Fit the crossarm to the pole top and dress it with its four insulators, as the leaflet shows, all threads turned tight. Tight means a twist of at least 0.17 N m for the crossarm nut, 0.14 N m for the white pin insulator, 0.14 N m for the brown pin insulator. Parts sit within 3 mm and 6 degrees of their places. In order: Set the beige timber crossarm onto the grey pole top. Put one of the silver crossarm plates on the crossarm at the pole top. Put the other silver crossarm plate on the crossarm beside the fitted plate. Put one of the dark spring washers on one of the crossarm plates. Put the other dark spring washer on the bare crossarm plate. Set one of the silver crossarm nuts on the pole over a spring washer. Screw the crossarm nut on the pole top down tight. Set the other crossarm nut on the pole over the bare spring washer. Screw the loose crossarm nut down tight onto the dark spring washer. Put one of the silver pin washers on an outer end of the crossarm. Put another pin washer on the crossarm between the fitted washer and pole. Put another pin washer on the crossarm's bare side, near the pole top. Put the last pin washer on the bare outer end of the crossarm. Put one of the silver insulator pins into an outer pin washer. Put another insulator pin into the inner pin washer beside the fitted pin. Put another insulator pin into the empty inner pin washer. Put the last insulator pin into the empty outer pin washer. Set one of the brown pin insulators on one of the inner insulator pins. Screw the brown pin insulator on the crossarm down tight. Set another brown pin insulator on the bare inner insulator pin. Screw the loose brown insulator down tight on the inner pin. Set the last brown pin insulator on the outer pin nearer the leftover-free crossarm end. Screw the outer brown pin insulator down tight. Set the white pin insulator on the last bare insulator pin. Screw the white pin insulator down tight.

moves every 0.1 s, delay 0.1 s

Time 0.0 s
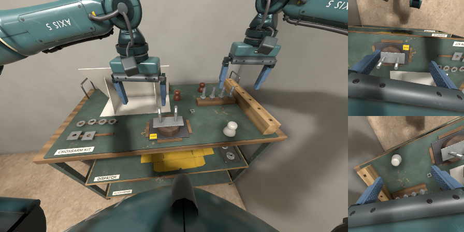C543 R557550340500600500400500506110e605507284 L477555325500600499400500507110e407514302 E503543

hold
L495498500
L486496499
L475492499
L467489499
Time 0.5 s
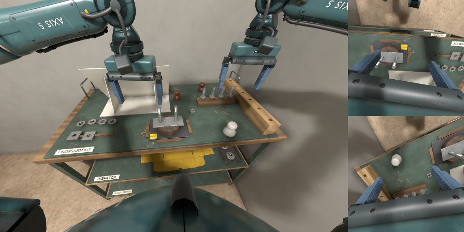C543 R557550340500600500400500506110e605507284 L473554324500600499400500507110e405514301 E503543

L461487498
L457486498e471500476
L459487499501500501500e475494474
L466489499e480495477
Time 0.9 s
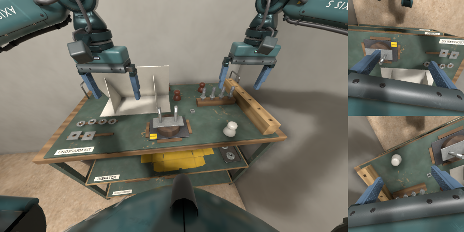C543 R557550340500600500400500506110e605507284 L456549324501600499400501507110e394516293 E503543

L475492498e487499485
L483495499
L490497500
hold
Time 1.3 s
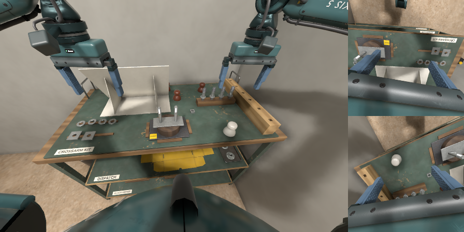C543 R557550340500600500400500506110e605507284 L447546323500600500400500507110e387515286 E503543

hold
hold
B505499504
B518498515
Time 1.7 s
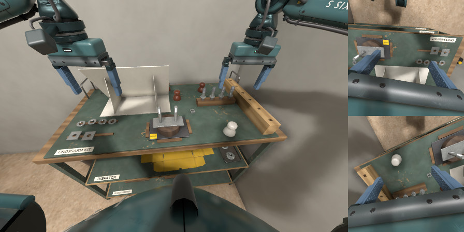C543 R557550340500600500400500506110e605507284 L446545323500600500400500507110e387515285 E503543

B534496528
B546494538
B551494541
B547495538
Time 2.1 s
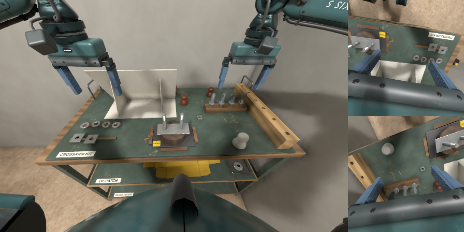C543 R556550340500600500400500506110e605507280 L446545323500600500400500507110e387515284 E503543

B536496530
B520497517
hold
hold
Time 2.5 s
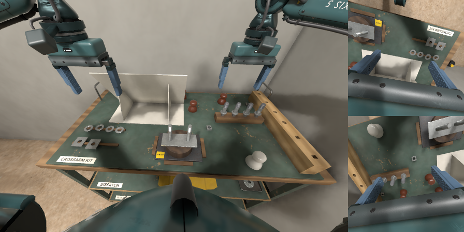C543 R557550340500600499400500506110e605507283 L446546323500600500400500507110e387515285 E503543

hold
hold
hold
hold
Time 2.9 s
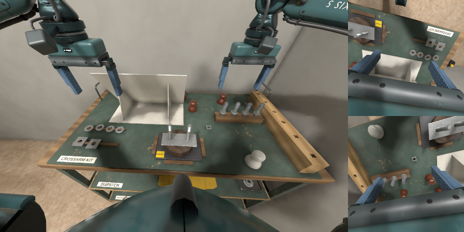C543 R557550340500600500400500506110e605507284 L446545323500600500400500507110e387515285 E503543

L500499501500499500500
L502496506499493499500
L504493511497486497500
L505491514497483496500
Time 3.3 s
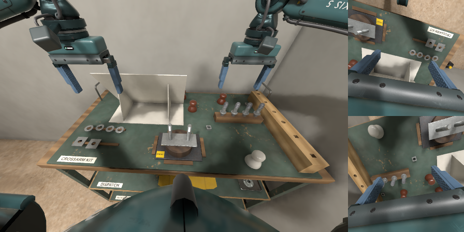C543 R557550340500600500400500506110e605507284 L447544325501600499400501500110e387514286 E503543

L504491515497482496500
L505491515498482496500
L505491515498482496500
L505490516498482496500
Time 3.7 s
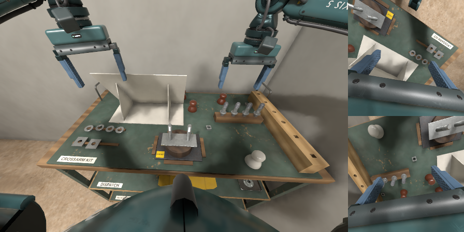C543 R557550340500600500400500506110e605507284 L449540331507600496404506474110e391513289 E503543

L505490516498482496500
L505491516499482496500
L505491516499482495500e506493502
L505490516499482495500
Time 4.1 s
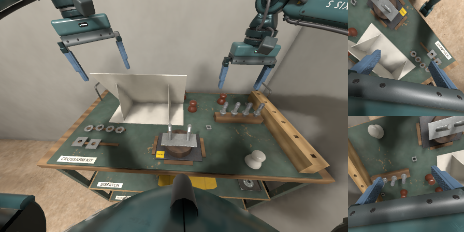C543 R557550340500600500400500506110e605507284 L451536338514599496415510449110e394511291 E503543

L505490516500483495500
L505491516500483495500
L505491516500482495500
L505490517501482496500
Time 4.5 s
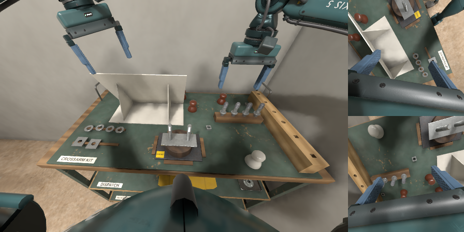C543 R557550340500600500400500506110e605507284 L453532345522598500432515428110e396509292 E503543

L505490517501482496500
L505490517501482495500
L504491517502482495500
L504490517502482496500
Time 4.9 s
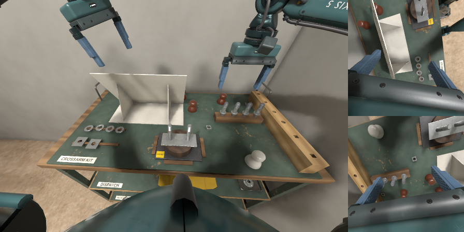C543 R557550340500600500400500506110e605507284 L455528353528596508455520413110e399507294 E503543

L505490517502483496500
L505490517502482496500
L504491518503482496500
L503491518503482496500
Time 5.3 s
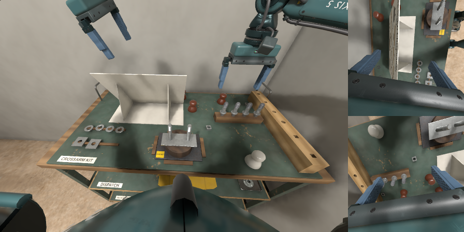C543 R557550340500600500400500506110e605507284 L457524360529594518481524405110e402505295 E503543

L503490518503482496500e506492499
L504490517503483496500
L504490517504483497500
L503491518504482497500
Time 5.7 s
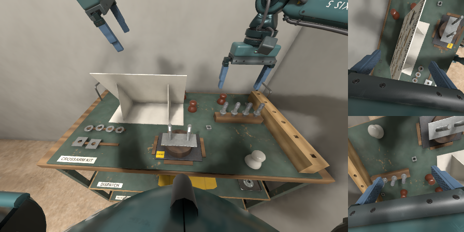C543 R557550340500600500400500506110e605507284 L458520367528591530507529404110e405502295 E503543

L503490518504482497500
L502490518504482497500
L502490517504482498500
L502490517505482498500
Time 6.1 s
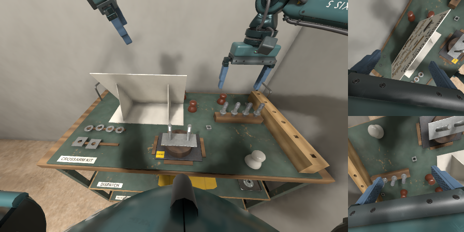C543 R557550340500600500400500506110e605507284 L459516375522588542533533412110e409500296 E503543

L502490517505482498500
L502491518504482499500
L502491517504483499500
L502491515504485499500
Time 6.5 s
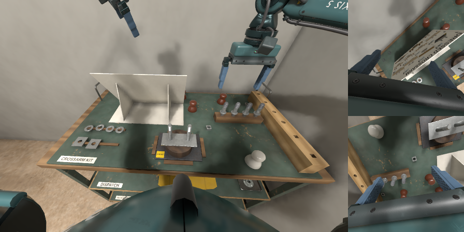C543 R557550340500600500400500506110e605507284 L460512383512585551556537426110e415497297 E503543

L500492512504487500500
L500495507503492500500
L500499503501497500500
hold
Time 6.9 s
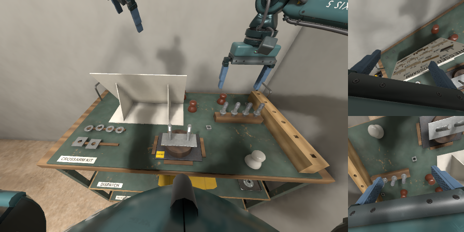C543 R556550340500600500400500506110e605507284 L460509387504582557567540437110e421494298 E503543

hold
R506504501500508500470 L498496496498502500500
R513507502500515500500 L495494491497504500500
R516509503500518500500 L490501487496505501500
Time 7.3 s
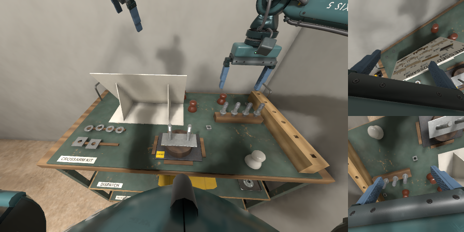C543 R558551340500600500401500514103e605507284 L459508386505583555566539436110e421494298 E503543

R516509503500519500500 L484514484496506501500
R515509504500519500500 L477524481495507501500
R516509504500519500500 L473530478493509501500e462512486
R516509503500519500500 L470533475492509501500e462515485
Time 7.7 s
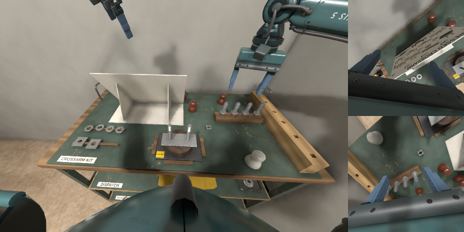C543 R565555342500600499408500540080e608509282 L452515378508587549559535427110e412497295 E503543

R515509503500518500500 L470534474493509502500e463518485
R515509503500518500500 L469535474493510502500e465520484
R516509503500518500500 L468535474492510502500
R516509503500518500500 L468535474492509503500
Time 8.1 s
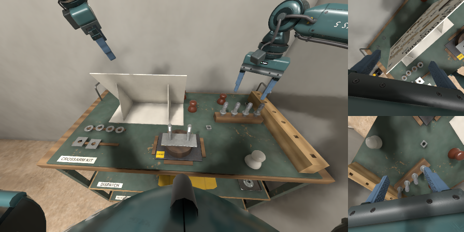C543 R571559343500600499421500561080e611511280 L441528369512591540548529418110e396504288 E503543

R516509503500519500500 L468535474493509503500
R515509503500519500500 L468535474493509503500
R515509503500518500500e504500495 L468535474493510503500
R516509504500518500500 L469535474493510504500
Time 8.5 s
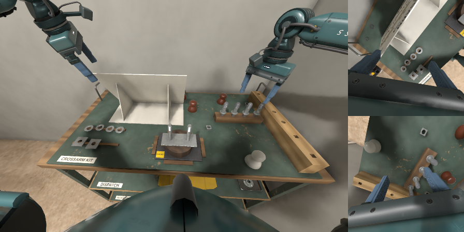C543 R577562344499600499440500580080e613513279 L427543357513595528535522409110e384513281 E503543

R516508504500519500500 L468536474493509504500
R515509503500518499500 L469536475493509504500
R515509503500518499500 L469536476493509504500
R516509503500519500500 L469538476493510505500
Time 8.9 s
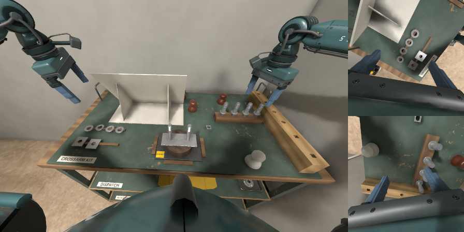C543 R585567345500600499467501594080e615514278 L412560345511598515519513403110e376522272 E503543

R516509503501519500500 L470538476494510505500
R516509503501518500500 L471539477494509505500
R515509503500518500500 L473538478495509505500
R516509503500519500500 L477533482495508505500
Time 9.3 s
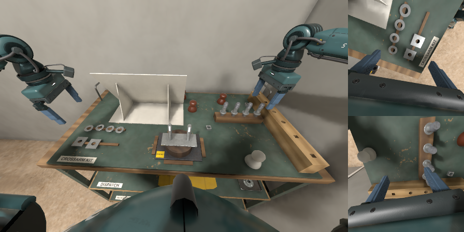C543 R592570347500600500494500600080e617516276 L400576335505600505504505400110e371530264 E503543

R516509503500519500500 L481528485496506504500
R516509504500518500500 L487520490497504503500
R515510504500518500500 L491513493499503502500
R515509503500518500500e501500499 L496506497499502501500
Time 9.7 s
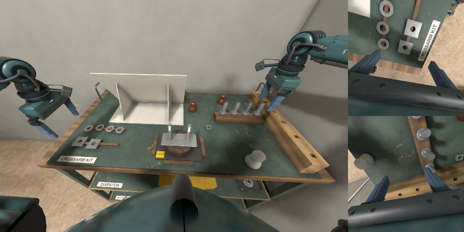C543 R598574348500600500522500598080e618518276 L392587329500600500496500400110e369534258 E503543

R516509503500518500500 L499502499
R516508503500519500500
R516510503500519500500
R515509503500519500500
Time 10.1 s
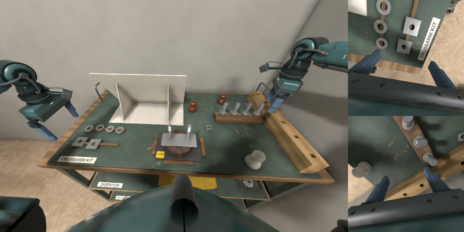C543 R605578349500600500548501588080e618519276 L392588328500600500494500400110e368535258 E503543

R515509503500518500500
R515509503500518500500
R516509503500518500500
R516509503500519500500
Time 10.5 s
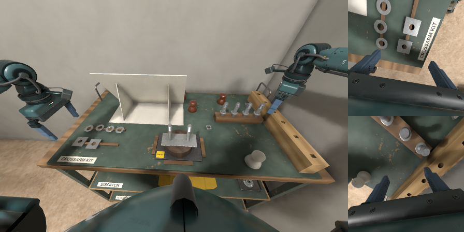C543 R611582350499600500570501572080e618521276 L392588328500600500494500400110e368535258 E503543

R515509503500518500500
R515509503500518499500
R515509504500518499500
R515509504500518500500
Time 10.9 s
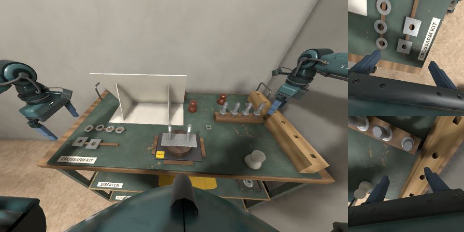C543 R618586352500600500587500550080e618523277 L392588328500600500494500400110e368535258 E503543

R515509503500518500500
R516509503501519500500
R516509503500519500500
R515509503500518500500
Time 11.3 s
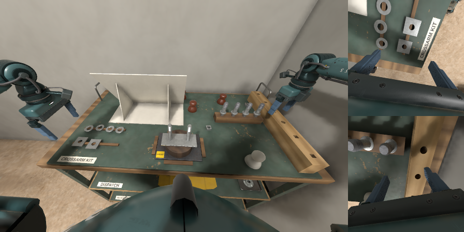C543 R625590353500600500597500524080e618525279 L392588328500600500494500400110e368535258 E503543

R514509503500518500500
R514509503500517500500
R512507503500514500500
R507504502
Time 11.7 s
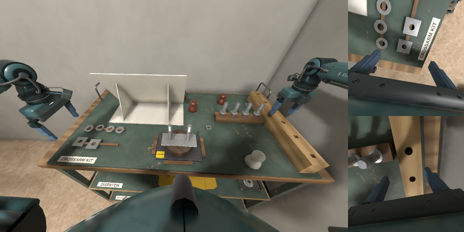C543 R631594354499600500600501499080e616528281 L392588328500600500494500400110e368535258 E503543

R502501500500502499500
hold
hold
hold
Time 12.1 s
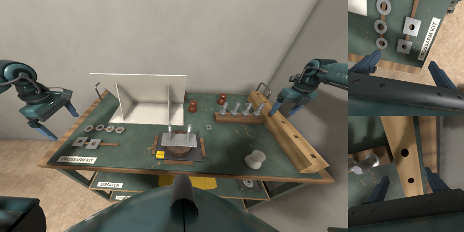C543 R632594354500600500600500495080e616529282 L392588328500600500494500400110e368535258 E503543

hold
R503508498500501501500
R506517497e500504499
R505524497 L500500500
R502524499501500500500
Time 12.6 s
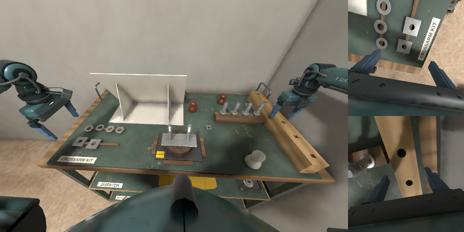C543 R633599353499600500600501494080e616530282 L392588328500600500494500400110e368535258 E503543

R501525500
R501524500
R500517500
R500510500
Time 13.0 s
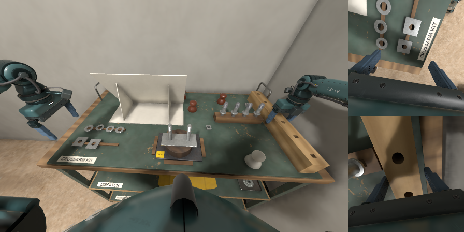C543 R634609353499600500600501494080e616534283 L392588328500600500494500400110e368535258 E503543

hold
hold
hold
R500500500500500500467
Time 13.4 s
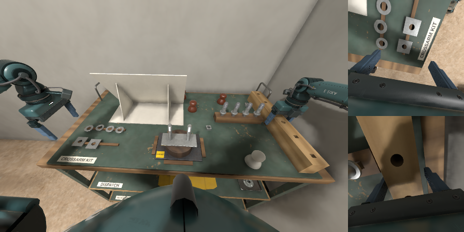C543 R634611353499600500600501494080e615536283 L392588328500600500494500400110e368535258 E503543

hold
hold
hold
hold
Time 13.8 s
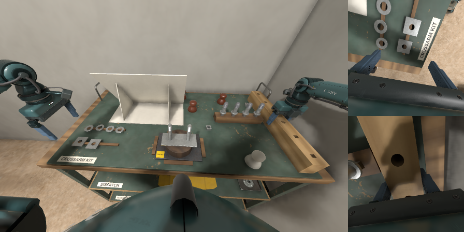C543 R634611353499600500600501494057e615536283 L392588328500600500494500400110e368535258 E503543

hold
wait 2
R501489500500498500500
R500477500500496500500
R498460499501493500500
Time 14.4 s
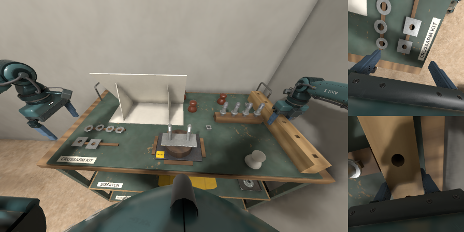C543 R634609353500600499600500496057e615535283 L392588328500600499494499400110e368535257 E503543

R495446497501490500500
R492442491501487500500
R488445485501486500500
R484451478501486500500
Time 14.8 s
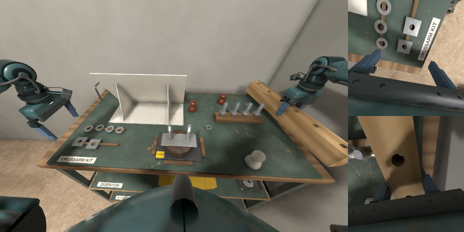C543 R631589350500600500599500513057e618526278 L392588328500600499494499400110e368535257 E503543

R479454473501485500500
R473460467500485500500e515486466
R470467463500486500500e514491466
R468473460500487501500e514497466
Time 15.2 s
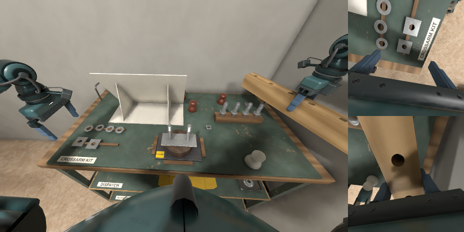C543 R622572338500600500594500534057e625519265 L392588328500600499494499400110e368534257 E503543

R468477459500488501500e513502468
R467478459500487500500e511505471
R465479460500487500500e508505477
R460480465500486501500e504501485
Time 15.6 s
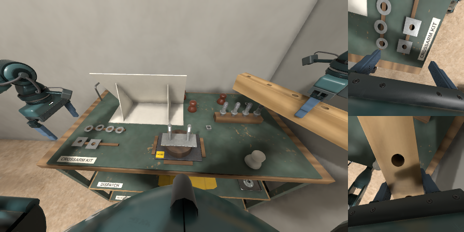C543 R608564321500600500585500552057e630520252 L392588328500600499494499400110e368534258 E503543

R455482471500485501500e500495494
R449486481500483500500e495488506
R446490492500483500500e490481517
R445495504500483501500e484477528
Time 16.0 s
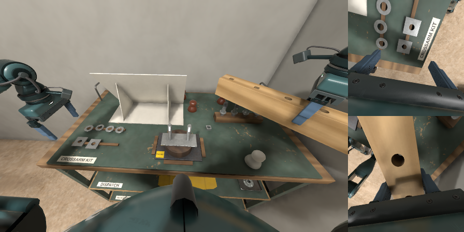C543 R589558311500600500571500570057e630518249 L392588328500600500494500400110e368535258 E503543

R446498514500484501500e479476535
R448502521500486501500e473477540
R448504526500487501500e469480542
R449505528500487501500e466485542
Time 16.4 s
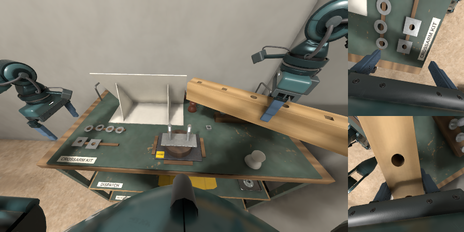C543 R568559317500600500554500584057e622509262 L392588328500600500494499400110e368535257 E503543

R450505528500487501500e464489541
R450504528500487501500e462493539
R450504528501487501500e460496537
R449505529501487502500e458500535
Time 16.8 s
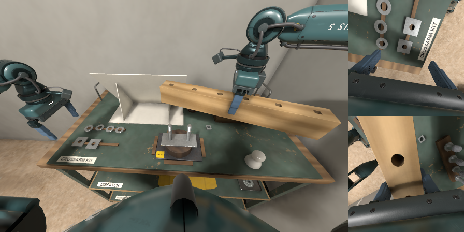C543 R548562329501600499536501593057e607504280 L392588328500600500494500400110e368535257 E503543

R450505528500488502500e456503532
R450505528500488502500e455506529
R452504527501488501500e454508526
R457504524501489501500e458509521
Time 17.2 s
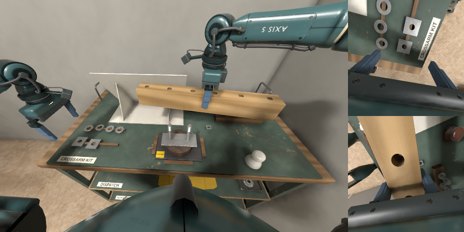C543 R528565341500600499518501598057e589505293 L392588328500600499494499400110e368535257 E503543

R464503519500491501500e464508515
R474501514500494502500e473507511
R482499510500497502500e482505506
R491499505500499501500e491502502
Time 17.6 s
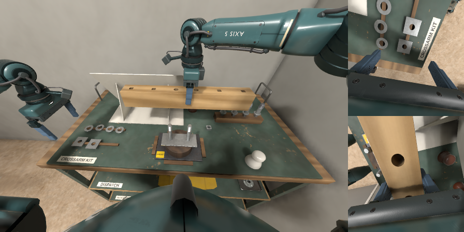C543 R515567349500600499506501600057e573508301 L392588328500600500494500400110e368535257 E503543

hold
hold
hold
hold
hold
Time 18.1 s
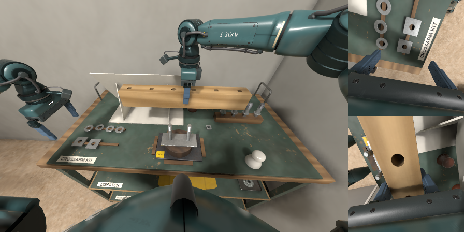C543 R514568349500600499505501600057e571509302 L392588328500600500494499400110e368535257 E503543

R499496499
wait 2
R500496499
hold
R500496498
R499497491
R498499483
R497499479
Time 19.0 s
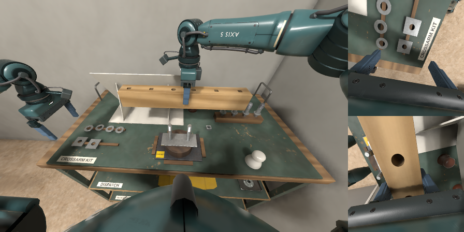C543 R513568348500600499506501600057e572508301 L392588328500600499494499400110e368535257 E503543

R497499478
R497499478
R497500478
R497499478
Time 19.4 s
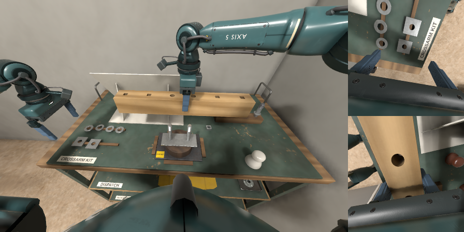C543 R512569339499600499506501600057e575507300 L392588328500600499494499400110e368535257 E503543

R497499478
R497500478
R497501479e503494496
R498501484e502495497
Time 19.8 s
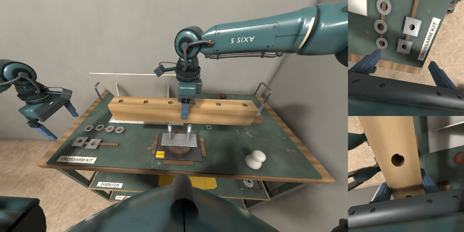C543 R511570330499600499506501600057e578505298 L392588328500600499494499400110e368535257 E503543

R499502490e501498499
R500505495e501501500
R500507498e500503501
R499509500e499504502
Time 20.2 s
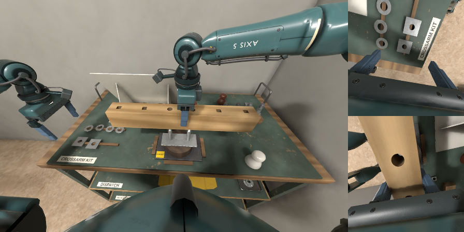C543 R510573325500600499506501600057e578504298 L392588328500600500494500400110e368535257 E503543

R499512500e499505503
R500517499e499507504
R500520500e499509505
R500520500e498510505
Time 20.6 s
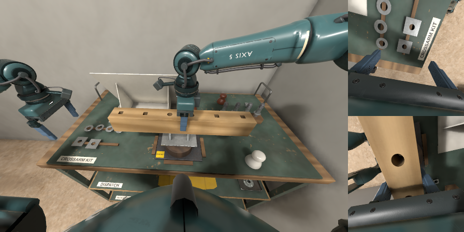C543 R510579325499600499506501600057e578507299 L392588328500600500494500400110e368535257 E503543

R500521499e498510505
R500520499e498511505
R500520500e498509504
R500517500e496509504
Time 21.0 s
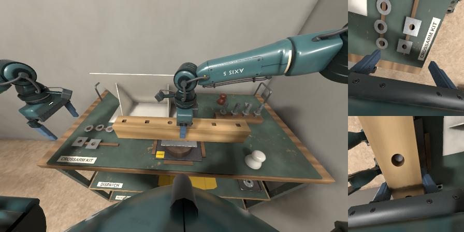C543 R510590325500600499506501600057e577512301 L392588328500600500494500400110e368535257 E503543

R500513500e497506503
R500507500
R500502500
hold
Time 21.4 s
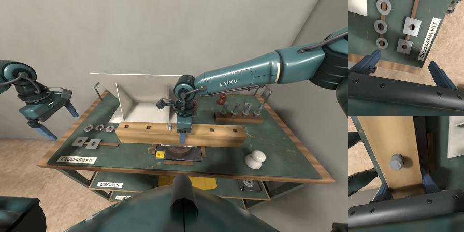C543 R510597325500600499505501600057e576515303 L392588328500600500494500400110e368535257 E503543

hold
R499497499
R499495499
hold
R499496500
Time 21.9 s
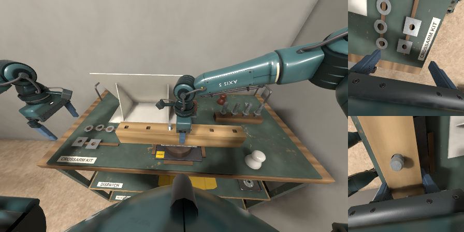C543 R510597325500600499505501600057e576515303 L392588328500600499494499400110e368535257 E503543

R500498500
R500499500
hold
hold
R500497500500501501500
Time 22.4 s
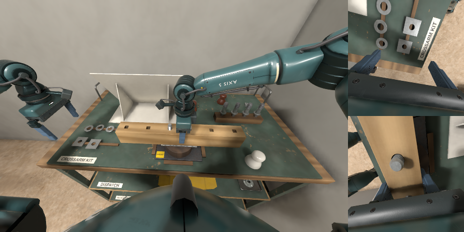C543 R510597325500600500505501600057e576515303 L392588328500600500494500400110e368535258 E503543

R499496500
hold
hold
R500498500
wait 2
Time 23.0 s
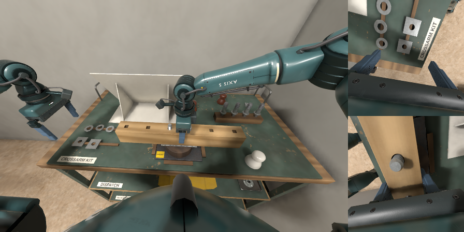C543 R509597325499600499506501600057e576515303 L392588328500600500494500400110e368535257 E503543

R500497500
R500495500
hold
R500497499
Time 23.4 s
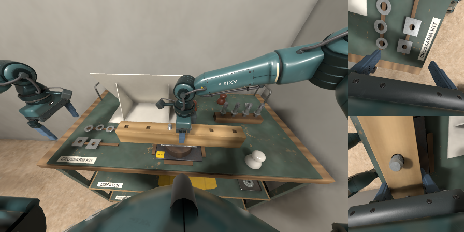C543 R510597325499600499506501600057e576515303 L392588328500600500494499400110e368535257 E503543

hold
R500499500
hold
hold
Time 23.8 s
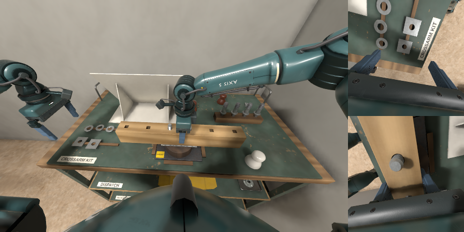C543 R510597325499600499506501600057e576515303 L392588328500600500494500400110e368535257 E503543

hold
R500497500500499501500
R500495500
hold
R499497500500500500500
hold
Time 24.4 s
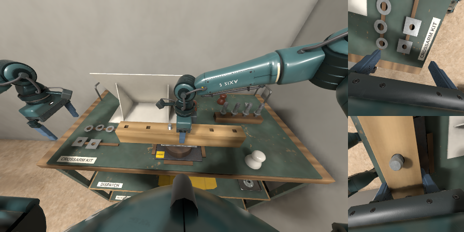C543 R510597325499600499505501600057e576515303 L392588328500600499494499400110e368535257 E503543

R500499499
hold
hold
hold
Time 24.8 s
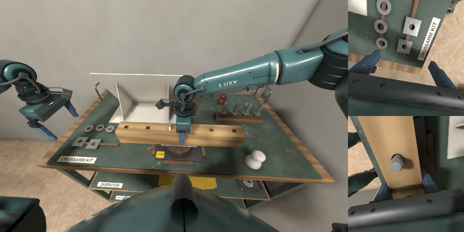C543 R510597325499600500505500600057e576515303 L392588328500600500494500400110e368535257 E503543

R500500500500500500518 L499507500500500500460
L497516501500500500460
L496524502501500500460
R500498499 L496528503
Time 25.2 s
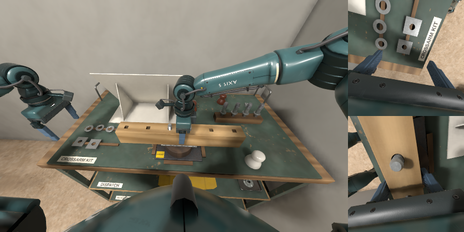C543 R509597325500600500505500600070e576515303 L391591329500600500494500400099e368535258 E503543

R500490499 L496527503
R500479500 L497525503
R501468500 L497518502
R503460501 L498512501e501498502
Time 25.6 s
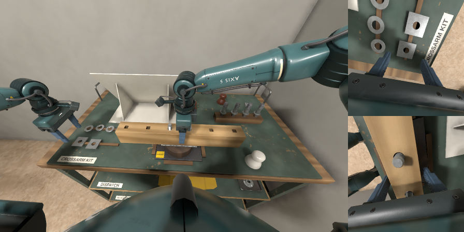C543 R509593325499600500505500600075e576513302 L389603330500600500494500400068e369537259 E503543

R511460506
R520464513501500500500 L500502500
R531474520
R538481525
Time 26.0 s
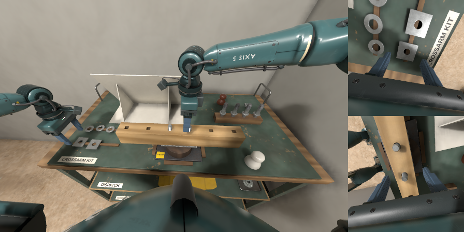C543 R514577328499600500505500600075e581507298 L389607330500600500494500400068e369537259 E503543

R543486528
R543487528e519502490
R543487528e515501491
R543486529 L500499500
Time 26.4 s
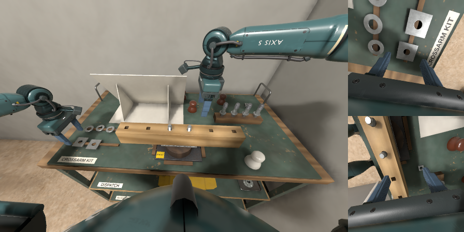C543 R531570339499600500505500600075e591507294 L389606330499600501494500400068e369537259 E503543

R543487528
R543488528
R542487528
R541487527
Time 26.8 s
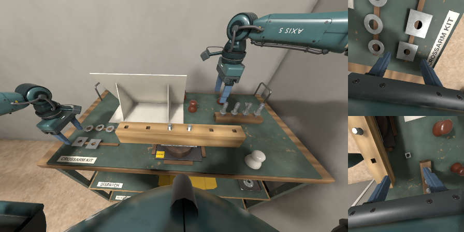C543 R549564351499600500505500600075e596509292 L389606330500600501494501400068e369537259 E503543

R536489524
R530491519
R521494514
R514496509
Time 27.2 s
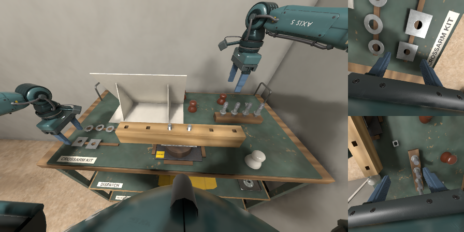C543 R565559361499600500505500600075e596510292 L389606330500600501494500400068e369537259 E503543

R507498505
hold
hold
hold
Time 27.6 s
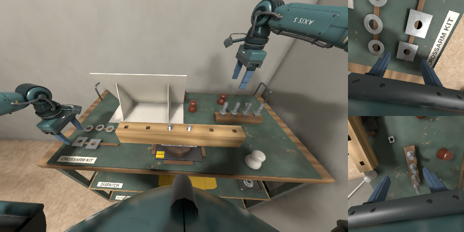C543 R569558363499600500505500600075e595511293 L389606330500600500494500400068e369537259 E503543

hold
L501510500500500499500
L502520499e502499504
L501523499
L501518500500500500500
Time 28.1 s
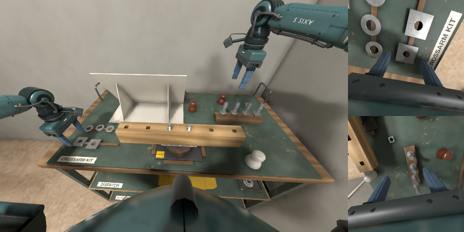C543 R569558363499600501505499600075e595511293 L389610330500600500494500400068e369537260 E503543

L501514500
L500510500
L500506500
hold
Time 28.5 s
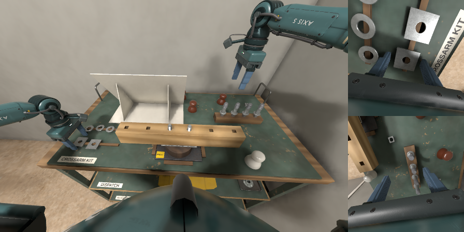C543 R569558363499600501505499600075e596511293 L389617330500600500494500400068e369538261 E503543

hold
L500499500500501500472
hold
L500500500
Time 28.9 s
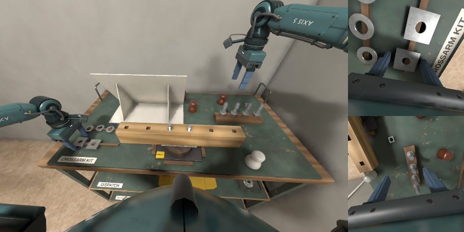C543 R569558363499600501505499600075e596511293 L389617329500600500493500400064e369538262 E503543

hold
hold
hold
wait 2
L500490500
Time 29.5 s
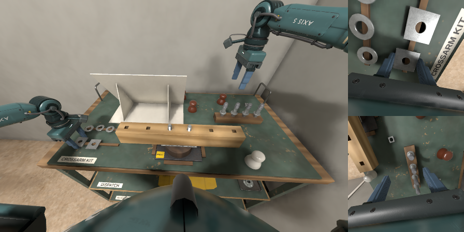C543 R569558363499600501505499600075e596511293 L389617330500600500493500400049e369538262 E503543

L502479500
L509469499
L517464499500499500500
L529466499
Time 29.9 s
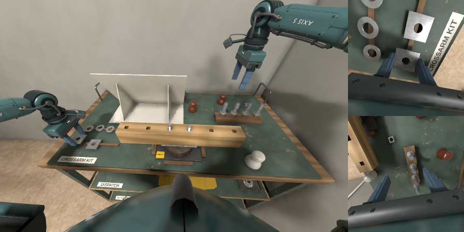C543 R569558363499600501505499600075e596511293 L391610329500600500494500400049e369537260 E503543

L539472498
L545475498e506487515
L547476498
L547477498
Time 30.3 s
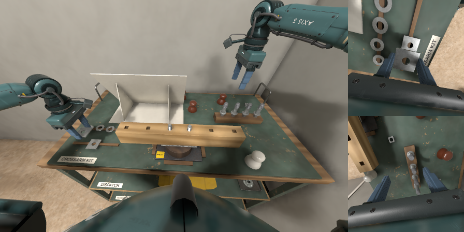C543 R569558363499600501505499600075e596511293 L406597329500600500494500400049e370533264 E503543

L547478498
L547480498
L548481498e518482527
L549483498e521480528
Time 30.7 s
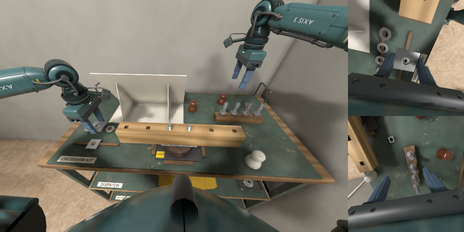C543 R569558363499600501505499600075e595511293 L426587328500600500494500400049e375527274 E503543

L550485498
L551488498
L551491498
L552493498
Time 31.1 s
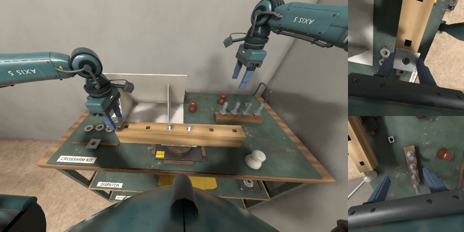C543 R569557363499600501505499600075e595511293 L448580328500600500494500400049e386519286 E503543

L551495498500499499500e536485527
L551497498
L549498498
L543500498
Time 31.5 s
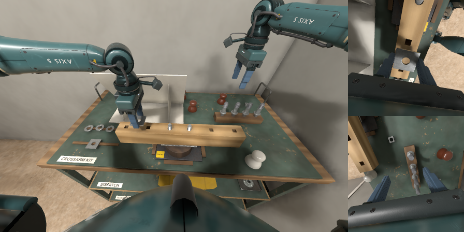C543 R569558363499600501505499600075e595511293 L470578327500600500495500400049e401513298 E503543

L535500499500500500500
L525500499
L517499499
L508499500
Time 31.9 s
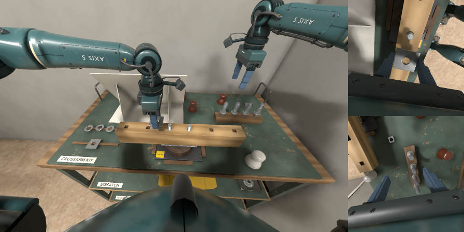C543 R569558363499600501505499600075e595511293 L485578326500600500495500400049e414512305 E503543

L502500500
hold
hold
L508500500
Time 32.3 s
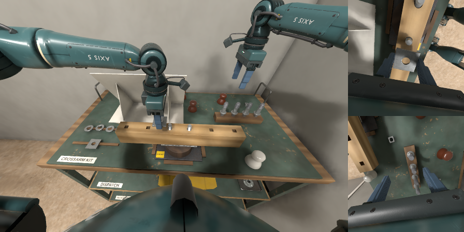C543 R569558363499600501505499600075e595511293 L487578326500600500495500400049e416512306 E503543

L516501500
L521502500
L519502500
L513504500500501499500
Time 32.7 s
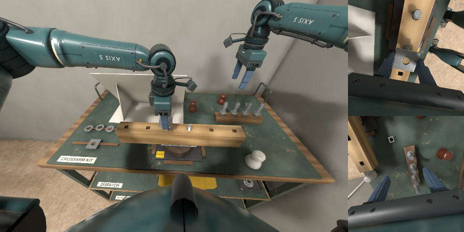C543 R569558363499600501505499600075e595511293 L494579326500600500495500400049e421512308 E503543

L506507500
L502509500
L501510500
L500512500e503501501
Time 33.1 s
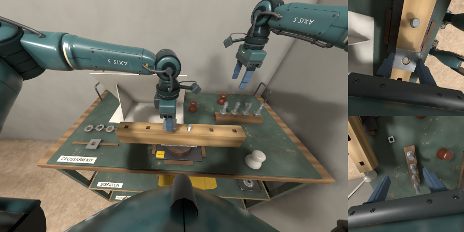C543 R569558363499600501505499600075e595511293 L496582326501600500495500400049e424514309 E503543

L500513500e502502501
L500509500
L500506500500500500510
L500503500
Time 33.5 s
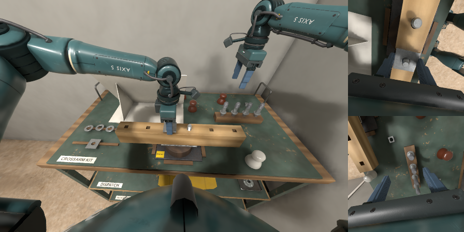C543 R569558363499600501505499600075e595511293 L496586326501600500494500400050e425515310 E503543

hold
hold
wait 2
L500489500500500500508
L498480500
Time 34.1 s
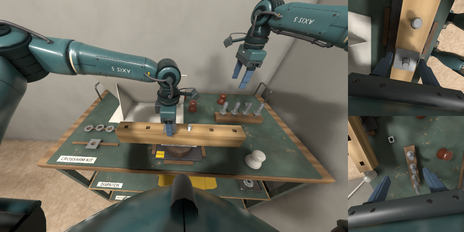C543 R569557363499600501505499600075e595511293 L496587326501600500494500400059e425515310 E503543

L490480500
L480487500
L468494500
L457500500
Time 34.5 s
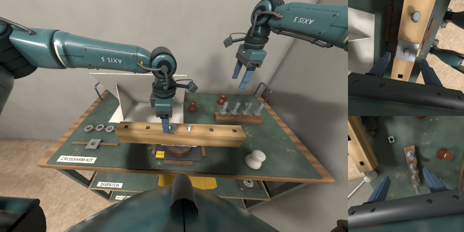C543 R569558363499600501505499600075e595511293 L494580326501600500494500400067e420512308 E503543

L449503501
L446504501e456505476
L444504501500499501500
L444503500
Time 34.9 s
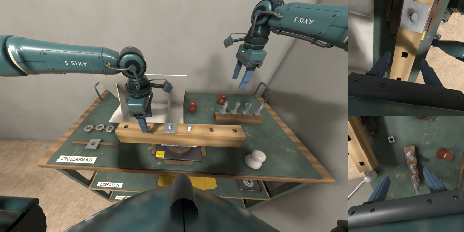C543 R569558363499600501505499600075e595511293 L472580326501600500494500400067e402514300 E503543

L444504500
L445505501
L445509501
L446513501e473514467
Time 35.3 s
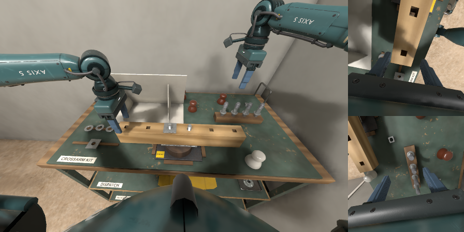C543 R569558363499600501505499600075e595511293 L448582327501600500495500400067e385520286 E503543

L448517501
L450522501500500501500
L453528500
L456531501
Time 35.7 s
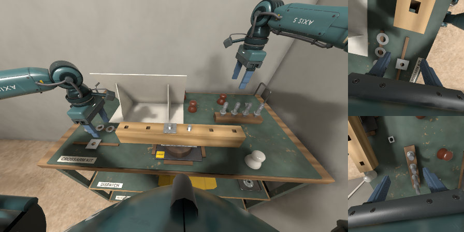C543 R569558363499600501505499600075e595511293 L428588327501600500495500400067e375528272 E503543

L463531501
L471528500
R500500500 L481520500
L488514500
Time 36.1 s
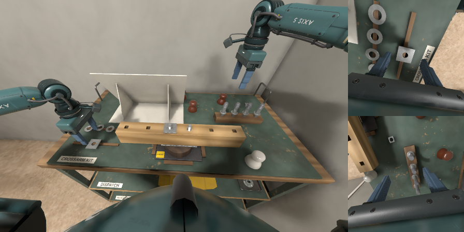C543 R569558363499600501505499600075e596511293 L410602327500600500495500400067e371534264 E503543

L495507500
hold
hold
hold
L501509501
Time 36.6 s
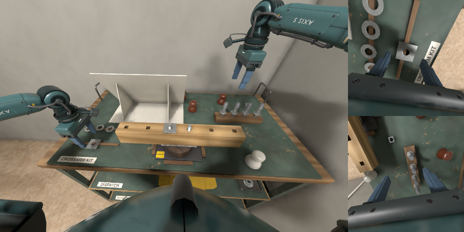C543 R569558363499600501505499600075e595511293 L407606326500600500495500400067e370535263 E503543

L501519501500501500500
L501522500
L501518500
L500514500
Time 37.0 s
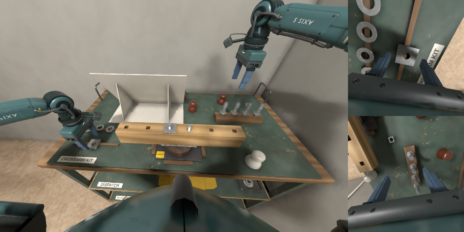C543 R569558363499600501505499600075e595511293 L407612327500600500494500400067e371536265 E503543

L500510500
L500505500
hold
hold
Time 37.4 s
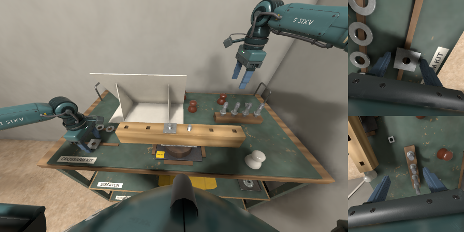C543 R569558363499600501505499600075e595511293 L407617327500600500494500400067e371537266 E503543

L500500500500500500473
hold
hold
hold
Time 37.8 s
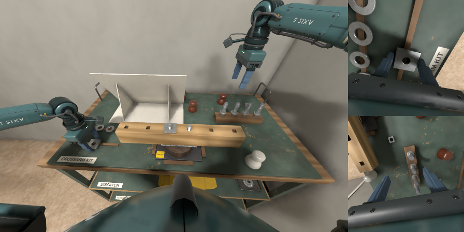C543 R569558363499600501505499600075e595511293 L407617327500600500494500400051e371537266 E503543

hold
hold
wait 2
L501489500
L501477500
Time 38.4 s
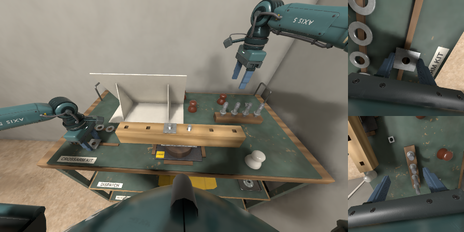C543 R569558363499600501505499600075e595511293 L407617326500600500494500400050e371537266 E503543

L505465499e499492495
L511458499e500489498
L522456499500500501500e503489506
L532460498e506487513
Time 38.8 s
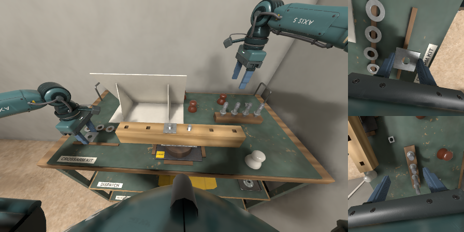C543 R569558363499600501505499600075e596511293 L411601327500600500494500400050e371534264 E503543

R500500500 L541467498e510483520
L546473499
L549477499
L550478499
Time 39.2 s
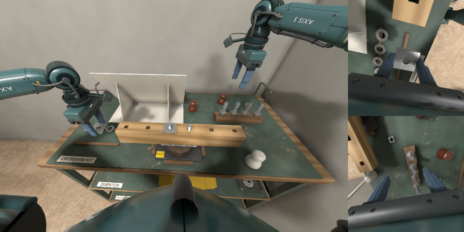C543 R569558363499600501505499600075e595511293 L428587326499600500494500400050e375527272 E503543

L551480498
L552481498e527479530
L552485499e531479530
L553487499e535482530
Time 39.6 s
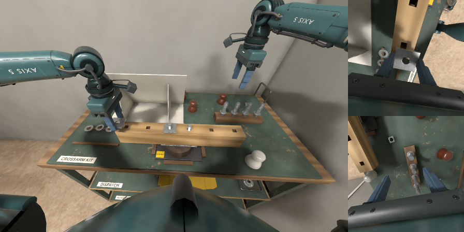C543 R569558363499600501505499600075e595511293 L450579325499600500494500400050e385519285 E503543

L554491499e538485529
L554494499e541487527
L554498499e543489525
L555501498e546493524
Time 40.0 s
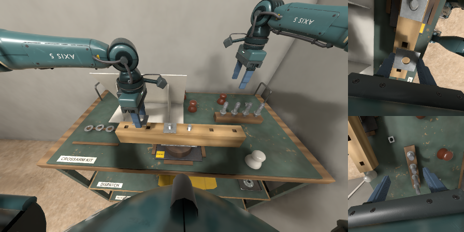C543 R569558363499600501505499600075e595511293 L473575325499600500494500400050e402512298 E503543

L554504499e547495521
L553506499500500499500
L546506499
L539505499
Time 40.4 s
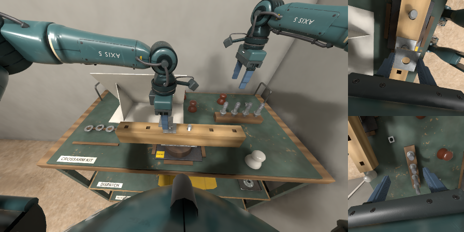C543 R569558363499600501505499600075e595511293 L496577325499600500494500400050e422510307 E503543

L527503499
L518502499
L508501500
hold
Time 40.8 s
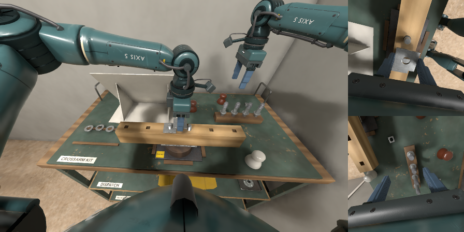C543 R569558363499600501505499600075e595511293 L506579324499600500494500400050e434511310 E503543

hold
hold
hold
L508500501
L516499501
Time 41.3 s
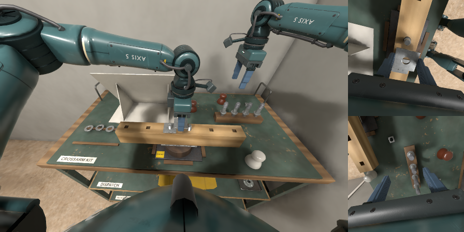C543 R569558363499600501505499600075e595511293 L506579325500600500494500400050e434511310 E503543

L520500501
L518501501
L512504501
L507506501
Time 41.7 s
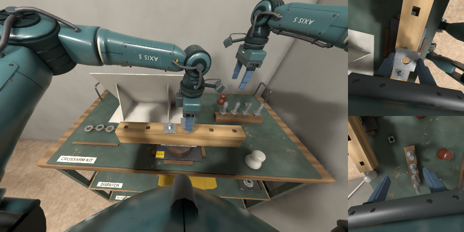C543 R569558363499600501505499600075e595511293 L513579325499600500494500400050e441512311 E503543

L502508501500500499500
L501510500
L500512500
L500513500
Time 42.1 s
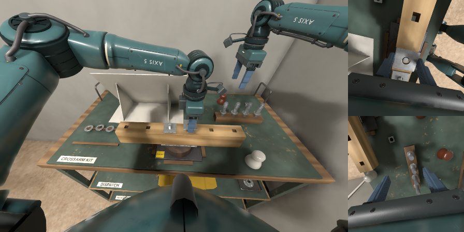C543 R569558363499600501505499600075e595511293 L515582325500600500495500400050e443514312 E503543

L500510500
L500506500500500500510
hold
L500501500
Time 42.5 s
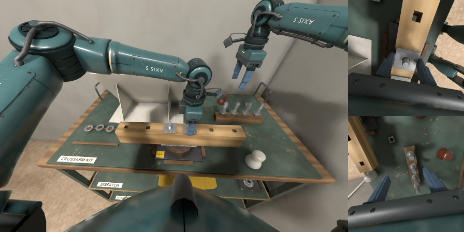C543 R569558363499600501505499600075e595511293 L515586325500600500494500400050e443516313 E503543

hold
hold
hold
L500490500
L500479500
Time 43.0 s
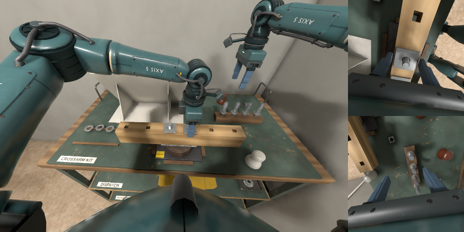C543 R569558363499600501505499600075e595511293 L515586325500600500494500400060e443516313 E503543

L499472500
L500470499e500483494
L500475499500500501500
L500482500
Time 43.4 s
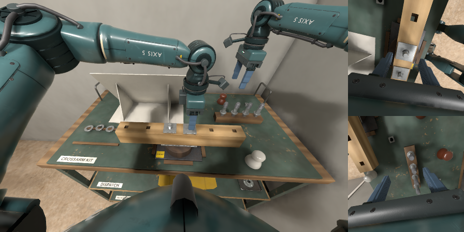C543 R569558363499600501505499600075e595511293 L515575325500600500494500400060e442511311 E503543

L500492500
L500498500
hold
L500500500
hold
B499502498
B497505494
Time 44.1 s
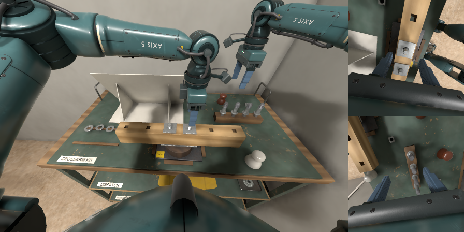C543 R569558363499600501505499600075e595511293 L515572325500600500494500400060e443508310 E503543

B495508489
B494511485
B493514481
B491518477
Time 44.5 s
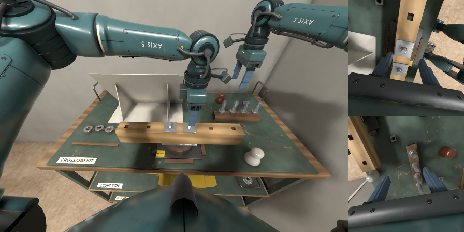C543 R569558363499600501505499600075e595511293 L515572325500600500494500400060e443508310 E503543

B489521473
B488524469
B487526465
B486529462
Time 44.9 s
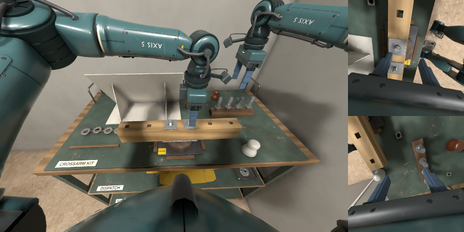C543 R569558363499600501505499600075e595511293 L515572325500600500494500400060e443508310 E503543

B485531459
B484533456
B483536453
B482538452
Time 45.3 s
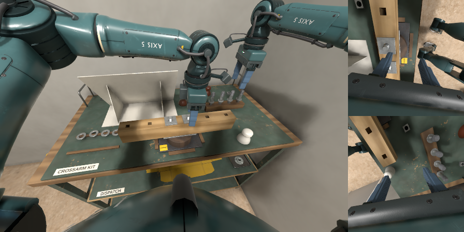C543 R569558363499600501505499600075e595511293 L515572325499600500494500400060e443508310 E503543

B482538450
B481539449
B481540447
B481541447
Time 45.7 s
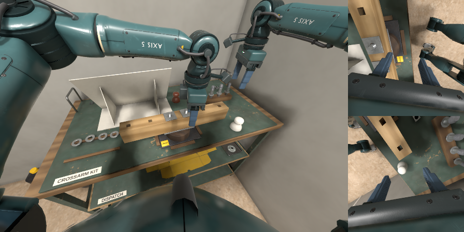C543 R569558363499600501505499600075e595511293 L515572325499600500494500400060e443508310 E503543

B481541447
B480542446
B480541446
B481540448
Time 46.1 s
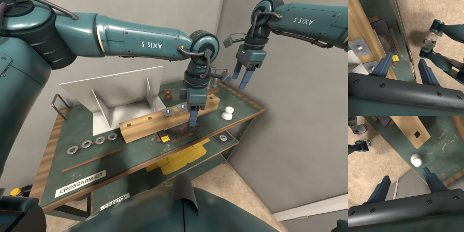C543 R569558363499600501505499600075e595511293 L515572325499600500494500400060e443508310 E503543

B481540448
B482538451
B482537452
B483534455
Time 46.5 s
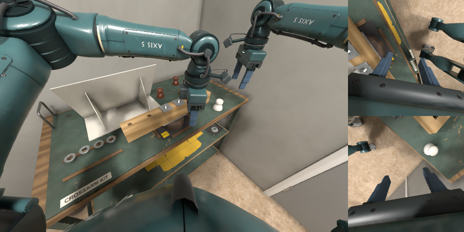C543 R569558363499600501505499600075e596511293 L515572325499600500494500400060e443508310 E503543

B484533457
B485531459
B486529462
B487526465
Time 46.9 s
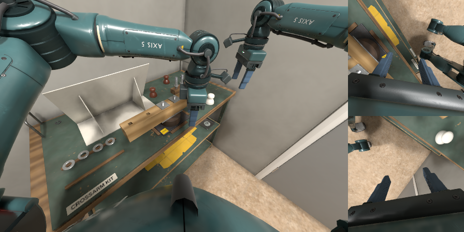C543 R569558363499600501505499600075e596511293 L515572325500600500494500400060e443508310 E503543

B489523469
B490520473
B491517478
B493514482
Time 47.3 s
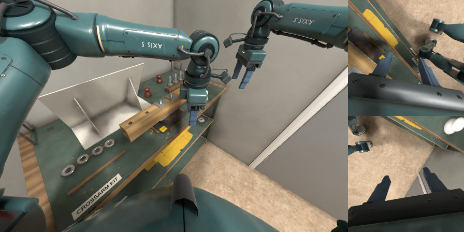C543 R569558363499600501505499600075e595511292 L515572325500600500494500400060e443508310 E503543

B495511486
B496508490
B497504494
hold
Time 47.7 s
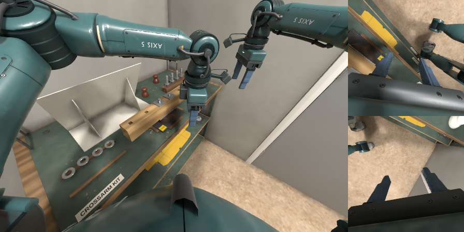C543 R569558363499600501505499600075e596511293 L515572325500600500494500400060e443508310 E503543

hold
hold
hold
hold
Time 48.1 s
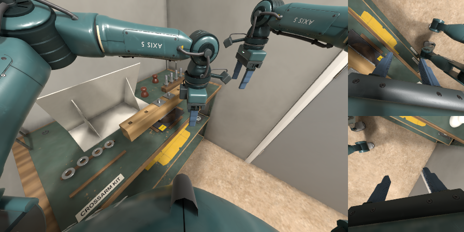C543 R569558363499600501505499600075e595511293 L515572325500600500494500400060e443508310 E503543

hold
L490497501500498499487
L479493501500495499500
L468488502500492498500
L461486502500490498500
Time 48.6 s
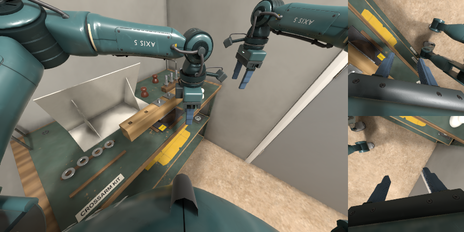C543 R569558363499600501505499600075e595511293 L511570326501600500498500400048e438508309 E503543

L455484503500489498500
L452483503500488498500
L451482503500487498500e453495479
L450482503501487498500e454497476
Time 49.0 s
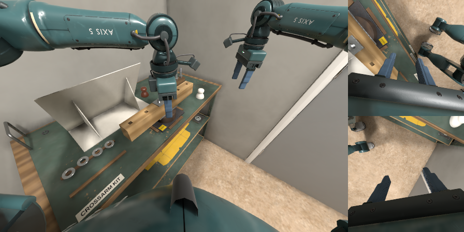C543 R569558363499600501505499600075e595511293 L493564327504600501514500401047e419506304 E503543

L450482503501488498500e456500474
L451482503501488497500e460503474
L450482503500488498500e462505473
L450483503501488498500e466507473
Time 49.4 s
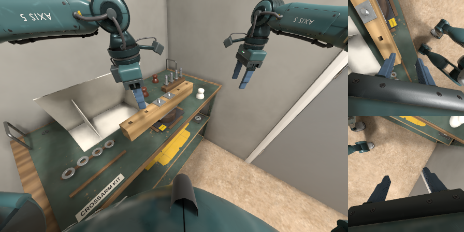C543 R569558363499600501505499600075e595511293 L471556328508600503532500405047e400506293 E503543

L450483504501487498500e468509472
L450482504501487498500e472510472
L450483504501488498500e476510473
L449483504501488498500
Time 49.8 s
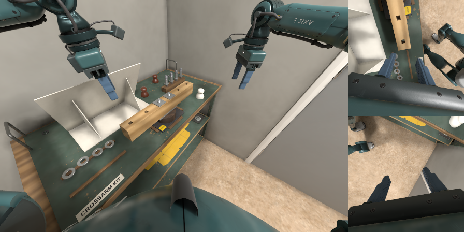C543 R569558363499600501505499600075e596511293 L450549329511599506549500413047e386509282 E503543

L449485505502487498500
L448488507502487499500
L448491508502487499500
L449493509502487498500
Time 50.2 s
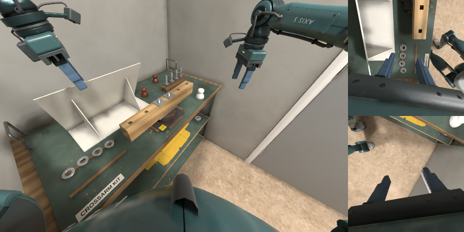C543 R569558363499600501505499600075e595511293 L428542331513599511564500423047e377515271 E503543

L448495510502487498500
L447498511502487499500e493507488
L448502513502487499500e494506489
L449504514502488499500
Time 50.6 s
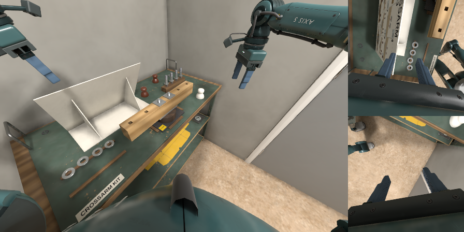C543 R569558363499600501505499600075e595511293 L406540335513598516578500437047e373520265 E503543

L449507515502488499500
L449510516503487499500
L451515516503486499500
L454521517503486499500
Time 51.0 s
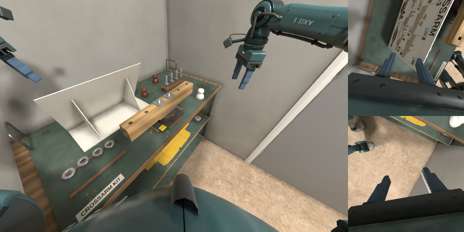C543 R569558363499600501505499600075e596511293 L384543341512597521588500453047e372523263 E503543

L458528517504485499500
L463533517504485499500
L468539517504485499500
L474543517504486500500
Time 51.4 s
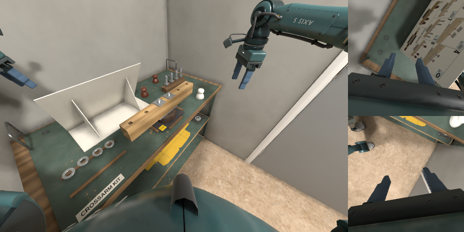C543 R569558363499600501505499600075e596511293 L365555348508596527596500473047e371526263 E503543

L479548516503487500500
L483550515503487500500e500508502
L486550514503487500500e501505504
L487550514503488499500
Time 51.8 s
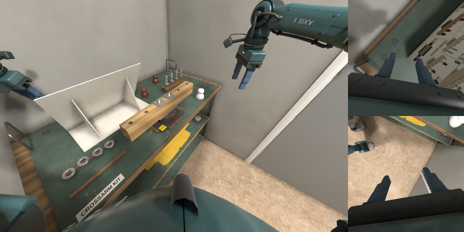C543 R569558363499600501505499600075e596511293 L355574354502595532600500492047e371531264 E503543

L487550514503488500500
L487549514503488500500
L489542512503489500500
L491535509503491500500
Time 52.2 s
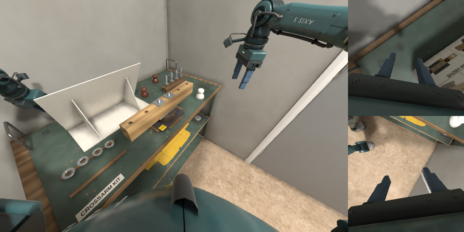C543 R569558363499600501505499600075e596511293 L349595360496593536599500510047e372534269 E503543

L494525507502494500500
L496516504501496500500
L498507502
L500502501
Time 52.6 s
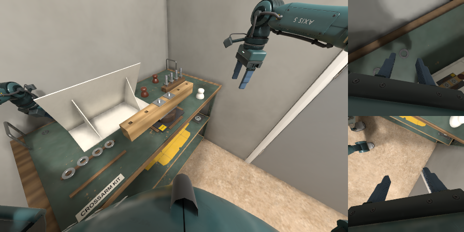C543 R569558363499600501505499600075e595511293 L346606362492592538598500520047e374537273 E503543

hold
hold
L499510504
L497518508
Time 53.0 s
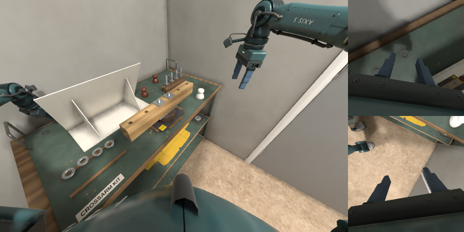C543 R569558363499600501505499600075e595511293 L346607363492592538598500521047e374537273 E503543

L496520509
L497515507
L499508503
hold
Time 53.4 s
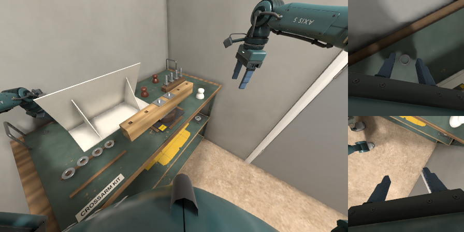C543 R569558363499600501505499600075e595511293 L345614366492592538598500521047e378541279 E503543

hold
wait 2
L500501500
L500503500
L500504501
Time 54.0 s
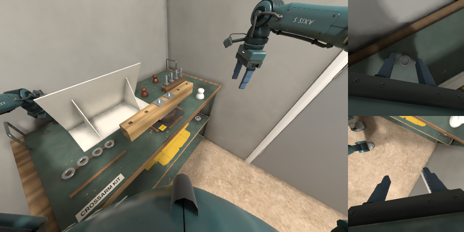C543 R569558363499600501505499600075e595511293 L345615366492592538598500521047e378541280 E503543

L500504501
L500503500
L499503500
L499504500
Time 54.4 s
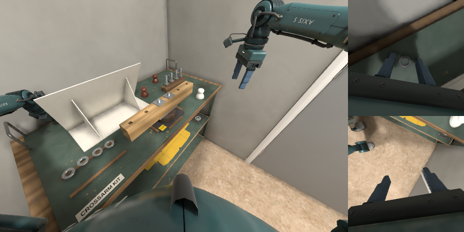C543 R569558363499600501505499600075e595511293 L345616366492592538598500520047e378542280 E503543

L500504500
L500500500
hold
hold
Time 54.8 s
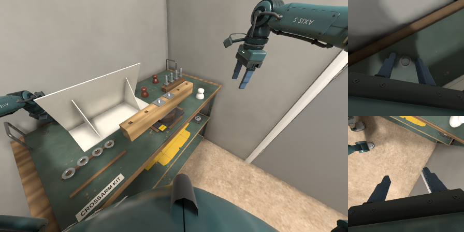C543 R569558363499600501505499600075e595511293 L344617366491592538598501521047e378543281 E503543

hold
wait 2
L500500500500500500472
hold
hold
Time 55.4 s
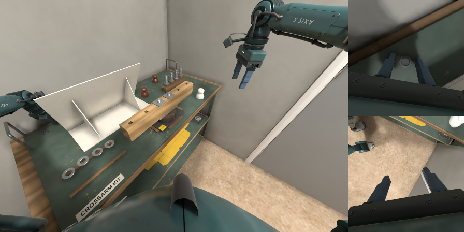C543 R569558363499600501505499600075e595511293 L344617366492592538598500521043e378543281 E503543

hold
hold
hold
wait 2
L504491497
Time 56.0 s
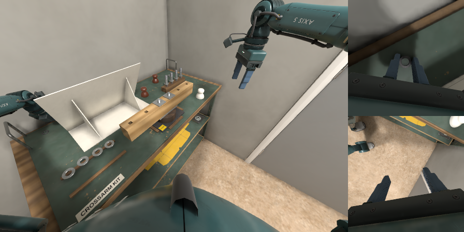C543 R569558363499600501505499600075e595511293 L344617366492592538598500521028e378543281 E503543

L508480493
L511468488
L514460485
L517455483500500500500
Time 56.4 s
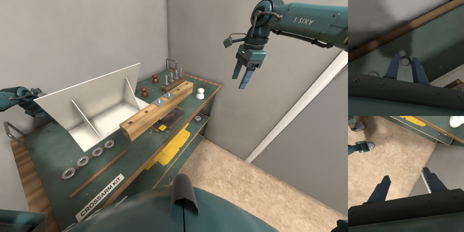C543 R569558363499600501505499600075e595511293 L347610364492592538598500521028e375538274 E503543

L518453482
L518451482
L518451482
L519452482
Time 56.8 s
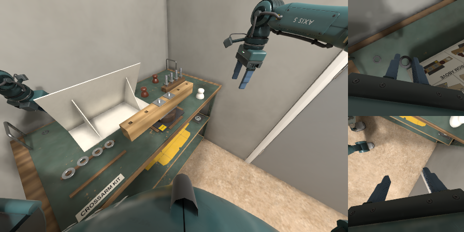C543 R569558363499600501505499600075e595511293 L354592357492592538598500521028e369534261 E503543

L519452482
L520452482
L521453482
L525456484499500500500
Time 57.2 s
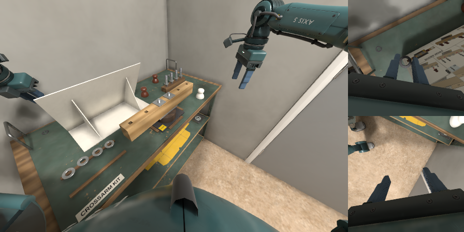C543 R569558363499600501505499600075e595511293 L363569349492592539598500521028e368534255 E503543

L531457487
L537462490
L543466493e504485510
L547473497500500500500e505483512
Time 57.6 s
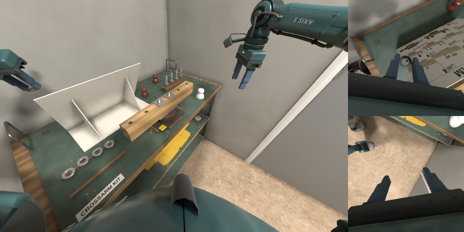C543 R569558363499600501505499600075e595511293 L376551343492592538598500521028e368531255 E503543

L550479500e507480515
L552486503
L553490505
L554495507
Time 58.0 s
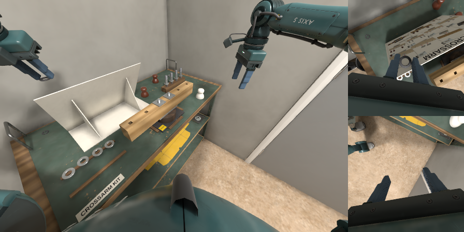C543 R569558363499600501505499600075e595511293 L396542343491592538598500521028e371523262 E503543

L554498509
L553501511
L552505512e522480527
L552510514
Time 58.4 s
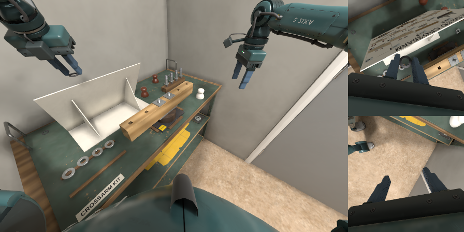C543 R569558363499600501505499600075e595511293 L419541347491592538598500521028e378516273 E503543

L550513516
L548518517
L547521519
L545523520
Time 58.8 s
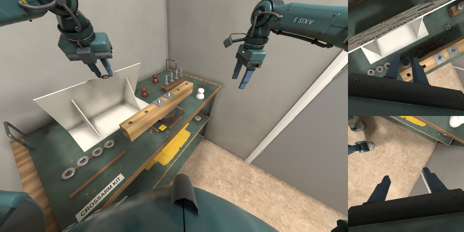C543 R569558363499600501505499600075e595511293 L441546353491592538598500521028e389509285 E503543

L544525521
L542526520e533501526
L543527521500501499500e536502525
L544526521
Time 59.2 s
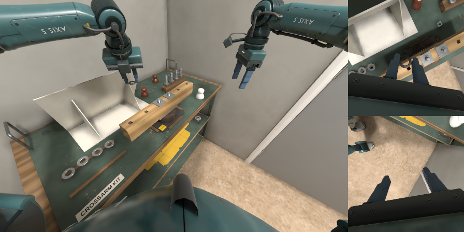C543 R569558363499600501505499600075e595511293 L459556362491592538598501521028e403509298 E503543

L543526520
L542526520
L541525520
L536522518
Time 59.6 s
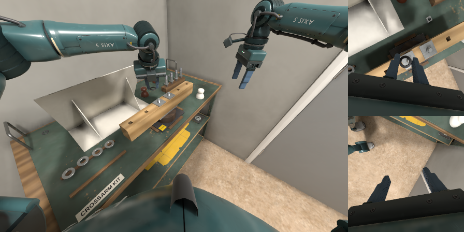C543 R569558363499600501505499600075e595511293 L478568371492592538598500521028e420513308 E503543

L530518515
L521513511
L513508506500500500500
L506504503
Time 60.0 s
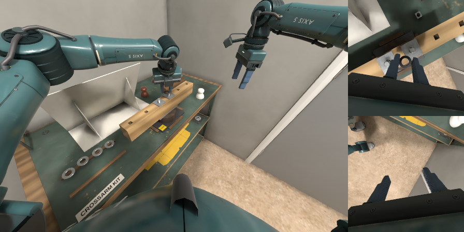C543 R569558363499600501505499600075e595511293 L491576377492592538598500521028e435518313 E503543

hold
hold
hold
hold
L500500509501500500500
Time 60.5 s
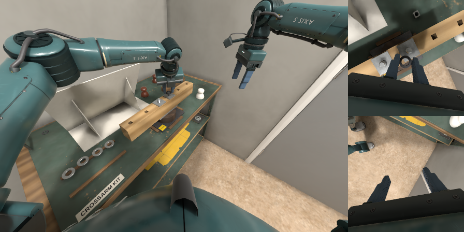C543 R569558363499600501505499600075e595511293 L492577378492592538598500521028e437519313 E503543

L500501517502500501500
L500503518
L500505513501500501500
L499507507
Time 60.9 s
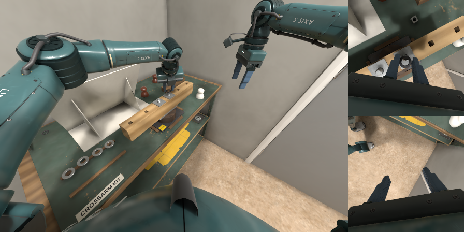C543 R569558363499600501505499600075e595511293 L492578384491591539598501521028e440521314 E503543

L500509503
L500511501
L500513500
L500511500
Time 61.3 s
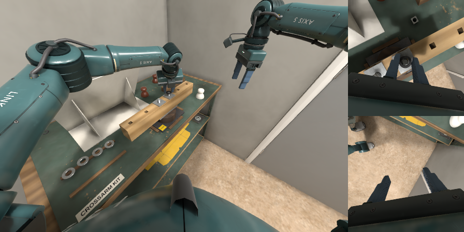C543 R569558363499600501505499600075e595511293 L492581385490591540598501521028e441523314 E503543

L500507500500500500511
hold
hold
hold
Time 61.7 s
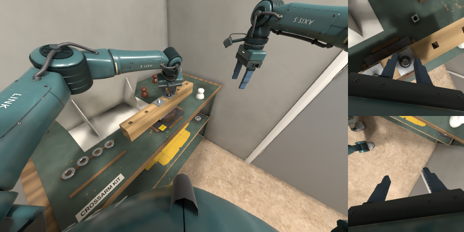C543 R569558363499600501505499600075e595511293 L492584385490591540598501521038e441525315 E503543

hold
L500500500
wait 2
L500490500500498500508
L499478499500497500500
L497466499500494500500
L493459500500491500500
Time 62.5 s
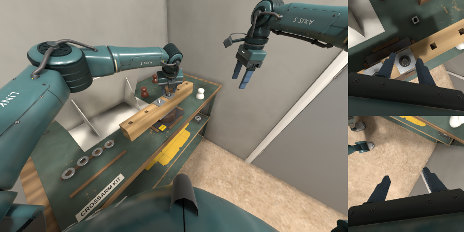C543 R569558363499600501505499600075e595511293 L492580385490591540597501523047e442523314 E503543

L488452501500488499500
L482451500499487499500
L474453501499487500500
L469458502499487500500
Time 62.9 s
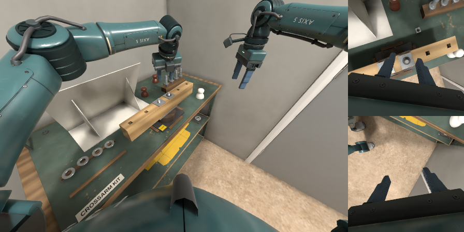C543 R569558363499600501505499600075e595511293 L487561385484591537592500538047e442514312 E503543

L462462502499487500500
L458468502500487500500
L454472503500488500500
L451475504500488500500
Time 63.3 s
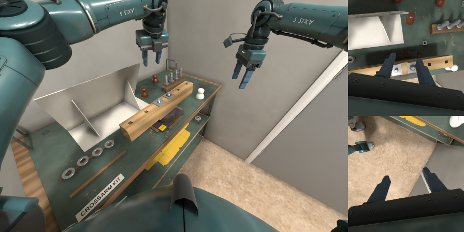C543 R569558363499600501505499600075e595511293 L472544386478592533584500555047e439508309 E503543

L450478503500488500500
L449481501499488500500
L449485499499488500500
L447490497500487500500
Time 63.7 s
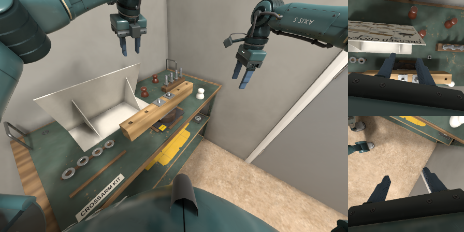C543 R569558363499600501505499600075e595511293 L451535387473592528573500569047e433505307 E503543

L446497494500487500500
L446503490500487500500
L449511487500487500500e465501488
L451516485500487500500
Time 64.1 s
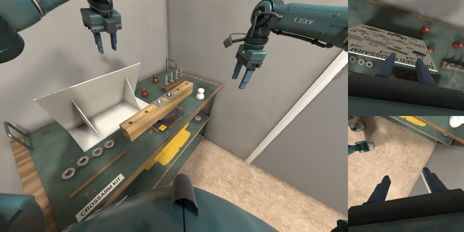C543 R569558363499600501505499600075e595511293 L428533384469592522558500581047e422504304 E503543

L455521483500488499500
L457525482500488499500
L457528481499488500500
L458528480499488500500
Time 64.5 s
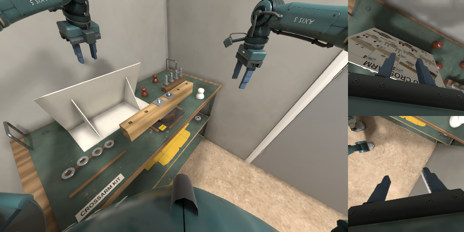C543 R569558363499600501505499600075e595511293 L408541377466593516543500590047e406507298 E503543

L458528480500489499500
L457528480500489499500
L458528481500489499500
L459528481500488500500
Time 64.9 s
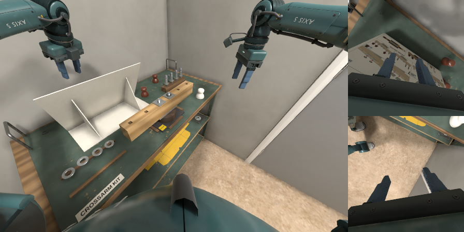C543 R569557363499600501505499600075e595511293 L390553368464593510527500596047e392513291 E503543

L459528480500488500500
L458529480500489500500
L458530481500489499500
L460531483499488499500e489511488
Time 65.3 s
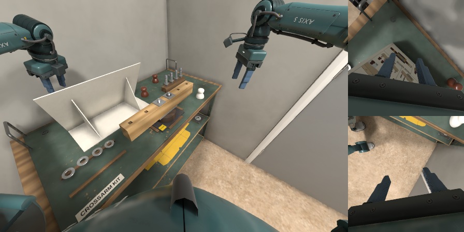C543 R569558363499600501505499600075e595511293 L373566360464593504510500600047e383520284 E503543

L462533484500488500500
L463535485500488500500
L464537486500488499500
L467539487500489499500
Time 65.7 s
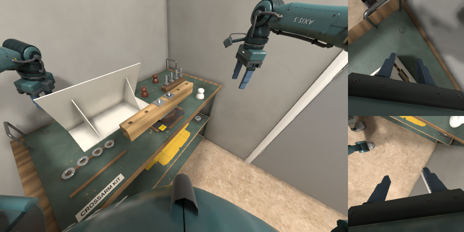C543 R569558363499600501505499600075e595511293 L356580353464593497492500600047e379525279 E503543

L469541489500489500500
L472541491500489500500
L477537493500490500500
L482531495501492500500
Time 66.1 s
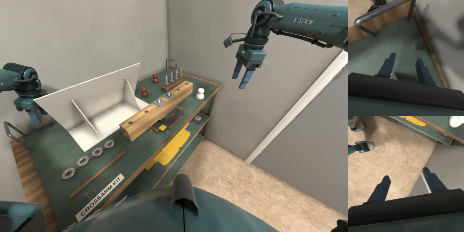C543 R569558363499600501505499600075e595511293 L342597347466594491476500597047e379532281 E503543

L488522497501495500500
L492514498500497500500
L497507500
hold
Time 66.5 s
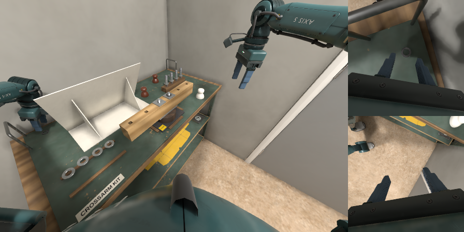C543 R569558363499600501505499600075e596511293 L336607346467594489467500594047e381537284 E503543

L500500500
hold
hold
hold
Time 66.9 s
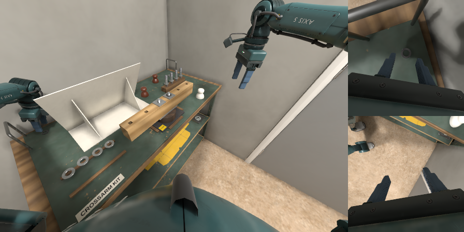C543 R569558363499600501505499600075e595511293 L336608346467594488467500594047e381538284 E503543

L495508499
L490515497
L489517496500500499500
L492513498
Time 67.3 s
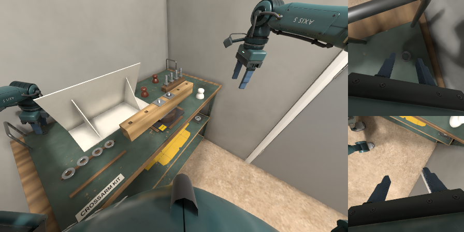C543 R569558363499600501505499600075e595511293 L333612345467594488467500594047e381540285 E503543

L496507499
hold
hold
hold
L500501500
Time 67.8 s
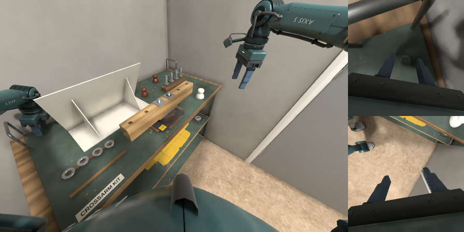C543 R569558363499600501505499600075e595511293 L332614344467594489467500594047e382542286 E503543

L500503500
L500504500
L500504500
L500504500
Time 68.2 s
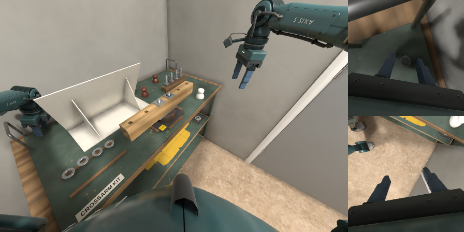C543 R569558363499600501505499600075e595511293 L332615344467594489467500594047e382543286 E503543

L500504500
L500504500
L500504500
L500500500
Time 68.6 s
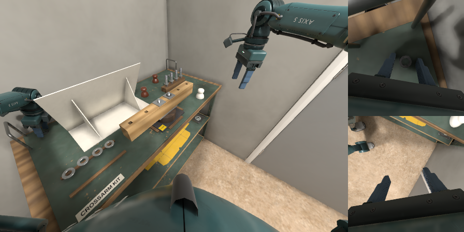C543 R569558363499600501505499600075e595511293 L332617344467594489467500594047e383544287 E503543

hold
hold
hold
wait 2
L500500500500500500472
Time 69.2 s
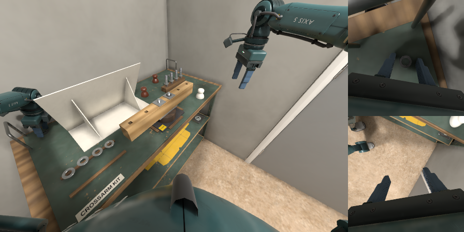C543 R569558363499600501505499600075e595511293 L332617344467594489467500594047e383543287 E503543

hold
hold
hold
hold
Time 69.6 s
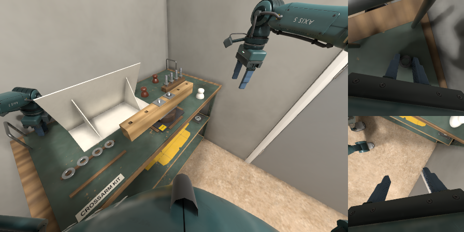C543 R569558363499600501505499600075e595511293 L332617344467594489467500594028e383543287 E503543

hold
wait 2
L505490499
L511479498
L517467497
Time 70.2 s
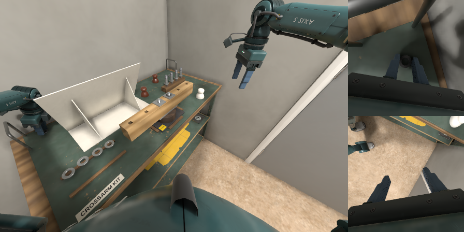C543 R569558363499600501505499600075e596511293 L333615344467594488467500594028e382542285 E503543

L521459495
L524453494
L526451494
L527450494500499501500
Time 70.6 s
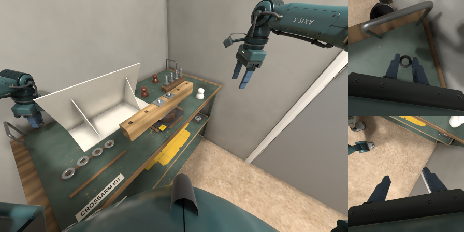C543 R569558363499600501505499600075e595511293 L343597342467594489467500594028e376534277 E503543

L526451494
L526450494
L526451494
L528451495e503482500
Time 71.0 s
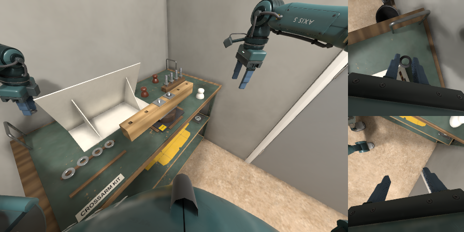C543 R569558363499600501505499600075e595511293 L354576340467594489466499594028e374528271 E503543

L530452496
L534456496
L538460497
L542465499e511479509
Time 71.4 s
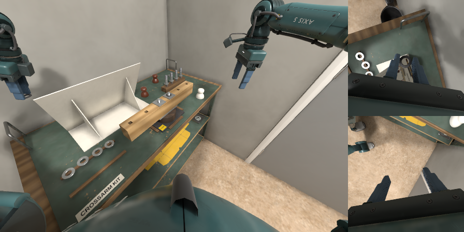C543 R569558363499600501505499600075e595511293 L368556338467594489466499594028e375521272 E503543

L546469501e515472510
L550475503e518470511
L552481504e520472513
L553487505e522475515
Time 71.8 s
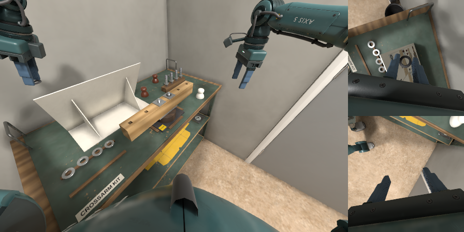C543 R569558363499600501505499600075e595511293 L388544339467594489466499594028e381511276 E503543

L554492506e524480517
L555497508e527481519
L556501510e531481520
L554506511e531487521
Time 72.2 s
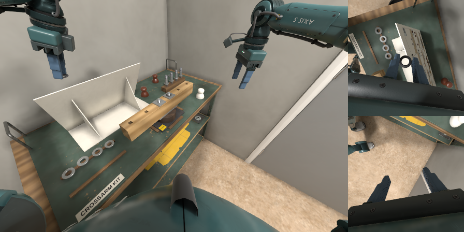C543 R569558363499600501505499600075e595511293 L411541342467594489466499594028e392501282 E503543

L554511512e532494524
L551517514e532499525
L549522516500501499500
L546527516
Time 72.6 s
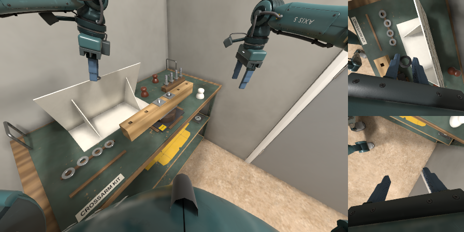C543 R569558363499600501505499600075e595511293 L433546348467594488466500594028e405498292 E503543

L544531517
L542534518500500500500
L541535518
L540535518
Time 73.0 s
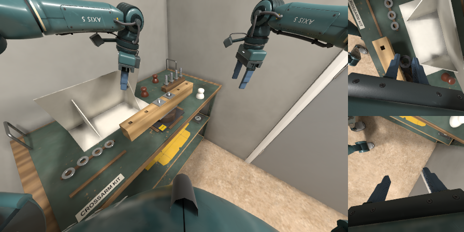C543 R569558363499600501505499600075e595511293 L452559355467594488467500594028e420502303 E503543

L538534517
L534530515
L529525513
L521518509
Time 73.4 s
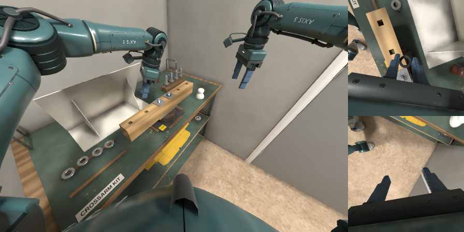C543 R569558363499600501505499600075e595511293 L467573362467594488467500594028e436511311 E503543

L513511506
L506506503500500499500
hold
hold
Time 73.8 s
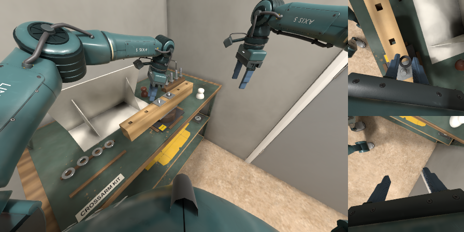C543 R569558363499600501505499600075e595511293 L472577364467594488467500594028e443516313 E503543

hold
L506499503
L513499507499500501500
L516501508
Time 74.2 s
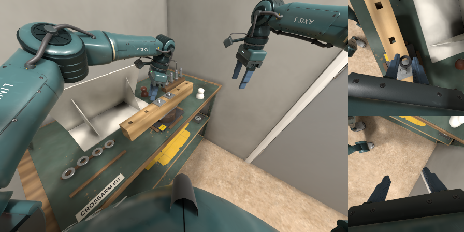C543 R569558363499600501505499600075e596511293 L474577365467594488467500594028e445516313 E503543

L515502507
L510504505
L505506503
L502508502
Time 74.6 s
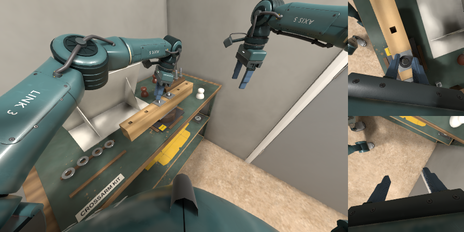C543 R569558363499600501505499600075e595511293 L479578367467593488467501594028e454521313 E503543

L501509501
L500510501
L500511500
L500509500
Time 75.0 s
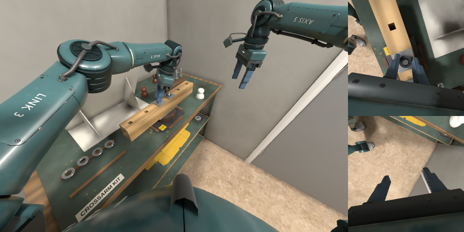C543 R569558363499600501505499600075e595511293 L480582368467593488467500594028e455523314 E503543

L500505500500500500511
L500502500
L500501500
hold
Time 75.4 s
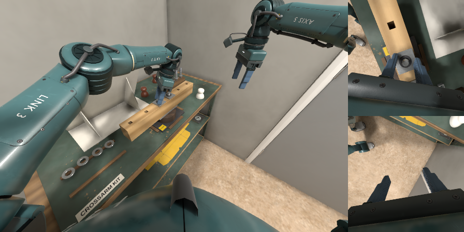C543 R569558363499600501505499600075e595511293 L480584368466593488467500594039e455524314 E503543

hold
hold
R506501493500497500500 L499490499500500499500
R514501485500493500500 L497481497501500498500
R522501477500489500500 L490477490502500496500
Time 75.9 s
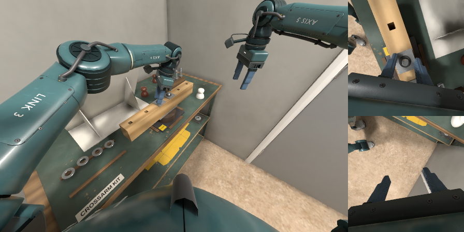C543 R571558361499600501502500600075e597511292 L479582368467594488467501594039e454523314 E503543

R527502471500486500500 L481478481502500493500
R530502467500484499500 L472479474503500492500
R531502466500484499500 L469479469503500491500e435472481
R528502469499486500500 L467479467503500491500e437476475
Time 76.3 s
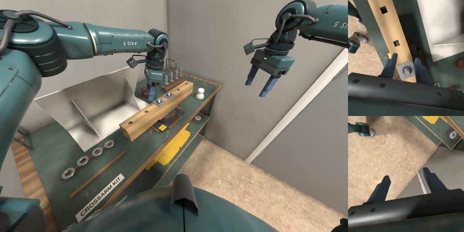C543 R582559349500600501481499598075e610512282 L470573359476597492467500594039e435512311 E503543

R524502474499488500500 L466478467503500491500
R516501483499492499500 L467479468503500491500
R510501489500495499500 L468480470502500491500
R505501494500497500500 L471482473502500492500
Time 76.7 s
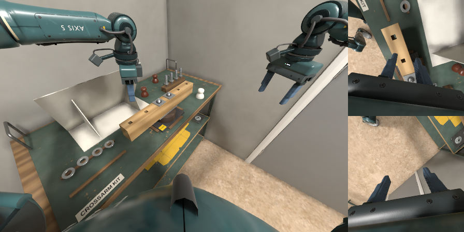C543 R591560339500600500466500594075e620515271 L457564345490599497467499594039e409504299 E503543

L476485478502500494500
L483489484501500496500
L489493489500500497500
L495497495
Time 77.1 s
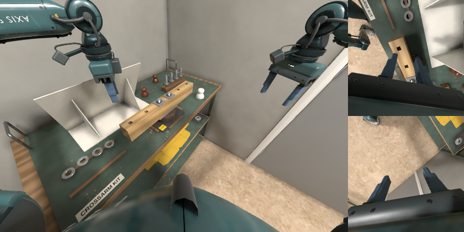C543 R592560338500600500464499593075e621515270 L448558337499600500467500594039e394505288 E503543

L498499498
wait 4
R500500501
hold
hold
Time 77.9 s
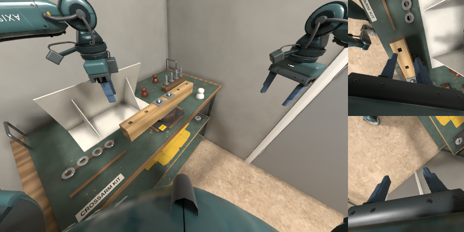C543 R592560338500600500465500594075e621515270 L447557336499600499467500594039e392506286 E503543

hold
R501500500
B500498503
B501495506
B502493509
B502491512
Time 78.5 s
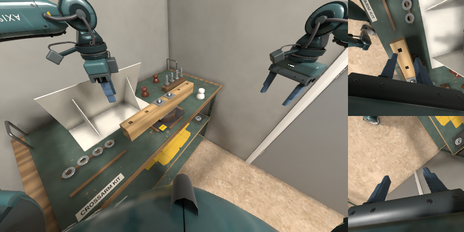C543 R592560338500600500465500594075e621515270 L447557336500600499467500594039e392506286 E503543

B502488515
L500500500 B503486518
B503484521
B504482524
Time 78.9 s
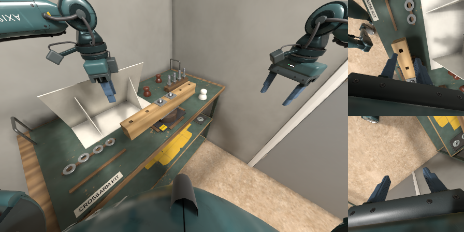C543 R592560338500600500465500594075e621515270 L447557336500600500467500594039e392506286 E503543

B504479527
B505477530
B505475532
B506473535
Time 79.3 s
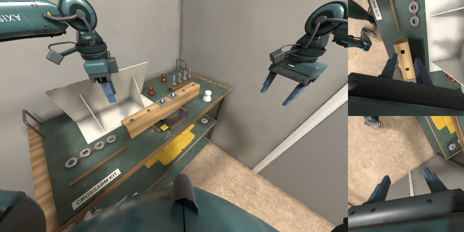C543 R592560338500600500465500594075e621515270 L447557336499600499467500594039e392506286 E503543

B507472536
B507470539
B507469541
B507467544
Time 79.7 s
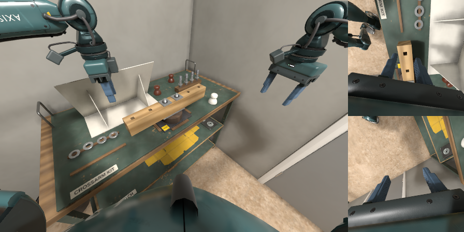C543 R592560338500600500465500594075e621515270 L447558336500600499467500594039e392506286 E503543

B508466545
B509464547
B509464547
B509462550
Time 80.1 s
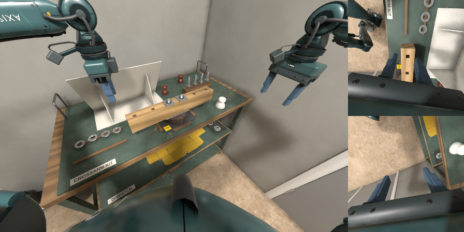C543 R592560338500600500465500594075e621515270 L447557336500600500467500594039e392506286 E503543

B509462550
B509461552
B509460553
B510459553
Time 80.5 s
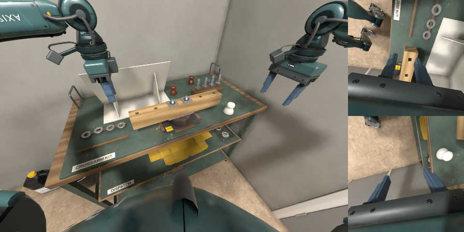C543 R592560338500600500465500594075e621515270 L447557336500600500467500594039e392506286 E503543

B510459553
B510459553
B509460553
B510459554
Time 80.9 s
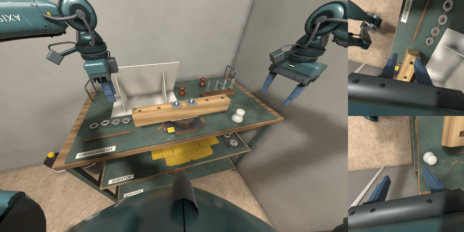C543 R592560338500600500465500594075e621515270 L447557336500600499467500594039e392506286 E503543

B510460553
B510459553
B509461551
B509461551
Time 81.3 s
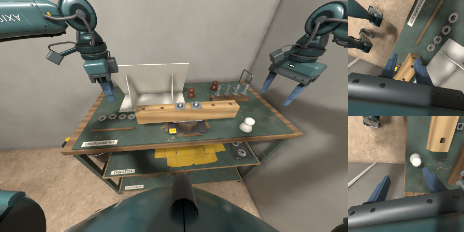C543 R592560338500600500465500594075e621515270 L447557336500600499467500594039e392506286 E503543

B509462550
B509463549
B508464547
B508465546
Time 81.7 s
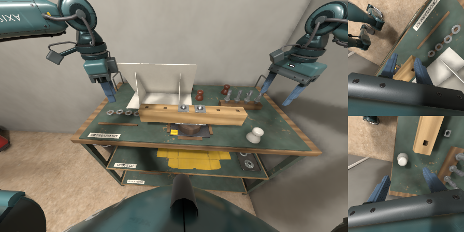C543 R592560338500600500465500594075e621515270 L447557336500600500467500594039e392506286 E503543

B508466544
B507468542
B507470540
B506471538
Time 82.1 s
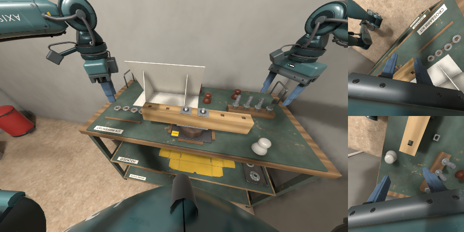C543 R592560338500600500465500594075e621515270 L447557336499600499467500594039e392506286 E503543

B506472536
B506474534
B506476531
B505478528
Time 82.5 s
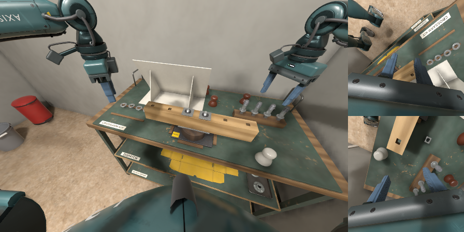C543 R592560338500600500465500594075e621515270 L447557336499600500467500594039e392506286 E503543

B504481525
B503483523
B503485520
B503487517
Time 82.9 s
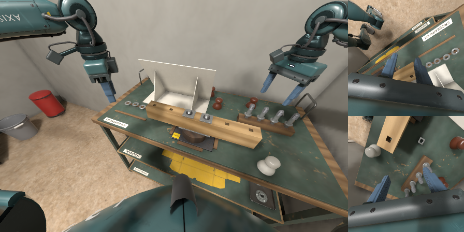C543 R592560338500600500465500594075e621515270 L447557336499600499467500594039e392506286 E503543

B502489514
B501492511
B501494508
B501496504
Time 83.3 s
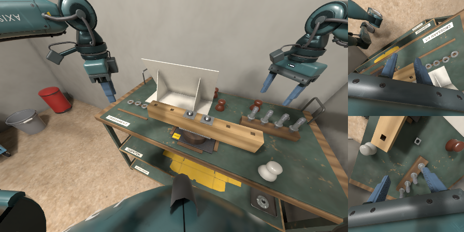C543 R592560338500600500465500594075e621515270 L447557336499600499467500594039e392506286 E503543

hold
B500500501
B500499502
B500498503
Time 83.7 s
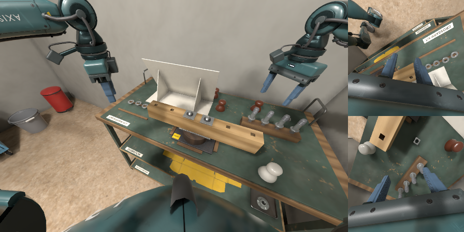C543 R592560338500600500465500594075e621515270 L447557336499600499467500594039e392506286 E503543

B501496504
B501495506
B501495507
B501494508
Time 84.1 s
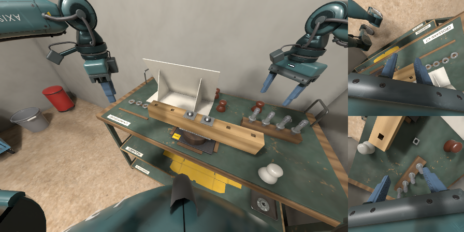C543 R592560338500600500465500594075e621515270 L447557336499600499467500594039e392506286 E503543

B501493509
B502492510
B502492510
B502492511
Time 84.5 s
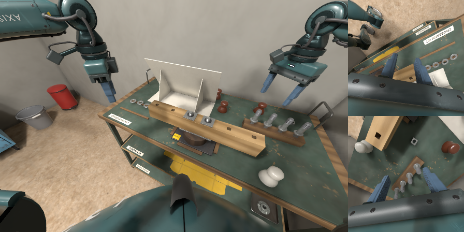C543 R592560338500600500465500594075e621515270 L447557336499600499467500594039e392506286 E503543

B502491512
B502490513
B502490513
B502490513
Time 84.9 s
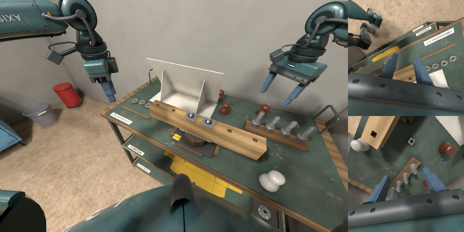C543 R592560338500600500465500594075e621515270 L447557336499600499467500594039e392506286 E503543

B502489514
B502489514
B502489514
B502490514
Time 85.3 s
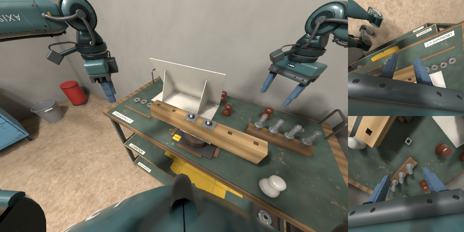C543 R592560338500600500465500594075e621515270 L447557336499600499467500594039e392506286 E503543

B502489514
B502490514
B502490513
B502490513
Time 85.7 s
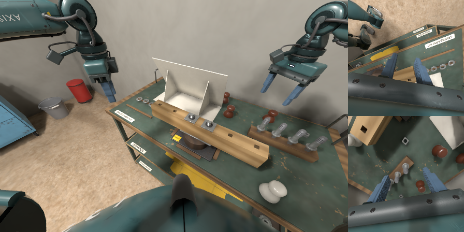C543 R592560338500600500465500594075e621515270 L447557336499600499467500594039e392506286 E503543

B502490512
B502491512
B502492511
B502492510
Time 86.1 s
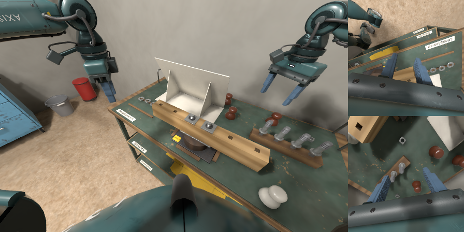C543 R592560338500600500465500594075e621515270 L447557336499600499467500594039e392506286 E503543

B501493509
B501494508
B501495507
B501495506
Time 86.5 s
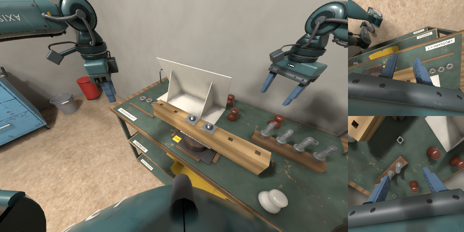C543 R592560338500600500465500594075e621515270 L447557336499600499467500594039e392506286 E503543

B501496505
R500500500 B500497504
B500498502
hold
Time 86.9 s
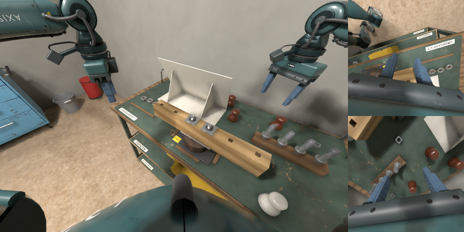C543 R592560338500600500465500594075e621515270 L447557336499600499467500594039e392506286 E503543

hold
hold
hold
hold
hold
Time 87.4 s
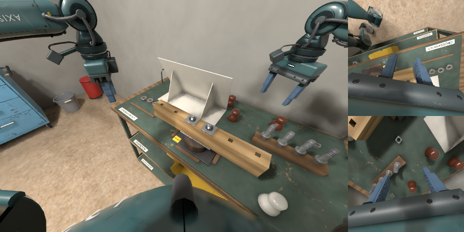C543 R592560338500600500465500594075e621515270 L447557336499600499467500594039e392506286 E503543

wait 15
E496503
E489510
E484513
hold
hold
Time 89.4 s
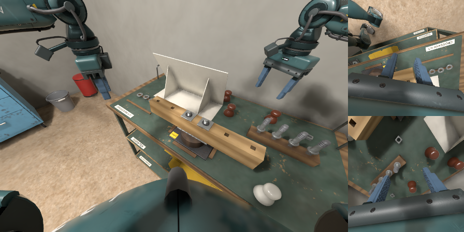C545 R587559342500600500461500592075e619514276 L442557334499600499463500593039e389505282 E501545

hold
hold
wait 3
R508505499500499500468
R518511498500498500500
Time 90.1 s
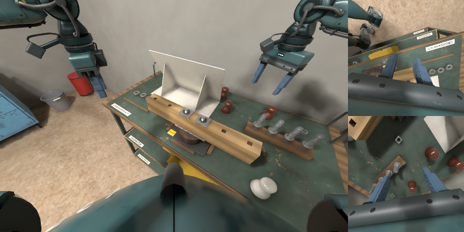C546 R585559344500600500459500591075e618514278 L441557333499600499462500592039e389505280 E500546

R527517497500497500500
R534520496500496500500
R539523496500495500500
R543525496500495500500
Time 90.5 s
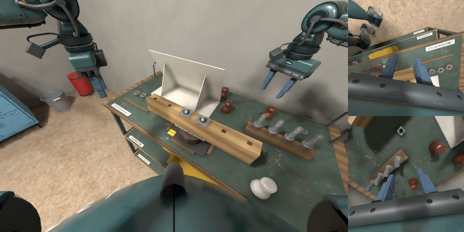C546 R596565343500600500455500589046e623519273 L441557333500600499462500592039e389505280 E500546

R543526495500495500500
R544526495500495499500
R543526495500495499500e507509488
R544526496500495500500
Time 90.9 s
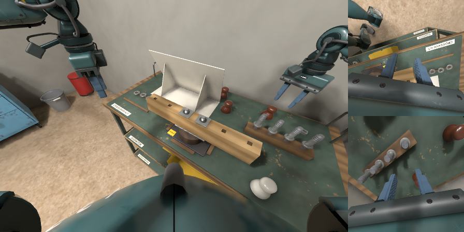C546 R614576340500600500449500586043e627525267 L441557333500600499462500592039e389505280 E500546

R544526496500495500500
R543526495500495500500
R543526495500495499500
R543526495500495499500
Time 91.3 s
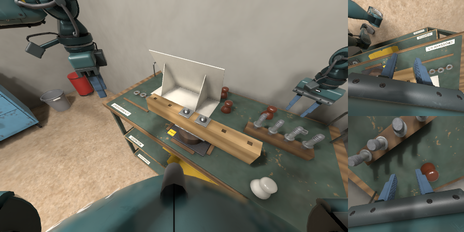C546 R632587338499600500442500582043e629529264 L441556333500600499462500592039e389505280 E500546

R542526496500495500500
R540525496500495500500
R536521496501495499500
R529517497501496499500
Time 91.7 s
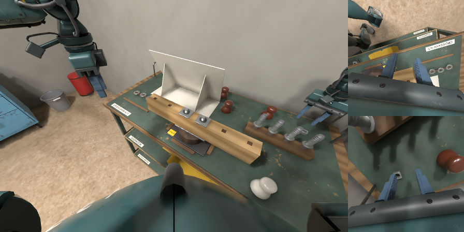C546 R650598336499600499437500577043e629533265 L441556333500600499462500592039e389505280 E500546

R520512498
R513508499500498500500
R507504500
hold
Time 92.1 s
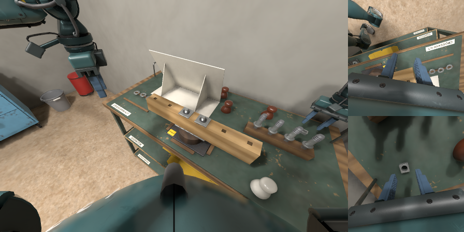C546 R660604335500600500433500574043e628536268 L441556333499600499462500592039e389505280 E500546

hold
hold
R499508499
R498515498
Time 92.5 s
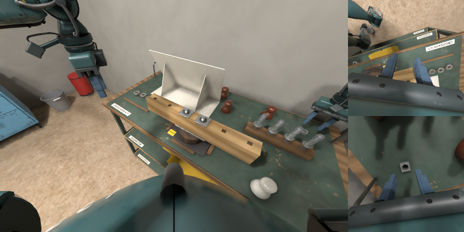C546 R661604335500600500433500574043e628536269 L441556333500600499462500592039e389505280 E500546

R498519498
R498518498e499502503 Le500499500
R499515499
R500511500
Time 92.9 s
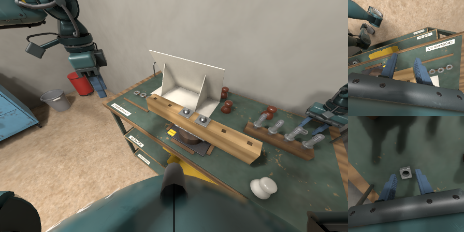C546 R660612334500600500433500574043e627538269 L441557333499600499462500592039e389505280 E500546

R500509500
R499507500
hold
hold
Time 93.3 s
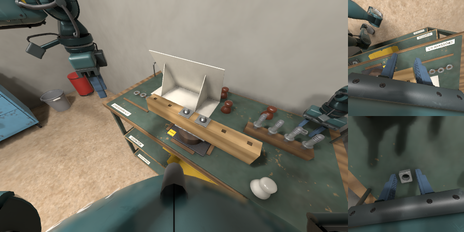C546 R660616334500600500433500574043e627539270 L441557333499600499462500592039e389505280 E500546

hold
R500500500499499500472
hold
R500500500500500500500
R501500500
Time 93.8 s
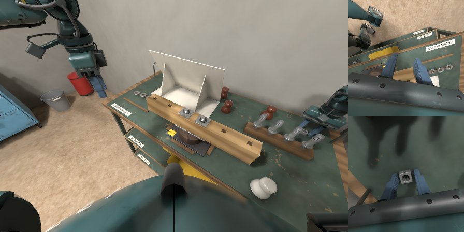C546 R660616334500600499432500573031e627539271 L441557333499600499462500592039e389505280 E500546

hold
hold
hold
hold
R499490500
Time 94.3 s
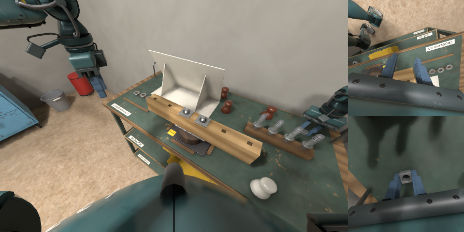C546 R660616334500600500433500574024e627539270 L441557333499600499462500592039e389505280 E500546

R498478500500499500500
R490467500500498500500
R481463499500497500500
R468465498500497499500
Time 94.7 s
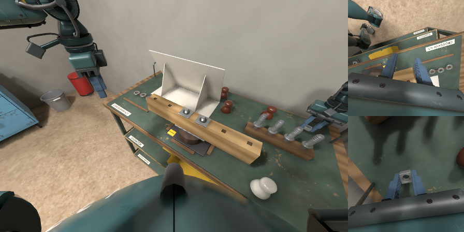C546 R657606334500600500431500572024e628536267 L441557333499600499462500592039e389505280 E500546

R459470498500497500500
R453474498500496500500
R452476498499496500500
R451476498499497501500
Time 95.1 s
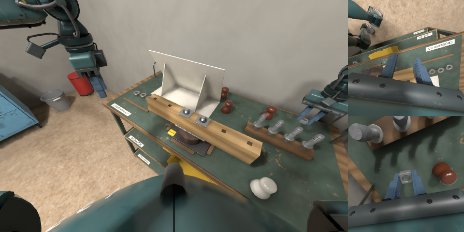C546 R639593333501600500427501569024e631532260 L441557333499600499462500592039e389505280 E500546

R451476498500497501500
R452476498500497501500e498490503
R451476498500497501500
R450477498499496500500
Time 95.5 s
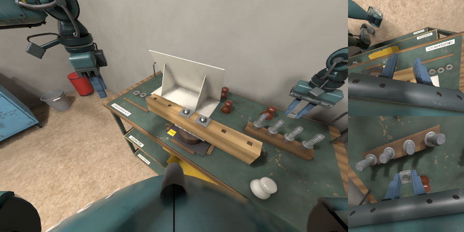C546 R619583333500600500424500565024e631530259 L441557333499600499462500592039e389505280 E500546

R449480498499496500500
R449483498500497501500
R448486498500497501500
R447489497500496501500e488486520
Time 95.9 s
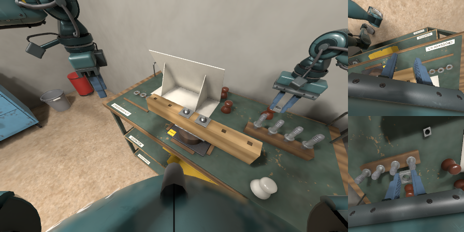C546 R597575332500600500421500562024e629525264 L441557333499600499462500592039e389505280 E500546

R447493498500496500500
R446496498500496500500
R445500498500497501500
R446503498500497501500
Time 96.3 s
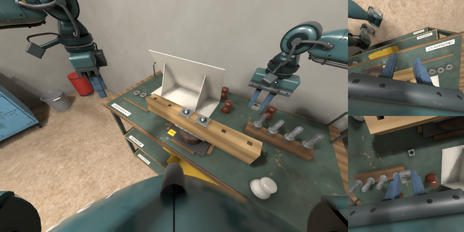C546 R574572331501600500418501557024e623520273 L441556333499600499462500592039e389505280 E500546

R447505497500496501500e476488527
R446505498500496501500
R448505498500497500500
R454506498500497500500
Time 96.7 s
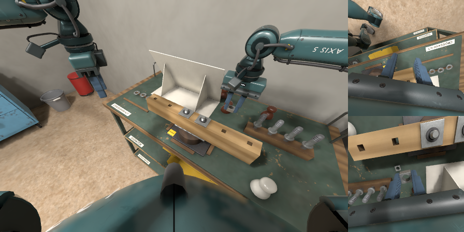C546 R552574331501600500415501553024e613515285 L441557333499600499462500592039e389505280 E500546

R462505498
R473503499500499501500
R482502499500499501500
R491500500
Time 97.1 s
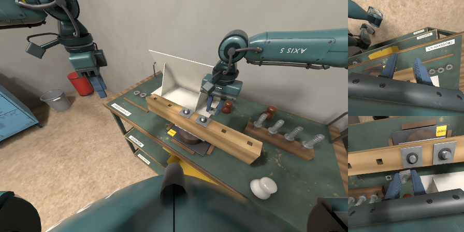C546 R537576330501600500414501551024e603514294 L441557333499600499462500592039e389505280 E500546

hold
R500500500
hold
R499500499
R493500496
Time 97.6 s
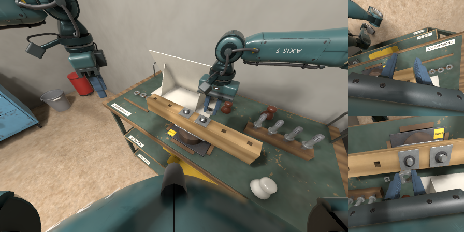C546 R536576330500600500414500550024e601514295 L441557333499600499462500592039e389505280 E500546

R487501493
R486503493500499500500e492496504
R489505494
R495507497
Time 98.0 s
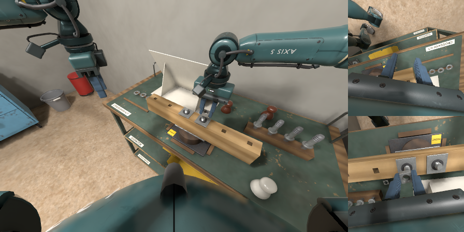C546 R531577327500600500413500550024e599513296 L441557333500600499462500592039e389505280 E500546

R498508499
R500508500
R500506500
hold
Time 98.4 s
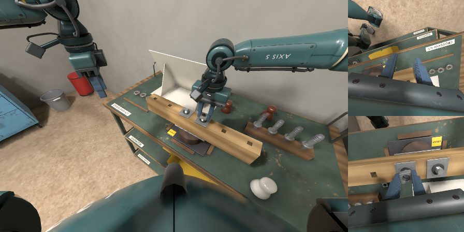C546 R530580327500600500413500549024e598514297 L441557333499600499462500592039e389505280 E500546

hold
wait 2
R500502500500523500500
R500502500500545500500e497493499
R500502500500554500500
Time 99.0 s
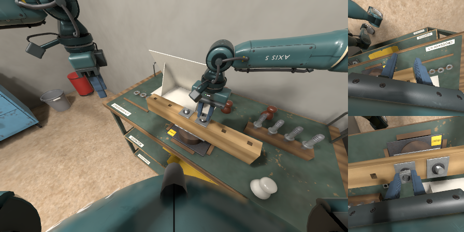C546 R530580327500600500420500560024e598514298 L441557333500600499462500592039e389505280 E500546

R500502500500555500500
R501502500500555500500e497492498
R501502500500555500500
R501502500500555500500
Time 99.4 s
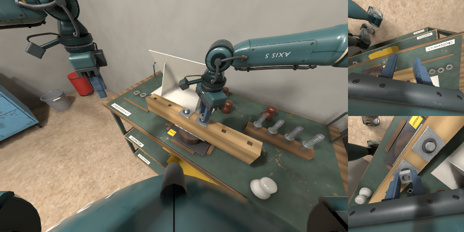C546 R530580327500600500485500599024e596511297 L441557333499600499462500592039e389505280 E500546

R501502500500555500500e496490498
R501502500500555500500
R501502500500556500500
R501502500500556500500e495489497
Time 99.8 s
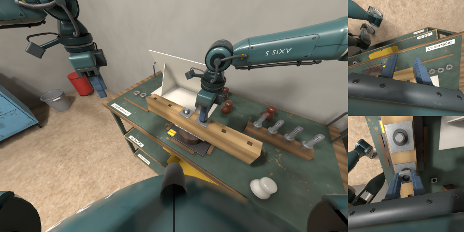C546 R530580327500600500561500580024e595507296 L441556333500600499462500592039e389505280 E500546

R501502500500555500500
R501502499500555500500
R501502499500556500500e494488496
R501502499500556500500
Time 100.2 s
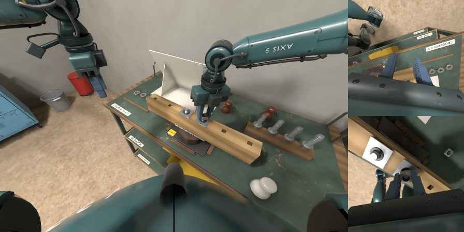C546 R530580328500600500599500512024e593502295 L441557333499600499462500592039e389505280 E500546

R501502499500556500500
R501502499500555500500
R501502499500555500500
R501502499500555500500e496494498
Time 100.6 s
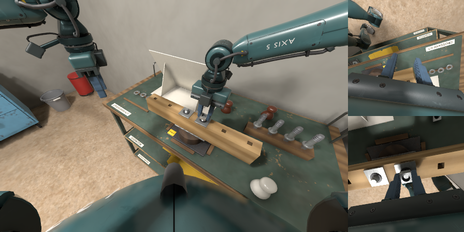C546 R530580328500600500577500437024e590497293 L441556333500600499462500592039e389505280 E500546

R501502499500555500500
R501502499500555500500
R501502499500551500500
R501502499500533500500
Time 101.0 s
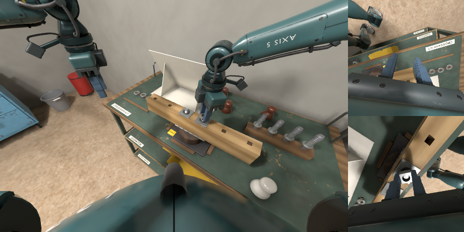C546 R530580327500600500509500400024e588494292 L441556333500600499462500592039e389505280 E500546

R501502499500513500500
hold
hold
R500500500
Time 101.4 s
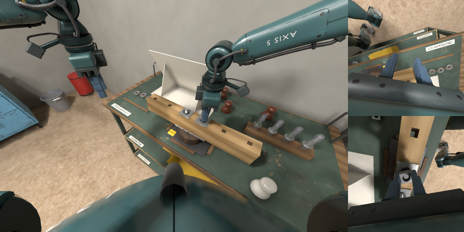C546 R530580327500600500479500402024e586492291 L441557333500600499462500592039e389505280 E500546

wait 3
R501501500500491500520
R501502499500480500500
R501502499500465500500
R500502499500452500500
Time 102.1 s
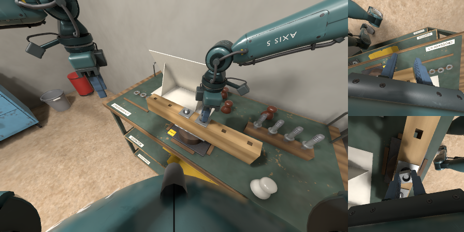C546 R530580327500600500493500400024e587493291 L441557333500600499462500592039e389505280 E500546

R500502499500445500500
R500500500500443500500
R500499501500443500500
R500499501500443500500e506510503
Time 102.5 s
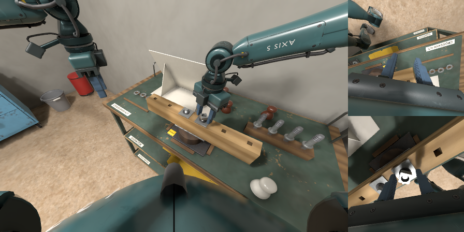C546 R530581327500600499563499423044e591499293 L441556333500600499462500592039e389505280 E500546

R500500500500444500500
R499500500500444500500
R500500500500444500500
R500500500500444500500e504510503
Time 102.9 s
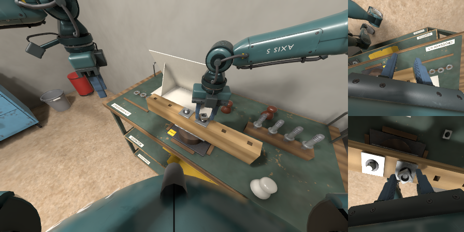C546 R530581327500600499600499495044e594504295 L441556333500600499462500592039e389505280 E500546

R500500500500443501500
R500499500500443501500
R500500500500444500500e503508502
R500500500500444500500
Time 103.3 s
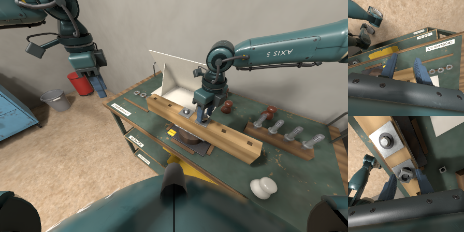C546 R530580327500600500571500570044e596509296 L441556333500600499462500592039e389505280 E500546

R499500501500444500500
R500500500500443500500
R500500500500443500500e502508502
R500500500500444500500
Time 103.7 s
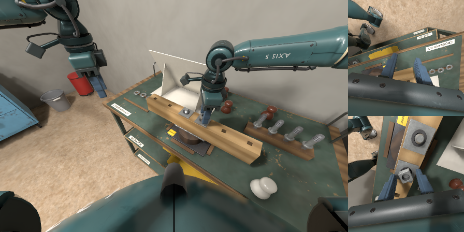C546 R530581327500600500508500600044e597513297 L441557333499600499462500592039e389505280 E500546

R500500500500444500500
R500500500500444500500e501505501
R500500500500443500500
R499499500500447500471
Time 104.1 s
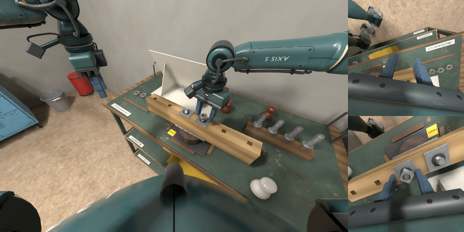C546 R530580327500600500425500566044e598516298 L441557333499600499462500592039e389505280 E500546

R500500500500468500500
R500500500500490500500
R500500500500502500500
R501500500500508500500
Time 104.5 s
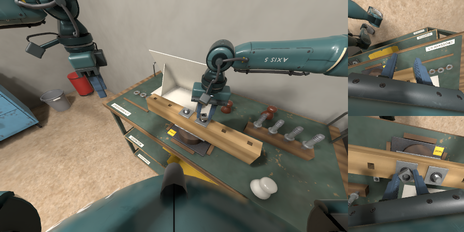C546 R530580327500600500403500523030e598518298 L441556333500600499462500592039e389505280 E500546

R500500499500526500500
R500500499500545500500e497492499
R500500499500555500500
R500500499500556500500
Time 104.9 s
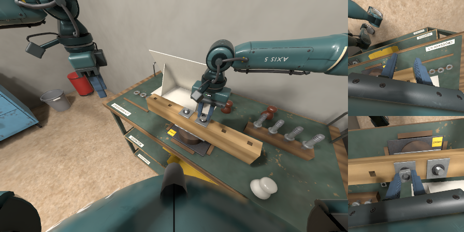C546 R530580327500600500412500547024e598516298 L441556333499600499462500592039e389505280 E500546

R500500499500557500500e498491498
R500500499500557500500
R500500500500557500500
R500500500500556500500e497491498
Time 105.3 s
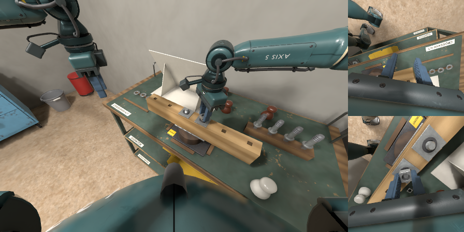C546 R530580327500600500485500599024e597513297 L441557333499600499462500592039e389505280 E500546

R500500500500556500500
R500500500500556500500
R500500500500557500500e496489497
R500500500500557500500
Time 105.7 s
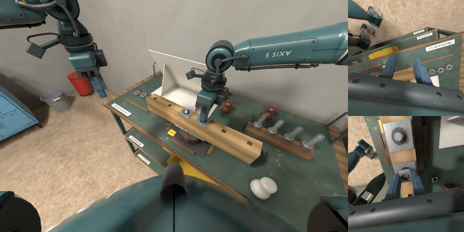C546 R530580327500600500554500584024e596509296 L441557333499600499462500592039e389505280 E500546

R500500500500556500500
R500500501500557500500e495489497
R500500501500557500500
R501500501500557500500
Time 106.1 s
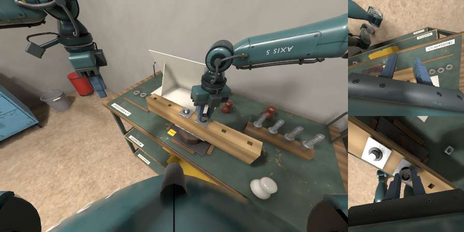C546 R530580327500600499600500507024e594505295 L441556333499600499462500592039e389505280 E500546

R501501501500556500500
R501501501500556500500e492485496
R501501500500557500500
R501501500500557499500
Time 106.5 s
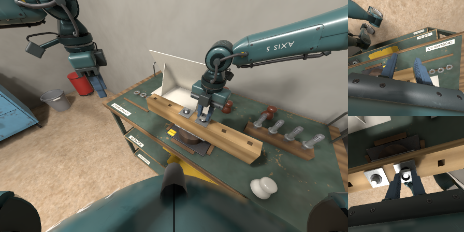C546 R530581327500600499573500431024e591500294 L441556333500600499462500592039e389505280 E500546

R502501500500557499500
R502501500500553499500
R502501500500534499500
hold
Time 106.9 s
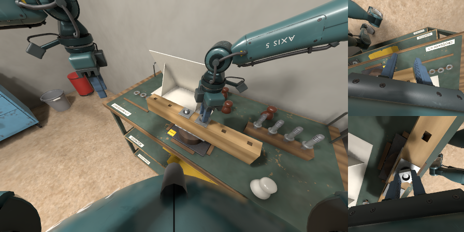C546 R530581327500600500500500400024e588494292 L441557333500600499462500592039e389505280 E500546

hold
R502501500500500499500
hold
hold
R500500500500500500500
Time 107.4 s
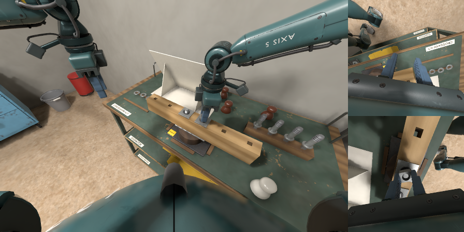C546 R530581327500600500488500401024e587493292 L441557333500600499462500592039e389505280 E500546

hold
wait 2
R501500500500490499520
R502500500500479499500
R502500500500464500500
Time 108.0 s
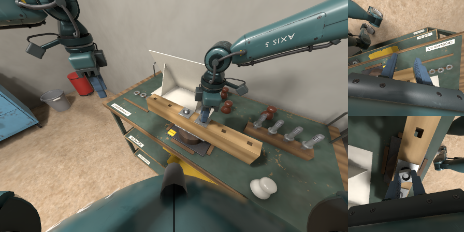C546 R530581327500600500493500400024e587494292 L441557333500600499462500592039e389505280 E500546

R500501499500451500500
R500501500500445500500
R500500500500443500500
R500500500500444500500e507511503
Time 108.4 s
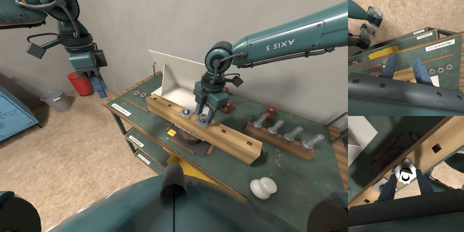C546 R530581327500600500555500416044e591499293 L441557333500600499462500592039e389505280 E500546

R500500500500444500500
R500500500500443500500
R500500500500443500500
R500500500500444500500e504509503
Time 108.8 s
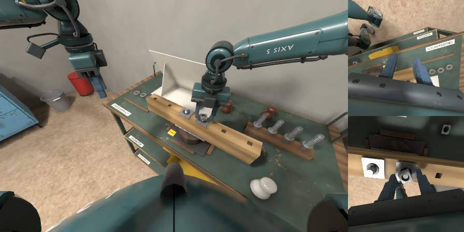C546 R530581327500600500599500484044e594504295 L441557333500600499462500592039e389505280 E500546

R500500500500444500500
R500500500500444500500
R500501500500443500500
R500500500500443500500e502508502
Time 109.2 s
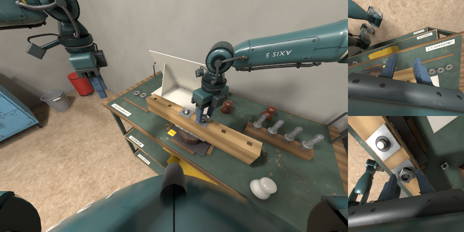C546 R530581327500600500579500561044e596509296 L441557333499600499462500592039e389505280 E500546

R500499500500443500500
R500500500500444500500
R500500500500444500500
R500500500500443500500e500506502
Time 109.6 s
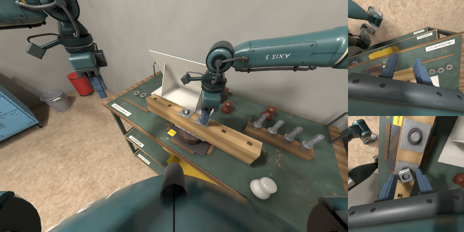C546 R530581327500600500508500600044e597513297 L441557333500600499462500592039e389505280 E500546

R499500500500443500500
R499500500500444500500
R500500500500444500500
R501500500500443500500e501506501
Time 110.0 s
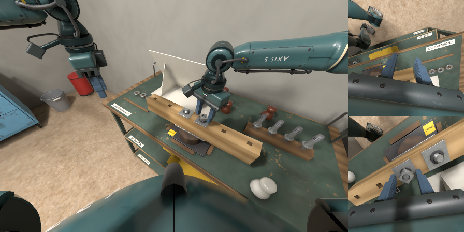C546 R530581327500600500432500573044e598516298 L441557333500600499462500592039e389505280 E500546

R501500500500447500471
R500500500500468500500
R500500500500491500500
R500500500500502500500
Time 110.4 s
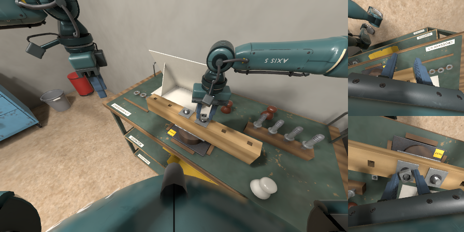C546 R530581327500600500401500514031e599518298 L441557333499600499462500592039e389505280 E500546

R501500500500508499500
R501500500500525500500
R501500500500543500500e498493499
R501500500500553500500
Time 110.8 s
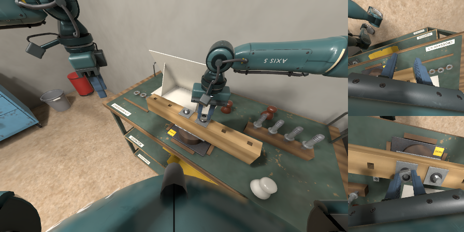C546 R530581327500600500402500522024e598518298 L441557333500600499462500592039e389505280 E500546

R501500500500554500500
R501500500499554500500e497493499
R501500500499555500500
R501500500500555500500
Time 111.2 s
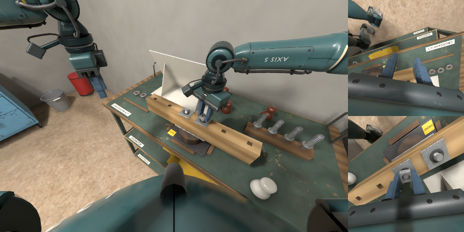C546 R530581327500600500451500587024e598515298 L441557333499600499462500592039e389505280 E500546

R501500500500555500500e497490498
R501500500500555500500
R501500500500555500500
R501500500500555500500
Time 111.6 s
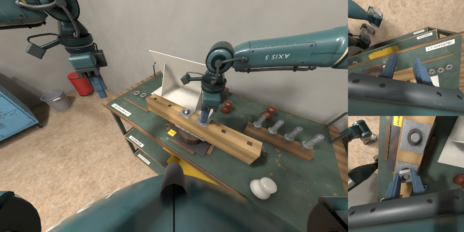C546 R530581327500600500528500596024e597512297 L441557333500600499462500592039e389505280 E500546

R501501500500555500500e495489497
R501501500500555500500
R501501500500555500500
R501501500499555500500
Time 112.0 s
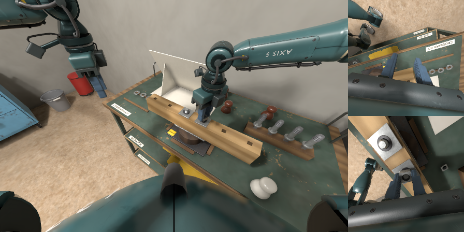C546 R530581327500600500588500547024e595507296 L441557333500600499462500592039e389505280 E500546

R501501500500555500500e494488497
R501501500500555500500
R501501500500555500500
R501501500500555500500
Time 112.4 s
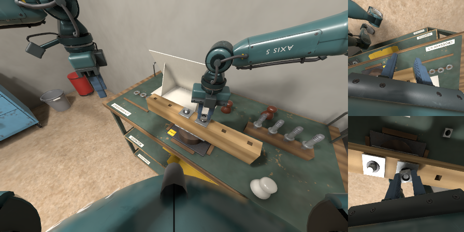C546 R530581327500600500596500471024e593503295 L441556333500600499462500592039e389505280 E500546

R501501500500555500500
R501501500500554500500e491485496
R501501500500554500500
R501501500500555500500
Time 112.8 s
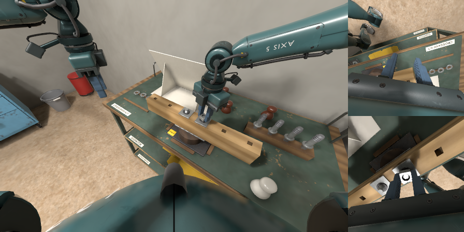C546 R530581327500600500546500411024e591498293 L441557333499600499462500592039e389505280 E500546

R501501500500552500500
R501501500500533500500
hold
hold
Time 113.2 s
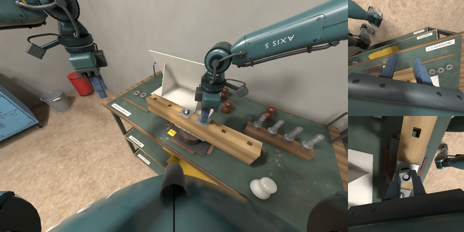C546 R530581327500600500481500402024e587494292 L441557333500600499462500592039e389505280 E500546

hold
R500500500500500500500
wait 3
R501500500500490500520
R501501500500479500500
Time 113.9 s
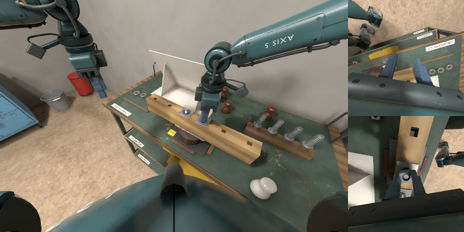C546 R530581327500600500480500402024e587493292 L441557333500600499462500592039e389505280 E500546

R501501500500464500500
R500500500500452500500
R500499500500445500500
R499500500500443500500
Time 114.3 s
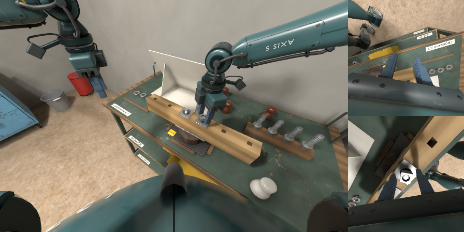C546 R530581327500600500536500407044e590497293 L441557333500600499462500592039e389505280 E500546

R499500500500443500500
R500500500500444500500e505510503
R500500500500444500500
R500500500500443500500
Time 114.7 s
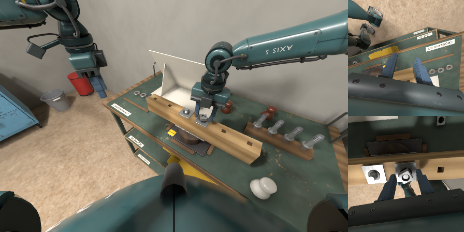C546 R530581327500600500593499464044e593503295 L441557333500600499462500592039e389505280 E500546

R500500500500443500500
R500500500500443500500e504509502
R500500500500443500500
R500500500500444500500
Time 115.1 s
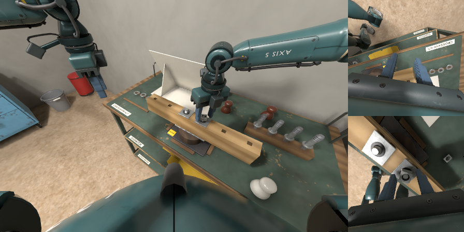C546 R530581327500600500590500544044e595507296 L441557333499600499462500592039e389505280 E500546

R500500500500444500500
R500500500500443500500e503508502
R500500500499443500500
R500500500500443500500
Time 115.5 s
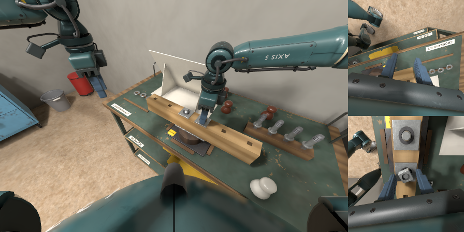C546 R530581327500600500538500592044e597512297 L441557333499600499462500592039e389505280 E500546

R500501500500443500500e502506501
R500500500500444500500
R499500500500444500500
R500500500500444500500
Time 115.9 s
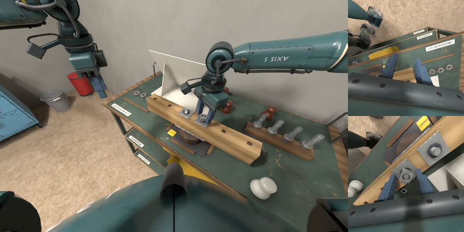C546 R530581327500600500457500590044e598515298 L441557333499600499462500592039e389505280 E500546

R500500500500443500500e502506501
R500500500500448500471
R500500500500467500500
R501500500500490500500
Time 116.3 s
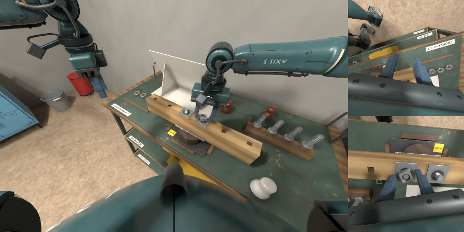C546 R530581327500600500403500526039e598518298 L441557333500600499462500592039e389505280 E500546

R500500500500502500500
R500500500500508500500
R501500500500526500500
R501500500499545500500e498493499
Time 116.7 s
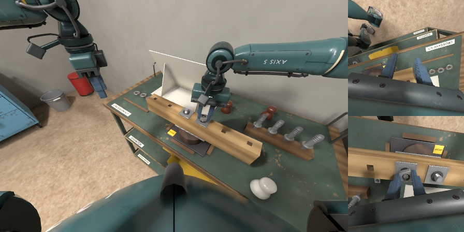C546 R530581327500600500405500531024e599518298 L441557333499600499462500592039e389505280 E500546

R500501500499555500500
R500501500500557500500
R500501500500556500500e496492499
R500501500500556500500
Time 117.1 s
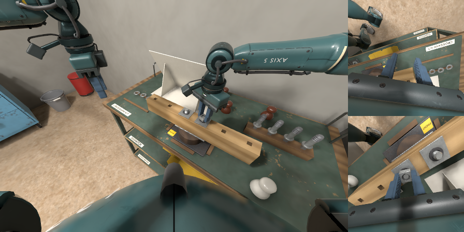C546 R530582327500600500455500590024e598516298 L441557333499600499462500592039e389505280 E500546

R500501500500557500500
R500501500500556500500
R500501500500557500500e497490498
R500501500500557500500
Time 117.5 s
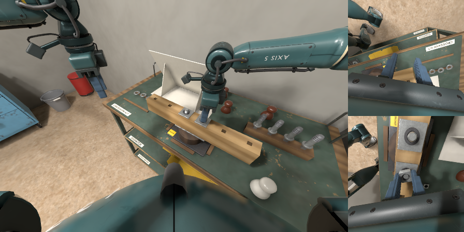C546 R530581327500600500535500594024e597513297 L441557333500600499462500592039e389505280 E500546

R500501500500557500500
R500501500500557500500e495490498
R500501500500556500500
R500501500500557500500
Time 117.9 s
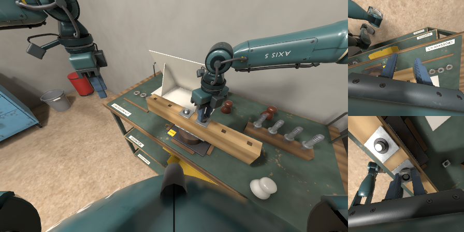C546 R530581327500600500593500537024e595508296 L441557333499600499462500592039e389505280 E500546

R501501500500557500500e495489497
R501501500500557500500
R501501500500556500500
R501501500500557500500
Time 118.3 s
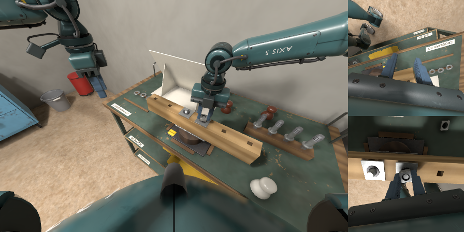C546 R530581327500600500590500457024e593504295 L441557333500600499462500592039e389505280 E500546

R501501500500557500500e493486496
R501501500500557500500
R501501500500556500500
R501501500500553500500
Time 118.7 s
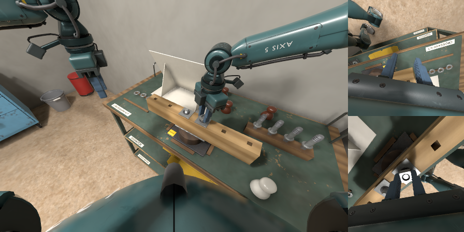C546 R530582327500600500529499404024e591499294 L441557333500600499462500592039e389505280 E500546

R501501500500534500500
R501501500500513500500
hold
hold
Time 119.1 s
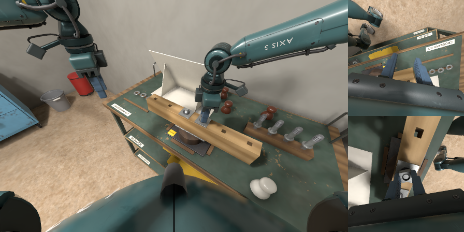C546 R530582327500600499489499401024e588496293 L441557333500600499462500592039e389505280 E500546

R500500500500500500500
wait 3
R501500500500490500520
R501501500500479500500
R501501500500464500500
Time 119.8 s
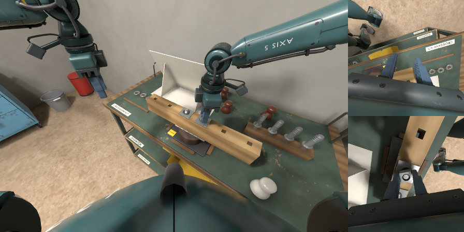C546 R530582327500600500498500400032e589496293 L441557333500600499462500592039e389505280 E500546

R500500499500451500500
R500500500500445500500
R500500500500444500500
R500500500500444500500e505510503
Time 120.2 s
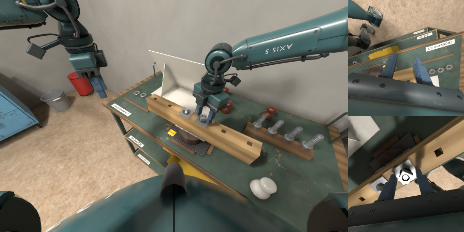C546 R530582327500600499563499423044e592501294 L441557333500600499462500592039e389505280 E500546

R500500500500444500500
R499500500500443500500
R500500501500444500500
R500500500500444500500e504509502
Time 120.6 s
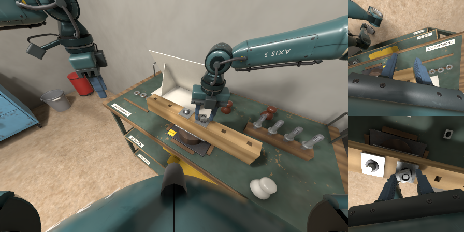C546 R530582327501600500600499494044e594506296 L441557333499600499462500592039e389505280 E500546

R500500500500443500500
R500500500500444501500
R500500500500444500500e503508502
R500500500500443500500
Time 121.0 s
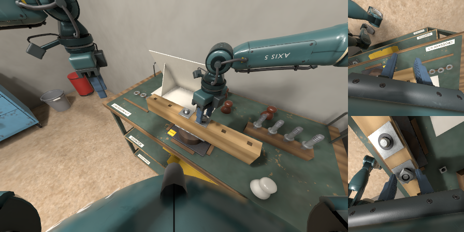C546 R530582327500600500572500569044e596510297 L441557333500600499462500592039e389505280 E500546

R500500500500444500500
R500500500500443500500
R500500500500443500500e502506501
R500500500500443500500
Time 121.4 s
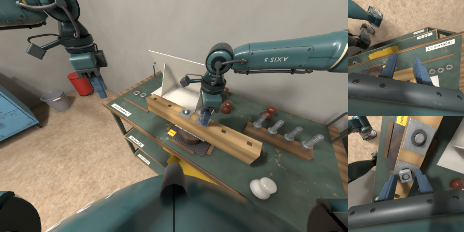C546 R530582327500600500498500600044e597514298 L441557333499600499462500592039e389505280 E500546

R500500500500443500500
R500500500500443500500
R500500500500444500500e501505501
R500500500500444500500
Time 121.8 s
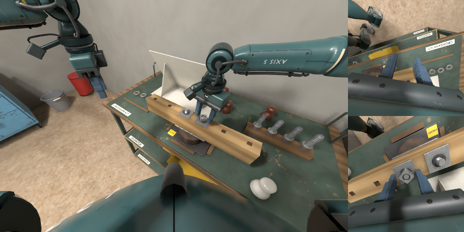C546 R530582327500600500425500566044e598517298 L441557333499600499462500592039e389505280 E500546

R500500500500448500471
R500501500500468500500
R500500500500490500500
R500500500500502500500
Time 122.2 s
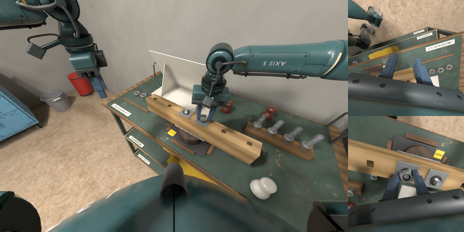C546 R530582327500600500401500513027e599520298 L441557333499600499462500592039e389505280 E500546

R501500500500508499500
R501500500500525499500e497494500
R501500500500543500500
R501500500500553500500
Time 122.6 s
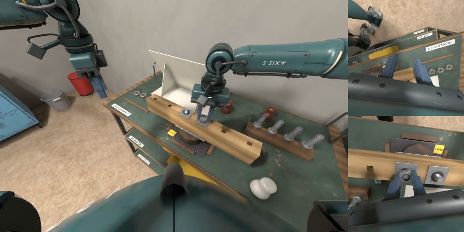C546 R530582327500600500407500537024e598519299 L441557333500600499462500592039e389505280 E500546

R501500500499554500500e497492499
R501500500500554500500
R501500500500554500500
R501500500499554500500
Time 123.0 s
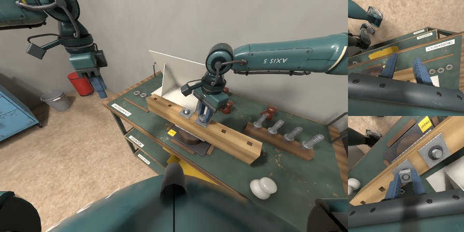C546 R530582327500600500460500592024e598516298 L441557333500600499462500592039e389505280 E500546

R501500500500555500500e497491498
R501500500500554500500
R501500500500554500500
R501500500500554500500
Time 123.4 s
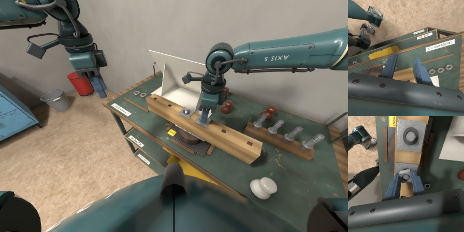C546 R530582327500600500529500596024e597513297 L441557333500600499462500592039e389505280 E500546

R501500500500554500500e496489498
R501500500500554500500
R501500500500555500500
R501500500500555500500
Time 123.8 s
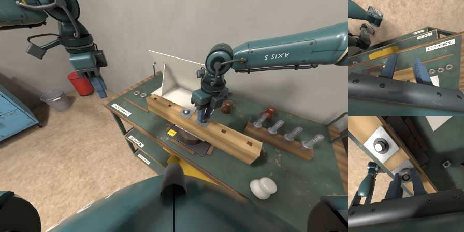C546 R530582327500600500592500538024e596509297 L441557333500600499462500592039e389505280 E500546

R501500500500554500500e495489497
R501500500500554500500
R501500500500555500500
R501500500500555500500
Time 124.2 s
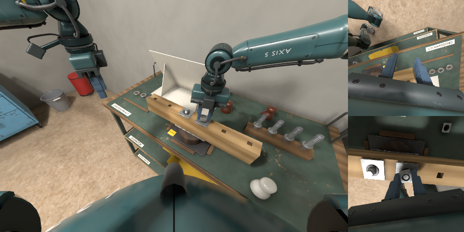C546 R530582327500600500592500461024e594505296 L441557333500600499462500592039e389505280 E500546

R501500500500554500500e493487497
R501500500500554500500
R501500500500555500500
R501500500500554500500
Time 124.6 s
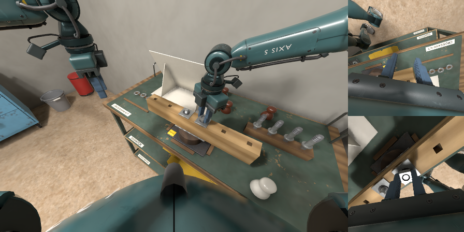C546 R530582327500600500536500407024e592501294 L441557333500600499462500592039e389505280 E500546

R501500500500550500500
R501500500500533500500
hold
hold
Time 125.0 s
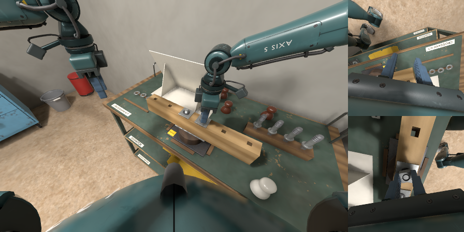C546 R530582327500600500479500402024e589497293 L441557333500600499462500592039e389505280 E500546

hold
R501500500500491500520
R501500500500480500500e501502500
R501500500500464500500
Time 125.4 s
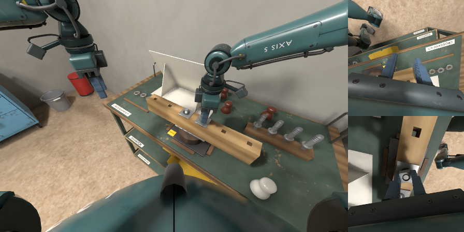C546 R530582327500600499487500401028e589497293 L441557333500600499462500592039e389505280 E500546

R500500500500451500500
R499500500500444500500
R500500500500443500500
R500500500500443500500
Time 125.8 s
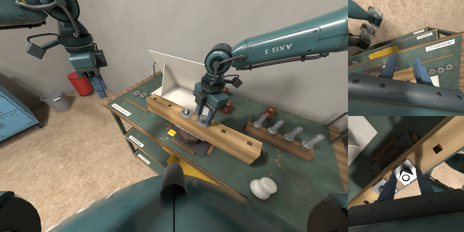C546 R530582327500600499546499411044e591501294 L441557333500600499462500592039e389505280 E500546

R500500500500444500500e505510503
R500500500500443500500
R500500500500443500500
R500501500500443500500
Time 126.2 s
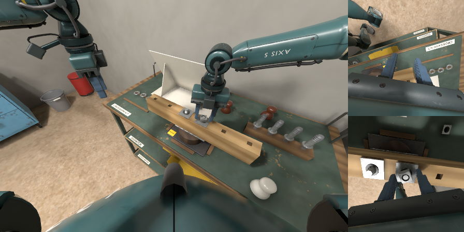C546 R530582327501600500599499484044e594506296 L441557333500600499462500592039e389505280 E500546

R500500500500444500500e504508502
R500500500500444500500
R500500500500444500500
R500500500500443500500e503508501
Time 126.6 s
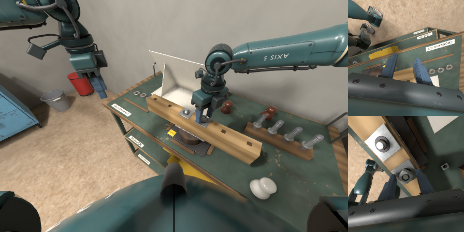C546 R530582327501600500579500562044e596510297 L441557333499600499462500592039e389505280 E500546

R500500500500443500500
R500500500500443500500
R500500500499444500500
R500500500500443500500e500506502
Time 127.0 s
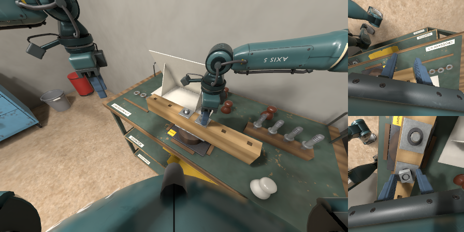C546 R530582327500600500508500600044e597514298 L441557333500600499462500592039e389505280 E500546

R499500500500443500500
R500500500500444500500
R500500500500443500500
R500500500500443500500e501505501
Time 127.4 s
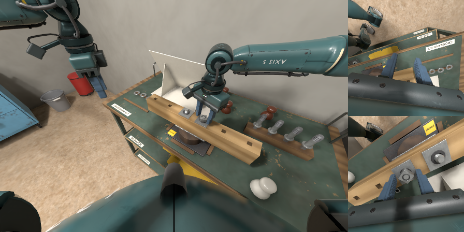C546 R530582327500600500432500573044e598517298 L441557333499600499462500592039e389505280 E500546

R500500500500447500471
R500500500500468500500
R500500500500491500500
R500500500500502500500
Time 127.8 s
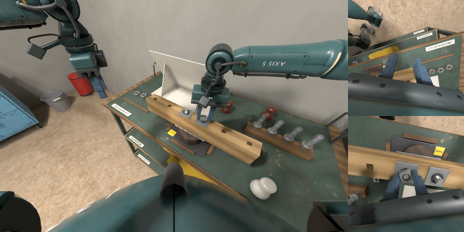C546 R530582327500600500403500522026e599519299 L441557333499600499462500592039e389505280 E500546

R500500499500508500500
R500500499500526500500
R500500499499545500500e498493499
R500500500499554500500
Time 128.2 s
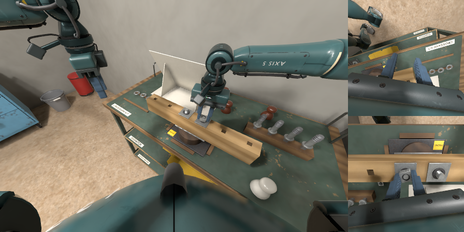C546 R530582327500600500412500547024e598519298 L441557333499600499462500592039e389505280 E500546

R500500500500556500500
R500500500500557500500e497492499
R500500500500556500500
R500500500500557500500
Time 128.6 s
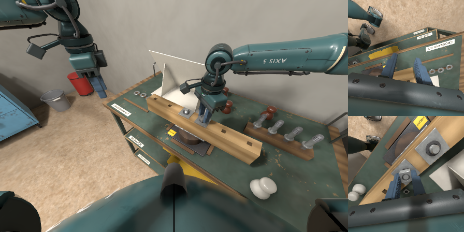C546 R530582327500600500475500597024e598516298 L441557333499600499462500592039e389505280 E500546

R500500500500556500500e498492498
R500500500500556500500
R500500500500557500500
R500500500500557500500e497490498
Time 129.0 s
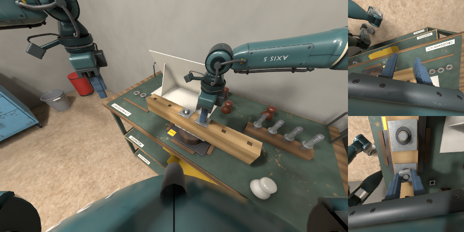C546 R530582327500600500554500584024e597512297 L441557333499600499462500592039e389505280 E500546

R500500500500557500500
R500501500500557500500
R500501500500557500500
R500501500500557500500e496489497
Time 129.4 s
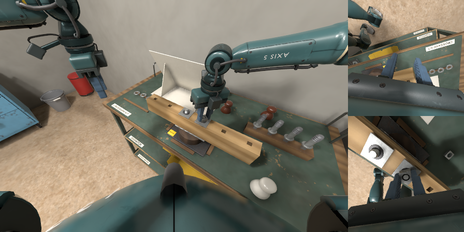C546 R530582327500600500596500528024e595509297 L441557333499600499462500592039e389505280 E500546

R501501500500556500500
R501501500500556500500
R501501500500557500500e494488497
R501501500500556500500
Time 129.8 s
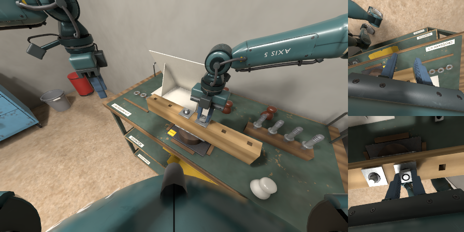C546 R530582327500600499579500439024e594505296 L441557333500600499462500592039e389505280 E500546

R501501500500557500500
R501501500500557500500
R501501500500554500500
R501501500500534500500
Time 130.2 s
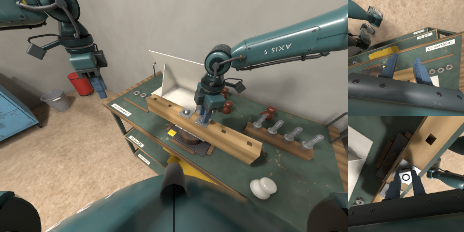C546 R530583327500600500509500400024e591500294 L441557333500600499462500592039e389505280 E500546

R501501500500513500500
hold
hold
R501501500500490500520
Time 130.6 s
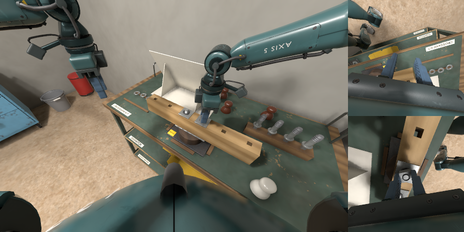C546 R530583327500600500488500401024e590498294 L441557333500600499462500592039e389505280 E500546

R501501500500479500500
R501500500500464500500e504506501
R500500499500451500500
R499499500500445500500
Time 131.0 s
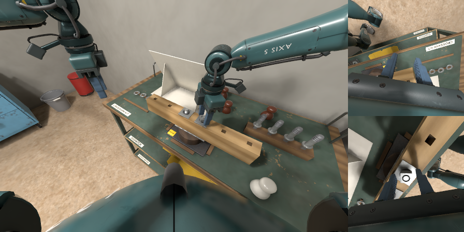C546 R530583327500600499527499404044e591499294 L441557333499600499462500592039e389505280 E500546

R500500500500444500500
R500500501500444500500
R500500500500444500500e505509502
R500500500500443500500
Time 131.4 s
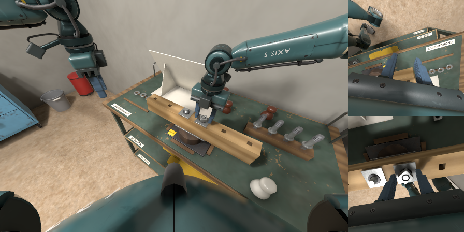C546 R530582327500600499589499454044e594505296 L441557333500600499462500592039e389505280 E500546

R500500499500444500500
R500500500500444500500
R500500500500444500500e504508502
R500500500500443500500
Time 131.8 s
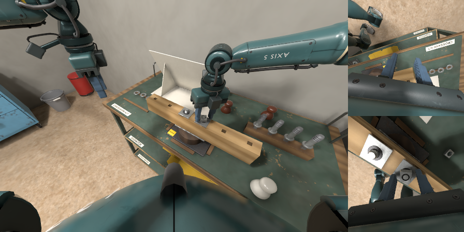C546 R530582327501600500594500534044e595509297 L441557333499600499462500592039e389505280 E500546

R500500500500443500500
R500501500500444501500e503508501
R500500501500444500500
R500500500500443500500
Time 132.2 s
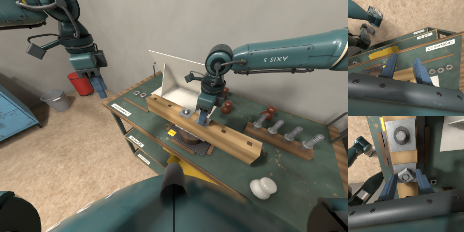C546 R530583327500600500539500592044e597513297 L441557333499600499462500592039e389505280 E500546

R500500500500443500500
R500500500500443500500e502506501
R500500500500444500500
R500500500500443500500
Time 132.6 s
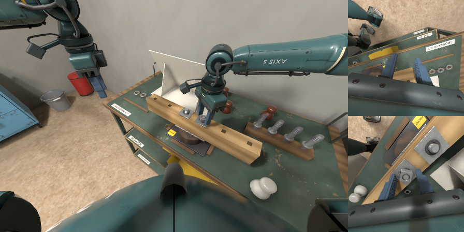C546 R530582327500600500458500591044e598516298 L441557333499600499462500592039e389505280 E500546

R500500500500443500500
R500500500500444500500e500504501
R500500500500447500471
R500500500500468500500
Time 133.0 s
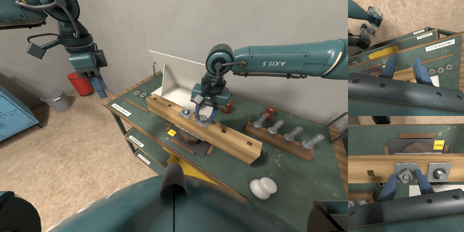C546 R530582327500600500405500531044e599519298 L441557333499600499462500592039e389505280 E500546

R500500500500490500500
R500500500500502500500
R501500500500508499500
R501500500500526500500
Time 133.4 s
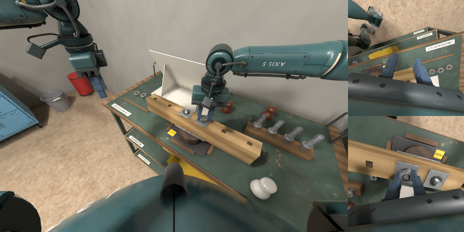C546 R530582327500600500401500516025e599520299 L441557333500600499462500592039e389505280 E500546

R501500500500545500500
R501500500500555500500e498492499
R500500500499556500500
R500500500499556500500
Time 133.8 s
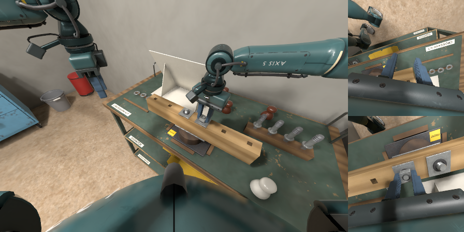C546 R530583327500600500430500571024e598518298 L441557333499600499462500592039e389505280 E500546

R501500500500557500500e498492498
R501500500500556500500
R501500500500556500500
R500500500500556500500e497491499
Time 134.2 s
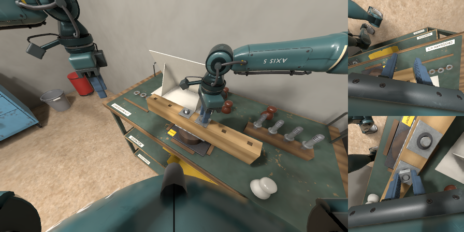C546 R530583327500600500504500600024e598515298 L441557333500600499462500592039e389505280 E500546

R500500500500556500500
R501500500500556500500
R501500500500557500500e496491498
R501500500500557500500
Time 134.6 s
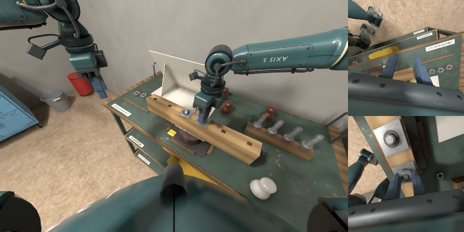C546 R530583327500600500575500566024e597512297 L441557333499600499462500592039e389505280 E500546

R501500500500556500500
R501500500500556500500e495490498
R501500500500553500500
R501500500500542500500
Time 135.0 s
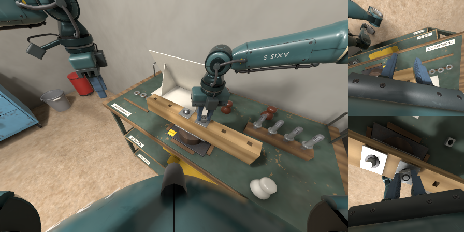C546 R530583327500600500599500489024e595508296 L441557333500600499462500592039e389505280 E500546

R501500500500529500500
R501500500500522500500
R501500500500519500500
R501500500500513500500
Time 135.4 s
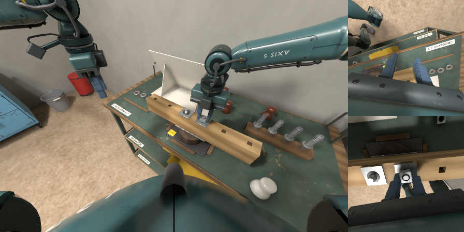C546 R530583327500600500586500450024e594506296 L441557333500600499462500592039e389505280 E500546

hold
hold
R501500500500501500519
hold
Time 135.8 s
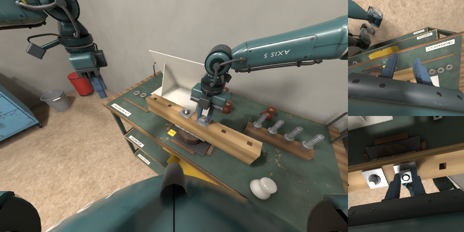C546 R530583327500600500582500443025e594505296 L441557333500600499462500592039e389505280 E500546

hold
hold
R499499500
R500490500e499493497
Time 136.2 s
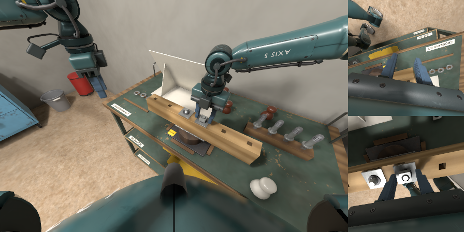C546 R530583327500600500582500443043e594505296 L441557333499600499462500592039e389505280 E500546

R501481500
R506478500
R512481501500499500500
R521494504
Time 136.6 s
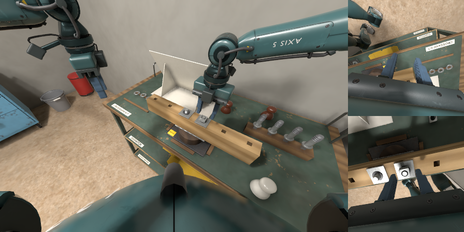C546 R532576327500600500582500443043e595502293 L441557333500600499462500592039e389505280 E500546

R528507505
R535520505
R540526506
R541529506500499500500
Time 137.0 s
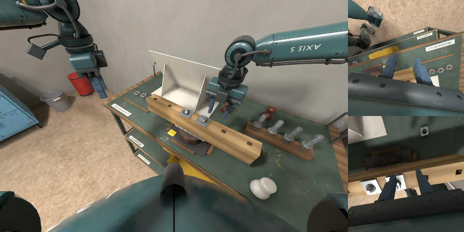C546 R544580329500600500583500444043e603505289 L441557333500600499462500592039e389505280 E500546

R541531506
R539533506e522525489
R535534506e519525490
R530532505
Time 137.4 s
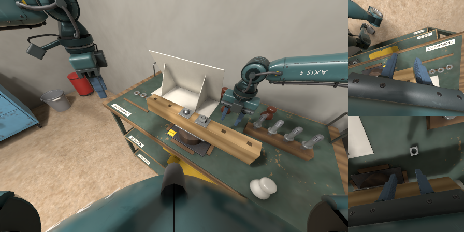C546 R561593331500600499583500444043e613515284 L441557333500600499462500592039e389505280 E500546

R523527504
R515520502e508516496
R510513501e506515497
R505506501
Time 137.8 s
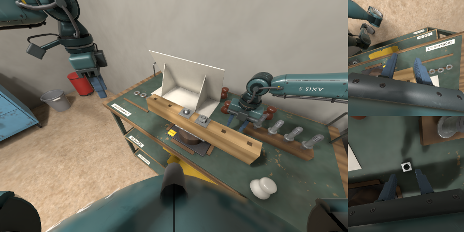C546 R570604333500600499583500444043e618523282 L441557333500600499462500592039e389505280 E500546

R501502500
hold
hold
R499507500500499500500
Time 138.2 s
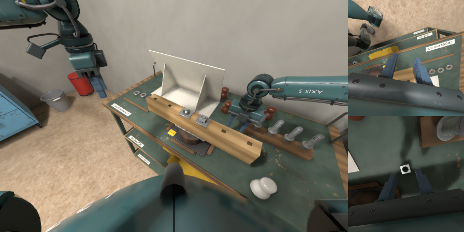C546 R571605333500600500583500444043e619525281 L441557333500600499462500592039e389505280 E500546

R499515500500498500500
R499519500500498500500
R499518500501498500500
R499514500
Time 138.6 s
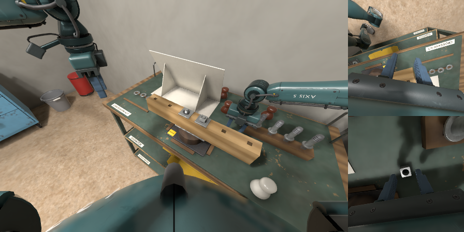C546 R571611333500600500584500446043e618527282 L441557333499600499462500592039e389505280 E500546

R499512500
R500509501
R500507500
R500503500
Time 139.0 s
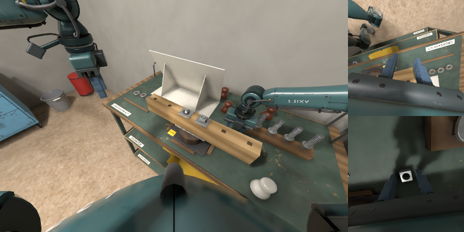C546 R570615333500600500585500447043e617529284 L441557333499600499462500592039e389505280 E500546

hold
R500500500500500501471
hold
hold
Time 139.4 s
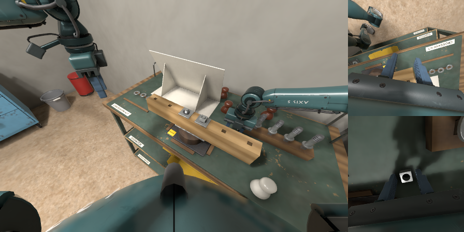C546 R570616333499600501585501447039e618529284 L441557333499600499462500592039e389505280 E500546

hold
hold
hold
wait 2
R499489500
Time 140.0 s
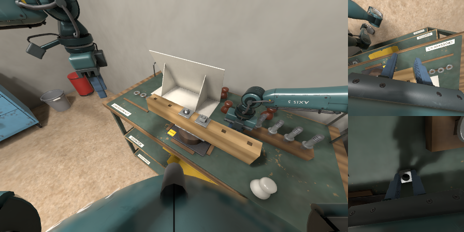C546 R570616333499600501585501447024e618529284 L441557333499600499462500592039e389505280 E500546

R497477500
R488467500
R478462499
R470458499499499499500e487479510
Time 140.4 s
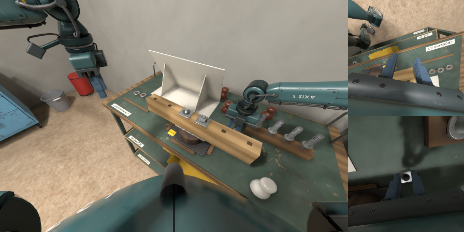C546 R568608333499600501585501447024e618526283 L441557333499600499462500592039e389505280 E500546

R467455500e484475511
R465455499500499500500e481477512
R463458499e480479512
R459463499500499500500e474479515
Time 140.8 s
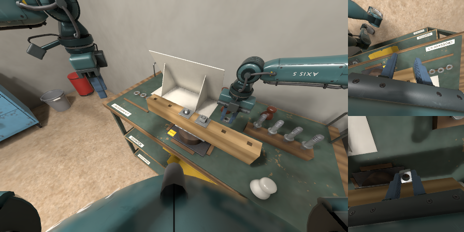C546 R555589333500600500585500448024e612517287 L441557333499600499462500592039e389505280 E500546

R455470499e470481517
R450479499500499501500e464485520
R447487498
R452496499500499501500
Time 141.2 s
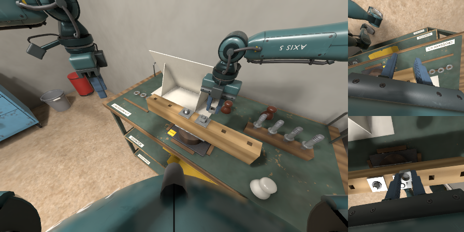C546 R536576332500600500586500449024e599509294 L441557333499600499462500592039e389505280 E500546

R459502499500499500500
R471505499
R481504499
R491502500
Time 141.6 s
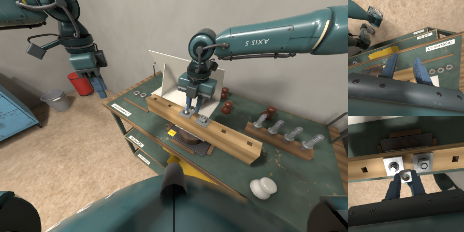C546 R518576332500600500586500450024e585508301 L441557333499600499462500592039e389505280 E500546

hold
hold
hold
R499500508
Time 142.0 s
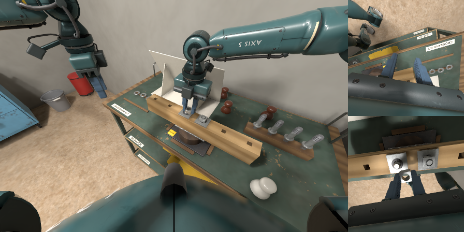C546 R516576332500600501586500450024e583508302 L441557333499600499462500592039e389505280 E500546

R497501516
R497503517
R497504512
R499506506
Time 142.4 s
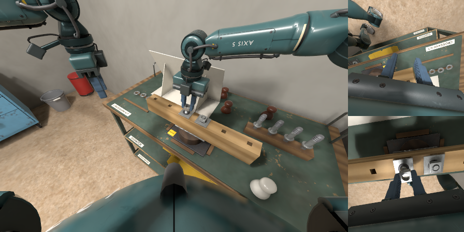C546 R515577337500600500586500450024e581509303 L441557333499600499462500592039e389505280 E500546

R500508502
R500508501
R500506500
R500503500
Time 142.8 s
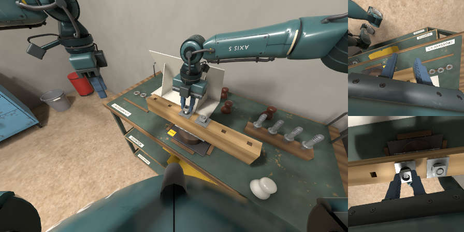C546 R515580339500600500587500450024e580511304 L441557333499600499462500592039e389505280 E500546

hold
hold
R500501500500522500500
R500501500500544500500
R500501500499553500500e495489497
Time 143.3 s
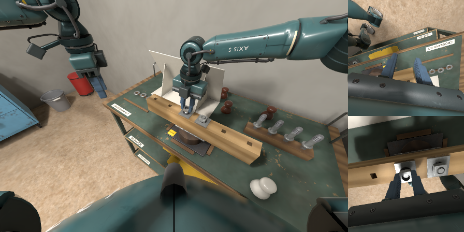C546 R515580339500600501580500440024e580511305 L441557333499600499462500592039e389505280 E500546

R501502500499554501500
R501502500500554501500
R501502500500552500500
R501501500500533500500
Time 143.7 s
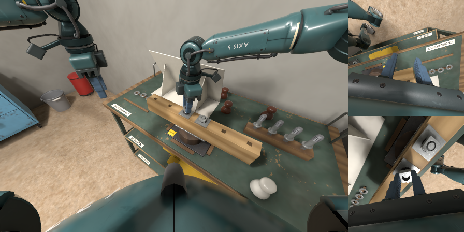C546 R515580339500600501514501401024e578506303 L441557333500600499462500592039e389505280 E500546

hold
R501501500500502500500
hold
hold
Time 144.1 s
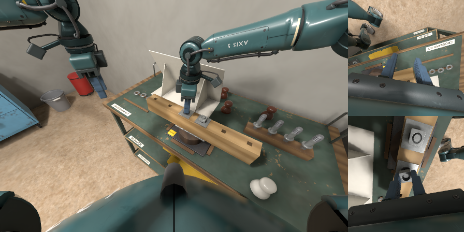C546 R515580339500600501485501401024e577505303 L441557333500600499462500592039e389505280 E500546

R501501500500491500520
R501501500500479500500
R500501500500464500500
R499500500500451500500
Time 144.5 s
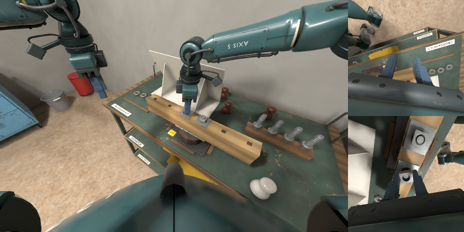C546 R515581339500600500498500400033e578506303 L441557333499600499462500592039e389505280 E500546

R500500500500445500500
R500500501500444500500e504508502
R500500501500444500500
R500500500500443500500
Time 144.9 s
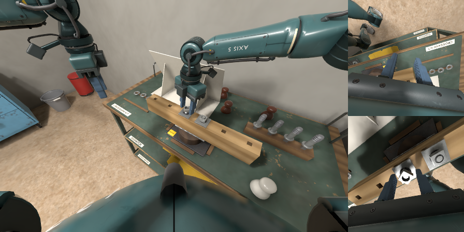C546 R515581339500600500567500426044e579510304 L441557333499600499462500592039e389505280 E500546

R500500500501443500500
R500500500501443500500
R500499500500443499500
R500500500500444499500
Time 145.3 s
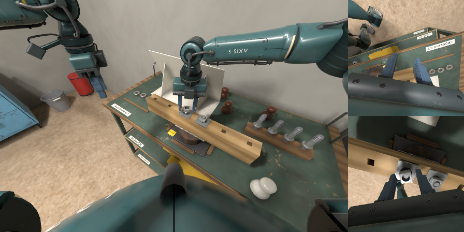C546 R515581339500600500600500500044e581514305 L441557333499600499462500592039e389505280 E500546

R500500500500444500500e502505501
R500500500500443500500
R500499500500444500500
R500500500500443500500
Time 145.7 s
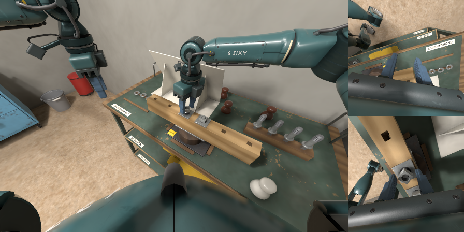C546 R515581339500600500568500573044e581517306 L441557333499600499462500592039e389505280 E500546

R500500500500443500500
R500500500500444500500
R500500500501443500500e500504501
R500500500501443500500
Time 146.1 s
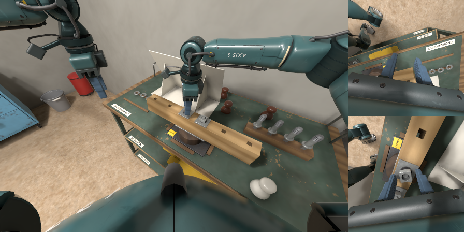C546 R515581339500600500503500600044e582521307 L441557333499600499462500592039e389505280 E500546

R500500500500443500500
R500500500500443500500
R500500500500443499500
R500500500500448500471
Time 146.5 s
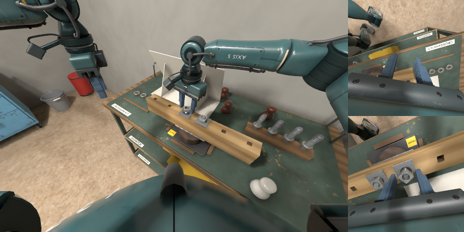C546 R515581339500600500421500561044e583523307 L441557333500600499462500592039e389505280 E500546

R500500500500468500500
R500500500500491500500
R500500500500502500500
R500500500500508500500e500495499
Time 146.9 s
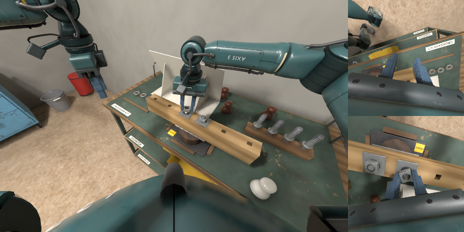C546 R515580339500600500402500517025e583525307 L441557333499600499462500592039e389505280 E500546

R500500500500526500500
R500500500500545500500
R500500500500554500500
R500500500500556500500
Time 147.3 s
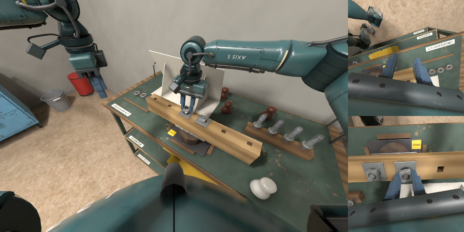C546 R515580339500600500414500552024e583523307 L441557333499600499462500592039e389505280 E500546

R500500500500557500500
R500500500500557500500e500492498
R500500500500557501500
R500500500500556501500
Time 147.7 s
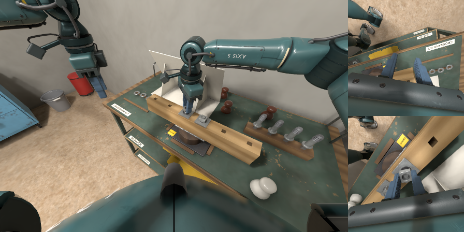C546 R515581339500600500469500595024e582521307 L441557333499600499462500592039e389505280 E500546

R500500500500556501500
R500500500500557501500e498490498
R500500501500557501500
R500500501500556501500
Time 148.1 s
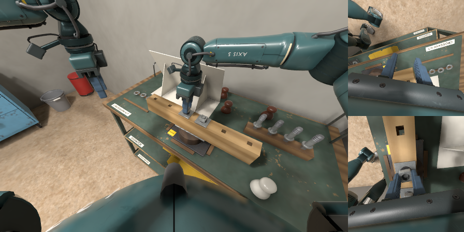C546 R515581338500600500558500581024e582517306 L441557333499600499462500592039e389505280 E500546

R500500501500556501500
R500500501500557501500
R500500501500557501500
R500500501500557501500e497489497
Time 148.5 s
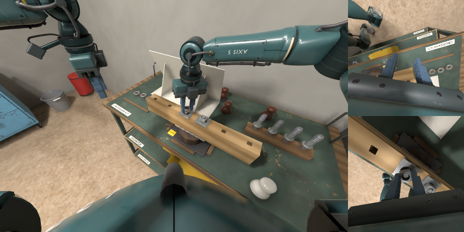C546 R515581338500600500599500513024e581514306 L441557333499600499462500592039e389505280 E500546

R500500501500556501500
R501500501500557501500
R501500501500557501500
R501500501500556501500
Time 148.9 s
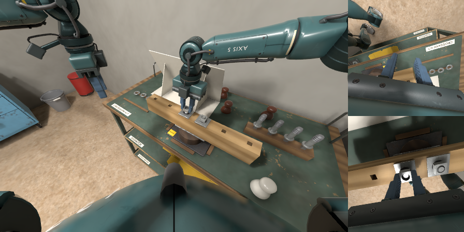C546 R515581339500600500576500435024e579510305 L441557333500600499462500592039e389505280 E500546

R501500501500556500500
R501500501500554500500
R501500500500534500500
R501500500500513500500
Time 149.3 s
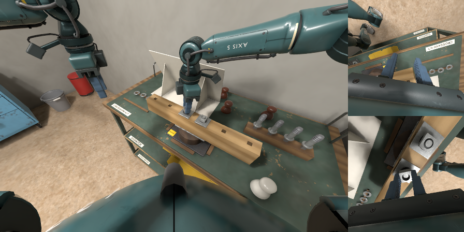C546 R515581339500600500506500400024e578506303 L441557333500600499462500592039e389505280 E500546

hold
hold
R501500500500491500520
R501500500500480500500
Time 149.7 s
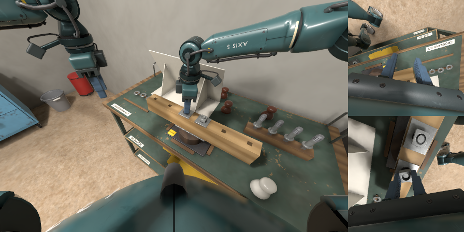C546 R515581339500600500494500400024e577506303 L441557333500600499462500592039e389505280 E500546

R501500500500464500500
R500500500500451500500e504507502
R500500500500445500500
R500500500500443500500
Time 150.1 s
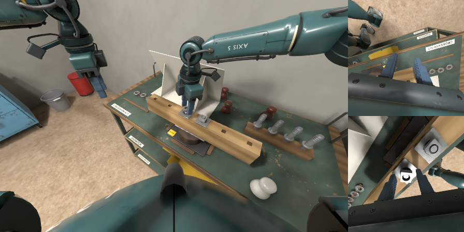C546 R515581339500600500541500409044e579508304 L441557333499600499462500592039e389505280 E500546

R500500500500443500500
R500500500501443500500
R500500500501444500500
R500500500500443500500e502507502
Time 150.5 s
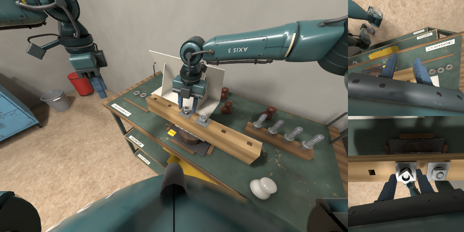C546 R515581339500600500595500469044e580513305 L441557333499600499462500592039e389505280 E500546

R500501500500444500500
R500500500500444500500
R500500500501443500500
R500500500501443500500
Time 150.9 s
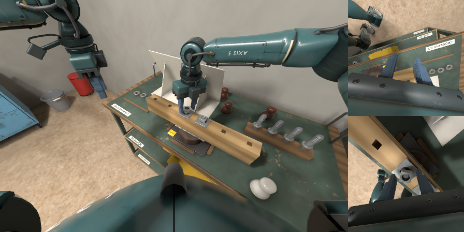C546 R515581339500600500587500549044e582517306 L441557333499600499462500592039e389505280 E500546

R500500500500443499500
R500500500500444499500e500504501
R500500500500444500500
R500500500500444500500
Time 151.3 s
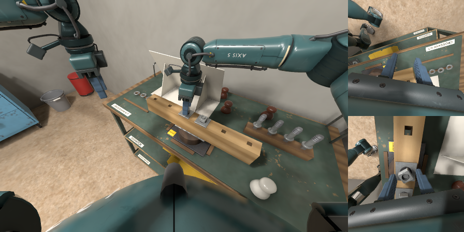C546 R515581339500600500523500597044e582520307 L441557333499600499462500592039e389505280 E500546

R500500500500443500500
R500500500501443500500
R500500500501443500500
R500501500500444499500e501503500
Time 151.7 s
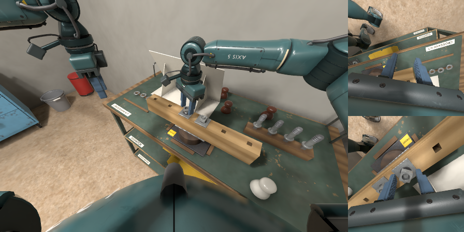C546 R515581339500600500444500583044e583523307 L441557333500600499462500592039e389505280 E500546

R500500500500444499500
R500500500500448500471
R500500500500468500500
R500500500500491500500
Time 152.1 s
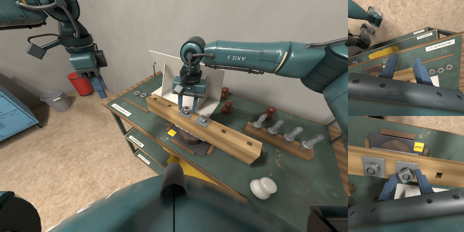C546 R515581339500600500401500517038e583524307 L441557333500600499462500592039e389505280 E500546

R500500500500502500500
R501500500500508500500
R501500500500525500500
R500500500500543500500
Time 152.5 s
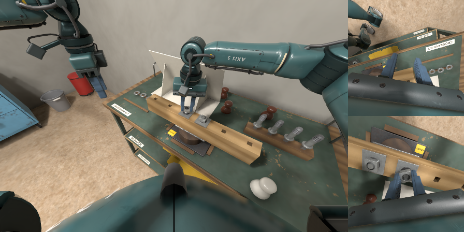C546 R515581339500600500401500512024e583525307 L441557333500600499462500592039e389505280 E500546

R500500500500553500500e498492499
R500500500500554500500
R500500500500554501500
R500500500500554501500
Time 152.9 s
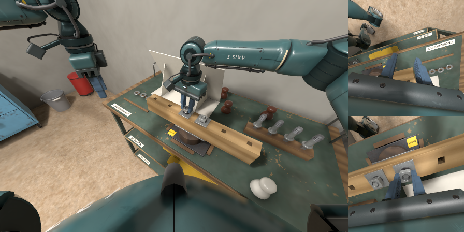C546 R515581339500600501432500573024e582522307 L441557333499600499462500592039e389505280 E500546

R500500500499554501500
R500500500499555501500e498492499
R500500500500555501500
R500500500500554500500
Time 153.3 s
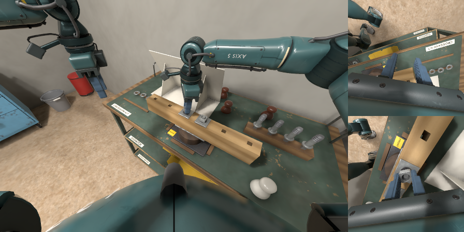C546 R515581339500600500504500600024e582520307 L441557333499600499462500592039e389505280 E500546

R500500500500553500500
R500500500500554500500
R500500500500555500500
R500500501500555501500e498491498
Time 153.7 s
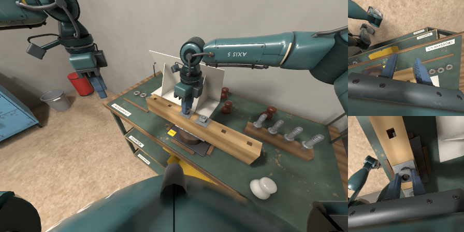C546 R515581339500600500573500568024e581518306 L441557333499600499462500592039e389505280 E500546

R500500501500554501500
R500500501500555501500
R500500501500555501500
R500500501500554501500
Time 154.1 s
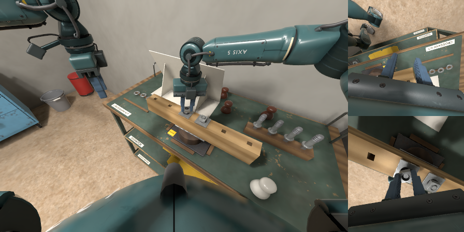C546 R515581339500600500600500505024e581514306 L441557333499600499462500592039e389505280 E500546

R500500500500554501500
R501500500500553501500e497489497
R501500500500554501500
R501500500500555500500
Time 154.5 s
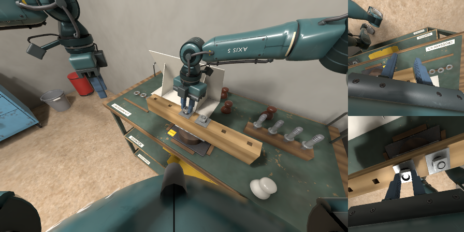C546 R515581339500600500567500426024e579511305 L441557333500600499462500592039e389505280 E500546

R501500500500554500500
R501500500500550501500
R501500500500532500500
R501500500500512500500
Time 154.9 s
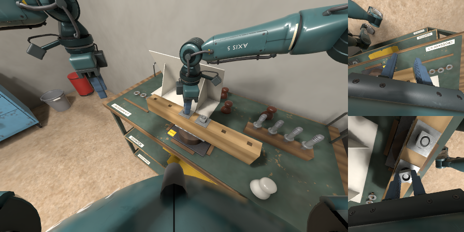C546 R515581339500600500496500400024e578507303 L441557333500600499462500592039e389505280 E500546

R501500500500502500500
hold
R501500500500498500520
R501500500500491500500
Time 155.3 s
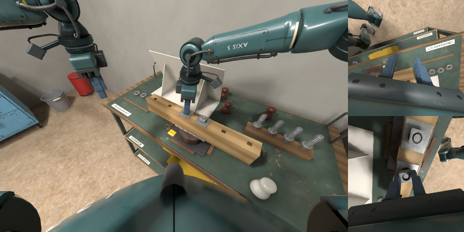C546 R515581339500600500484500401024e578506303 L441557333500600499462500592039e389505280 E500546

R501500500500481500500
R499500500500465500500
R499500500500451500500
R500500500500444500500
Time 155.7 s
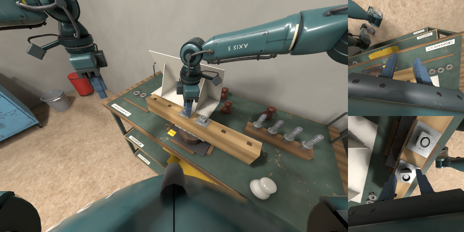C546 R515581339500600500513500401044e578508304 L441557333499600499462500592039e389505280 E500546

R501500500500443500500e503507502
R500500500501444499500
R499500500501444500500
R500501500500443500500
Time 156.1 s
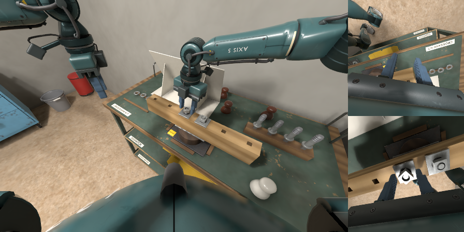C546 R515581339500600500581500441044e580511305 L441557333499600499462500592039e389505280 E500546

R501500500500444500500
R500500500501444499500
R500500500501443500500
R500500500500444500500
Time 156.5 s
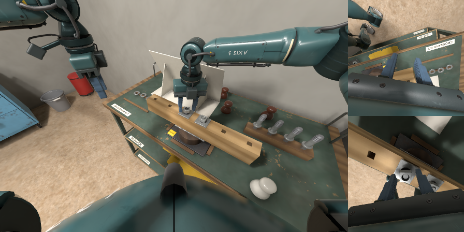C546 R515581339500600500598500520044e581516306 L441557333499600499462500592039e389505280 E500546

R500500500500444500500e501505501
R500500500500444499500
R500500500500443499500
R500500500500443500500
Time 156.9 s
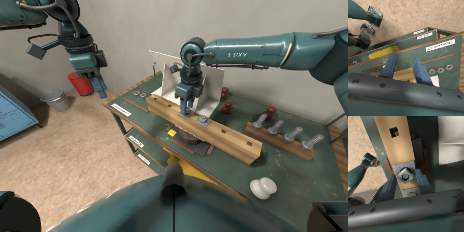C546 R515581339500600500551500586044e582519306 L441557333500600499462500592039e389505280 E500546

R500500500500443500500
R500500500500444500500
R500500500500444500500e501503500
R500500500501444500500
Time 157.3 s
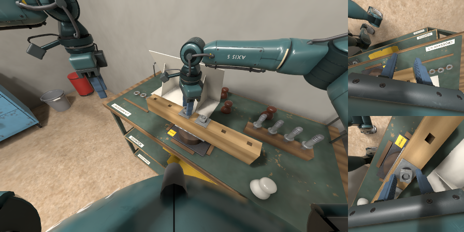C546 R515581339500600500471500596044e582522307 L441557333499600499462500592039e389505280 E500546

R500500500501443500500
R500500500500443500500
R500500500500447500471
R500500500500469500500
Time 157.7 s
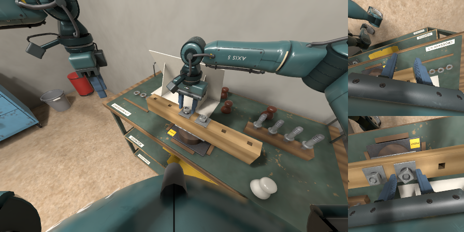C546 R515581339500600500410500543044e583524307 L441557333499600499462500592039e389505280 E500546

hold
R500500500500502500500
R500500500500508499500
R501500500500526500500
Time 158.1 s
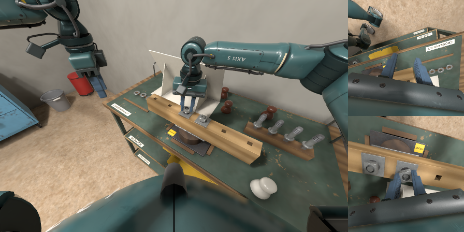C546 R515581339499600500402499518025e583525307 L441557333500600499462500592039e389505280 E500546

R500500500500545500500e500494499
R500500500500555500500
R500500500500557500500
R500500500499557500500e499494499
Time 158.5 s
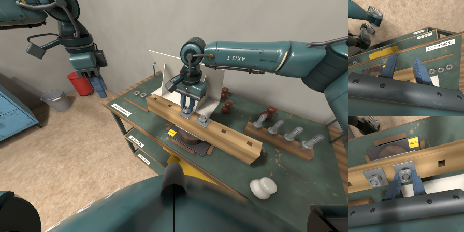C546 R515581339500600501426499568024e583523307 L441557333499600499462500592039e389505280 E500546

R500500500499557500500
R500500500500556500500
R500500500500557501500e500492498
R500500500500557501500
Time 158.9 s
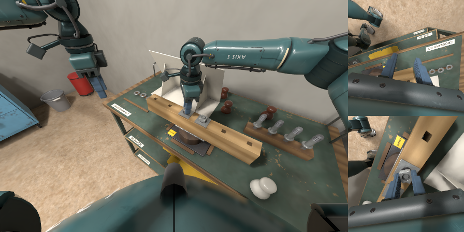C546 R515581339500600501499499600024e582521307 L441557333499600499462500592039e389505280 E500546

R500500500500557501500
R500500500500556501500
R500500500500557501500
R500500500500556501500e498491498
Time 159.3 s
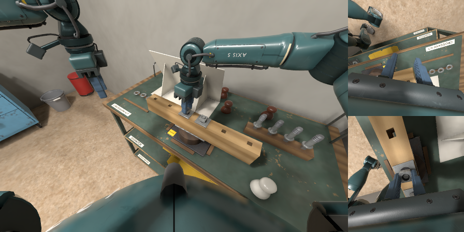C546 R515581339500600501566499575024e582518306 L441557333500600499462500592039e389505280 E500546

R500500500500557501500
R500500501500557501500
R500500501500557501500
R500500500500557501500
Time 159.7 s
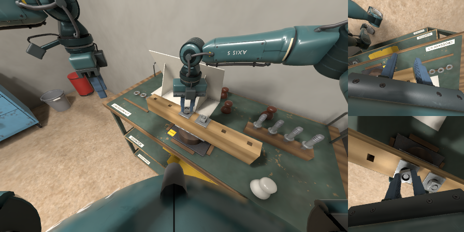C546 R515581339501600500600499492024e581514306 L441557333500600499462500592039e389505280 E500546

R500500500500557501500e498489497
R501500500500557501500
R501500500500557501500
R501501500500556501500
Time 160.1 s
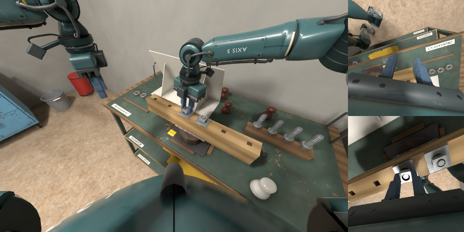C546 R515582339500600500561500421024e579511305 L441557333499600499462500592039e389505280 E500546

R500501500500552501500
R501501500500533500500
R501500500500513500500
hold
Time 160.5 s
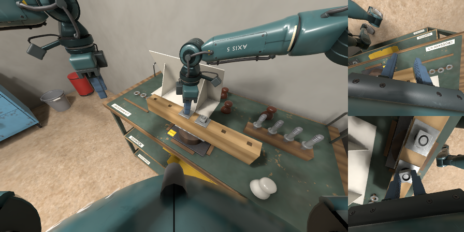C546 R515582339500600500497500400024e578508304 L441557333499600499462500592039e389505280 E500546

hold
R501500500500491500520
R501500500500480500500
R500500500500464500500e502504501
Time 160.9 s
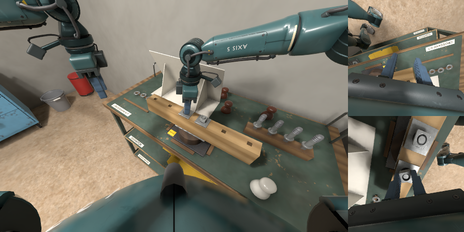C546 R515582339500600500499500400028e578508304 L441557333500600499462500592039e389505280 E500546

R499500500500451500500
R499500500500445500500
R500500500500444500500
R500500500500444500500
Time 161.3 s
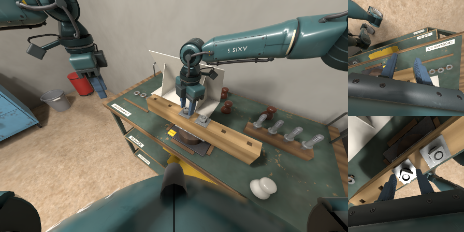C546 R515582339500600500559500419044e579511305 L441557333500600499462500592039e389505280 E500546

R500500500501444500500
R500500500501444500500
R501500500500443500500
R500500501500443500500e501505501
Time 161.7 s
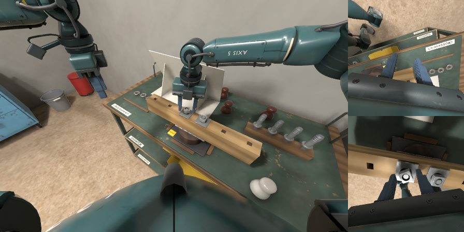C546 R515582339500600501598500478044e581515306 L441557333500600499462500592039e389505280 E500546

R500500500500444500500
R500500500501444500500
R500500500501444500500
R500500500500444499500
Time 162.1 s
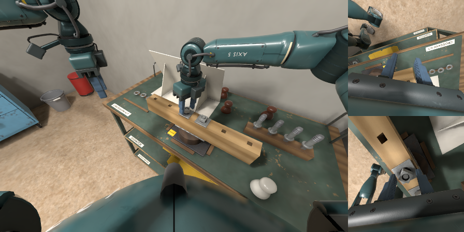C546 R515581339500600500575500566044e582518306 L441557333500600499462500592039e389505280 E500546

R500500500500443499500
R500500500500443500500
R500501500500443500500e500504501
R500500500500443500500
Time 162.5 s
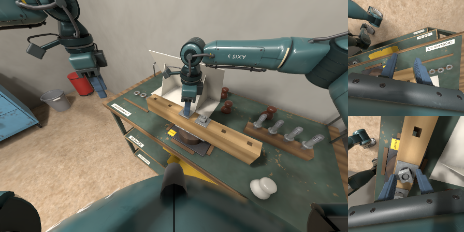C546 R515581339500600500503500600044e582521307 L441557333500600499462500592039e389505280 E500546

R500500500501444500500
R500500500501444500500
R500500500500444499500
R500500500500443499500
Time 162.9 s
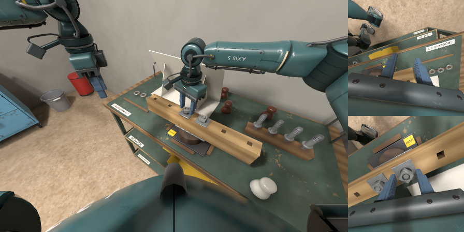C546 R515582339500600501428499570044e583523307 L441557333499600499462500592039e389505280 E500546

R500500500500447500471
R500500500500468500500e500500500
R500500500500490500500
R500500500500502500500
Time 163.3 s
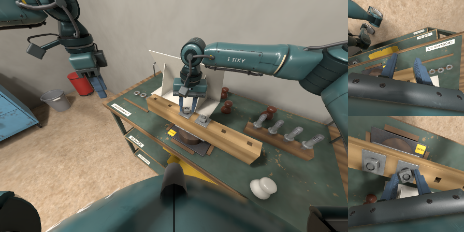C546 R515582339500600500400500508032e583525308 L441557333499600499462500592039e389505280 E500546

R501500500500508500500
R500500500500525500500
R500500500500543500500
R500500500500553500500
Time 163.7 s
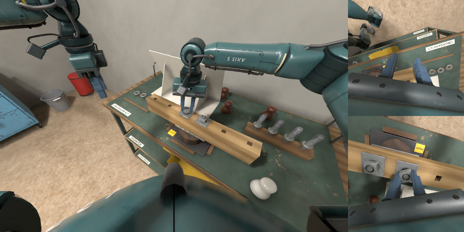C546 R515581339500600500403500524024e583525307 L441557333499600499462500592039e389505280 E500546

R500500500500554500500
R500500500500554501500e499493499
R500500500500554501500
R500500500499554501500
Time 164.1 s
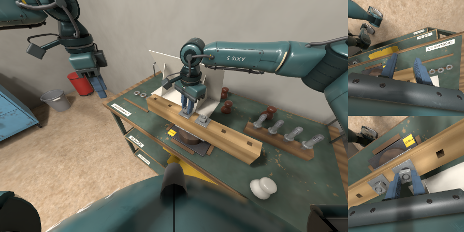C546 R515582339500600501447500585024e582523307 L441557333499600499462500592039e389505280 E500546

R500500500500554501500
R500500500500555501500
R500500500500554501500e500492498
R500500500500554501500
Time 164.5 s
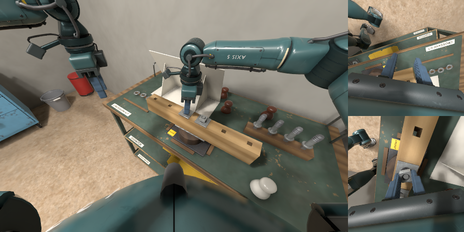C546 R515582339500600500524500597024e582521307 L441557333499600499462500592039e389505280 E500546

R500500500500554501500
R500500501500555501500
R500500501500553500500
R500500501500553500500e497490498
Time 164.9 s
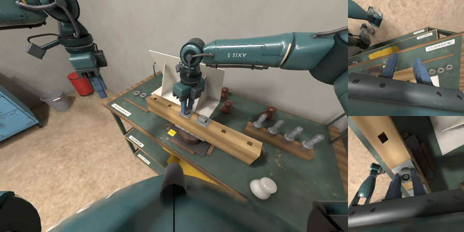C546 R515582339500600500586500551024e582518306 L441557333499600499462500592039e389505280 E500546

R500500501500555501500
R500500501500555501500
R500500501500554501500
R500500501500554501500
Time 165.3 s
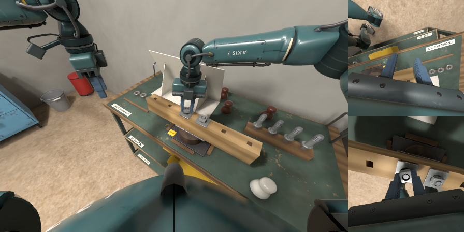C546 R515582339500600500597500475024e581514306 L441557333499600499462500592039e389505280 E500546

R501500501500554501500
R501501501500554501500e497489497
R501501500500554500500
R501501500500554500500
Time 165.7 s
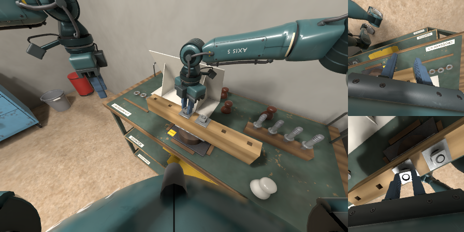C546 R515582339500600500550500414024e579511305 L441557333500600499462500592039e389505280 E500546

R501501500500550500500
R501500500500533500500
hold
R501500500500502500500
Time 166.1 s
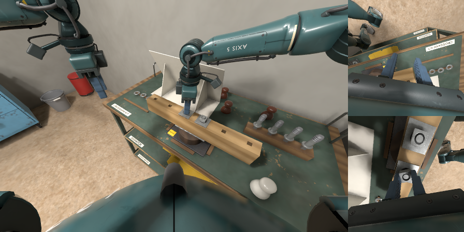C546 R515582339500600500487500401024e578507304 L441557333500600499462500592039e389505280 E500546

hold
R501500500500498500520
R501500500500491500500
R500500500500480500500
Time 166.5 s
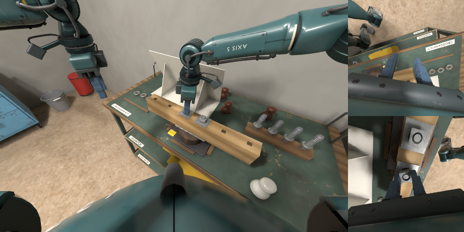C546 R515582339500600500485500401028e578507304 L441557333500600499462500592039e389505280 E500546

R500500500500465500500
R500500500500451500500
R500500500500445500500
R500501500500444500500
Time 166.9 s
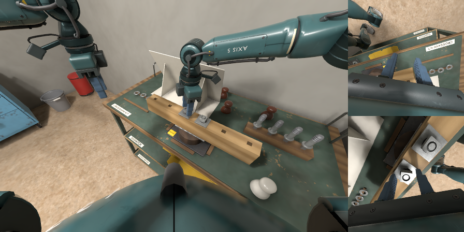C546 R515582339500600500532500405044e579510304 L441557333500600499462500592039e389505280 E500546

R499500500500443500500
R500500500500443500500e502506501
R500500500501443500500
R500500500501444500500
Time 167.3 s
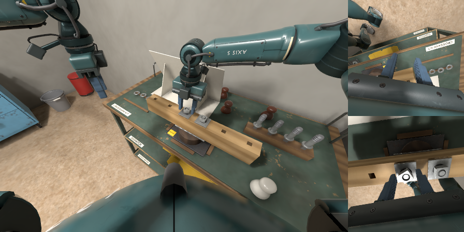C546 R515582339500600500591500460044e580514305 L441557333499600499462500592039e389505280 E500546

R500500500500444500500
R500500501500444500500
R500500500501443500500
R500500500501443500500
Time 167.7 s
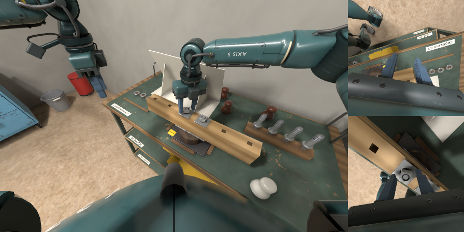C546 R515582339500600500592500540044e582517306 L441557333500600499462500592039e389505280 E500546

R500500500500443499500e500504501
R500500500500444499500
R500500500500444500500
R500500500500443500500
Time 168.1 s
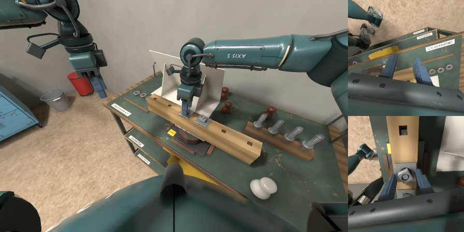C546 R515582339500600500533500594044e582520307 L441557333500600499462500592039e389505280 E500546

R500500500500443500500
R500500500501443500500
R500500500501444500500e502503500
R500500500500443500500
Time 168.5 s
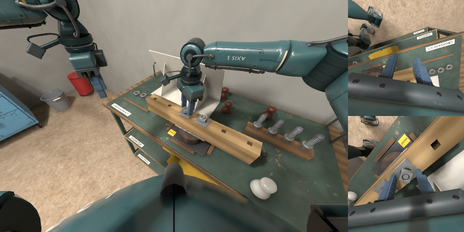C546 R515582339500600500453500588044e583523307 L441557333500600499462500592039e389505280 E500546

R500500500500443499500
R500500500500447499471
R500500500500468500500
R500500500500490500500
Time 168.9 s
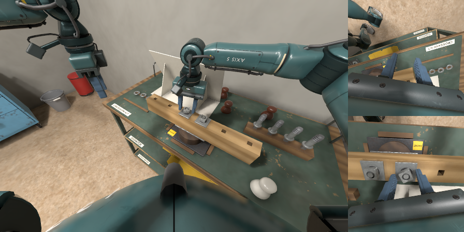C546 R515582339500600500406500535044e583525308 L441557333499600499462500592039e389505280 E500546

R500500500500502500500
R500500500500508500500
R500500500500526500500
R500500500500545500500e500494499
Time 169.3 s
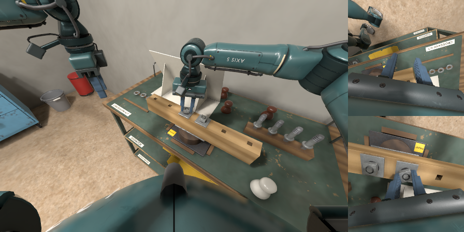C546 R515582339500600500402500522024e583525308 L441557333499600499462500592039e389505280 E500546

R500500500500555500500
R500500500500557500500
R500500500500556501500e501493498
R500500500500556501500
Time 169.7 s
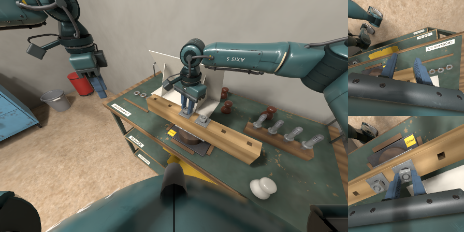C546 R515582339500600500442500581024e583524307 L441557333499600499462500592039e389505280 E500546

R500500500499557501500
R500500500500556501500
R500500500500556501500
R500500500500557501500e500492498
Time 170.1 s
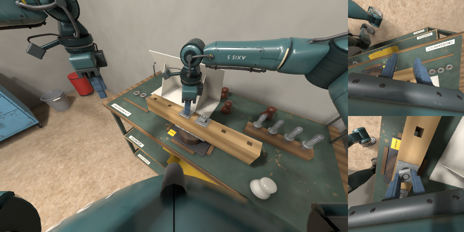C546 R515582339500600500520500598024e582521307 L441557333500600499462500592039e389505280 E500546

R500500501500557501500
R500500501500556501500
R500500501500557501500
R500500501500557501500
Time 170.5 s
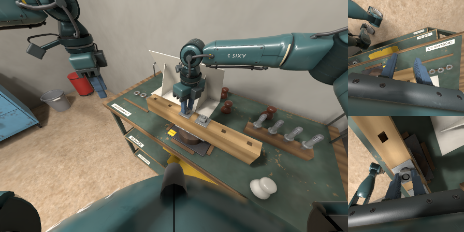C546 R515582339500600500586500552024e582518306 L441557333500600499462500592039e389505280 E500546

R500501501500556501500e497490498
R500501501500557501500
R500501501500557501500
R501501501500557501500
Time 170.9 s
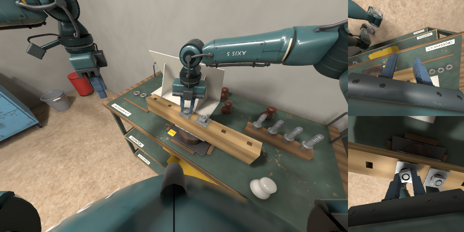C546 R515582339500600500596500472024e580514306 L441557333499600499462500592039e389505280 E500546

R501501501500557501500
R501501501500557500500
R501501501500557500500
R501501501500552500500e496488496
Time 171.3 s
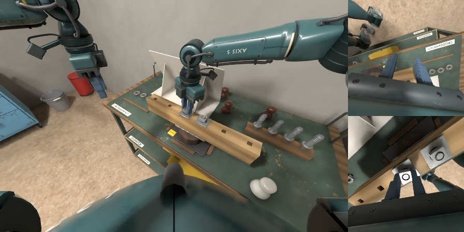C546 R515582339500600500543500410024e579511305 L441557333500600499462500592039e389505280 E500546

R501501500500533500500
R501501500500513500500
hold
hold
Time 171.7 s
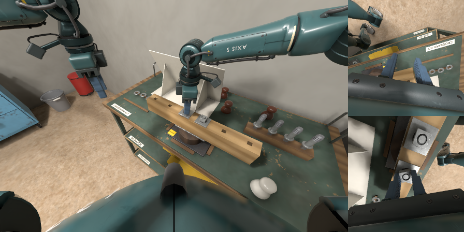C546 R515582339500600500495500400024e578508304 L441557333500600499462500592039e389505280 E500546

R501501500500491500520
R501501500500480500500
R500500500500464500500
R500499500500451500500
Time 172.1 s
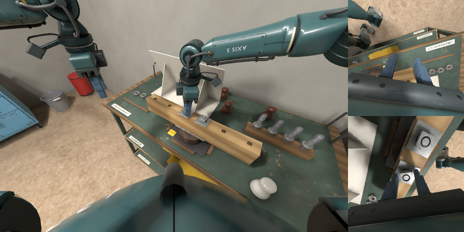C546 R515582339500600500508500400039e578508304 L441557333499600499462500592039e389505280 E500546

R500500500500445500500
R500500500500444500500
R500500500501443500500
R500500500501443500500
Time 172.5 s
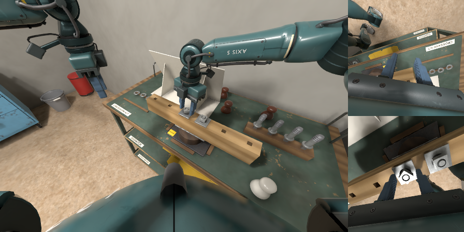C546 R515582339500600500574500433044e580513305 L441557333499600499462500592039e389505280 E500546

R500500500500444500500
R500500500500444500500e502505501
R500500500500443500500
R500500500500443500500
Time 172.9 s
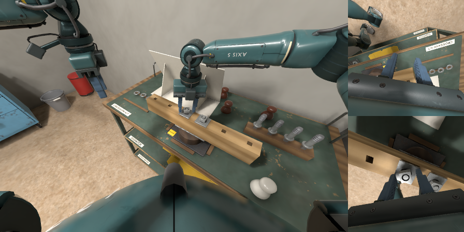C546 R515582339500600500600500509044e581516306 L441557333499600499462500592039e389505280 E500546

R500500500500443500500
R500500501501444500500
R500500500501444499500
R500500500501443500500
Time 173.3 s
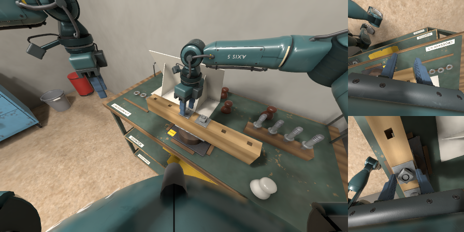C546 R515582339500600500561500580044e582520307 L441557333499600499462500592039e389505280 E500546

R500500500500443500500e500504501
R500500500500444500500
R500500500500443499500
R500500500500443499500
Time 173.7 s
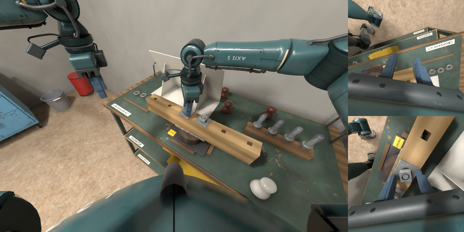C546 R515582339500600500483500598044e583522307 L441557333499600499462500592039e389505280 E500546

R500500500500443500500
R500500500500443500500
R500500500501443500500e501502500
R500500500501448500471
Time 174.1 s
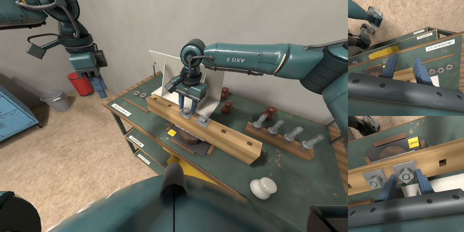C546 R515582339500600500415500553044e583525308 L441557333499600499462500592039e389505280 E500546

R500500500500469500500
hold
R500500500500502500500
R500500500500508500500
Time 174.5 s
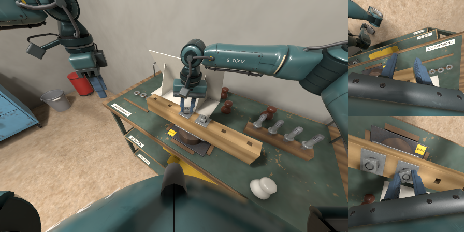C546 R515582339500600500400500507025e583526308 L441557333500600499462500592039e389505280 E500546

R500500500500525500500
R500500500500543500500
R500500500499552500500
R500500500499553500500e499493499
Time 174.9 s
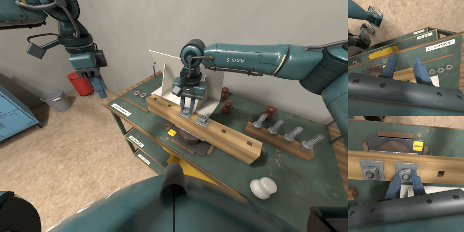C546 R515582339500600501409500542024e583525307 L441557333499600499462500592039e389505280 E500546

R500500500500553500500
R500500500500554500500
R500500500500554501500
R500500500500554501500
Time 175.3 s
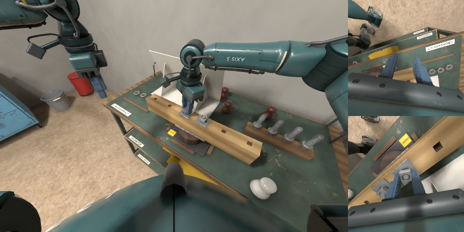C546 R515582339500600500465500594024e582523307 L441557333499600499462500592039e389505280 E500546

R500500500500555501500
R500500500500554501500e498492499
R500500501500554501500
R500500501500554501500
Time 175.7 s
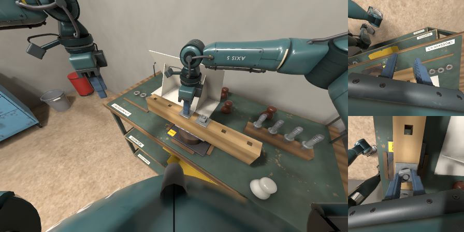C546 R515582339500600500542499591024e582520307 L441557333499600499462500592039e389505280 E500546

R500500501500554501500
R500500501500554501500
R500500501500554501500e498491498
R500500501500555501500
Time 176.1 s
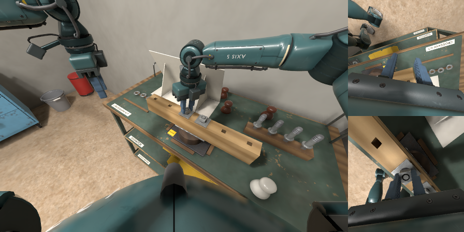C546 R515583339500600500594500534024e582518306 L441557333499600499462500592039e389505280 E500546

R500500501500555501500
R500500501500554501500
R501500501500554501500
R501500501500554501500
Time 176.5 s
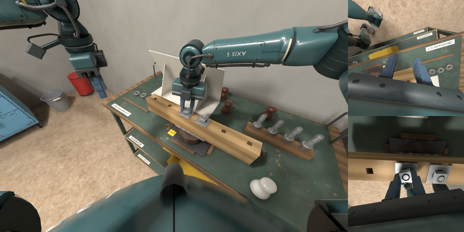C546 R515583339500600500590500457024e580514306 L441557333500600499462500592039e389505280 E500546

R501500501500553500500e497489497
R501500501500554500500
R501500501500554500500
R501500500500550500500
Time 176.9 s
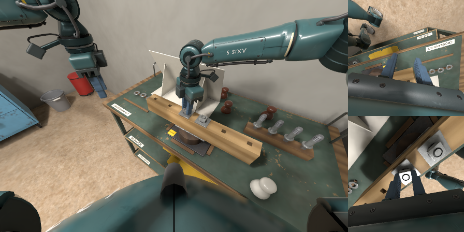C546 R515583339500600500533500405024e579511305 L441557333500600499462500592039e389505280 E500546

R501500500500533500500
hold
R501500500500502500500
hold
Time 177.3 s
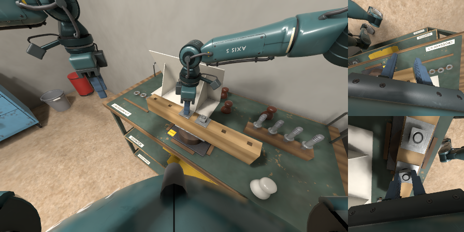C546 R515583339500600500485500401024e578508304 L441557333500600499462500592039e389505280 E500546

R501500500500498500520
R501500500500486500500
R501500500500472500500
R500500500500458500500
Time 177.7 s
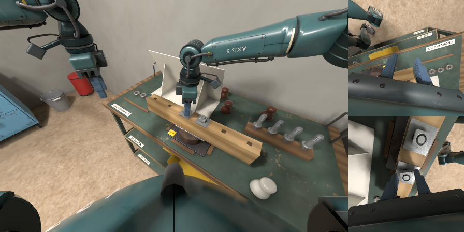C546 R515583339500600500497500400041e578509304 L441557333499600499462500592039e389505280 E500546

R500500500500448500500
R500500500500444500500
R500500500500444500500
R500501500500443500500e503506501
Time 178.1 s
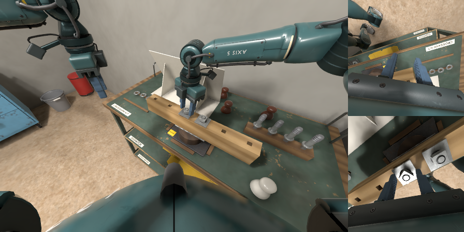C546 R515583339500600500566500425044e580513305 L441557333499600499462500592039e389505280 E500546

R500500500501443500500
R500500500501444500500
R500500500500444500500
R500500500500444499500
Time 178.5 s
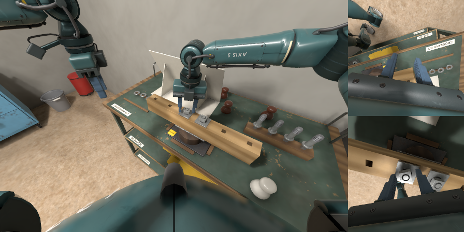C546 R515583339500600501600500498044e581516306 L441557333500600499462500592039e389505280 E500546

R500500500500443500500
R500500500500444500500
R500500500500444500500
R500500500501444500500e500503501
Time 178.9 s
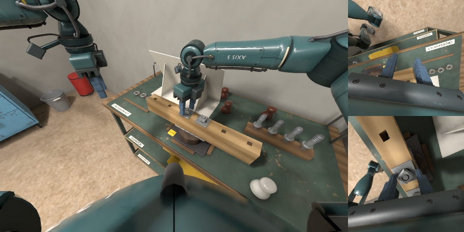C546 R515583339500600500569500572044e582520307 L441557333499600499462500592039e389505280 E500546

R500500500501447500471
R500500500500468500500
R500500500500491500500
R500500500500502500500
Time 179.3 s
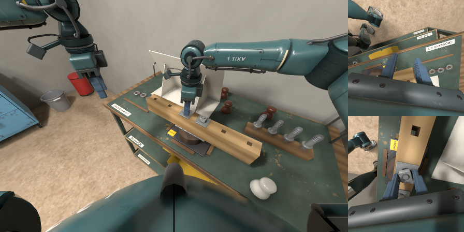C546 R515583339500600500517500598026e582521307 L441557333499600499462500592039e389505280 E500546

R500500500500507500500
R500500500500521500500
R500500500500536500500
R500500501500544500500
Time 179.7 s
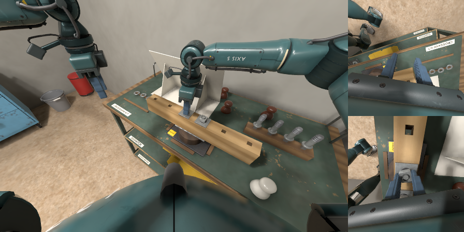C546 R515583339500600500538500592024e582521307 L441557333499600499462500592039e389505280 E500546

R500500501500545500500
R500500501500546500500e499492498
R500500501500546500500
R500500501500545501500
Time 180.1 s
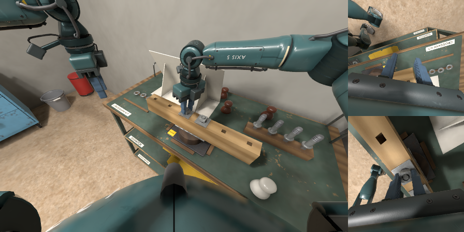C546 R515583339500600500583500556024e582519307 L441557333499600499462500592039e389505280 E500546

R500500501500546501500
R500500501500546501500
R500500501500544501500
R500500501500535501500
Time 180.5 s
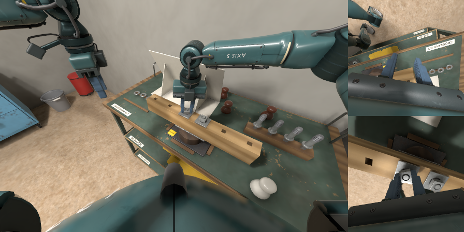C546 R515583339500600500599500485024e581517306 L441557333500600499462500592039e389505280 E500546

R500500501500526501500e500494498
R500500501500521501500
R501500501500520500500
R501500501500513500500
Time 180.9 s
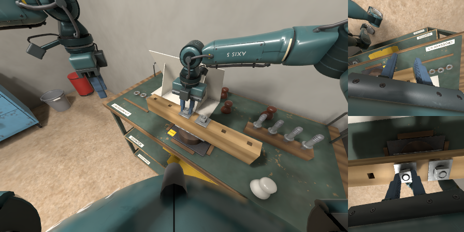C546 R515583339500600500586500449024e580514306 L441557333500600499462500592039e389505280 E500546

hold
hold
R501500501500501500519
hold
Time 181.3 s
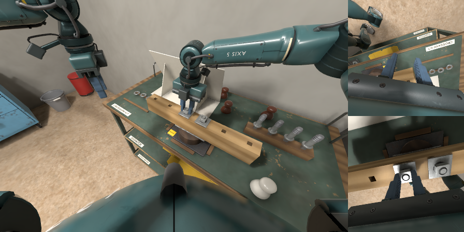C546 R515583339500600500582500443025e580514306 L441557333500600499462500592039e389505280 E500546

R500500500
hold
R500498500
R501490500
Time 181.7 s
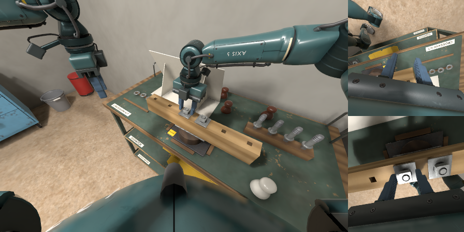C546 R515583339500600500582500443043e580514305 L441557333499600499462500592039e389505280 E500546

R503480500
R513477500
R525479502
R538481503
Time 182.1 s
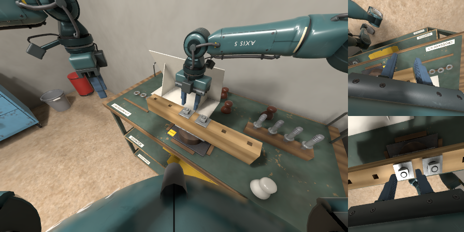C546 R519575339500600500582500443043e583511304 L441557333500600499462500592039e389505280 E500546

R546480503
R550480503
R551480505
R551482508e527498480
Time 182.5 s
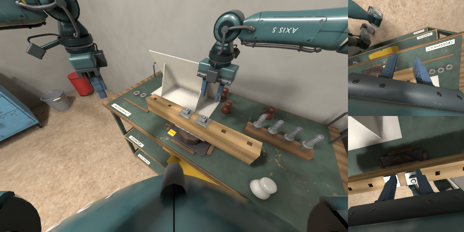C546 R538567340500600500582500443043e596510296 L441557333500600499462500592039e389505280 E500546

R550483513e522498482
R547485520
R545487527
R540491533
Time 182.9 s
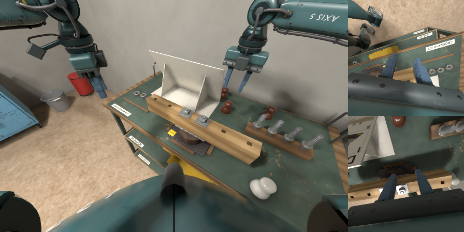C546 R559560347499600500582501443043e606510289 L441557333500600499462500592039e389505280 E500546

R536494537
R528497536
R521499533
R513500525
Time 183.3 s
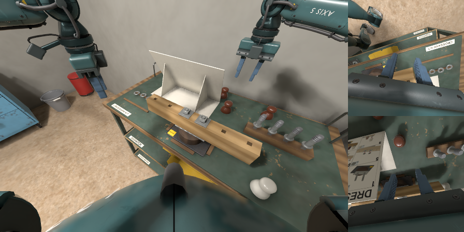C546 R573557361500600500582500443043e603511292 L441557333499600499462500592039e389505280 E500546

R508500517
hold
R500500503
hold
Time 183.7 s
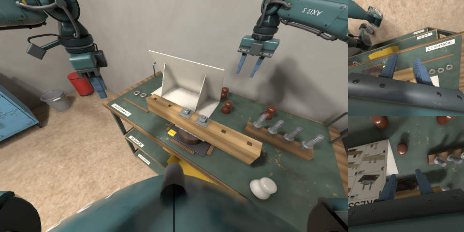C546 R576557367500600500582500443043e598513296 L441557333499600499462500592039e389505280 E500546

hold
B500500499
B501503493
B502507482
R500500500 B504512468
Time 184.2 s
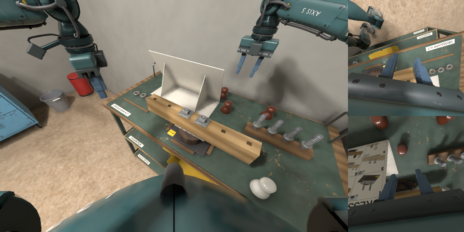C546 R576557367500600500582500443043e598513297 L441557333499600499462500592039e388505280 E500546

B506517455
B507522443
B508525435
B509527428
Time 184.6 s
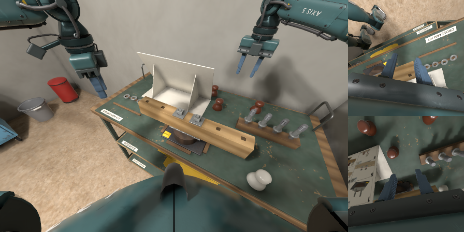C546 R576557367500600500582500443043e598513296 L441557333499600499462500592039e389505280 E500546

B510528425
B511529422
B511529424
B510528427
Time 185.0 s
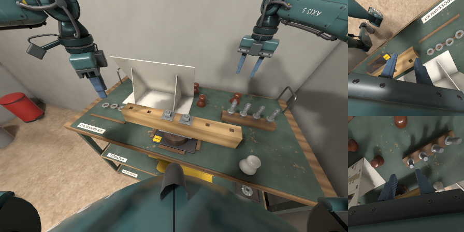C546 R576557367500600500582500443043e598513296 L441557333499600499462500592039e389505280 E500546

B508525434
B507521443
B506517453
B505513465
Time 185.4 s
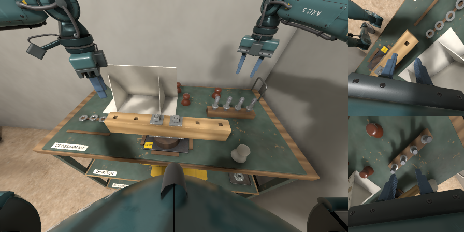C546 R576557367500600500582500443043e598513296 L441557333499600499462500592039e389505280 E500546

B503508479
B501503492
hold
hold
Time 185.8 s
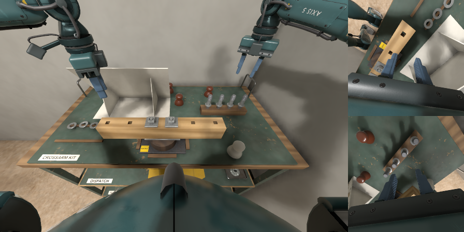C546 R576557367500600500582500443043e598513296 L441557333499600499462500592039e389505280 E500546

hold
L498501500500500500521
L491506502
L482513504500501500500
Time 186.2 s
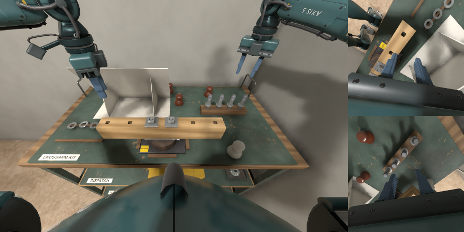C546 R576557367500600500582500443043e598513296 L441557333499600499462500592042e388505280 E500546

L471520506500502500500
L463525507500502500500
L458528508500502500500
L455530508500503500500
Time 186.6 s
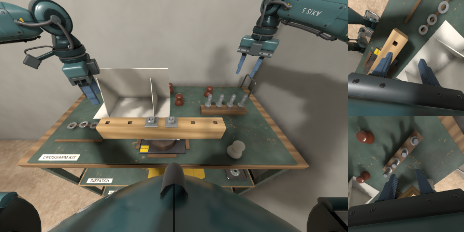C546 R576557367500600500582500443043e598513296 L429565335500600499464500593060e383511277 E500546

L454530509500503500500
L454531509501502500500
L454531509501502500500e491513490
L455531509500503500500
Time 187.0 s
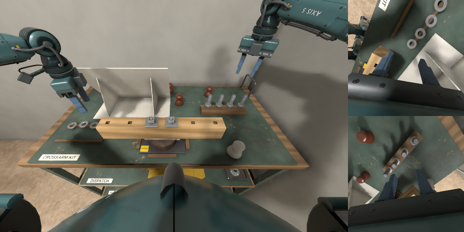C546 R576557367500600500582500443043e598513296 L410578339500600499467501594060e377519272 E500546

L456529509500503500500
L454531509500502500500
L454531509501502500500
L457530509501503500500
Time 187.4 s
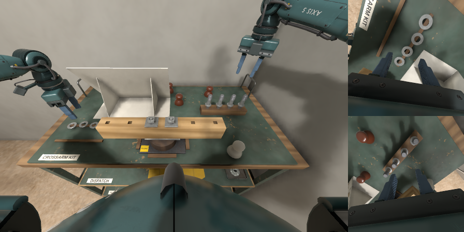C546 R576557367500600500582500443043e598512296 L390591342500600499471501596060e375525270 E500546

L461527508
L467522507500502501500
L477516505
L486510503501501500500
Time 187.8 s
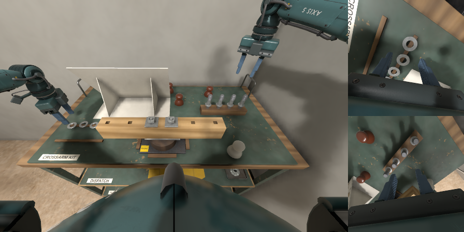C546 R576557367500600500582500443043e598513296 L373603345500600499474501597060e375530273 E500546

L493504501
L497501500
hold
hold
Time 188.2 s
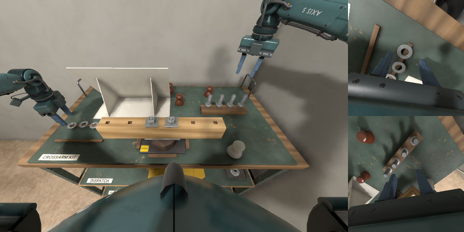C546 R576557367500600500582500443043e598513296 L369605346500600500475500597060e376531274 E500546

L501510499
L501519498
L501522498
L500518499e502502503
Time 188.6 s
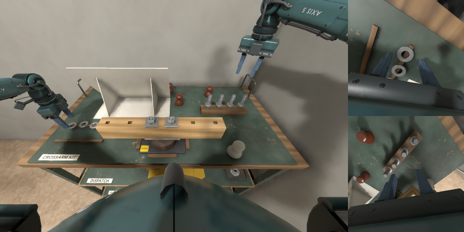C546 R576557367500600500582500443043e598512296 L369610345500600500475500597060e376532274 E500546

L500514499
L500510500
hold
L500501500500499500500
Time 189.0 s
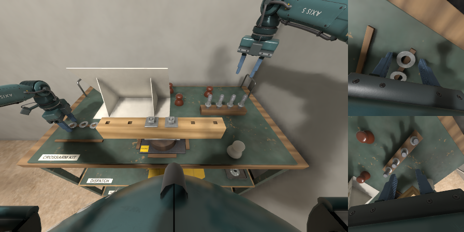C546 R576557367500600500582500443043e598513296 L369616345500600500475500597060e377534275 E500546

L500500499500499500472
hold
L500500500
hold
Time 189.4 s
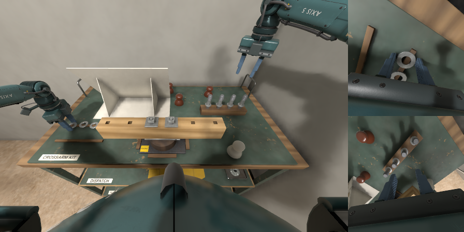C546 R576557367500600500582500443043e598513296 L369616345500600500474500597042e376534275 E500546

hold
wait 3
L501489500
L505479499
L516474497e495494491
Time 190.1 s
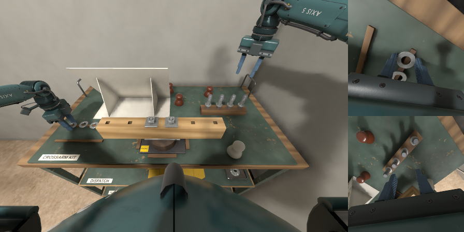C546 R576557367500600500582500443043e598513296 L370615345500600500474500597041e376533275 E500546

L528474495e495494490
L538473494e496493491
L543473493
L545473492
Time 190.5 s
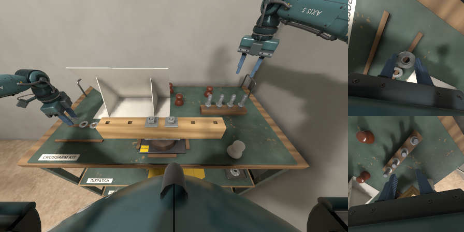C546 R576557367500600500582500443043e598512296 L380603343500600500474500597041e374530271 E500546

L546472492
L546473493
L547474493
L548474492
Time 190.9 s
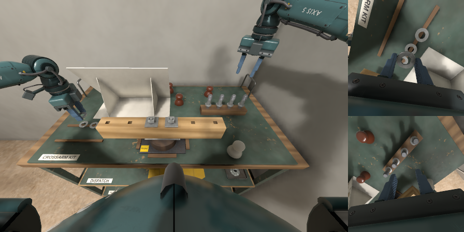C546 R576557367500600500582500443043e598512296 L400592340500600500474500597041e375526270 E500546

L548475492e510484512
L549482492500501500500e513482515
L550490492e515488519
L544499493499500500500e514493518
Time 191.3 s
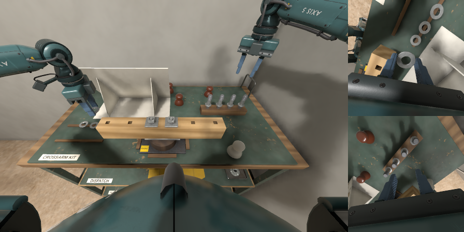C546 R576557367500600500582500443043e598512296 L421582337500600500474500597041e379520275 E500546

L537505494
L526507496
L517506497
L508503499
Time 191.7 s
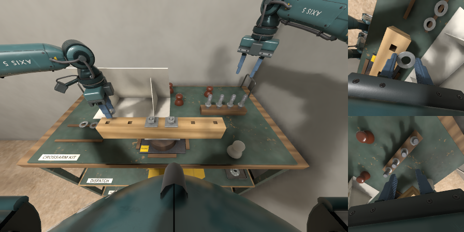C546 R576557367500600500582500443043e598513296 L437583335500600500474500597041e384518282 E500546

L503501500
hold
hold
L496500493
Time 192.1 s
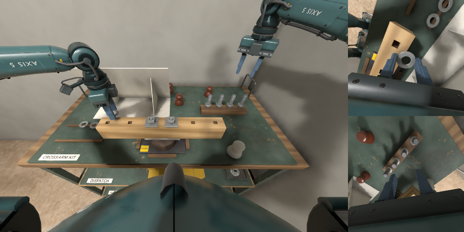C546 R576557367500600500582500443043e598513296 L439584334500600500474500597041e385518283 E500546

L493501487
L491501484
L492502484
L494503487
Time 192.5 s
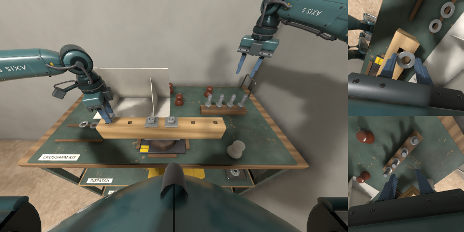C546 R576557367500600500582500443043e598513296 L436584329500600500474500597041e382519280 E500546

L495504491
L497505496
L499505498
L500503500
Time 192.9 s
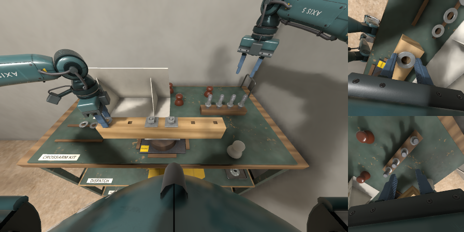C546 R576557367500600500582500443043e598513296 L434586326500600500474500597041e379520276 E500546

L500501500501500500511
hold
L500500500500500500500
hold
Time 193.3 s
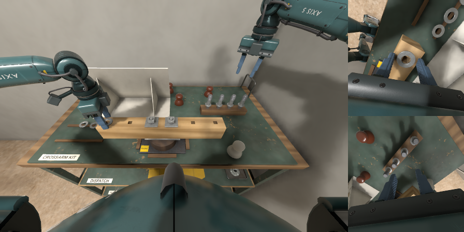C546 R576557367500600500582500443043e598513296 L434586326500600500474500597052e379521276 E500546

hold
hold
L498491501500500500508
L495484502
L485486506
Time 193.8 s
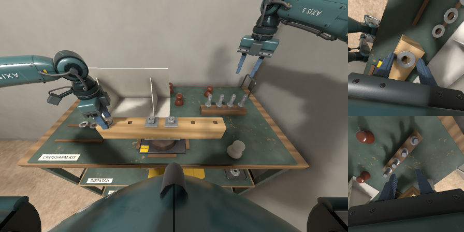C546 R576557367500600500582500443043e598513296 L434585326500600500475500597052e379520276 E500546

L475494511
L464500516e493502489
L457504518
L454507520
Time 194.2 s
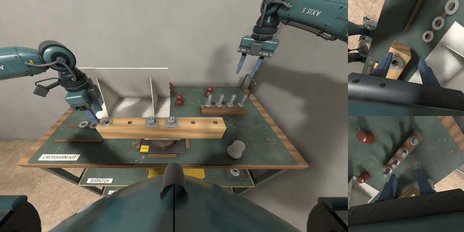C546 R576557367500600500582500443043e598513296 L424582330500600500475500597060e377521273 E500546

L453512520
L455519519
L458525518
L460530518
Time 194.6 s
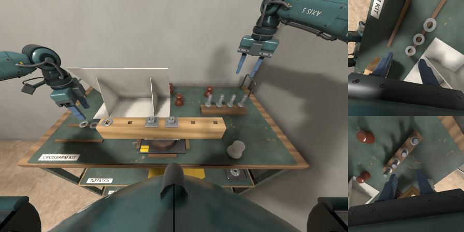C546 R576557367500600500582500443043e598513296 L405587338500600500475500597060e375525270 E500546

L463533517
L469530514
L474526511
L483518508
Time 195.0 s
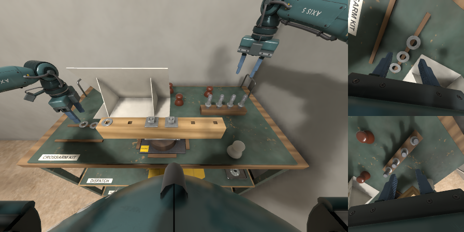C546 R576557367500600500582500443043e598513296 L390598344500600499475500597060e376529273 E500546

L489512506
L495505504
L498501501
hold
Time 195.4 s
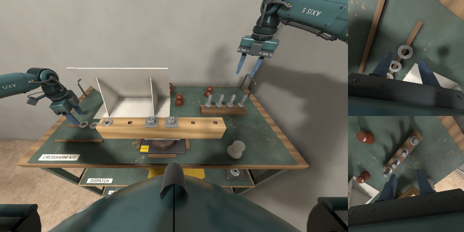C546 R576557367500600500582500443043e598513296 L383605348500600500475500597060e377532275 E500546

hold
L500510499e501500502
L501519498e501503502
L501522499500500499500e501506502
L501518499e501507503
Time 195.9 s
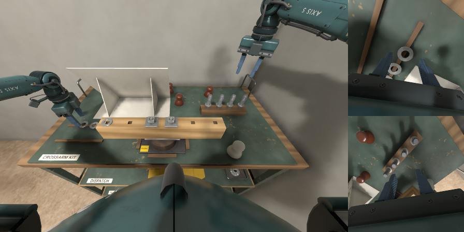C546 R576557367500600500582500443043e598513296 L383609347499600500475500597060e377532276 E500546

L500514499e501505502
L500510500e501503501
L500505500e501500502
L500502500e500501500
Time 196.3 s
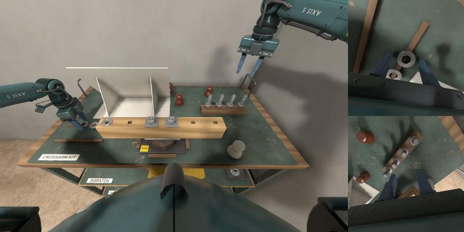C546 R576557367500600500582500443043e598512296 L383615347500600500475500597060e377534277 E500546

hold
L500500500500500500472
hold
hold
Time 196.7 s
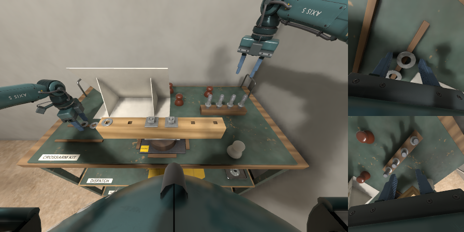C546 R576557367500600500582500443043e598513296 L383616347500600500475500597056e377535277 E500546

hold
hold
hold
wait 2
L501490499
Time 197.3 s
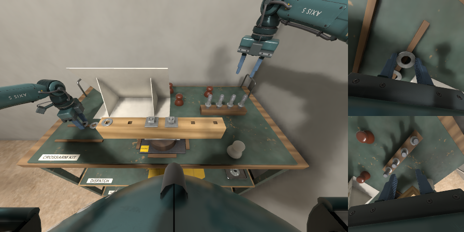C546 R576557367500600500582500443043e598513296 L383616347500600500475500597041e377535277 E500546

L503480498500501500500
L512474493500502500500
L521473488500503500500
L529471483500503501500
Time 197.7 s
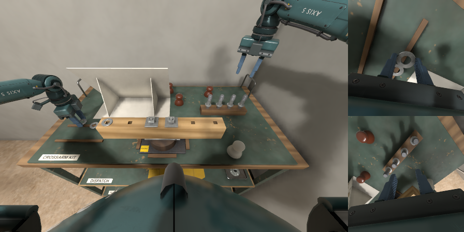C546 R576557367500600500582500443043e598513296 L386609346500600500476500597041e376532274 E500546

L535470480500503500500
L537471479499504500500e497489491
L537471479499504500500e498487492
L537470479499504500500
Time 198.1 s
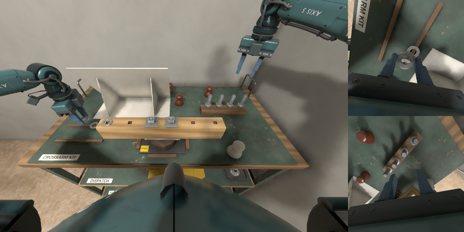C546 R576557367500600500582500443043e598513296 L399597338500600501481499598041e374528269 E500546

L537470479500504500500
L539472481500504500500
L542475483499504500500
L545480487499504499500
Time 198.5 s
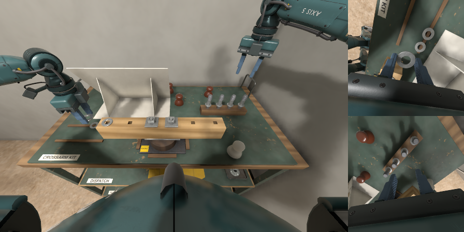C546 R576557367500600500582500443043e598513296 L416584330500600501487499599041e374524268 E500546

L548485491500504499500
L550492497500504500500e521483527
L551499502499505500500e527484533
L550505508499505499500e530488534
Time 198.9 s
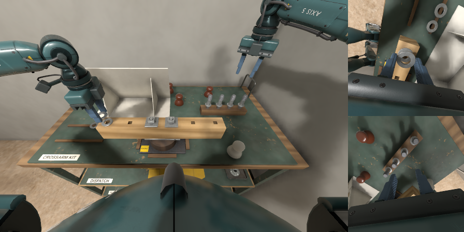C546 R576557367500600500582500443043e598513296 L436577326500600500493500600041e380518276 E500546

L547510512500504499500
L539512513501503499500
L532511511
L522509509500502500500
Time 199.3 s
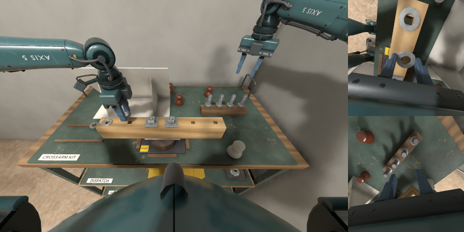C546 R576557367500600500582500443043e598512296 L455581330500600500499500600041e393514290 E500546

L515506506
L507503503
hold
hold
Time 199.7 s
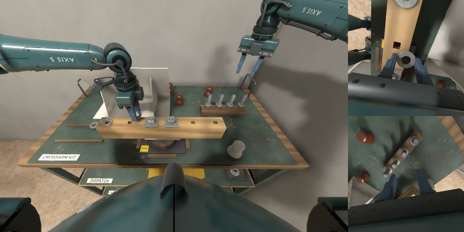C546 R576557367500600500582500443043e598512296 L462583333500600500501500600041e399515295 E500546

hold
L495500495
L490501489
L488501487
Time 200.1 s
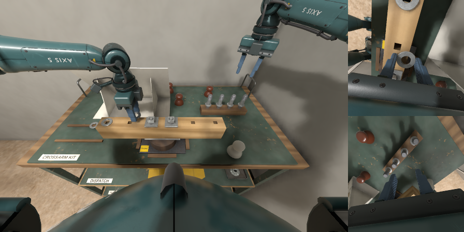C546 R576557367500600500582500443043e598512296 L461584331500600500501500600041e398515295 E500546

L489501487
L491503490
L494505494
L497506497
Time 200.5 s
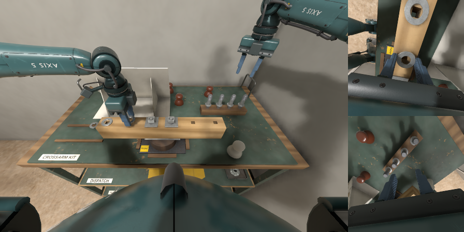C546 R576557367500600500582500443043e598512296 L457584327500600500500500600041e393515291 E500546

L499505499
hold
L501500500500500499511
L501500500
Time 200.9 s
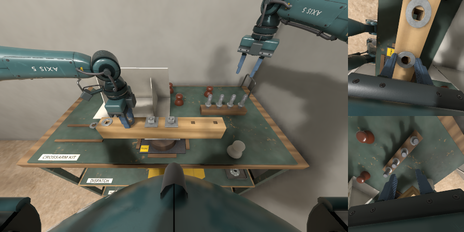C546 R576557367500600500582500443043e598512296 L456586326500600500500500600041e392516290 E500546

L500500500500500500500
hold
hold
hold
L498491500500500500508
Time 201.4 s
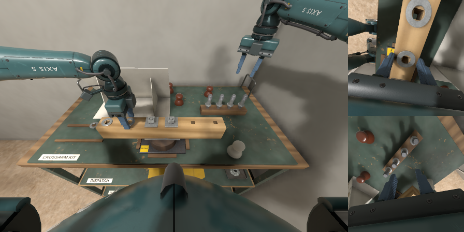C546 R576557367500600500582500443043e598512296 L456586326500600500500500600052e392516290 E500546

L494484499
L483486498
L471493498
L459497497e475505473
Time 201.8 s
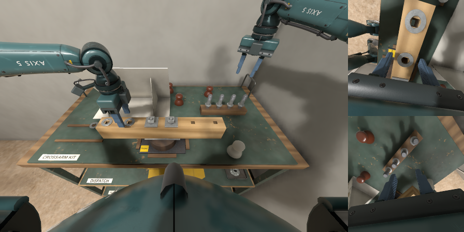C546 R576557367500600500582500443043e598512296 L452581326500600500501500600060e390515287 E500546

L451500497
L447501497
L446503499
L447508504
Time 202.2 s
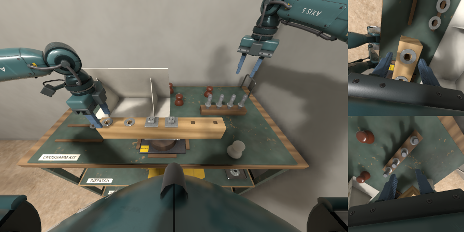C546 R576557367500600500582500443043e598513296 L431581324501600500501500600060e378520274 E500546

L450514511
L455521518
L461526524e499505500
L468531529
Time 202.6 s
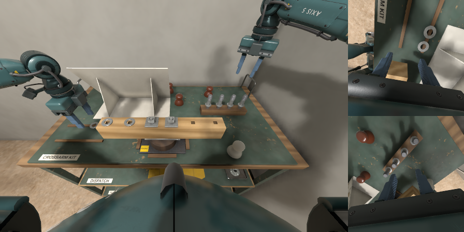C546 R576557367500600500582500443043e598513296 L411588330501600499501501600060e372526266 E500546

L475532532
L481531530
L485525526
L490518519
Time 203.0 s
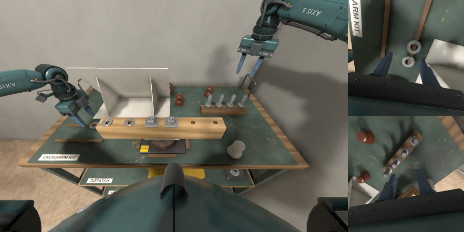C546 R576557367500600500582500443043e598513296 L400601342500600499501501600060e375528272 E500546

L494512513
L497506506501500500500
L500502502
hold
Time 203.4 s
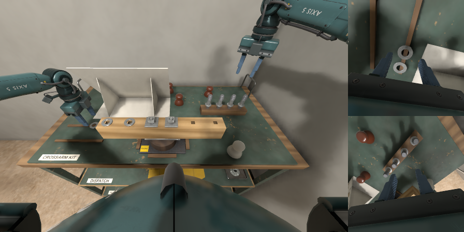C546 R576557367500600500582500443043e598513296 L397606346500600500501500600060e378530277 E500546

hold
L500509500
L500518499
L500521499
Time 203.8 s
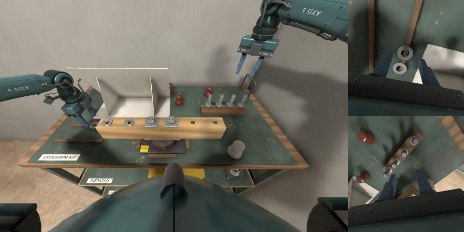C546 R576557367500600500582500443043e598513296 L397608346500600500501500600060e378530277 E500546

L500518499
L501514500
L501510500
hold
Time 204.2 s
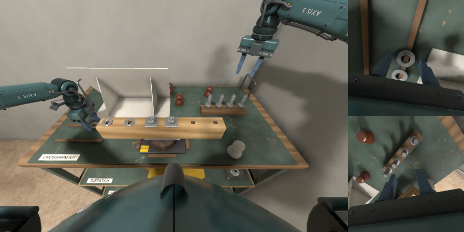C546 R576557367500600500582500443043e598513296 L397615346500600500501500600060e378533278 E500546

hold
L500500500
L500500500500500500472
hold
hold
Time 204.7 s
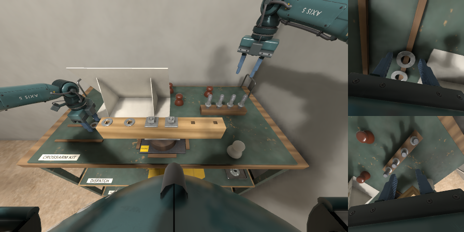C546 R576557367500600500582500443043e598513296 L397616346500600500501500600055e378534278 E500546

hold
hold
hold
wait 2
L500490498
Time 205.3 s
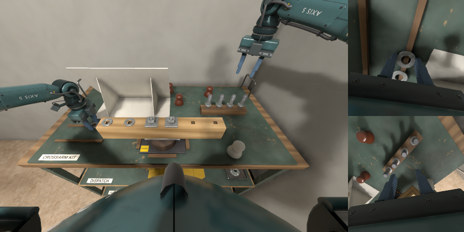C546 R576557367500600500582500443043e598513296 L397616346500600500501500600041e378534278 E500546

L502480496
L508474487500501500500
L513475476500502500500e490489481
L518475467500502500500
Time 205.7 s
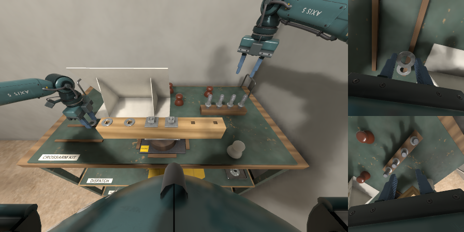C546 R576557367500600500582500443043e598513296 L400608342500600500502500600041e377531275 E500546

L521474462500502500500
L522473460499502500500
L522474460499502500500
L523474459499502500500
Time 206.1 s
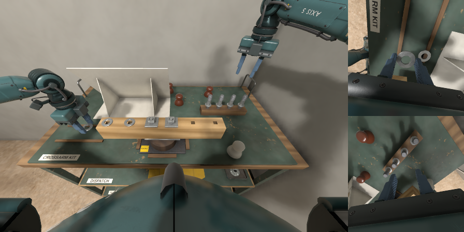C546 R576557367500600500582500443043e598513296 L409597326500600501505499600041e371529264 E500546

L524473459500502500500
L523474460500502500500
L524474460499503500500
L527475462
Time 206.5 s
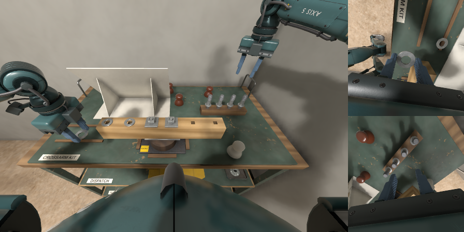C546 R576557367500600500582500443043e598513296 L419586309500600501508499600041e368530254 E500546

L533477465499503500500
L539481472499503500500e507481517
L545484479499503500500e514470530
L550490489499503500500e521465541
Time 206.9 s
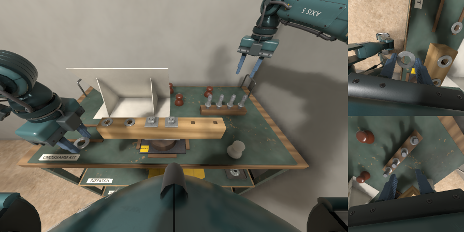C546 R576557367500600500582500443043e598513296 L434576296499600501512499599041e369527256 E500546

L553495498499503499500e531465549
L554500507499503499500
L554504513
L553506516500502499500
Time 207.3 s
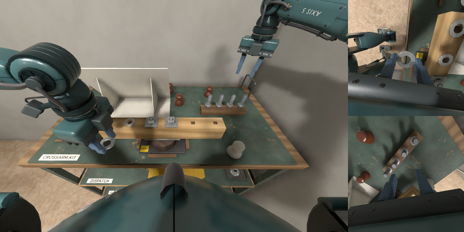C546 R576557367500600500582500443043e598513296 L455574296499600500516500599041e381512275 E500546

L552507517500503499500
L553507518e551491538
L553507518500502499500e552494533
L553507518500502499500e551498528
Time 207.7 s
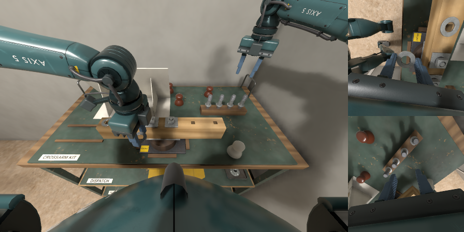C546 R576557367500600500582500443043e598513296 L474577302499600500519500598041e402506293 E500546

L552507518500503498500e550502524
L552507518
L552507517500502499500
L552507517500503500500
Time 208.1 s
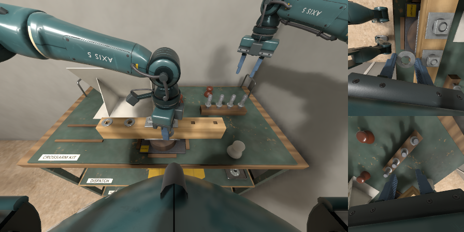C546 R576557367500600500582500443043e598513296 L498580310499600500522500598041e423506304 E500546

L551507517
L544506515500502499500
L537505512
L527504509500501499500
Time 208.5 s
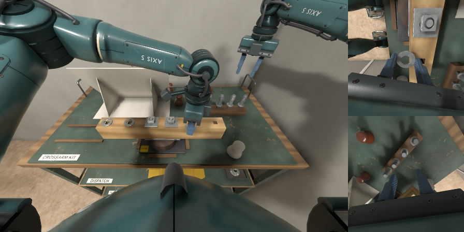C546 R576557367500600500582500443043e598513296 L517583317499600500525500597041e443510308 E500546

L518502506500501499500
L509501503
hold
hold
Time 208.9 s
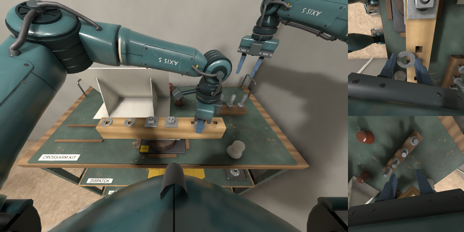C546 R576557367500600500582500443043e598513296 L524584319500600500526500596041e451513309 E500546

hold
L497500507
L493500513
L490500515
L491501515
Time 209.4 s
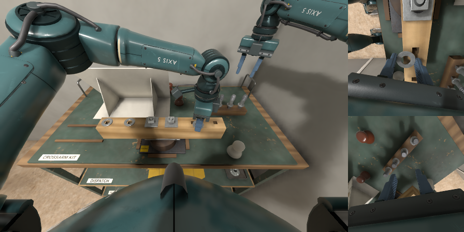C546 R576557367500600500582500443043e598513296 L522584322500600500526500596041e450513309 E500546

L493503511
L496505507
L498505503501500500500
L500505501
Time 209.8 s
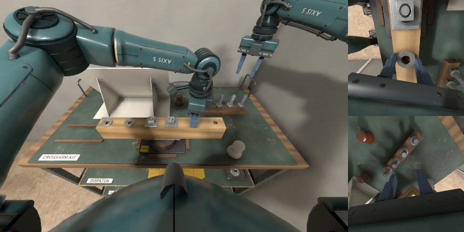C546 R576557367500600500582500443043e598513296 L519585326500600500526500596041e448514310 E500546

L500503500
L500501500500500500511
hold
hold
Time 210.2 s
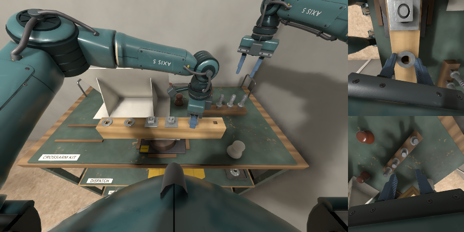C546 R576557367500600500582500443043e598513296 L519586327500600501526499597046e448515310 E500546

hold
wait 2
L500490500500500500508
L500477500500499500500
L498464499500498500500
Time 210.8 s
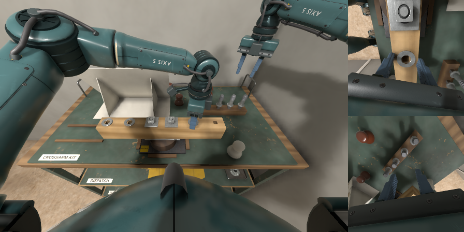C546 R576557367500600500582500443043e598513296 L519585326500600501526499597052e448514309 E500546

L494457497500497500500
L487452494500496500500
L481452491500495500500
L473455488500495501500
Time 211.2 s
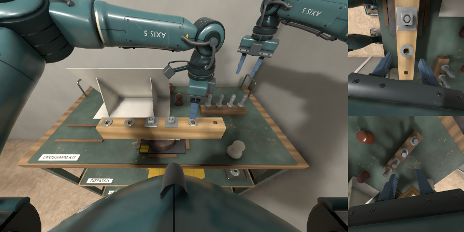C546 R576557367500600500582500443043e598513296 L516567325500600501522499598060e444506306 E500546

L466462484499496501500
L460469482499496500500
L456475480500496500500
L453479478500496500500
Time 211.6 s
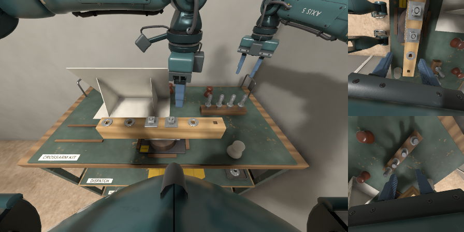C546 R576557367500600500582500443043e598513296 L503550319500600500516499599060e430497301 E500546

L452482478500496501500
L451484478499496501500e456495474
L452484478499496501500e457491466
L451484478500496501500e459489459
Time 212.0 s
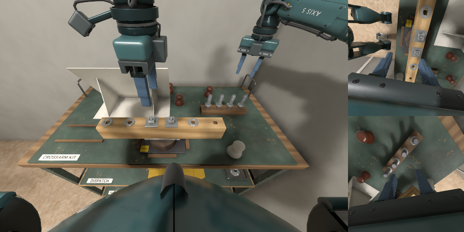C546 R576557367500600500582500443043e598513296 L483542310500600501510499600060e411494291 E500546

L451484478500496501500e460492456
L451485479499496500500e462498455
L450488481499496500500e463508459
L448496487499496501500e464520467
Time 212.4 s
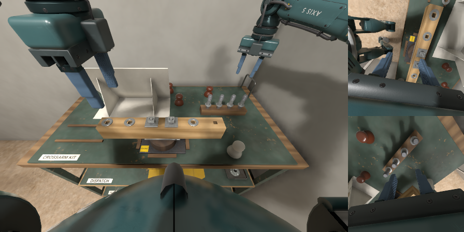C546 R576557367500600500582500443043e598513296 L462535300500600501504499600060e393491273 E500546

L448505494499495501500e466529474
L452518506500494500500e471533481
L459529516500494500500
L469538524500495501500
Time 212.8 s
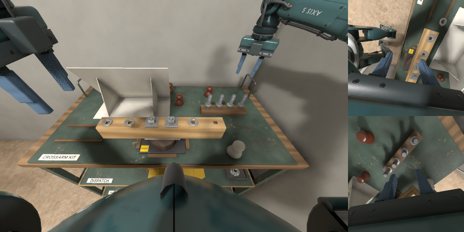C546 R576557367500600500582500443043e598513296 L441537298501600500497500600060e379502261 E500546

L477541529500496501500
L482542531500496501500
L484543532500496500500
L484543532500497500500
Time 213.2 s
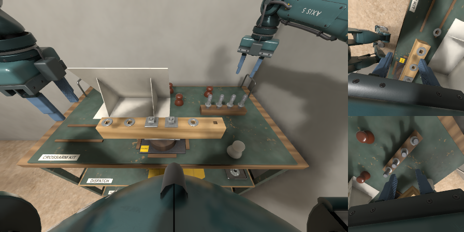C546 R576557367500600500582500443043e598513296 L430554309500600500490500599060e374513261 E500546

L484543533500497500500
L485543532501496500500
L485544532501496500500
L485543532501496500500
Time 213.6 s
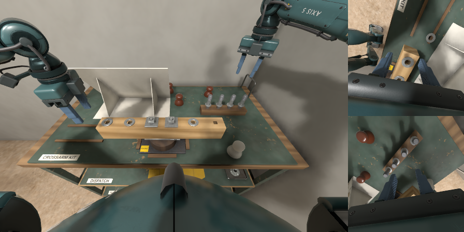C546 R576557367500600500582500443043e598513296 L423572322500600499485501599060e374519266 E500546

L484543532500496500500
L485542532500497500500e509507520
L485542531501497500500e511507522
L487536528501497500500
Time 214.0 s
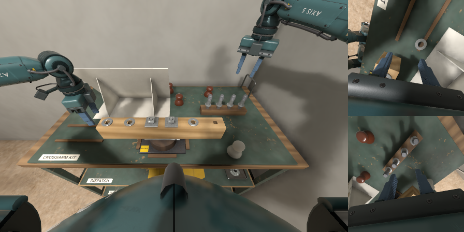C546 R576557367500600500582500443043e598513296 L416591335500600499479501598060e377523273 E500546

L490530523501497500500
L493522517501498500500
L495514511501499500500
L498507505
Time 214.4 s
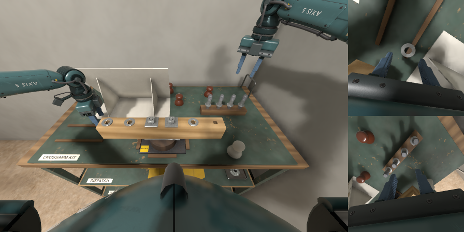C546 R576557367500600500582500443043e598513296 L412604344500600499476501597060e381526280 E500546

hold
hold
hold
L499509499500499500500
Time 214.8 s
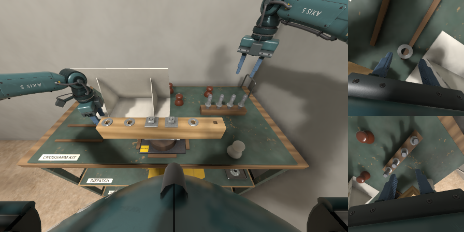C546 R576557367500600500582500443043e598513296 L411606345500600500475500597060e381527281 E500546

L499518498
L499521498
L500518499
L500514500
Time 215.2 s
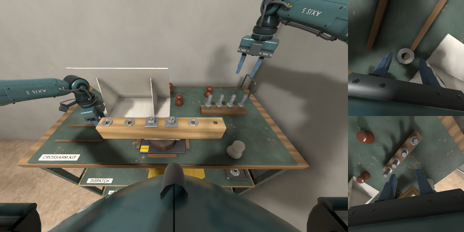C546 R576557367500600500582500443043e598513296 L411612345500600500474500597060e381529282 E500546

L500510500
hold
hold
L500500500500500499472
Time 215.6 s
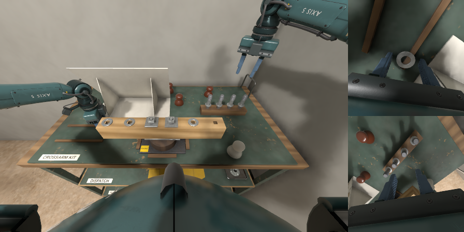C546 R576557367500600500582500443043e598513296 L411616345500600500475500597060e382531283 E500546

hold
L500500500
hold
hold
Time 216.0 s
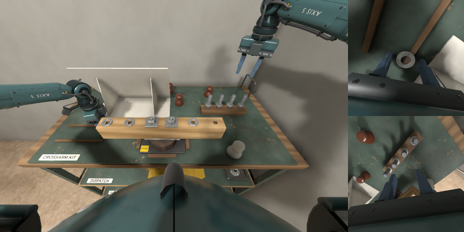C546 R576557367500600500582500443043e598513296 L411616345501600500475500597060e381531282 E500546

hold
hold
hold
hold
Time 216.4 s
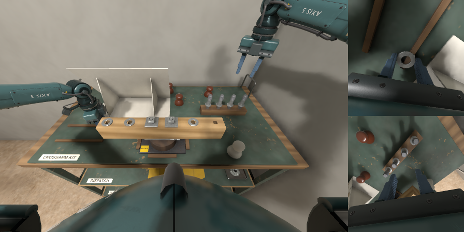C546 R576557367500600500582500443043e598513296 L411616345501600500475500597041e381531282 E500546

hold
L500489500500501500500
L501478499500502500500
L504465498500504501500
L507458495500506501500e498482493
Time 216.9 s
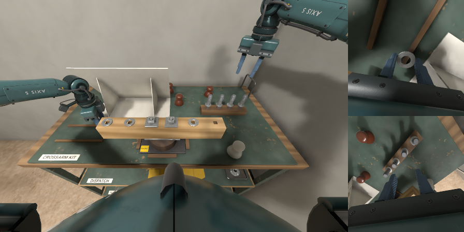C546 R576557367500600500582500443043e598513296 L411611345501600500476500597041e381530281 E500546

L514454491500507500500
L521454486500508500500
L526457483499508500500
L530459481499508500500
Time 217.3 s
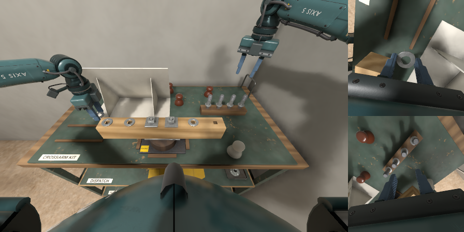C546 R576557367500600500582500443043e598513296 L418590340500600501487499599041e380522278 E500546

L531461481499508500500
L532461480500508500500
L534462481500508500500e509480502
L536465481500508500500e512478505
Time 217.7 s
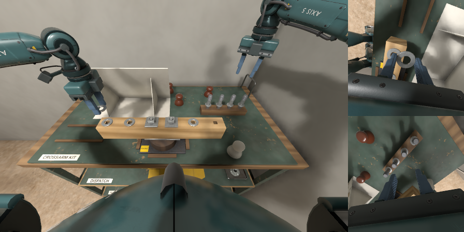C546 R576557367500600500582500443043e598513296 L430576333500600500497500600041e381516277 E500546

L540469483499508500500e516479510
L544475485499509500500e521480515
L548484489500509500500e526482519
L552491493500509500500e531484522
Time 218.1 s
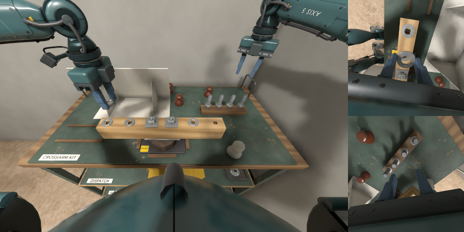C546 R576557367500600500582500443043e598513296 L449561325500600500512500599041e388507281 E500546

L553500497500509499500e535488525
L553507500499509499500
L552513502500508499500
L552517504500508500500
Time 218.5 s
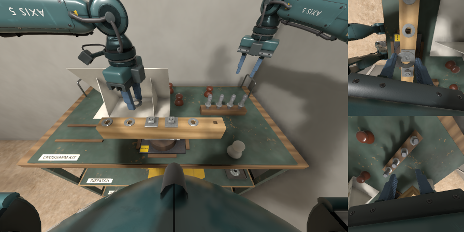C546 R576557367500600500582500443043e598513296 L472562324500600499524501597041e402502291 E500546

L551518505500508500500
L552519505500508499500
L551519505500508499500
L550519505500508499500
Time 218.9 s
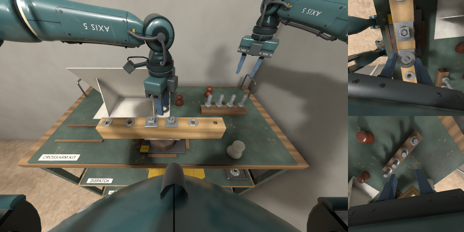C546 R576557367500600500582500443043e598513296 L494570326500600499535501593041e421503302 E500546

L550518505501507499500
L549517505501507499500
L543515505500507500500
L536513504500505500500
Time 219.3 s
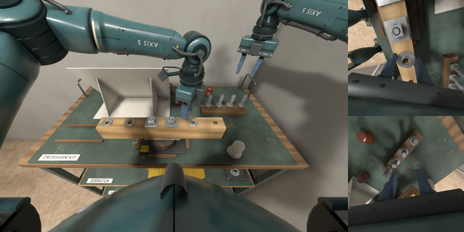C546 R576557367500600500582500443043e598513296 L515577328500600499546501589041e441508307 E500546

L526510503501504500500
L516506502
L507503501500501499500
L502501500
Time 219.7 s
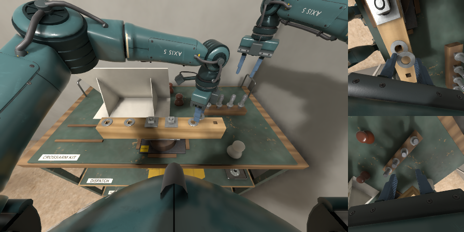C546 R576557367500600500582500443043e598513296 L525581329500600500550500587041e454513308 E500546

hold
hold
L508501499
L517503497
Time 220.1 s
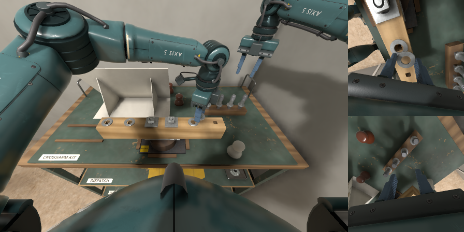C546 R576557367500600500582500443043e598513296 L525581329500600500550500587041e454513308 E500546

L522504495
L522504495
L523504495
L522504496
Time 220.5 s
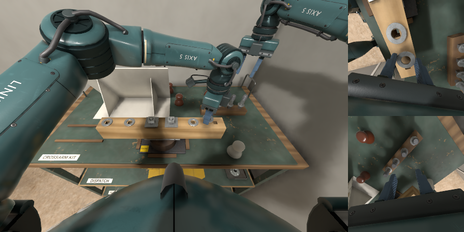C546 R576557367500600500582500443043e598513296 L534583328500600499550500587041e462515307 E500546

L517505497
L511507498
L505506499
L502505500
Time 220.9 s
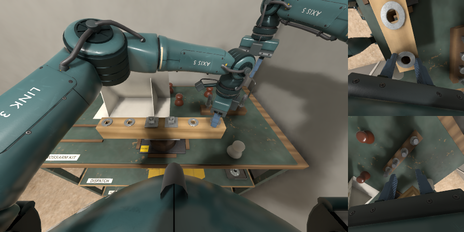C546 R576557367500600500582500443043e598513296 L541585326500600500550500587041e469517306 E500546

hold
L500501500500500500511
hold
hold
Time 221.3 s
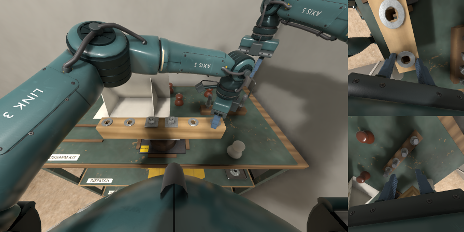C546 R576557367500600500582500443043e598513296 L541586326500600500550500587050e470518306 E500546

hold
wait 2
R505507502500502500497 L498491500
R511514504500503500500 L493482499
R516522506500505500500 L482481499
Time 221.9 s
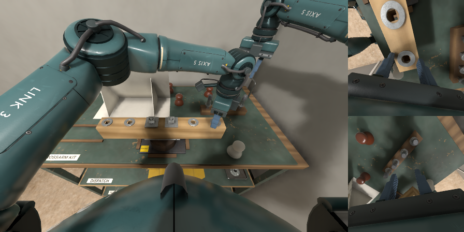C546 R578559368500600500581500441040e598513296 L540583326500600500550500587052e469517306 E500546

R519527507500506500500 L470485498
R523531508500507500500 L458486498
R524532509500507500500 L452485497
R522529508500506500500 L448485497
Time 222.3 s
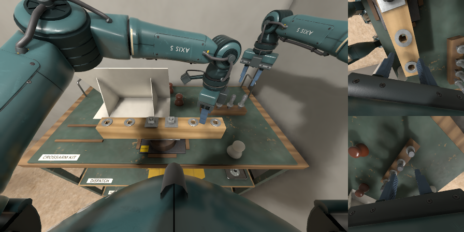C546 R586571371500600500575500434040e600518297 L526577325501600500550500587052e457511307 E500546

R516523506500505500500 L448486497500500501500
R512516504500504500500 L447485497
R508511503 L448486497
R504505502500501500500 L447486497
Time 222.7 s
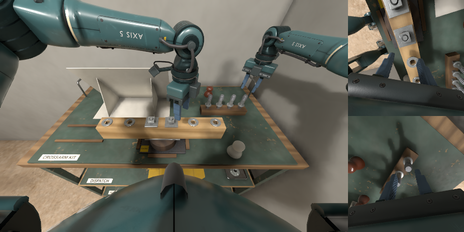C546 R593580373500600500571500429040e600524299 L504570324500600500550500587052e435505306 E500546

L448486497e453492482
L448485497
L448485497
L448486497500500501500
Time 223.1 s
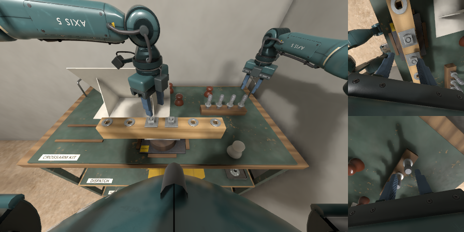C546 R594581373500600499570500429040e600525299 L485565323501600500550500587052e414503299 E500546

R500500500 L450486497
L456487497
L464490497
L474493499
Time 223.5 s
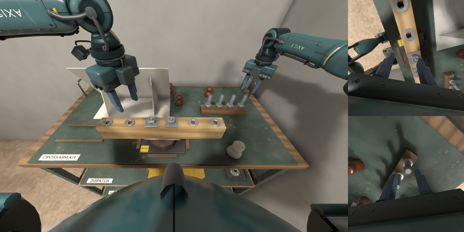C546 R594581373500600500570500429040e600525299 L462559321500600500550500587052e397505288 E500546

L482495499
L492498500
hold
L500500500
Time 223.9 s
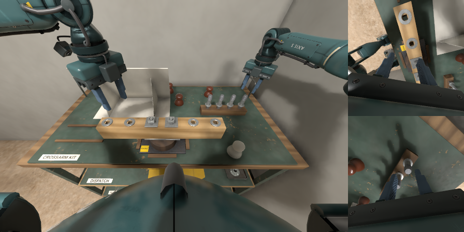C546 R594581373500600500570500429040e600525299 L456557321500600500550500587052e391506284 E500546

hold
R500501499
R500508497
R501517496501500500500
R501523496
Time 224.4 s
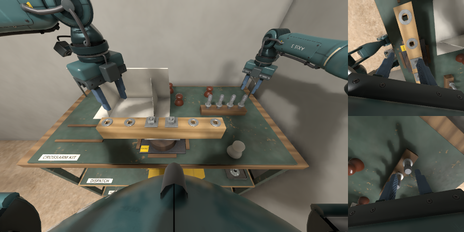C546 R594582373500600500570500429040e601525299 L456557321500600500550500587052e391506284 E500546

R500525497
R500524499
R500522499
R500516500
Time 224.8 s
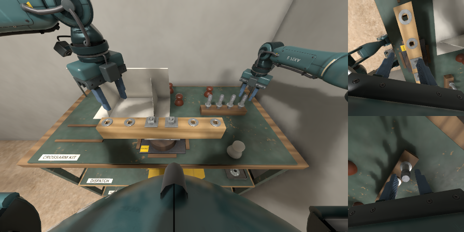C546 R594592371500600500570500429040e603529297 L456557321500600500550500587052e391506284 E500546

R500510500
R500504501
hold
hold
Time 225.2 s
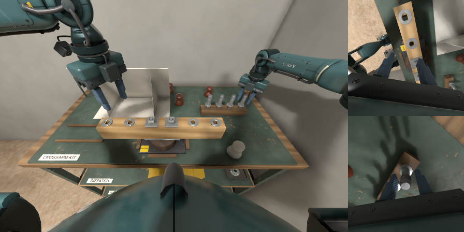C546 R594597372500600500570500429040e603531298 L456557321500600500550500587052e391506284 E500546

R500500500500500500472
hold
hold
hold
hold
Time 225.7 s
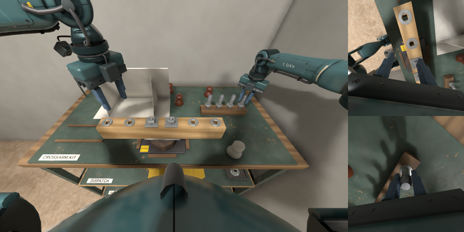C546 R594597372500600500570500429021e603531298 L456557321500600500550500587052e391506284 E500546

hold
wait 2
R500489499
R500477499
R499466499
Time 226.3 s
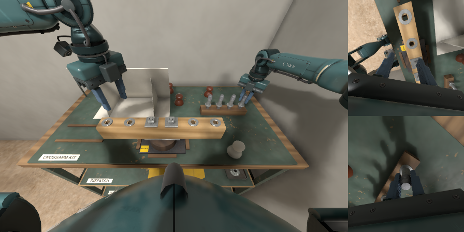C546 R594596371500600500570500429021e603531297 L456557320500600500550500587052e391506283 E500546

R496463497
R487467490
R477473481e510482488
R470477474e511482487
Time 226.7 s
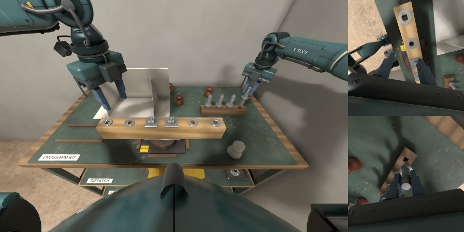C546 R591582369500600500570500429021e604525295 L456557321500600500550500587052e391506284 E500546

R465476470
R462476467
R462476467
R462476468
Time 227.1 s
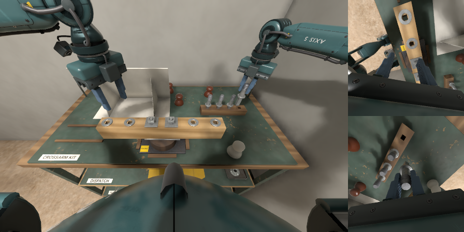C546 R579573359500600501570501429021e609518290 L456557321500600500550500587052e391506284 E500546

R462476468
R461477467
R460479466
R460486466e491484500
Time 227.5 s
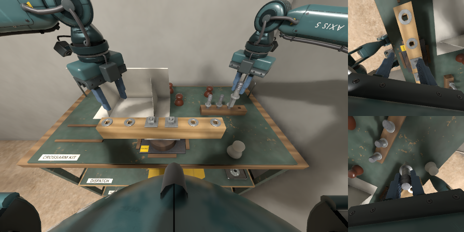C546 R561562344500600501570501429021e609512287 L456557321500600500550500587052e391506284 E500546

R459492466
R465500471
R471505476
R479507482
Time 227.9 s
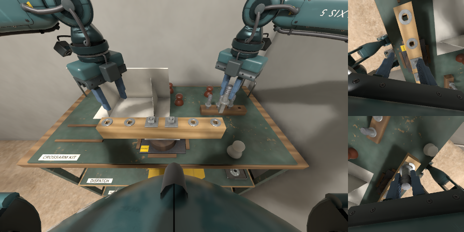C546 R545559330500600501570500429021e606507287 L456557321500600500550500587052e391506284 E500546

R486506488
R493503495500500500500
hold
R500499500
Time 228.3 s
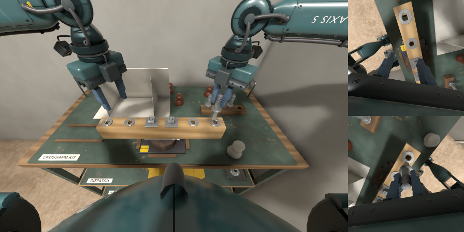C546 R538561325500600500570500429021e604506289 L456557321500600500550500587052e391506284 E500546

hold
R501499500
R507500501
R512502501
R511505501
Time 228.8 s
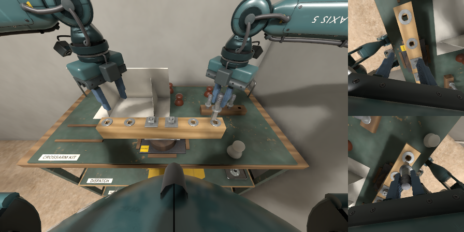C546 R539561325500600501570500429021e604506289 L456557321500600500550500587052e391506284 E500546

R506507501
R502508500
R501509500
R500512500 L500500500
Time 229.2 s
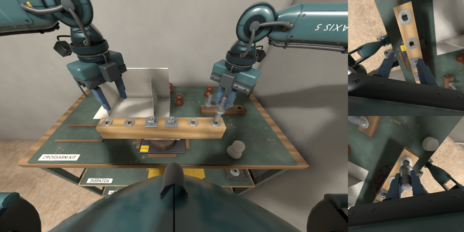C546 R542564325500600500570500429021e607508288 L456557321500600500550500587052e391506284 E500546

R500515500
R500519500
R500521500
R500519500
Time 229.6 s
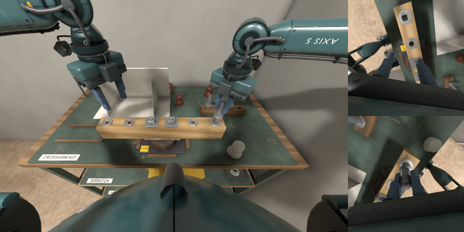C546 R542571325500600500570500429021e607511289 L456557321500600500550500587052e391506284 E500546

R500514500
R500509500
R500505499500500500511
R500502499
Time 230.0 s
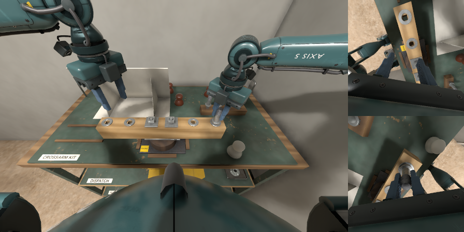C546 R542578325500600500570500429021e607514290 L456557321500600500550500587052e391506284 E500546

hold
hold
hold
hold
R500489500e498492498
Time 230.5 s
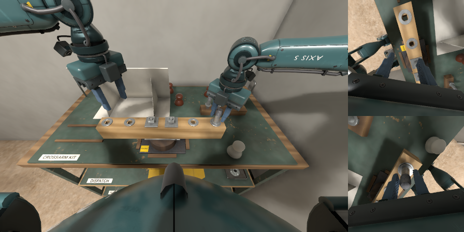C546 R542578325500600500570500429032e608514290 L456557321500600500550500587052e391506284 E500546

R500478500500500500508
R500470501
R502471503
R507481509
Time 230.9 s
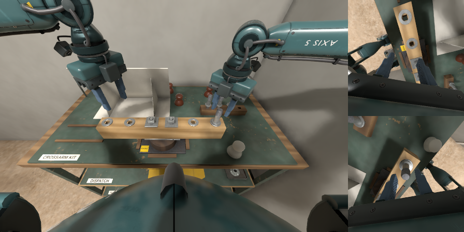C546 R542569325500600501570501429040e607511288 L456557321500600500550500587052e391506284 E500546

R512494517
R519504526
R525510534
R530514539
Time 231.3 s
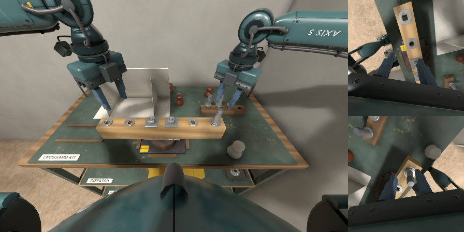C546 R547566332500600500570501429040e608511288 L456557321500600500550500587052e391506284 E500546

R531515541
R532515542
R532515543
R531515542500500499500e488509513
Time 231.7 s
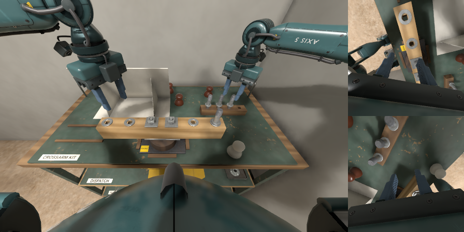C546 R562573351500600500570500429040e607516291 L456557321500600500550500587052e391506284 E500546

R530515541e484508515
R526513537
R522511531
R516507522
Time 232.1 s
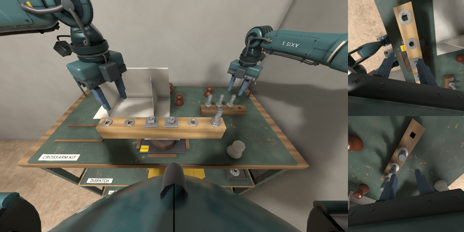C546 R575579367500600499570499429040e601520297 L456557321500600500550500587052e391506284 E500546

R510504515
R505502508
R501501503500500500500
hold
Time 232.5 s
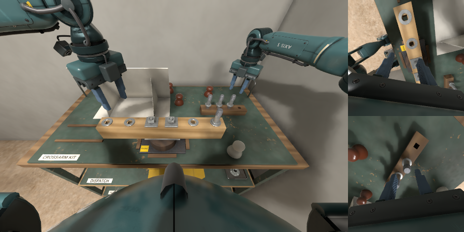C546 R579581373500600500570499429040e597523300 L456557321500600500550500587052e391506284 E500546

hold
R500508498
R501517497501500501500
R501523497
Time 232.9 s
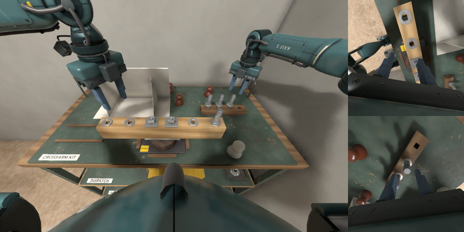C546 R579583372500600500570500429040e597523301 L456557321500600500550500587052e391506284 E500546

R500524498
R500524499
R500522500
R500516500
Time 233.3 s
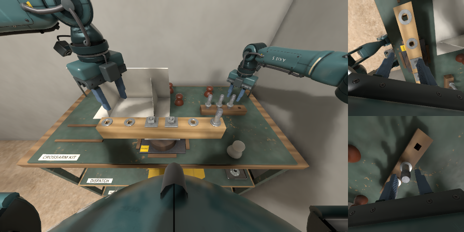C546 R579593372499600500570500429040e599528300 L456557321500600500550500587052e391506284 E500546

R500509501
R500504500
hold
hold
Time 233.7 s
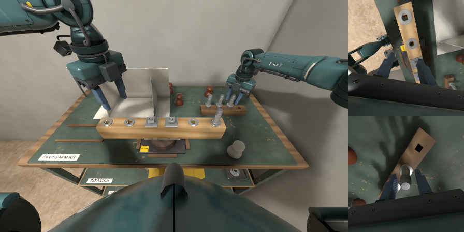C546 R579597372500600500570500429040e599530300 L456557321500600500550500587052e391506284 E500546

R500499501500501500472
hold
R499500500500500500500
hold
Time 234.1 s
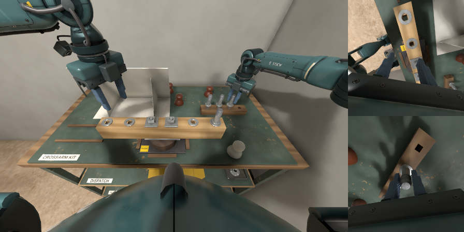C546 R579596372500600500570500428022e599530301 L456557321500600500550500587052e391506284 E500546

hold
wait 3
R500490500
R500479500
R499468500
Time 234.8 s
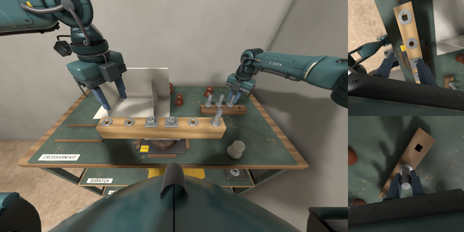C546 R579595372500600500570500429021e599529300 L456557321500600500550500587052e391506283 E500546

R497464497
R490468491500499500500
R481475484
R472479477500498500500
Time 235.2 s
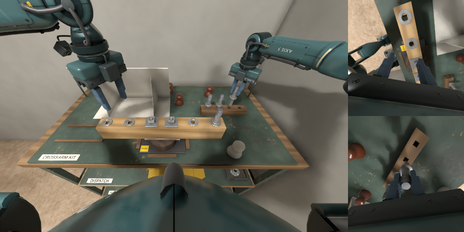C546 R577582370499600500570501429021e600523299 L456557321500600500550500587052e391506284 E500546

R466478472500498500500e506482491
R464478470500498500500
R463478469
R462479468500498500500
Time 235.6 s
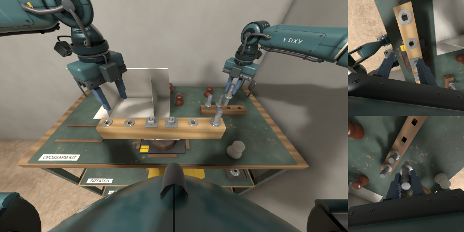C546 R563574359500600501572501431021e602517295 L456557321500600500550500587052e391506284 E500546

R463479469
R463479469499498500500
R462479469
R462481468500498500500
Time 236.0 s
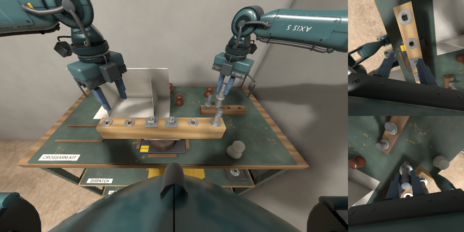C546 R547565346500600501574501433021e601511294 L456557321500600500550500587052e391506284 E500546

R462484468500498500500e486484501
R461491468499498500500e484485502
R461497469499498501500
R466502472
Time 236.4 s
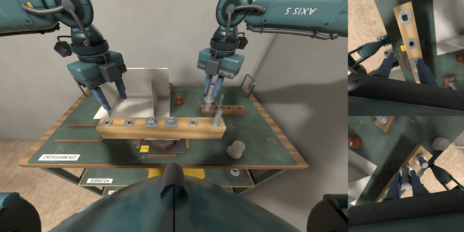C546 R531559333500600500576500435021e595505295 L456557321500600500550500587052e391506284 E500546

R473505477500499500500
R481506484500499500500
R487505490
R494503495
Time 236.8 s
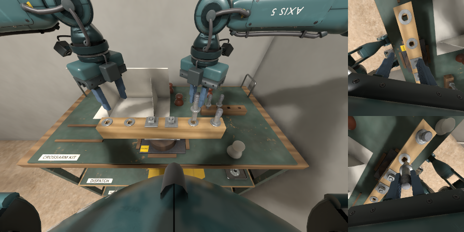C546 R520560324500600500577500436021e589502297 L456557321500600500550500587052e391506284 E500546

R498500498
hold
hold
R504500506500501500500
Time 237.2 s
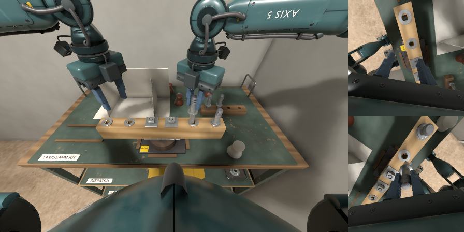C546 R517561322500600500577500436021e588502297 L456557321500600500550500587052e391506284 E500546

R508502511500502500500
R508505511
R504507506
R501508502
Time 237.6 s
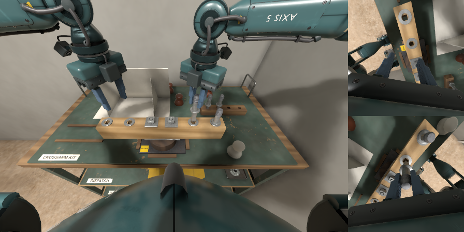C546 R520563325500600500576500435021e589504297 L456557321500600500550500587052e391506284 E500546

R500509500
R500512500
R500515500
R500519500
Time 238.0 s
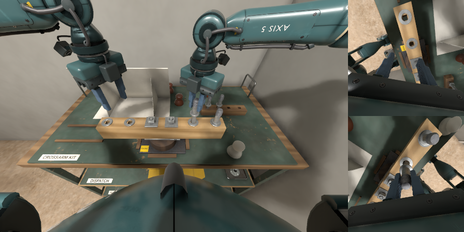C546 R520567325500600500576500435021e589506298 L456557321500600500550500587052e391506284 E500546

R500521500
R500519500
R500515500
R500510500
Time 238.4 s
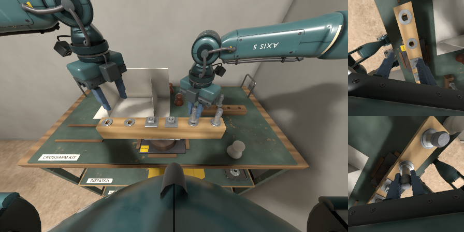C546 R520576325500600500576500435021e589509300 L456557321500600500550500587052e391506284 E500546

R500506500500500500511
hold
R500500500
hold
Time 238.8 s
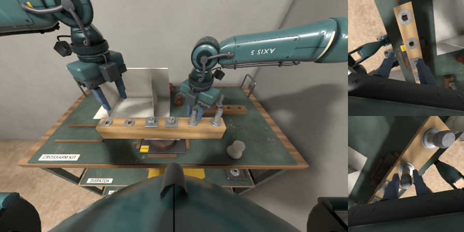C546 R520578326500600500576500435032e589511301 L456557321500600500550500587052e391506284 E500546

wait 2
R500490500 L491500500
R500480500 L482500500
R499472500 L472500500
R500471499e499485493 L465500501e480509480
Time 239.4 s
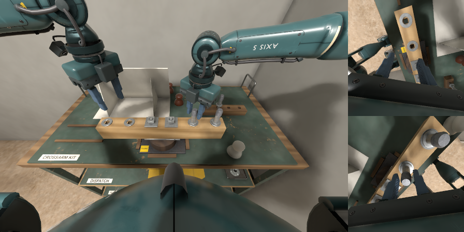C546 R520574326500600500576500435032e589509300 L452557321500600500550500587052e388507282 E500546

R500476500 L460500501e479510477
R500483500 L459500500
R500491500 L463500500
L470500501
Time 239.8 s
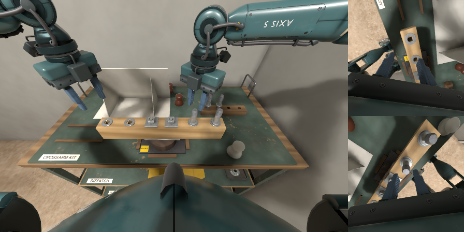C546 R520564326500600500576501435032e589504298 L436557321500600500550500587052e380512273 E500546

L479500501
L486500500
L493500500
hold
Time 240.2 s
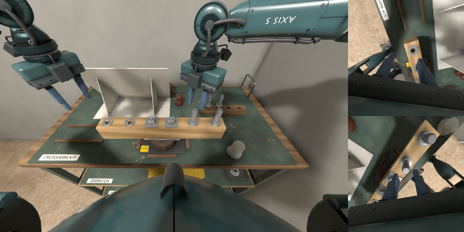C546 R520563325500600500576500435032e589504297 L426557321500600500550500587052e376516267 E500546

hold
hold
B500501505
B501505517
B501511535
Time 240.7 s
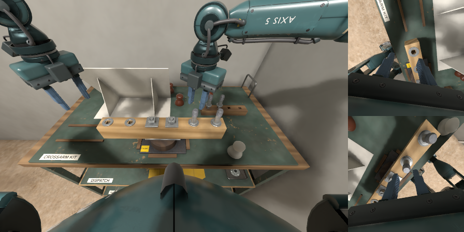C546 R520564326499600500576501435032e590504297 L426557321500600500550500587052e376516268 E500546

B501516551
B501520562
B502520565
B502519562
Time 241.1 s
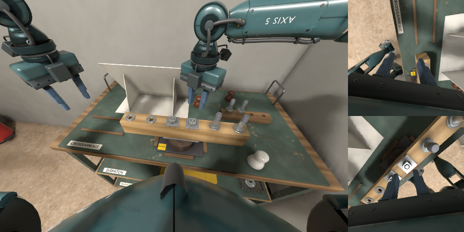C546 R520564325500600500576500435032e589504297 L426557321500600500550500587052e376516267 E500546

B501516552
B501512537
B501506519
hold
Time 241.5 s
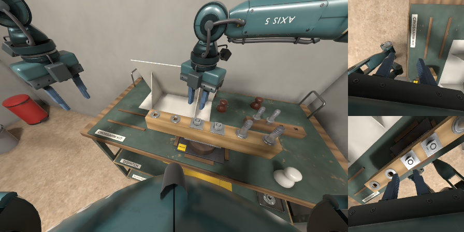C546 R520563326500600500576500435032e591504297 L426558321500600500550500587052e377516268 E500546

hold
hold
hold
hold
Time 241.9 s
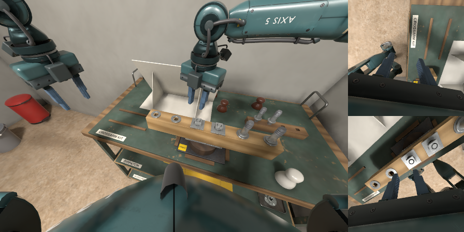C546 R520563326500600500576500435032e589504297 L426557321500600500550500587052e376516267 E500546

hold
R510502502500501500508
R520504504500502500500
R532506506500504500500
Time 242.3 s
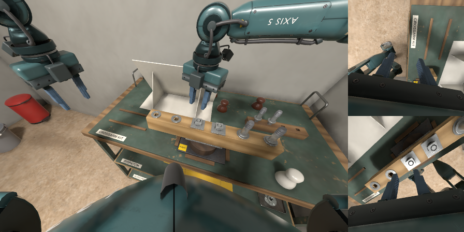C546 R523564326500600500575500434039e591504297 L426557321500600500550500587052e376516267 E500546

R540507507500505500500
R545508508500505500500
R549508509500505500500
R551509510500506499500
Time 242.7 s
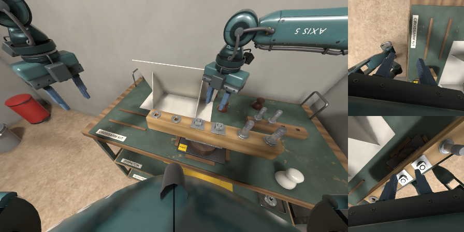C546 R540567329499600500571501429040e602508291 L426557321500600500550500587052e376516267 E500546

R551509510500506499500
R550508510500506500500e524509478
R551508509500506500500
R551508509500505499500
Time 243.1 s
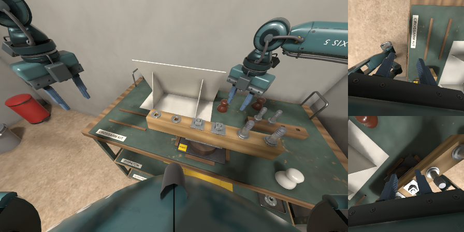C546 R561571333499600500564501423040e614514282 L426557321500600500550500587052e376516267 E500546

R550509510500505499500
R549509510500506500500
R550509510500506500500
R550509509500506499500
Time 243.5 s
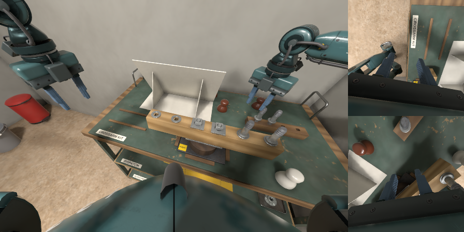C546 R583575337499600500558500418040e622519274 L426557321500600500550500587052e376516267 E500546

R551509509500506499500
R549509509500506500500e506505491
R548508509500505500500
R542506508501504499500
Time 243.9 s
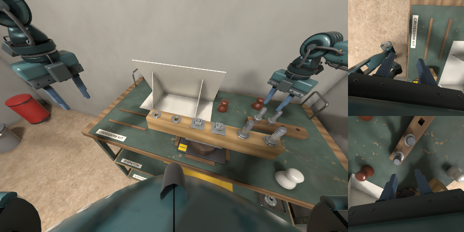C546 R604579340499600499550500414040e626523269 L426557321500600500550500587052e376516267 E500546

R535506506500504499500
R524504505
R515503503500502500500
R507502502
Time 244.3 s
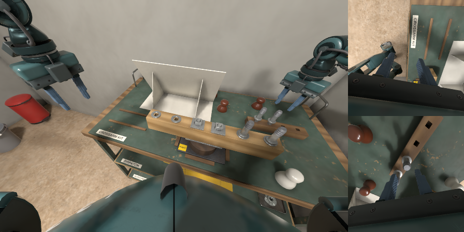C546 R617581343500600499546500411040e626525269 L426557321500600500550500587052e375516267 E500546

hold
hold
R500499500
R500501500
R500508499
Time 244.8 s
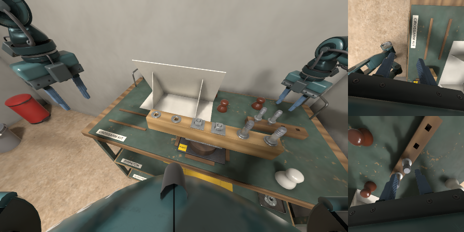C546 R618581343500600500546500411040e627525269 L426558321500600500550500587052e376516267 E500546

R499517498500500499500
R500523498
R500525499
R500524499
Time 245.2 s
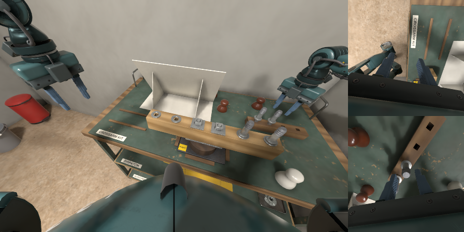C546 R618588342501600500546499411040e627527268 L426557321500600500550500587052e376516267 E500546

R499522500
R500515500
R500509501
R500504500
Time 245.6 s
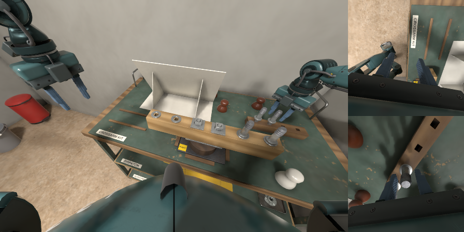C546 R618596342501600500546499411040e627529269 L426557321500600500550500587052e376516267 E500546

hold
R500500500
R500500500501500500472
hold
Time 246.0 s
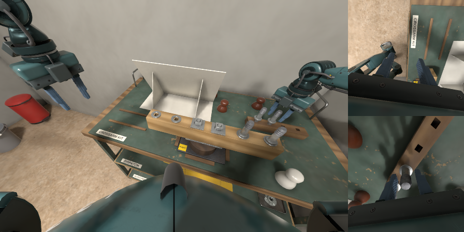C546 R618597342501600500546500411040e627530269 L426557321500600500550500587052e376516267 E500546

R500499500500500500500
hold
hold
hold
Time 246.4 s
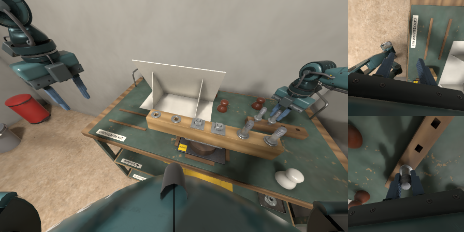C546 R618597342501600500546500411021e627530269 L426557321500600500550500587052e376516267 E500546

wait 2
R500490500
R500479500e500491497
R499468500
R496464499
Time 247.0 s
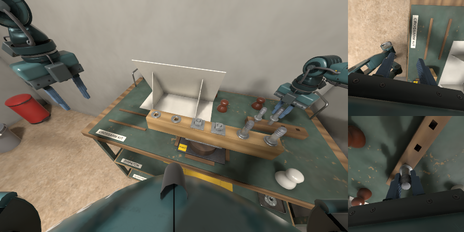C546 R618593342500600500546500411021e627528268 L426557321500600500550500587052e375516267 E500546

R487468495500499500500
R476475491
R466479487500499500500
R459479484
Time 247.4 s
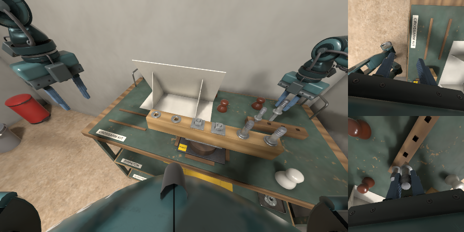C546 R611579340501600500547500412021e627525267 L426557321500600500550500587052e375516267 E500546

R455479483500499500500
R454478483e496487502
R455479483500499501500
R455479483499499501500
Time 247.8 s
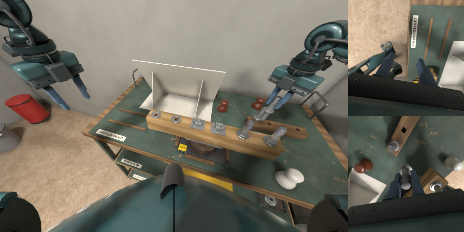C546 R592570333501600501548500412021e627521266 L426557321500600500550500587052e376516267 E500546

R454479483499499500500
R453479483500498500500
R454479483
R454479484
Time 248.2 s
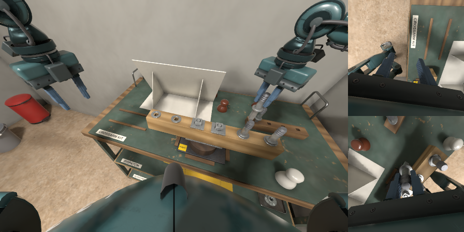C546 R573562325501600501550500413021e623516270 L426557321500600500550500587052e376516267 E500546

R453481486500499501500e480478517
R451484488e476477518
R450488491499498500500e472479522
R448492494e467481525
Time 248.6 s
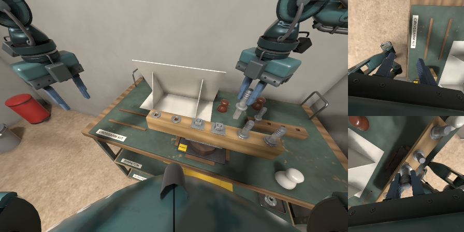C546 R553554320501600501551500414021e615507277 L426557321500600500550500587052e376516267 E500546

R447496498500499501500e464483525
R447500501500499501500e462486525
R448504505e459490525
R449508509500498500500e456494525
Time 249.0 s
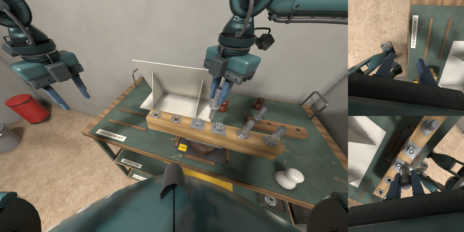C546 R530554320501600500552499415021e600500288 L426557321500600500550500587052e376516267 E500546

R450511511
R453512512
R459511511501499501500
R467509510
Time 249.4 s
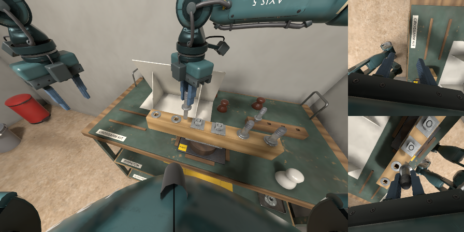C546 R510558324501600500554499416021e581499298 L426557321500600500550500587052e376516267 E500546

R477506508
R485504505
R492502502
R498500501
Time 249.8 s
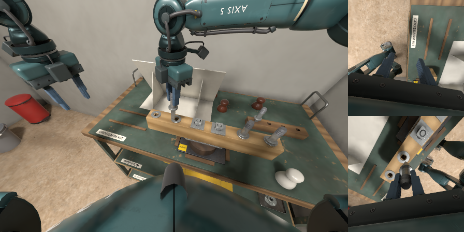C546 R500561327500600500554500416021e571500302 L426557321500600500550500587052e376516267 E500546

hold
hold
R506500504
R511502508
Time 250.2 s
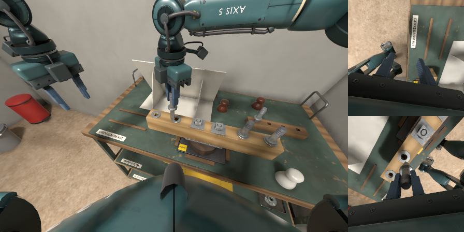C546 R500561327500600501554500416021e570500302 L426557321500600500550500587052e376516267 E500546

R511505508
R507506505
R502507502
R500509500
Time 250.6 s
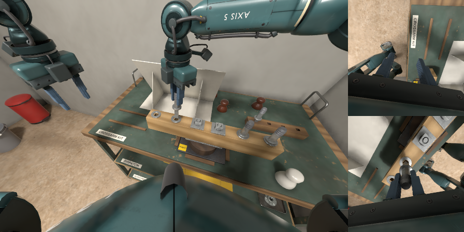C546 R504564330500600501554500416021e573502302 L426557321500600500550500587052e376516267 E500546

R500513500
R500515500
R500519500
R500522500
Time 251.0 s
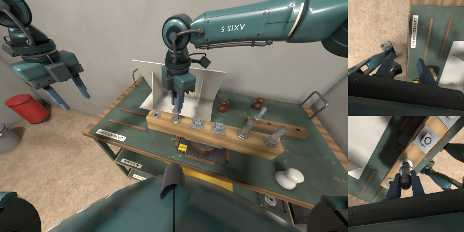C546 R504569330500600501554500416021e573504303 L426557321500600500550500587052e376516267 E500546

R500520500
R500515500
R500509500
R500506500500500500511
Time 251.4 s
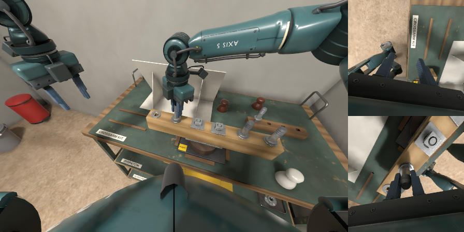C546 R504577330500600501554500416021e573508305 L426557321500600500550500587052e376516267 E500546

hold
hold
hold
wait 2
R500490500
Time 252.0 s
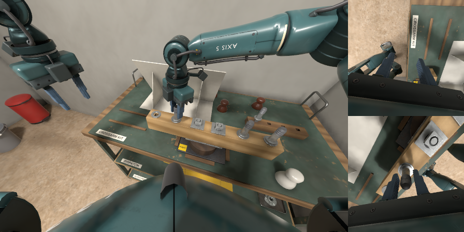C546 R504578330500600501554500416032e573508305 L426557321500600500550500587052e376516267 E500546

R500479500500500500508
R501471500
R504470500
R513475503500501500500
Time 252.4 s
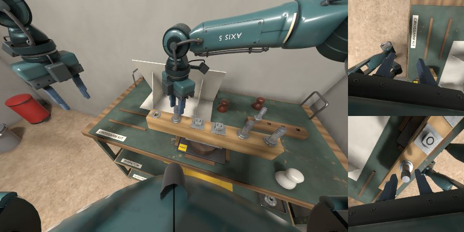C546 R504571330500600501554500416040e573505304 L426557321500600500550500587052e376516267 E500546

R524485505
R536492507499501500500
R544494508499501500500e533499487
R550494509500502500500
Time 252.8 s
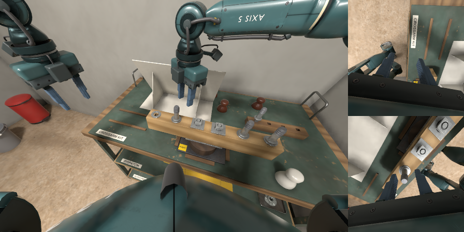C546 R514563332500600500553500415040e581503301 L426557321500600500550500587052e376516267 E500546

R551494509
R552496510500501499500
R552498510500501499500
R552500510500502500500
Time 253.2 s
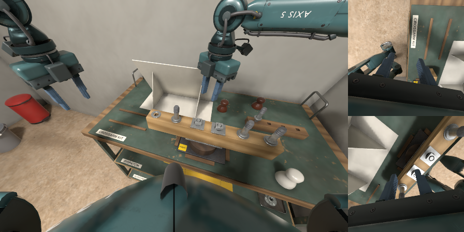C546 R535561336500600500552500414040e597504293 L426557321500600500550500587052e376516267 E500546

R553502510
R551506510500501499500
R551509510500502499500
R550512510e520511484
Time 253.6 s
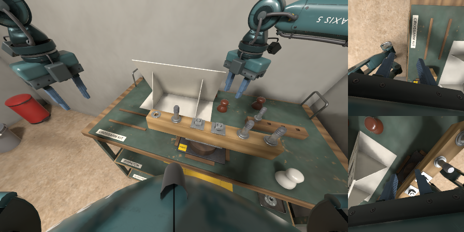C546 R557562340500600500550500413040e609509286 L426557321500600500550500587052e375516267 E500546

R550515509500501500500e517509485
R548517509500501500500e516513487
R548520509500502500500e514515489
R547523509
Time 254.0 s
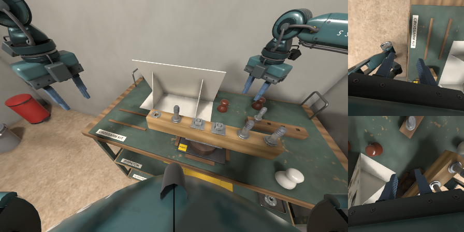C546 R578568343500600500548500412040e617515279 L426557321500600500550500587052e376516267 E500546

R544522508500501499500
R539519507500501499500
R532516506
R524512505500501500500
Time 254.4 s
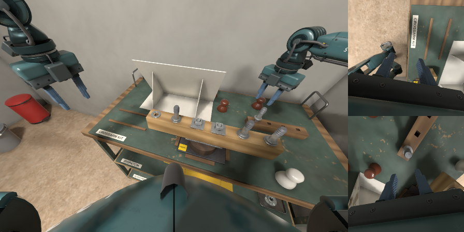C546 R597577346500600499547499411040e621520276 L426557321500600500550500587052e376516267 E500546

R515508503
R507503501
hold
hold
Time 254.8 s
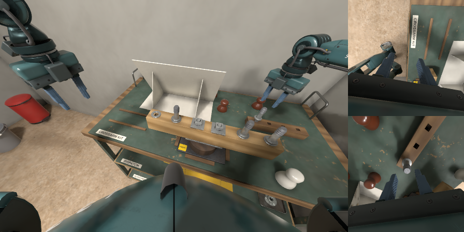C546 R604581348500600499546499411040e622522276 L426557321500600500550500587052e376516267 E500546

hold
R499508499501500500500
R498517498
R499524498
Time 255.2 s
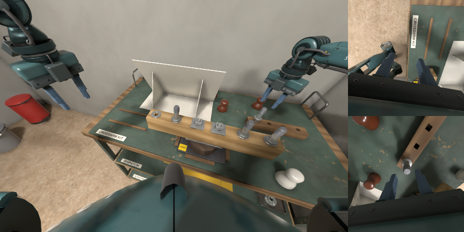C546 R604583347500600500546500411040e622523275 L426557321500600500550500587052e376516267 E500546

R499525499
R500525499
R500521500e499503503
R500515500
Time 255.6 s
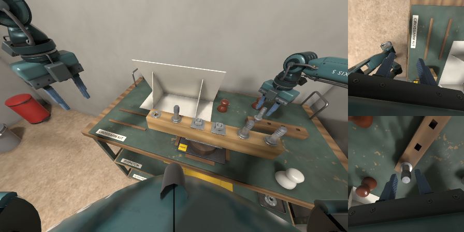C546 R604593347500600500546500411040e623526275 L426557321500600500550500587052e376516267 E500546

R500509500
R500505500
hold
hold
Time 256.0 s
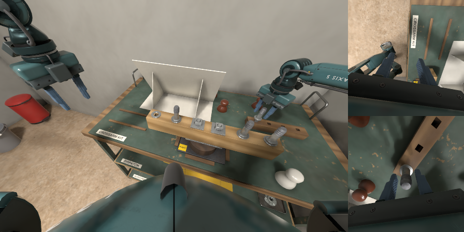C546 R604597347500600500546500411040e623527276 L426558321500600500550500587052e376516267 E500546

R500499500500500499472
hold
hold
hold
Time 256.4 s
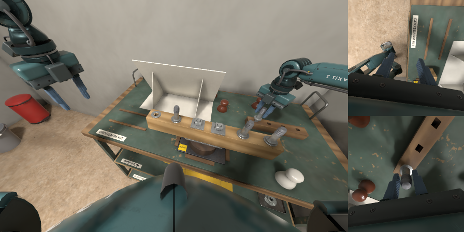C546 R604597347501600500546500411024e623527276 L426558321500600500550500587052e376516267 E500546

hold
hold
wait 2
R500490500
R500478500
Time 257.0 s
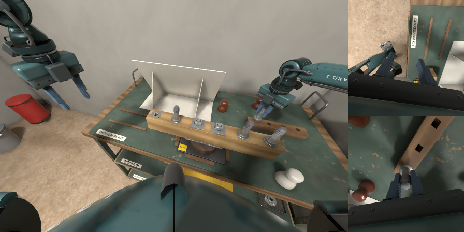C546 R604597347501600500546499411021e623527276 L426557321500600500550500587052e376516267 E500546

R499464500
R497456498
R490453494
R481454489500499500500
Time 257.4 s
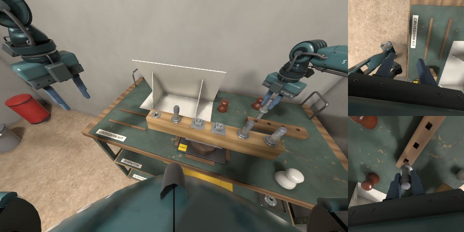C546 R603584347501600500546500411021e623523275 L426557321500600500550500587052e376516267 E500546

R470462484
R462473480500499500500e499487495
R456481477500499500500e498488497
R455485476500499501500e496489500
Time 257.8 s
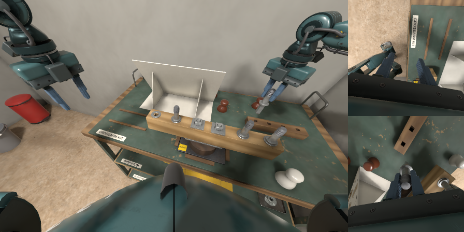C546 R590567339501600501547500412021e623518273 L426557321500600500550500587052e376516267 E500546

R453486475500499501500
R453486475500499500500
R454486476499498500500
R454486476
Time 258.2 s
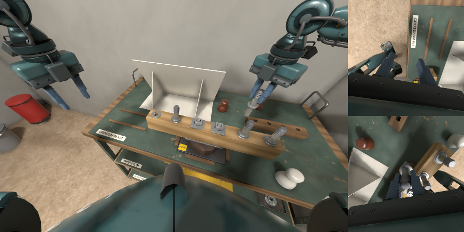C546 R570561329501600501548500412021e620513273 L426557321500600500550500587052e376516267 E500546

R454486476
R454486476500499500500e482480511
R453487477e478478512
R451488479500499501500e474479515
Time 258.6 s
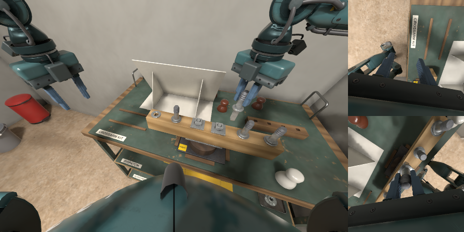C546 R550556319501600501550500413021e614506278 L426557321500600500550500587052e376516267 E500546

R450490484500499501500e468480518
R448492490500499501500e463481520
R447496497500499500500e457484522
R446499503500498500500e454488523
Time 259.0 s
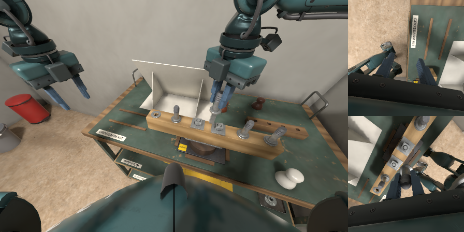C546 R529552313501600501551500414021e601497285 L426557321500600500550500587052e376516267 E500546

R448503510e453493522
R449506516500499501500e452499521
R451509522500499501500e452504520
R454510525500499501500
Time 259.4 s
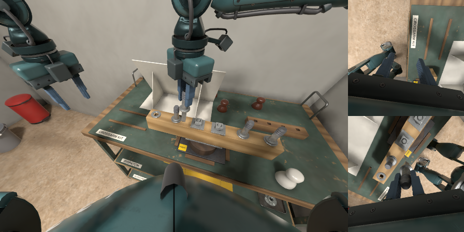C546 R507554318501600500553500415021e580494295 L426557321500600500550500587052e376516267 E500546

R455511527
R457511527500499500500
R462510524
R469508519501499501500
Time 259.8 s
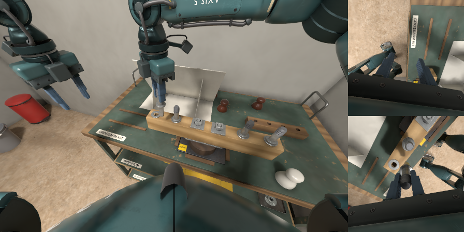C546 R488558329501600499554499416021e560498302 L426557321500600500550500587052e376516267 E500546

R479505514
R486503510
R494501506
hold
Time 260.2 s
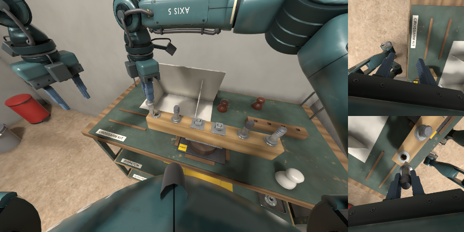C546 R479561334500600500554500416021e548503304 L426557321500600500550500587052e376516267 E500546

R501499500
hold
R501499501
R506501505
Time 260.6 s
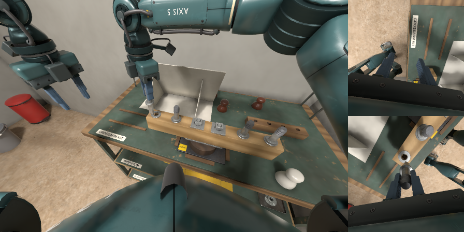C546 R479561334500600501554500416021e548503304 L426557321500600500550500587052e376516267 E500546

R510503508
R510506507500501500500
R506507504
R502508501
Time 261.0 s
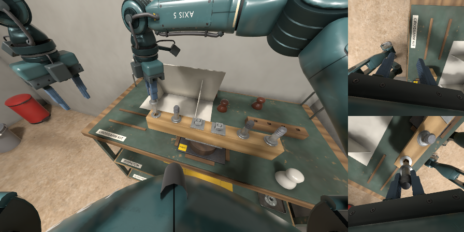C546 R483563337500600501554501416021e550504304 L426557321500600500550500587052e376516267 E500546

R500509500
R500512500
R500515500
R500519500
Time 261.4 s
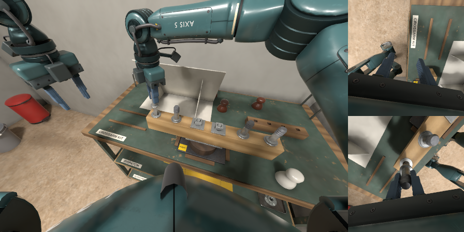C546 R483567337500600501554500416021e551505305 L426557321500600500550500587052e376516267 E500546

R500521500
R500520500
R500516500
R500510500
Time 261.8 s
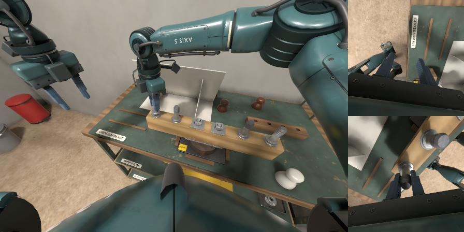C546 R483576337500600500553500416021e551509307 L426557321500600500550500587052e376516267 E500546

R500505500500500500511
hold
hold
hold
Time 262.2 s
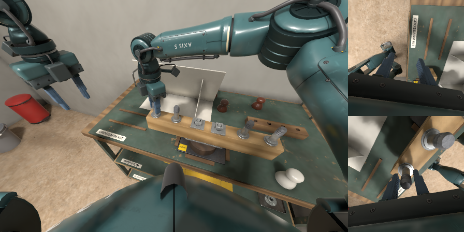C546 R483578337500600501553500415032e550510307 L426557321500600500550500587052e376516267 E500546

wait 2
R500491500
R500480500
R500472500
R500470500
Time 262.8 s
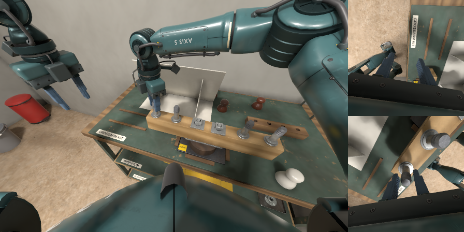C546 R483574337500600501554500416032e551509307 L426557321500600500550500587052e376516267 E500546

R500476500
R500483500499500500500
R500492500
R500497500
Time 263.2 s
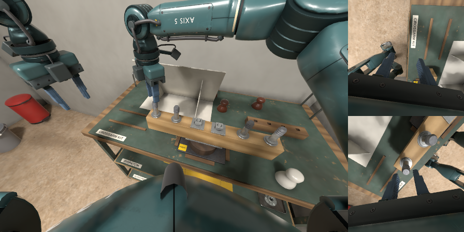C546 R483564337500600500553500416032e550505305 L426557321500600500550500587052e376516267 E500546

hold
hold
B499498502
B497494507
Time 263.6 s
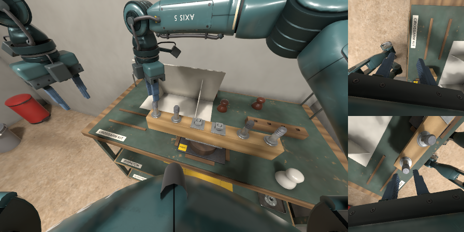C546 R483563337500600500554500416032e550505305 L426557321500600500550500587052e376516267 E500546

B494489516
B490483525
B487476533
B485471539
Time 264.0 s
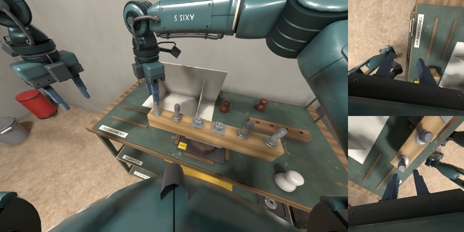C546 R483563337500600500554500416032e550505305 L426557321500600500550500587052e375516269 E500546

B484468544
B482466548
B481463551
B481462551
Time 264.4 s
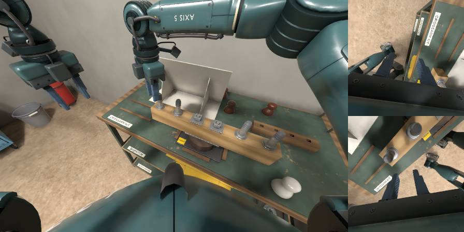C546 R483563337500600500554500416032e550505305 L426557321500600500550500587052e375516271 E500546

B481463550
B482466548
B483468545
R500500500 B485471540
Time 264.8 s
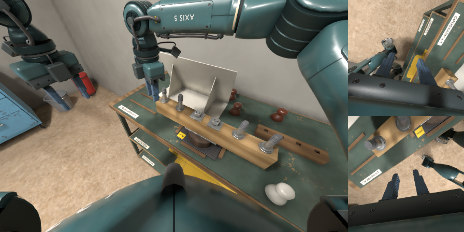C546 R483563337500600500554500416032e550505305 L426557321500600500550500587052e375516270 E500546

B488476533
B491482526
B493488518
B496494509
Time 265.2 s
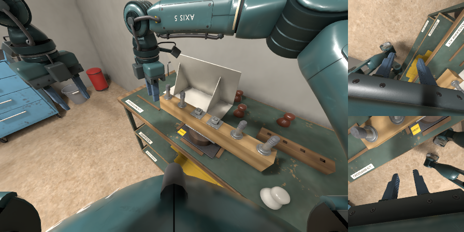C546 R483563337500600500554500416032e550505305 L426557321500600500550500587052e375516269 E500546

hold
hold
hold
hold
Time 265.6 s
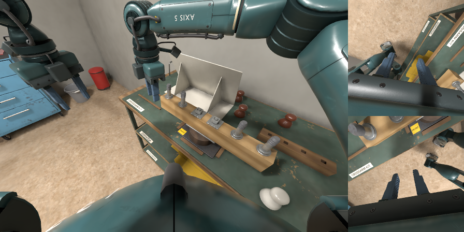C546 R483563337500600500554500416032e551504305 L426557321500600500550500587052e376516267 E500546

R501498500500500500530
R505491501501498499500
R511484503501497498500
R524482506502496498500
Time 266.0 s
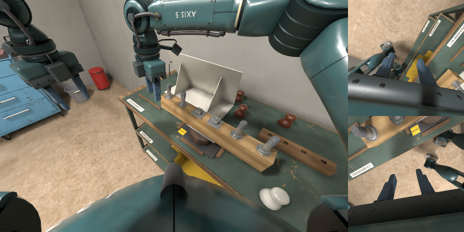C546 R485561337501600501555500416050e551504305 L426557321500600500550500587052e376516267 E500546

R536484510502495497500
R547484513502493496500
R551484514503493496500
R553483514503493496500
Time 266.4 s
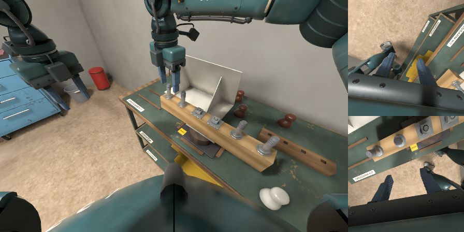C546 R501554342505600504562500421062e561500303 L426557321500600500550500587052e376516267 E500546

R553483514503493496500
R552483514503493496500
R552483514504493496500
R551484514503493496500
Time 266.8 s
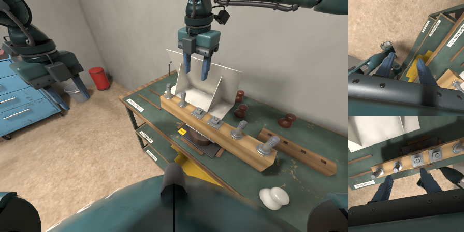C546 R523547347510599509570500428062e576498299 L426557321500600500550500587052e376516267 E500546

R552483514503493497500
R553484515504493497500
R553485515504493497500
R552490517504493496500e524501486
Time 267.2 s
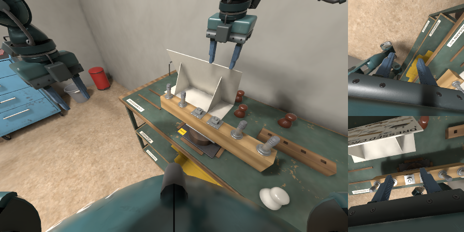C546 R545540353513598516577500436062e589498294 L426557321500600500550500587052e375516267 E500546

R552496520505492496500
R550505522505491496500
R547514524505491497500
R542524526505492497500
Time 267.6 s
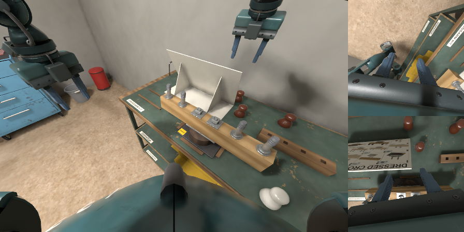C546 R567540362515596524584500446062e600500289 L426557321500600500550500587052e376516267 E500546

R537531527505492497500
R531537528505492497500
R528540528505493498500
R524542527505493498500
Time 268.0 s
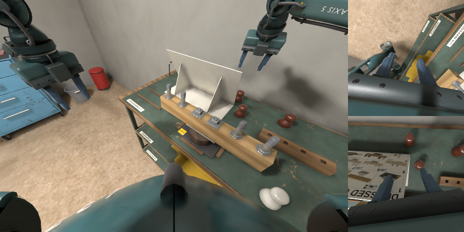C546 R582554373516593532590500456062e606509288 L426557321500600500550500587052e376516267 E500546

R523542526505493498500
R523543526505493498500e502520506
R523543526505493499500e500520507
R522542526505493499500
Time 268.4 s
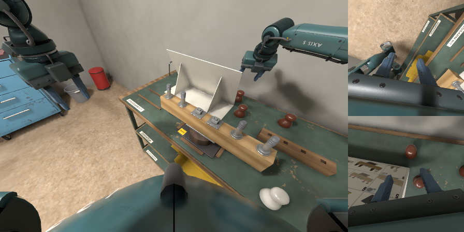C546 R593572384515591539594500466062e608518291 L426557321500600500550500587052e376516267 E500546

R522542526505493499500
R519537523504494499500
R515530519504495499500
R510521514
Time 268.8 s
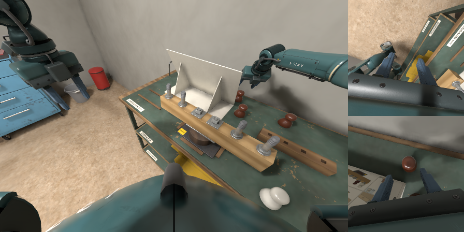C546 R602588394512588546597500475062e606528295 L426557321500600500550500587052e376516267 E500546

R507515509502498500500
R503507505
hold
hold
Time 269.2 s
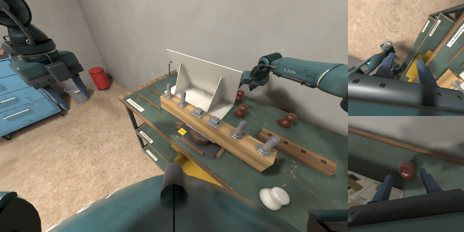C546 R605594397511587548597500478062e604533297 L426557321500600500550500587052e376516267 E500546

hold
hold
R502507501
R503515503
R502521506
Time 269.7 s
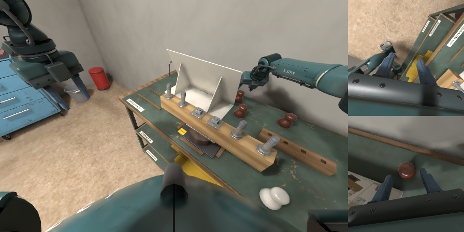C546 R605595398511587548597500477062e604534297 L426557321500600500550500587052e376516267 E500546

R502521509
R502520509
R502517509
R501512507
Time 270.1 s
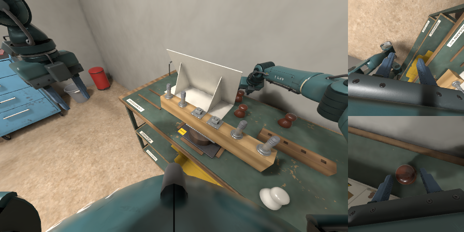C546 R606604401511587548597500478062e599540301 L426557321500600500550500587052e376516267 E500546

R501507504
R501503502
hold
hold
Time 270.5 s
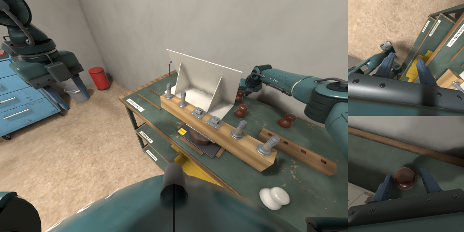C546 R607606403511587548597500478062e595543303 L426557321500600500550500587052e376516267 E500546

R499500500500500500472
hold
hold
hold
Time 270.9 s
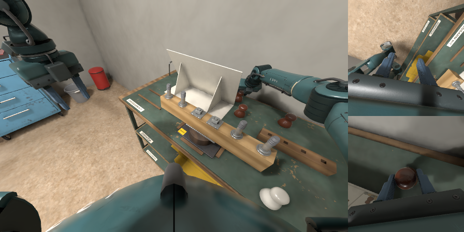C546 R606606403511587549597500478044e595543303 L426557321500600500550500587052e376516267 E500546

hold
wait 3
R500491498
R500480497
R499468494
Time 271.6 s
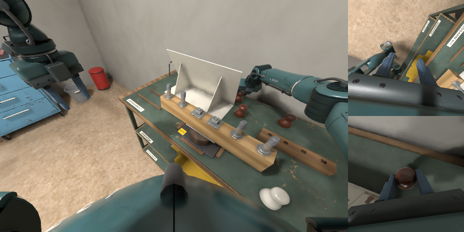C546 R606606402511587548597500478043e596542302 L426557321500600500550500587052e376516267 E500546

R498460491
R497453488
R496449487
R493449485
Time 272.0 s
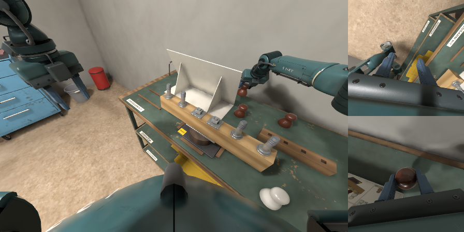C546 R606593400511587548597500478043e603532298 L426557321500600500550500587052e376516267 E500546

R489448485e510471486
R485450484e507472487
R481452483
R476456483
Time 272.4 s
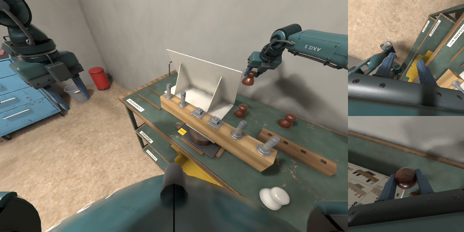C546 R601569392511587549597500477043e608521292 L426557321500600500550500587052e376516267 E500546

R472457482
R468461482
R465464482
R462467482500499499500
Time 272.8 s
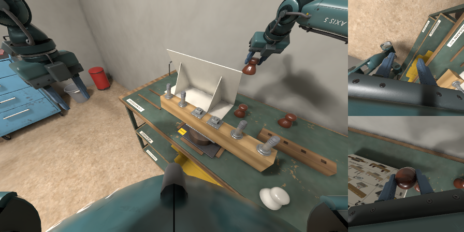C546 R590551385511587548597500477043e608512288 L426557321500600500550500587052e376516267 E500546

R460467482
R459468481500500500500
R459470481e486479499
R458475480e485479499
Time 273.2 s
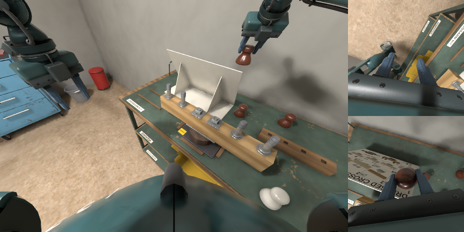C546 R573537377511587549598500478043e604504288 L426557321500600500550500587052e376516267 E500546

R456480478
R455488476
R454495475
R455505474
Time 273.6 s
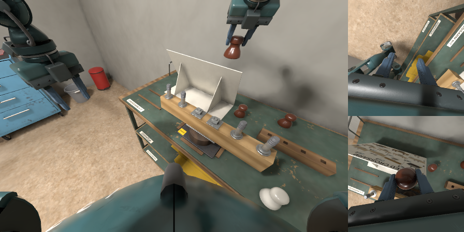C546 R554529368511587549597500478043e598497288 L426558321500600500550500587052e376516267 E500546

R455512474
R458520474
R460524474e483495505
R462528475e482496506
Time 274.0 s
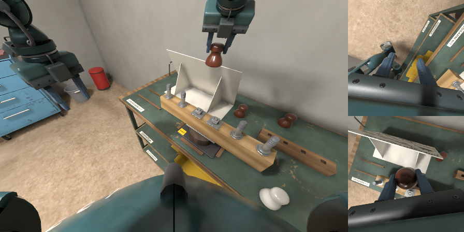C546 R536533358511587549597500478043e591494290 L426558321500600500550500587052e376516267 E500546

R462528476e479497509
R463528476e477499510
R464528477e475500510
R468525479
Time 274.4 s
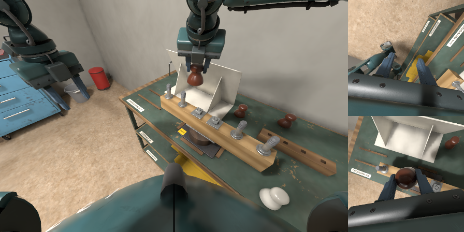C546 R519545347511587549597500478043e582493293 L426557321500600500550500587052e376516267 E500546

R474520483
R481514487
R488509492
R494503496
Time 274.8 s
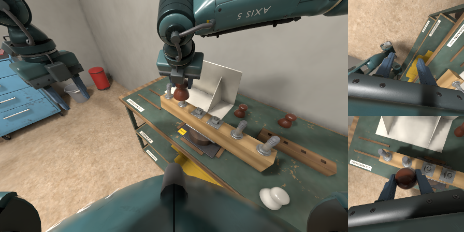C546 R508554340512587549597500478043e573493297 L426557321500600500550500587052e376516267 E500546

hold
hold
hold
R503499507
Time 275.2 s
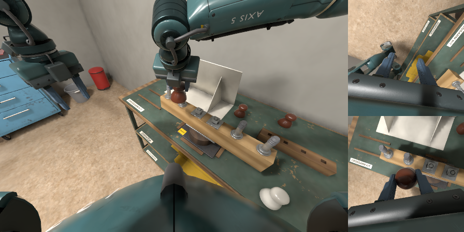C546 R506555339511587549597500478043e572493297 L426557321500600500550500587052e376516267 E500546

R506499515
R508500519
R507500519
R507499519501500500500
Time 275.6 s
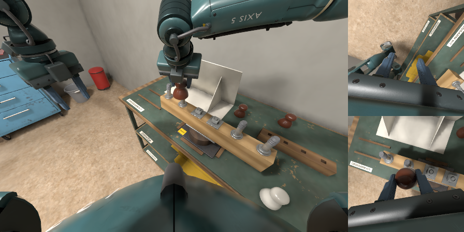C546 R509555345511587548597500478043e573495298 L426557321500600500550500587052e376516267 E500546

R507498519
R507499518
R506500516501500501500
R504503510
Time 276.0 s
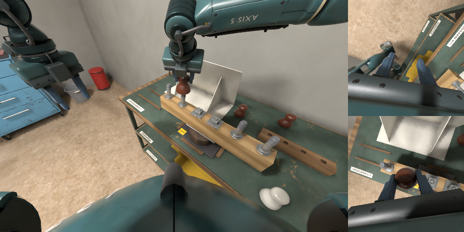C546 R512555353511586549597500478043e574497299 L426557321500600500550500587052e376516267 E500546

R502506505
R500508501
R499508500
R500506500
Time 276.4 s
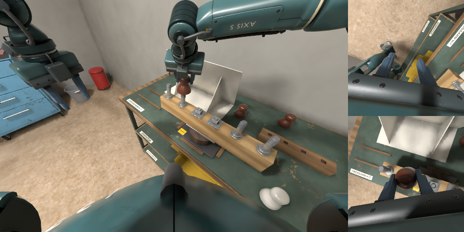C546 R513558355511586550597501478043e575499300 L426557321500600500550500587052e376516267 E500546

R500503500
R500501500
hold
hold
hold
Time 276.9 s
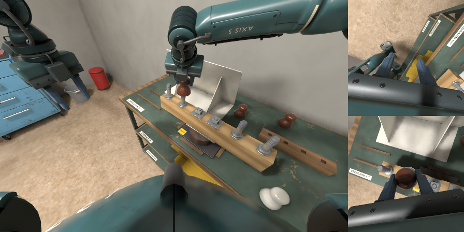C546 R512559355511586550597501478043e575500301 L426557321500600500550500587052e376516267 E500546

R500504500
R500508500
R500508500
R500505500500500500520
R500503500
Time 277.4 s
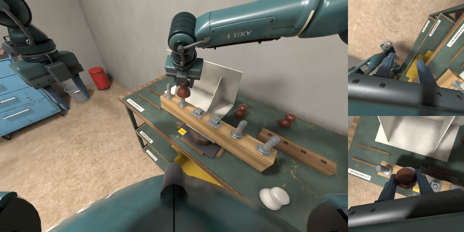C546 R512562355511586549597501478043e575501301 L426557321500600500550500587052e376516267 E500546

hold
hold
hold
hold
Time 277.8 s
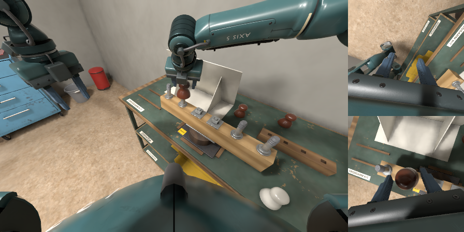C546 R512563355511586550597501478063e575501301 L426557321500600500550500587052e376516267 E500546

R500500499499500500500
R500501499493500501500
R500501499486499503500e500505503
R500501499482500504500
R500501498482500504500
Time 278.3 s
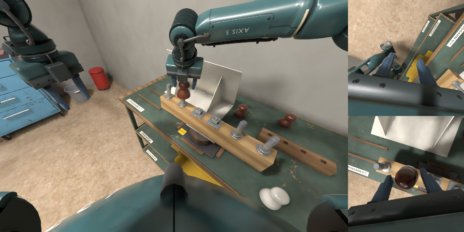C546 R512563355508592538598501478063e575502302 L426557321500600500550500587052e376516267 E500546

R499501498482500504500
R499500498482500504500
R499500498483500504500
R500500498484500503500
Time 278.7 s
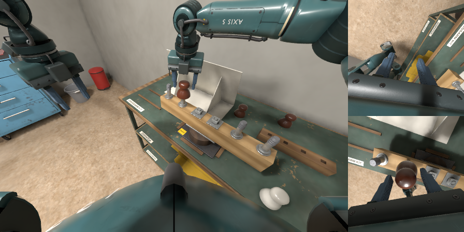C546 R512563354502599512597501478063e573507305 L426557321500600500550500587052e376516267 E500546

R500500499490499502500
hold
hold
R500500500500486499490
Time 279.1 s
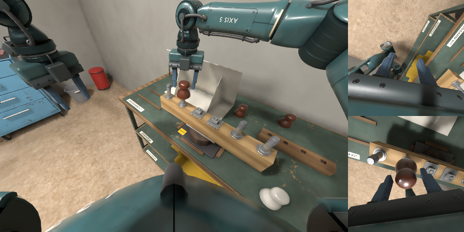C546 R512563353499600500598501479063e571510307 L426557321500600500550500587052e376516267 E500546

R500500500500469499500
R500501500500455500500
R500500500500448501500
R501500500501445500500
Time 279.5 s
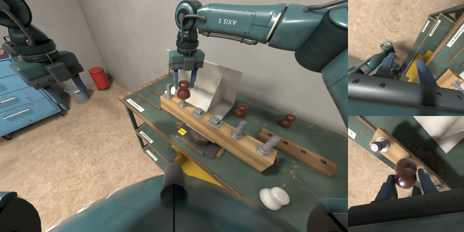C546 R512563353500600499596500526053e570512307 L426557321500600500550500587052e376516267 E500546

R500500500501443500500
R500500500500443500500
R500500500500443500500e500503501
R500500500500443500500
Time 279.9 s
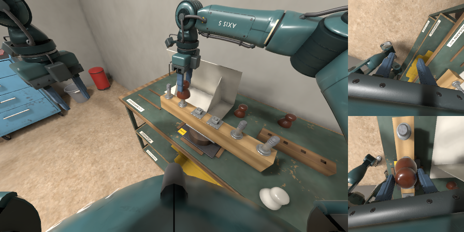C546 R512563353500600499546500589053e571515308 L426557321500600500550500587052e376516267 E500546

R500499500501444500500
R500500500500444500500
R500500500500443500500
R500500500500444500500
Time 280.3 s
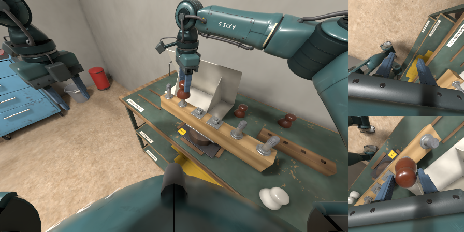C546 R512563353500600500466500594053e571517309 L426557321500600500550500587052e376516267 E500546

R500500500500443501500
R500500500500443500500
R500500500500444500500
R500500499501443500500
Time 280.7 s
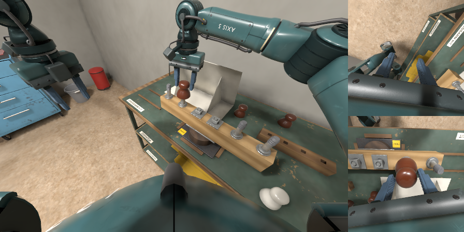C546 R512563353500600500412500548053e571519309 L426557321500600500550500587052e376516267 E500546

R500500500501443500500
R500500500500444500500
R500500500500448500481e498500501
R500500500500467500500
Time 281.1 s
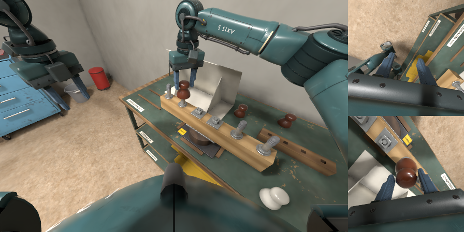C546 R512563353500600500409500458053e571521310 L426557321500600500550500587052e376516267 E500546

R500500500500490500500
R500500500500502500500
R500500500500508500500
R500500500500525500500
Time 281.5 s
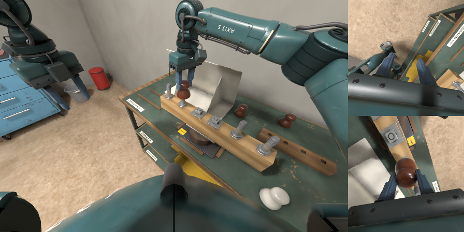C546 R512563353500600500417500444043e571521310 L426557321500600500550500587052e376516267 E500546

R500500500500544500500
R500500500500553500500
R500500500500555500500
R500500500500555500500
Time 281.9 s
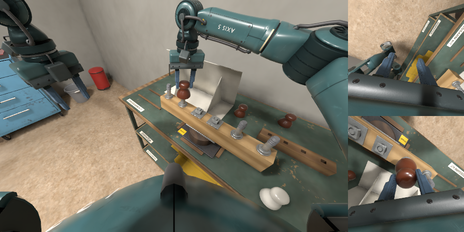C546 R512563353500600500400500504043e571520310 L426557321500600500550500587052e376516267 E500546

R500500500500555500500
R500500500499555500500e500494498
R500500500499555500500
R500500499500554500500
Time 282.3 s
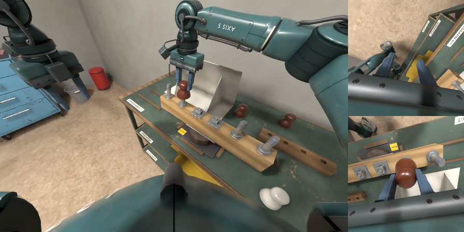C546 R512563353500600500427500568043e571518309 L426557321500600500550500587052e376516267 E500546

R500500499500555500500
R501500500499555500500
R500500500499555500500
R500500499499555500500
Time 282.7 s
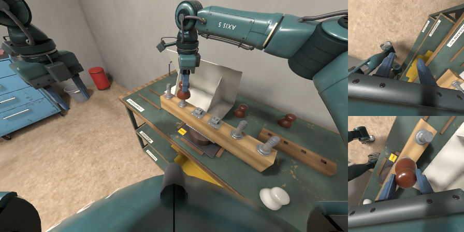C546 R512564353500600500508500600043e571516309 L426557321500600500550500587052e376516267 E500546

R500500499499555500500e500492497
R500500499499555500500
R500501499499555500500
R500501499499555500500
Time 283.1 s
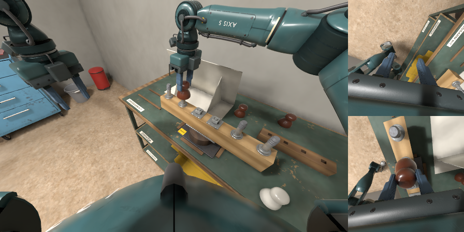C546 R512564353500600500578500563043e571514308 L426557321500600500550500587052e376516267 E500546

R500501499499555500500
R500501499499554500500
R500501499499554500500
R500501499499555500500
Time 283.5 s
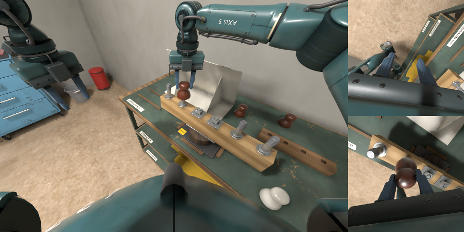C546 R512564353500600500599500488043e571511307 L426557321500600500550500587052e376516267 E500546

R500501499499555500500e498490496
R499501499500556500500
R499501499500555500500
R500501500499554501500
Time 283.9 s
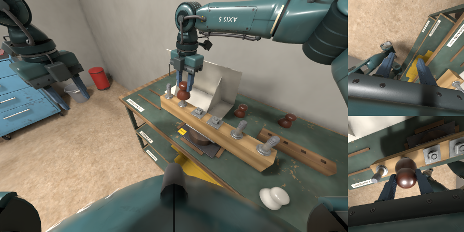C546 R512564353500600500560500420043e570508306 L426557321500600500550500587052e376516267 E500546

R500501500499555501500
R499501500500555500500
R499501500500551500500
R500501500500533500500
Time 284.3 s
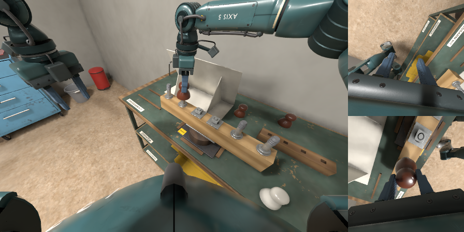C546 R512564353500600500484500401043e568505305 L426557321500600500550500587052e376516267 E500546

hold
hold
hold
R500500500500482500510
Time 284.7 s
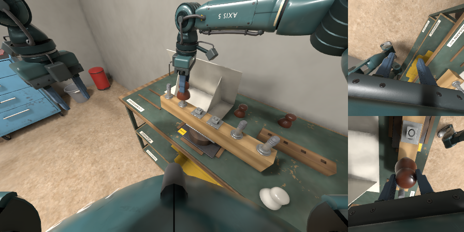C546 R512564353500600500465500406043e568503304 L426557321500600500550500587052e376516267 E500546

R500500500500464500500
R500500500500452500500
R500500500500447500500
R500500501500444500500
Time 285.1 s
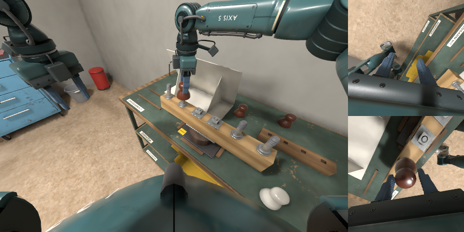C546 R512565353500600500518500402053e569506305 L426557321500600500550500587052e376516267 E500546

R501500500500443500500
R500500500500444500500
R500500500500444500500
R500500500501443501500e502504502
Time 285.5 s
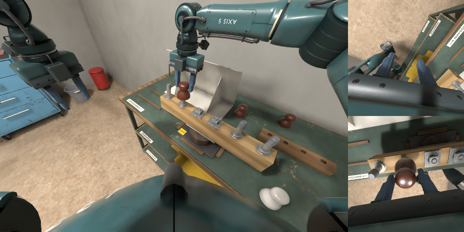C546 R512565353500600499585500447053e570510306 L426557321500600500550500587052e376516267 E500546

R500500500500443501500
R500500500501444500500
R500500500501444500500
R500500500500443500500
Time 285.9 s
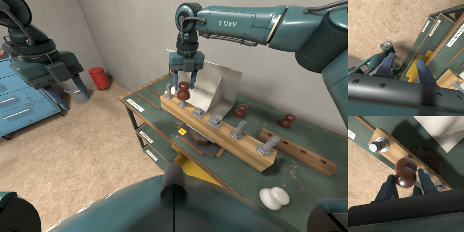C546 R512565353500600500597500526053e571512307 L426557321500600500550500587052e376516267 E500546

R500500500500443500500
R500500500501444500500
R500500500500443500500
R500500500500443500500
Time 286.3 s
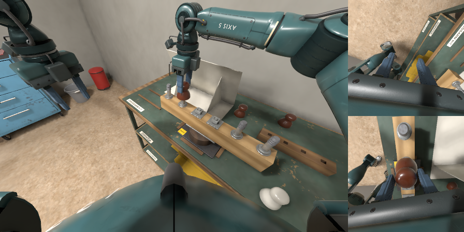C546 R512565353500600500546500589053e572515308 L426557321500600500550500587052e376516267 E500546

R500500500500443500500
R500500500501443500500
R500500500500444500500e500502500
R500500500500444500500
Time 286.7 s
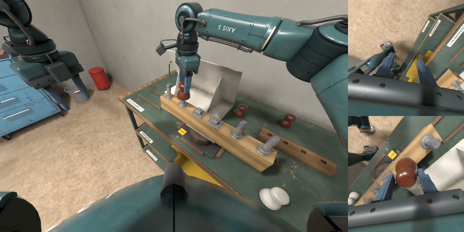C546 R512564353500600500465500594053e572518309 L426557321500600500550500587052e376516267 E500546

R500500500500444500500
R500500500500443500500
R500500500500443500500
R500500500500444500500
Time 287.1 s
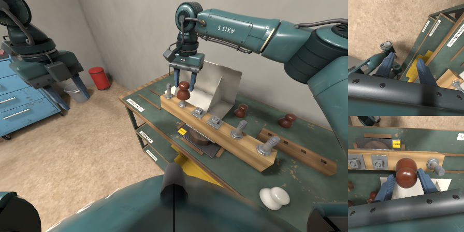C546 R512564353500600500407500538053e572519309 L426557321500600500550500587052e376516267 E500546

R500500500501443501500
R500500500500444501500
R500500500500448500481
R500500500501468500500
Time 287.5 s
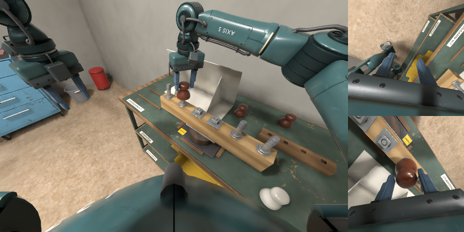C546 R512564353499600499409499459053e572522310 L426557321500600500550500587052e376516267 E500546

R500500500501490500500
R500500500500502500500
R500500500500507499500
R500500500500525499500e499495499
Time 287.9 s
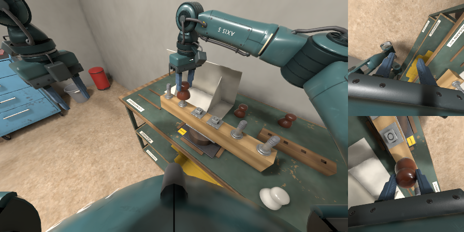C546 R512564353499600500417499445043e572522310 L426557321500600500550500587052e376516267 E500546

R500501500500544500500
R500501500499553500500
R500501500499555500500
R500501500499556500500
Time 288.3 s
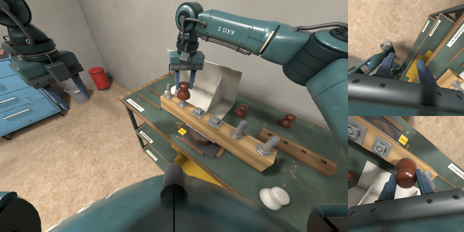C546 R512564353500600500400500503043e572521310 L426557321500600500550500587052e376516267 E500546

R500501500499555500500
R501501500499554500500
R501501500499555500500e501493498
R501501500499555500500
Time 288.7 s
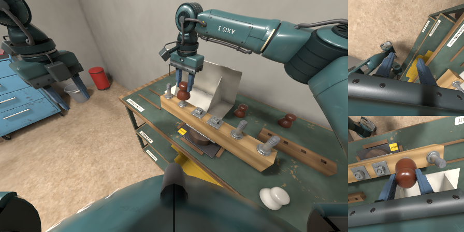C546 R512565353500600500433499575043e572519309 L426557321500600500550500587052e376516267 E500546

R500501500499555500500
R500501499499555500500
R500501499499555500500
R500501499499555500500
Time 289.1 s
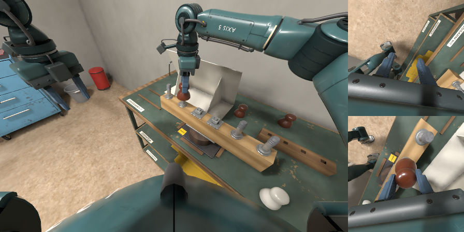C546 R512565353500600501508499600043e572517309 L426557321500600500550500587052e376516267 E500546

R500501499499555500500
R500501499499555500500
R500501499499555501500e499492498
R500501499499555501500
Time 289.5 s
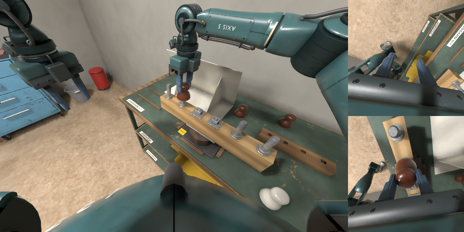C546 R512565353500600501571499571043e571515308 L426557321500600500550500587052e376516267 E500546

R500501499499555501500
R500501499499554501500
R499501499499555501500
R499501499499555501500
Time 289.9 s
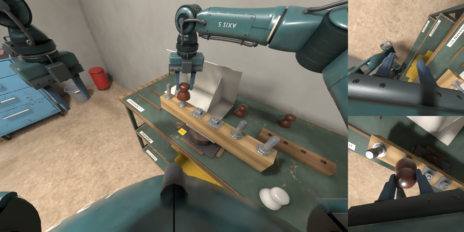C546 R512565353500600500599500488043e571512307 L426557321500600500550500587052e376516267 E500546

R499501499499555501500
R499501499499556501500
R499501500500554501500e497491497
R499501500500554500500
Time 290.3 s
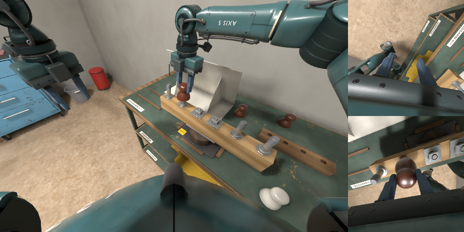C546 R512566353500600500560500420043e570510306 L426557321500600500550500587052e375516267 E500546

R499501500500555500500
R500501500500556500500
R500501500500552501500
R500501500500533500500
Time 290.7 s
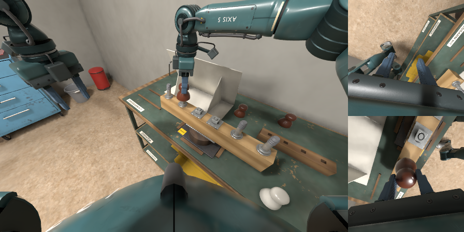C546 R512566353500600500484500401043e569506305 L426557321500600500550500587052e376516267 E500546

R500501500500512500500
hold
hold
R500501500500482500510
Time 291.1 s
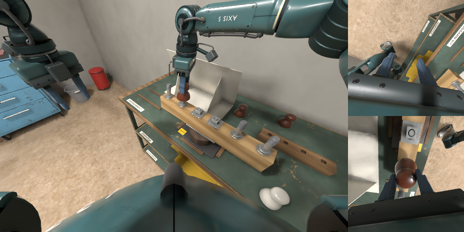C546 R512566353500600500466500406043e569504304 L426557321500600500550500587052e376516267 E500546

R500501500500464500500
R500500501500452500500
R500499501500447500500
R500500500501444500500
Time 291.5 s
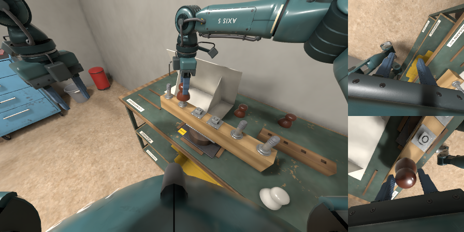C546 R512566353500600499519499402053e569507305 L426557321500600500550500587052e376516267 E500546

R500500500501444500500
R500500500500444500500
R500500500500444500500e501505502
R500500500500443500500
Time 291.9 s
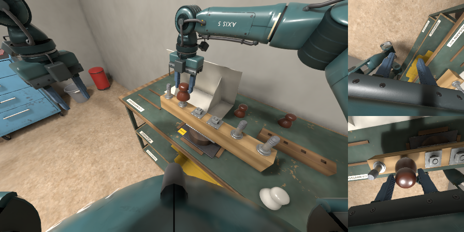C546 R512566353500600500584500446053e570511307 L426557321500600500550500587052e376516267 E500546

R500500500501443500500
R500500500500444500500
R500500500500443500500
R500500500500443501500
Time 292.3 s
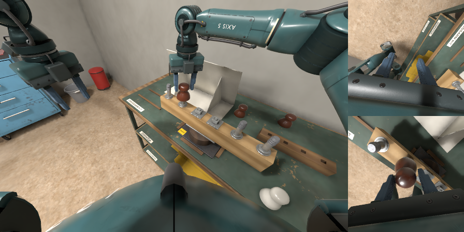C546 R512566353500600500597500526053e571513308 L426557321500600500550500587052e376516267 E500546

R501500500500443500500
R500500500500443500500
R499500501501444500500
R500500500501444501500e501502501
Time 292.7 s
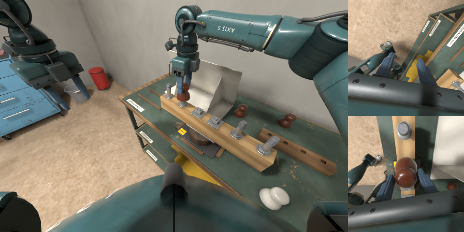C546 R512566353500600499554500584053e571516309 L426557321500600500550500587052e376516267 E500546

R501500500500444500500
R500500500500444500500
R499500500500443500500
R500500500500444500500
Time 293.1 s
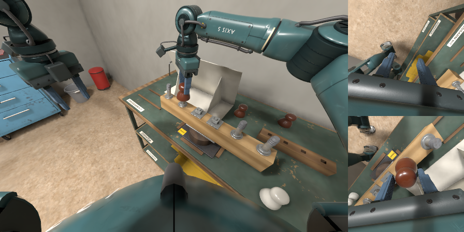C546 R512566353500600500466500594053e572518309 L426557321500600500550500587052e376516267 E500546

R500500500501443500500
R500500500501444500500
R500500500500443500500
R500500500500443500500
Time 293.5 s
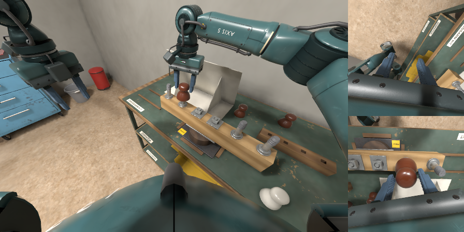C546 R512566353500600500408500538053e572520309 L426557321500600500550500587052e376516267 E500546

R500500500500443500500
R500500500500443500500
R500500500500448500481
R500500500500469500500
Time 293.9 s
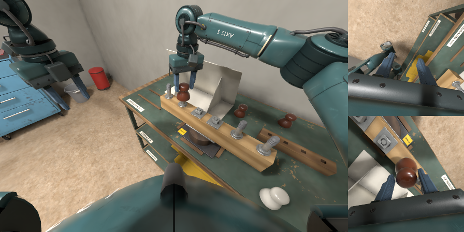C546 R512566353500600500406500467053e572522310 L426557321500600500550500587052e376516267 E500546

R500501500500490500500
R500501500500502500500
R500501500500508500500
R500501500500525500500e501495499
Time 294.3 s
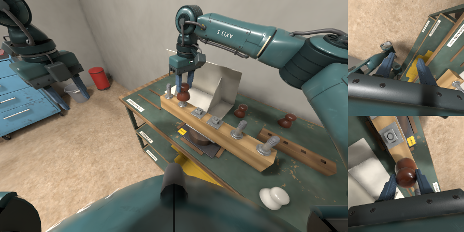C546 R512566353500600500417500445043e572523310 L426557321500600500550500587052e376516267 E500546

R500501500500544500500
R500501500500553500500
R500501500499554500500
R500501500499555500500
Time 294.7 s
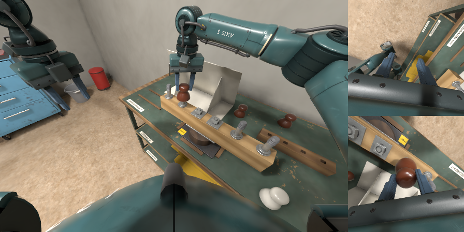C546 R512566353500600500400500503043e572522310 L426558321500600500550500587052e376516267 E500546

R500501500500556500500
R500501500500556500500
R500501500499555500500
R500501500499555500500e499493498
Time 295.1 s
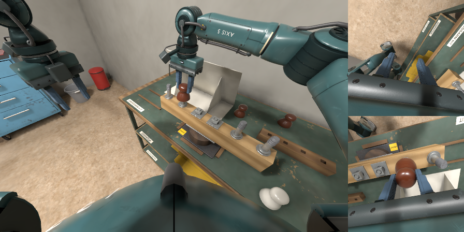C546 R512566353500600500426500567043e572520310 L426558321500600500550500587052e376516267 E500546

R500501499499555500500
R500501499499555500500
R500501499499555500500
R500501499499555500500
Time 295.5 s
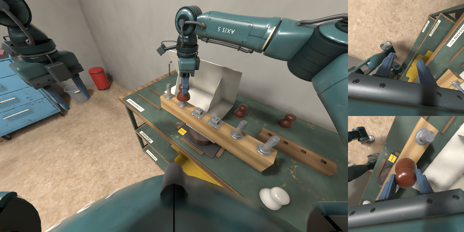C546 R512566353500600500508500600043e572517309 L426557321500600500550500587052e376516267 E500546

R500501499499555500500
R500501499499554501500
R500501499499554501500
R500501499499555501500
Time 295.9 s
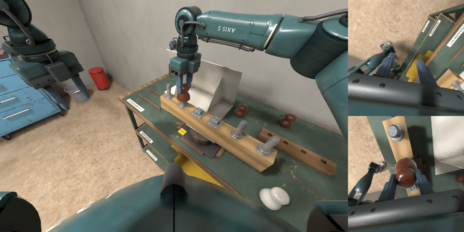C546 R512566353500600501577500564043e572516308 L426557321500600500550500587052e376516267 E500546

R500501500499556500500e498492498
R500501500499554500500
R500501500499555501500
R500501499499555501500
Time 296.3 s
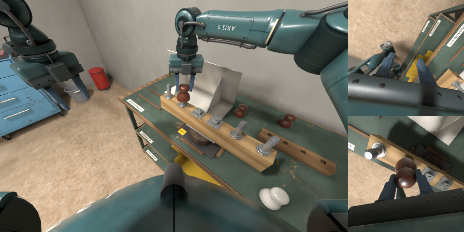C546 R512567353500600500599500488043e571513308 L426558321500600500550500587052e376516267 E500546

R499501499499555500500
R499501500499555500500
R499501500500555501500
R500501500500556501500e498490496
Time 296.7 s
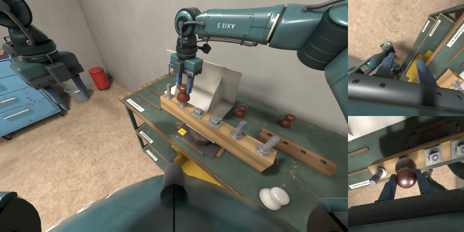C546 R512567353500600500561499421043e570511307 L426558321500600500550500587052e376516267 E500546

R500501500500556500500
R499501500500554500500
R500501500500551500500
R500501500500533500500
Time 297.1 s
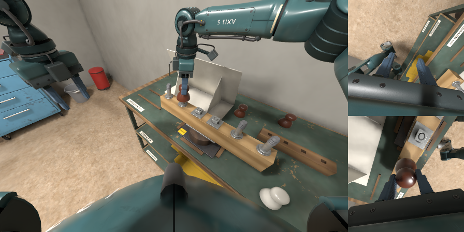C546 R512567353500600500485500401043e569506305 L426557321500600500550500587052e376516267 E500546

R500501500500513500500
hold
hold
R500501500500482500510
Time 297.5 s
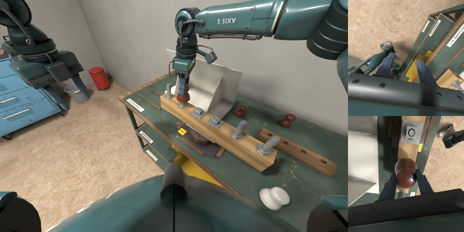C546 R512567353500600500465500406043e568505305 L426557321500600500550500587052e376516267 E500546

R500501500500463500500
R500500500500451500500
R500500500500446500500
R500500501500444500500
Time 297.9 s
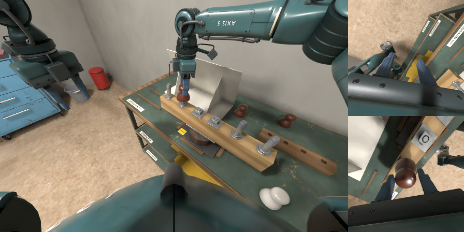C546 R512567353500600500518500402053e569507306 L426557321500600500550500587052e376516267 E500546

R500500501500444500500
R500500500501444501500
R500500500501444501500
R501500500500443500500
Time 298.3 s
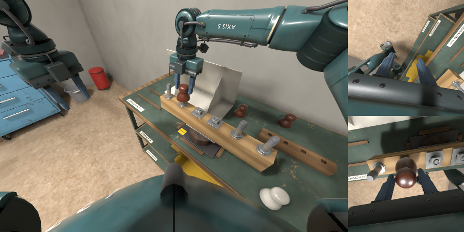C546 R512567353499600500584500446053e571511307 L426557321500600500550500587052e376516267 E500546

R500500500500443500500e501504501
R500500500501444500500
R500500500501443500500
R500500500500443500500
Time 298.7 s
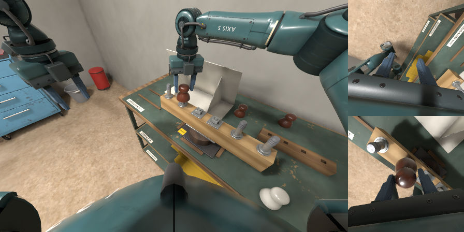C546 R512567353500600500599500516053e571514308 L426557321500600500550500587052e376516267 E500546

R500500500500443500500
R500500500500443500500
R500500500501444500500
R500500500500443500500
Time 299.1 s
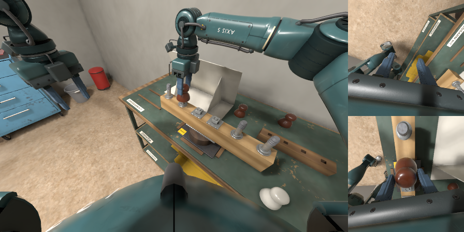C546 R512567353500600500555500584053e572517309 L426557321500600500550500587052e376516267 E500546

R500500500500443500500
R500500500500444500500
R500500500501443500500
R500500500500443500500e501502500
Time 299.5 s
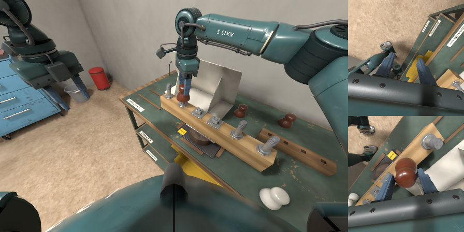C546 R512567353500600500465500594053e572519309 L426557321500600500550500587052e376516267 E500546

R500500500500444500500
R500500500500443500500
R500500500500443500500
R500500500500444500500
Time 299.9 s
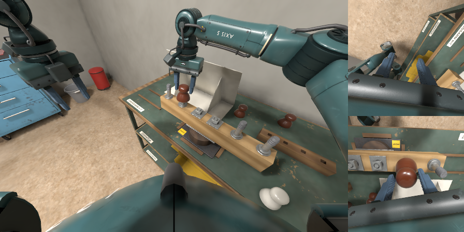C546 R512567353500600500407500537053e572521310 L426558321500600500550500587052e376516267 E500546

R500500500500444500500
R500500500501443500500
R500501500500448500481
R500500500500468500500
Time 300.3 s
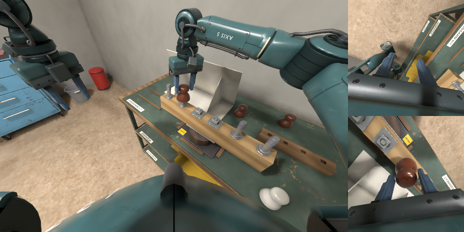C546 R512567353500600500409500458053e572523310 L426558321500600500550500587052e376516267 E500546

R499500500500490500500
R500500500500502500500
R500500500500508500500
R500500500500525500500
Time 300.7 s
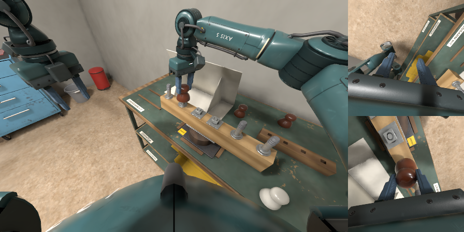C546 R512567353500600500417500445043e572524310 L426558321500600500550500587052e376516267 E500546

R500500500500544500500e500495499
R500500500500553501500
R500500500500555501500
R500500500500555500500
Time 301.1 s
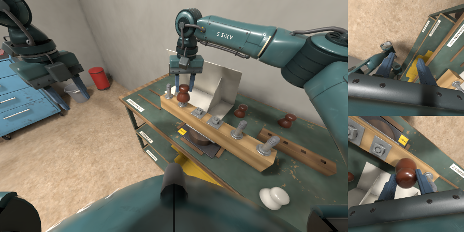C546 R512567353500600500400500504043e572522310 L426557321500600500550500587052e376516267 E500546

R500500500499555500500
R500500500499555500500
R500500500500555500500e500492498
R500500500500555500500
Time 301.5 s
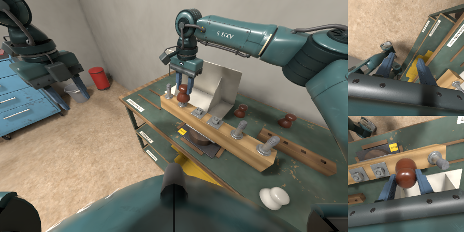C546 R512568353500600500434500575043e572521310 L426557321500600500550500587052e376516267 E500546

R500500500500556500500
R500500500499555500500
R500500500499556500500
R500500499500555500500
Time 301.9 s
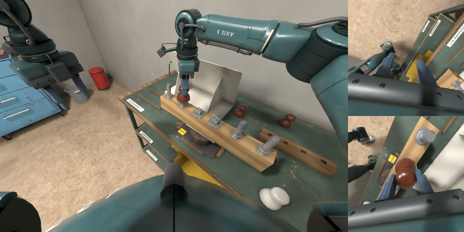C546 R512568353500600500499500600043e572518309 L426557321500600500550500587052e376516267 E500546

R500500499500555500500
R500500499499555500500
R500500499499556500500
R500500499499556500500
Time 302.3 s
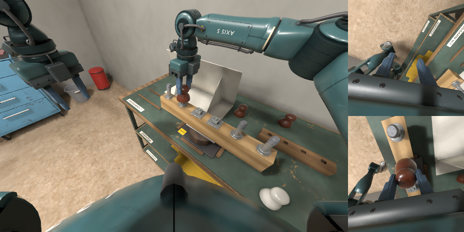C546 R512568353500600500578500562043e572517309 L426557321500600500550500587052e376516267 E500546

R500500499499555501500e499492498
R500500499499555501500
R500501499499556500500
R500501499499555500500
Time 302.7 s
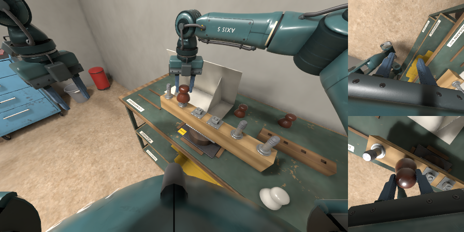C546 R512568353500600500599500486043e571514308 L426557321500600500550500587052e376516267 E500546

R500501499499555500500
R500501499499556500500
R499501499499554500500
R499500499500542500500
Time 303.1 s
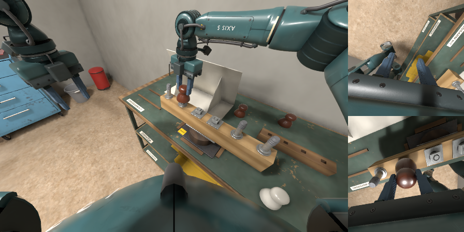C546 R512568353500600500558500419043e571511307 L426557321500600500550500587052e376516267 E500546

R500500499500528501500
R500500499500522501500
R500500500500519500500
R499500500500513500500
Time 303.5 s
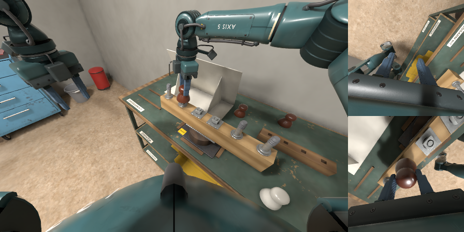C546 R512568353500600500524500403043e570509306 L426557321500600500550500587052e376516267 E500546

hold
R500500500500500500500
hold
hold
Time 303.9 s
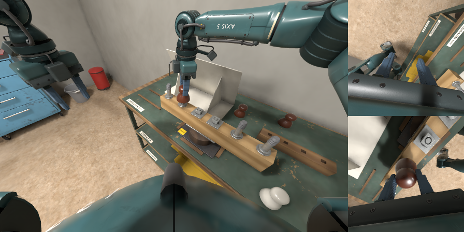C546 R512568353500600500515500401043e570509306 L426557321500600500550500587052e376516267 E500546

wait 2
R500500500500497500500
R500500500500494500519
R500500500500495500500
hold
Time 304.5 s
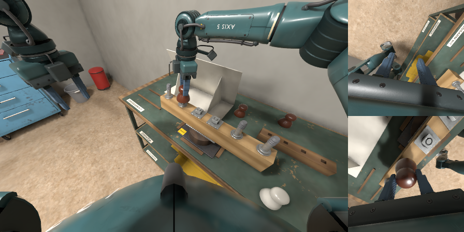C546 R512568353500600500519500402045e570509306 L426557321500600500550500587052e376516267 E500546

hold
R500498500
R500489500
R501479499500499500500
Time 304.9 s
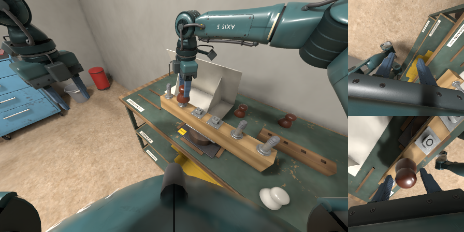C546 R512568353500600500521500402062e570509306 L426557321500600500550500587052e376516267 E500546

R504475497500495500500
R509478495500490500500
R519486489500486500500
R529494483500484500500
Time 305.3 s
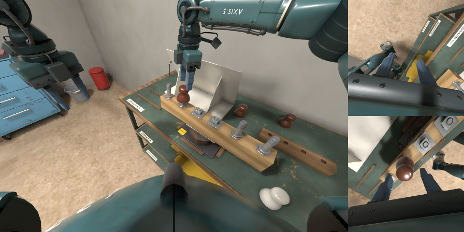C546 R514559352500600500528500404062e571506305 L426557321500600500550500587052e376516267 E500546

R535499479500483500500
R537500478500482500500
R537500478500481500500
R537500477500481499500
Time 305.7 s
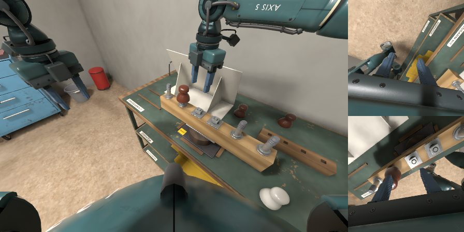C546 R527558344500600500551500414062e587505299 L426557321500600500550500587052e376516267 E500546

R538500477500482499500
R538500478499482500500
R538500477499481500500
R537500478500481499500e532507473
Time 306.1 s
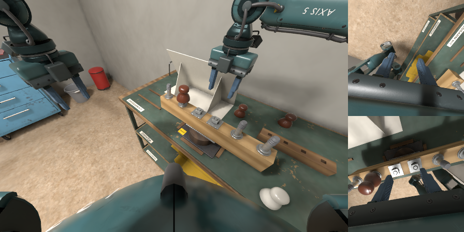C546 R543558334500600500573500431062e604508290 L426557321500600500550500587052e376516267 E500546

R537501480500481499500
R535502483500482500500
R533504487499482500500
R531505492499481499500
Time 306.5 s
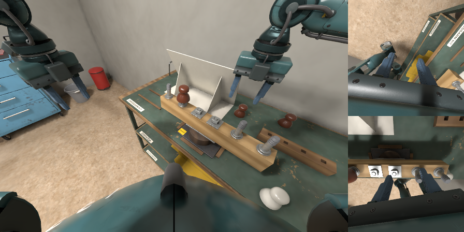C546 R559558325500600501589500454062e617513279 L426557321500600500550500587052e376516267 E500546

R528508497500481499500
R527510502500481500500
R525512507500482500500
R523514512500482500500
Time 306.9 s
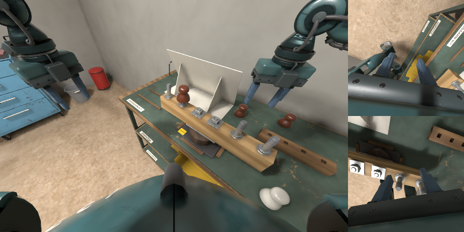C546 R571561323500600500598500480062e624518271 L426557321500600500550500587052e376516267 E500546

R521516517500481499500
R519518521500481499500
R516520526500481500500e496503509
R514521531500481500500e493502513
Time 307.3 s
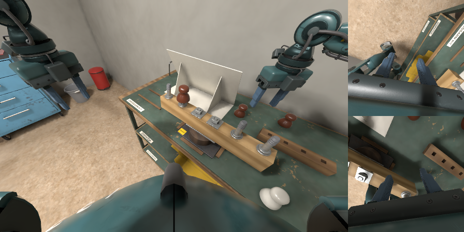C546 R580568330500600500600500507062e625522271 L426557321500600500550500587052e376516267 E500546

R513522534501481500500e490503518
R513524534501481500500
R512524535500481500500
R512523535500481500500
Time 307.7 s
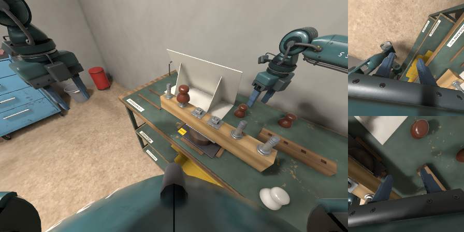C546 R586577343500600500594500534062e621524277 L426557321500600500550500587052e376516267 E500546

R512523535501481500500
R512523535501481500500
R511521533501483500500
R509519530501485500500
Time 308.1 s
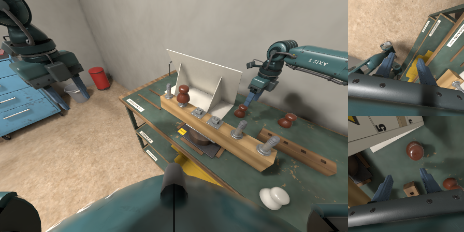C546 R592588358500600499581501559062e614528287 L426557321500600500550500587052e376516267 E500546

R507515523501488500500
R504510514500492500500
R502504507500496500500
hold
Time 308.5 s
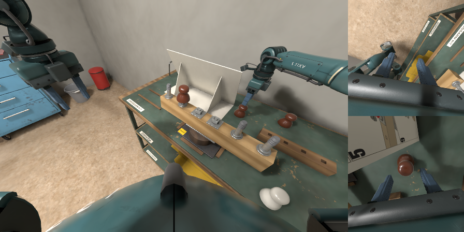C546 R595594368500600499569501572062e608532294 L426557321500600500550500587052e376516267 E500546

hold
hold
R500509498501500499500
R499519496
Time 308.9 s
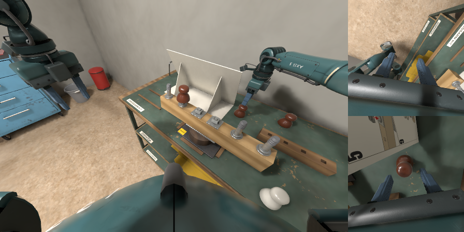C546 R596594368500600500568501573062e607532295 L426557321500600500550500587052e376516267 E500546

R499526496
R500526498
R500520499
R500512500
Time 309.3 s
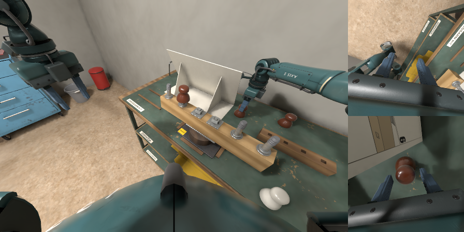C546 R595605367501600500568499573062e608536294 L426557321500600500550500587052e376516267 E500546

R500506500
hold
hold
R500499500500500500472
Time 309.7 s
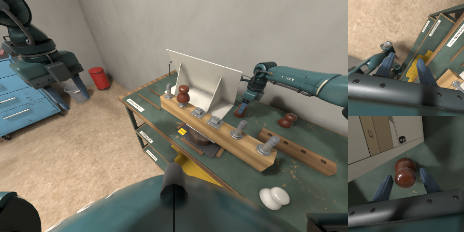C546 R595607367501600500568499573062e608538294 L426557321500600500550500587052e376516267 E500546

hold
R500500500
hold
hold
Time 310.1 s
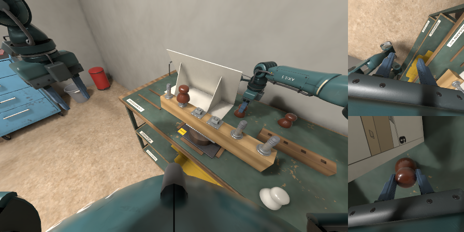C546 R595607367501600500568499573043e608538294 L426557321500600500550500587052e376516267 E500546

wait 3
R500491500500498500500
R500480499500495500500
R498467498501491500500
R497459495500487500500e505480494
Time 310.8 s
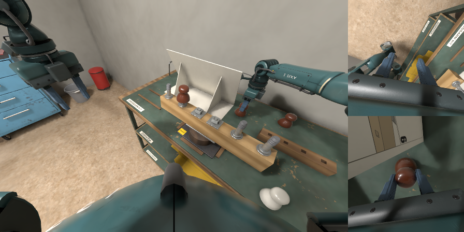C546 R595603367501600500566499575043e608536294 L426557321500600500550500587052e375516267 E500546

R494455490500484500500e507479492
R491455486500483500500e509480488
R488458481500482500500e510482487
R485460477500482500500
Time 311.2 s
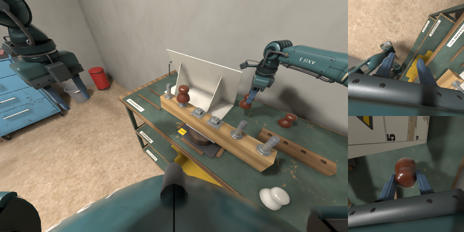C546 R593585363501600501548499588043e612528290 L426557321500600500550500587052e376516267 E500546

R483462473500483500500
R482464471499483500500
R480466468499482500500
R479470467500482500500
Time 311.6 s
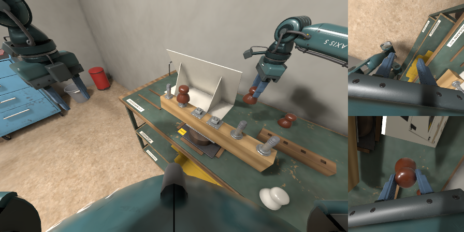C546 R586570352500600501523499597043e616522284 L426557321500600500550500587052e376516267 E500546

R478475466500483500500
R476479464500483500500
R475485462499483500500
R476489462499483500500e504493490
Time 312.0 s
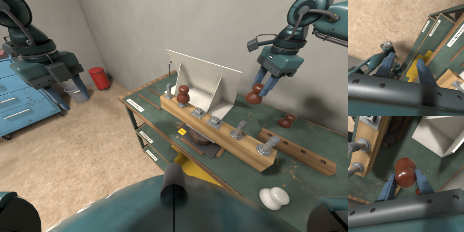C546 R576559338500600502497498600043e620519278 L426557321500600500550500587052e376516267 E500546

R478493466499485500500
R481497472500488501500
R486499479500492501500
R491500486499495500500
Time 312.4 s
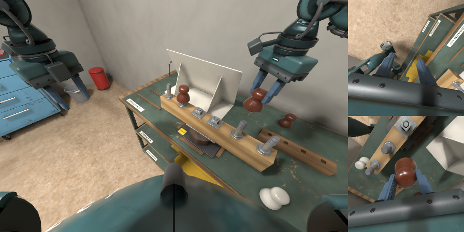C546 R567555323500600501475499597043e621517274 L426557321500600500550500587052e376516267 E500546

R495500493499497500500
hold
hold
hold
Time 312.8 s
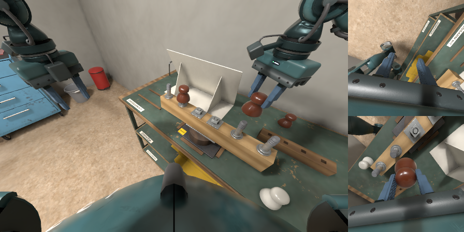C546 R565555320500600501470499595043e622517274 L426557321500600500550500587052e376516267 E500546

R494500494
R488501487
R486501483
R486502483
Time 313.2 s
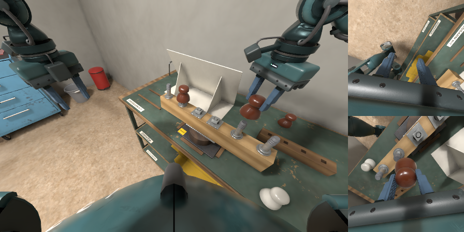C546 R562556316500600501470499596043e622517274 L426557321500600500550500587052e376516267 E500546

R489504486
R492505490
R496507495
R499509498
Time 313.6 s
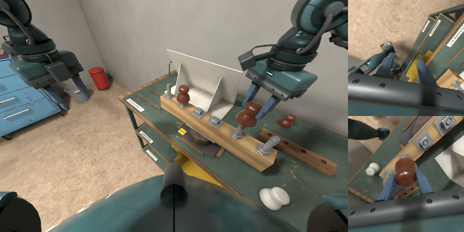C546 R557558311500600501470499596043e621517274 L426557321500600500550500587052e376516267 E500546

R500508500
R500505501
R500502500
hold
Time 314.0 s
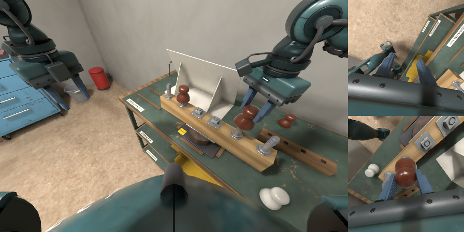C546 R557561311500600501471499596043e622518274 L426557321500600500550500587052e376516267 E500546

hold
hold
R500504500
R500508500
R500508500
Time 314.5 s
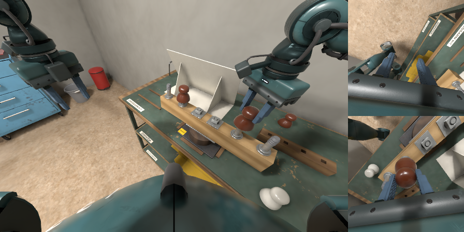C546 R557562311500600501470499596043e622518274 L426557321500600500550500587052e376516267 E500546

R500505500500504500500
R500504500500523501500e500497498
R500504500500543501500e500495497
R500504500500554501500e500496497
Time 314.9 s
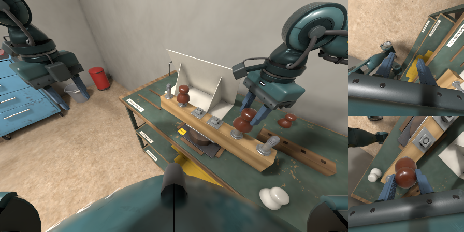C546 R557564311500600501492499600043e622519274 L426557321500600500550500587052e376516267 E500546

R500504500500556501500e500498498
R500504500500558501500e500497498
R500504500500558501500e500496498
R499504501500557501500e499494498
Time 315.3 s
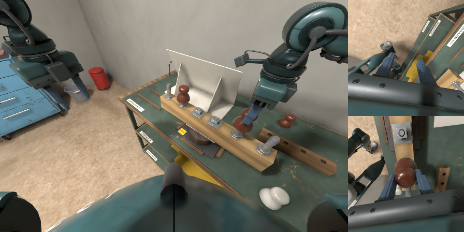C546 R557564311500600501567500574043e622516273 L426557321500600500550500587052e376516267 E500546

R500504501500556501500
R500504500500556501500
R500504500500557501500
R500504501500557502500e500495497
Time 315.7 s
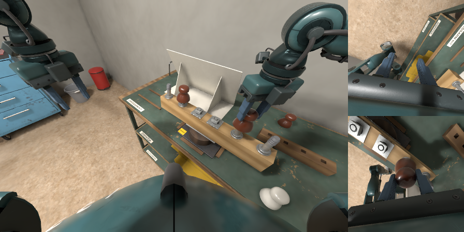C546 R557564311500600501600500502043e622514273 L426557321500600500550500587052e376516267 E500546

R500504501500557502500
R499504501500557502500
R499504501500558502500
R500504501501556502500e500495496
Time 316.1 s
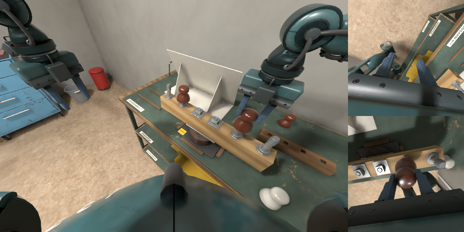C546 R557564311501600500569500428043e621512272 L426557321500600500550500587052e376516267 E500546

R500504501501557502500e500494495
R500504501501557502500e500496496
R500504501501554501500e500496497
R500503501501534501500e500498498
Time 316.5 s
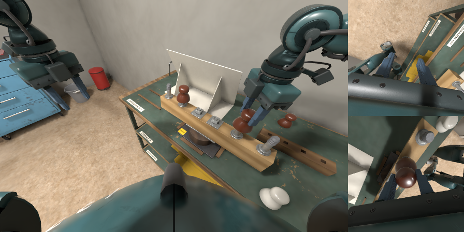C546 R557564311500600500495500400043e620509271 L426557321500600500550500587052e376516267 E500546

hold
hold
R501503501
R500500500500500500500
hold
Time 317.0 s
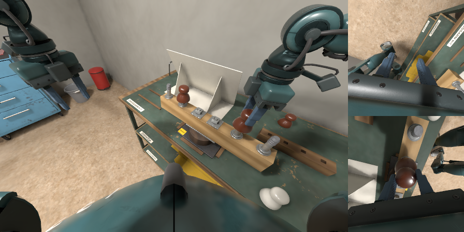C546 R557564311499600501475500403043e620509271 L426557321500600500550500587052e376516267 E500546

hold
hold
R500501501500483500510
R501503501501464500500
R501504501501452500500
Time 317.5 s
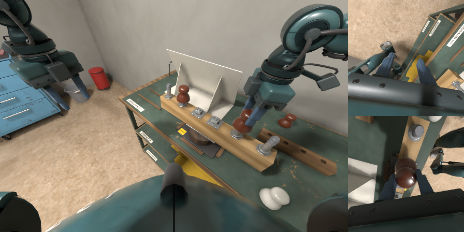C546 R557564311500600500484500401043e620509271 L426557321500600500550500587052e376516267 E500546

R500501500500447499500e501505502
R500500500500445499500
R500499500501443499500
R500500500500444499500e501504502
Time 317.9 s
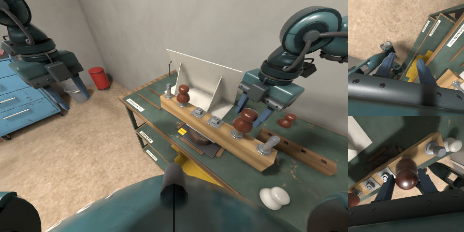C546 R557565311499600501556501417053e621512272 L426557321500600500550500587052e376516267 E500546

R500500500500443499500
R500500500500443500500
R500500500500444500500e502505501
R500500500500444499500
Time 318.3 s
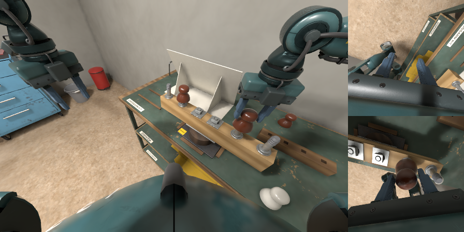C546 R557565311499600501599501485053e622514273 L426557321500600500550500587052e376516267 E500546

R500500500501444499500
R500500500501443500500e500505501
R500500500500444500500
R500499500500444499500
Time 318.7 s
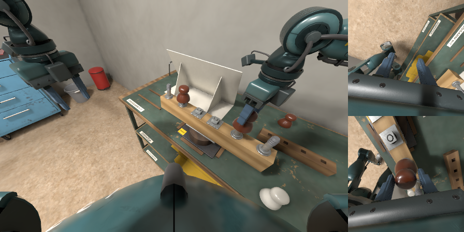C546 R557565311499600501578500563053e622517273 L426557321500600500550500587052e376516267 E500546

R500500500501443499500e500505502
R500500500500444499500
R500500500500443499500
R500500500500443499500e500502501
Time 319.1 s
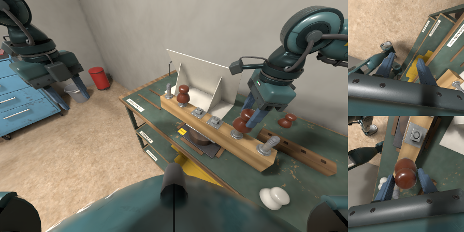C546 R557565311499600501518499598053e622519274 L426557321500600500550500587052e376516267 E500546

R500500500500444500500
R500499499500444500500
R500500500500443499500
R500500500501444499500e500503501
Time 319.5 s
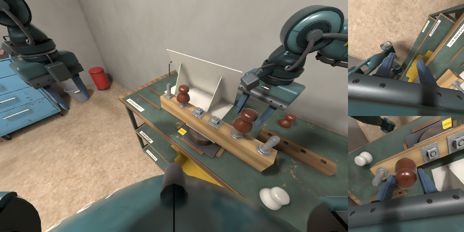C546 R557565311499600501431499572053e622520275 L426557321500600500550500587052e376516267 E500546

R500500500501444499500
R500499500500443499500
R500500500500443499500e500504502
R500500500500443499500
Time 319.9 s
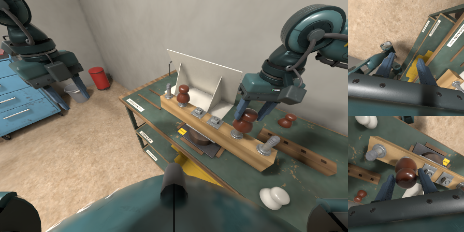C546 R557564311500600501400500509053e622522276 L426557321500600500550500587052e376516267 E500546

R500500500500448500481
R500500500500468500500
R500500500500490500500
R500500500500502500500
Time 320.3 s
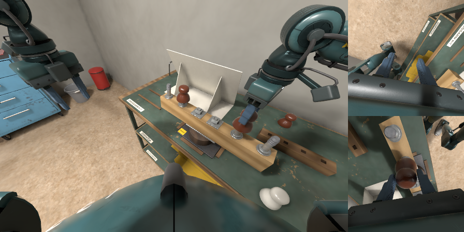C546 R557564311499600501424500435044e622524276 L426557321500600500550500587052e376516267 E500546

R500500500500508500500
R500500500500525500500e500494498
R500500500500544500500
R500500500499554501500
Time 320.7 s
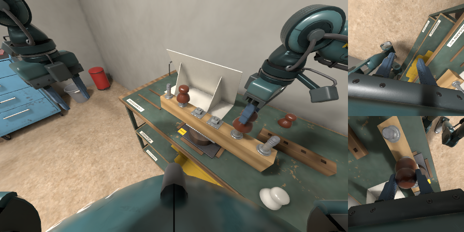C546 R557564311500600501415500448043e622523276 L426557321500600500550500587052e376516267 E500546

R500500500499555501500
R500500500500555501500e501495497
R499501499500555501500
R499501500500555502500
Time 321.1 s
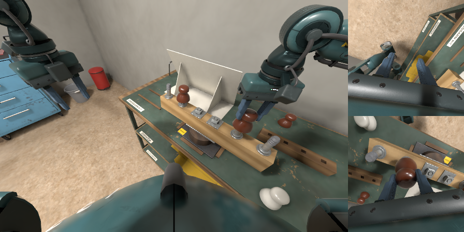C546 R557565311500600501403500524043e622522276 L426557321500600500550500587052e376516267 E500546

R499500500500555502500e501496497
R499500500500556502500
R499501500501555502500
R499501501501555502500e501496496
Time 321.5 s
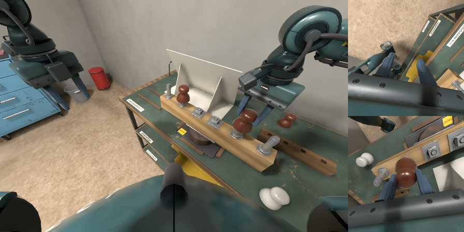C546 R557565311501600500451500587043e622520275 L426557321500600500550500587052e376516267 E500546

R500501501501555502500
R500500501501555501500
R500501501501555501500e500495497
R500501501501555501500
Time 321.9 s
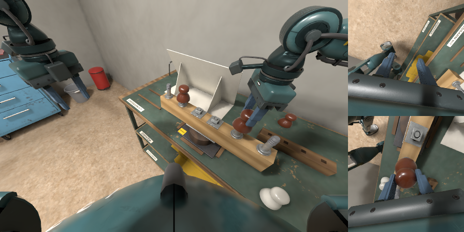C546 R557565311500600500528500596043e622518274 L426557321500600500550500587052e376516267 E500546

R500501501501555500500
R500500501501556500500
R500500501501555500500e500494497
R500500501501555501500
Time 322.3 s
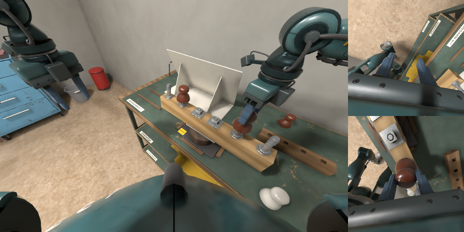C546 R557565311500600500589500546043e622516273 L426557321500600500550500587052e376516267 E500546

R500500501501555501500
R500500501500555501500e500494497
R500500500500555501500
R500501500501555501500
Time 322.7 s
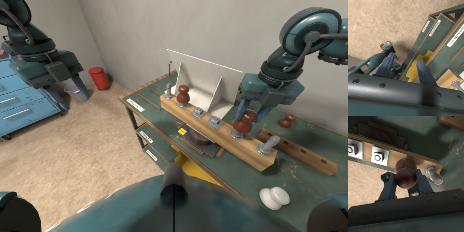C546 R557565311499600500595501468043e621514272 L426557321500600500550500587052e376516267 E500546

R500501500500555501500e499494497
R500501501500555501500
R500501501500555501500
R500501501501555501500
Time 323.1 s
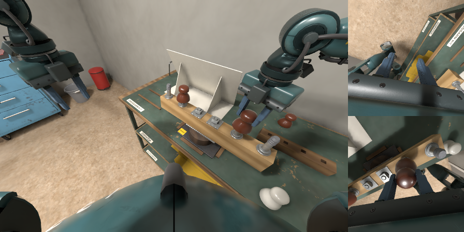C546 R557566311500600500542500409043e621511272 L426557321500600500550500587052e376516267 E500546

R500501501501552501500e499494497
R500500501501532501500
R500500501501512501500
hold
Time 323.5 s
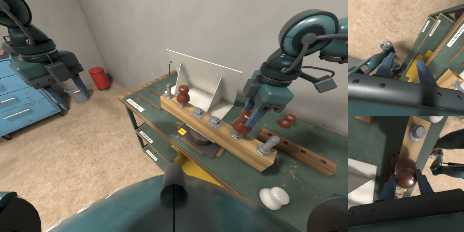C546 R557566311500600500476500403043e620509271 L426557321500600500550500587052e376516267 E500546

hold
R500500501501482500510
R500500501501464500500
R500500500501452500500
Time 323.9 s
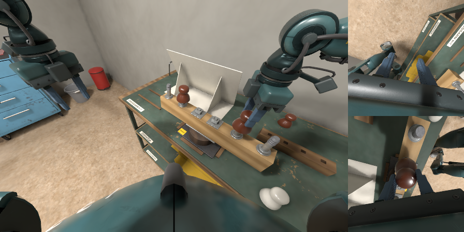C546 R557566311500600500484500401044e621510271 L426557321500600500550500587052e376516267 E500546

R500500499501447499500e501504501
R500500500501444499500
R500500500500443499500
R500501500500444499500
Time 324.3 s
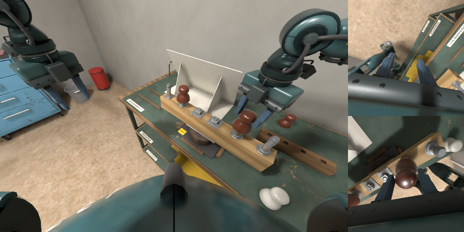C546 R557566311500600501556501417053e621512272 L426557321500600500550500587052e376516267 E500546

R500501500500443500500e501504501
R500500500500443500500
R500499500501443499500
R500500500501444499500
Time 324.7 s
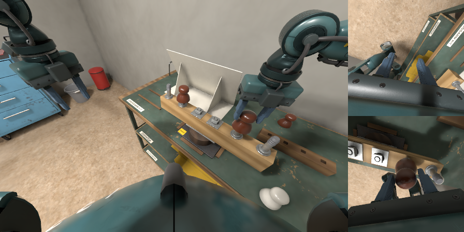C546 R557566311499600501597501474053e622515272 L426557321500600500550500587052e376516267 E500546

R500501500500443499500e501504501
R500500500500444499500
R499500500500443499500
R500500500500443499500
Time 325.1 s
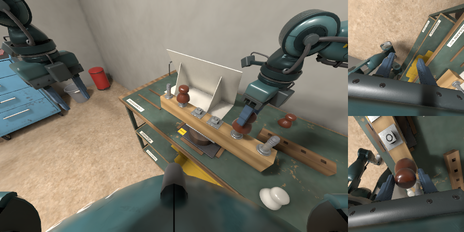C546 R557566311500600501578500562053e622517273 L426557321500600500550500587052e376516267 E500546

R500500500500443500500e501503500
R500500500500444500500
R500500500500444499500
R500500500500444499500
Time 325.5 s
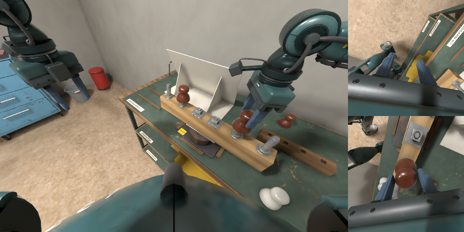C546 R557566311499600501507499600053e622519274 L426557321500600500550500587052e376516267 E500546

R500500500501443499500e500503501
R500500500501443500500
R500500500500443500500
R500500500500443499500e500502501
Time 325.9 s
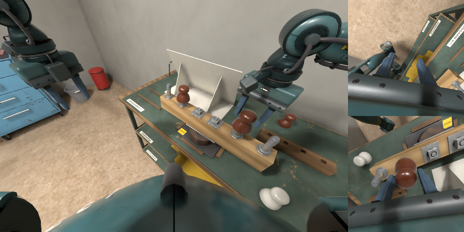C546 R557566311499600501431499573053e622521275 L426557321500600500550500587052e376516267 E500546

R500500500500444499500
R500500500500443499500
R500500500500444499500
R500500500501444499500e500503501
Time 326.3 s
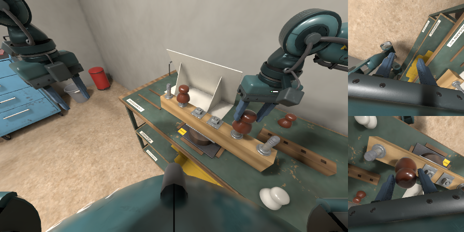C546 R557566311499600501400499498053e622522275 L426557321500600500550500587052e376516267 E500546

R500500500501448499481
R500500500500468500500
R500500500500490500500
R500501500500502500500
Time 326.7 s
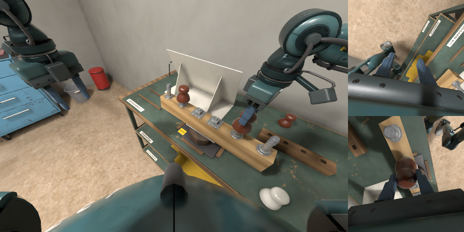C546 R557566311499600501424500435043e622524276 L426557321500600500550500587052e376516267 E500546

R500501500500508500500
R500501500499525500500
R500501500499544501500e500495498
R500501500500553501500
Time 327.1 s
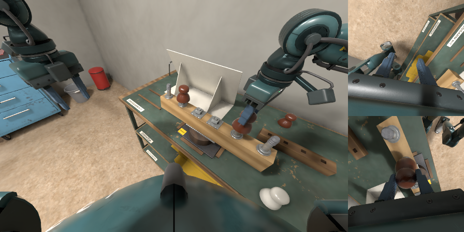C546 R557566311500600501414500448043e622524276 L426557321500600500550500587052e376516267 E500546

R500501500500555501500
R500501500499555501500
R500501500500555502500e500495497
R499501500500555502500
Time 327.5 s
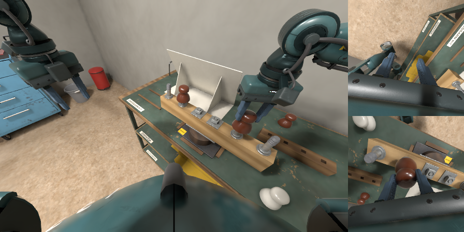C546 R557566311500600501403500525043e622522276 L426557321500600500550500587052e376516267 E500546

R499501500500555502500
R499501500500555502500
R499501500501555502500e500496497
R499501501501555502500
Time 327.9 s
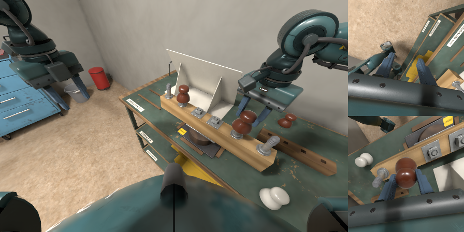C546 R557566311500600500450500587043e622520275 L426557321500600500550500587052e376516267 E500546

R499501501501555502500
R500501501501556501500e500495497
R500501501501555501500
R500501501501555501500
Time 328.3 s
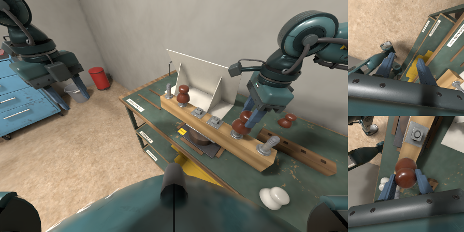C546 R557566311500600500529500596043e622518274 L426557321500600500550500587052e376516267 E500546

R500501501501555500500
R500501501501555500500e499494498
R500501501501555500500
R500501501501555500500
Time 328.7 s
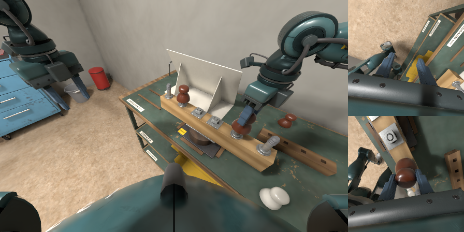C546 R557566311499600500589501546043e622517273 L426557321500600500550500587052e376516267 E500546

R501501501500555500500e499494498
R501501500500555501500
R500501500500555500500
R500501500500556500500
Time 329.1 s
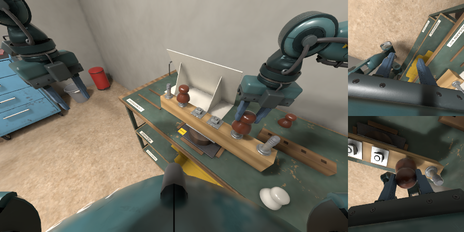C546 R557566311499600501595501468043e622515272 L426557321500600500550500587052e376516267 E500546

R500501500500555501500e498493498
R500501500500555501500
R500501500500554501500
R500501500500555501500
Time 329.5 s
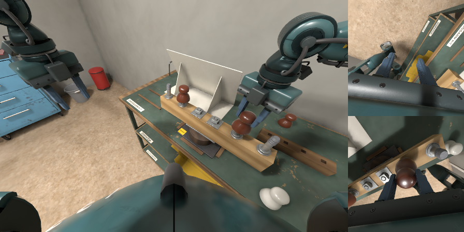C546 R557567311500600501543501410043e621512272 L426557321500600500550500587052e376516267 E500546

R500501500500551501500e499494497
R500501501500533501500
hold
hold
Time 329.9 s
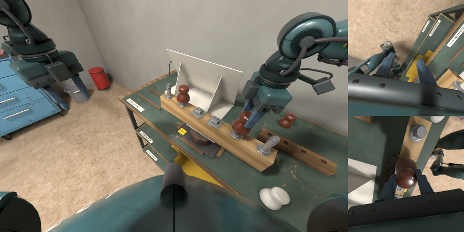C546 R557567311500600500476500403043e621510271 L426557321500600500550500587052e376516267 E500546

hold
R500501500501482501510
R500501500501464500500
R500501500501452500500
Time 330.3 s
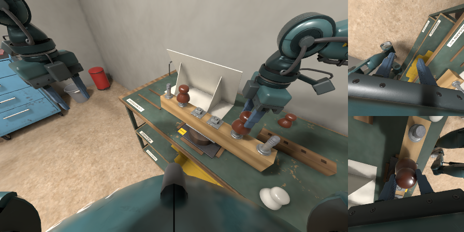C546 R557567311500600500484500401045e621511271 L426557321500600500550500587052e376516267 E500546

R500499500500446500500e501503501
R500500500500444499500
R500500500501444499500
R500500500500444499500
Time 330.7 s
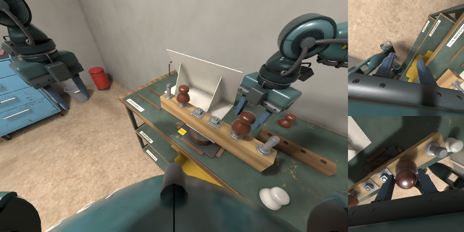C546 R557567311500600501556501417053e621513272 L426557321500600500550500587052e376516267 E500546

R500500500500443499500e501504501
R499500500500443500500
R499500500500443500500
R500500501501443499500
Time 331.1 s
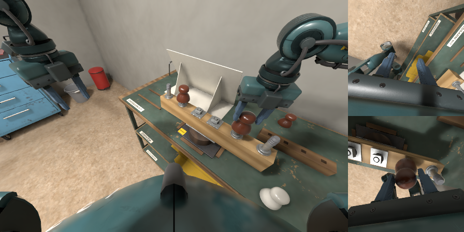C546 R557567311500600501599500484053e622515273 L426557321500600500550500587052e376516267 E500546

R501500500501443499500e500503501
R500500500500443499500
R500500500500443500500
R500500500500443500500e501503500
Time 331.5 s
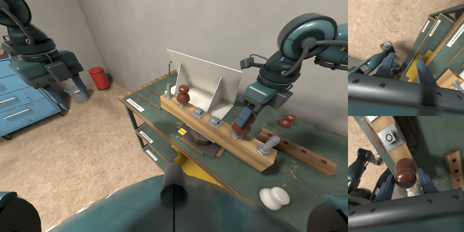C546 R557567311500600501578500562053e622517274 L426557321500600500550500587052e376516267 E500546

R500500500500443499500
R500500500501443499500
R500500500500444499500
R500500500500444499500
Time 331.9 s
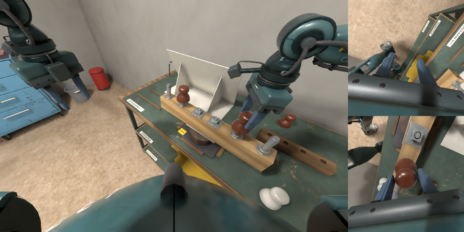C546 R557567311500600501506499600053e622519274 L426557321500600500550500587052e376516267 E500546

R500500500500444500500e499502501
R500500500500444500500
R500500500500444499500
R500501500501443499500
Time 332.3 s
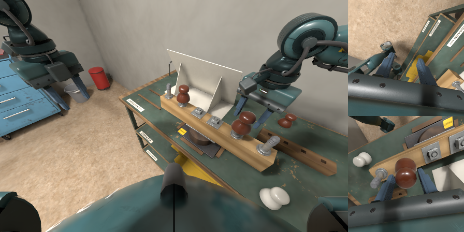C546 R557567311499600501431499573053e622521275 L426557321500600500550500587052e376516267 E500546

R500500500501444499500e500503501
R500500500500443499500
R500500500500443499500
R500500500500444499500e501502500
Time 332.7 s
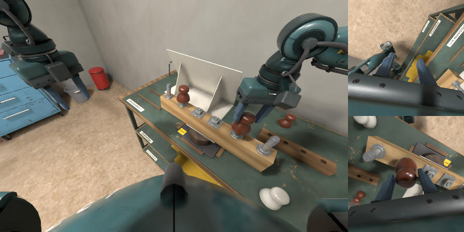C546 R557567311500600501400500498053e622523276 L426557321500600500550500587052e376516267 E500546

R500500500500448500481
R500500500500468500500
R500500500500490500500
R500500500500502500500
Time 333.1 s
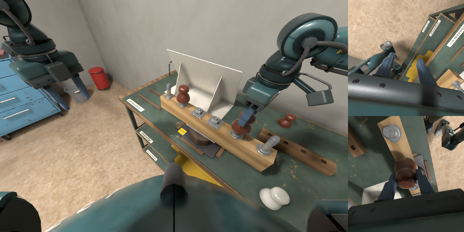C546 R557567311499600500423500436044e622524276 L426557321500600500550500587052e376516267 E500546

R500500500500508500500
R500500500500525500500
R500500500500543500500
R500501500500553500500e500493498
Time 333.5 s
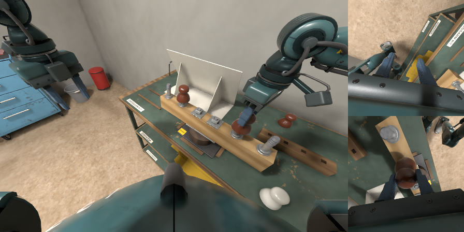C546 R557567311499600501414500449043e622524276 L426557321500600500550500587052e376516267 E500546

R500501500500555501500
R500501500500555501500
R500501500500555501500
R500501500500555501500
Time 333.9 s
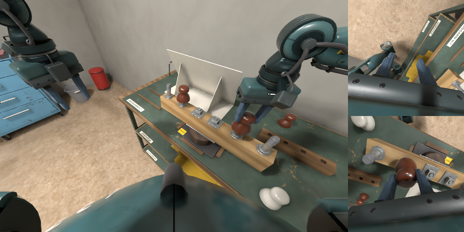C546 R557567311500600501403500525043e622522275 L426557321500600500550500587052e376516267 E500546

R500501500500555501500e500495498
R500501500500555502500
R499501500500556502500
R499501501500555502500e500497498
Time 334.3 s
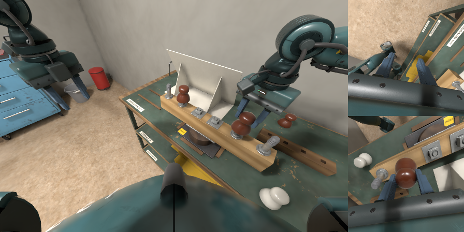C546 R557568311500600501450500587043e622521275 L426557321500600500550500587052e376516267 E500546

R499501501500555501500
R499501501501555501500
R500501501501555501500e501495496
R500501501501556501500
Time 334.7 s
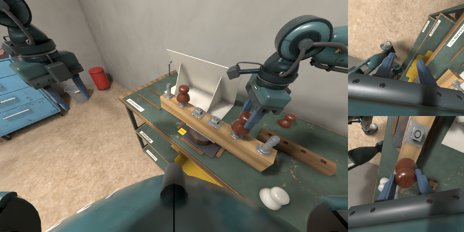C546 R557568311500600500528500596043e622519275 L426557321500600500550500587052e376516267 E500546

R500501501501555501500
R500501501501555501500
R500501501501555501500e500494497
R500501501501555501500
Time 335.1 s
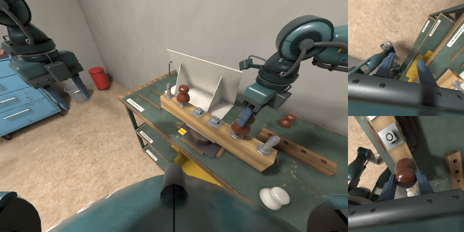C546 R557568311500600500589500546043e622518274 L426557321500600500550500587052e376516267 E500546

R500501500500555501500
R500501500500555501500
R500501500500555501500e499494497
R500501501500555501500
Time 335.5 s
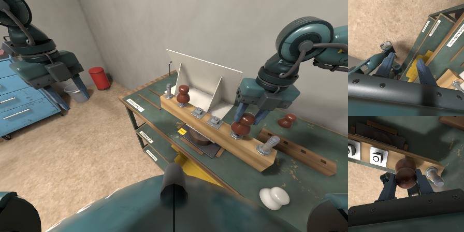C546 R557568311500600501595500468043e622516273 L426557321500600500550500587052e376516267 E500546

R500501501500555501500
R500501501500555501500
R500501501501555501500e500494497
R500501501501555501500
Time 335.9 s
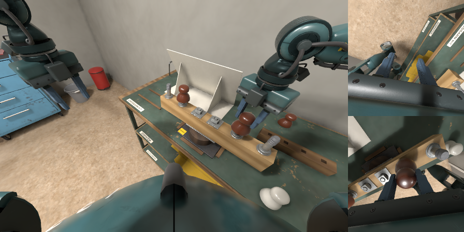C546 R557568311500600500543500410043e621513273 L426557321500600500550500587052e376516267 E500546

R500501501501551501500
R500500501501533501500
R500500501502513501500
hold
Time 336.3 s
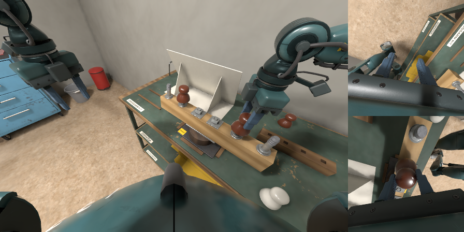C546 R557568311500600499476499403043e621511272 L426557321500600500550500587052e376516267 E500546

hold
R500500501501495500510
R500500501501487500500
R500500500501470500500e501501499
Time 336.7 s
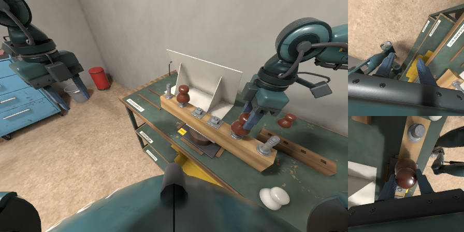C546 R557568311500600500476500403047e621512272 L426557321500600500550500587052e376516267 E500546

R500500500501453500500
R500500500501445500500
R500501500500444499500
R500501500500444499500e500503502
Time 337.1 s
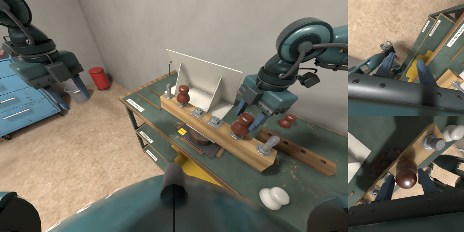C546 R557568311499600501535501406053e622514272 L426557321500600500550500587052e376516267 E500546

R499500500500443499500
R500499500501443499500
R500500500501443499500
R500500500500443499500e501504501
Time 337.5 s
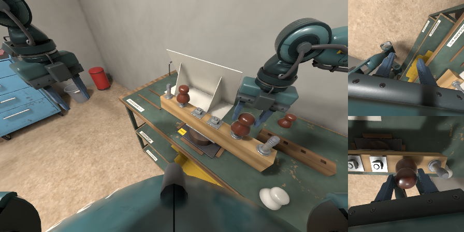C546 R557569311500600501593501462053e622516273 L426557321500600500550500587052e376516267 E500546

R500500500500443499500
R500500500500444500500
R500501500500447500481e501503500
R500500500500469500500
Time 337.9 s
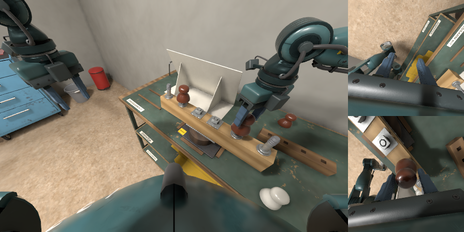C546 R557568311499600501590500543053e622518273 L426557321500600500550500587052e376516267 E500546

hold
R500500500500502500500
R500500500500508500500
R500500500500524500500
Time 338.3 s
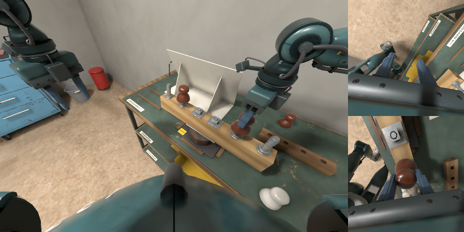C546 R557569311499600501576500565043e622518273 L426557321500600500550500587052e376516267 E500546

R500500500500542500500
R500500500500551501500
R500500500500552501500e500496498
R500500500500552501500
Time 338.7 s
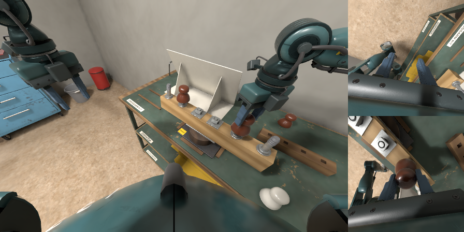C546 R557569311500600501598500518043e622517273 L426557321500600500550500587052e376516267 E500546

R500500500500551501500
R499500500500540501500e501495497
R499500500500528501500
R499500500500522502500
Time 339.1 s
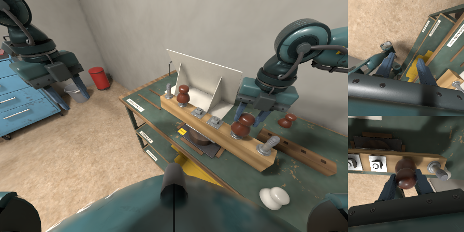C546 R557569311501600500587500451043e621515273 L426557321500600500550500587052e376516267 E500546

R499500500501519502500
R499500500501512501500
hold
hold
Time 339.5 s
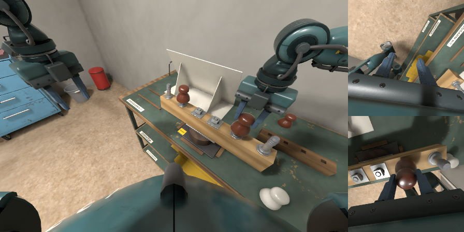C546 R557569311500600500572500431043e621514273 L426557321500600500550500587052e376516267 E500546

R500500501501505502500
R500500501501509502500
R500500501501511501500
R499500501501510501500
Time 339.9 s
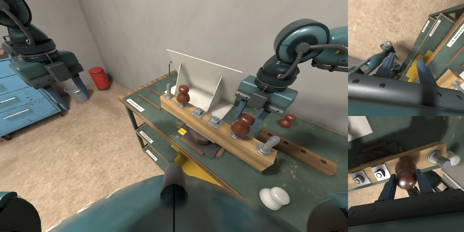C546 R557569311500600500567500426043e621514273 L426557321500600500550500587052e376516267 E500546

R499500500501507501500
hold
hold
R500500501501497501500
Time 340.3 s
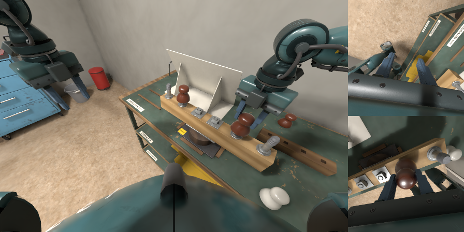C546 R557569311500600500560499420043e621514273 L426557321500600500550500587052e376516267 E500546

R500500501501494501519
hold
R500500500
hold
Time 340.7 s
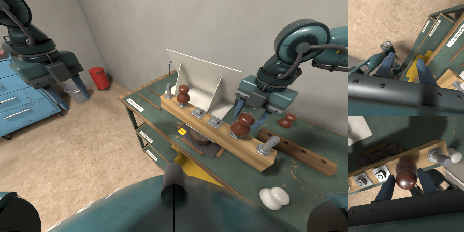C546 R557569311500600500564500423057e621515273 L426557321500600500550500587052e376516267 E500546

R500498499
R500490499
R500481500500499500500
R503476501500497500500e498490496
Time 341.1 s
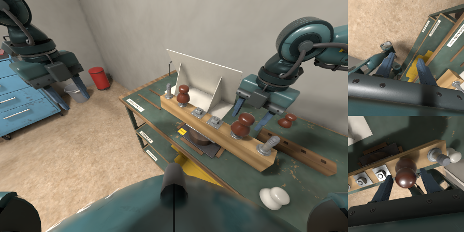C546 R557567311499600500564501423062e622514272 L426557321500600500550500587052e376516267 E500546

R507478503500496500500
R516488507500494500500
R525498511500492500500
R535505515500491500500
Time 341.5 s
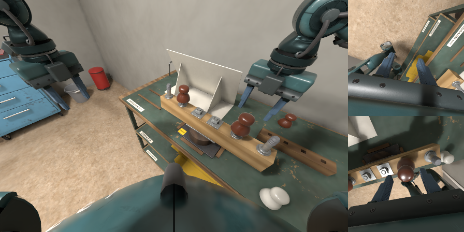C546 R561559312499600501569501427062e622512270 L426557321500600500550500587052e376516267 E500546

R542508518500490499500
R546509520501489499500
R548509521501488499500
R548509521500487500500
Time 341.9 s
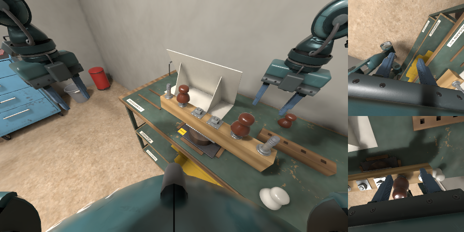C546 R577562319499600501579501438062e627519264 L426557321500600500550500587052e376516267 E500546

R547509521500487500500e504506493
R547509521501488499500
R547509521501488499500
R546511521500488499500
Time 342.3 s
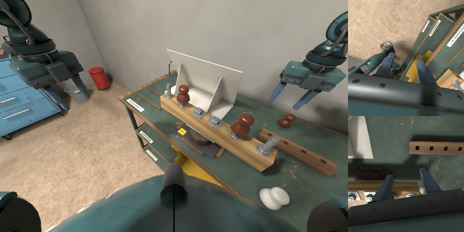C546 R598566328499600501588501453062e629523261 L426557321500600500550500587052e376516267 E500546

R547513522501487499500
R545516521501487500500
R544519520501487500500
R542523520501487499500
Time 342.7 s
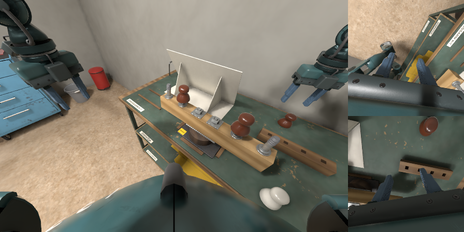C546 R618571336499600501595501470062e629525263 L426557321500600500550500587052e376516267 E500546

R540526520501487499500
R538530519500487499500e491504520
R535531517500488500500e489505522
R528529515501489500500
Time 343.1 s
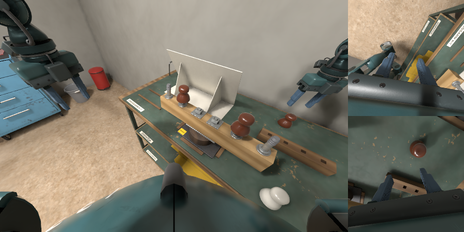C546 R635582344499600501599501488062e626527270 L426557321500600500550500587052e376516267 E500546

R522526512501491499500
R514519509501494499500
R509513506501496500500
R505506503
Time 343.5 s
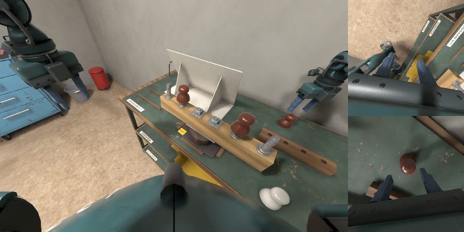C546 R645593349499600501600501501062e622531277 L426557321500600500550500587052e376516267 E500546

hold
hold
hold
R500510498499499499500
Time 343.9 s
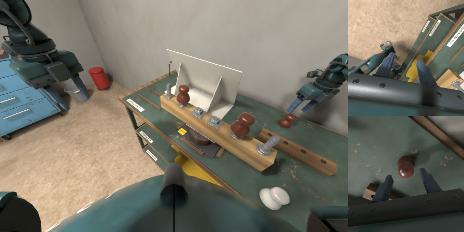C546 R647594350499600502600501503062e622532279 L426557321500600500550500587052e376516267 E500546

R499520497498499498500
R499526497
R500525499
R500519499
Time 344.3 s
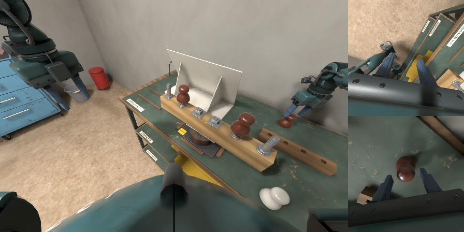C546 R647601349501600500600499504062e622534279 L426557321500600500550500587052e376516267 E500546

R500512500
R500506500
R500502500
hold
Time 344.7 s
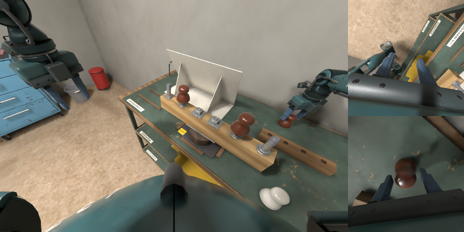C546 R647607348501600500600499504062e621537280 L426557321500600500550500587052e376516267 E500546

R500500500500500500472
hold
R500500500
hold
hold
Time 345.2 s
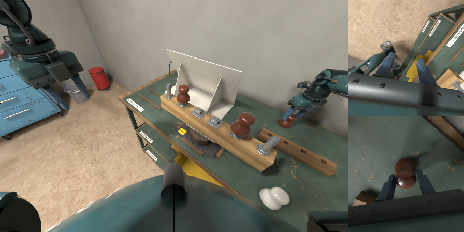C546 R647607348501600500600499504043e621537280 L426557321500600500550500587052e376516267 E500546

hold
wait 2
R500488500
R500476500
R500466500
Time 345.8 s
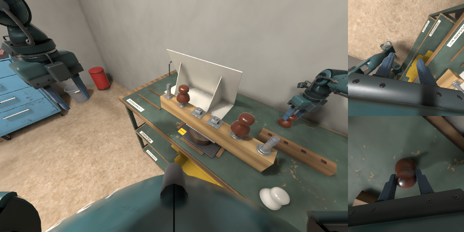C546 R647606348501600500600499504043e621536279 L426557321500600500550500587052e375516267 E500546

R500463500
R500470500
R500479500
R500489500
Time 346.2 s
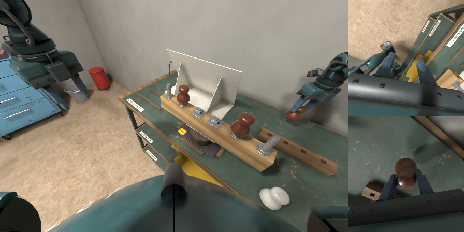C546 R647592348501600500600499504043e622531278 L426557321500600500550500587052e376516267 E500546

hold
hold
hold
B500501499
B501503497
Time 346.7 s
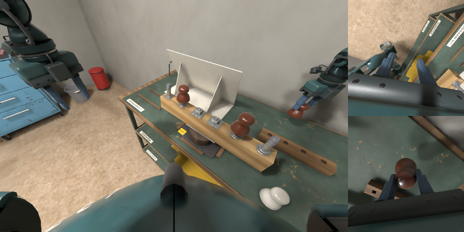C546 R647589348500600500600500504043e622530278 L426557321500600500550500587052e376516267 E500546

B501505493
B502508489
B503512484
B504515480
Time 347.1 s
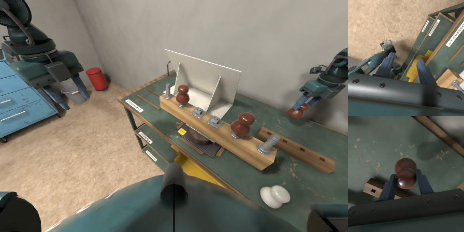C546 R647590349500600500600500504043e622530279 L426557321500600500550500587052e376516266 E500546

R499499500 B504517477
B505520474
B506523471
B507525467
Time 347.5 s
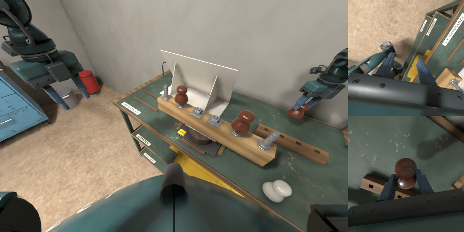C546 R647590348500600500600500504043e622530279 L426557321500600500550500587052e376516266 E500546

B507527465
B508529461
B508531459
B509533456
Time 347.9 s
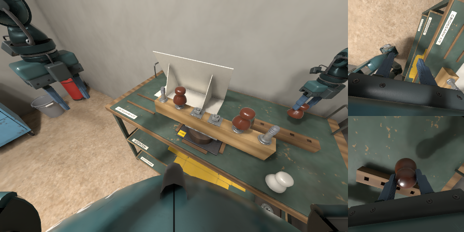C546 R647589348500600500600500504043e623530279 L426557321500600500550500587052e377516265 E500546

B509535454
B510536452
B510537451
B511539449
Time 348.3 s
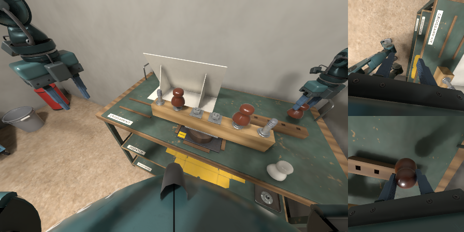C546 R647589348500600500600500504043e623530280 L426557321500600500550500587052e377516265 E500546

B511539448
B511540448
B511540447
B511540447
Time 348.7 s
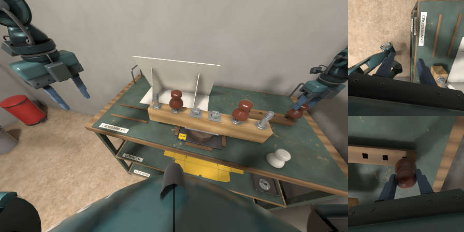C546 R647590348500600500600500504043e623530280 L426557321500600500550500587052e377516264 E500546

B511540447
B511540447
B511539449
B511538450
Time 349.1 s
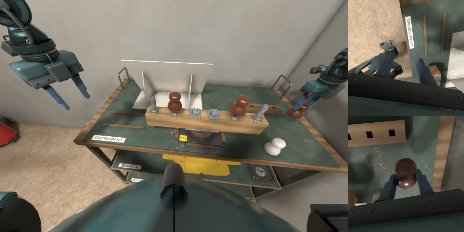C546 R647589348500600500600500504043e622530278 L426557321500600500550500587052e376516267 E500546

B511537451
B510536452
B509535454
B509533456
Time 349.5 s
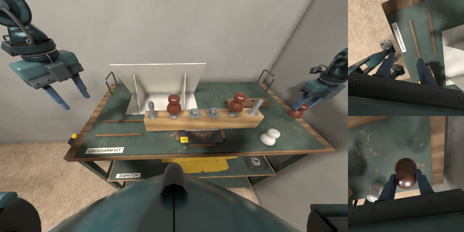C546 R647589348500600500600500504043e623530279 L426557321500600500550500587052e377516265 E500546

B509531459
B508529462
B507527465
B506524468
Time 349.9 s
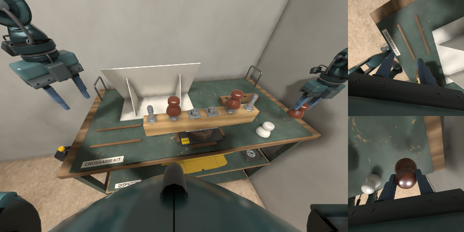C546 R647589348500600500600500504043e623530279 L426557321500600500550500587052e377516265 E500546

B505522470
B505520473
B505518477
B504514482
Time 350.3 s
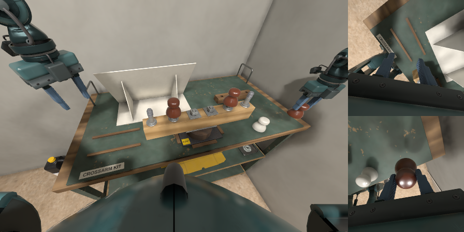C546 R647589348500600500600500504043e622530278 L426557321500600500550500587052e376516267 E500546

B503511485
B502508489
B501506492
hold
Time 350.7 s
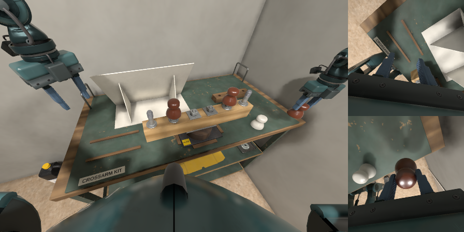C546 R647590348500600500600500504043e622530278 L426557321500600500550500587052e376516267 E500546

hold
hold
hold
hold
R492494500500497500500
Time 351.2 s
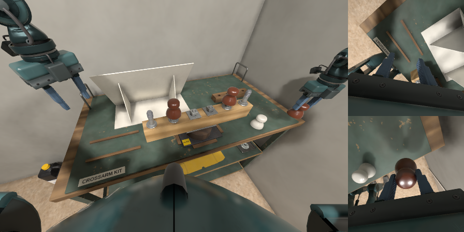C546 R647590348500600500600500504043e622530278 L426557321500600500550500587052e376516267 E500546

R483488501500493500500
R473482501500489500500
R468479501500487500500
R462476501500485500500
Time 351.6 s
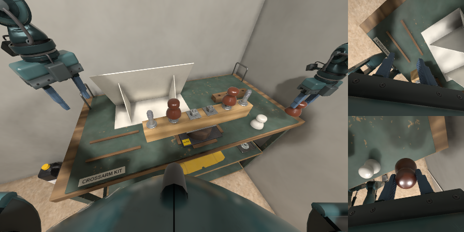C546 R640585349501600500599499513043e623528276 L426557321500600500550500587052e376516267 E500546

R459474502500483500500
R457473502500483500500
R457473502500483500500
R458474502500483501500
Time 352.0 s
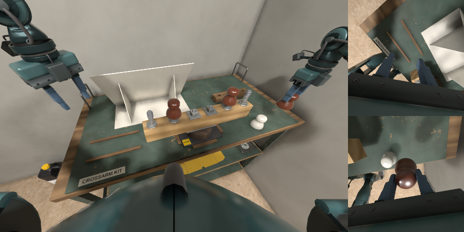C546 R623575350501600500593499536043e623525275 L426557321500600500550500587052e376516267 E500546

R458473502500482501500
R458474501500483500500e490485509
R460475501500484500500
R465478501500486500500
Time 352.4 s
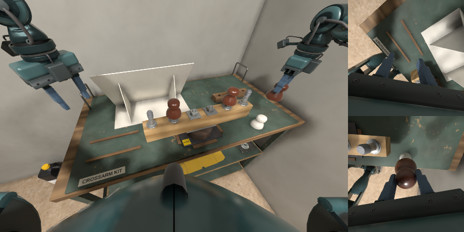C546 R606564351501600501581499559043e620520278 L426557321500600500550500587052e376516267 E500546

R472482502500488500500
R480487501500492500500
R486491501500495500500
R493496500
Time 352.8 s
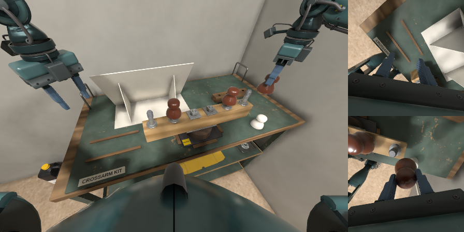C546 R593556351501600501570499572043e616515281 L426557321500600500550500587052e376516267 E500546

R498498500500499500500
hold
hold
R492501502
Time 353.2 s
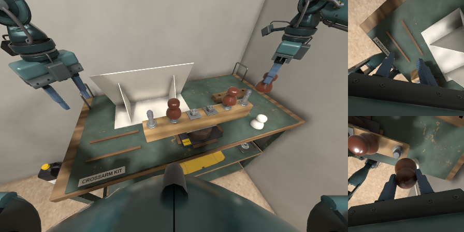C546 R591555351501600501568499574043e615515282 L426557321500600500550500587052e376516267 E500546

R484502505
R480502506
R480502506500500501500
R485504504
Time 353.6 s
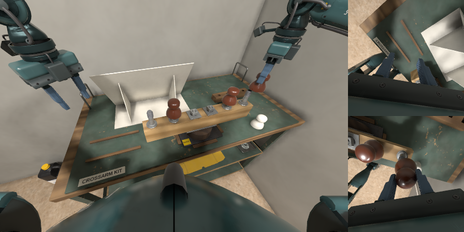C546 R585556353501600500568499573043e613515284 L426557321500600500550500587052e376516267 E500546

R491506503
R496508501
R498508500
R500506500
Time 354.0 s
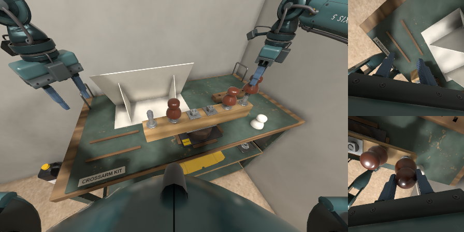C546 R582559354500600500568500573043e611515287 L426557321500600500550500587052e376516267 E500546

R500504500
R500502500
hold
hold
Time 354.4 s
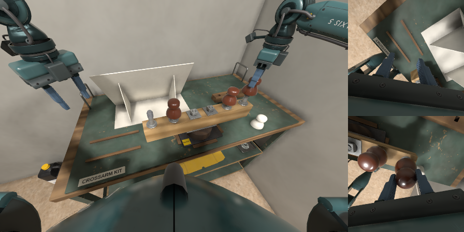C546 R581561355500600501568500573043e612516287 L426557321500600500550500587052e376516267 E500546

R500504500
R500508500
R500508500
R500505500500504500500
R500503500500522500500e500497499
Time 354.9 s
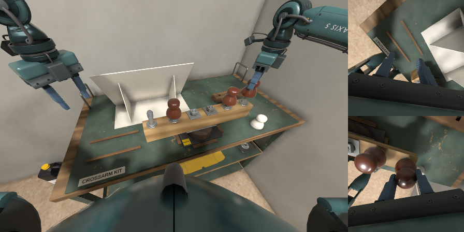C546 R582563355500600500568500573043e612517287 L426557321500600500550500587052e376516267 E500546

R500503500500542500500
R500504500500553501500
R500504500500555501500
R500503500500555501500e499495499
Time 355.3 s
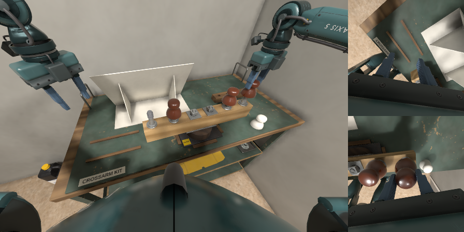C546 R582564355500600501595500532043e612516287 L426557321500600500550500587052e376516267 E500546

R500503500500555501500
R500503500500556501500
R500504500500556501500
R500504501500555501500
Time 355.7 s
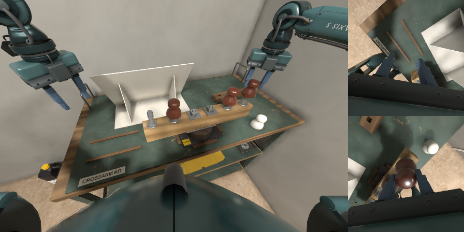C546 R582564355500600501593500463043e612515286 L426557321500600500550500587052e376516267 E500546

R500504501500555501500
R500504500500555501500e499495499
R500504500500555501500e499494498
R501504500501555500500e500495498
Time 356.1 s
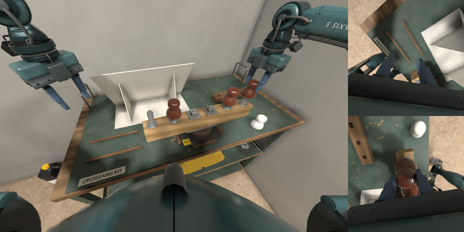C546 R582564355500600500529500404043e611513286 L426557321500600500550500587052e376516267 E500546

R501504500501556500500e500496498
R501504500501555500500e500496498
R501504501500552500500e499497499
R501503501500534500500e500498499
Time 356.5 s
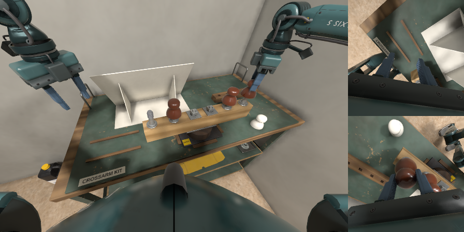C546 R582564354500600500452500412043e610511285 L426557321500600500550500587052e376516267 E500546

R501503500501513500500
R501503500
hold
R500500500500500500500
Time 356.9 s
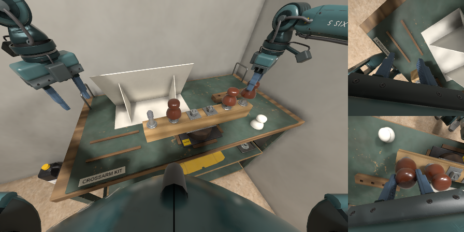C546 R582565354500600501428500430043e610510285 L426557321500600500550500587052e376516267 E500546

hold
hold
hold
R500499500
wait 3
R500500500500497500510
R500502500500483499500
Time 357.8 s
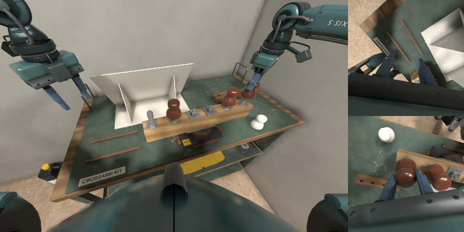C546 R582565354500600500428500430043e610510285 L426557321500600500550500587052e376516267 E500546

R501503500500466499500
R501503500500453500500
R501501501500447500500
R500500500500444499500
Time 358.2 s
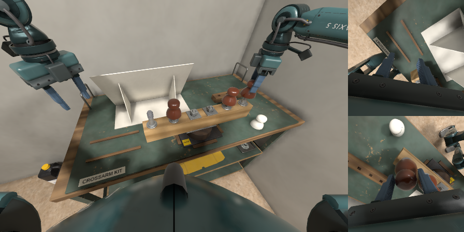C546 R582565354500600500464500407053e611512285 L426557321500600500550500587052e376516267 E500546

R500500500500443499500
R500500500500444500500e501502500
R500500500500444500500
R500499500500443499500
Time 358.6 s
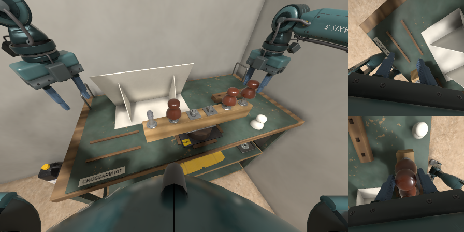C546 R582566354500600500553500415053e612514286 L426557321500600500550500587052e376516267 E500546

R500500500500443499500
R500500500500443500500
R500500500500444500500e501503500
R500499500500444500500
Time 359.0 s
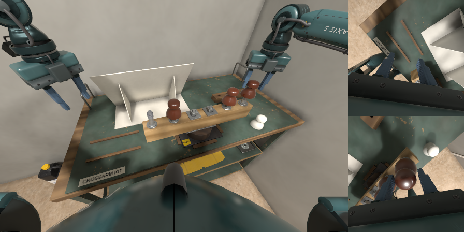C546 R582565354500600500598500482053e612516286 L426558321500600500550500587052e376516267 E500546

R499499500500444499500
R500500500500443499500
R500500500500443500500e500500500
R500500500500443500500
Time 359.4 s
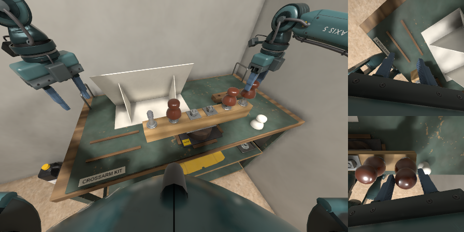C546 R582565354501600500586499551053e612518287 L426557321500600500550500587052e376516267 E500546

R500499500500443500500
R500500500500443500500
R501500500500443499500
R500500500500443499500
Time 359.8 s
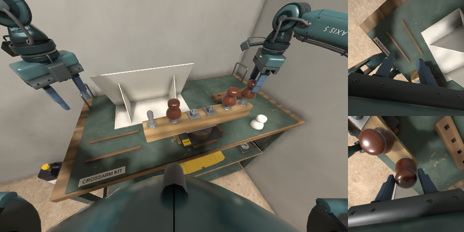C546 R582565354500600500510500599053e612519287 L426557321500600500550500587052e376516267 E500546

R499500500500443500500e500501500
R500500500500443500500
R500499500500443499500
R500499500500443499500
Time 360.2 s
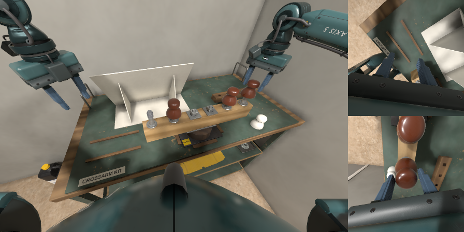C546 R582564354500600501433500575053e613519287 L426557321500600500550500587052e376516267 E500546

R500500500500443500500
R500500500500444500500e500501501
R500500500500448499481
R499500500500468499500
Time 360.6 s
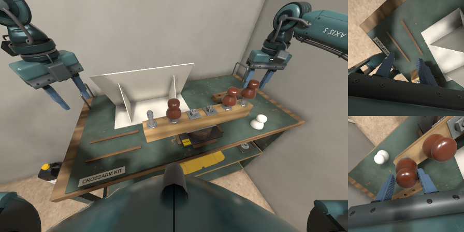C546 R582564354500600501400500502053e613521287 L426557321500600500550500587052e376516267 E500546

R499500500500491500500
R500500500500502500500
R500500500500508500500
R500500500500525500500
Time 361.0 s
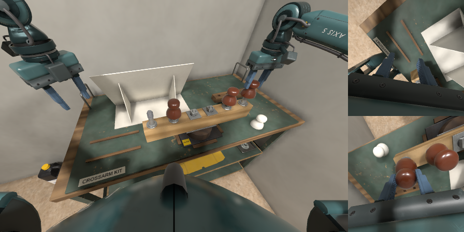C546 R582564354500600501401500486043e613521287 L426557321500600500550500587052e376516267 E500546

R500500500500544501500
R501500500500553501500e500496499
R501500500500555501500
R500501500500555501500
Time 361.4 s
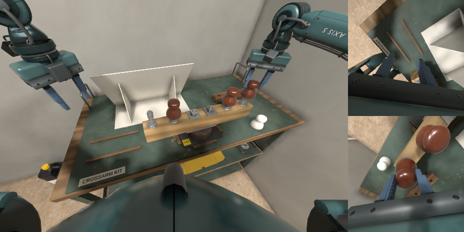C546 R582565354500600500412500547043e613521287 L426557321500600500550500587052e376516267 E500546

R500501500500556500500
R500501500500555500500e500496498
R500501500501555501500
R500501500501556501500
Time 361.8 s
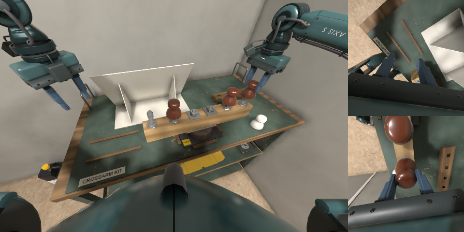C546 R582565354500600500463500593043e612520287 L426557321500600500550500587052e376516267 E500546

R500501501500555500500
R500501501500554500500
R501501500501554500500e500494498
R501501500501555500500
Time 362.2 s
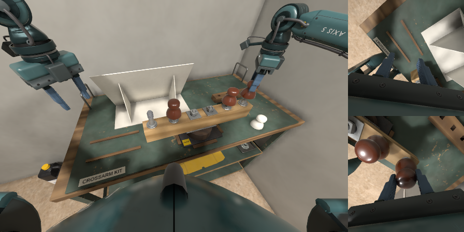C546 R582565354500600500550500587043e612519287 L426557321500600500550500587052e376516267 E500546

R501501500501556500500
R501501500501555500500
R501501500501555500500
R501501500501556500500
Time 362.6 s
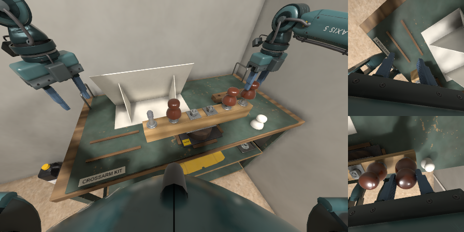C546 R582565354500600500597500523043e612517286 L426557321500600500550500587052e376516267 E500546

R501501500500555500500e499494499
R501501500500555500500
R500501500500556500500
R500501500500554499500
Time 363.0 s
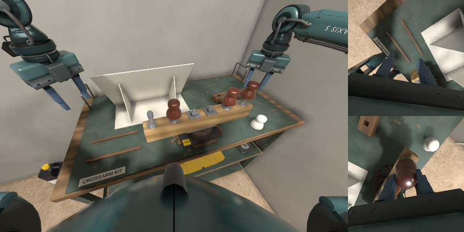C546 R582566354499600501584501446043e612516286 L426558321500600500550500587052e376516267 E500546

R500501500500555499500
R501501500500555500500e498494499
R501501500500555500500
R500501500500556500500
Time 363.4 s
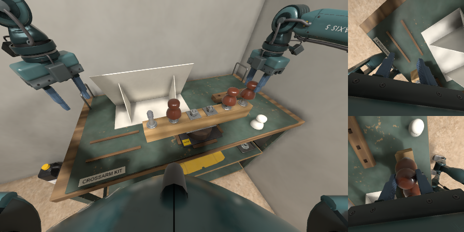C546 R582566354500600501520501402043e612514286 L426557321500600500550500587052e376516267 E500546

R500500500500556500500
R500500500500555500500
R500500500500552501500e498494500
R500500500500533500500
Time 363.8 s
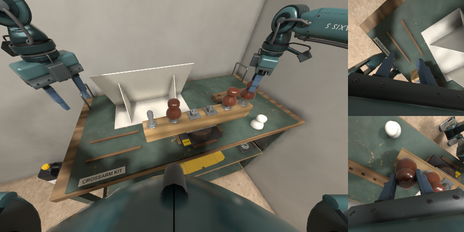C546 R582566354500600501443501418043e611512285 L426557321500600500550500587052e376516267 E500546

hold
R500500501500502500500
hold
hold
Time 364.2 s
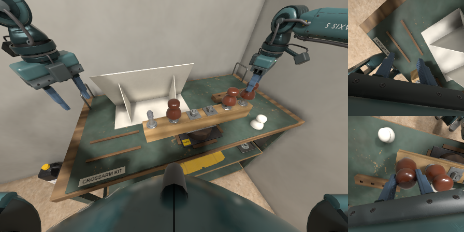C546 R582566354500600500428500431043e611511285 L426557321500600500550500587052e376516267 E500546

R500500500500482500510
R500500500500463500500
R500500500500452500500
R500500500500447500500
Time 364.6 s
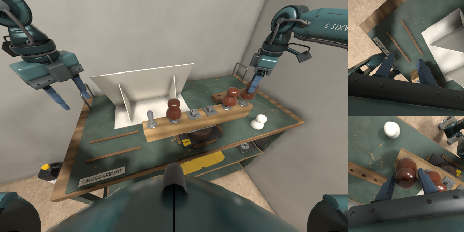C546 R582566355500600500456500410053e611512286 L426557321500600500550500587052e376516267 E500546

R500500500500444499500
R500500500501444499500e501502500
R500501500500444500500
R500500500500444500500
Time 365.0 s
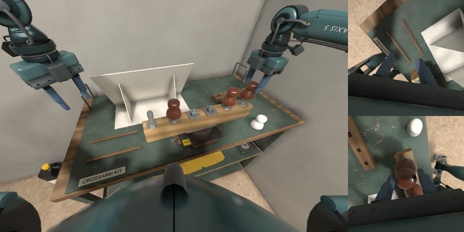C546 R582566354500600501534500406053e611514286 L426557321500600500550500587052e376516267 E500546

R500500500500443500500
R500500500500443499500
R500500500500444499500e501502499
R500500500500444500500
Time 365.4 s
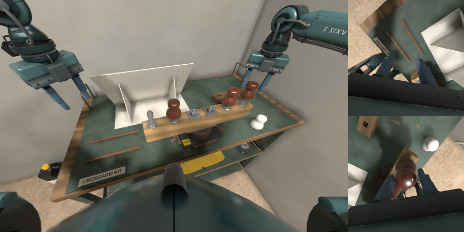C546 R582566355500600500592500462053e612516286 L426557321500600500550500587052e376516267 E500546

R500500500500443500500
R501500500500444499500
R500500500500444499500e500500500
R500500500500443500500
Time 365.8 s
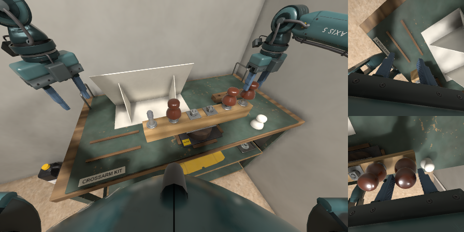C546 R582566354500600500591499542053e612518287 L426557321500600500550500587052e376516267 E500546

R499500500500443500500
R500500500500444500500
R500500500500443500500
R500500500500443499500
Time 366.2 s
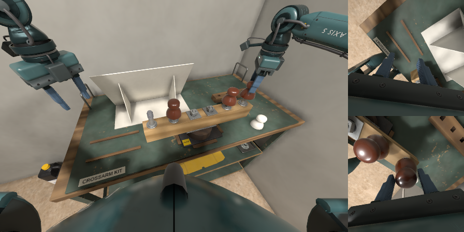C546 R582566355500600500530500595053e612519287 L426557321500600500550500587052e376516267 E500546

R500500500500443499500e500501500
R500500500500444500500
R500500500500444500500
R500500500500444499500
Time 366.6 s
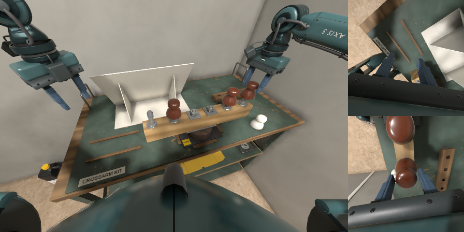C546 R582566354500600500459500591053e613520287 L426557321500600500550500587052e376516267 E500546

R500500500500443499500
R500500500500444500500e500500500
R500500500500443500500
R500500500500447499481
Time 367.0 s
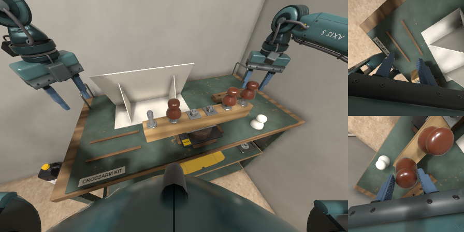C546 R582566355500600501402500522053e613521287 L426557321500600500550500587052e376516267 E500546

R500501500500468499500
R500500500500491500500
R500500500500502500500
R500500500500508500500
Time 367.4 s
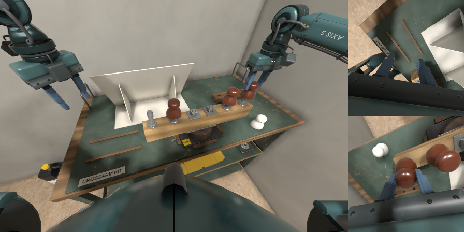C546 R582566354500600501401500485043e613522287 L426557321500600500550500587052e376516267 E500546

R500500500500525500500
R500501500500544501500
R500501500500553501500e500496499
R500501500500555501500
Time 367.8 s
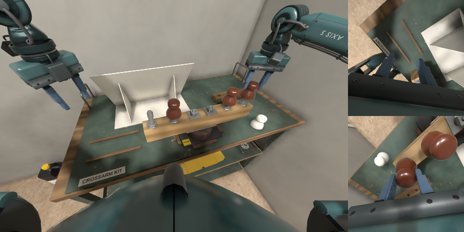C546 R582566355500600501404500529043e613522287 L426557321500600500550500587052e376516267 E500546

R500501500500555501500
R500501500500555501500
R500501500500555501500
R500501500501554501500e501495497
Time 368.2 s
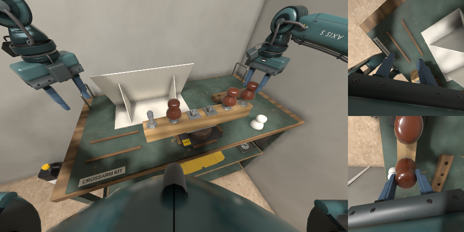C546 R582566354500600500454500589043e613521287 L426558321500600500550500587052e376516267 E500546

R500501500501555501500
R500501501501555500500
R500501501500555500500
R500501501501555501500
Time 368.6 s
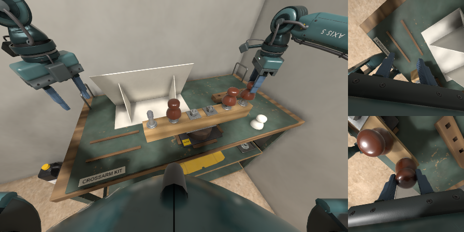C546 R582566354500600500532500595043e612519287 L426557321500600500550500587052e376516267 E500546

R501501501501555501500e501496497
R501501501501555500500
R500501500501555500500
R500501500501555500500
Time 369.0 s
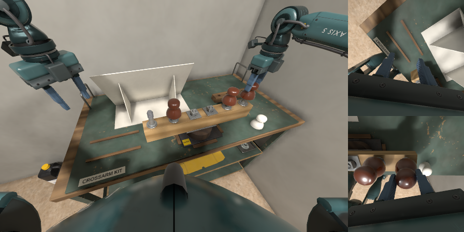C546 R582566354500600500590500543043e612518287 L426557321500600500550500587052e376516267 E500546

R501501500500556500500
R501501500500555500500e499494499
R501501500500555500500
R500501500500555500500
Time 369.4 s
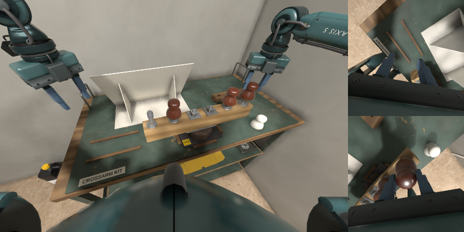C546 R582567354499600501593501464043e612517286 L426557321500600500550500587052e376516267 E500546

R500501500500555500500
R500501500500555500500
R500501500500555500500
R500501500499555500500e497493500
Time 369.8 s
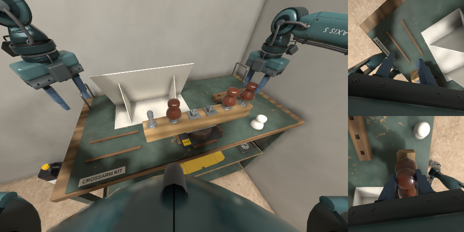C546 R582567354500600501539501408043e612515286 L426557321500600500550500587052e376516267 E500546

R500501500499556500500
R500501500500555500500
R500501500500555500500
R500501500500551500500
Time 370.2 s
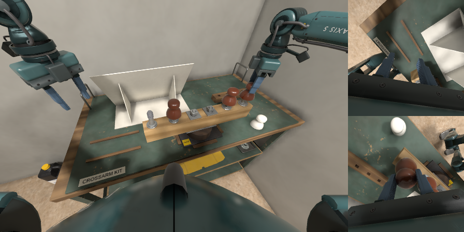C546 R582567354500600501460501408043e611513286 L426557321500600500550500587052e376516267 E500546

R500500500500533500500
hold
hold
hold
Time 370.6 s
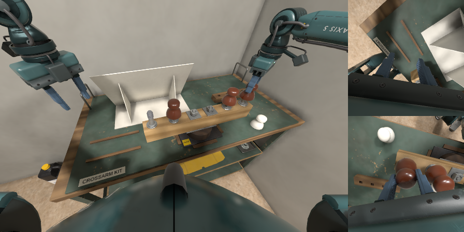C546 R582567354500600500428500431043e611512286 L426557321500600500550500587052e376516267 E500546

R500500500500482500510
R500500500500464500500
R501500500500452500500e501501499
R501500500500446499500
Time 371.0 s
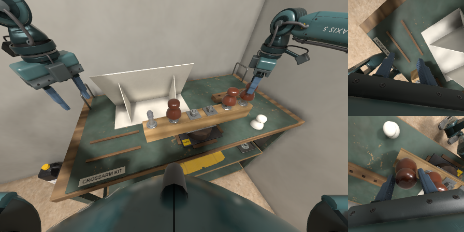C546 R582567354500600500455500411053e611513286 L426557321500600500550500587052e376516267 E500546

R500500501500444499500
R500500500500444500500
R500500500500443500500
R500500500500443500500
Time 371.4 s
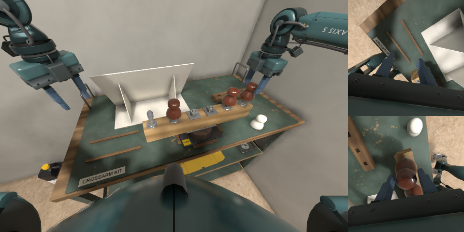C546 R582567354500600500535500406053e612515286 L426557321500600500550500587052e376516267 E500546

R500500500500444499500e500502501
R500500500500444499500
R500500500501443500500
R500501500500443500500
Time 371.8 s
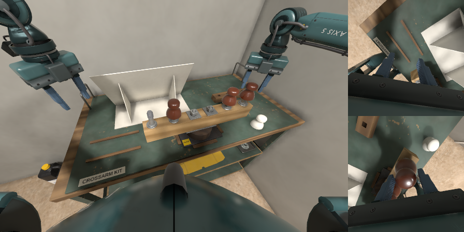C546 R582567355500600500592500462053e612516286 L426557321500600500550500587052e376516267 E500546

R500500500500444499500
R500500500500443499500e500501500
R500500500500443500500
R500500500500444500500
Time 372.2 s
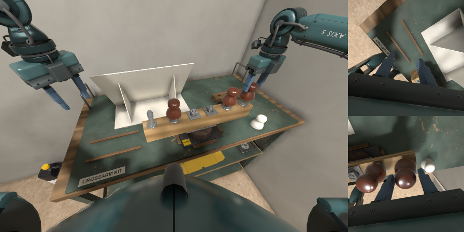C546 R582567354500600501591499542053e612518286 L426557321500600500550500587052e376516267 E500546

R500500500500443500500
R500500500500443499500
R500500500500444499500e500500500
R500500500500443500500
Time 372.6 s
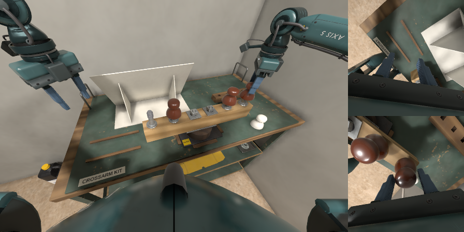C546 R582567355500600501530499595053e613520287 L426557321500600500550500587052e376516267 E500546

R500500500500444500500
R500500500500443499500
R500500500500443499500
R500500500500443499500e500501500
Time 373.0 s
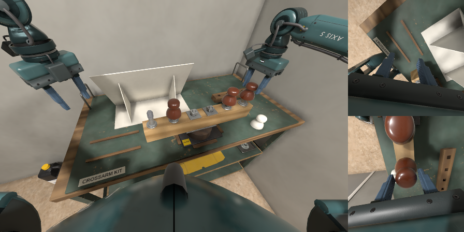C546 R582567354500600501450500587053e613521287 L426557321500600500550500587052e376516267 E500546

R500500500500443500500
R500500500500444500500
R500500500500444499500
R500500500500448499481
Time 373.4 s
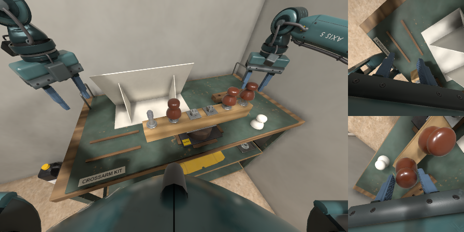C546 R582567355500600501405500532053e613522287 L426557321500600500550500587052e376516267 E500546

R500500500500468500500
R500500500500490500500
R500500500500502500500
R500500500500508500500e500496499
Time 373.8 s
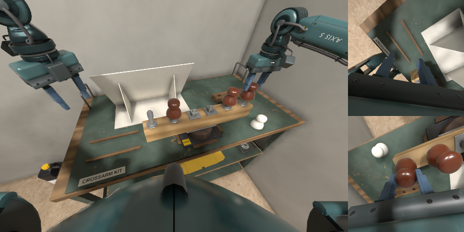C546 R582567355500600501401500484043e613523287 L426557321500600500550500587052e376516267 E500546

R500501500500525500500
R500501500500544500500
R500501500500554501500
R500501500500555501500
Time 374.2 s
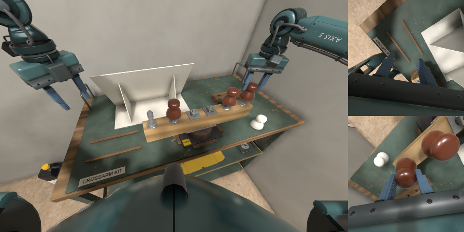C546 R582567355501600501402500519043e613522287 L426557321500600500550500587052e376516267 E500546

R500501500500554501500e500495498
R500501500500554501500
R500501500500555501500
R500501500500555501500
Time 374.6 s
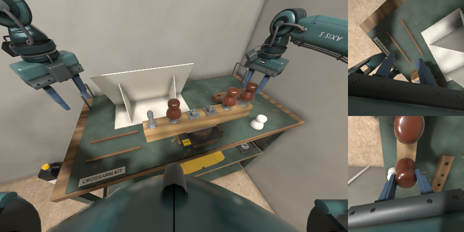C546 R582567354501600500454500589043e613520287 L426557321500600500550500587052e376516267 E500546

R500501500501555501500
R500501500501555501500
R500501501501556501500e500495498
R500501501501555501500
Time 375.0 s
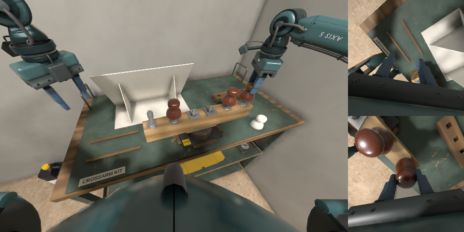C546 R582568354500600500522500597043e613520287 L426557321500600500550500587052e376516267 E500546

R500501501501555500500
R500501501501555500500
R500501501501555500500
R501501501501555500500
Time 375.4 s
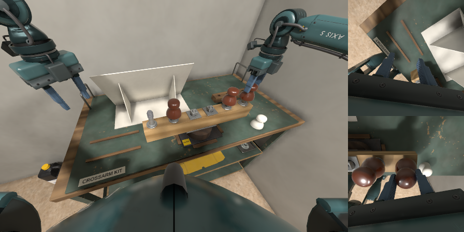C546 R582568354500600500591500542043e613518287 L426557321500600500550500587052e376516267 E500546

R501501501500555500500e499494499
R501501500500555500500
R500501500500555500500
R501501500500555500500
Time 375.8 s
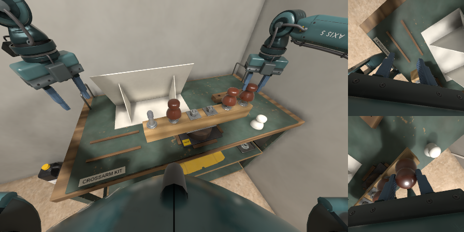C546 R582568355500600500593500464043e612517286 L426558321500600500550500587052e376516267 E500546

R501501500500555500500
R500501500500555500500e498494499
R500501500500556500500
R500501500500555500500
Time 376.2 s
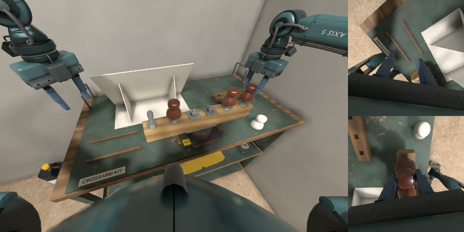C546 R582568355500600500538500408043e612515286 L426557321500600500550500587052e376516267 E500546

R500501500500555500500
R500501500500556500500
R500501500500555500500
R501501500500551500500e498493499
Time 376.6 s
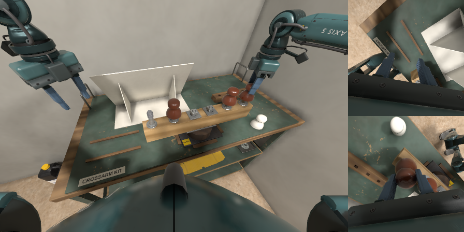C546 R582568354500600500460500408043e611514286 L426557321500600500550500587052e376516267 E500546

R501501500500533500500
hold
R500500500500502500500
hold
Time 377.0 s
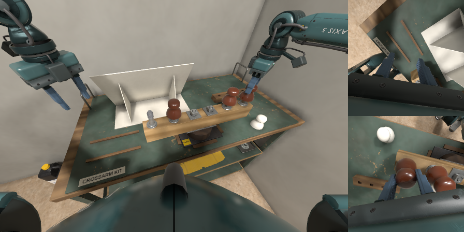C546 R582569354500600500428500430043e611512286 L426557321500600500550500587052e376516267 E500546

R500500500500499500510
R500500500500491500500
R500500500501479500500
R500500500501463500500
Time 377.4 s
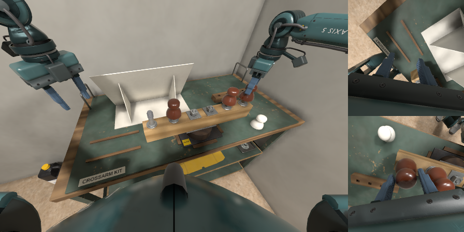C546 R582568354500600500435500424053e611512286 L426557321500600500550500587052e376516267 E500546

R500500500500451499500
R500500500500445499500
R500500500500443499500
R500500500500444500500e500502501
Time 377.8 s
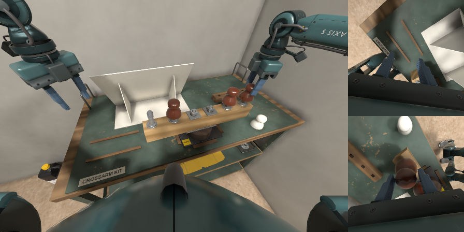C546 R582569354500600501500501400053e612515286 L426557321500600500550500587052e376516267 E500546

R500500500500444500500
R500500500500443499500
R500500500500444499500
R500501500500444500500
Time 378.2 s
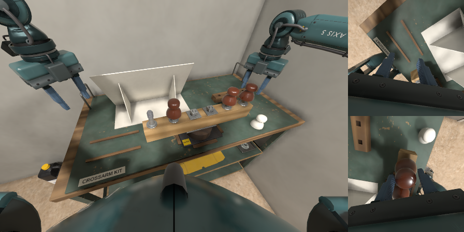C546 R582568354500600500574500433053e612516286 L426557321500600500550500587052e376516267 E500546

R500500500500444500500
R500500500500444499500e500500500
R500500500500443499500
R500500500500443500500
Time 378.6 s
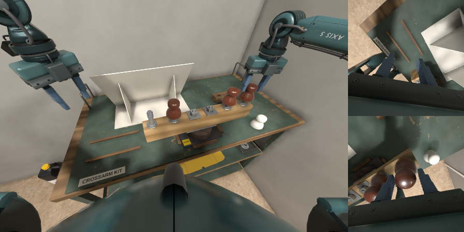C546 R582569354500600500600500508053e612518286 L426557321500600500550500587052e376516267 E500546

R500500500500448500481
R500500501500468500500
R500500500500490500500
R500500500500501500500
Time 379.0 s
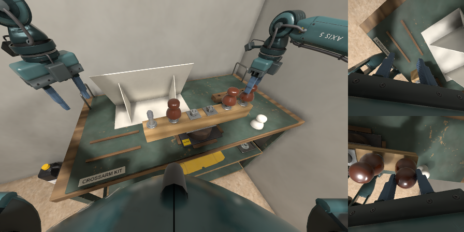C546 R582568355500600500578500563043e613519287 L426557321500600500550500587052e376516267 E500546

R500500500500507500500
R500501500500521500500
R500501500500536500500
R500501500500544500500e499495499
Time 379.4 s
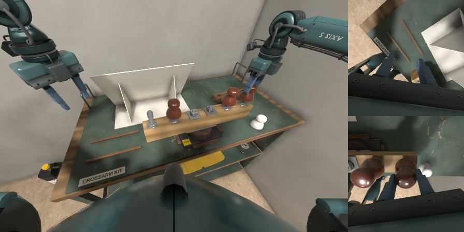C546 R582568355500600501589500545043e613519287 L426557321500600500550500587052e376516267 E500546

R500501500500546500500
R500501500500546501500
R500501500500545501500
R500501500500545501500
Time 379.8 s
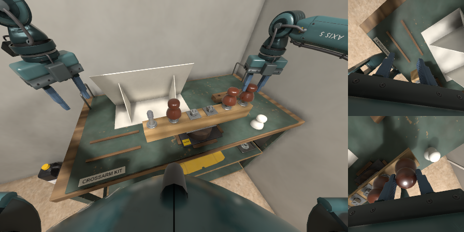C546 R582569354500600500598500480043e612518286 L426557321500600500550500587052e376516267 E500546

R500501500500545500500
R500501501500545500500e499496499
R500501501501544501500
R501501500501536501500
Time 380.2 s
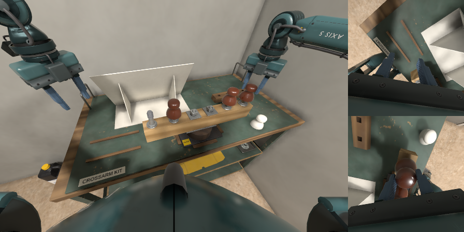C546 R582569355500600500565500424043e612517287 L426557321500600500550500587052e376516267 E500546

R501501501501526501500
R501501501501521500500
R500501501501519500500
R501501501501513500500
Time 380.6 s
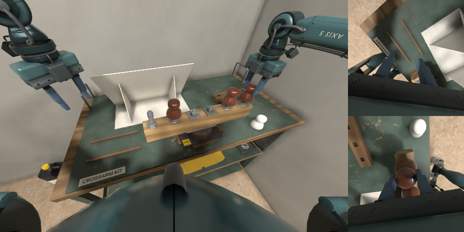C546 R582569354500600500532500405043e612516286 L426557321500600500550500587052e376516267 E500546

hold
hold
R501500500501497501500
R501500500501494501519
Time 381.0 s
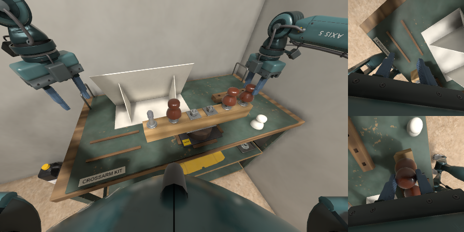C546 R582569354501600500525499403043e612516287 L426557321500600500550500587052e376516267 E500546

hold
hold
R499500501
R499498500
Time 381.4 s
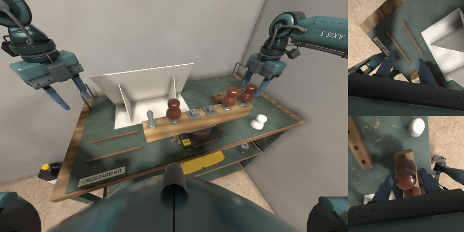C546 R582569354500600500530500405062e612516286 L426557321500600500550500587052e376516267 E500546

R500490500e498492499
R501481500
R503476499500498499500
R508478497500497500500
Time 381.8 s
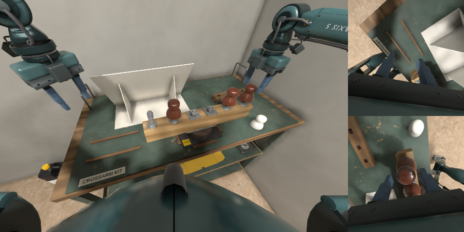C546 R582564355500600501530501405062e612514286 L426558321500600500550500587052e376516267 E500546

R519486495500496500500
R529498493500496500500
R535511493500495500500
R535522493500494500500
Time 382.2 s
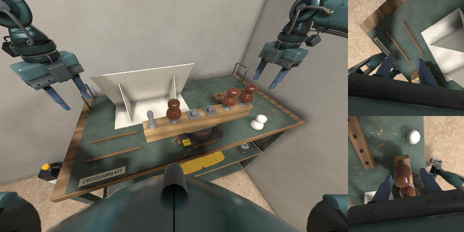C546 R591560352500600501536501407062e614513282 L426558321500600500550500587052e376516267 E500546

R530534494500493500500
R523544495500493500500
R518548496500493500500
R517548496500494500500
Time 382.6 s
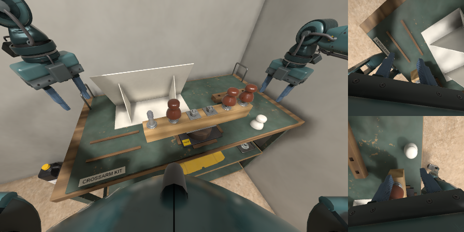C546 R603575350499600500545501411062e620520277 L426558321500600500550500587052e375516267 E500546

R515542497501495500500
R512534498501495500500e503508498
R509525498e502505498
R505515499500498500500
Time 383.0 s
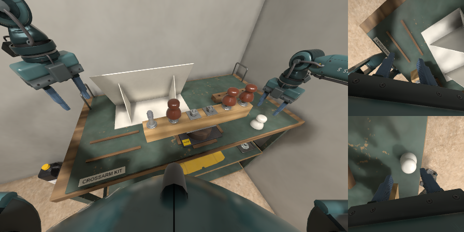C546 R609592348499600501552501415062e623526275 L426557321500600500550500587052e375516267 E500546

R503508499
hold
hold
hold
R498508498500500499500
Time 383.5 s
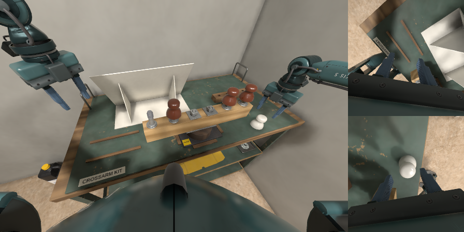C546 R610595348499600501553501415062e624528275 L426557321500600500550500587052e376516267 E500546

R497518496499499499500
R498524496
R499524498
R500519499
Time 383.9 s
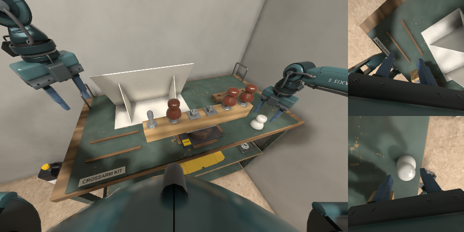C546 R609601347500600500554500416062e624529275 L426557321500600500550500587052e376516267 E500546

R500512500
R500506500
hold
hold
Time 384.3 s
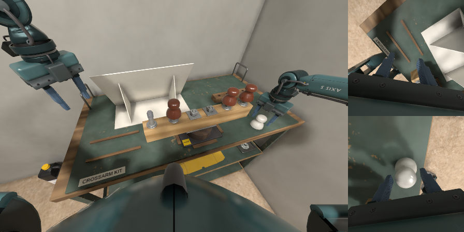C546 R609607346500600500554500416062e623532276 L426557321500600500550500587052e376516267 E500546

R500499500500500500472
hold
hold
hold
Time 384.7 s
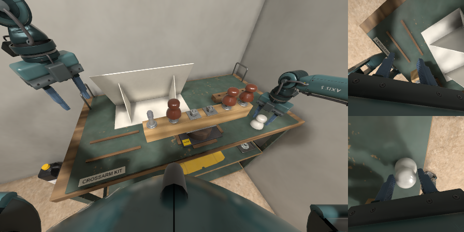C546 R609607346500600500554500416048e623531276 L426557321500600500550500587052e376516267 E500546

hold
hold
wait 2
R500490500500499500500
R500478500500497500500
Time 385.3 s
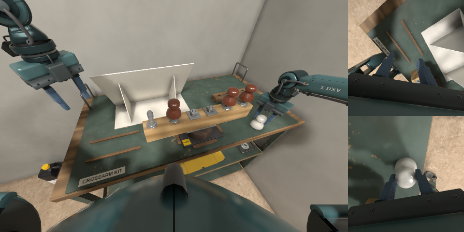C546 R609607346500600500554500416043e623531276 L426557321500600500550500587052e376516267 E500546

R499463501501494500500
R500455500500491500500
R500449500500490500500
R500446499500489500500e499482496
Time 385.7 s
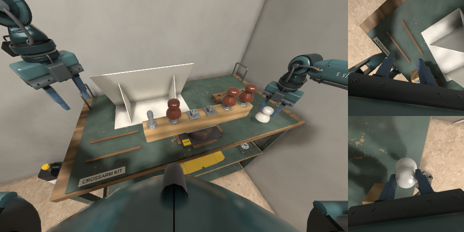C546 R609591347500600500562500422043e624528274 L426557321500600500550500587052e376516267 E500546

R500445500500489499500e496480500
R498445500500489499500e495481501
R494446499500488500500e494483502
R489447497500487500500e493482503
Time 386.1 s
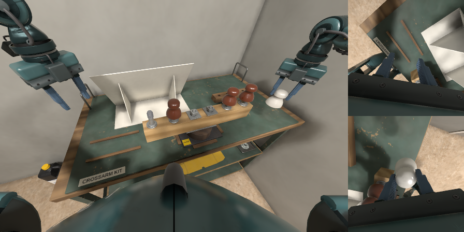C546 R609571346501600500572500431043e623520273 L426557321500600500550500587052e376516267 E500546

R481450495500487500500e492482503
R472455493500486500500e490480505
R463463491499486500500
R457470489500486500500
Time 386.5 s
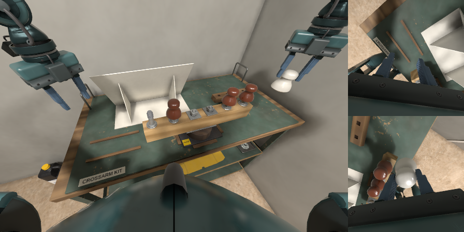C546 R599548344500600500586500449043e620513274 L426557321500600500550500587052e376516267 E500546

R453478488500487500500
R450483488500488500500
R448487488500489500500
R448489487500489500500
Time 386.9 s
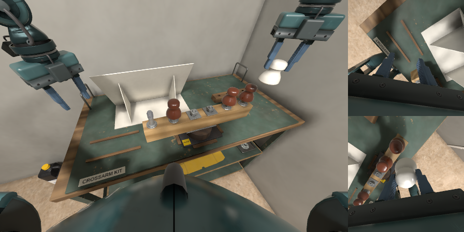C546 R579539339501600501594499466043e615507277 L426557321500600500550500587052e376516267 E500546

R448489487499489500500e481485511
R449489487499489501500e479484511
R448489487500489501500
R448489487500489500500
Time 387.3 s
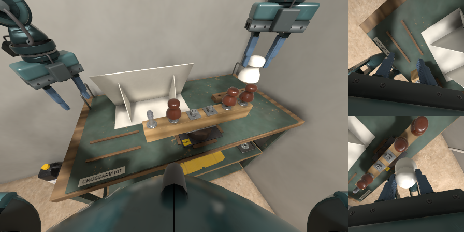C546 R556534334500600500598500482043e607501282 L426557321500600500550500587052e376516267 E500546

R448489488500489500500
R448489488500489500500
R448489487500489501500
R449489487500489501500
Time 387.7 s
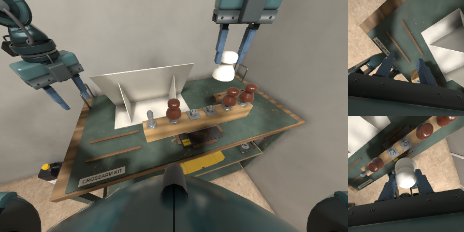C546 R534529329501600500600499498043e595495288 L426557321500600500550500587052e376516267 E500546

R449490487500488500500e462486509
R447491487500488500500e459487508
R448496487500487500500e460492508
R449504487500486501500e461497509
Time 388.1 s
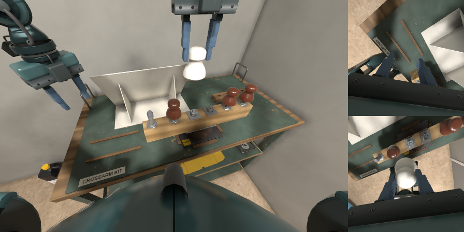C546 R512526324501600500599499516043e579490292 L426557321500600500550500587052e376516267 E500546

R454517489500485501500
R461530491500484500500
R473541494500484500500
R484547496500486500500
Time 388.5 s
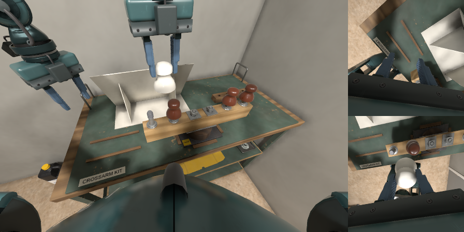C546 R494535319501600500593499538043e565491297 L426558321500600500550500587052e376516267 E500546

R494544498500489501500
R498537499500491501500
R500526500500494500500
R500517500500497500500
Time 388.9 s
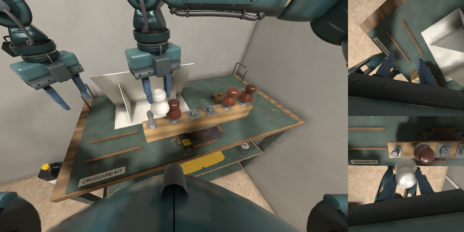C546 R491553319500600500586500552043e563499302 L426558321500600500550500587052e376516267 E500546

R500508500500499500500
hold
hold
hold
R492499504
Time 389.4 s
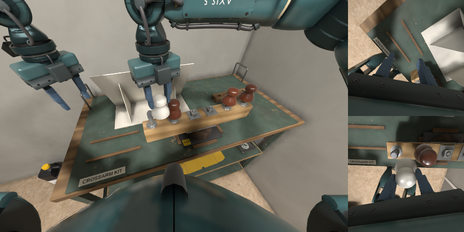C546 R491556319500600500585500553043e564501303 L426558321500600500550500587052e376516267 E500546

R484500507
R480501509
R481501509
R485502507
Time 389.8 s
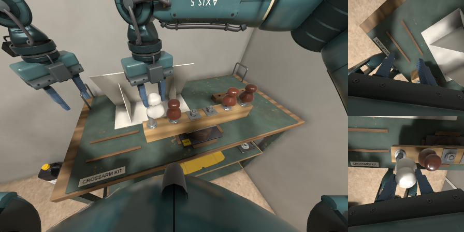C546 R485556321500600500585500553043e558502304 L426558321500600500550500587052e376516267 E500546

R489505505
R495507502
R498509500
R500507500
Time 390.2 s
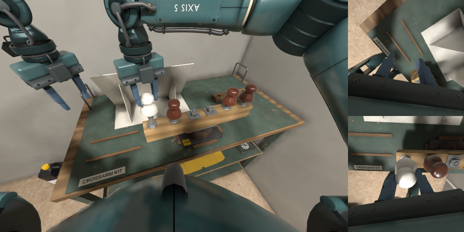C546 R481558324500600500585500553043e553504305 L426558321500600500550500587052e376516267 E500546

R500505500
R500502500
hold
hold
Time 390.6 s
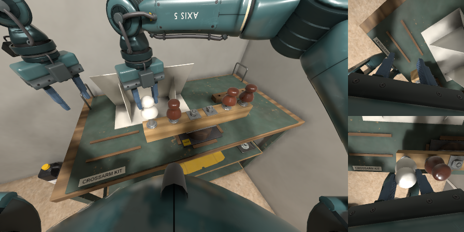C546 R480561324500600500585500553043e553505305 L426558321500600500550500587052e376516267 E500546

R500504500
R500508500
R500508500
R500505500500503500500
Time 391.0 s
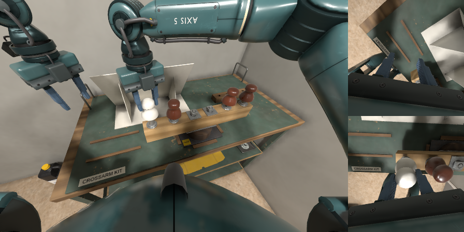C546 R480563324500600500585500553043e553506306 L426558321500600500550500587052e376516267 E500546

R500503500500520500500
R500503500500539500500e498490495
R500503500500548500500
R500503500500550500500
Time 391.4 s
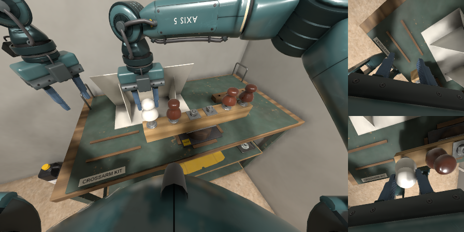C546 R480563324500600500598500519043e552504305 L426558321500600500550500587052e376516267 E500546

R500503500500550500500
R500504500500551500500
R500504500500551500500
R500504500500551500500
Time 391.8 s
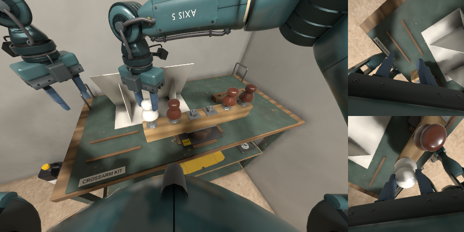C546 R480563324500600500586500449043e551499303 L426557321500600500550500587052e376516267 E500546

R500504500500551500500
R500504500500550500500e494487490
R500504500500550500500e493486489
R501504500500548500500
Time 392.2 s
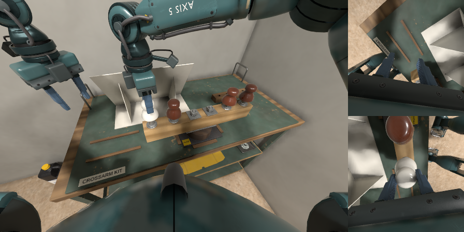C546 R480563324500600500530500405043e549494299 L426557321500600500550500587052e376516267 E500546

R501504500500531500500
hold
hold
hold
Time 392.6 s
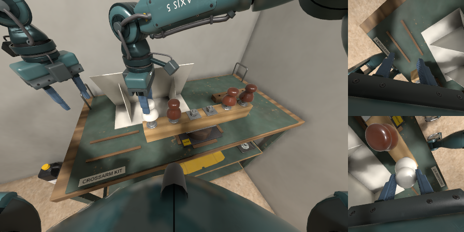C546 R480563324500600500494500400043e547491296 L426557321500600500550500587052e376516267 E500546

R500500500
hold
hold
hold
R500499500
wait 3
R500502500500483500510
R501504500500464500500
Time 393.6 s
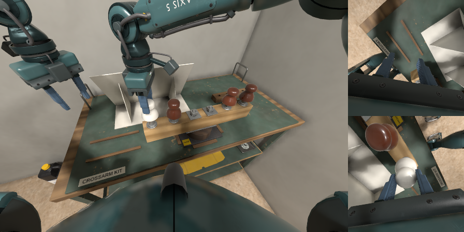C546 R480563324500600500497500400044e547491296 L426557321500600500550500587052e376516267 E500546

R501503500500452500500
R500501500500447500500
R500500500500445500500
R500500500500444500500
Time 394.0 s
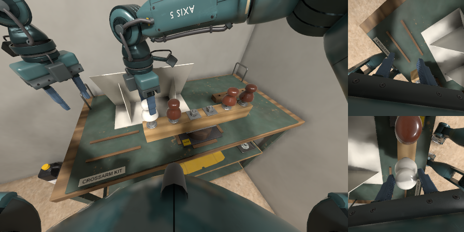C546 R480564324500600500563500422053e550496300 L426557321500600500550500587052e376516267 E500546

R500500500500444500500
R500500500500443500500
R500500500500443500500
R500500500500444500500
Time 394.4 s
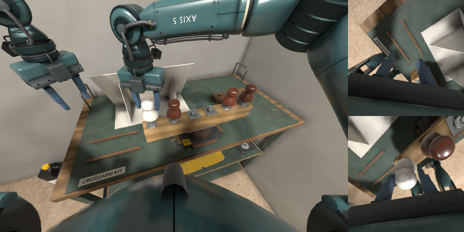C546 R480564324500600500600500494053e552502304 L426557321500600500550500587052e376516267 E500546

R500500500500444500500
R500500500500444500500
R500500500501443500500
R500499500501444500500e501507503
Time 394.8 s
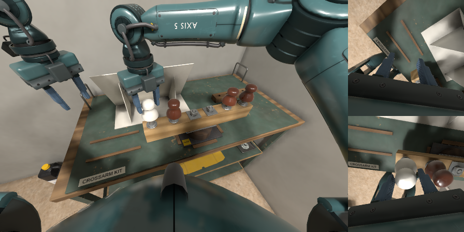C546 R480564324500600500573500569053e553508307 L426557321500600500550500587052e376516267 E500546

R500499499500443500500
R500500500500443500500
R500501500500444500500
R500500500500443500500
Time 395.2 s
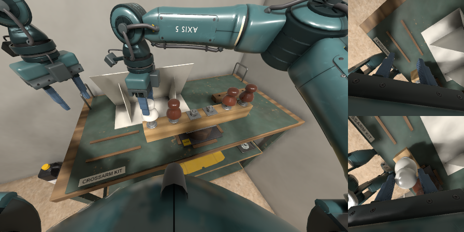C546 R480564324500600500508500600053e554511308 L426557321500600500550500587052e376516267 E500546

R500499500500443500500
R500500500500444499500
R500500500500443500500
R500500500500443500500
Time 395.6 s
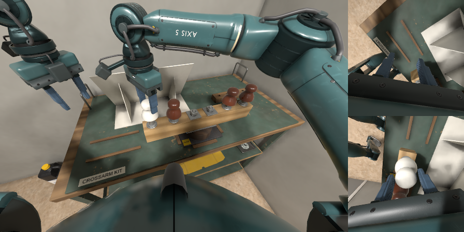C546 R480564324500600500425500566053e553516310 L426557321500600500550500587052e376516267 E500546

R500500500501444500500
R500500500500444500500
R500500500500443500500e499503501
R500500500500443500500
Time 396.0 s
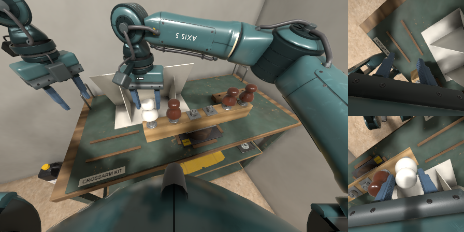C546 R481564324500600500401500490053e553519311 L426557321500600500550500587052e376516267 E500546

R500500500501444500500
R500500500501448500481
R500500500500468499500
R500500500500490499500
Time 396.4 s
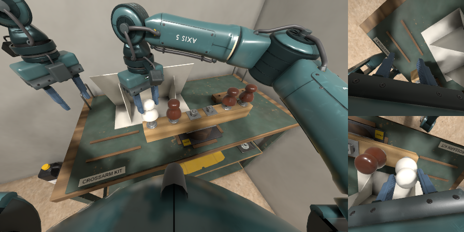C546 R481564324500600500436500424045e553521311 L426558321500600500550500587052e376516267 E500546

R500500500500502500500
R500500500500508500500
R500500500500525500500
R500500500500543500500
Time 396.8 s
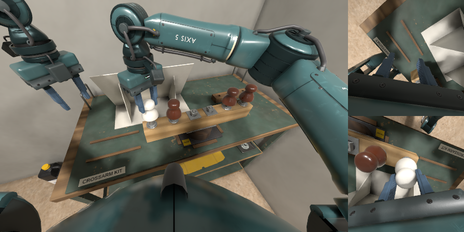C546 R480564324500600500431501428043e553521311 L426558321500600500550500587052e376516267 E500546

R500500500500553500500
R500500500500555500500
R500500500500555501500
R500500500500555501500
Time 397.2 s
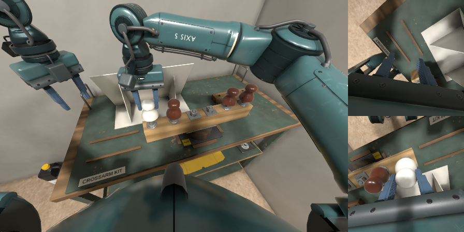C546 R480564324501600500400501495043e553519310 L426558321500600500550500587052e376516267 E500546

R500500500500555501500
R500500500500555500500e501490497
R500500500500555500500
R500500500500555500500
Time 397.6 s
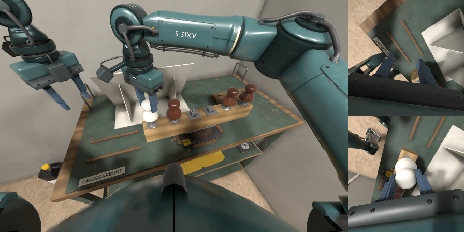C546 R480564324501600500427500569043e553516310 L426557321500600500550500587052e376516267 E500546

R500500500500556501500
R500501500500555500500
R500501500500555500500
R500501500500555500500
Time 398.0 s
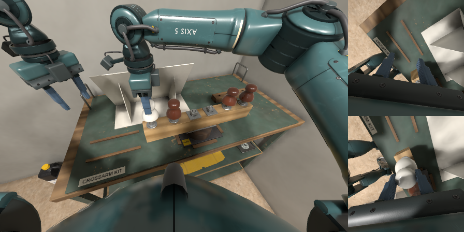C546 R480565324500600500500500600043e553513309 L426557321500600500550500587052e376516267 E500546

R500501500501555500500e500487495
R500501500501555500500
R500501500500554500500
R500501500500555500500
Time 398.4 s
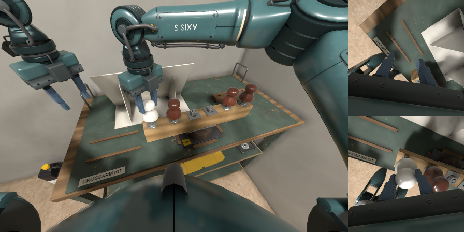C546 R480565324500600500571500570043e553508307 L426557321500600500550500587052e376516267 E500546

R500501500500556500500
R500501500500555500500
R500501500500555500500
R500501500500555500500e496485492
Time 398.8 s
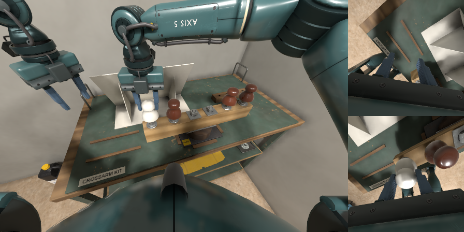C546 R480565324500600500600500496043e553504305 L426557321500600500550500587052e376516267 E500546

R500501500500554499500
R500501500500555499500
R500501500500555500500
R500501500500555500500
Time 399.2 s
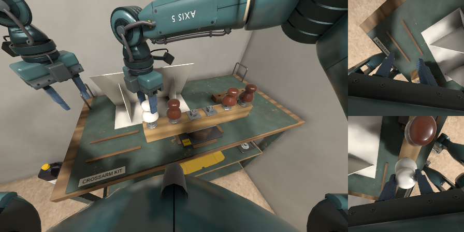C546 R480565324500600500567500426043e551498302 L426557321500600500550500587052e376516267 E500546

R500501500500555500500
R500501500500552500500
R500501500500533500500
hold
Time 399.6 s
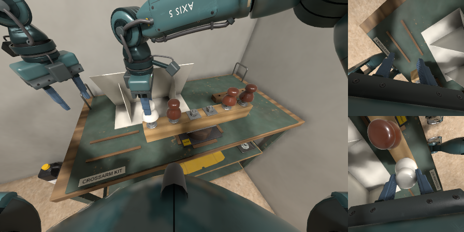C546 R480565324500600500498500400043e549493298 L426557321500600500550500587052e376516267 E500546

hold
hold
R500501500500482500510
R500501500500464500500
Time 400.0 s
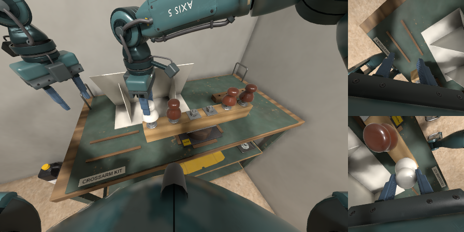C546 R480565324500600501496501400043e548492297 L426557321500600500550500587052e376516267 E500546

R500500500500452500500
R500499500500447500500
R500499500500444500500
R500500500500443500500
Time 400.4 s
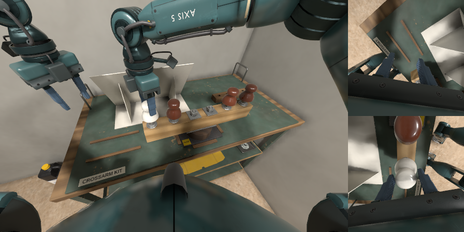C546 R480565324500600500554500416053e550497301 L426557321500600500550500587052e376516267 E500546

R500500500501444500500
R500500500501444500500
R500500500500444499500
R500500500500444499500
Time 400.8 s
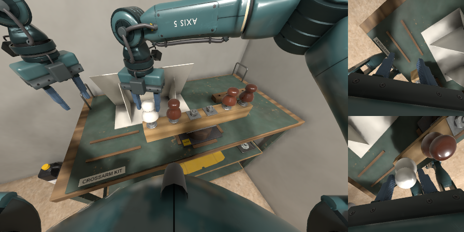C546 R480565324500600501599500483053e552503304 L426557321500600500550500587052e376516267 E500546

R500500500500443500500e502509504
R500500500500443500500
R500500500500443500500
R500500500500443500500
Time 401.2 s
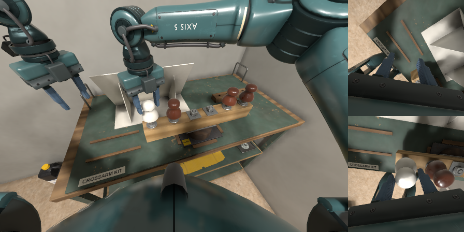C546 R480565324500600500572499569053e553507306 L426557321500600500550500587052e376516267 E500546

R500500500500444500500
R500500500500443500500
R500500501500443500500
R500500500500444500500
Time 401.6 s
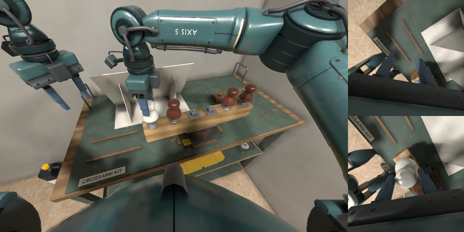C546 R480565324500600500497500600053e553512308 L426557321500600500550500587052e376516267 E500546

R500500500500444500500
R500500500500444500500
R500500500500444500500
R500500500500444500500e500504501
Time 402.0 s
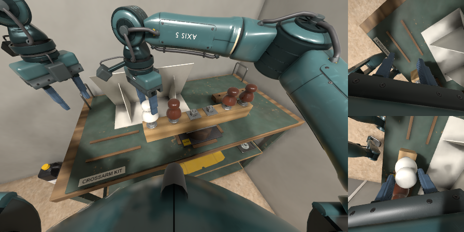C546 R481565324500600500425500566053e553517310 L426557321500600500550500587052e376516267 E500546

R500501500501443500500
R500500500501443500500
R500500500500444500500
R500500500500444499500
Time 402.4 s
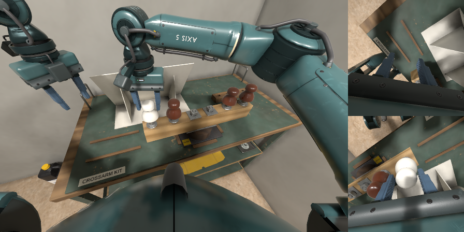C546 R480565324500600501401500489053e554519310 L426557321500600500550500587052e376516267 E500546

R500500500500444499500
R500500500500448500481
R500500500500467500500
R500500500500490500500
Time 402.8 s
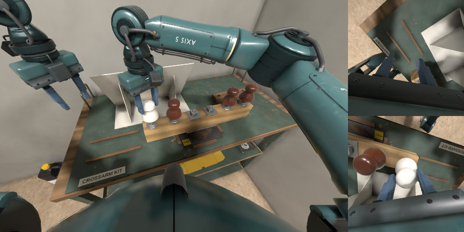C546 R480565324500600500436500424044e553522311 L426557321500600500550500587052e376516267 E500546

R500500500500502500500
R500500500500508500500
R500500500500525500500
R500501500500544500500
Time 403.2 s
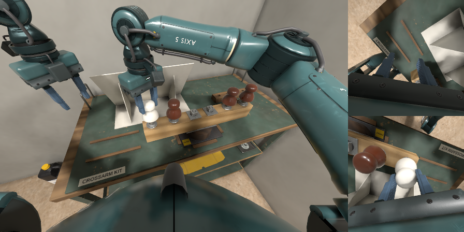C546 R480565324500600500431500428043e553522311 L426557321500600500550500587052e376516267 E500546

R500501500500553500500
R500501500500555500500
R500501500500555500500e501491498
R500501500500555500500
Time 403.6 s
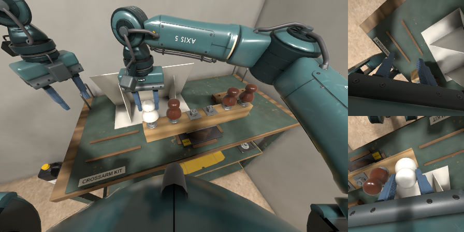C546 R480565324500600500401500485043e553520311 L426557321500600500550500587052e376516267 E500546

R500501500500555501500
R500501500500555501500
R500501500500555500500
R500501500500555500500
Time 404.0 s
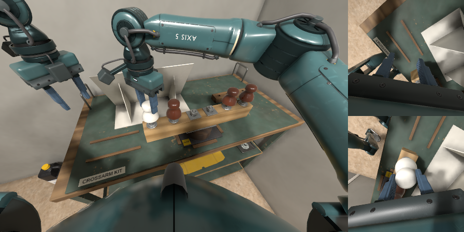C546 R480566324500600500427500568043e553517310 L426557321500600500550500587052e376516267 E500546

R500501500500556500500
R500501500500556501500
R500501500500554500500e500489496
R500501500500555500500
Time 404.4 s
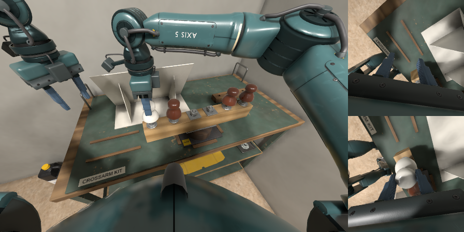C546 R480566324500600500499500600043e553514309 L426557321500600500550500587052e376516267 E500546

R500501500500555500500
R500501500500555500500
R500501500500555500500
R500501500500555500500
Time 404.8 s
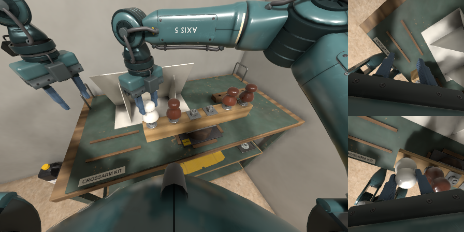C546 R480566324500600500572500570043e553510307 L426557321500600500550500587052e376516267 E500546

R500501500500555500500
R500501500500555500500
R500501500500555500500
R500501500500555500500e496485493
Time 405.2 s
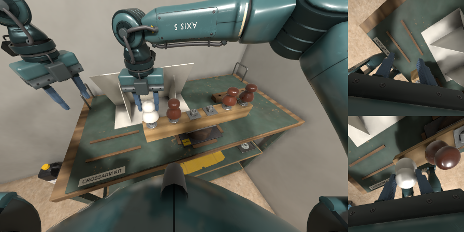C546 R480566324500600500600500496043e553505306 L426557321500600500550500587052e376516267 E500546

R500501500500555500500
R500501500500555500500
R500501500500554500500
R500502500500555500500
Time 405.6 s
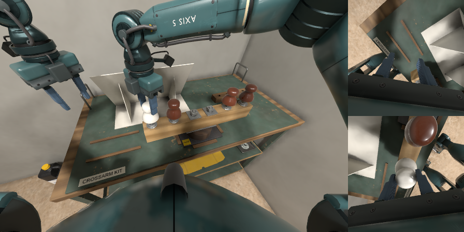C546 R480566324500600500567500426043e551500303 L426557321500600500550500587052e376516267 E500546

R500502500500555500500
R500502500500551500500
R500502500500533500500
R500501500500513500500
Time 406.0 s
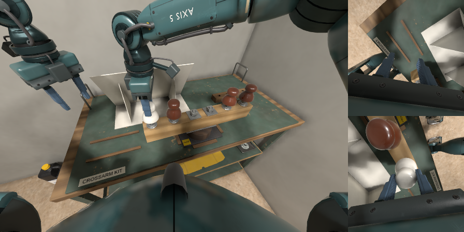C546 R480566324500600500498500400043e549494299 L426557321500600500550500587052e376516267 E500546

hold
hold
R500501500500482500510
R500501500500463500500
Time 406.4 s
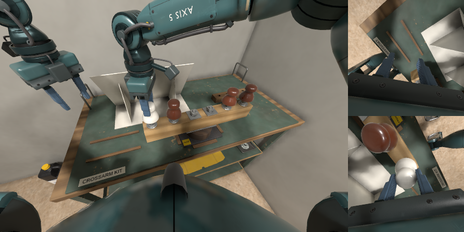C546 R480566324500600500493500400043e549494298 L426557321500600500550500587052e376516267 E500546

R500501500500451500500
R500500500500446500500
R500499500501444500500
R500499501501444500500
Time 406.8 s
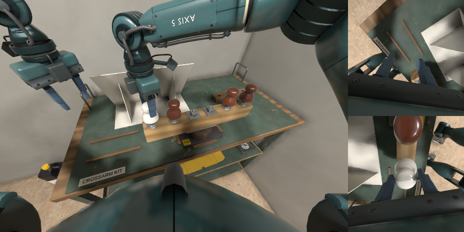C546 R481567324500600500563500422053e551499302 L426557321500600500550500587052e376516267 E500546

R500500500500443500500
R500500501500443500500
R500500501500444500500
R500500500500444500500
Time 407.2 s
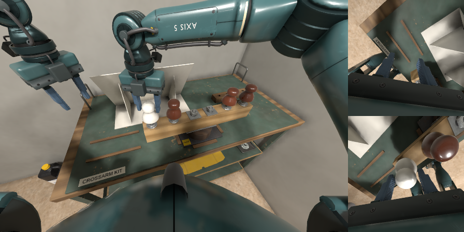C546 R480567324500600500600500493053e553505305 L426557321500600500550500587052e376516267 E500546

R500500499501443500500
R500500500501443500500e501508503
R500500500500444500500
R500500500500444500500
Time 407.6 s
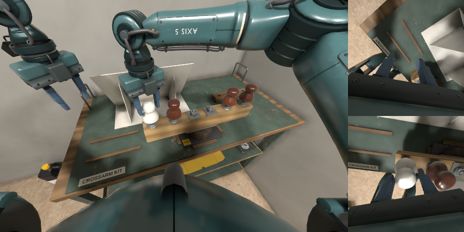C546 R480566324500600500572500569053e553509307 L426557321500600500550500587052e376516267 E500546

R500500500500443500500
R500500500501444500500
R500500500500443500500
R500500500500443499500
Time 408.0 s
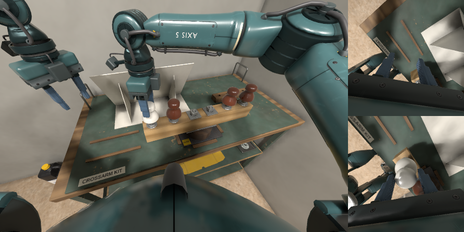C546 R480566324500600500509500600053e554513309 L426557321500600500550500587052e376516267 E500546

R500500500500444500500
R500500500500443500500
R500500500500443500500
R500500500501443500500e500503501
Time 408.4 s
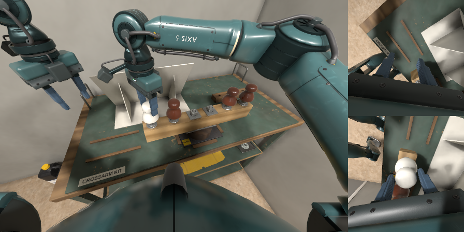C546 R481566324500600500425500566053e554518310 L426557321500600500550500587052e376516267 E500546

R500501500501444500500
R500500500500444500500
R500500500500444499500
R500500500500444500500
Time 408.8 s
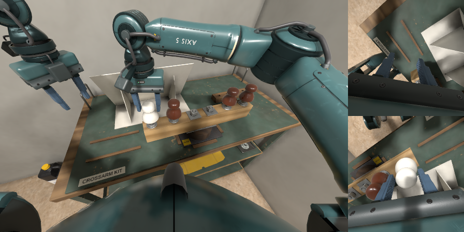C546 R480566324500600500401500489053e554520311 L426557321500600500550500587052e376516267 E500546

R500500500500444500500
R500500500500447500481
R500500500500467500500
R500500500500491500500
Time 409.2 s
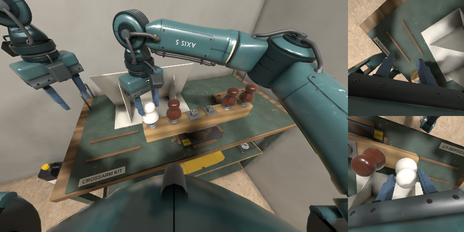C546 R480567324500600500436500423046e553523311 L426557321500600500550500587052e376516267 E500546

R500500500501502500500
R500500500501508500500
R500500501500525500500
R500500501499544500500
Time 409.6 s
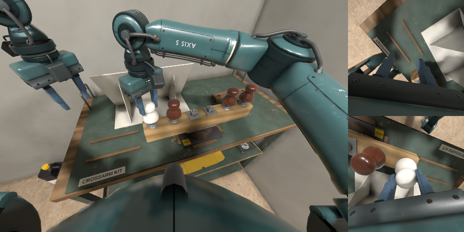C546 R480567324500600501431500427043e553523311 L426557321500600500550500587052e376516267 E500546

R500501500500553500500
R500501500500555500500
R500501500500555500500
R500501500500555500500e501491498
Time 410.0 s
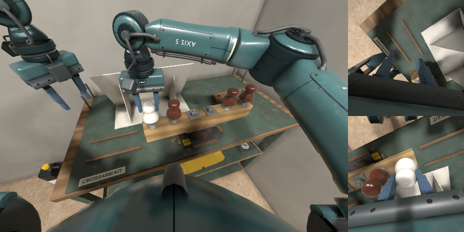C546 R480567324500600500400500496043e553521311 L426557321500600500550500587052e376516267 E500546

R500501500500554500500
R500501500500556500500
R500501500500555500500
R500501500500554500500
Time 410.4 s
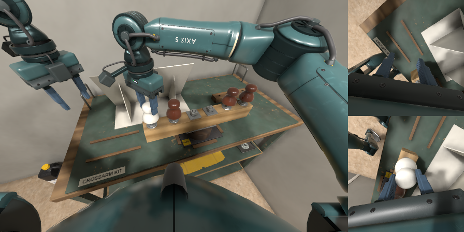C546 R480567324500600500428500569043e553518310 L426557321500600500550500587052e376516267 E500546

R500501500500554500500
R500501500500556500500
R500501500500556500500
R500501500500555500500e501489496
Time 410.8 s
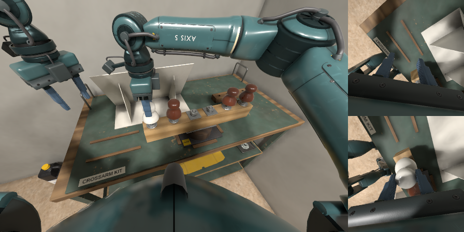C546 R480567324500600500500500600043e553515309 L426557321500600500550500587052e376516267 E500546

R500501500500555500500
R500501500500555500500
R500501500500554500500
R500501500500555500500
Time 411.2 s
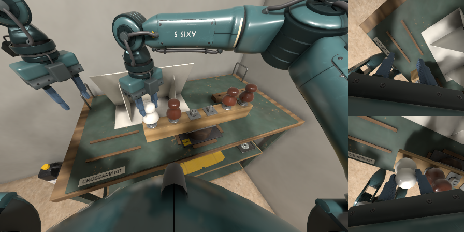C546 R480567324500600500572500570043e553511308 L426557321500600500550500587052e376516267 E500546

R500501500500555500500
R500501500500555500500
R500501500500555500500
R500501500500555500500e498485493
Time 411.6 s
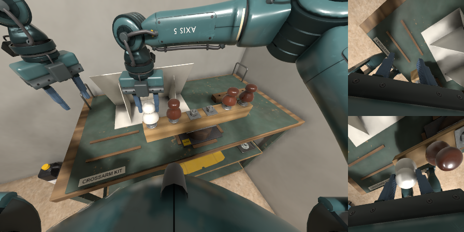C546 R480567324500600500600500497043e553507306 L426557321500600500550500587052e376516267 E500546

R500501500500555500500
R500501500501555500500
R500501500501556500500
R500501500500556500500
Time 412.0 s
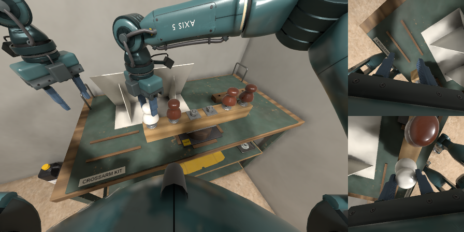C546 R480568324500600500567500426043e551501303 L426558321500600500550500587052e376516267 E500546

R500502500500555500500
R500502500500551500500
R500501500500533500500
hold
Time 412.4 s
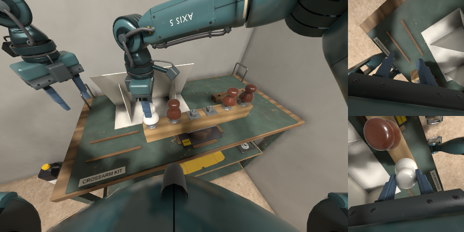C546 R480568324500600500498500400043e549496300 L426558321500600500550500587052e376516267 E500546

R500501500
hold
R500501500500496500510
R500501500500480500500
R500501500500462500500
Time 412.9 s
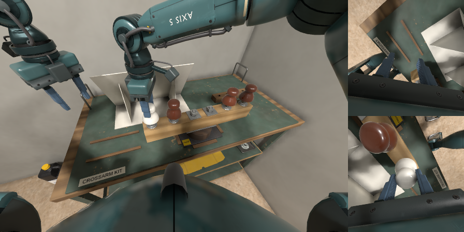C546 R480568324500600500495500400043e549495300 L426558321500600500550500587052e376516267 E500546

R500500500500451500500
R500499500501446500500
R500499501501444500500
R500500500500444500500
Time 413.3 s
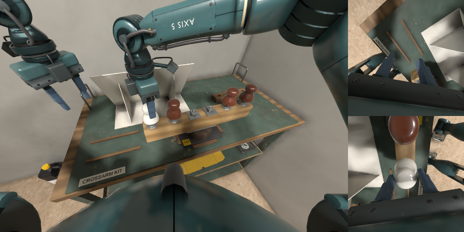C546 R480568324500600500557500418053e551500303 L426558321500600500550500587052e376516267 E500546

R500500500500444500500
R500500501500444500500
R500500500500443500500
R500500500500443500500
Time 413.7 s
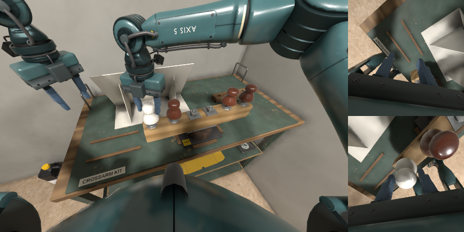C546 R480568324500600500599500486053e553506306 L426558321500600500550500587052e376516267 E500546

R500500500500443500500
R500500500501444500500
R500500500501443500500
R500500500500444500500e500507502
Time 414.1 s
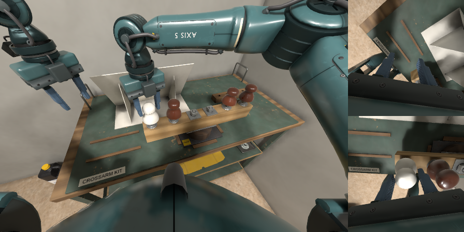C546 R480568324500600500577500563053e553511308 L426558321500600500550500587052e376516267 E500546

R500500500500443500500
R500500500500443500500
R500500500500444500500
R500501500500443500500
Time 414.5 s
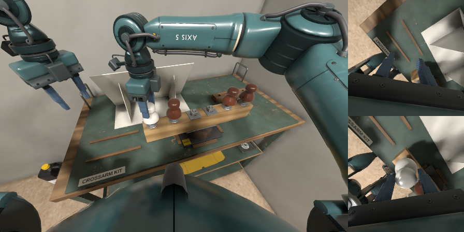C546 R480568324500600500506500600053e554514309 L426557321500600500550500587052e376516267 E500546

R500500500501443500500
R500500500500448499481
R500500500500468500500
R500500500500490500500
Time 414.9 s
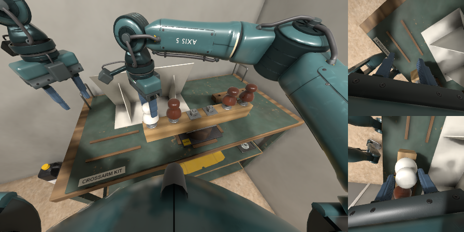C546 R480568324500600500432500573050e554518310 L426557321500600500550500587052e376516267 E500546

R500500500500502500500
R500500500500508500500
R500500500500524500500
R500500500500541500500
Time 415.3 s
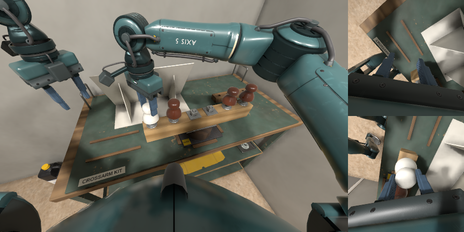C546 R480568324500600500429500570043e554518310 L426557321500600500550500587052e376516267 E500546

R500501500500550500500
R500501500500552500500e500489497
R500501500500552500500
R500501500500552500500
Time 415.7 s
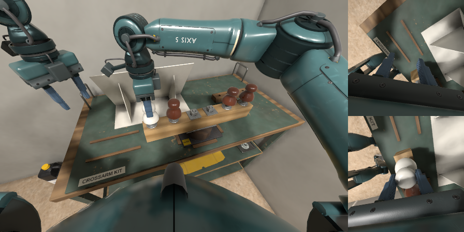C546 R480568324500600500487500599043e554515309 L426557321500600500550500587052e376516267 E500546

R500501500500552500500
R500501500500551500500
R500501500500551500500
R500501500500552500500
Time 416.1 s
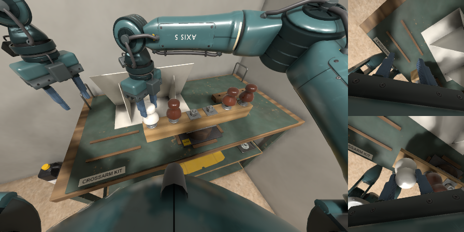C546 R480568324500600500559500581043e553512308 L426557321500600500550500587052e376516267 E500546

R500501500500552500500
R500501500500552500500
R500501500500552500500e497488495
R500501500500550500500
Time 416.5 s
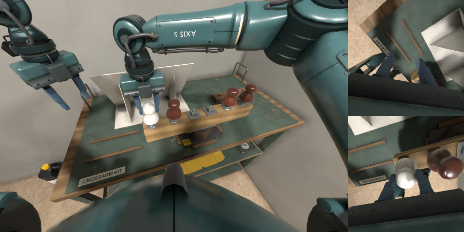C546 R480568324500600500596499527043e553508307 L426557321500600500550500587052e376516267 E500546

R500501500500539501500
R500501500500528500500
R500501500500522500500
R500501500500519501500
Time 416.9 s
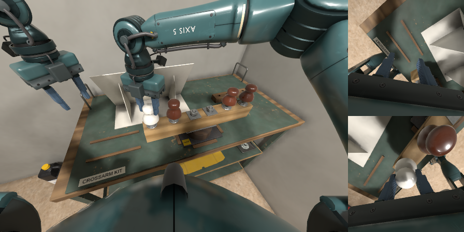C546 R480569324501600500592499461043e552504305 L426557321500600500550500587052e376516267 E500546

R500501500500512500500
hold
hold
R500501500500497500500
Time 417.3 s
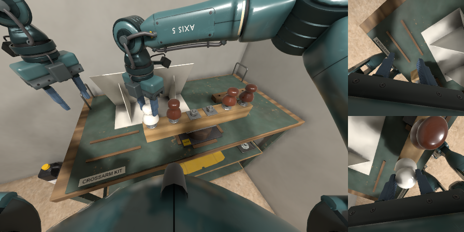C546 R480569324501600500584500445043e551503304 L426557321500600500550500587052e376516267 E500546

R500501500500494501519
hold
hold
R500499500500499500500
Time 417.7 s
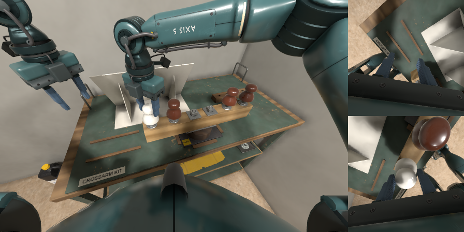C546 R480569324500600500586500449054e552504305 L426557321500600500550500587052e376516267 E500546

R500498500
R500490500
R501481500500500500508
R504472499500501500500
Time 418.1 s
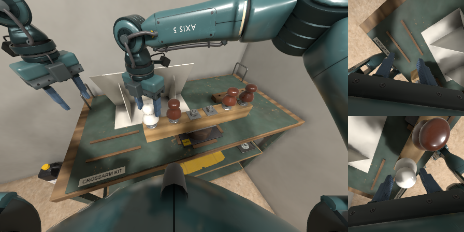C546 R480567324500600500587500450062e552503304 L426557321500600500550500587052e376516267 E500546

R509466497500502500500
R518465493500502500500
R526467490500502500500
R527472489500503500500
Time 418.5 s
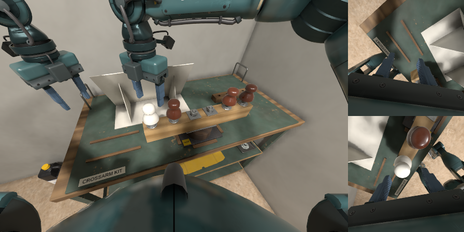C546 R484554322500600500585500448070e556497301 L426557321500600500550500587052e376516267 E500546

R523477491
R516484494500501500500
R511490496500501500500
R505495498
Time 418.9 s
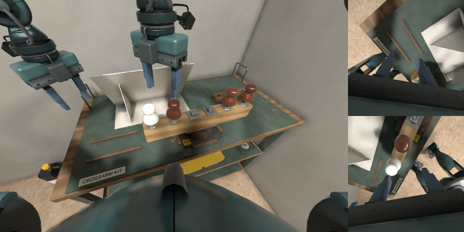C546 R494544318499600501584501445070e566492298 L426557321500600500550500587052e376516267 E500546

hold
R500500500
hold
hold
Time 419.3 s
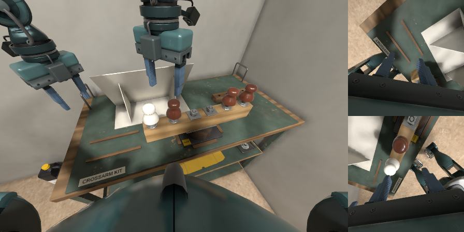C546 R495543318499600500583501445070e568492297 L426557321500600500550500587052e376516267 E500546

hold
hold
hold
hold
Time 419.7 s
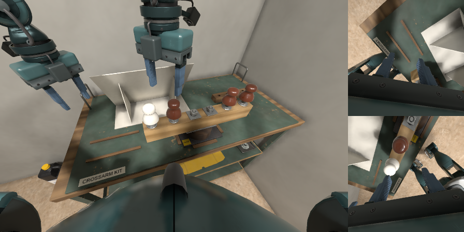C546 R496543318499600500583501445070e568492297 L426557321500600500550500587052e376516267 E500546

hold
hold
hold
hold
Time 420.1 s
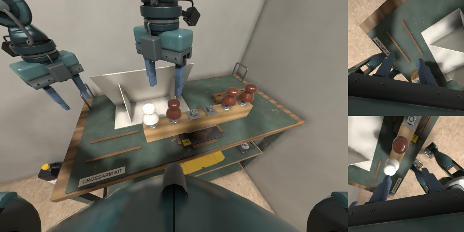C546 R496543318499600500583501445070e568492297 L426557321500600500550500587052e376516267 E500546

done
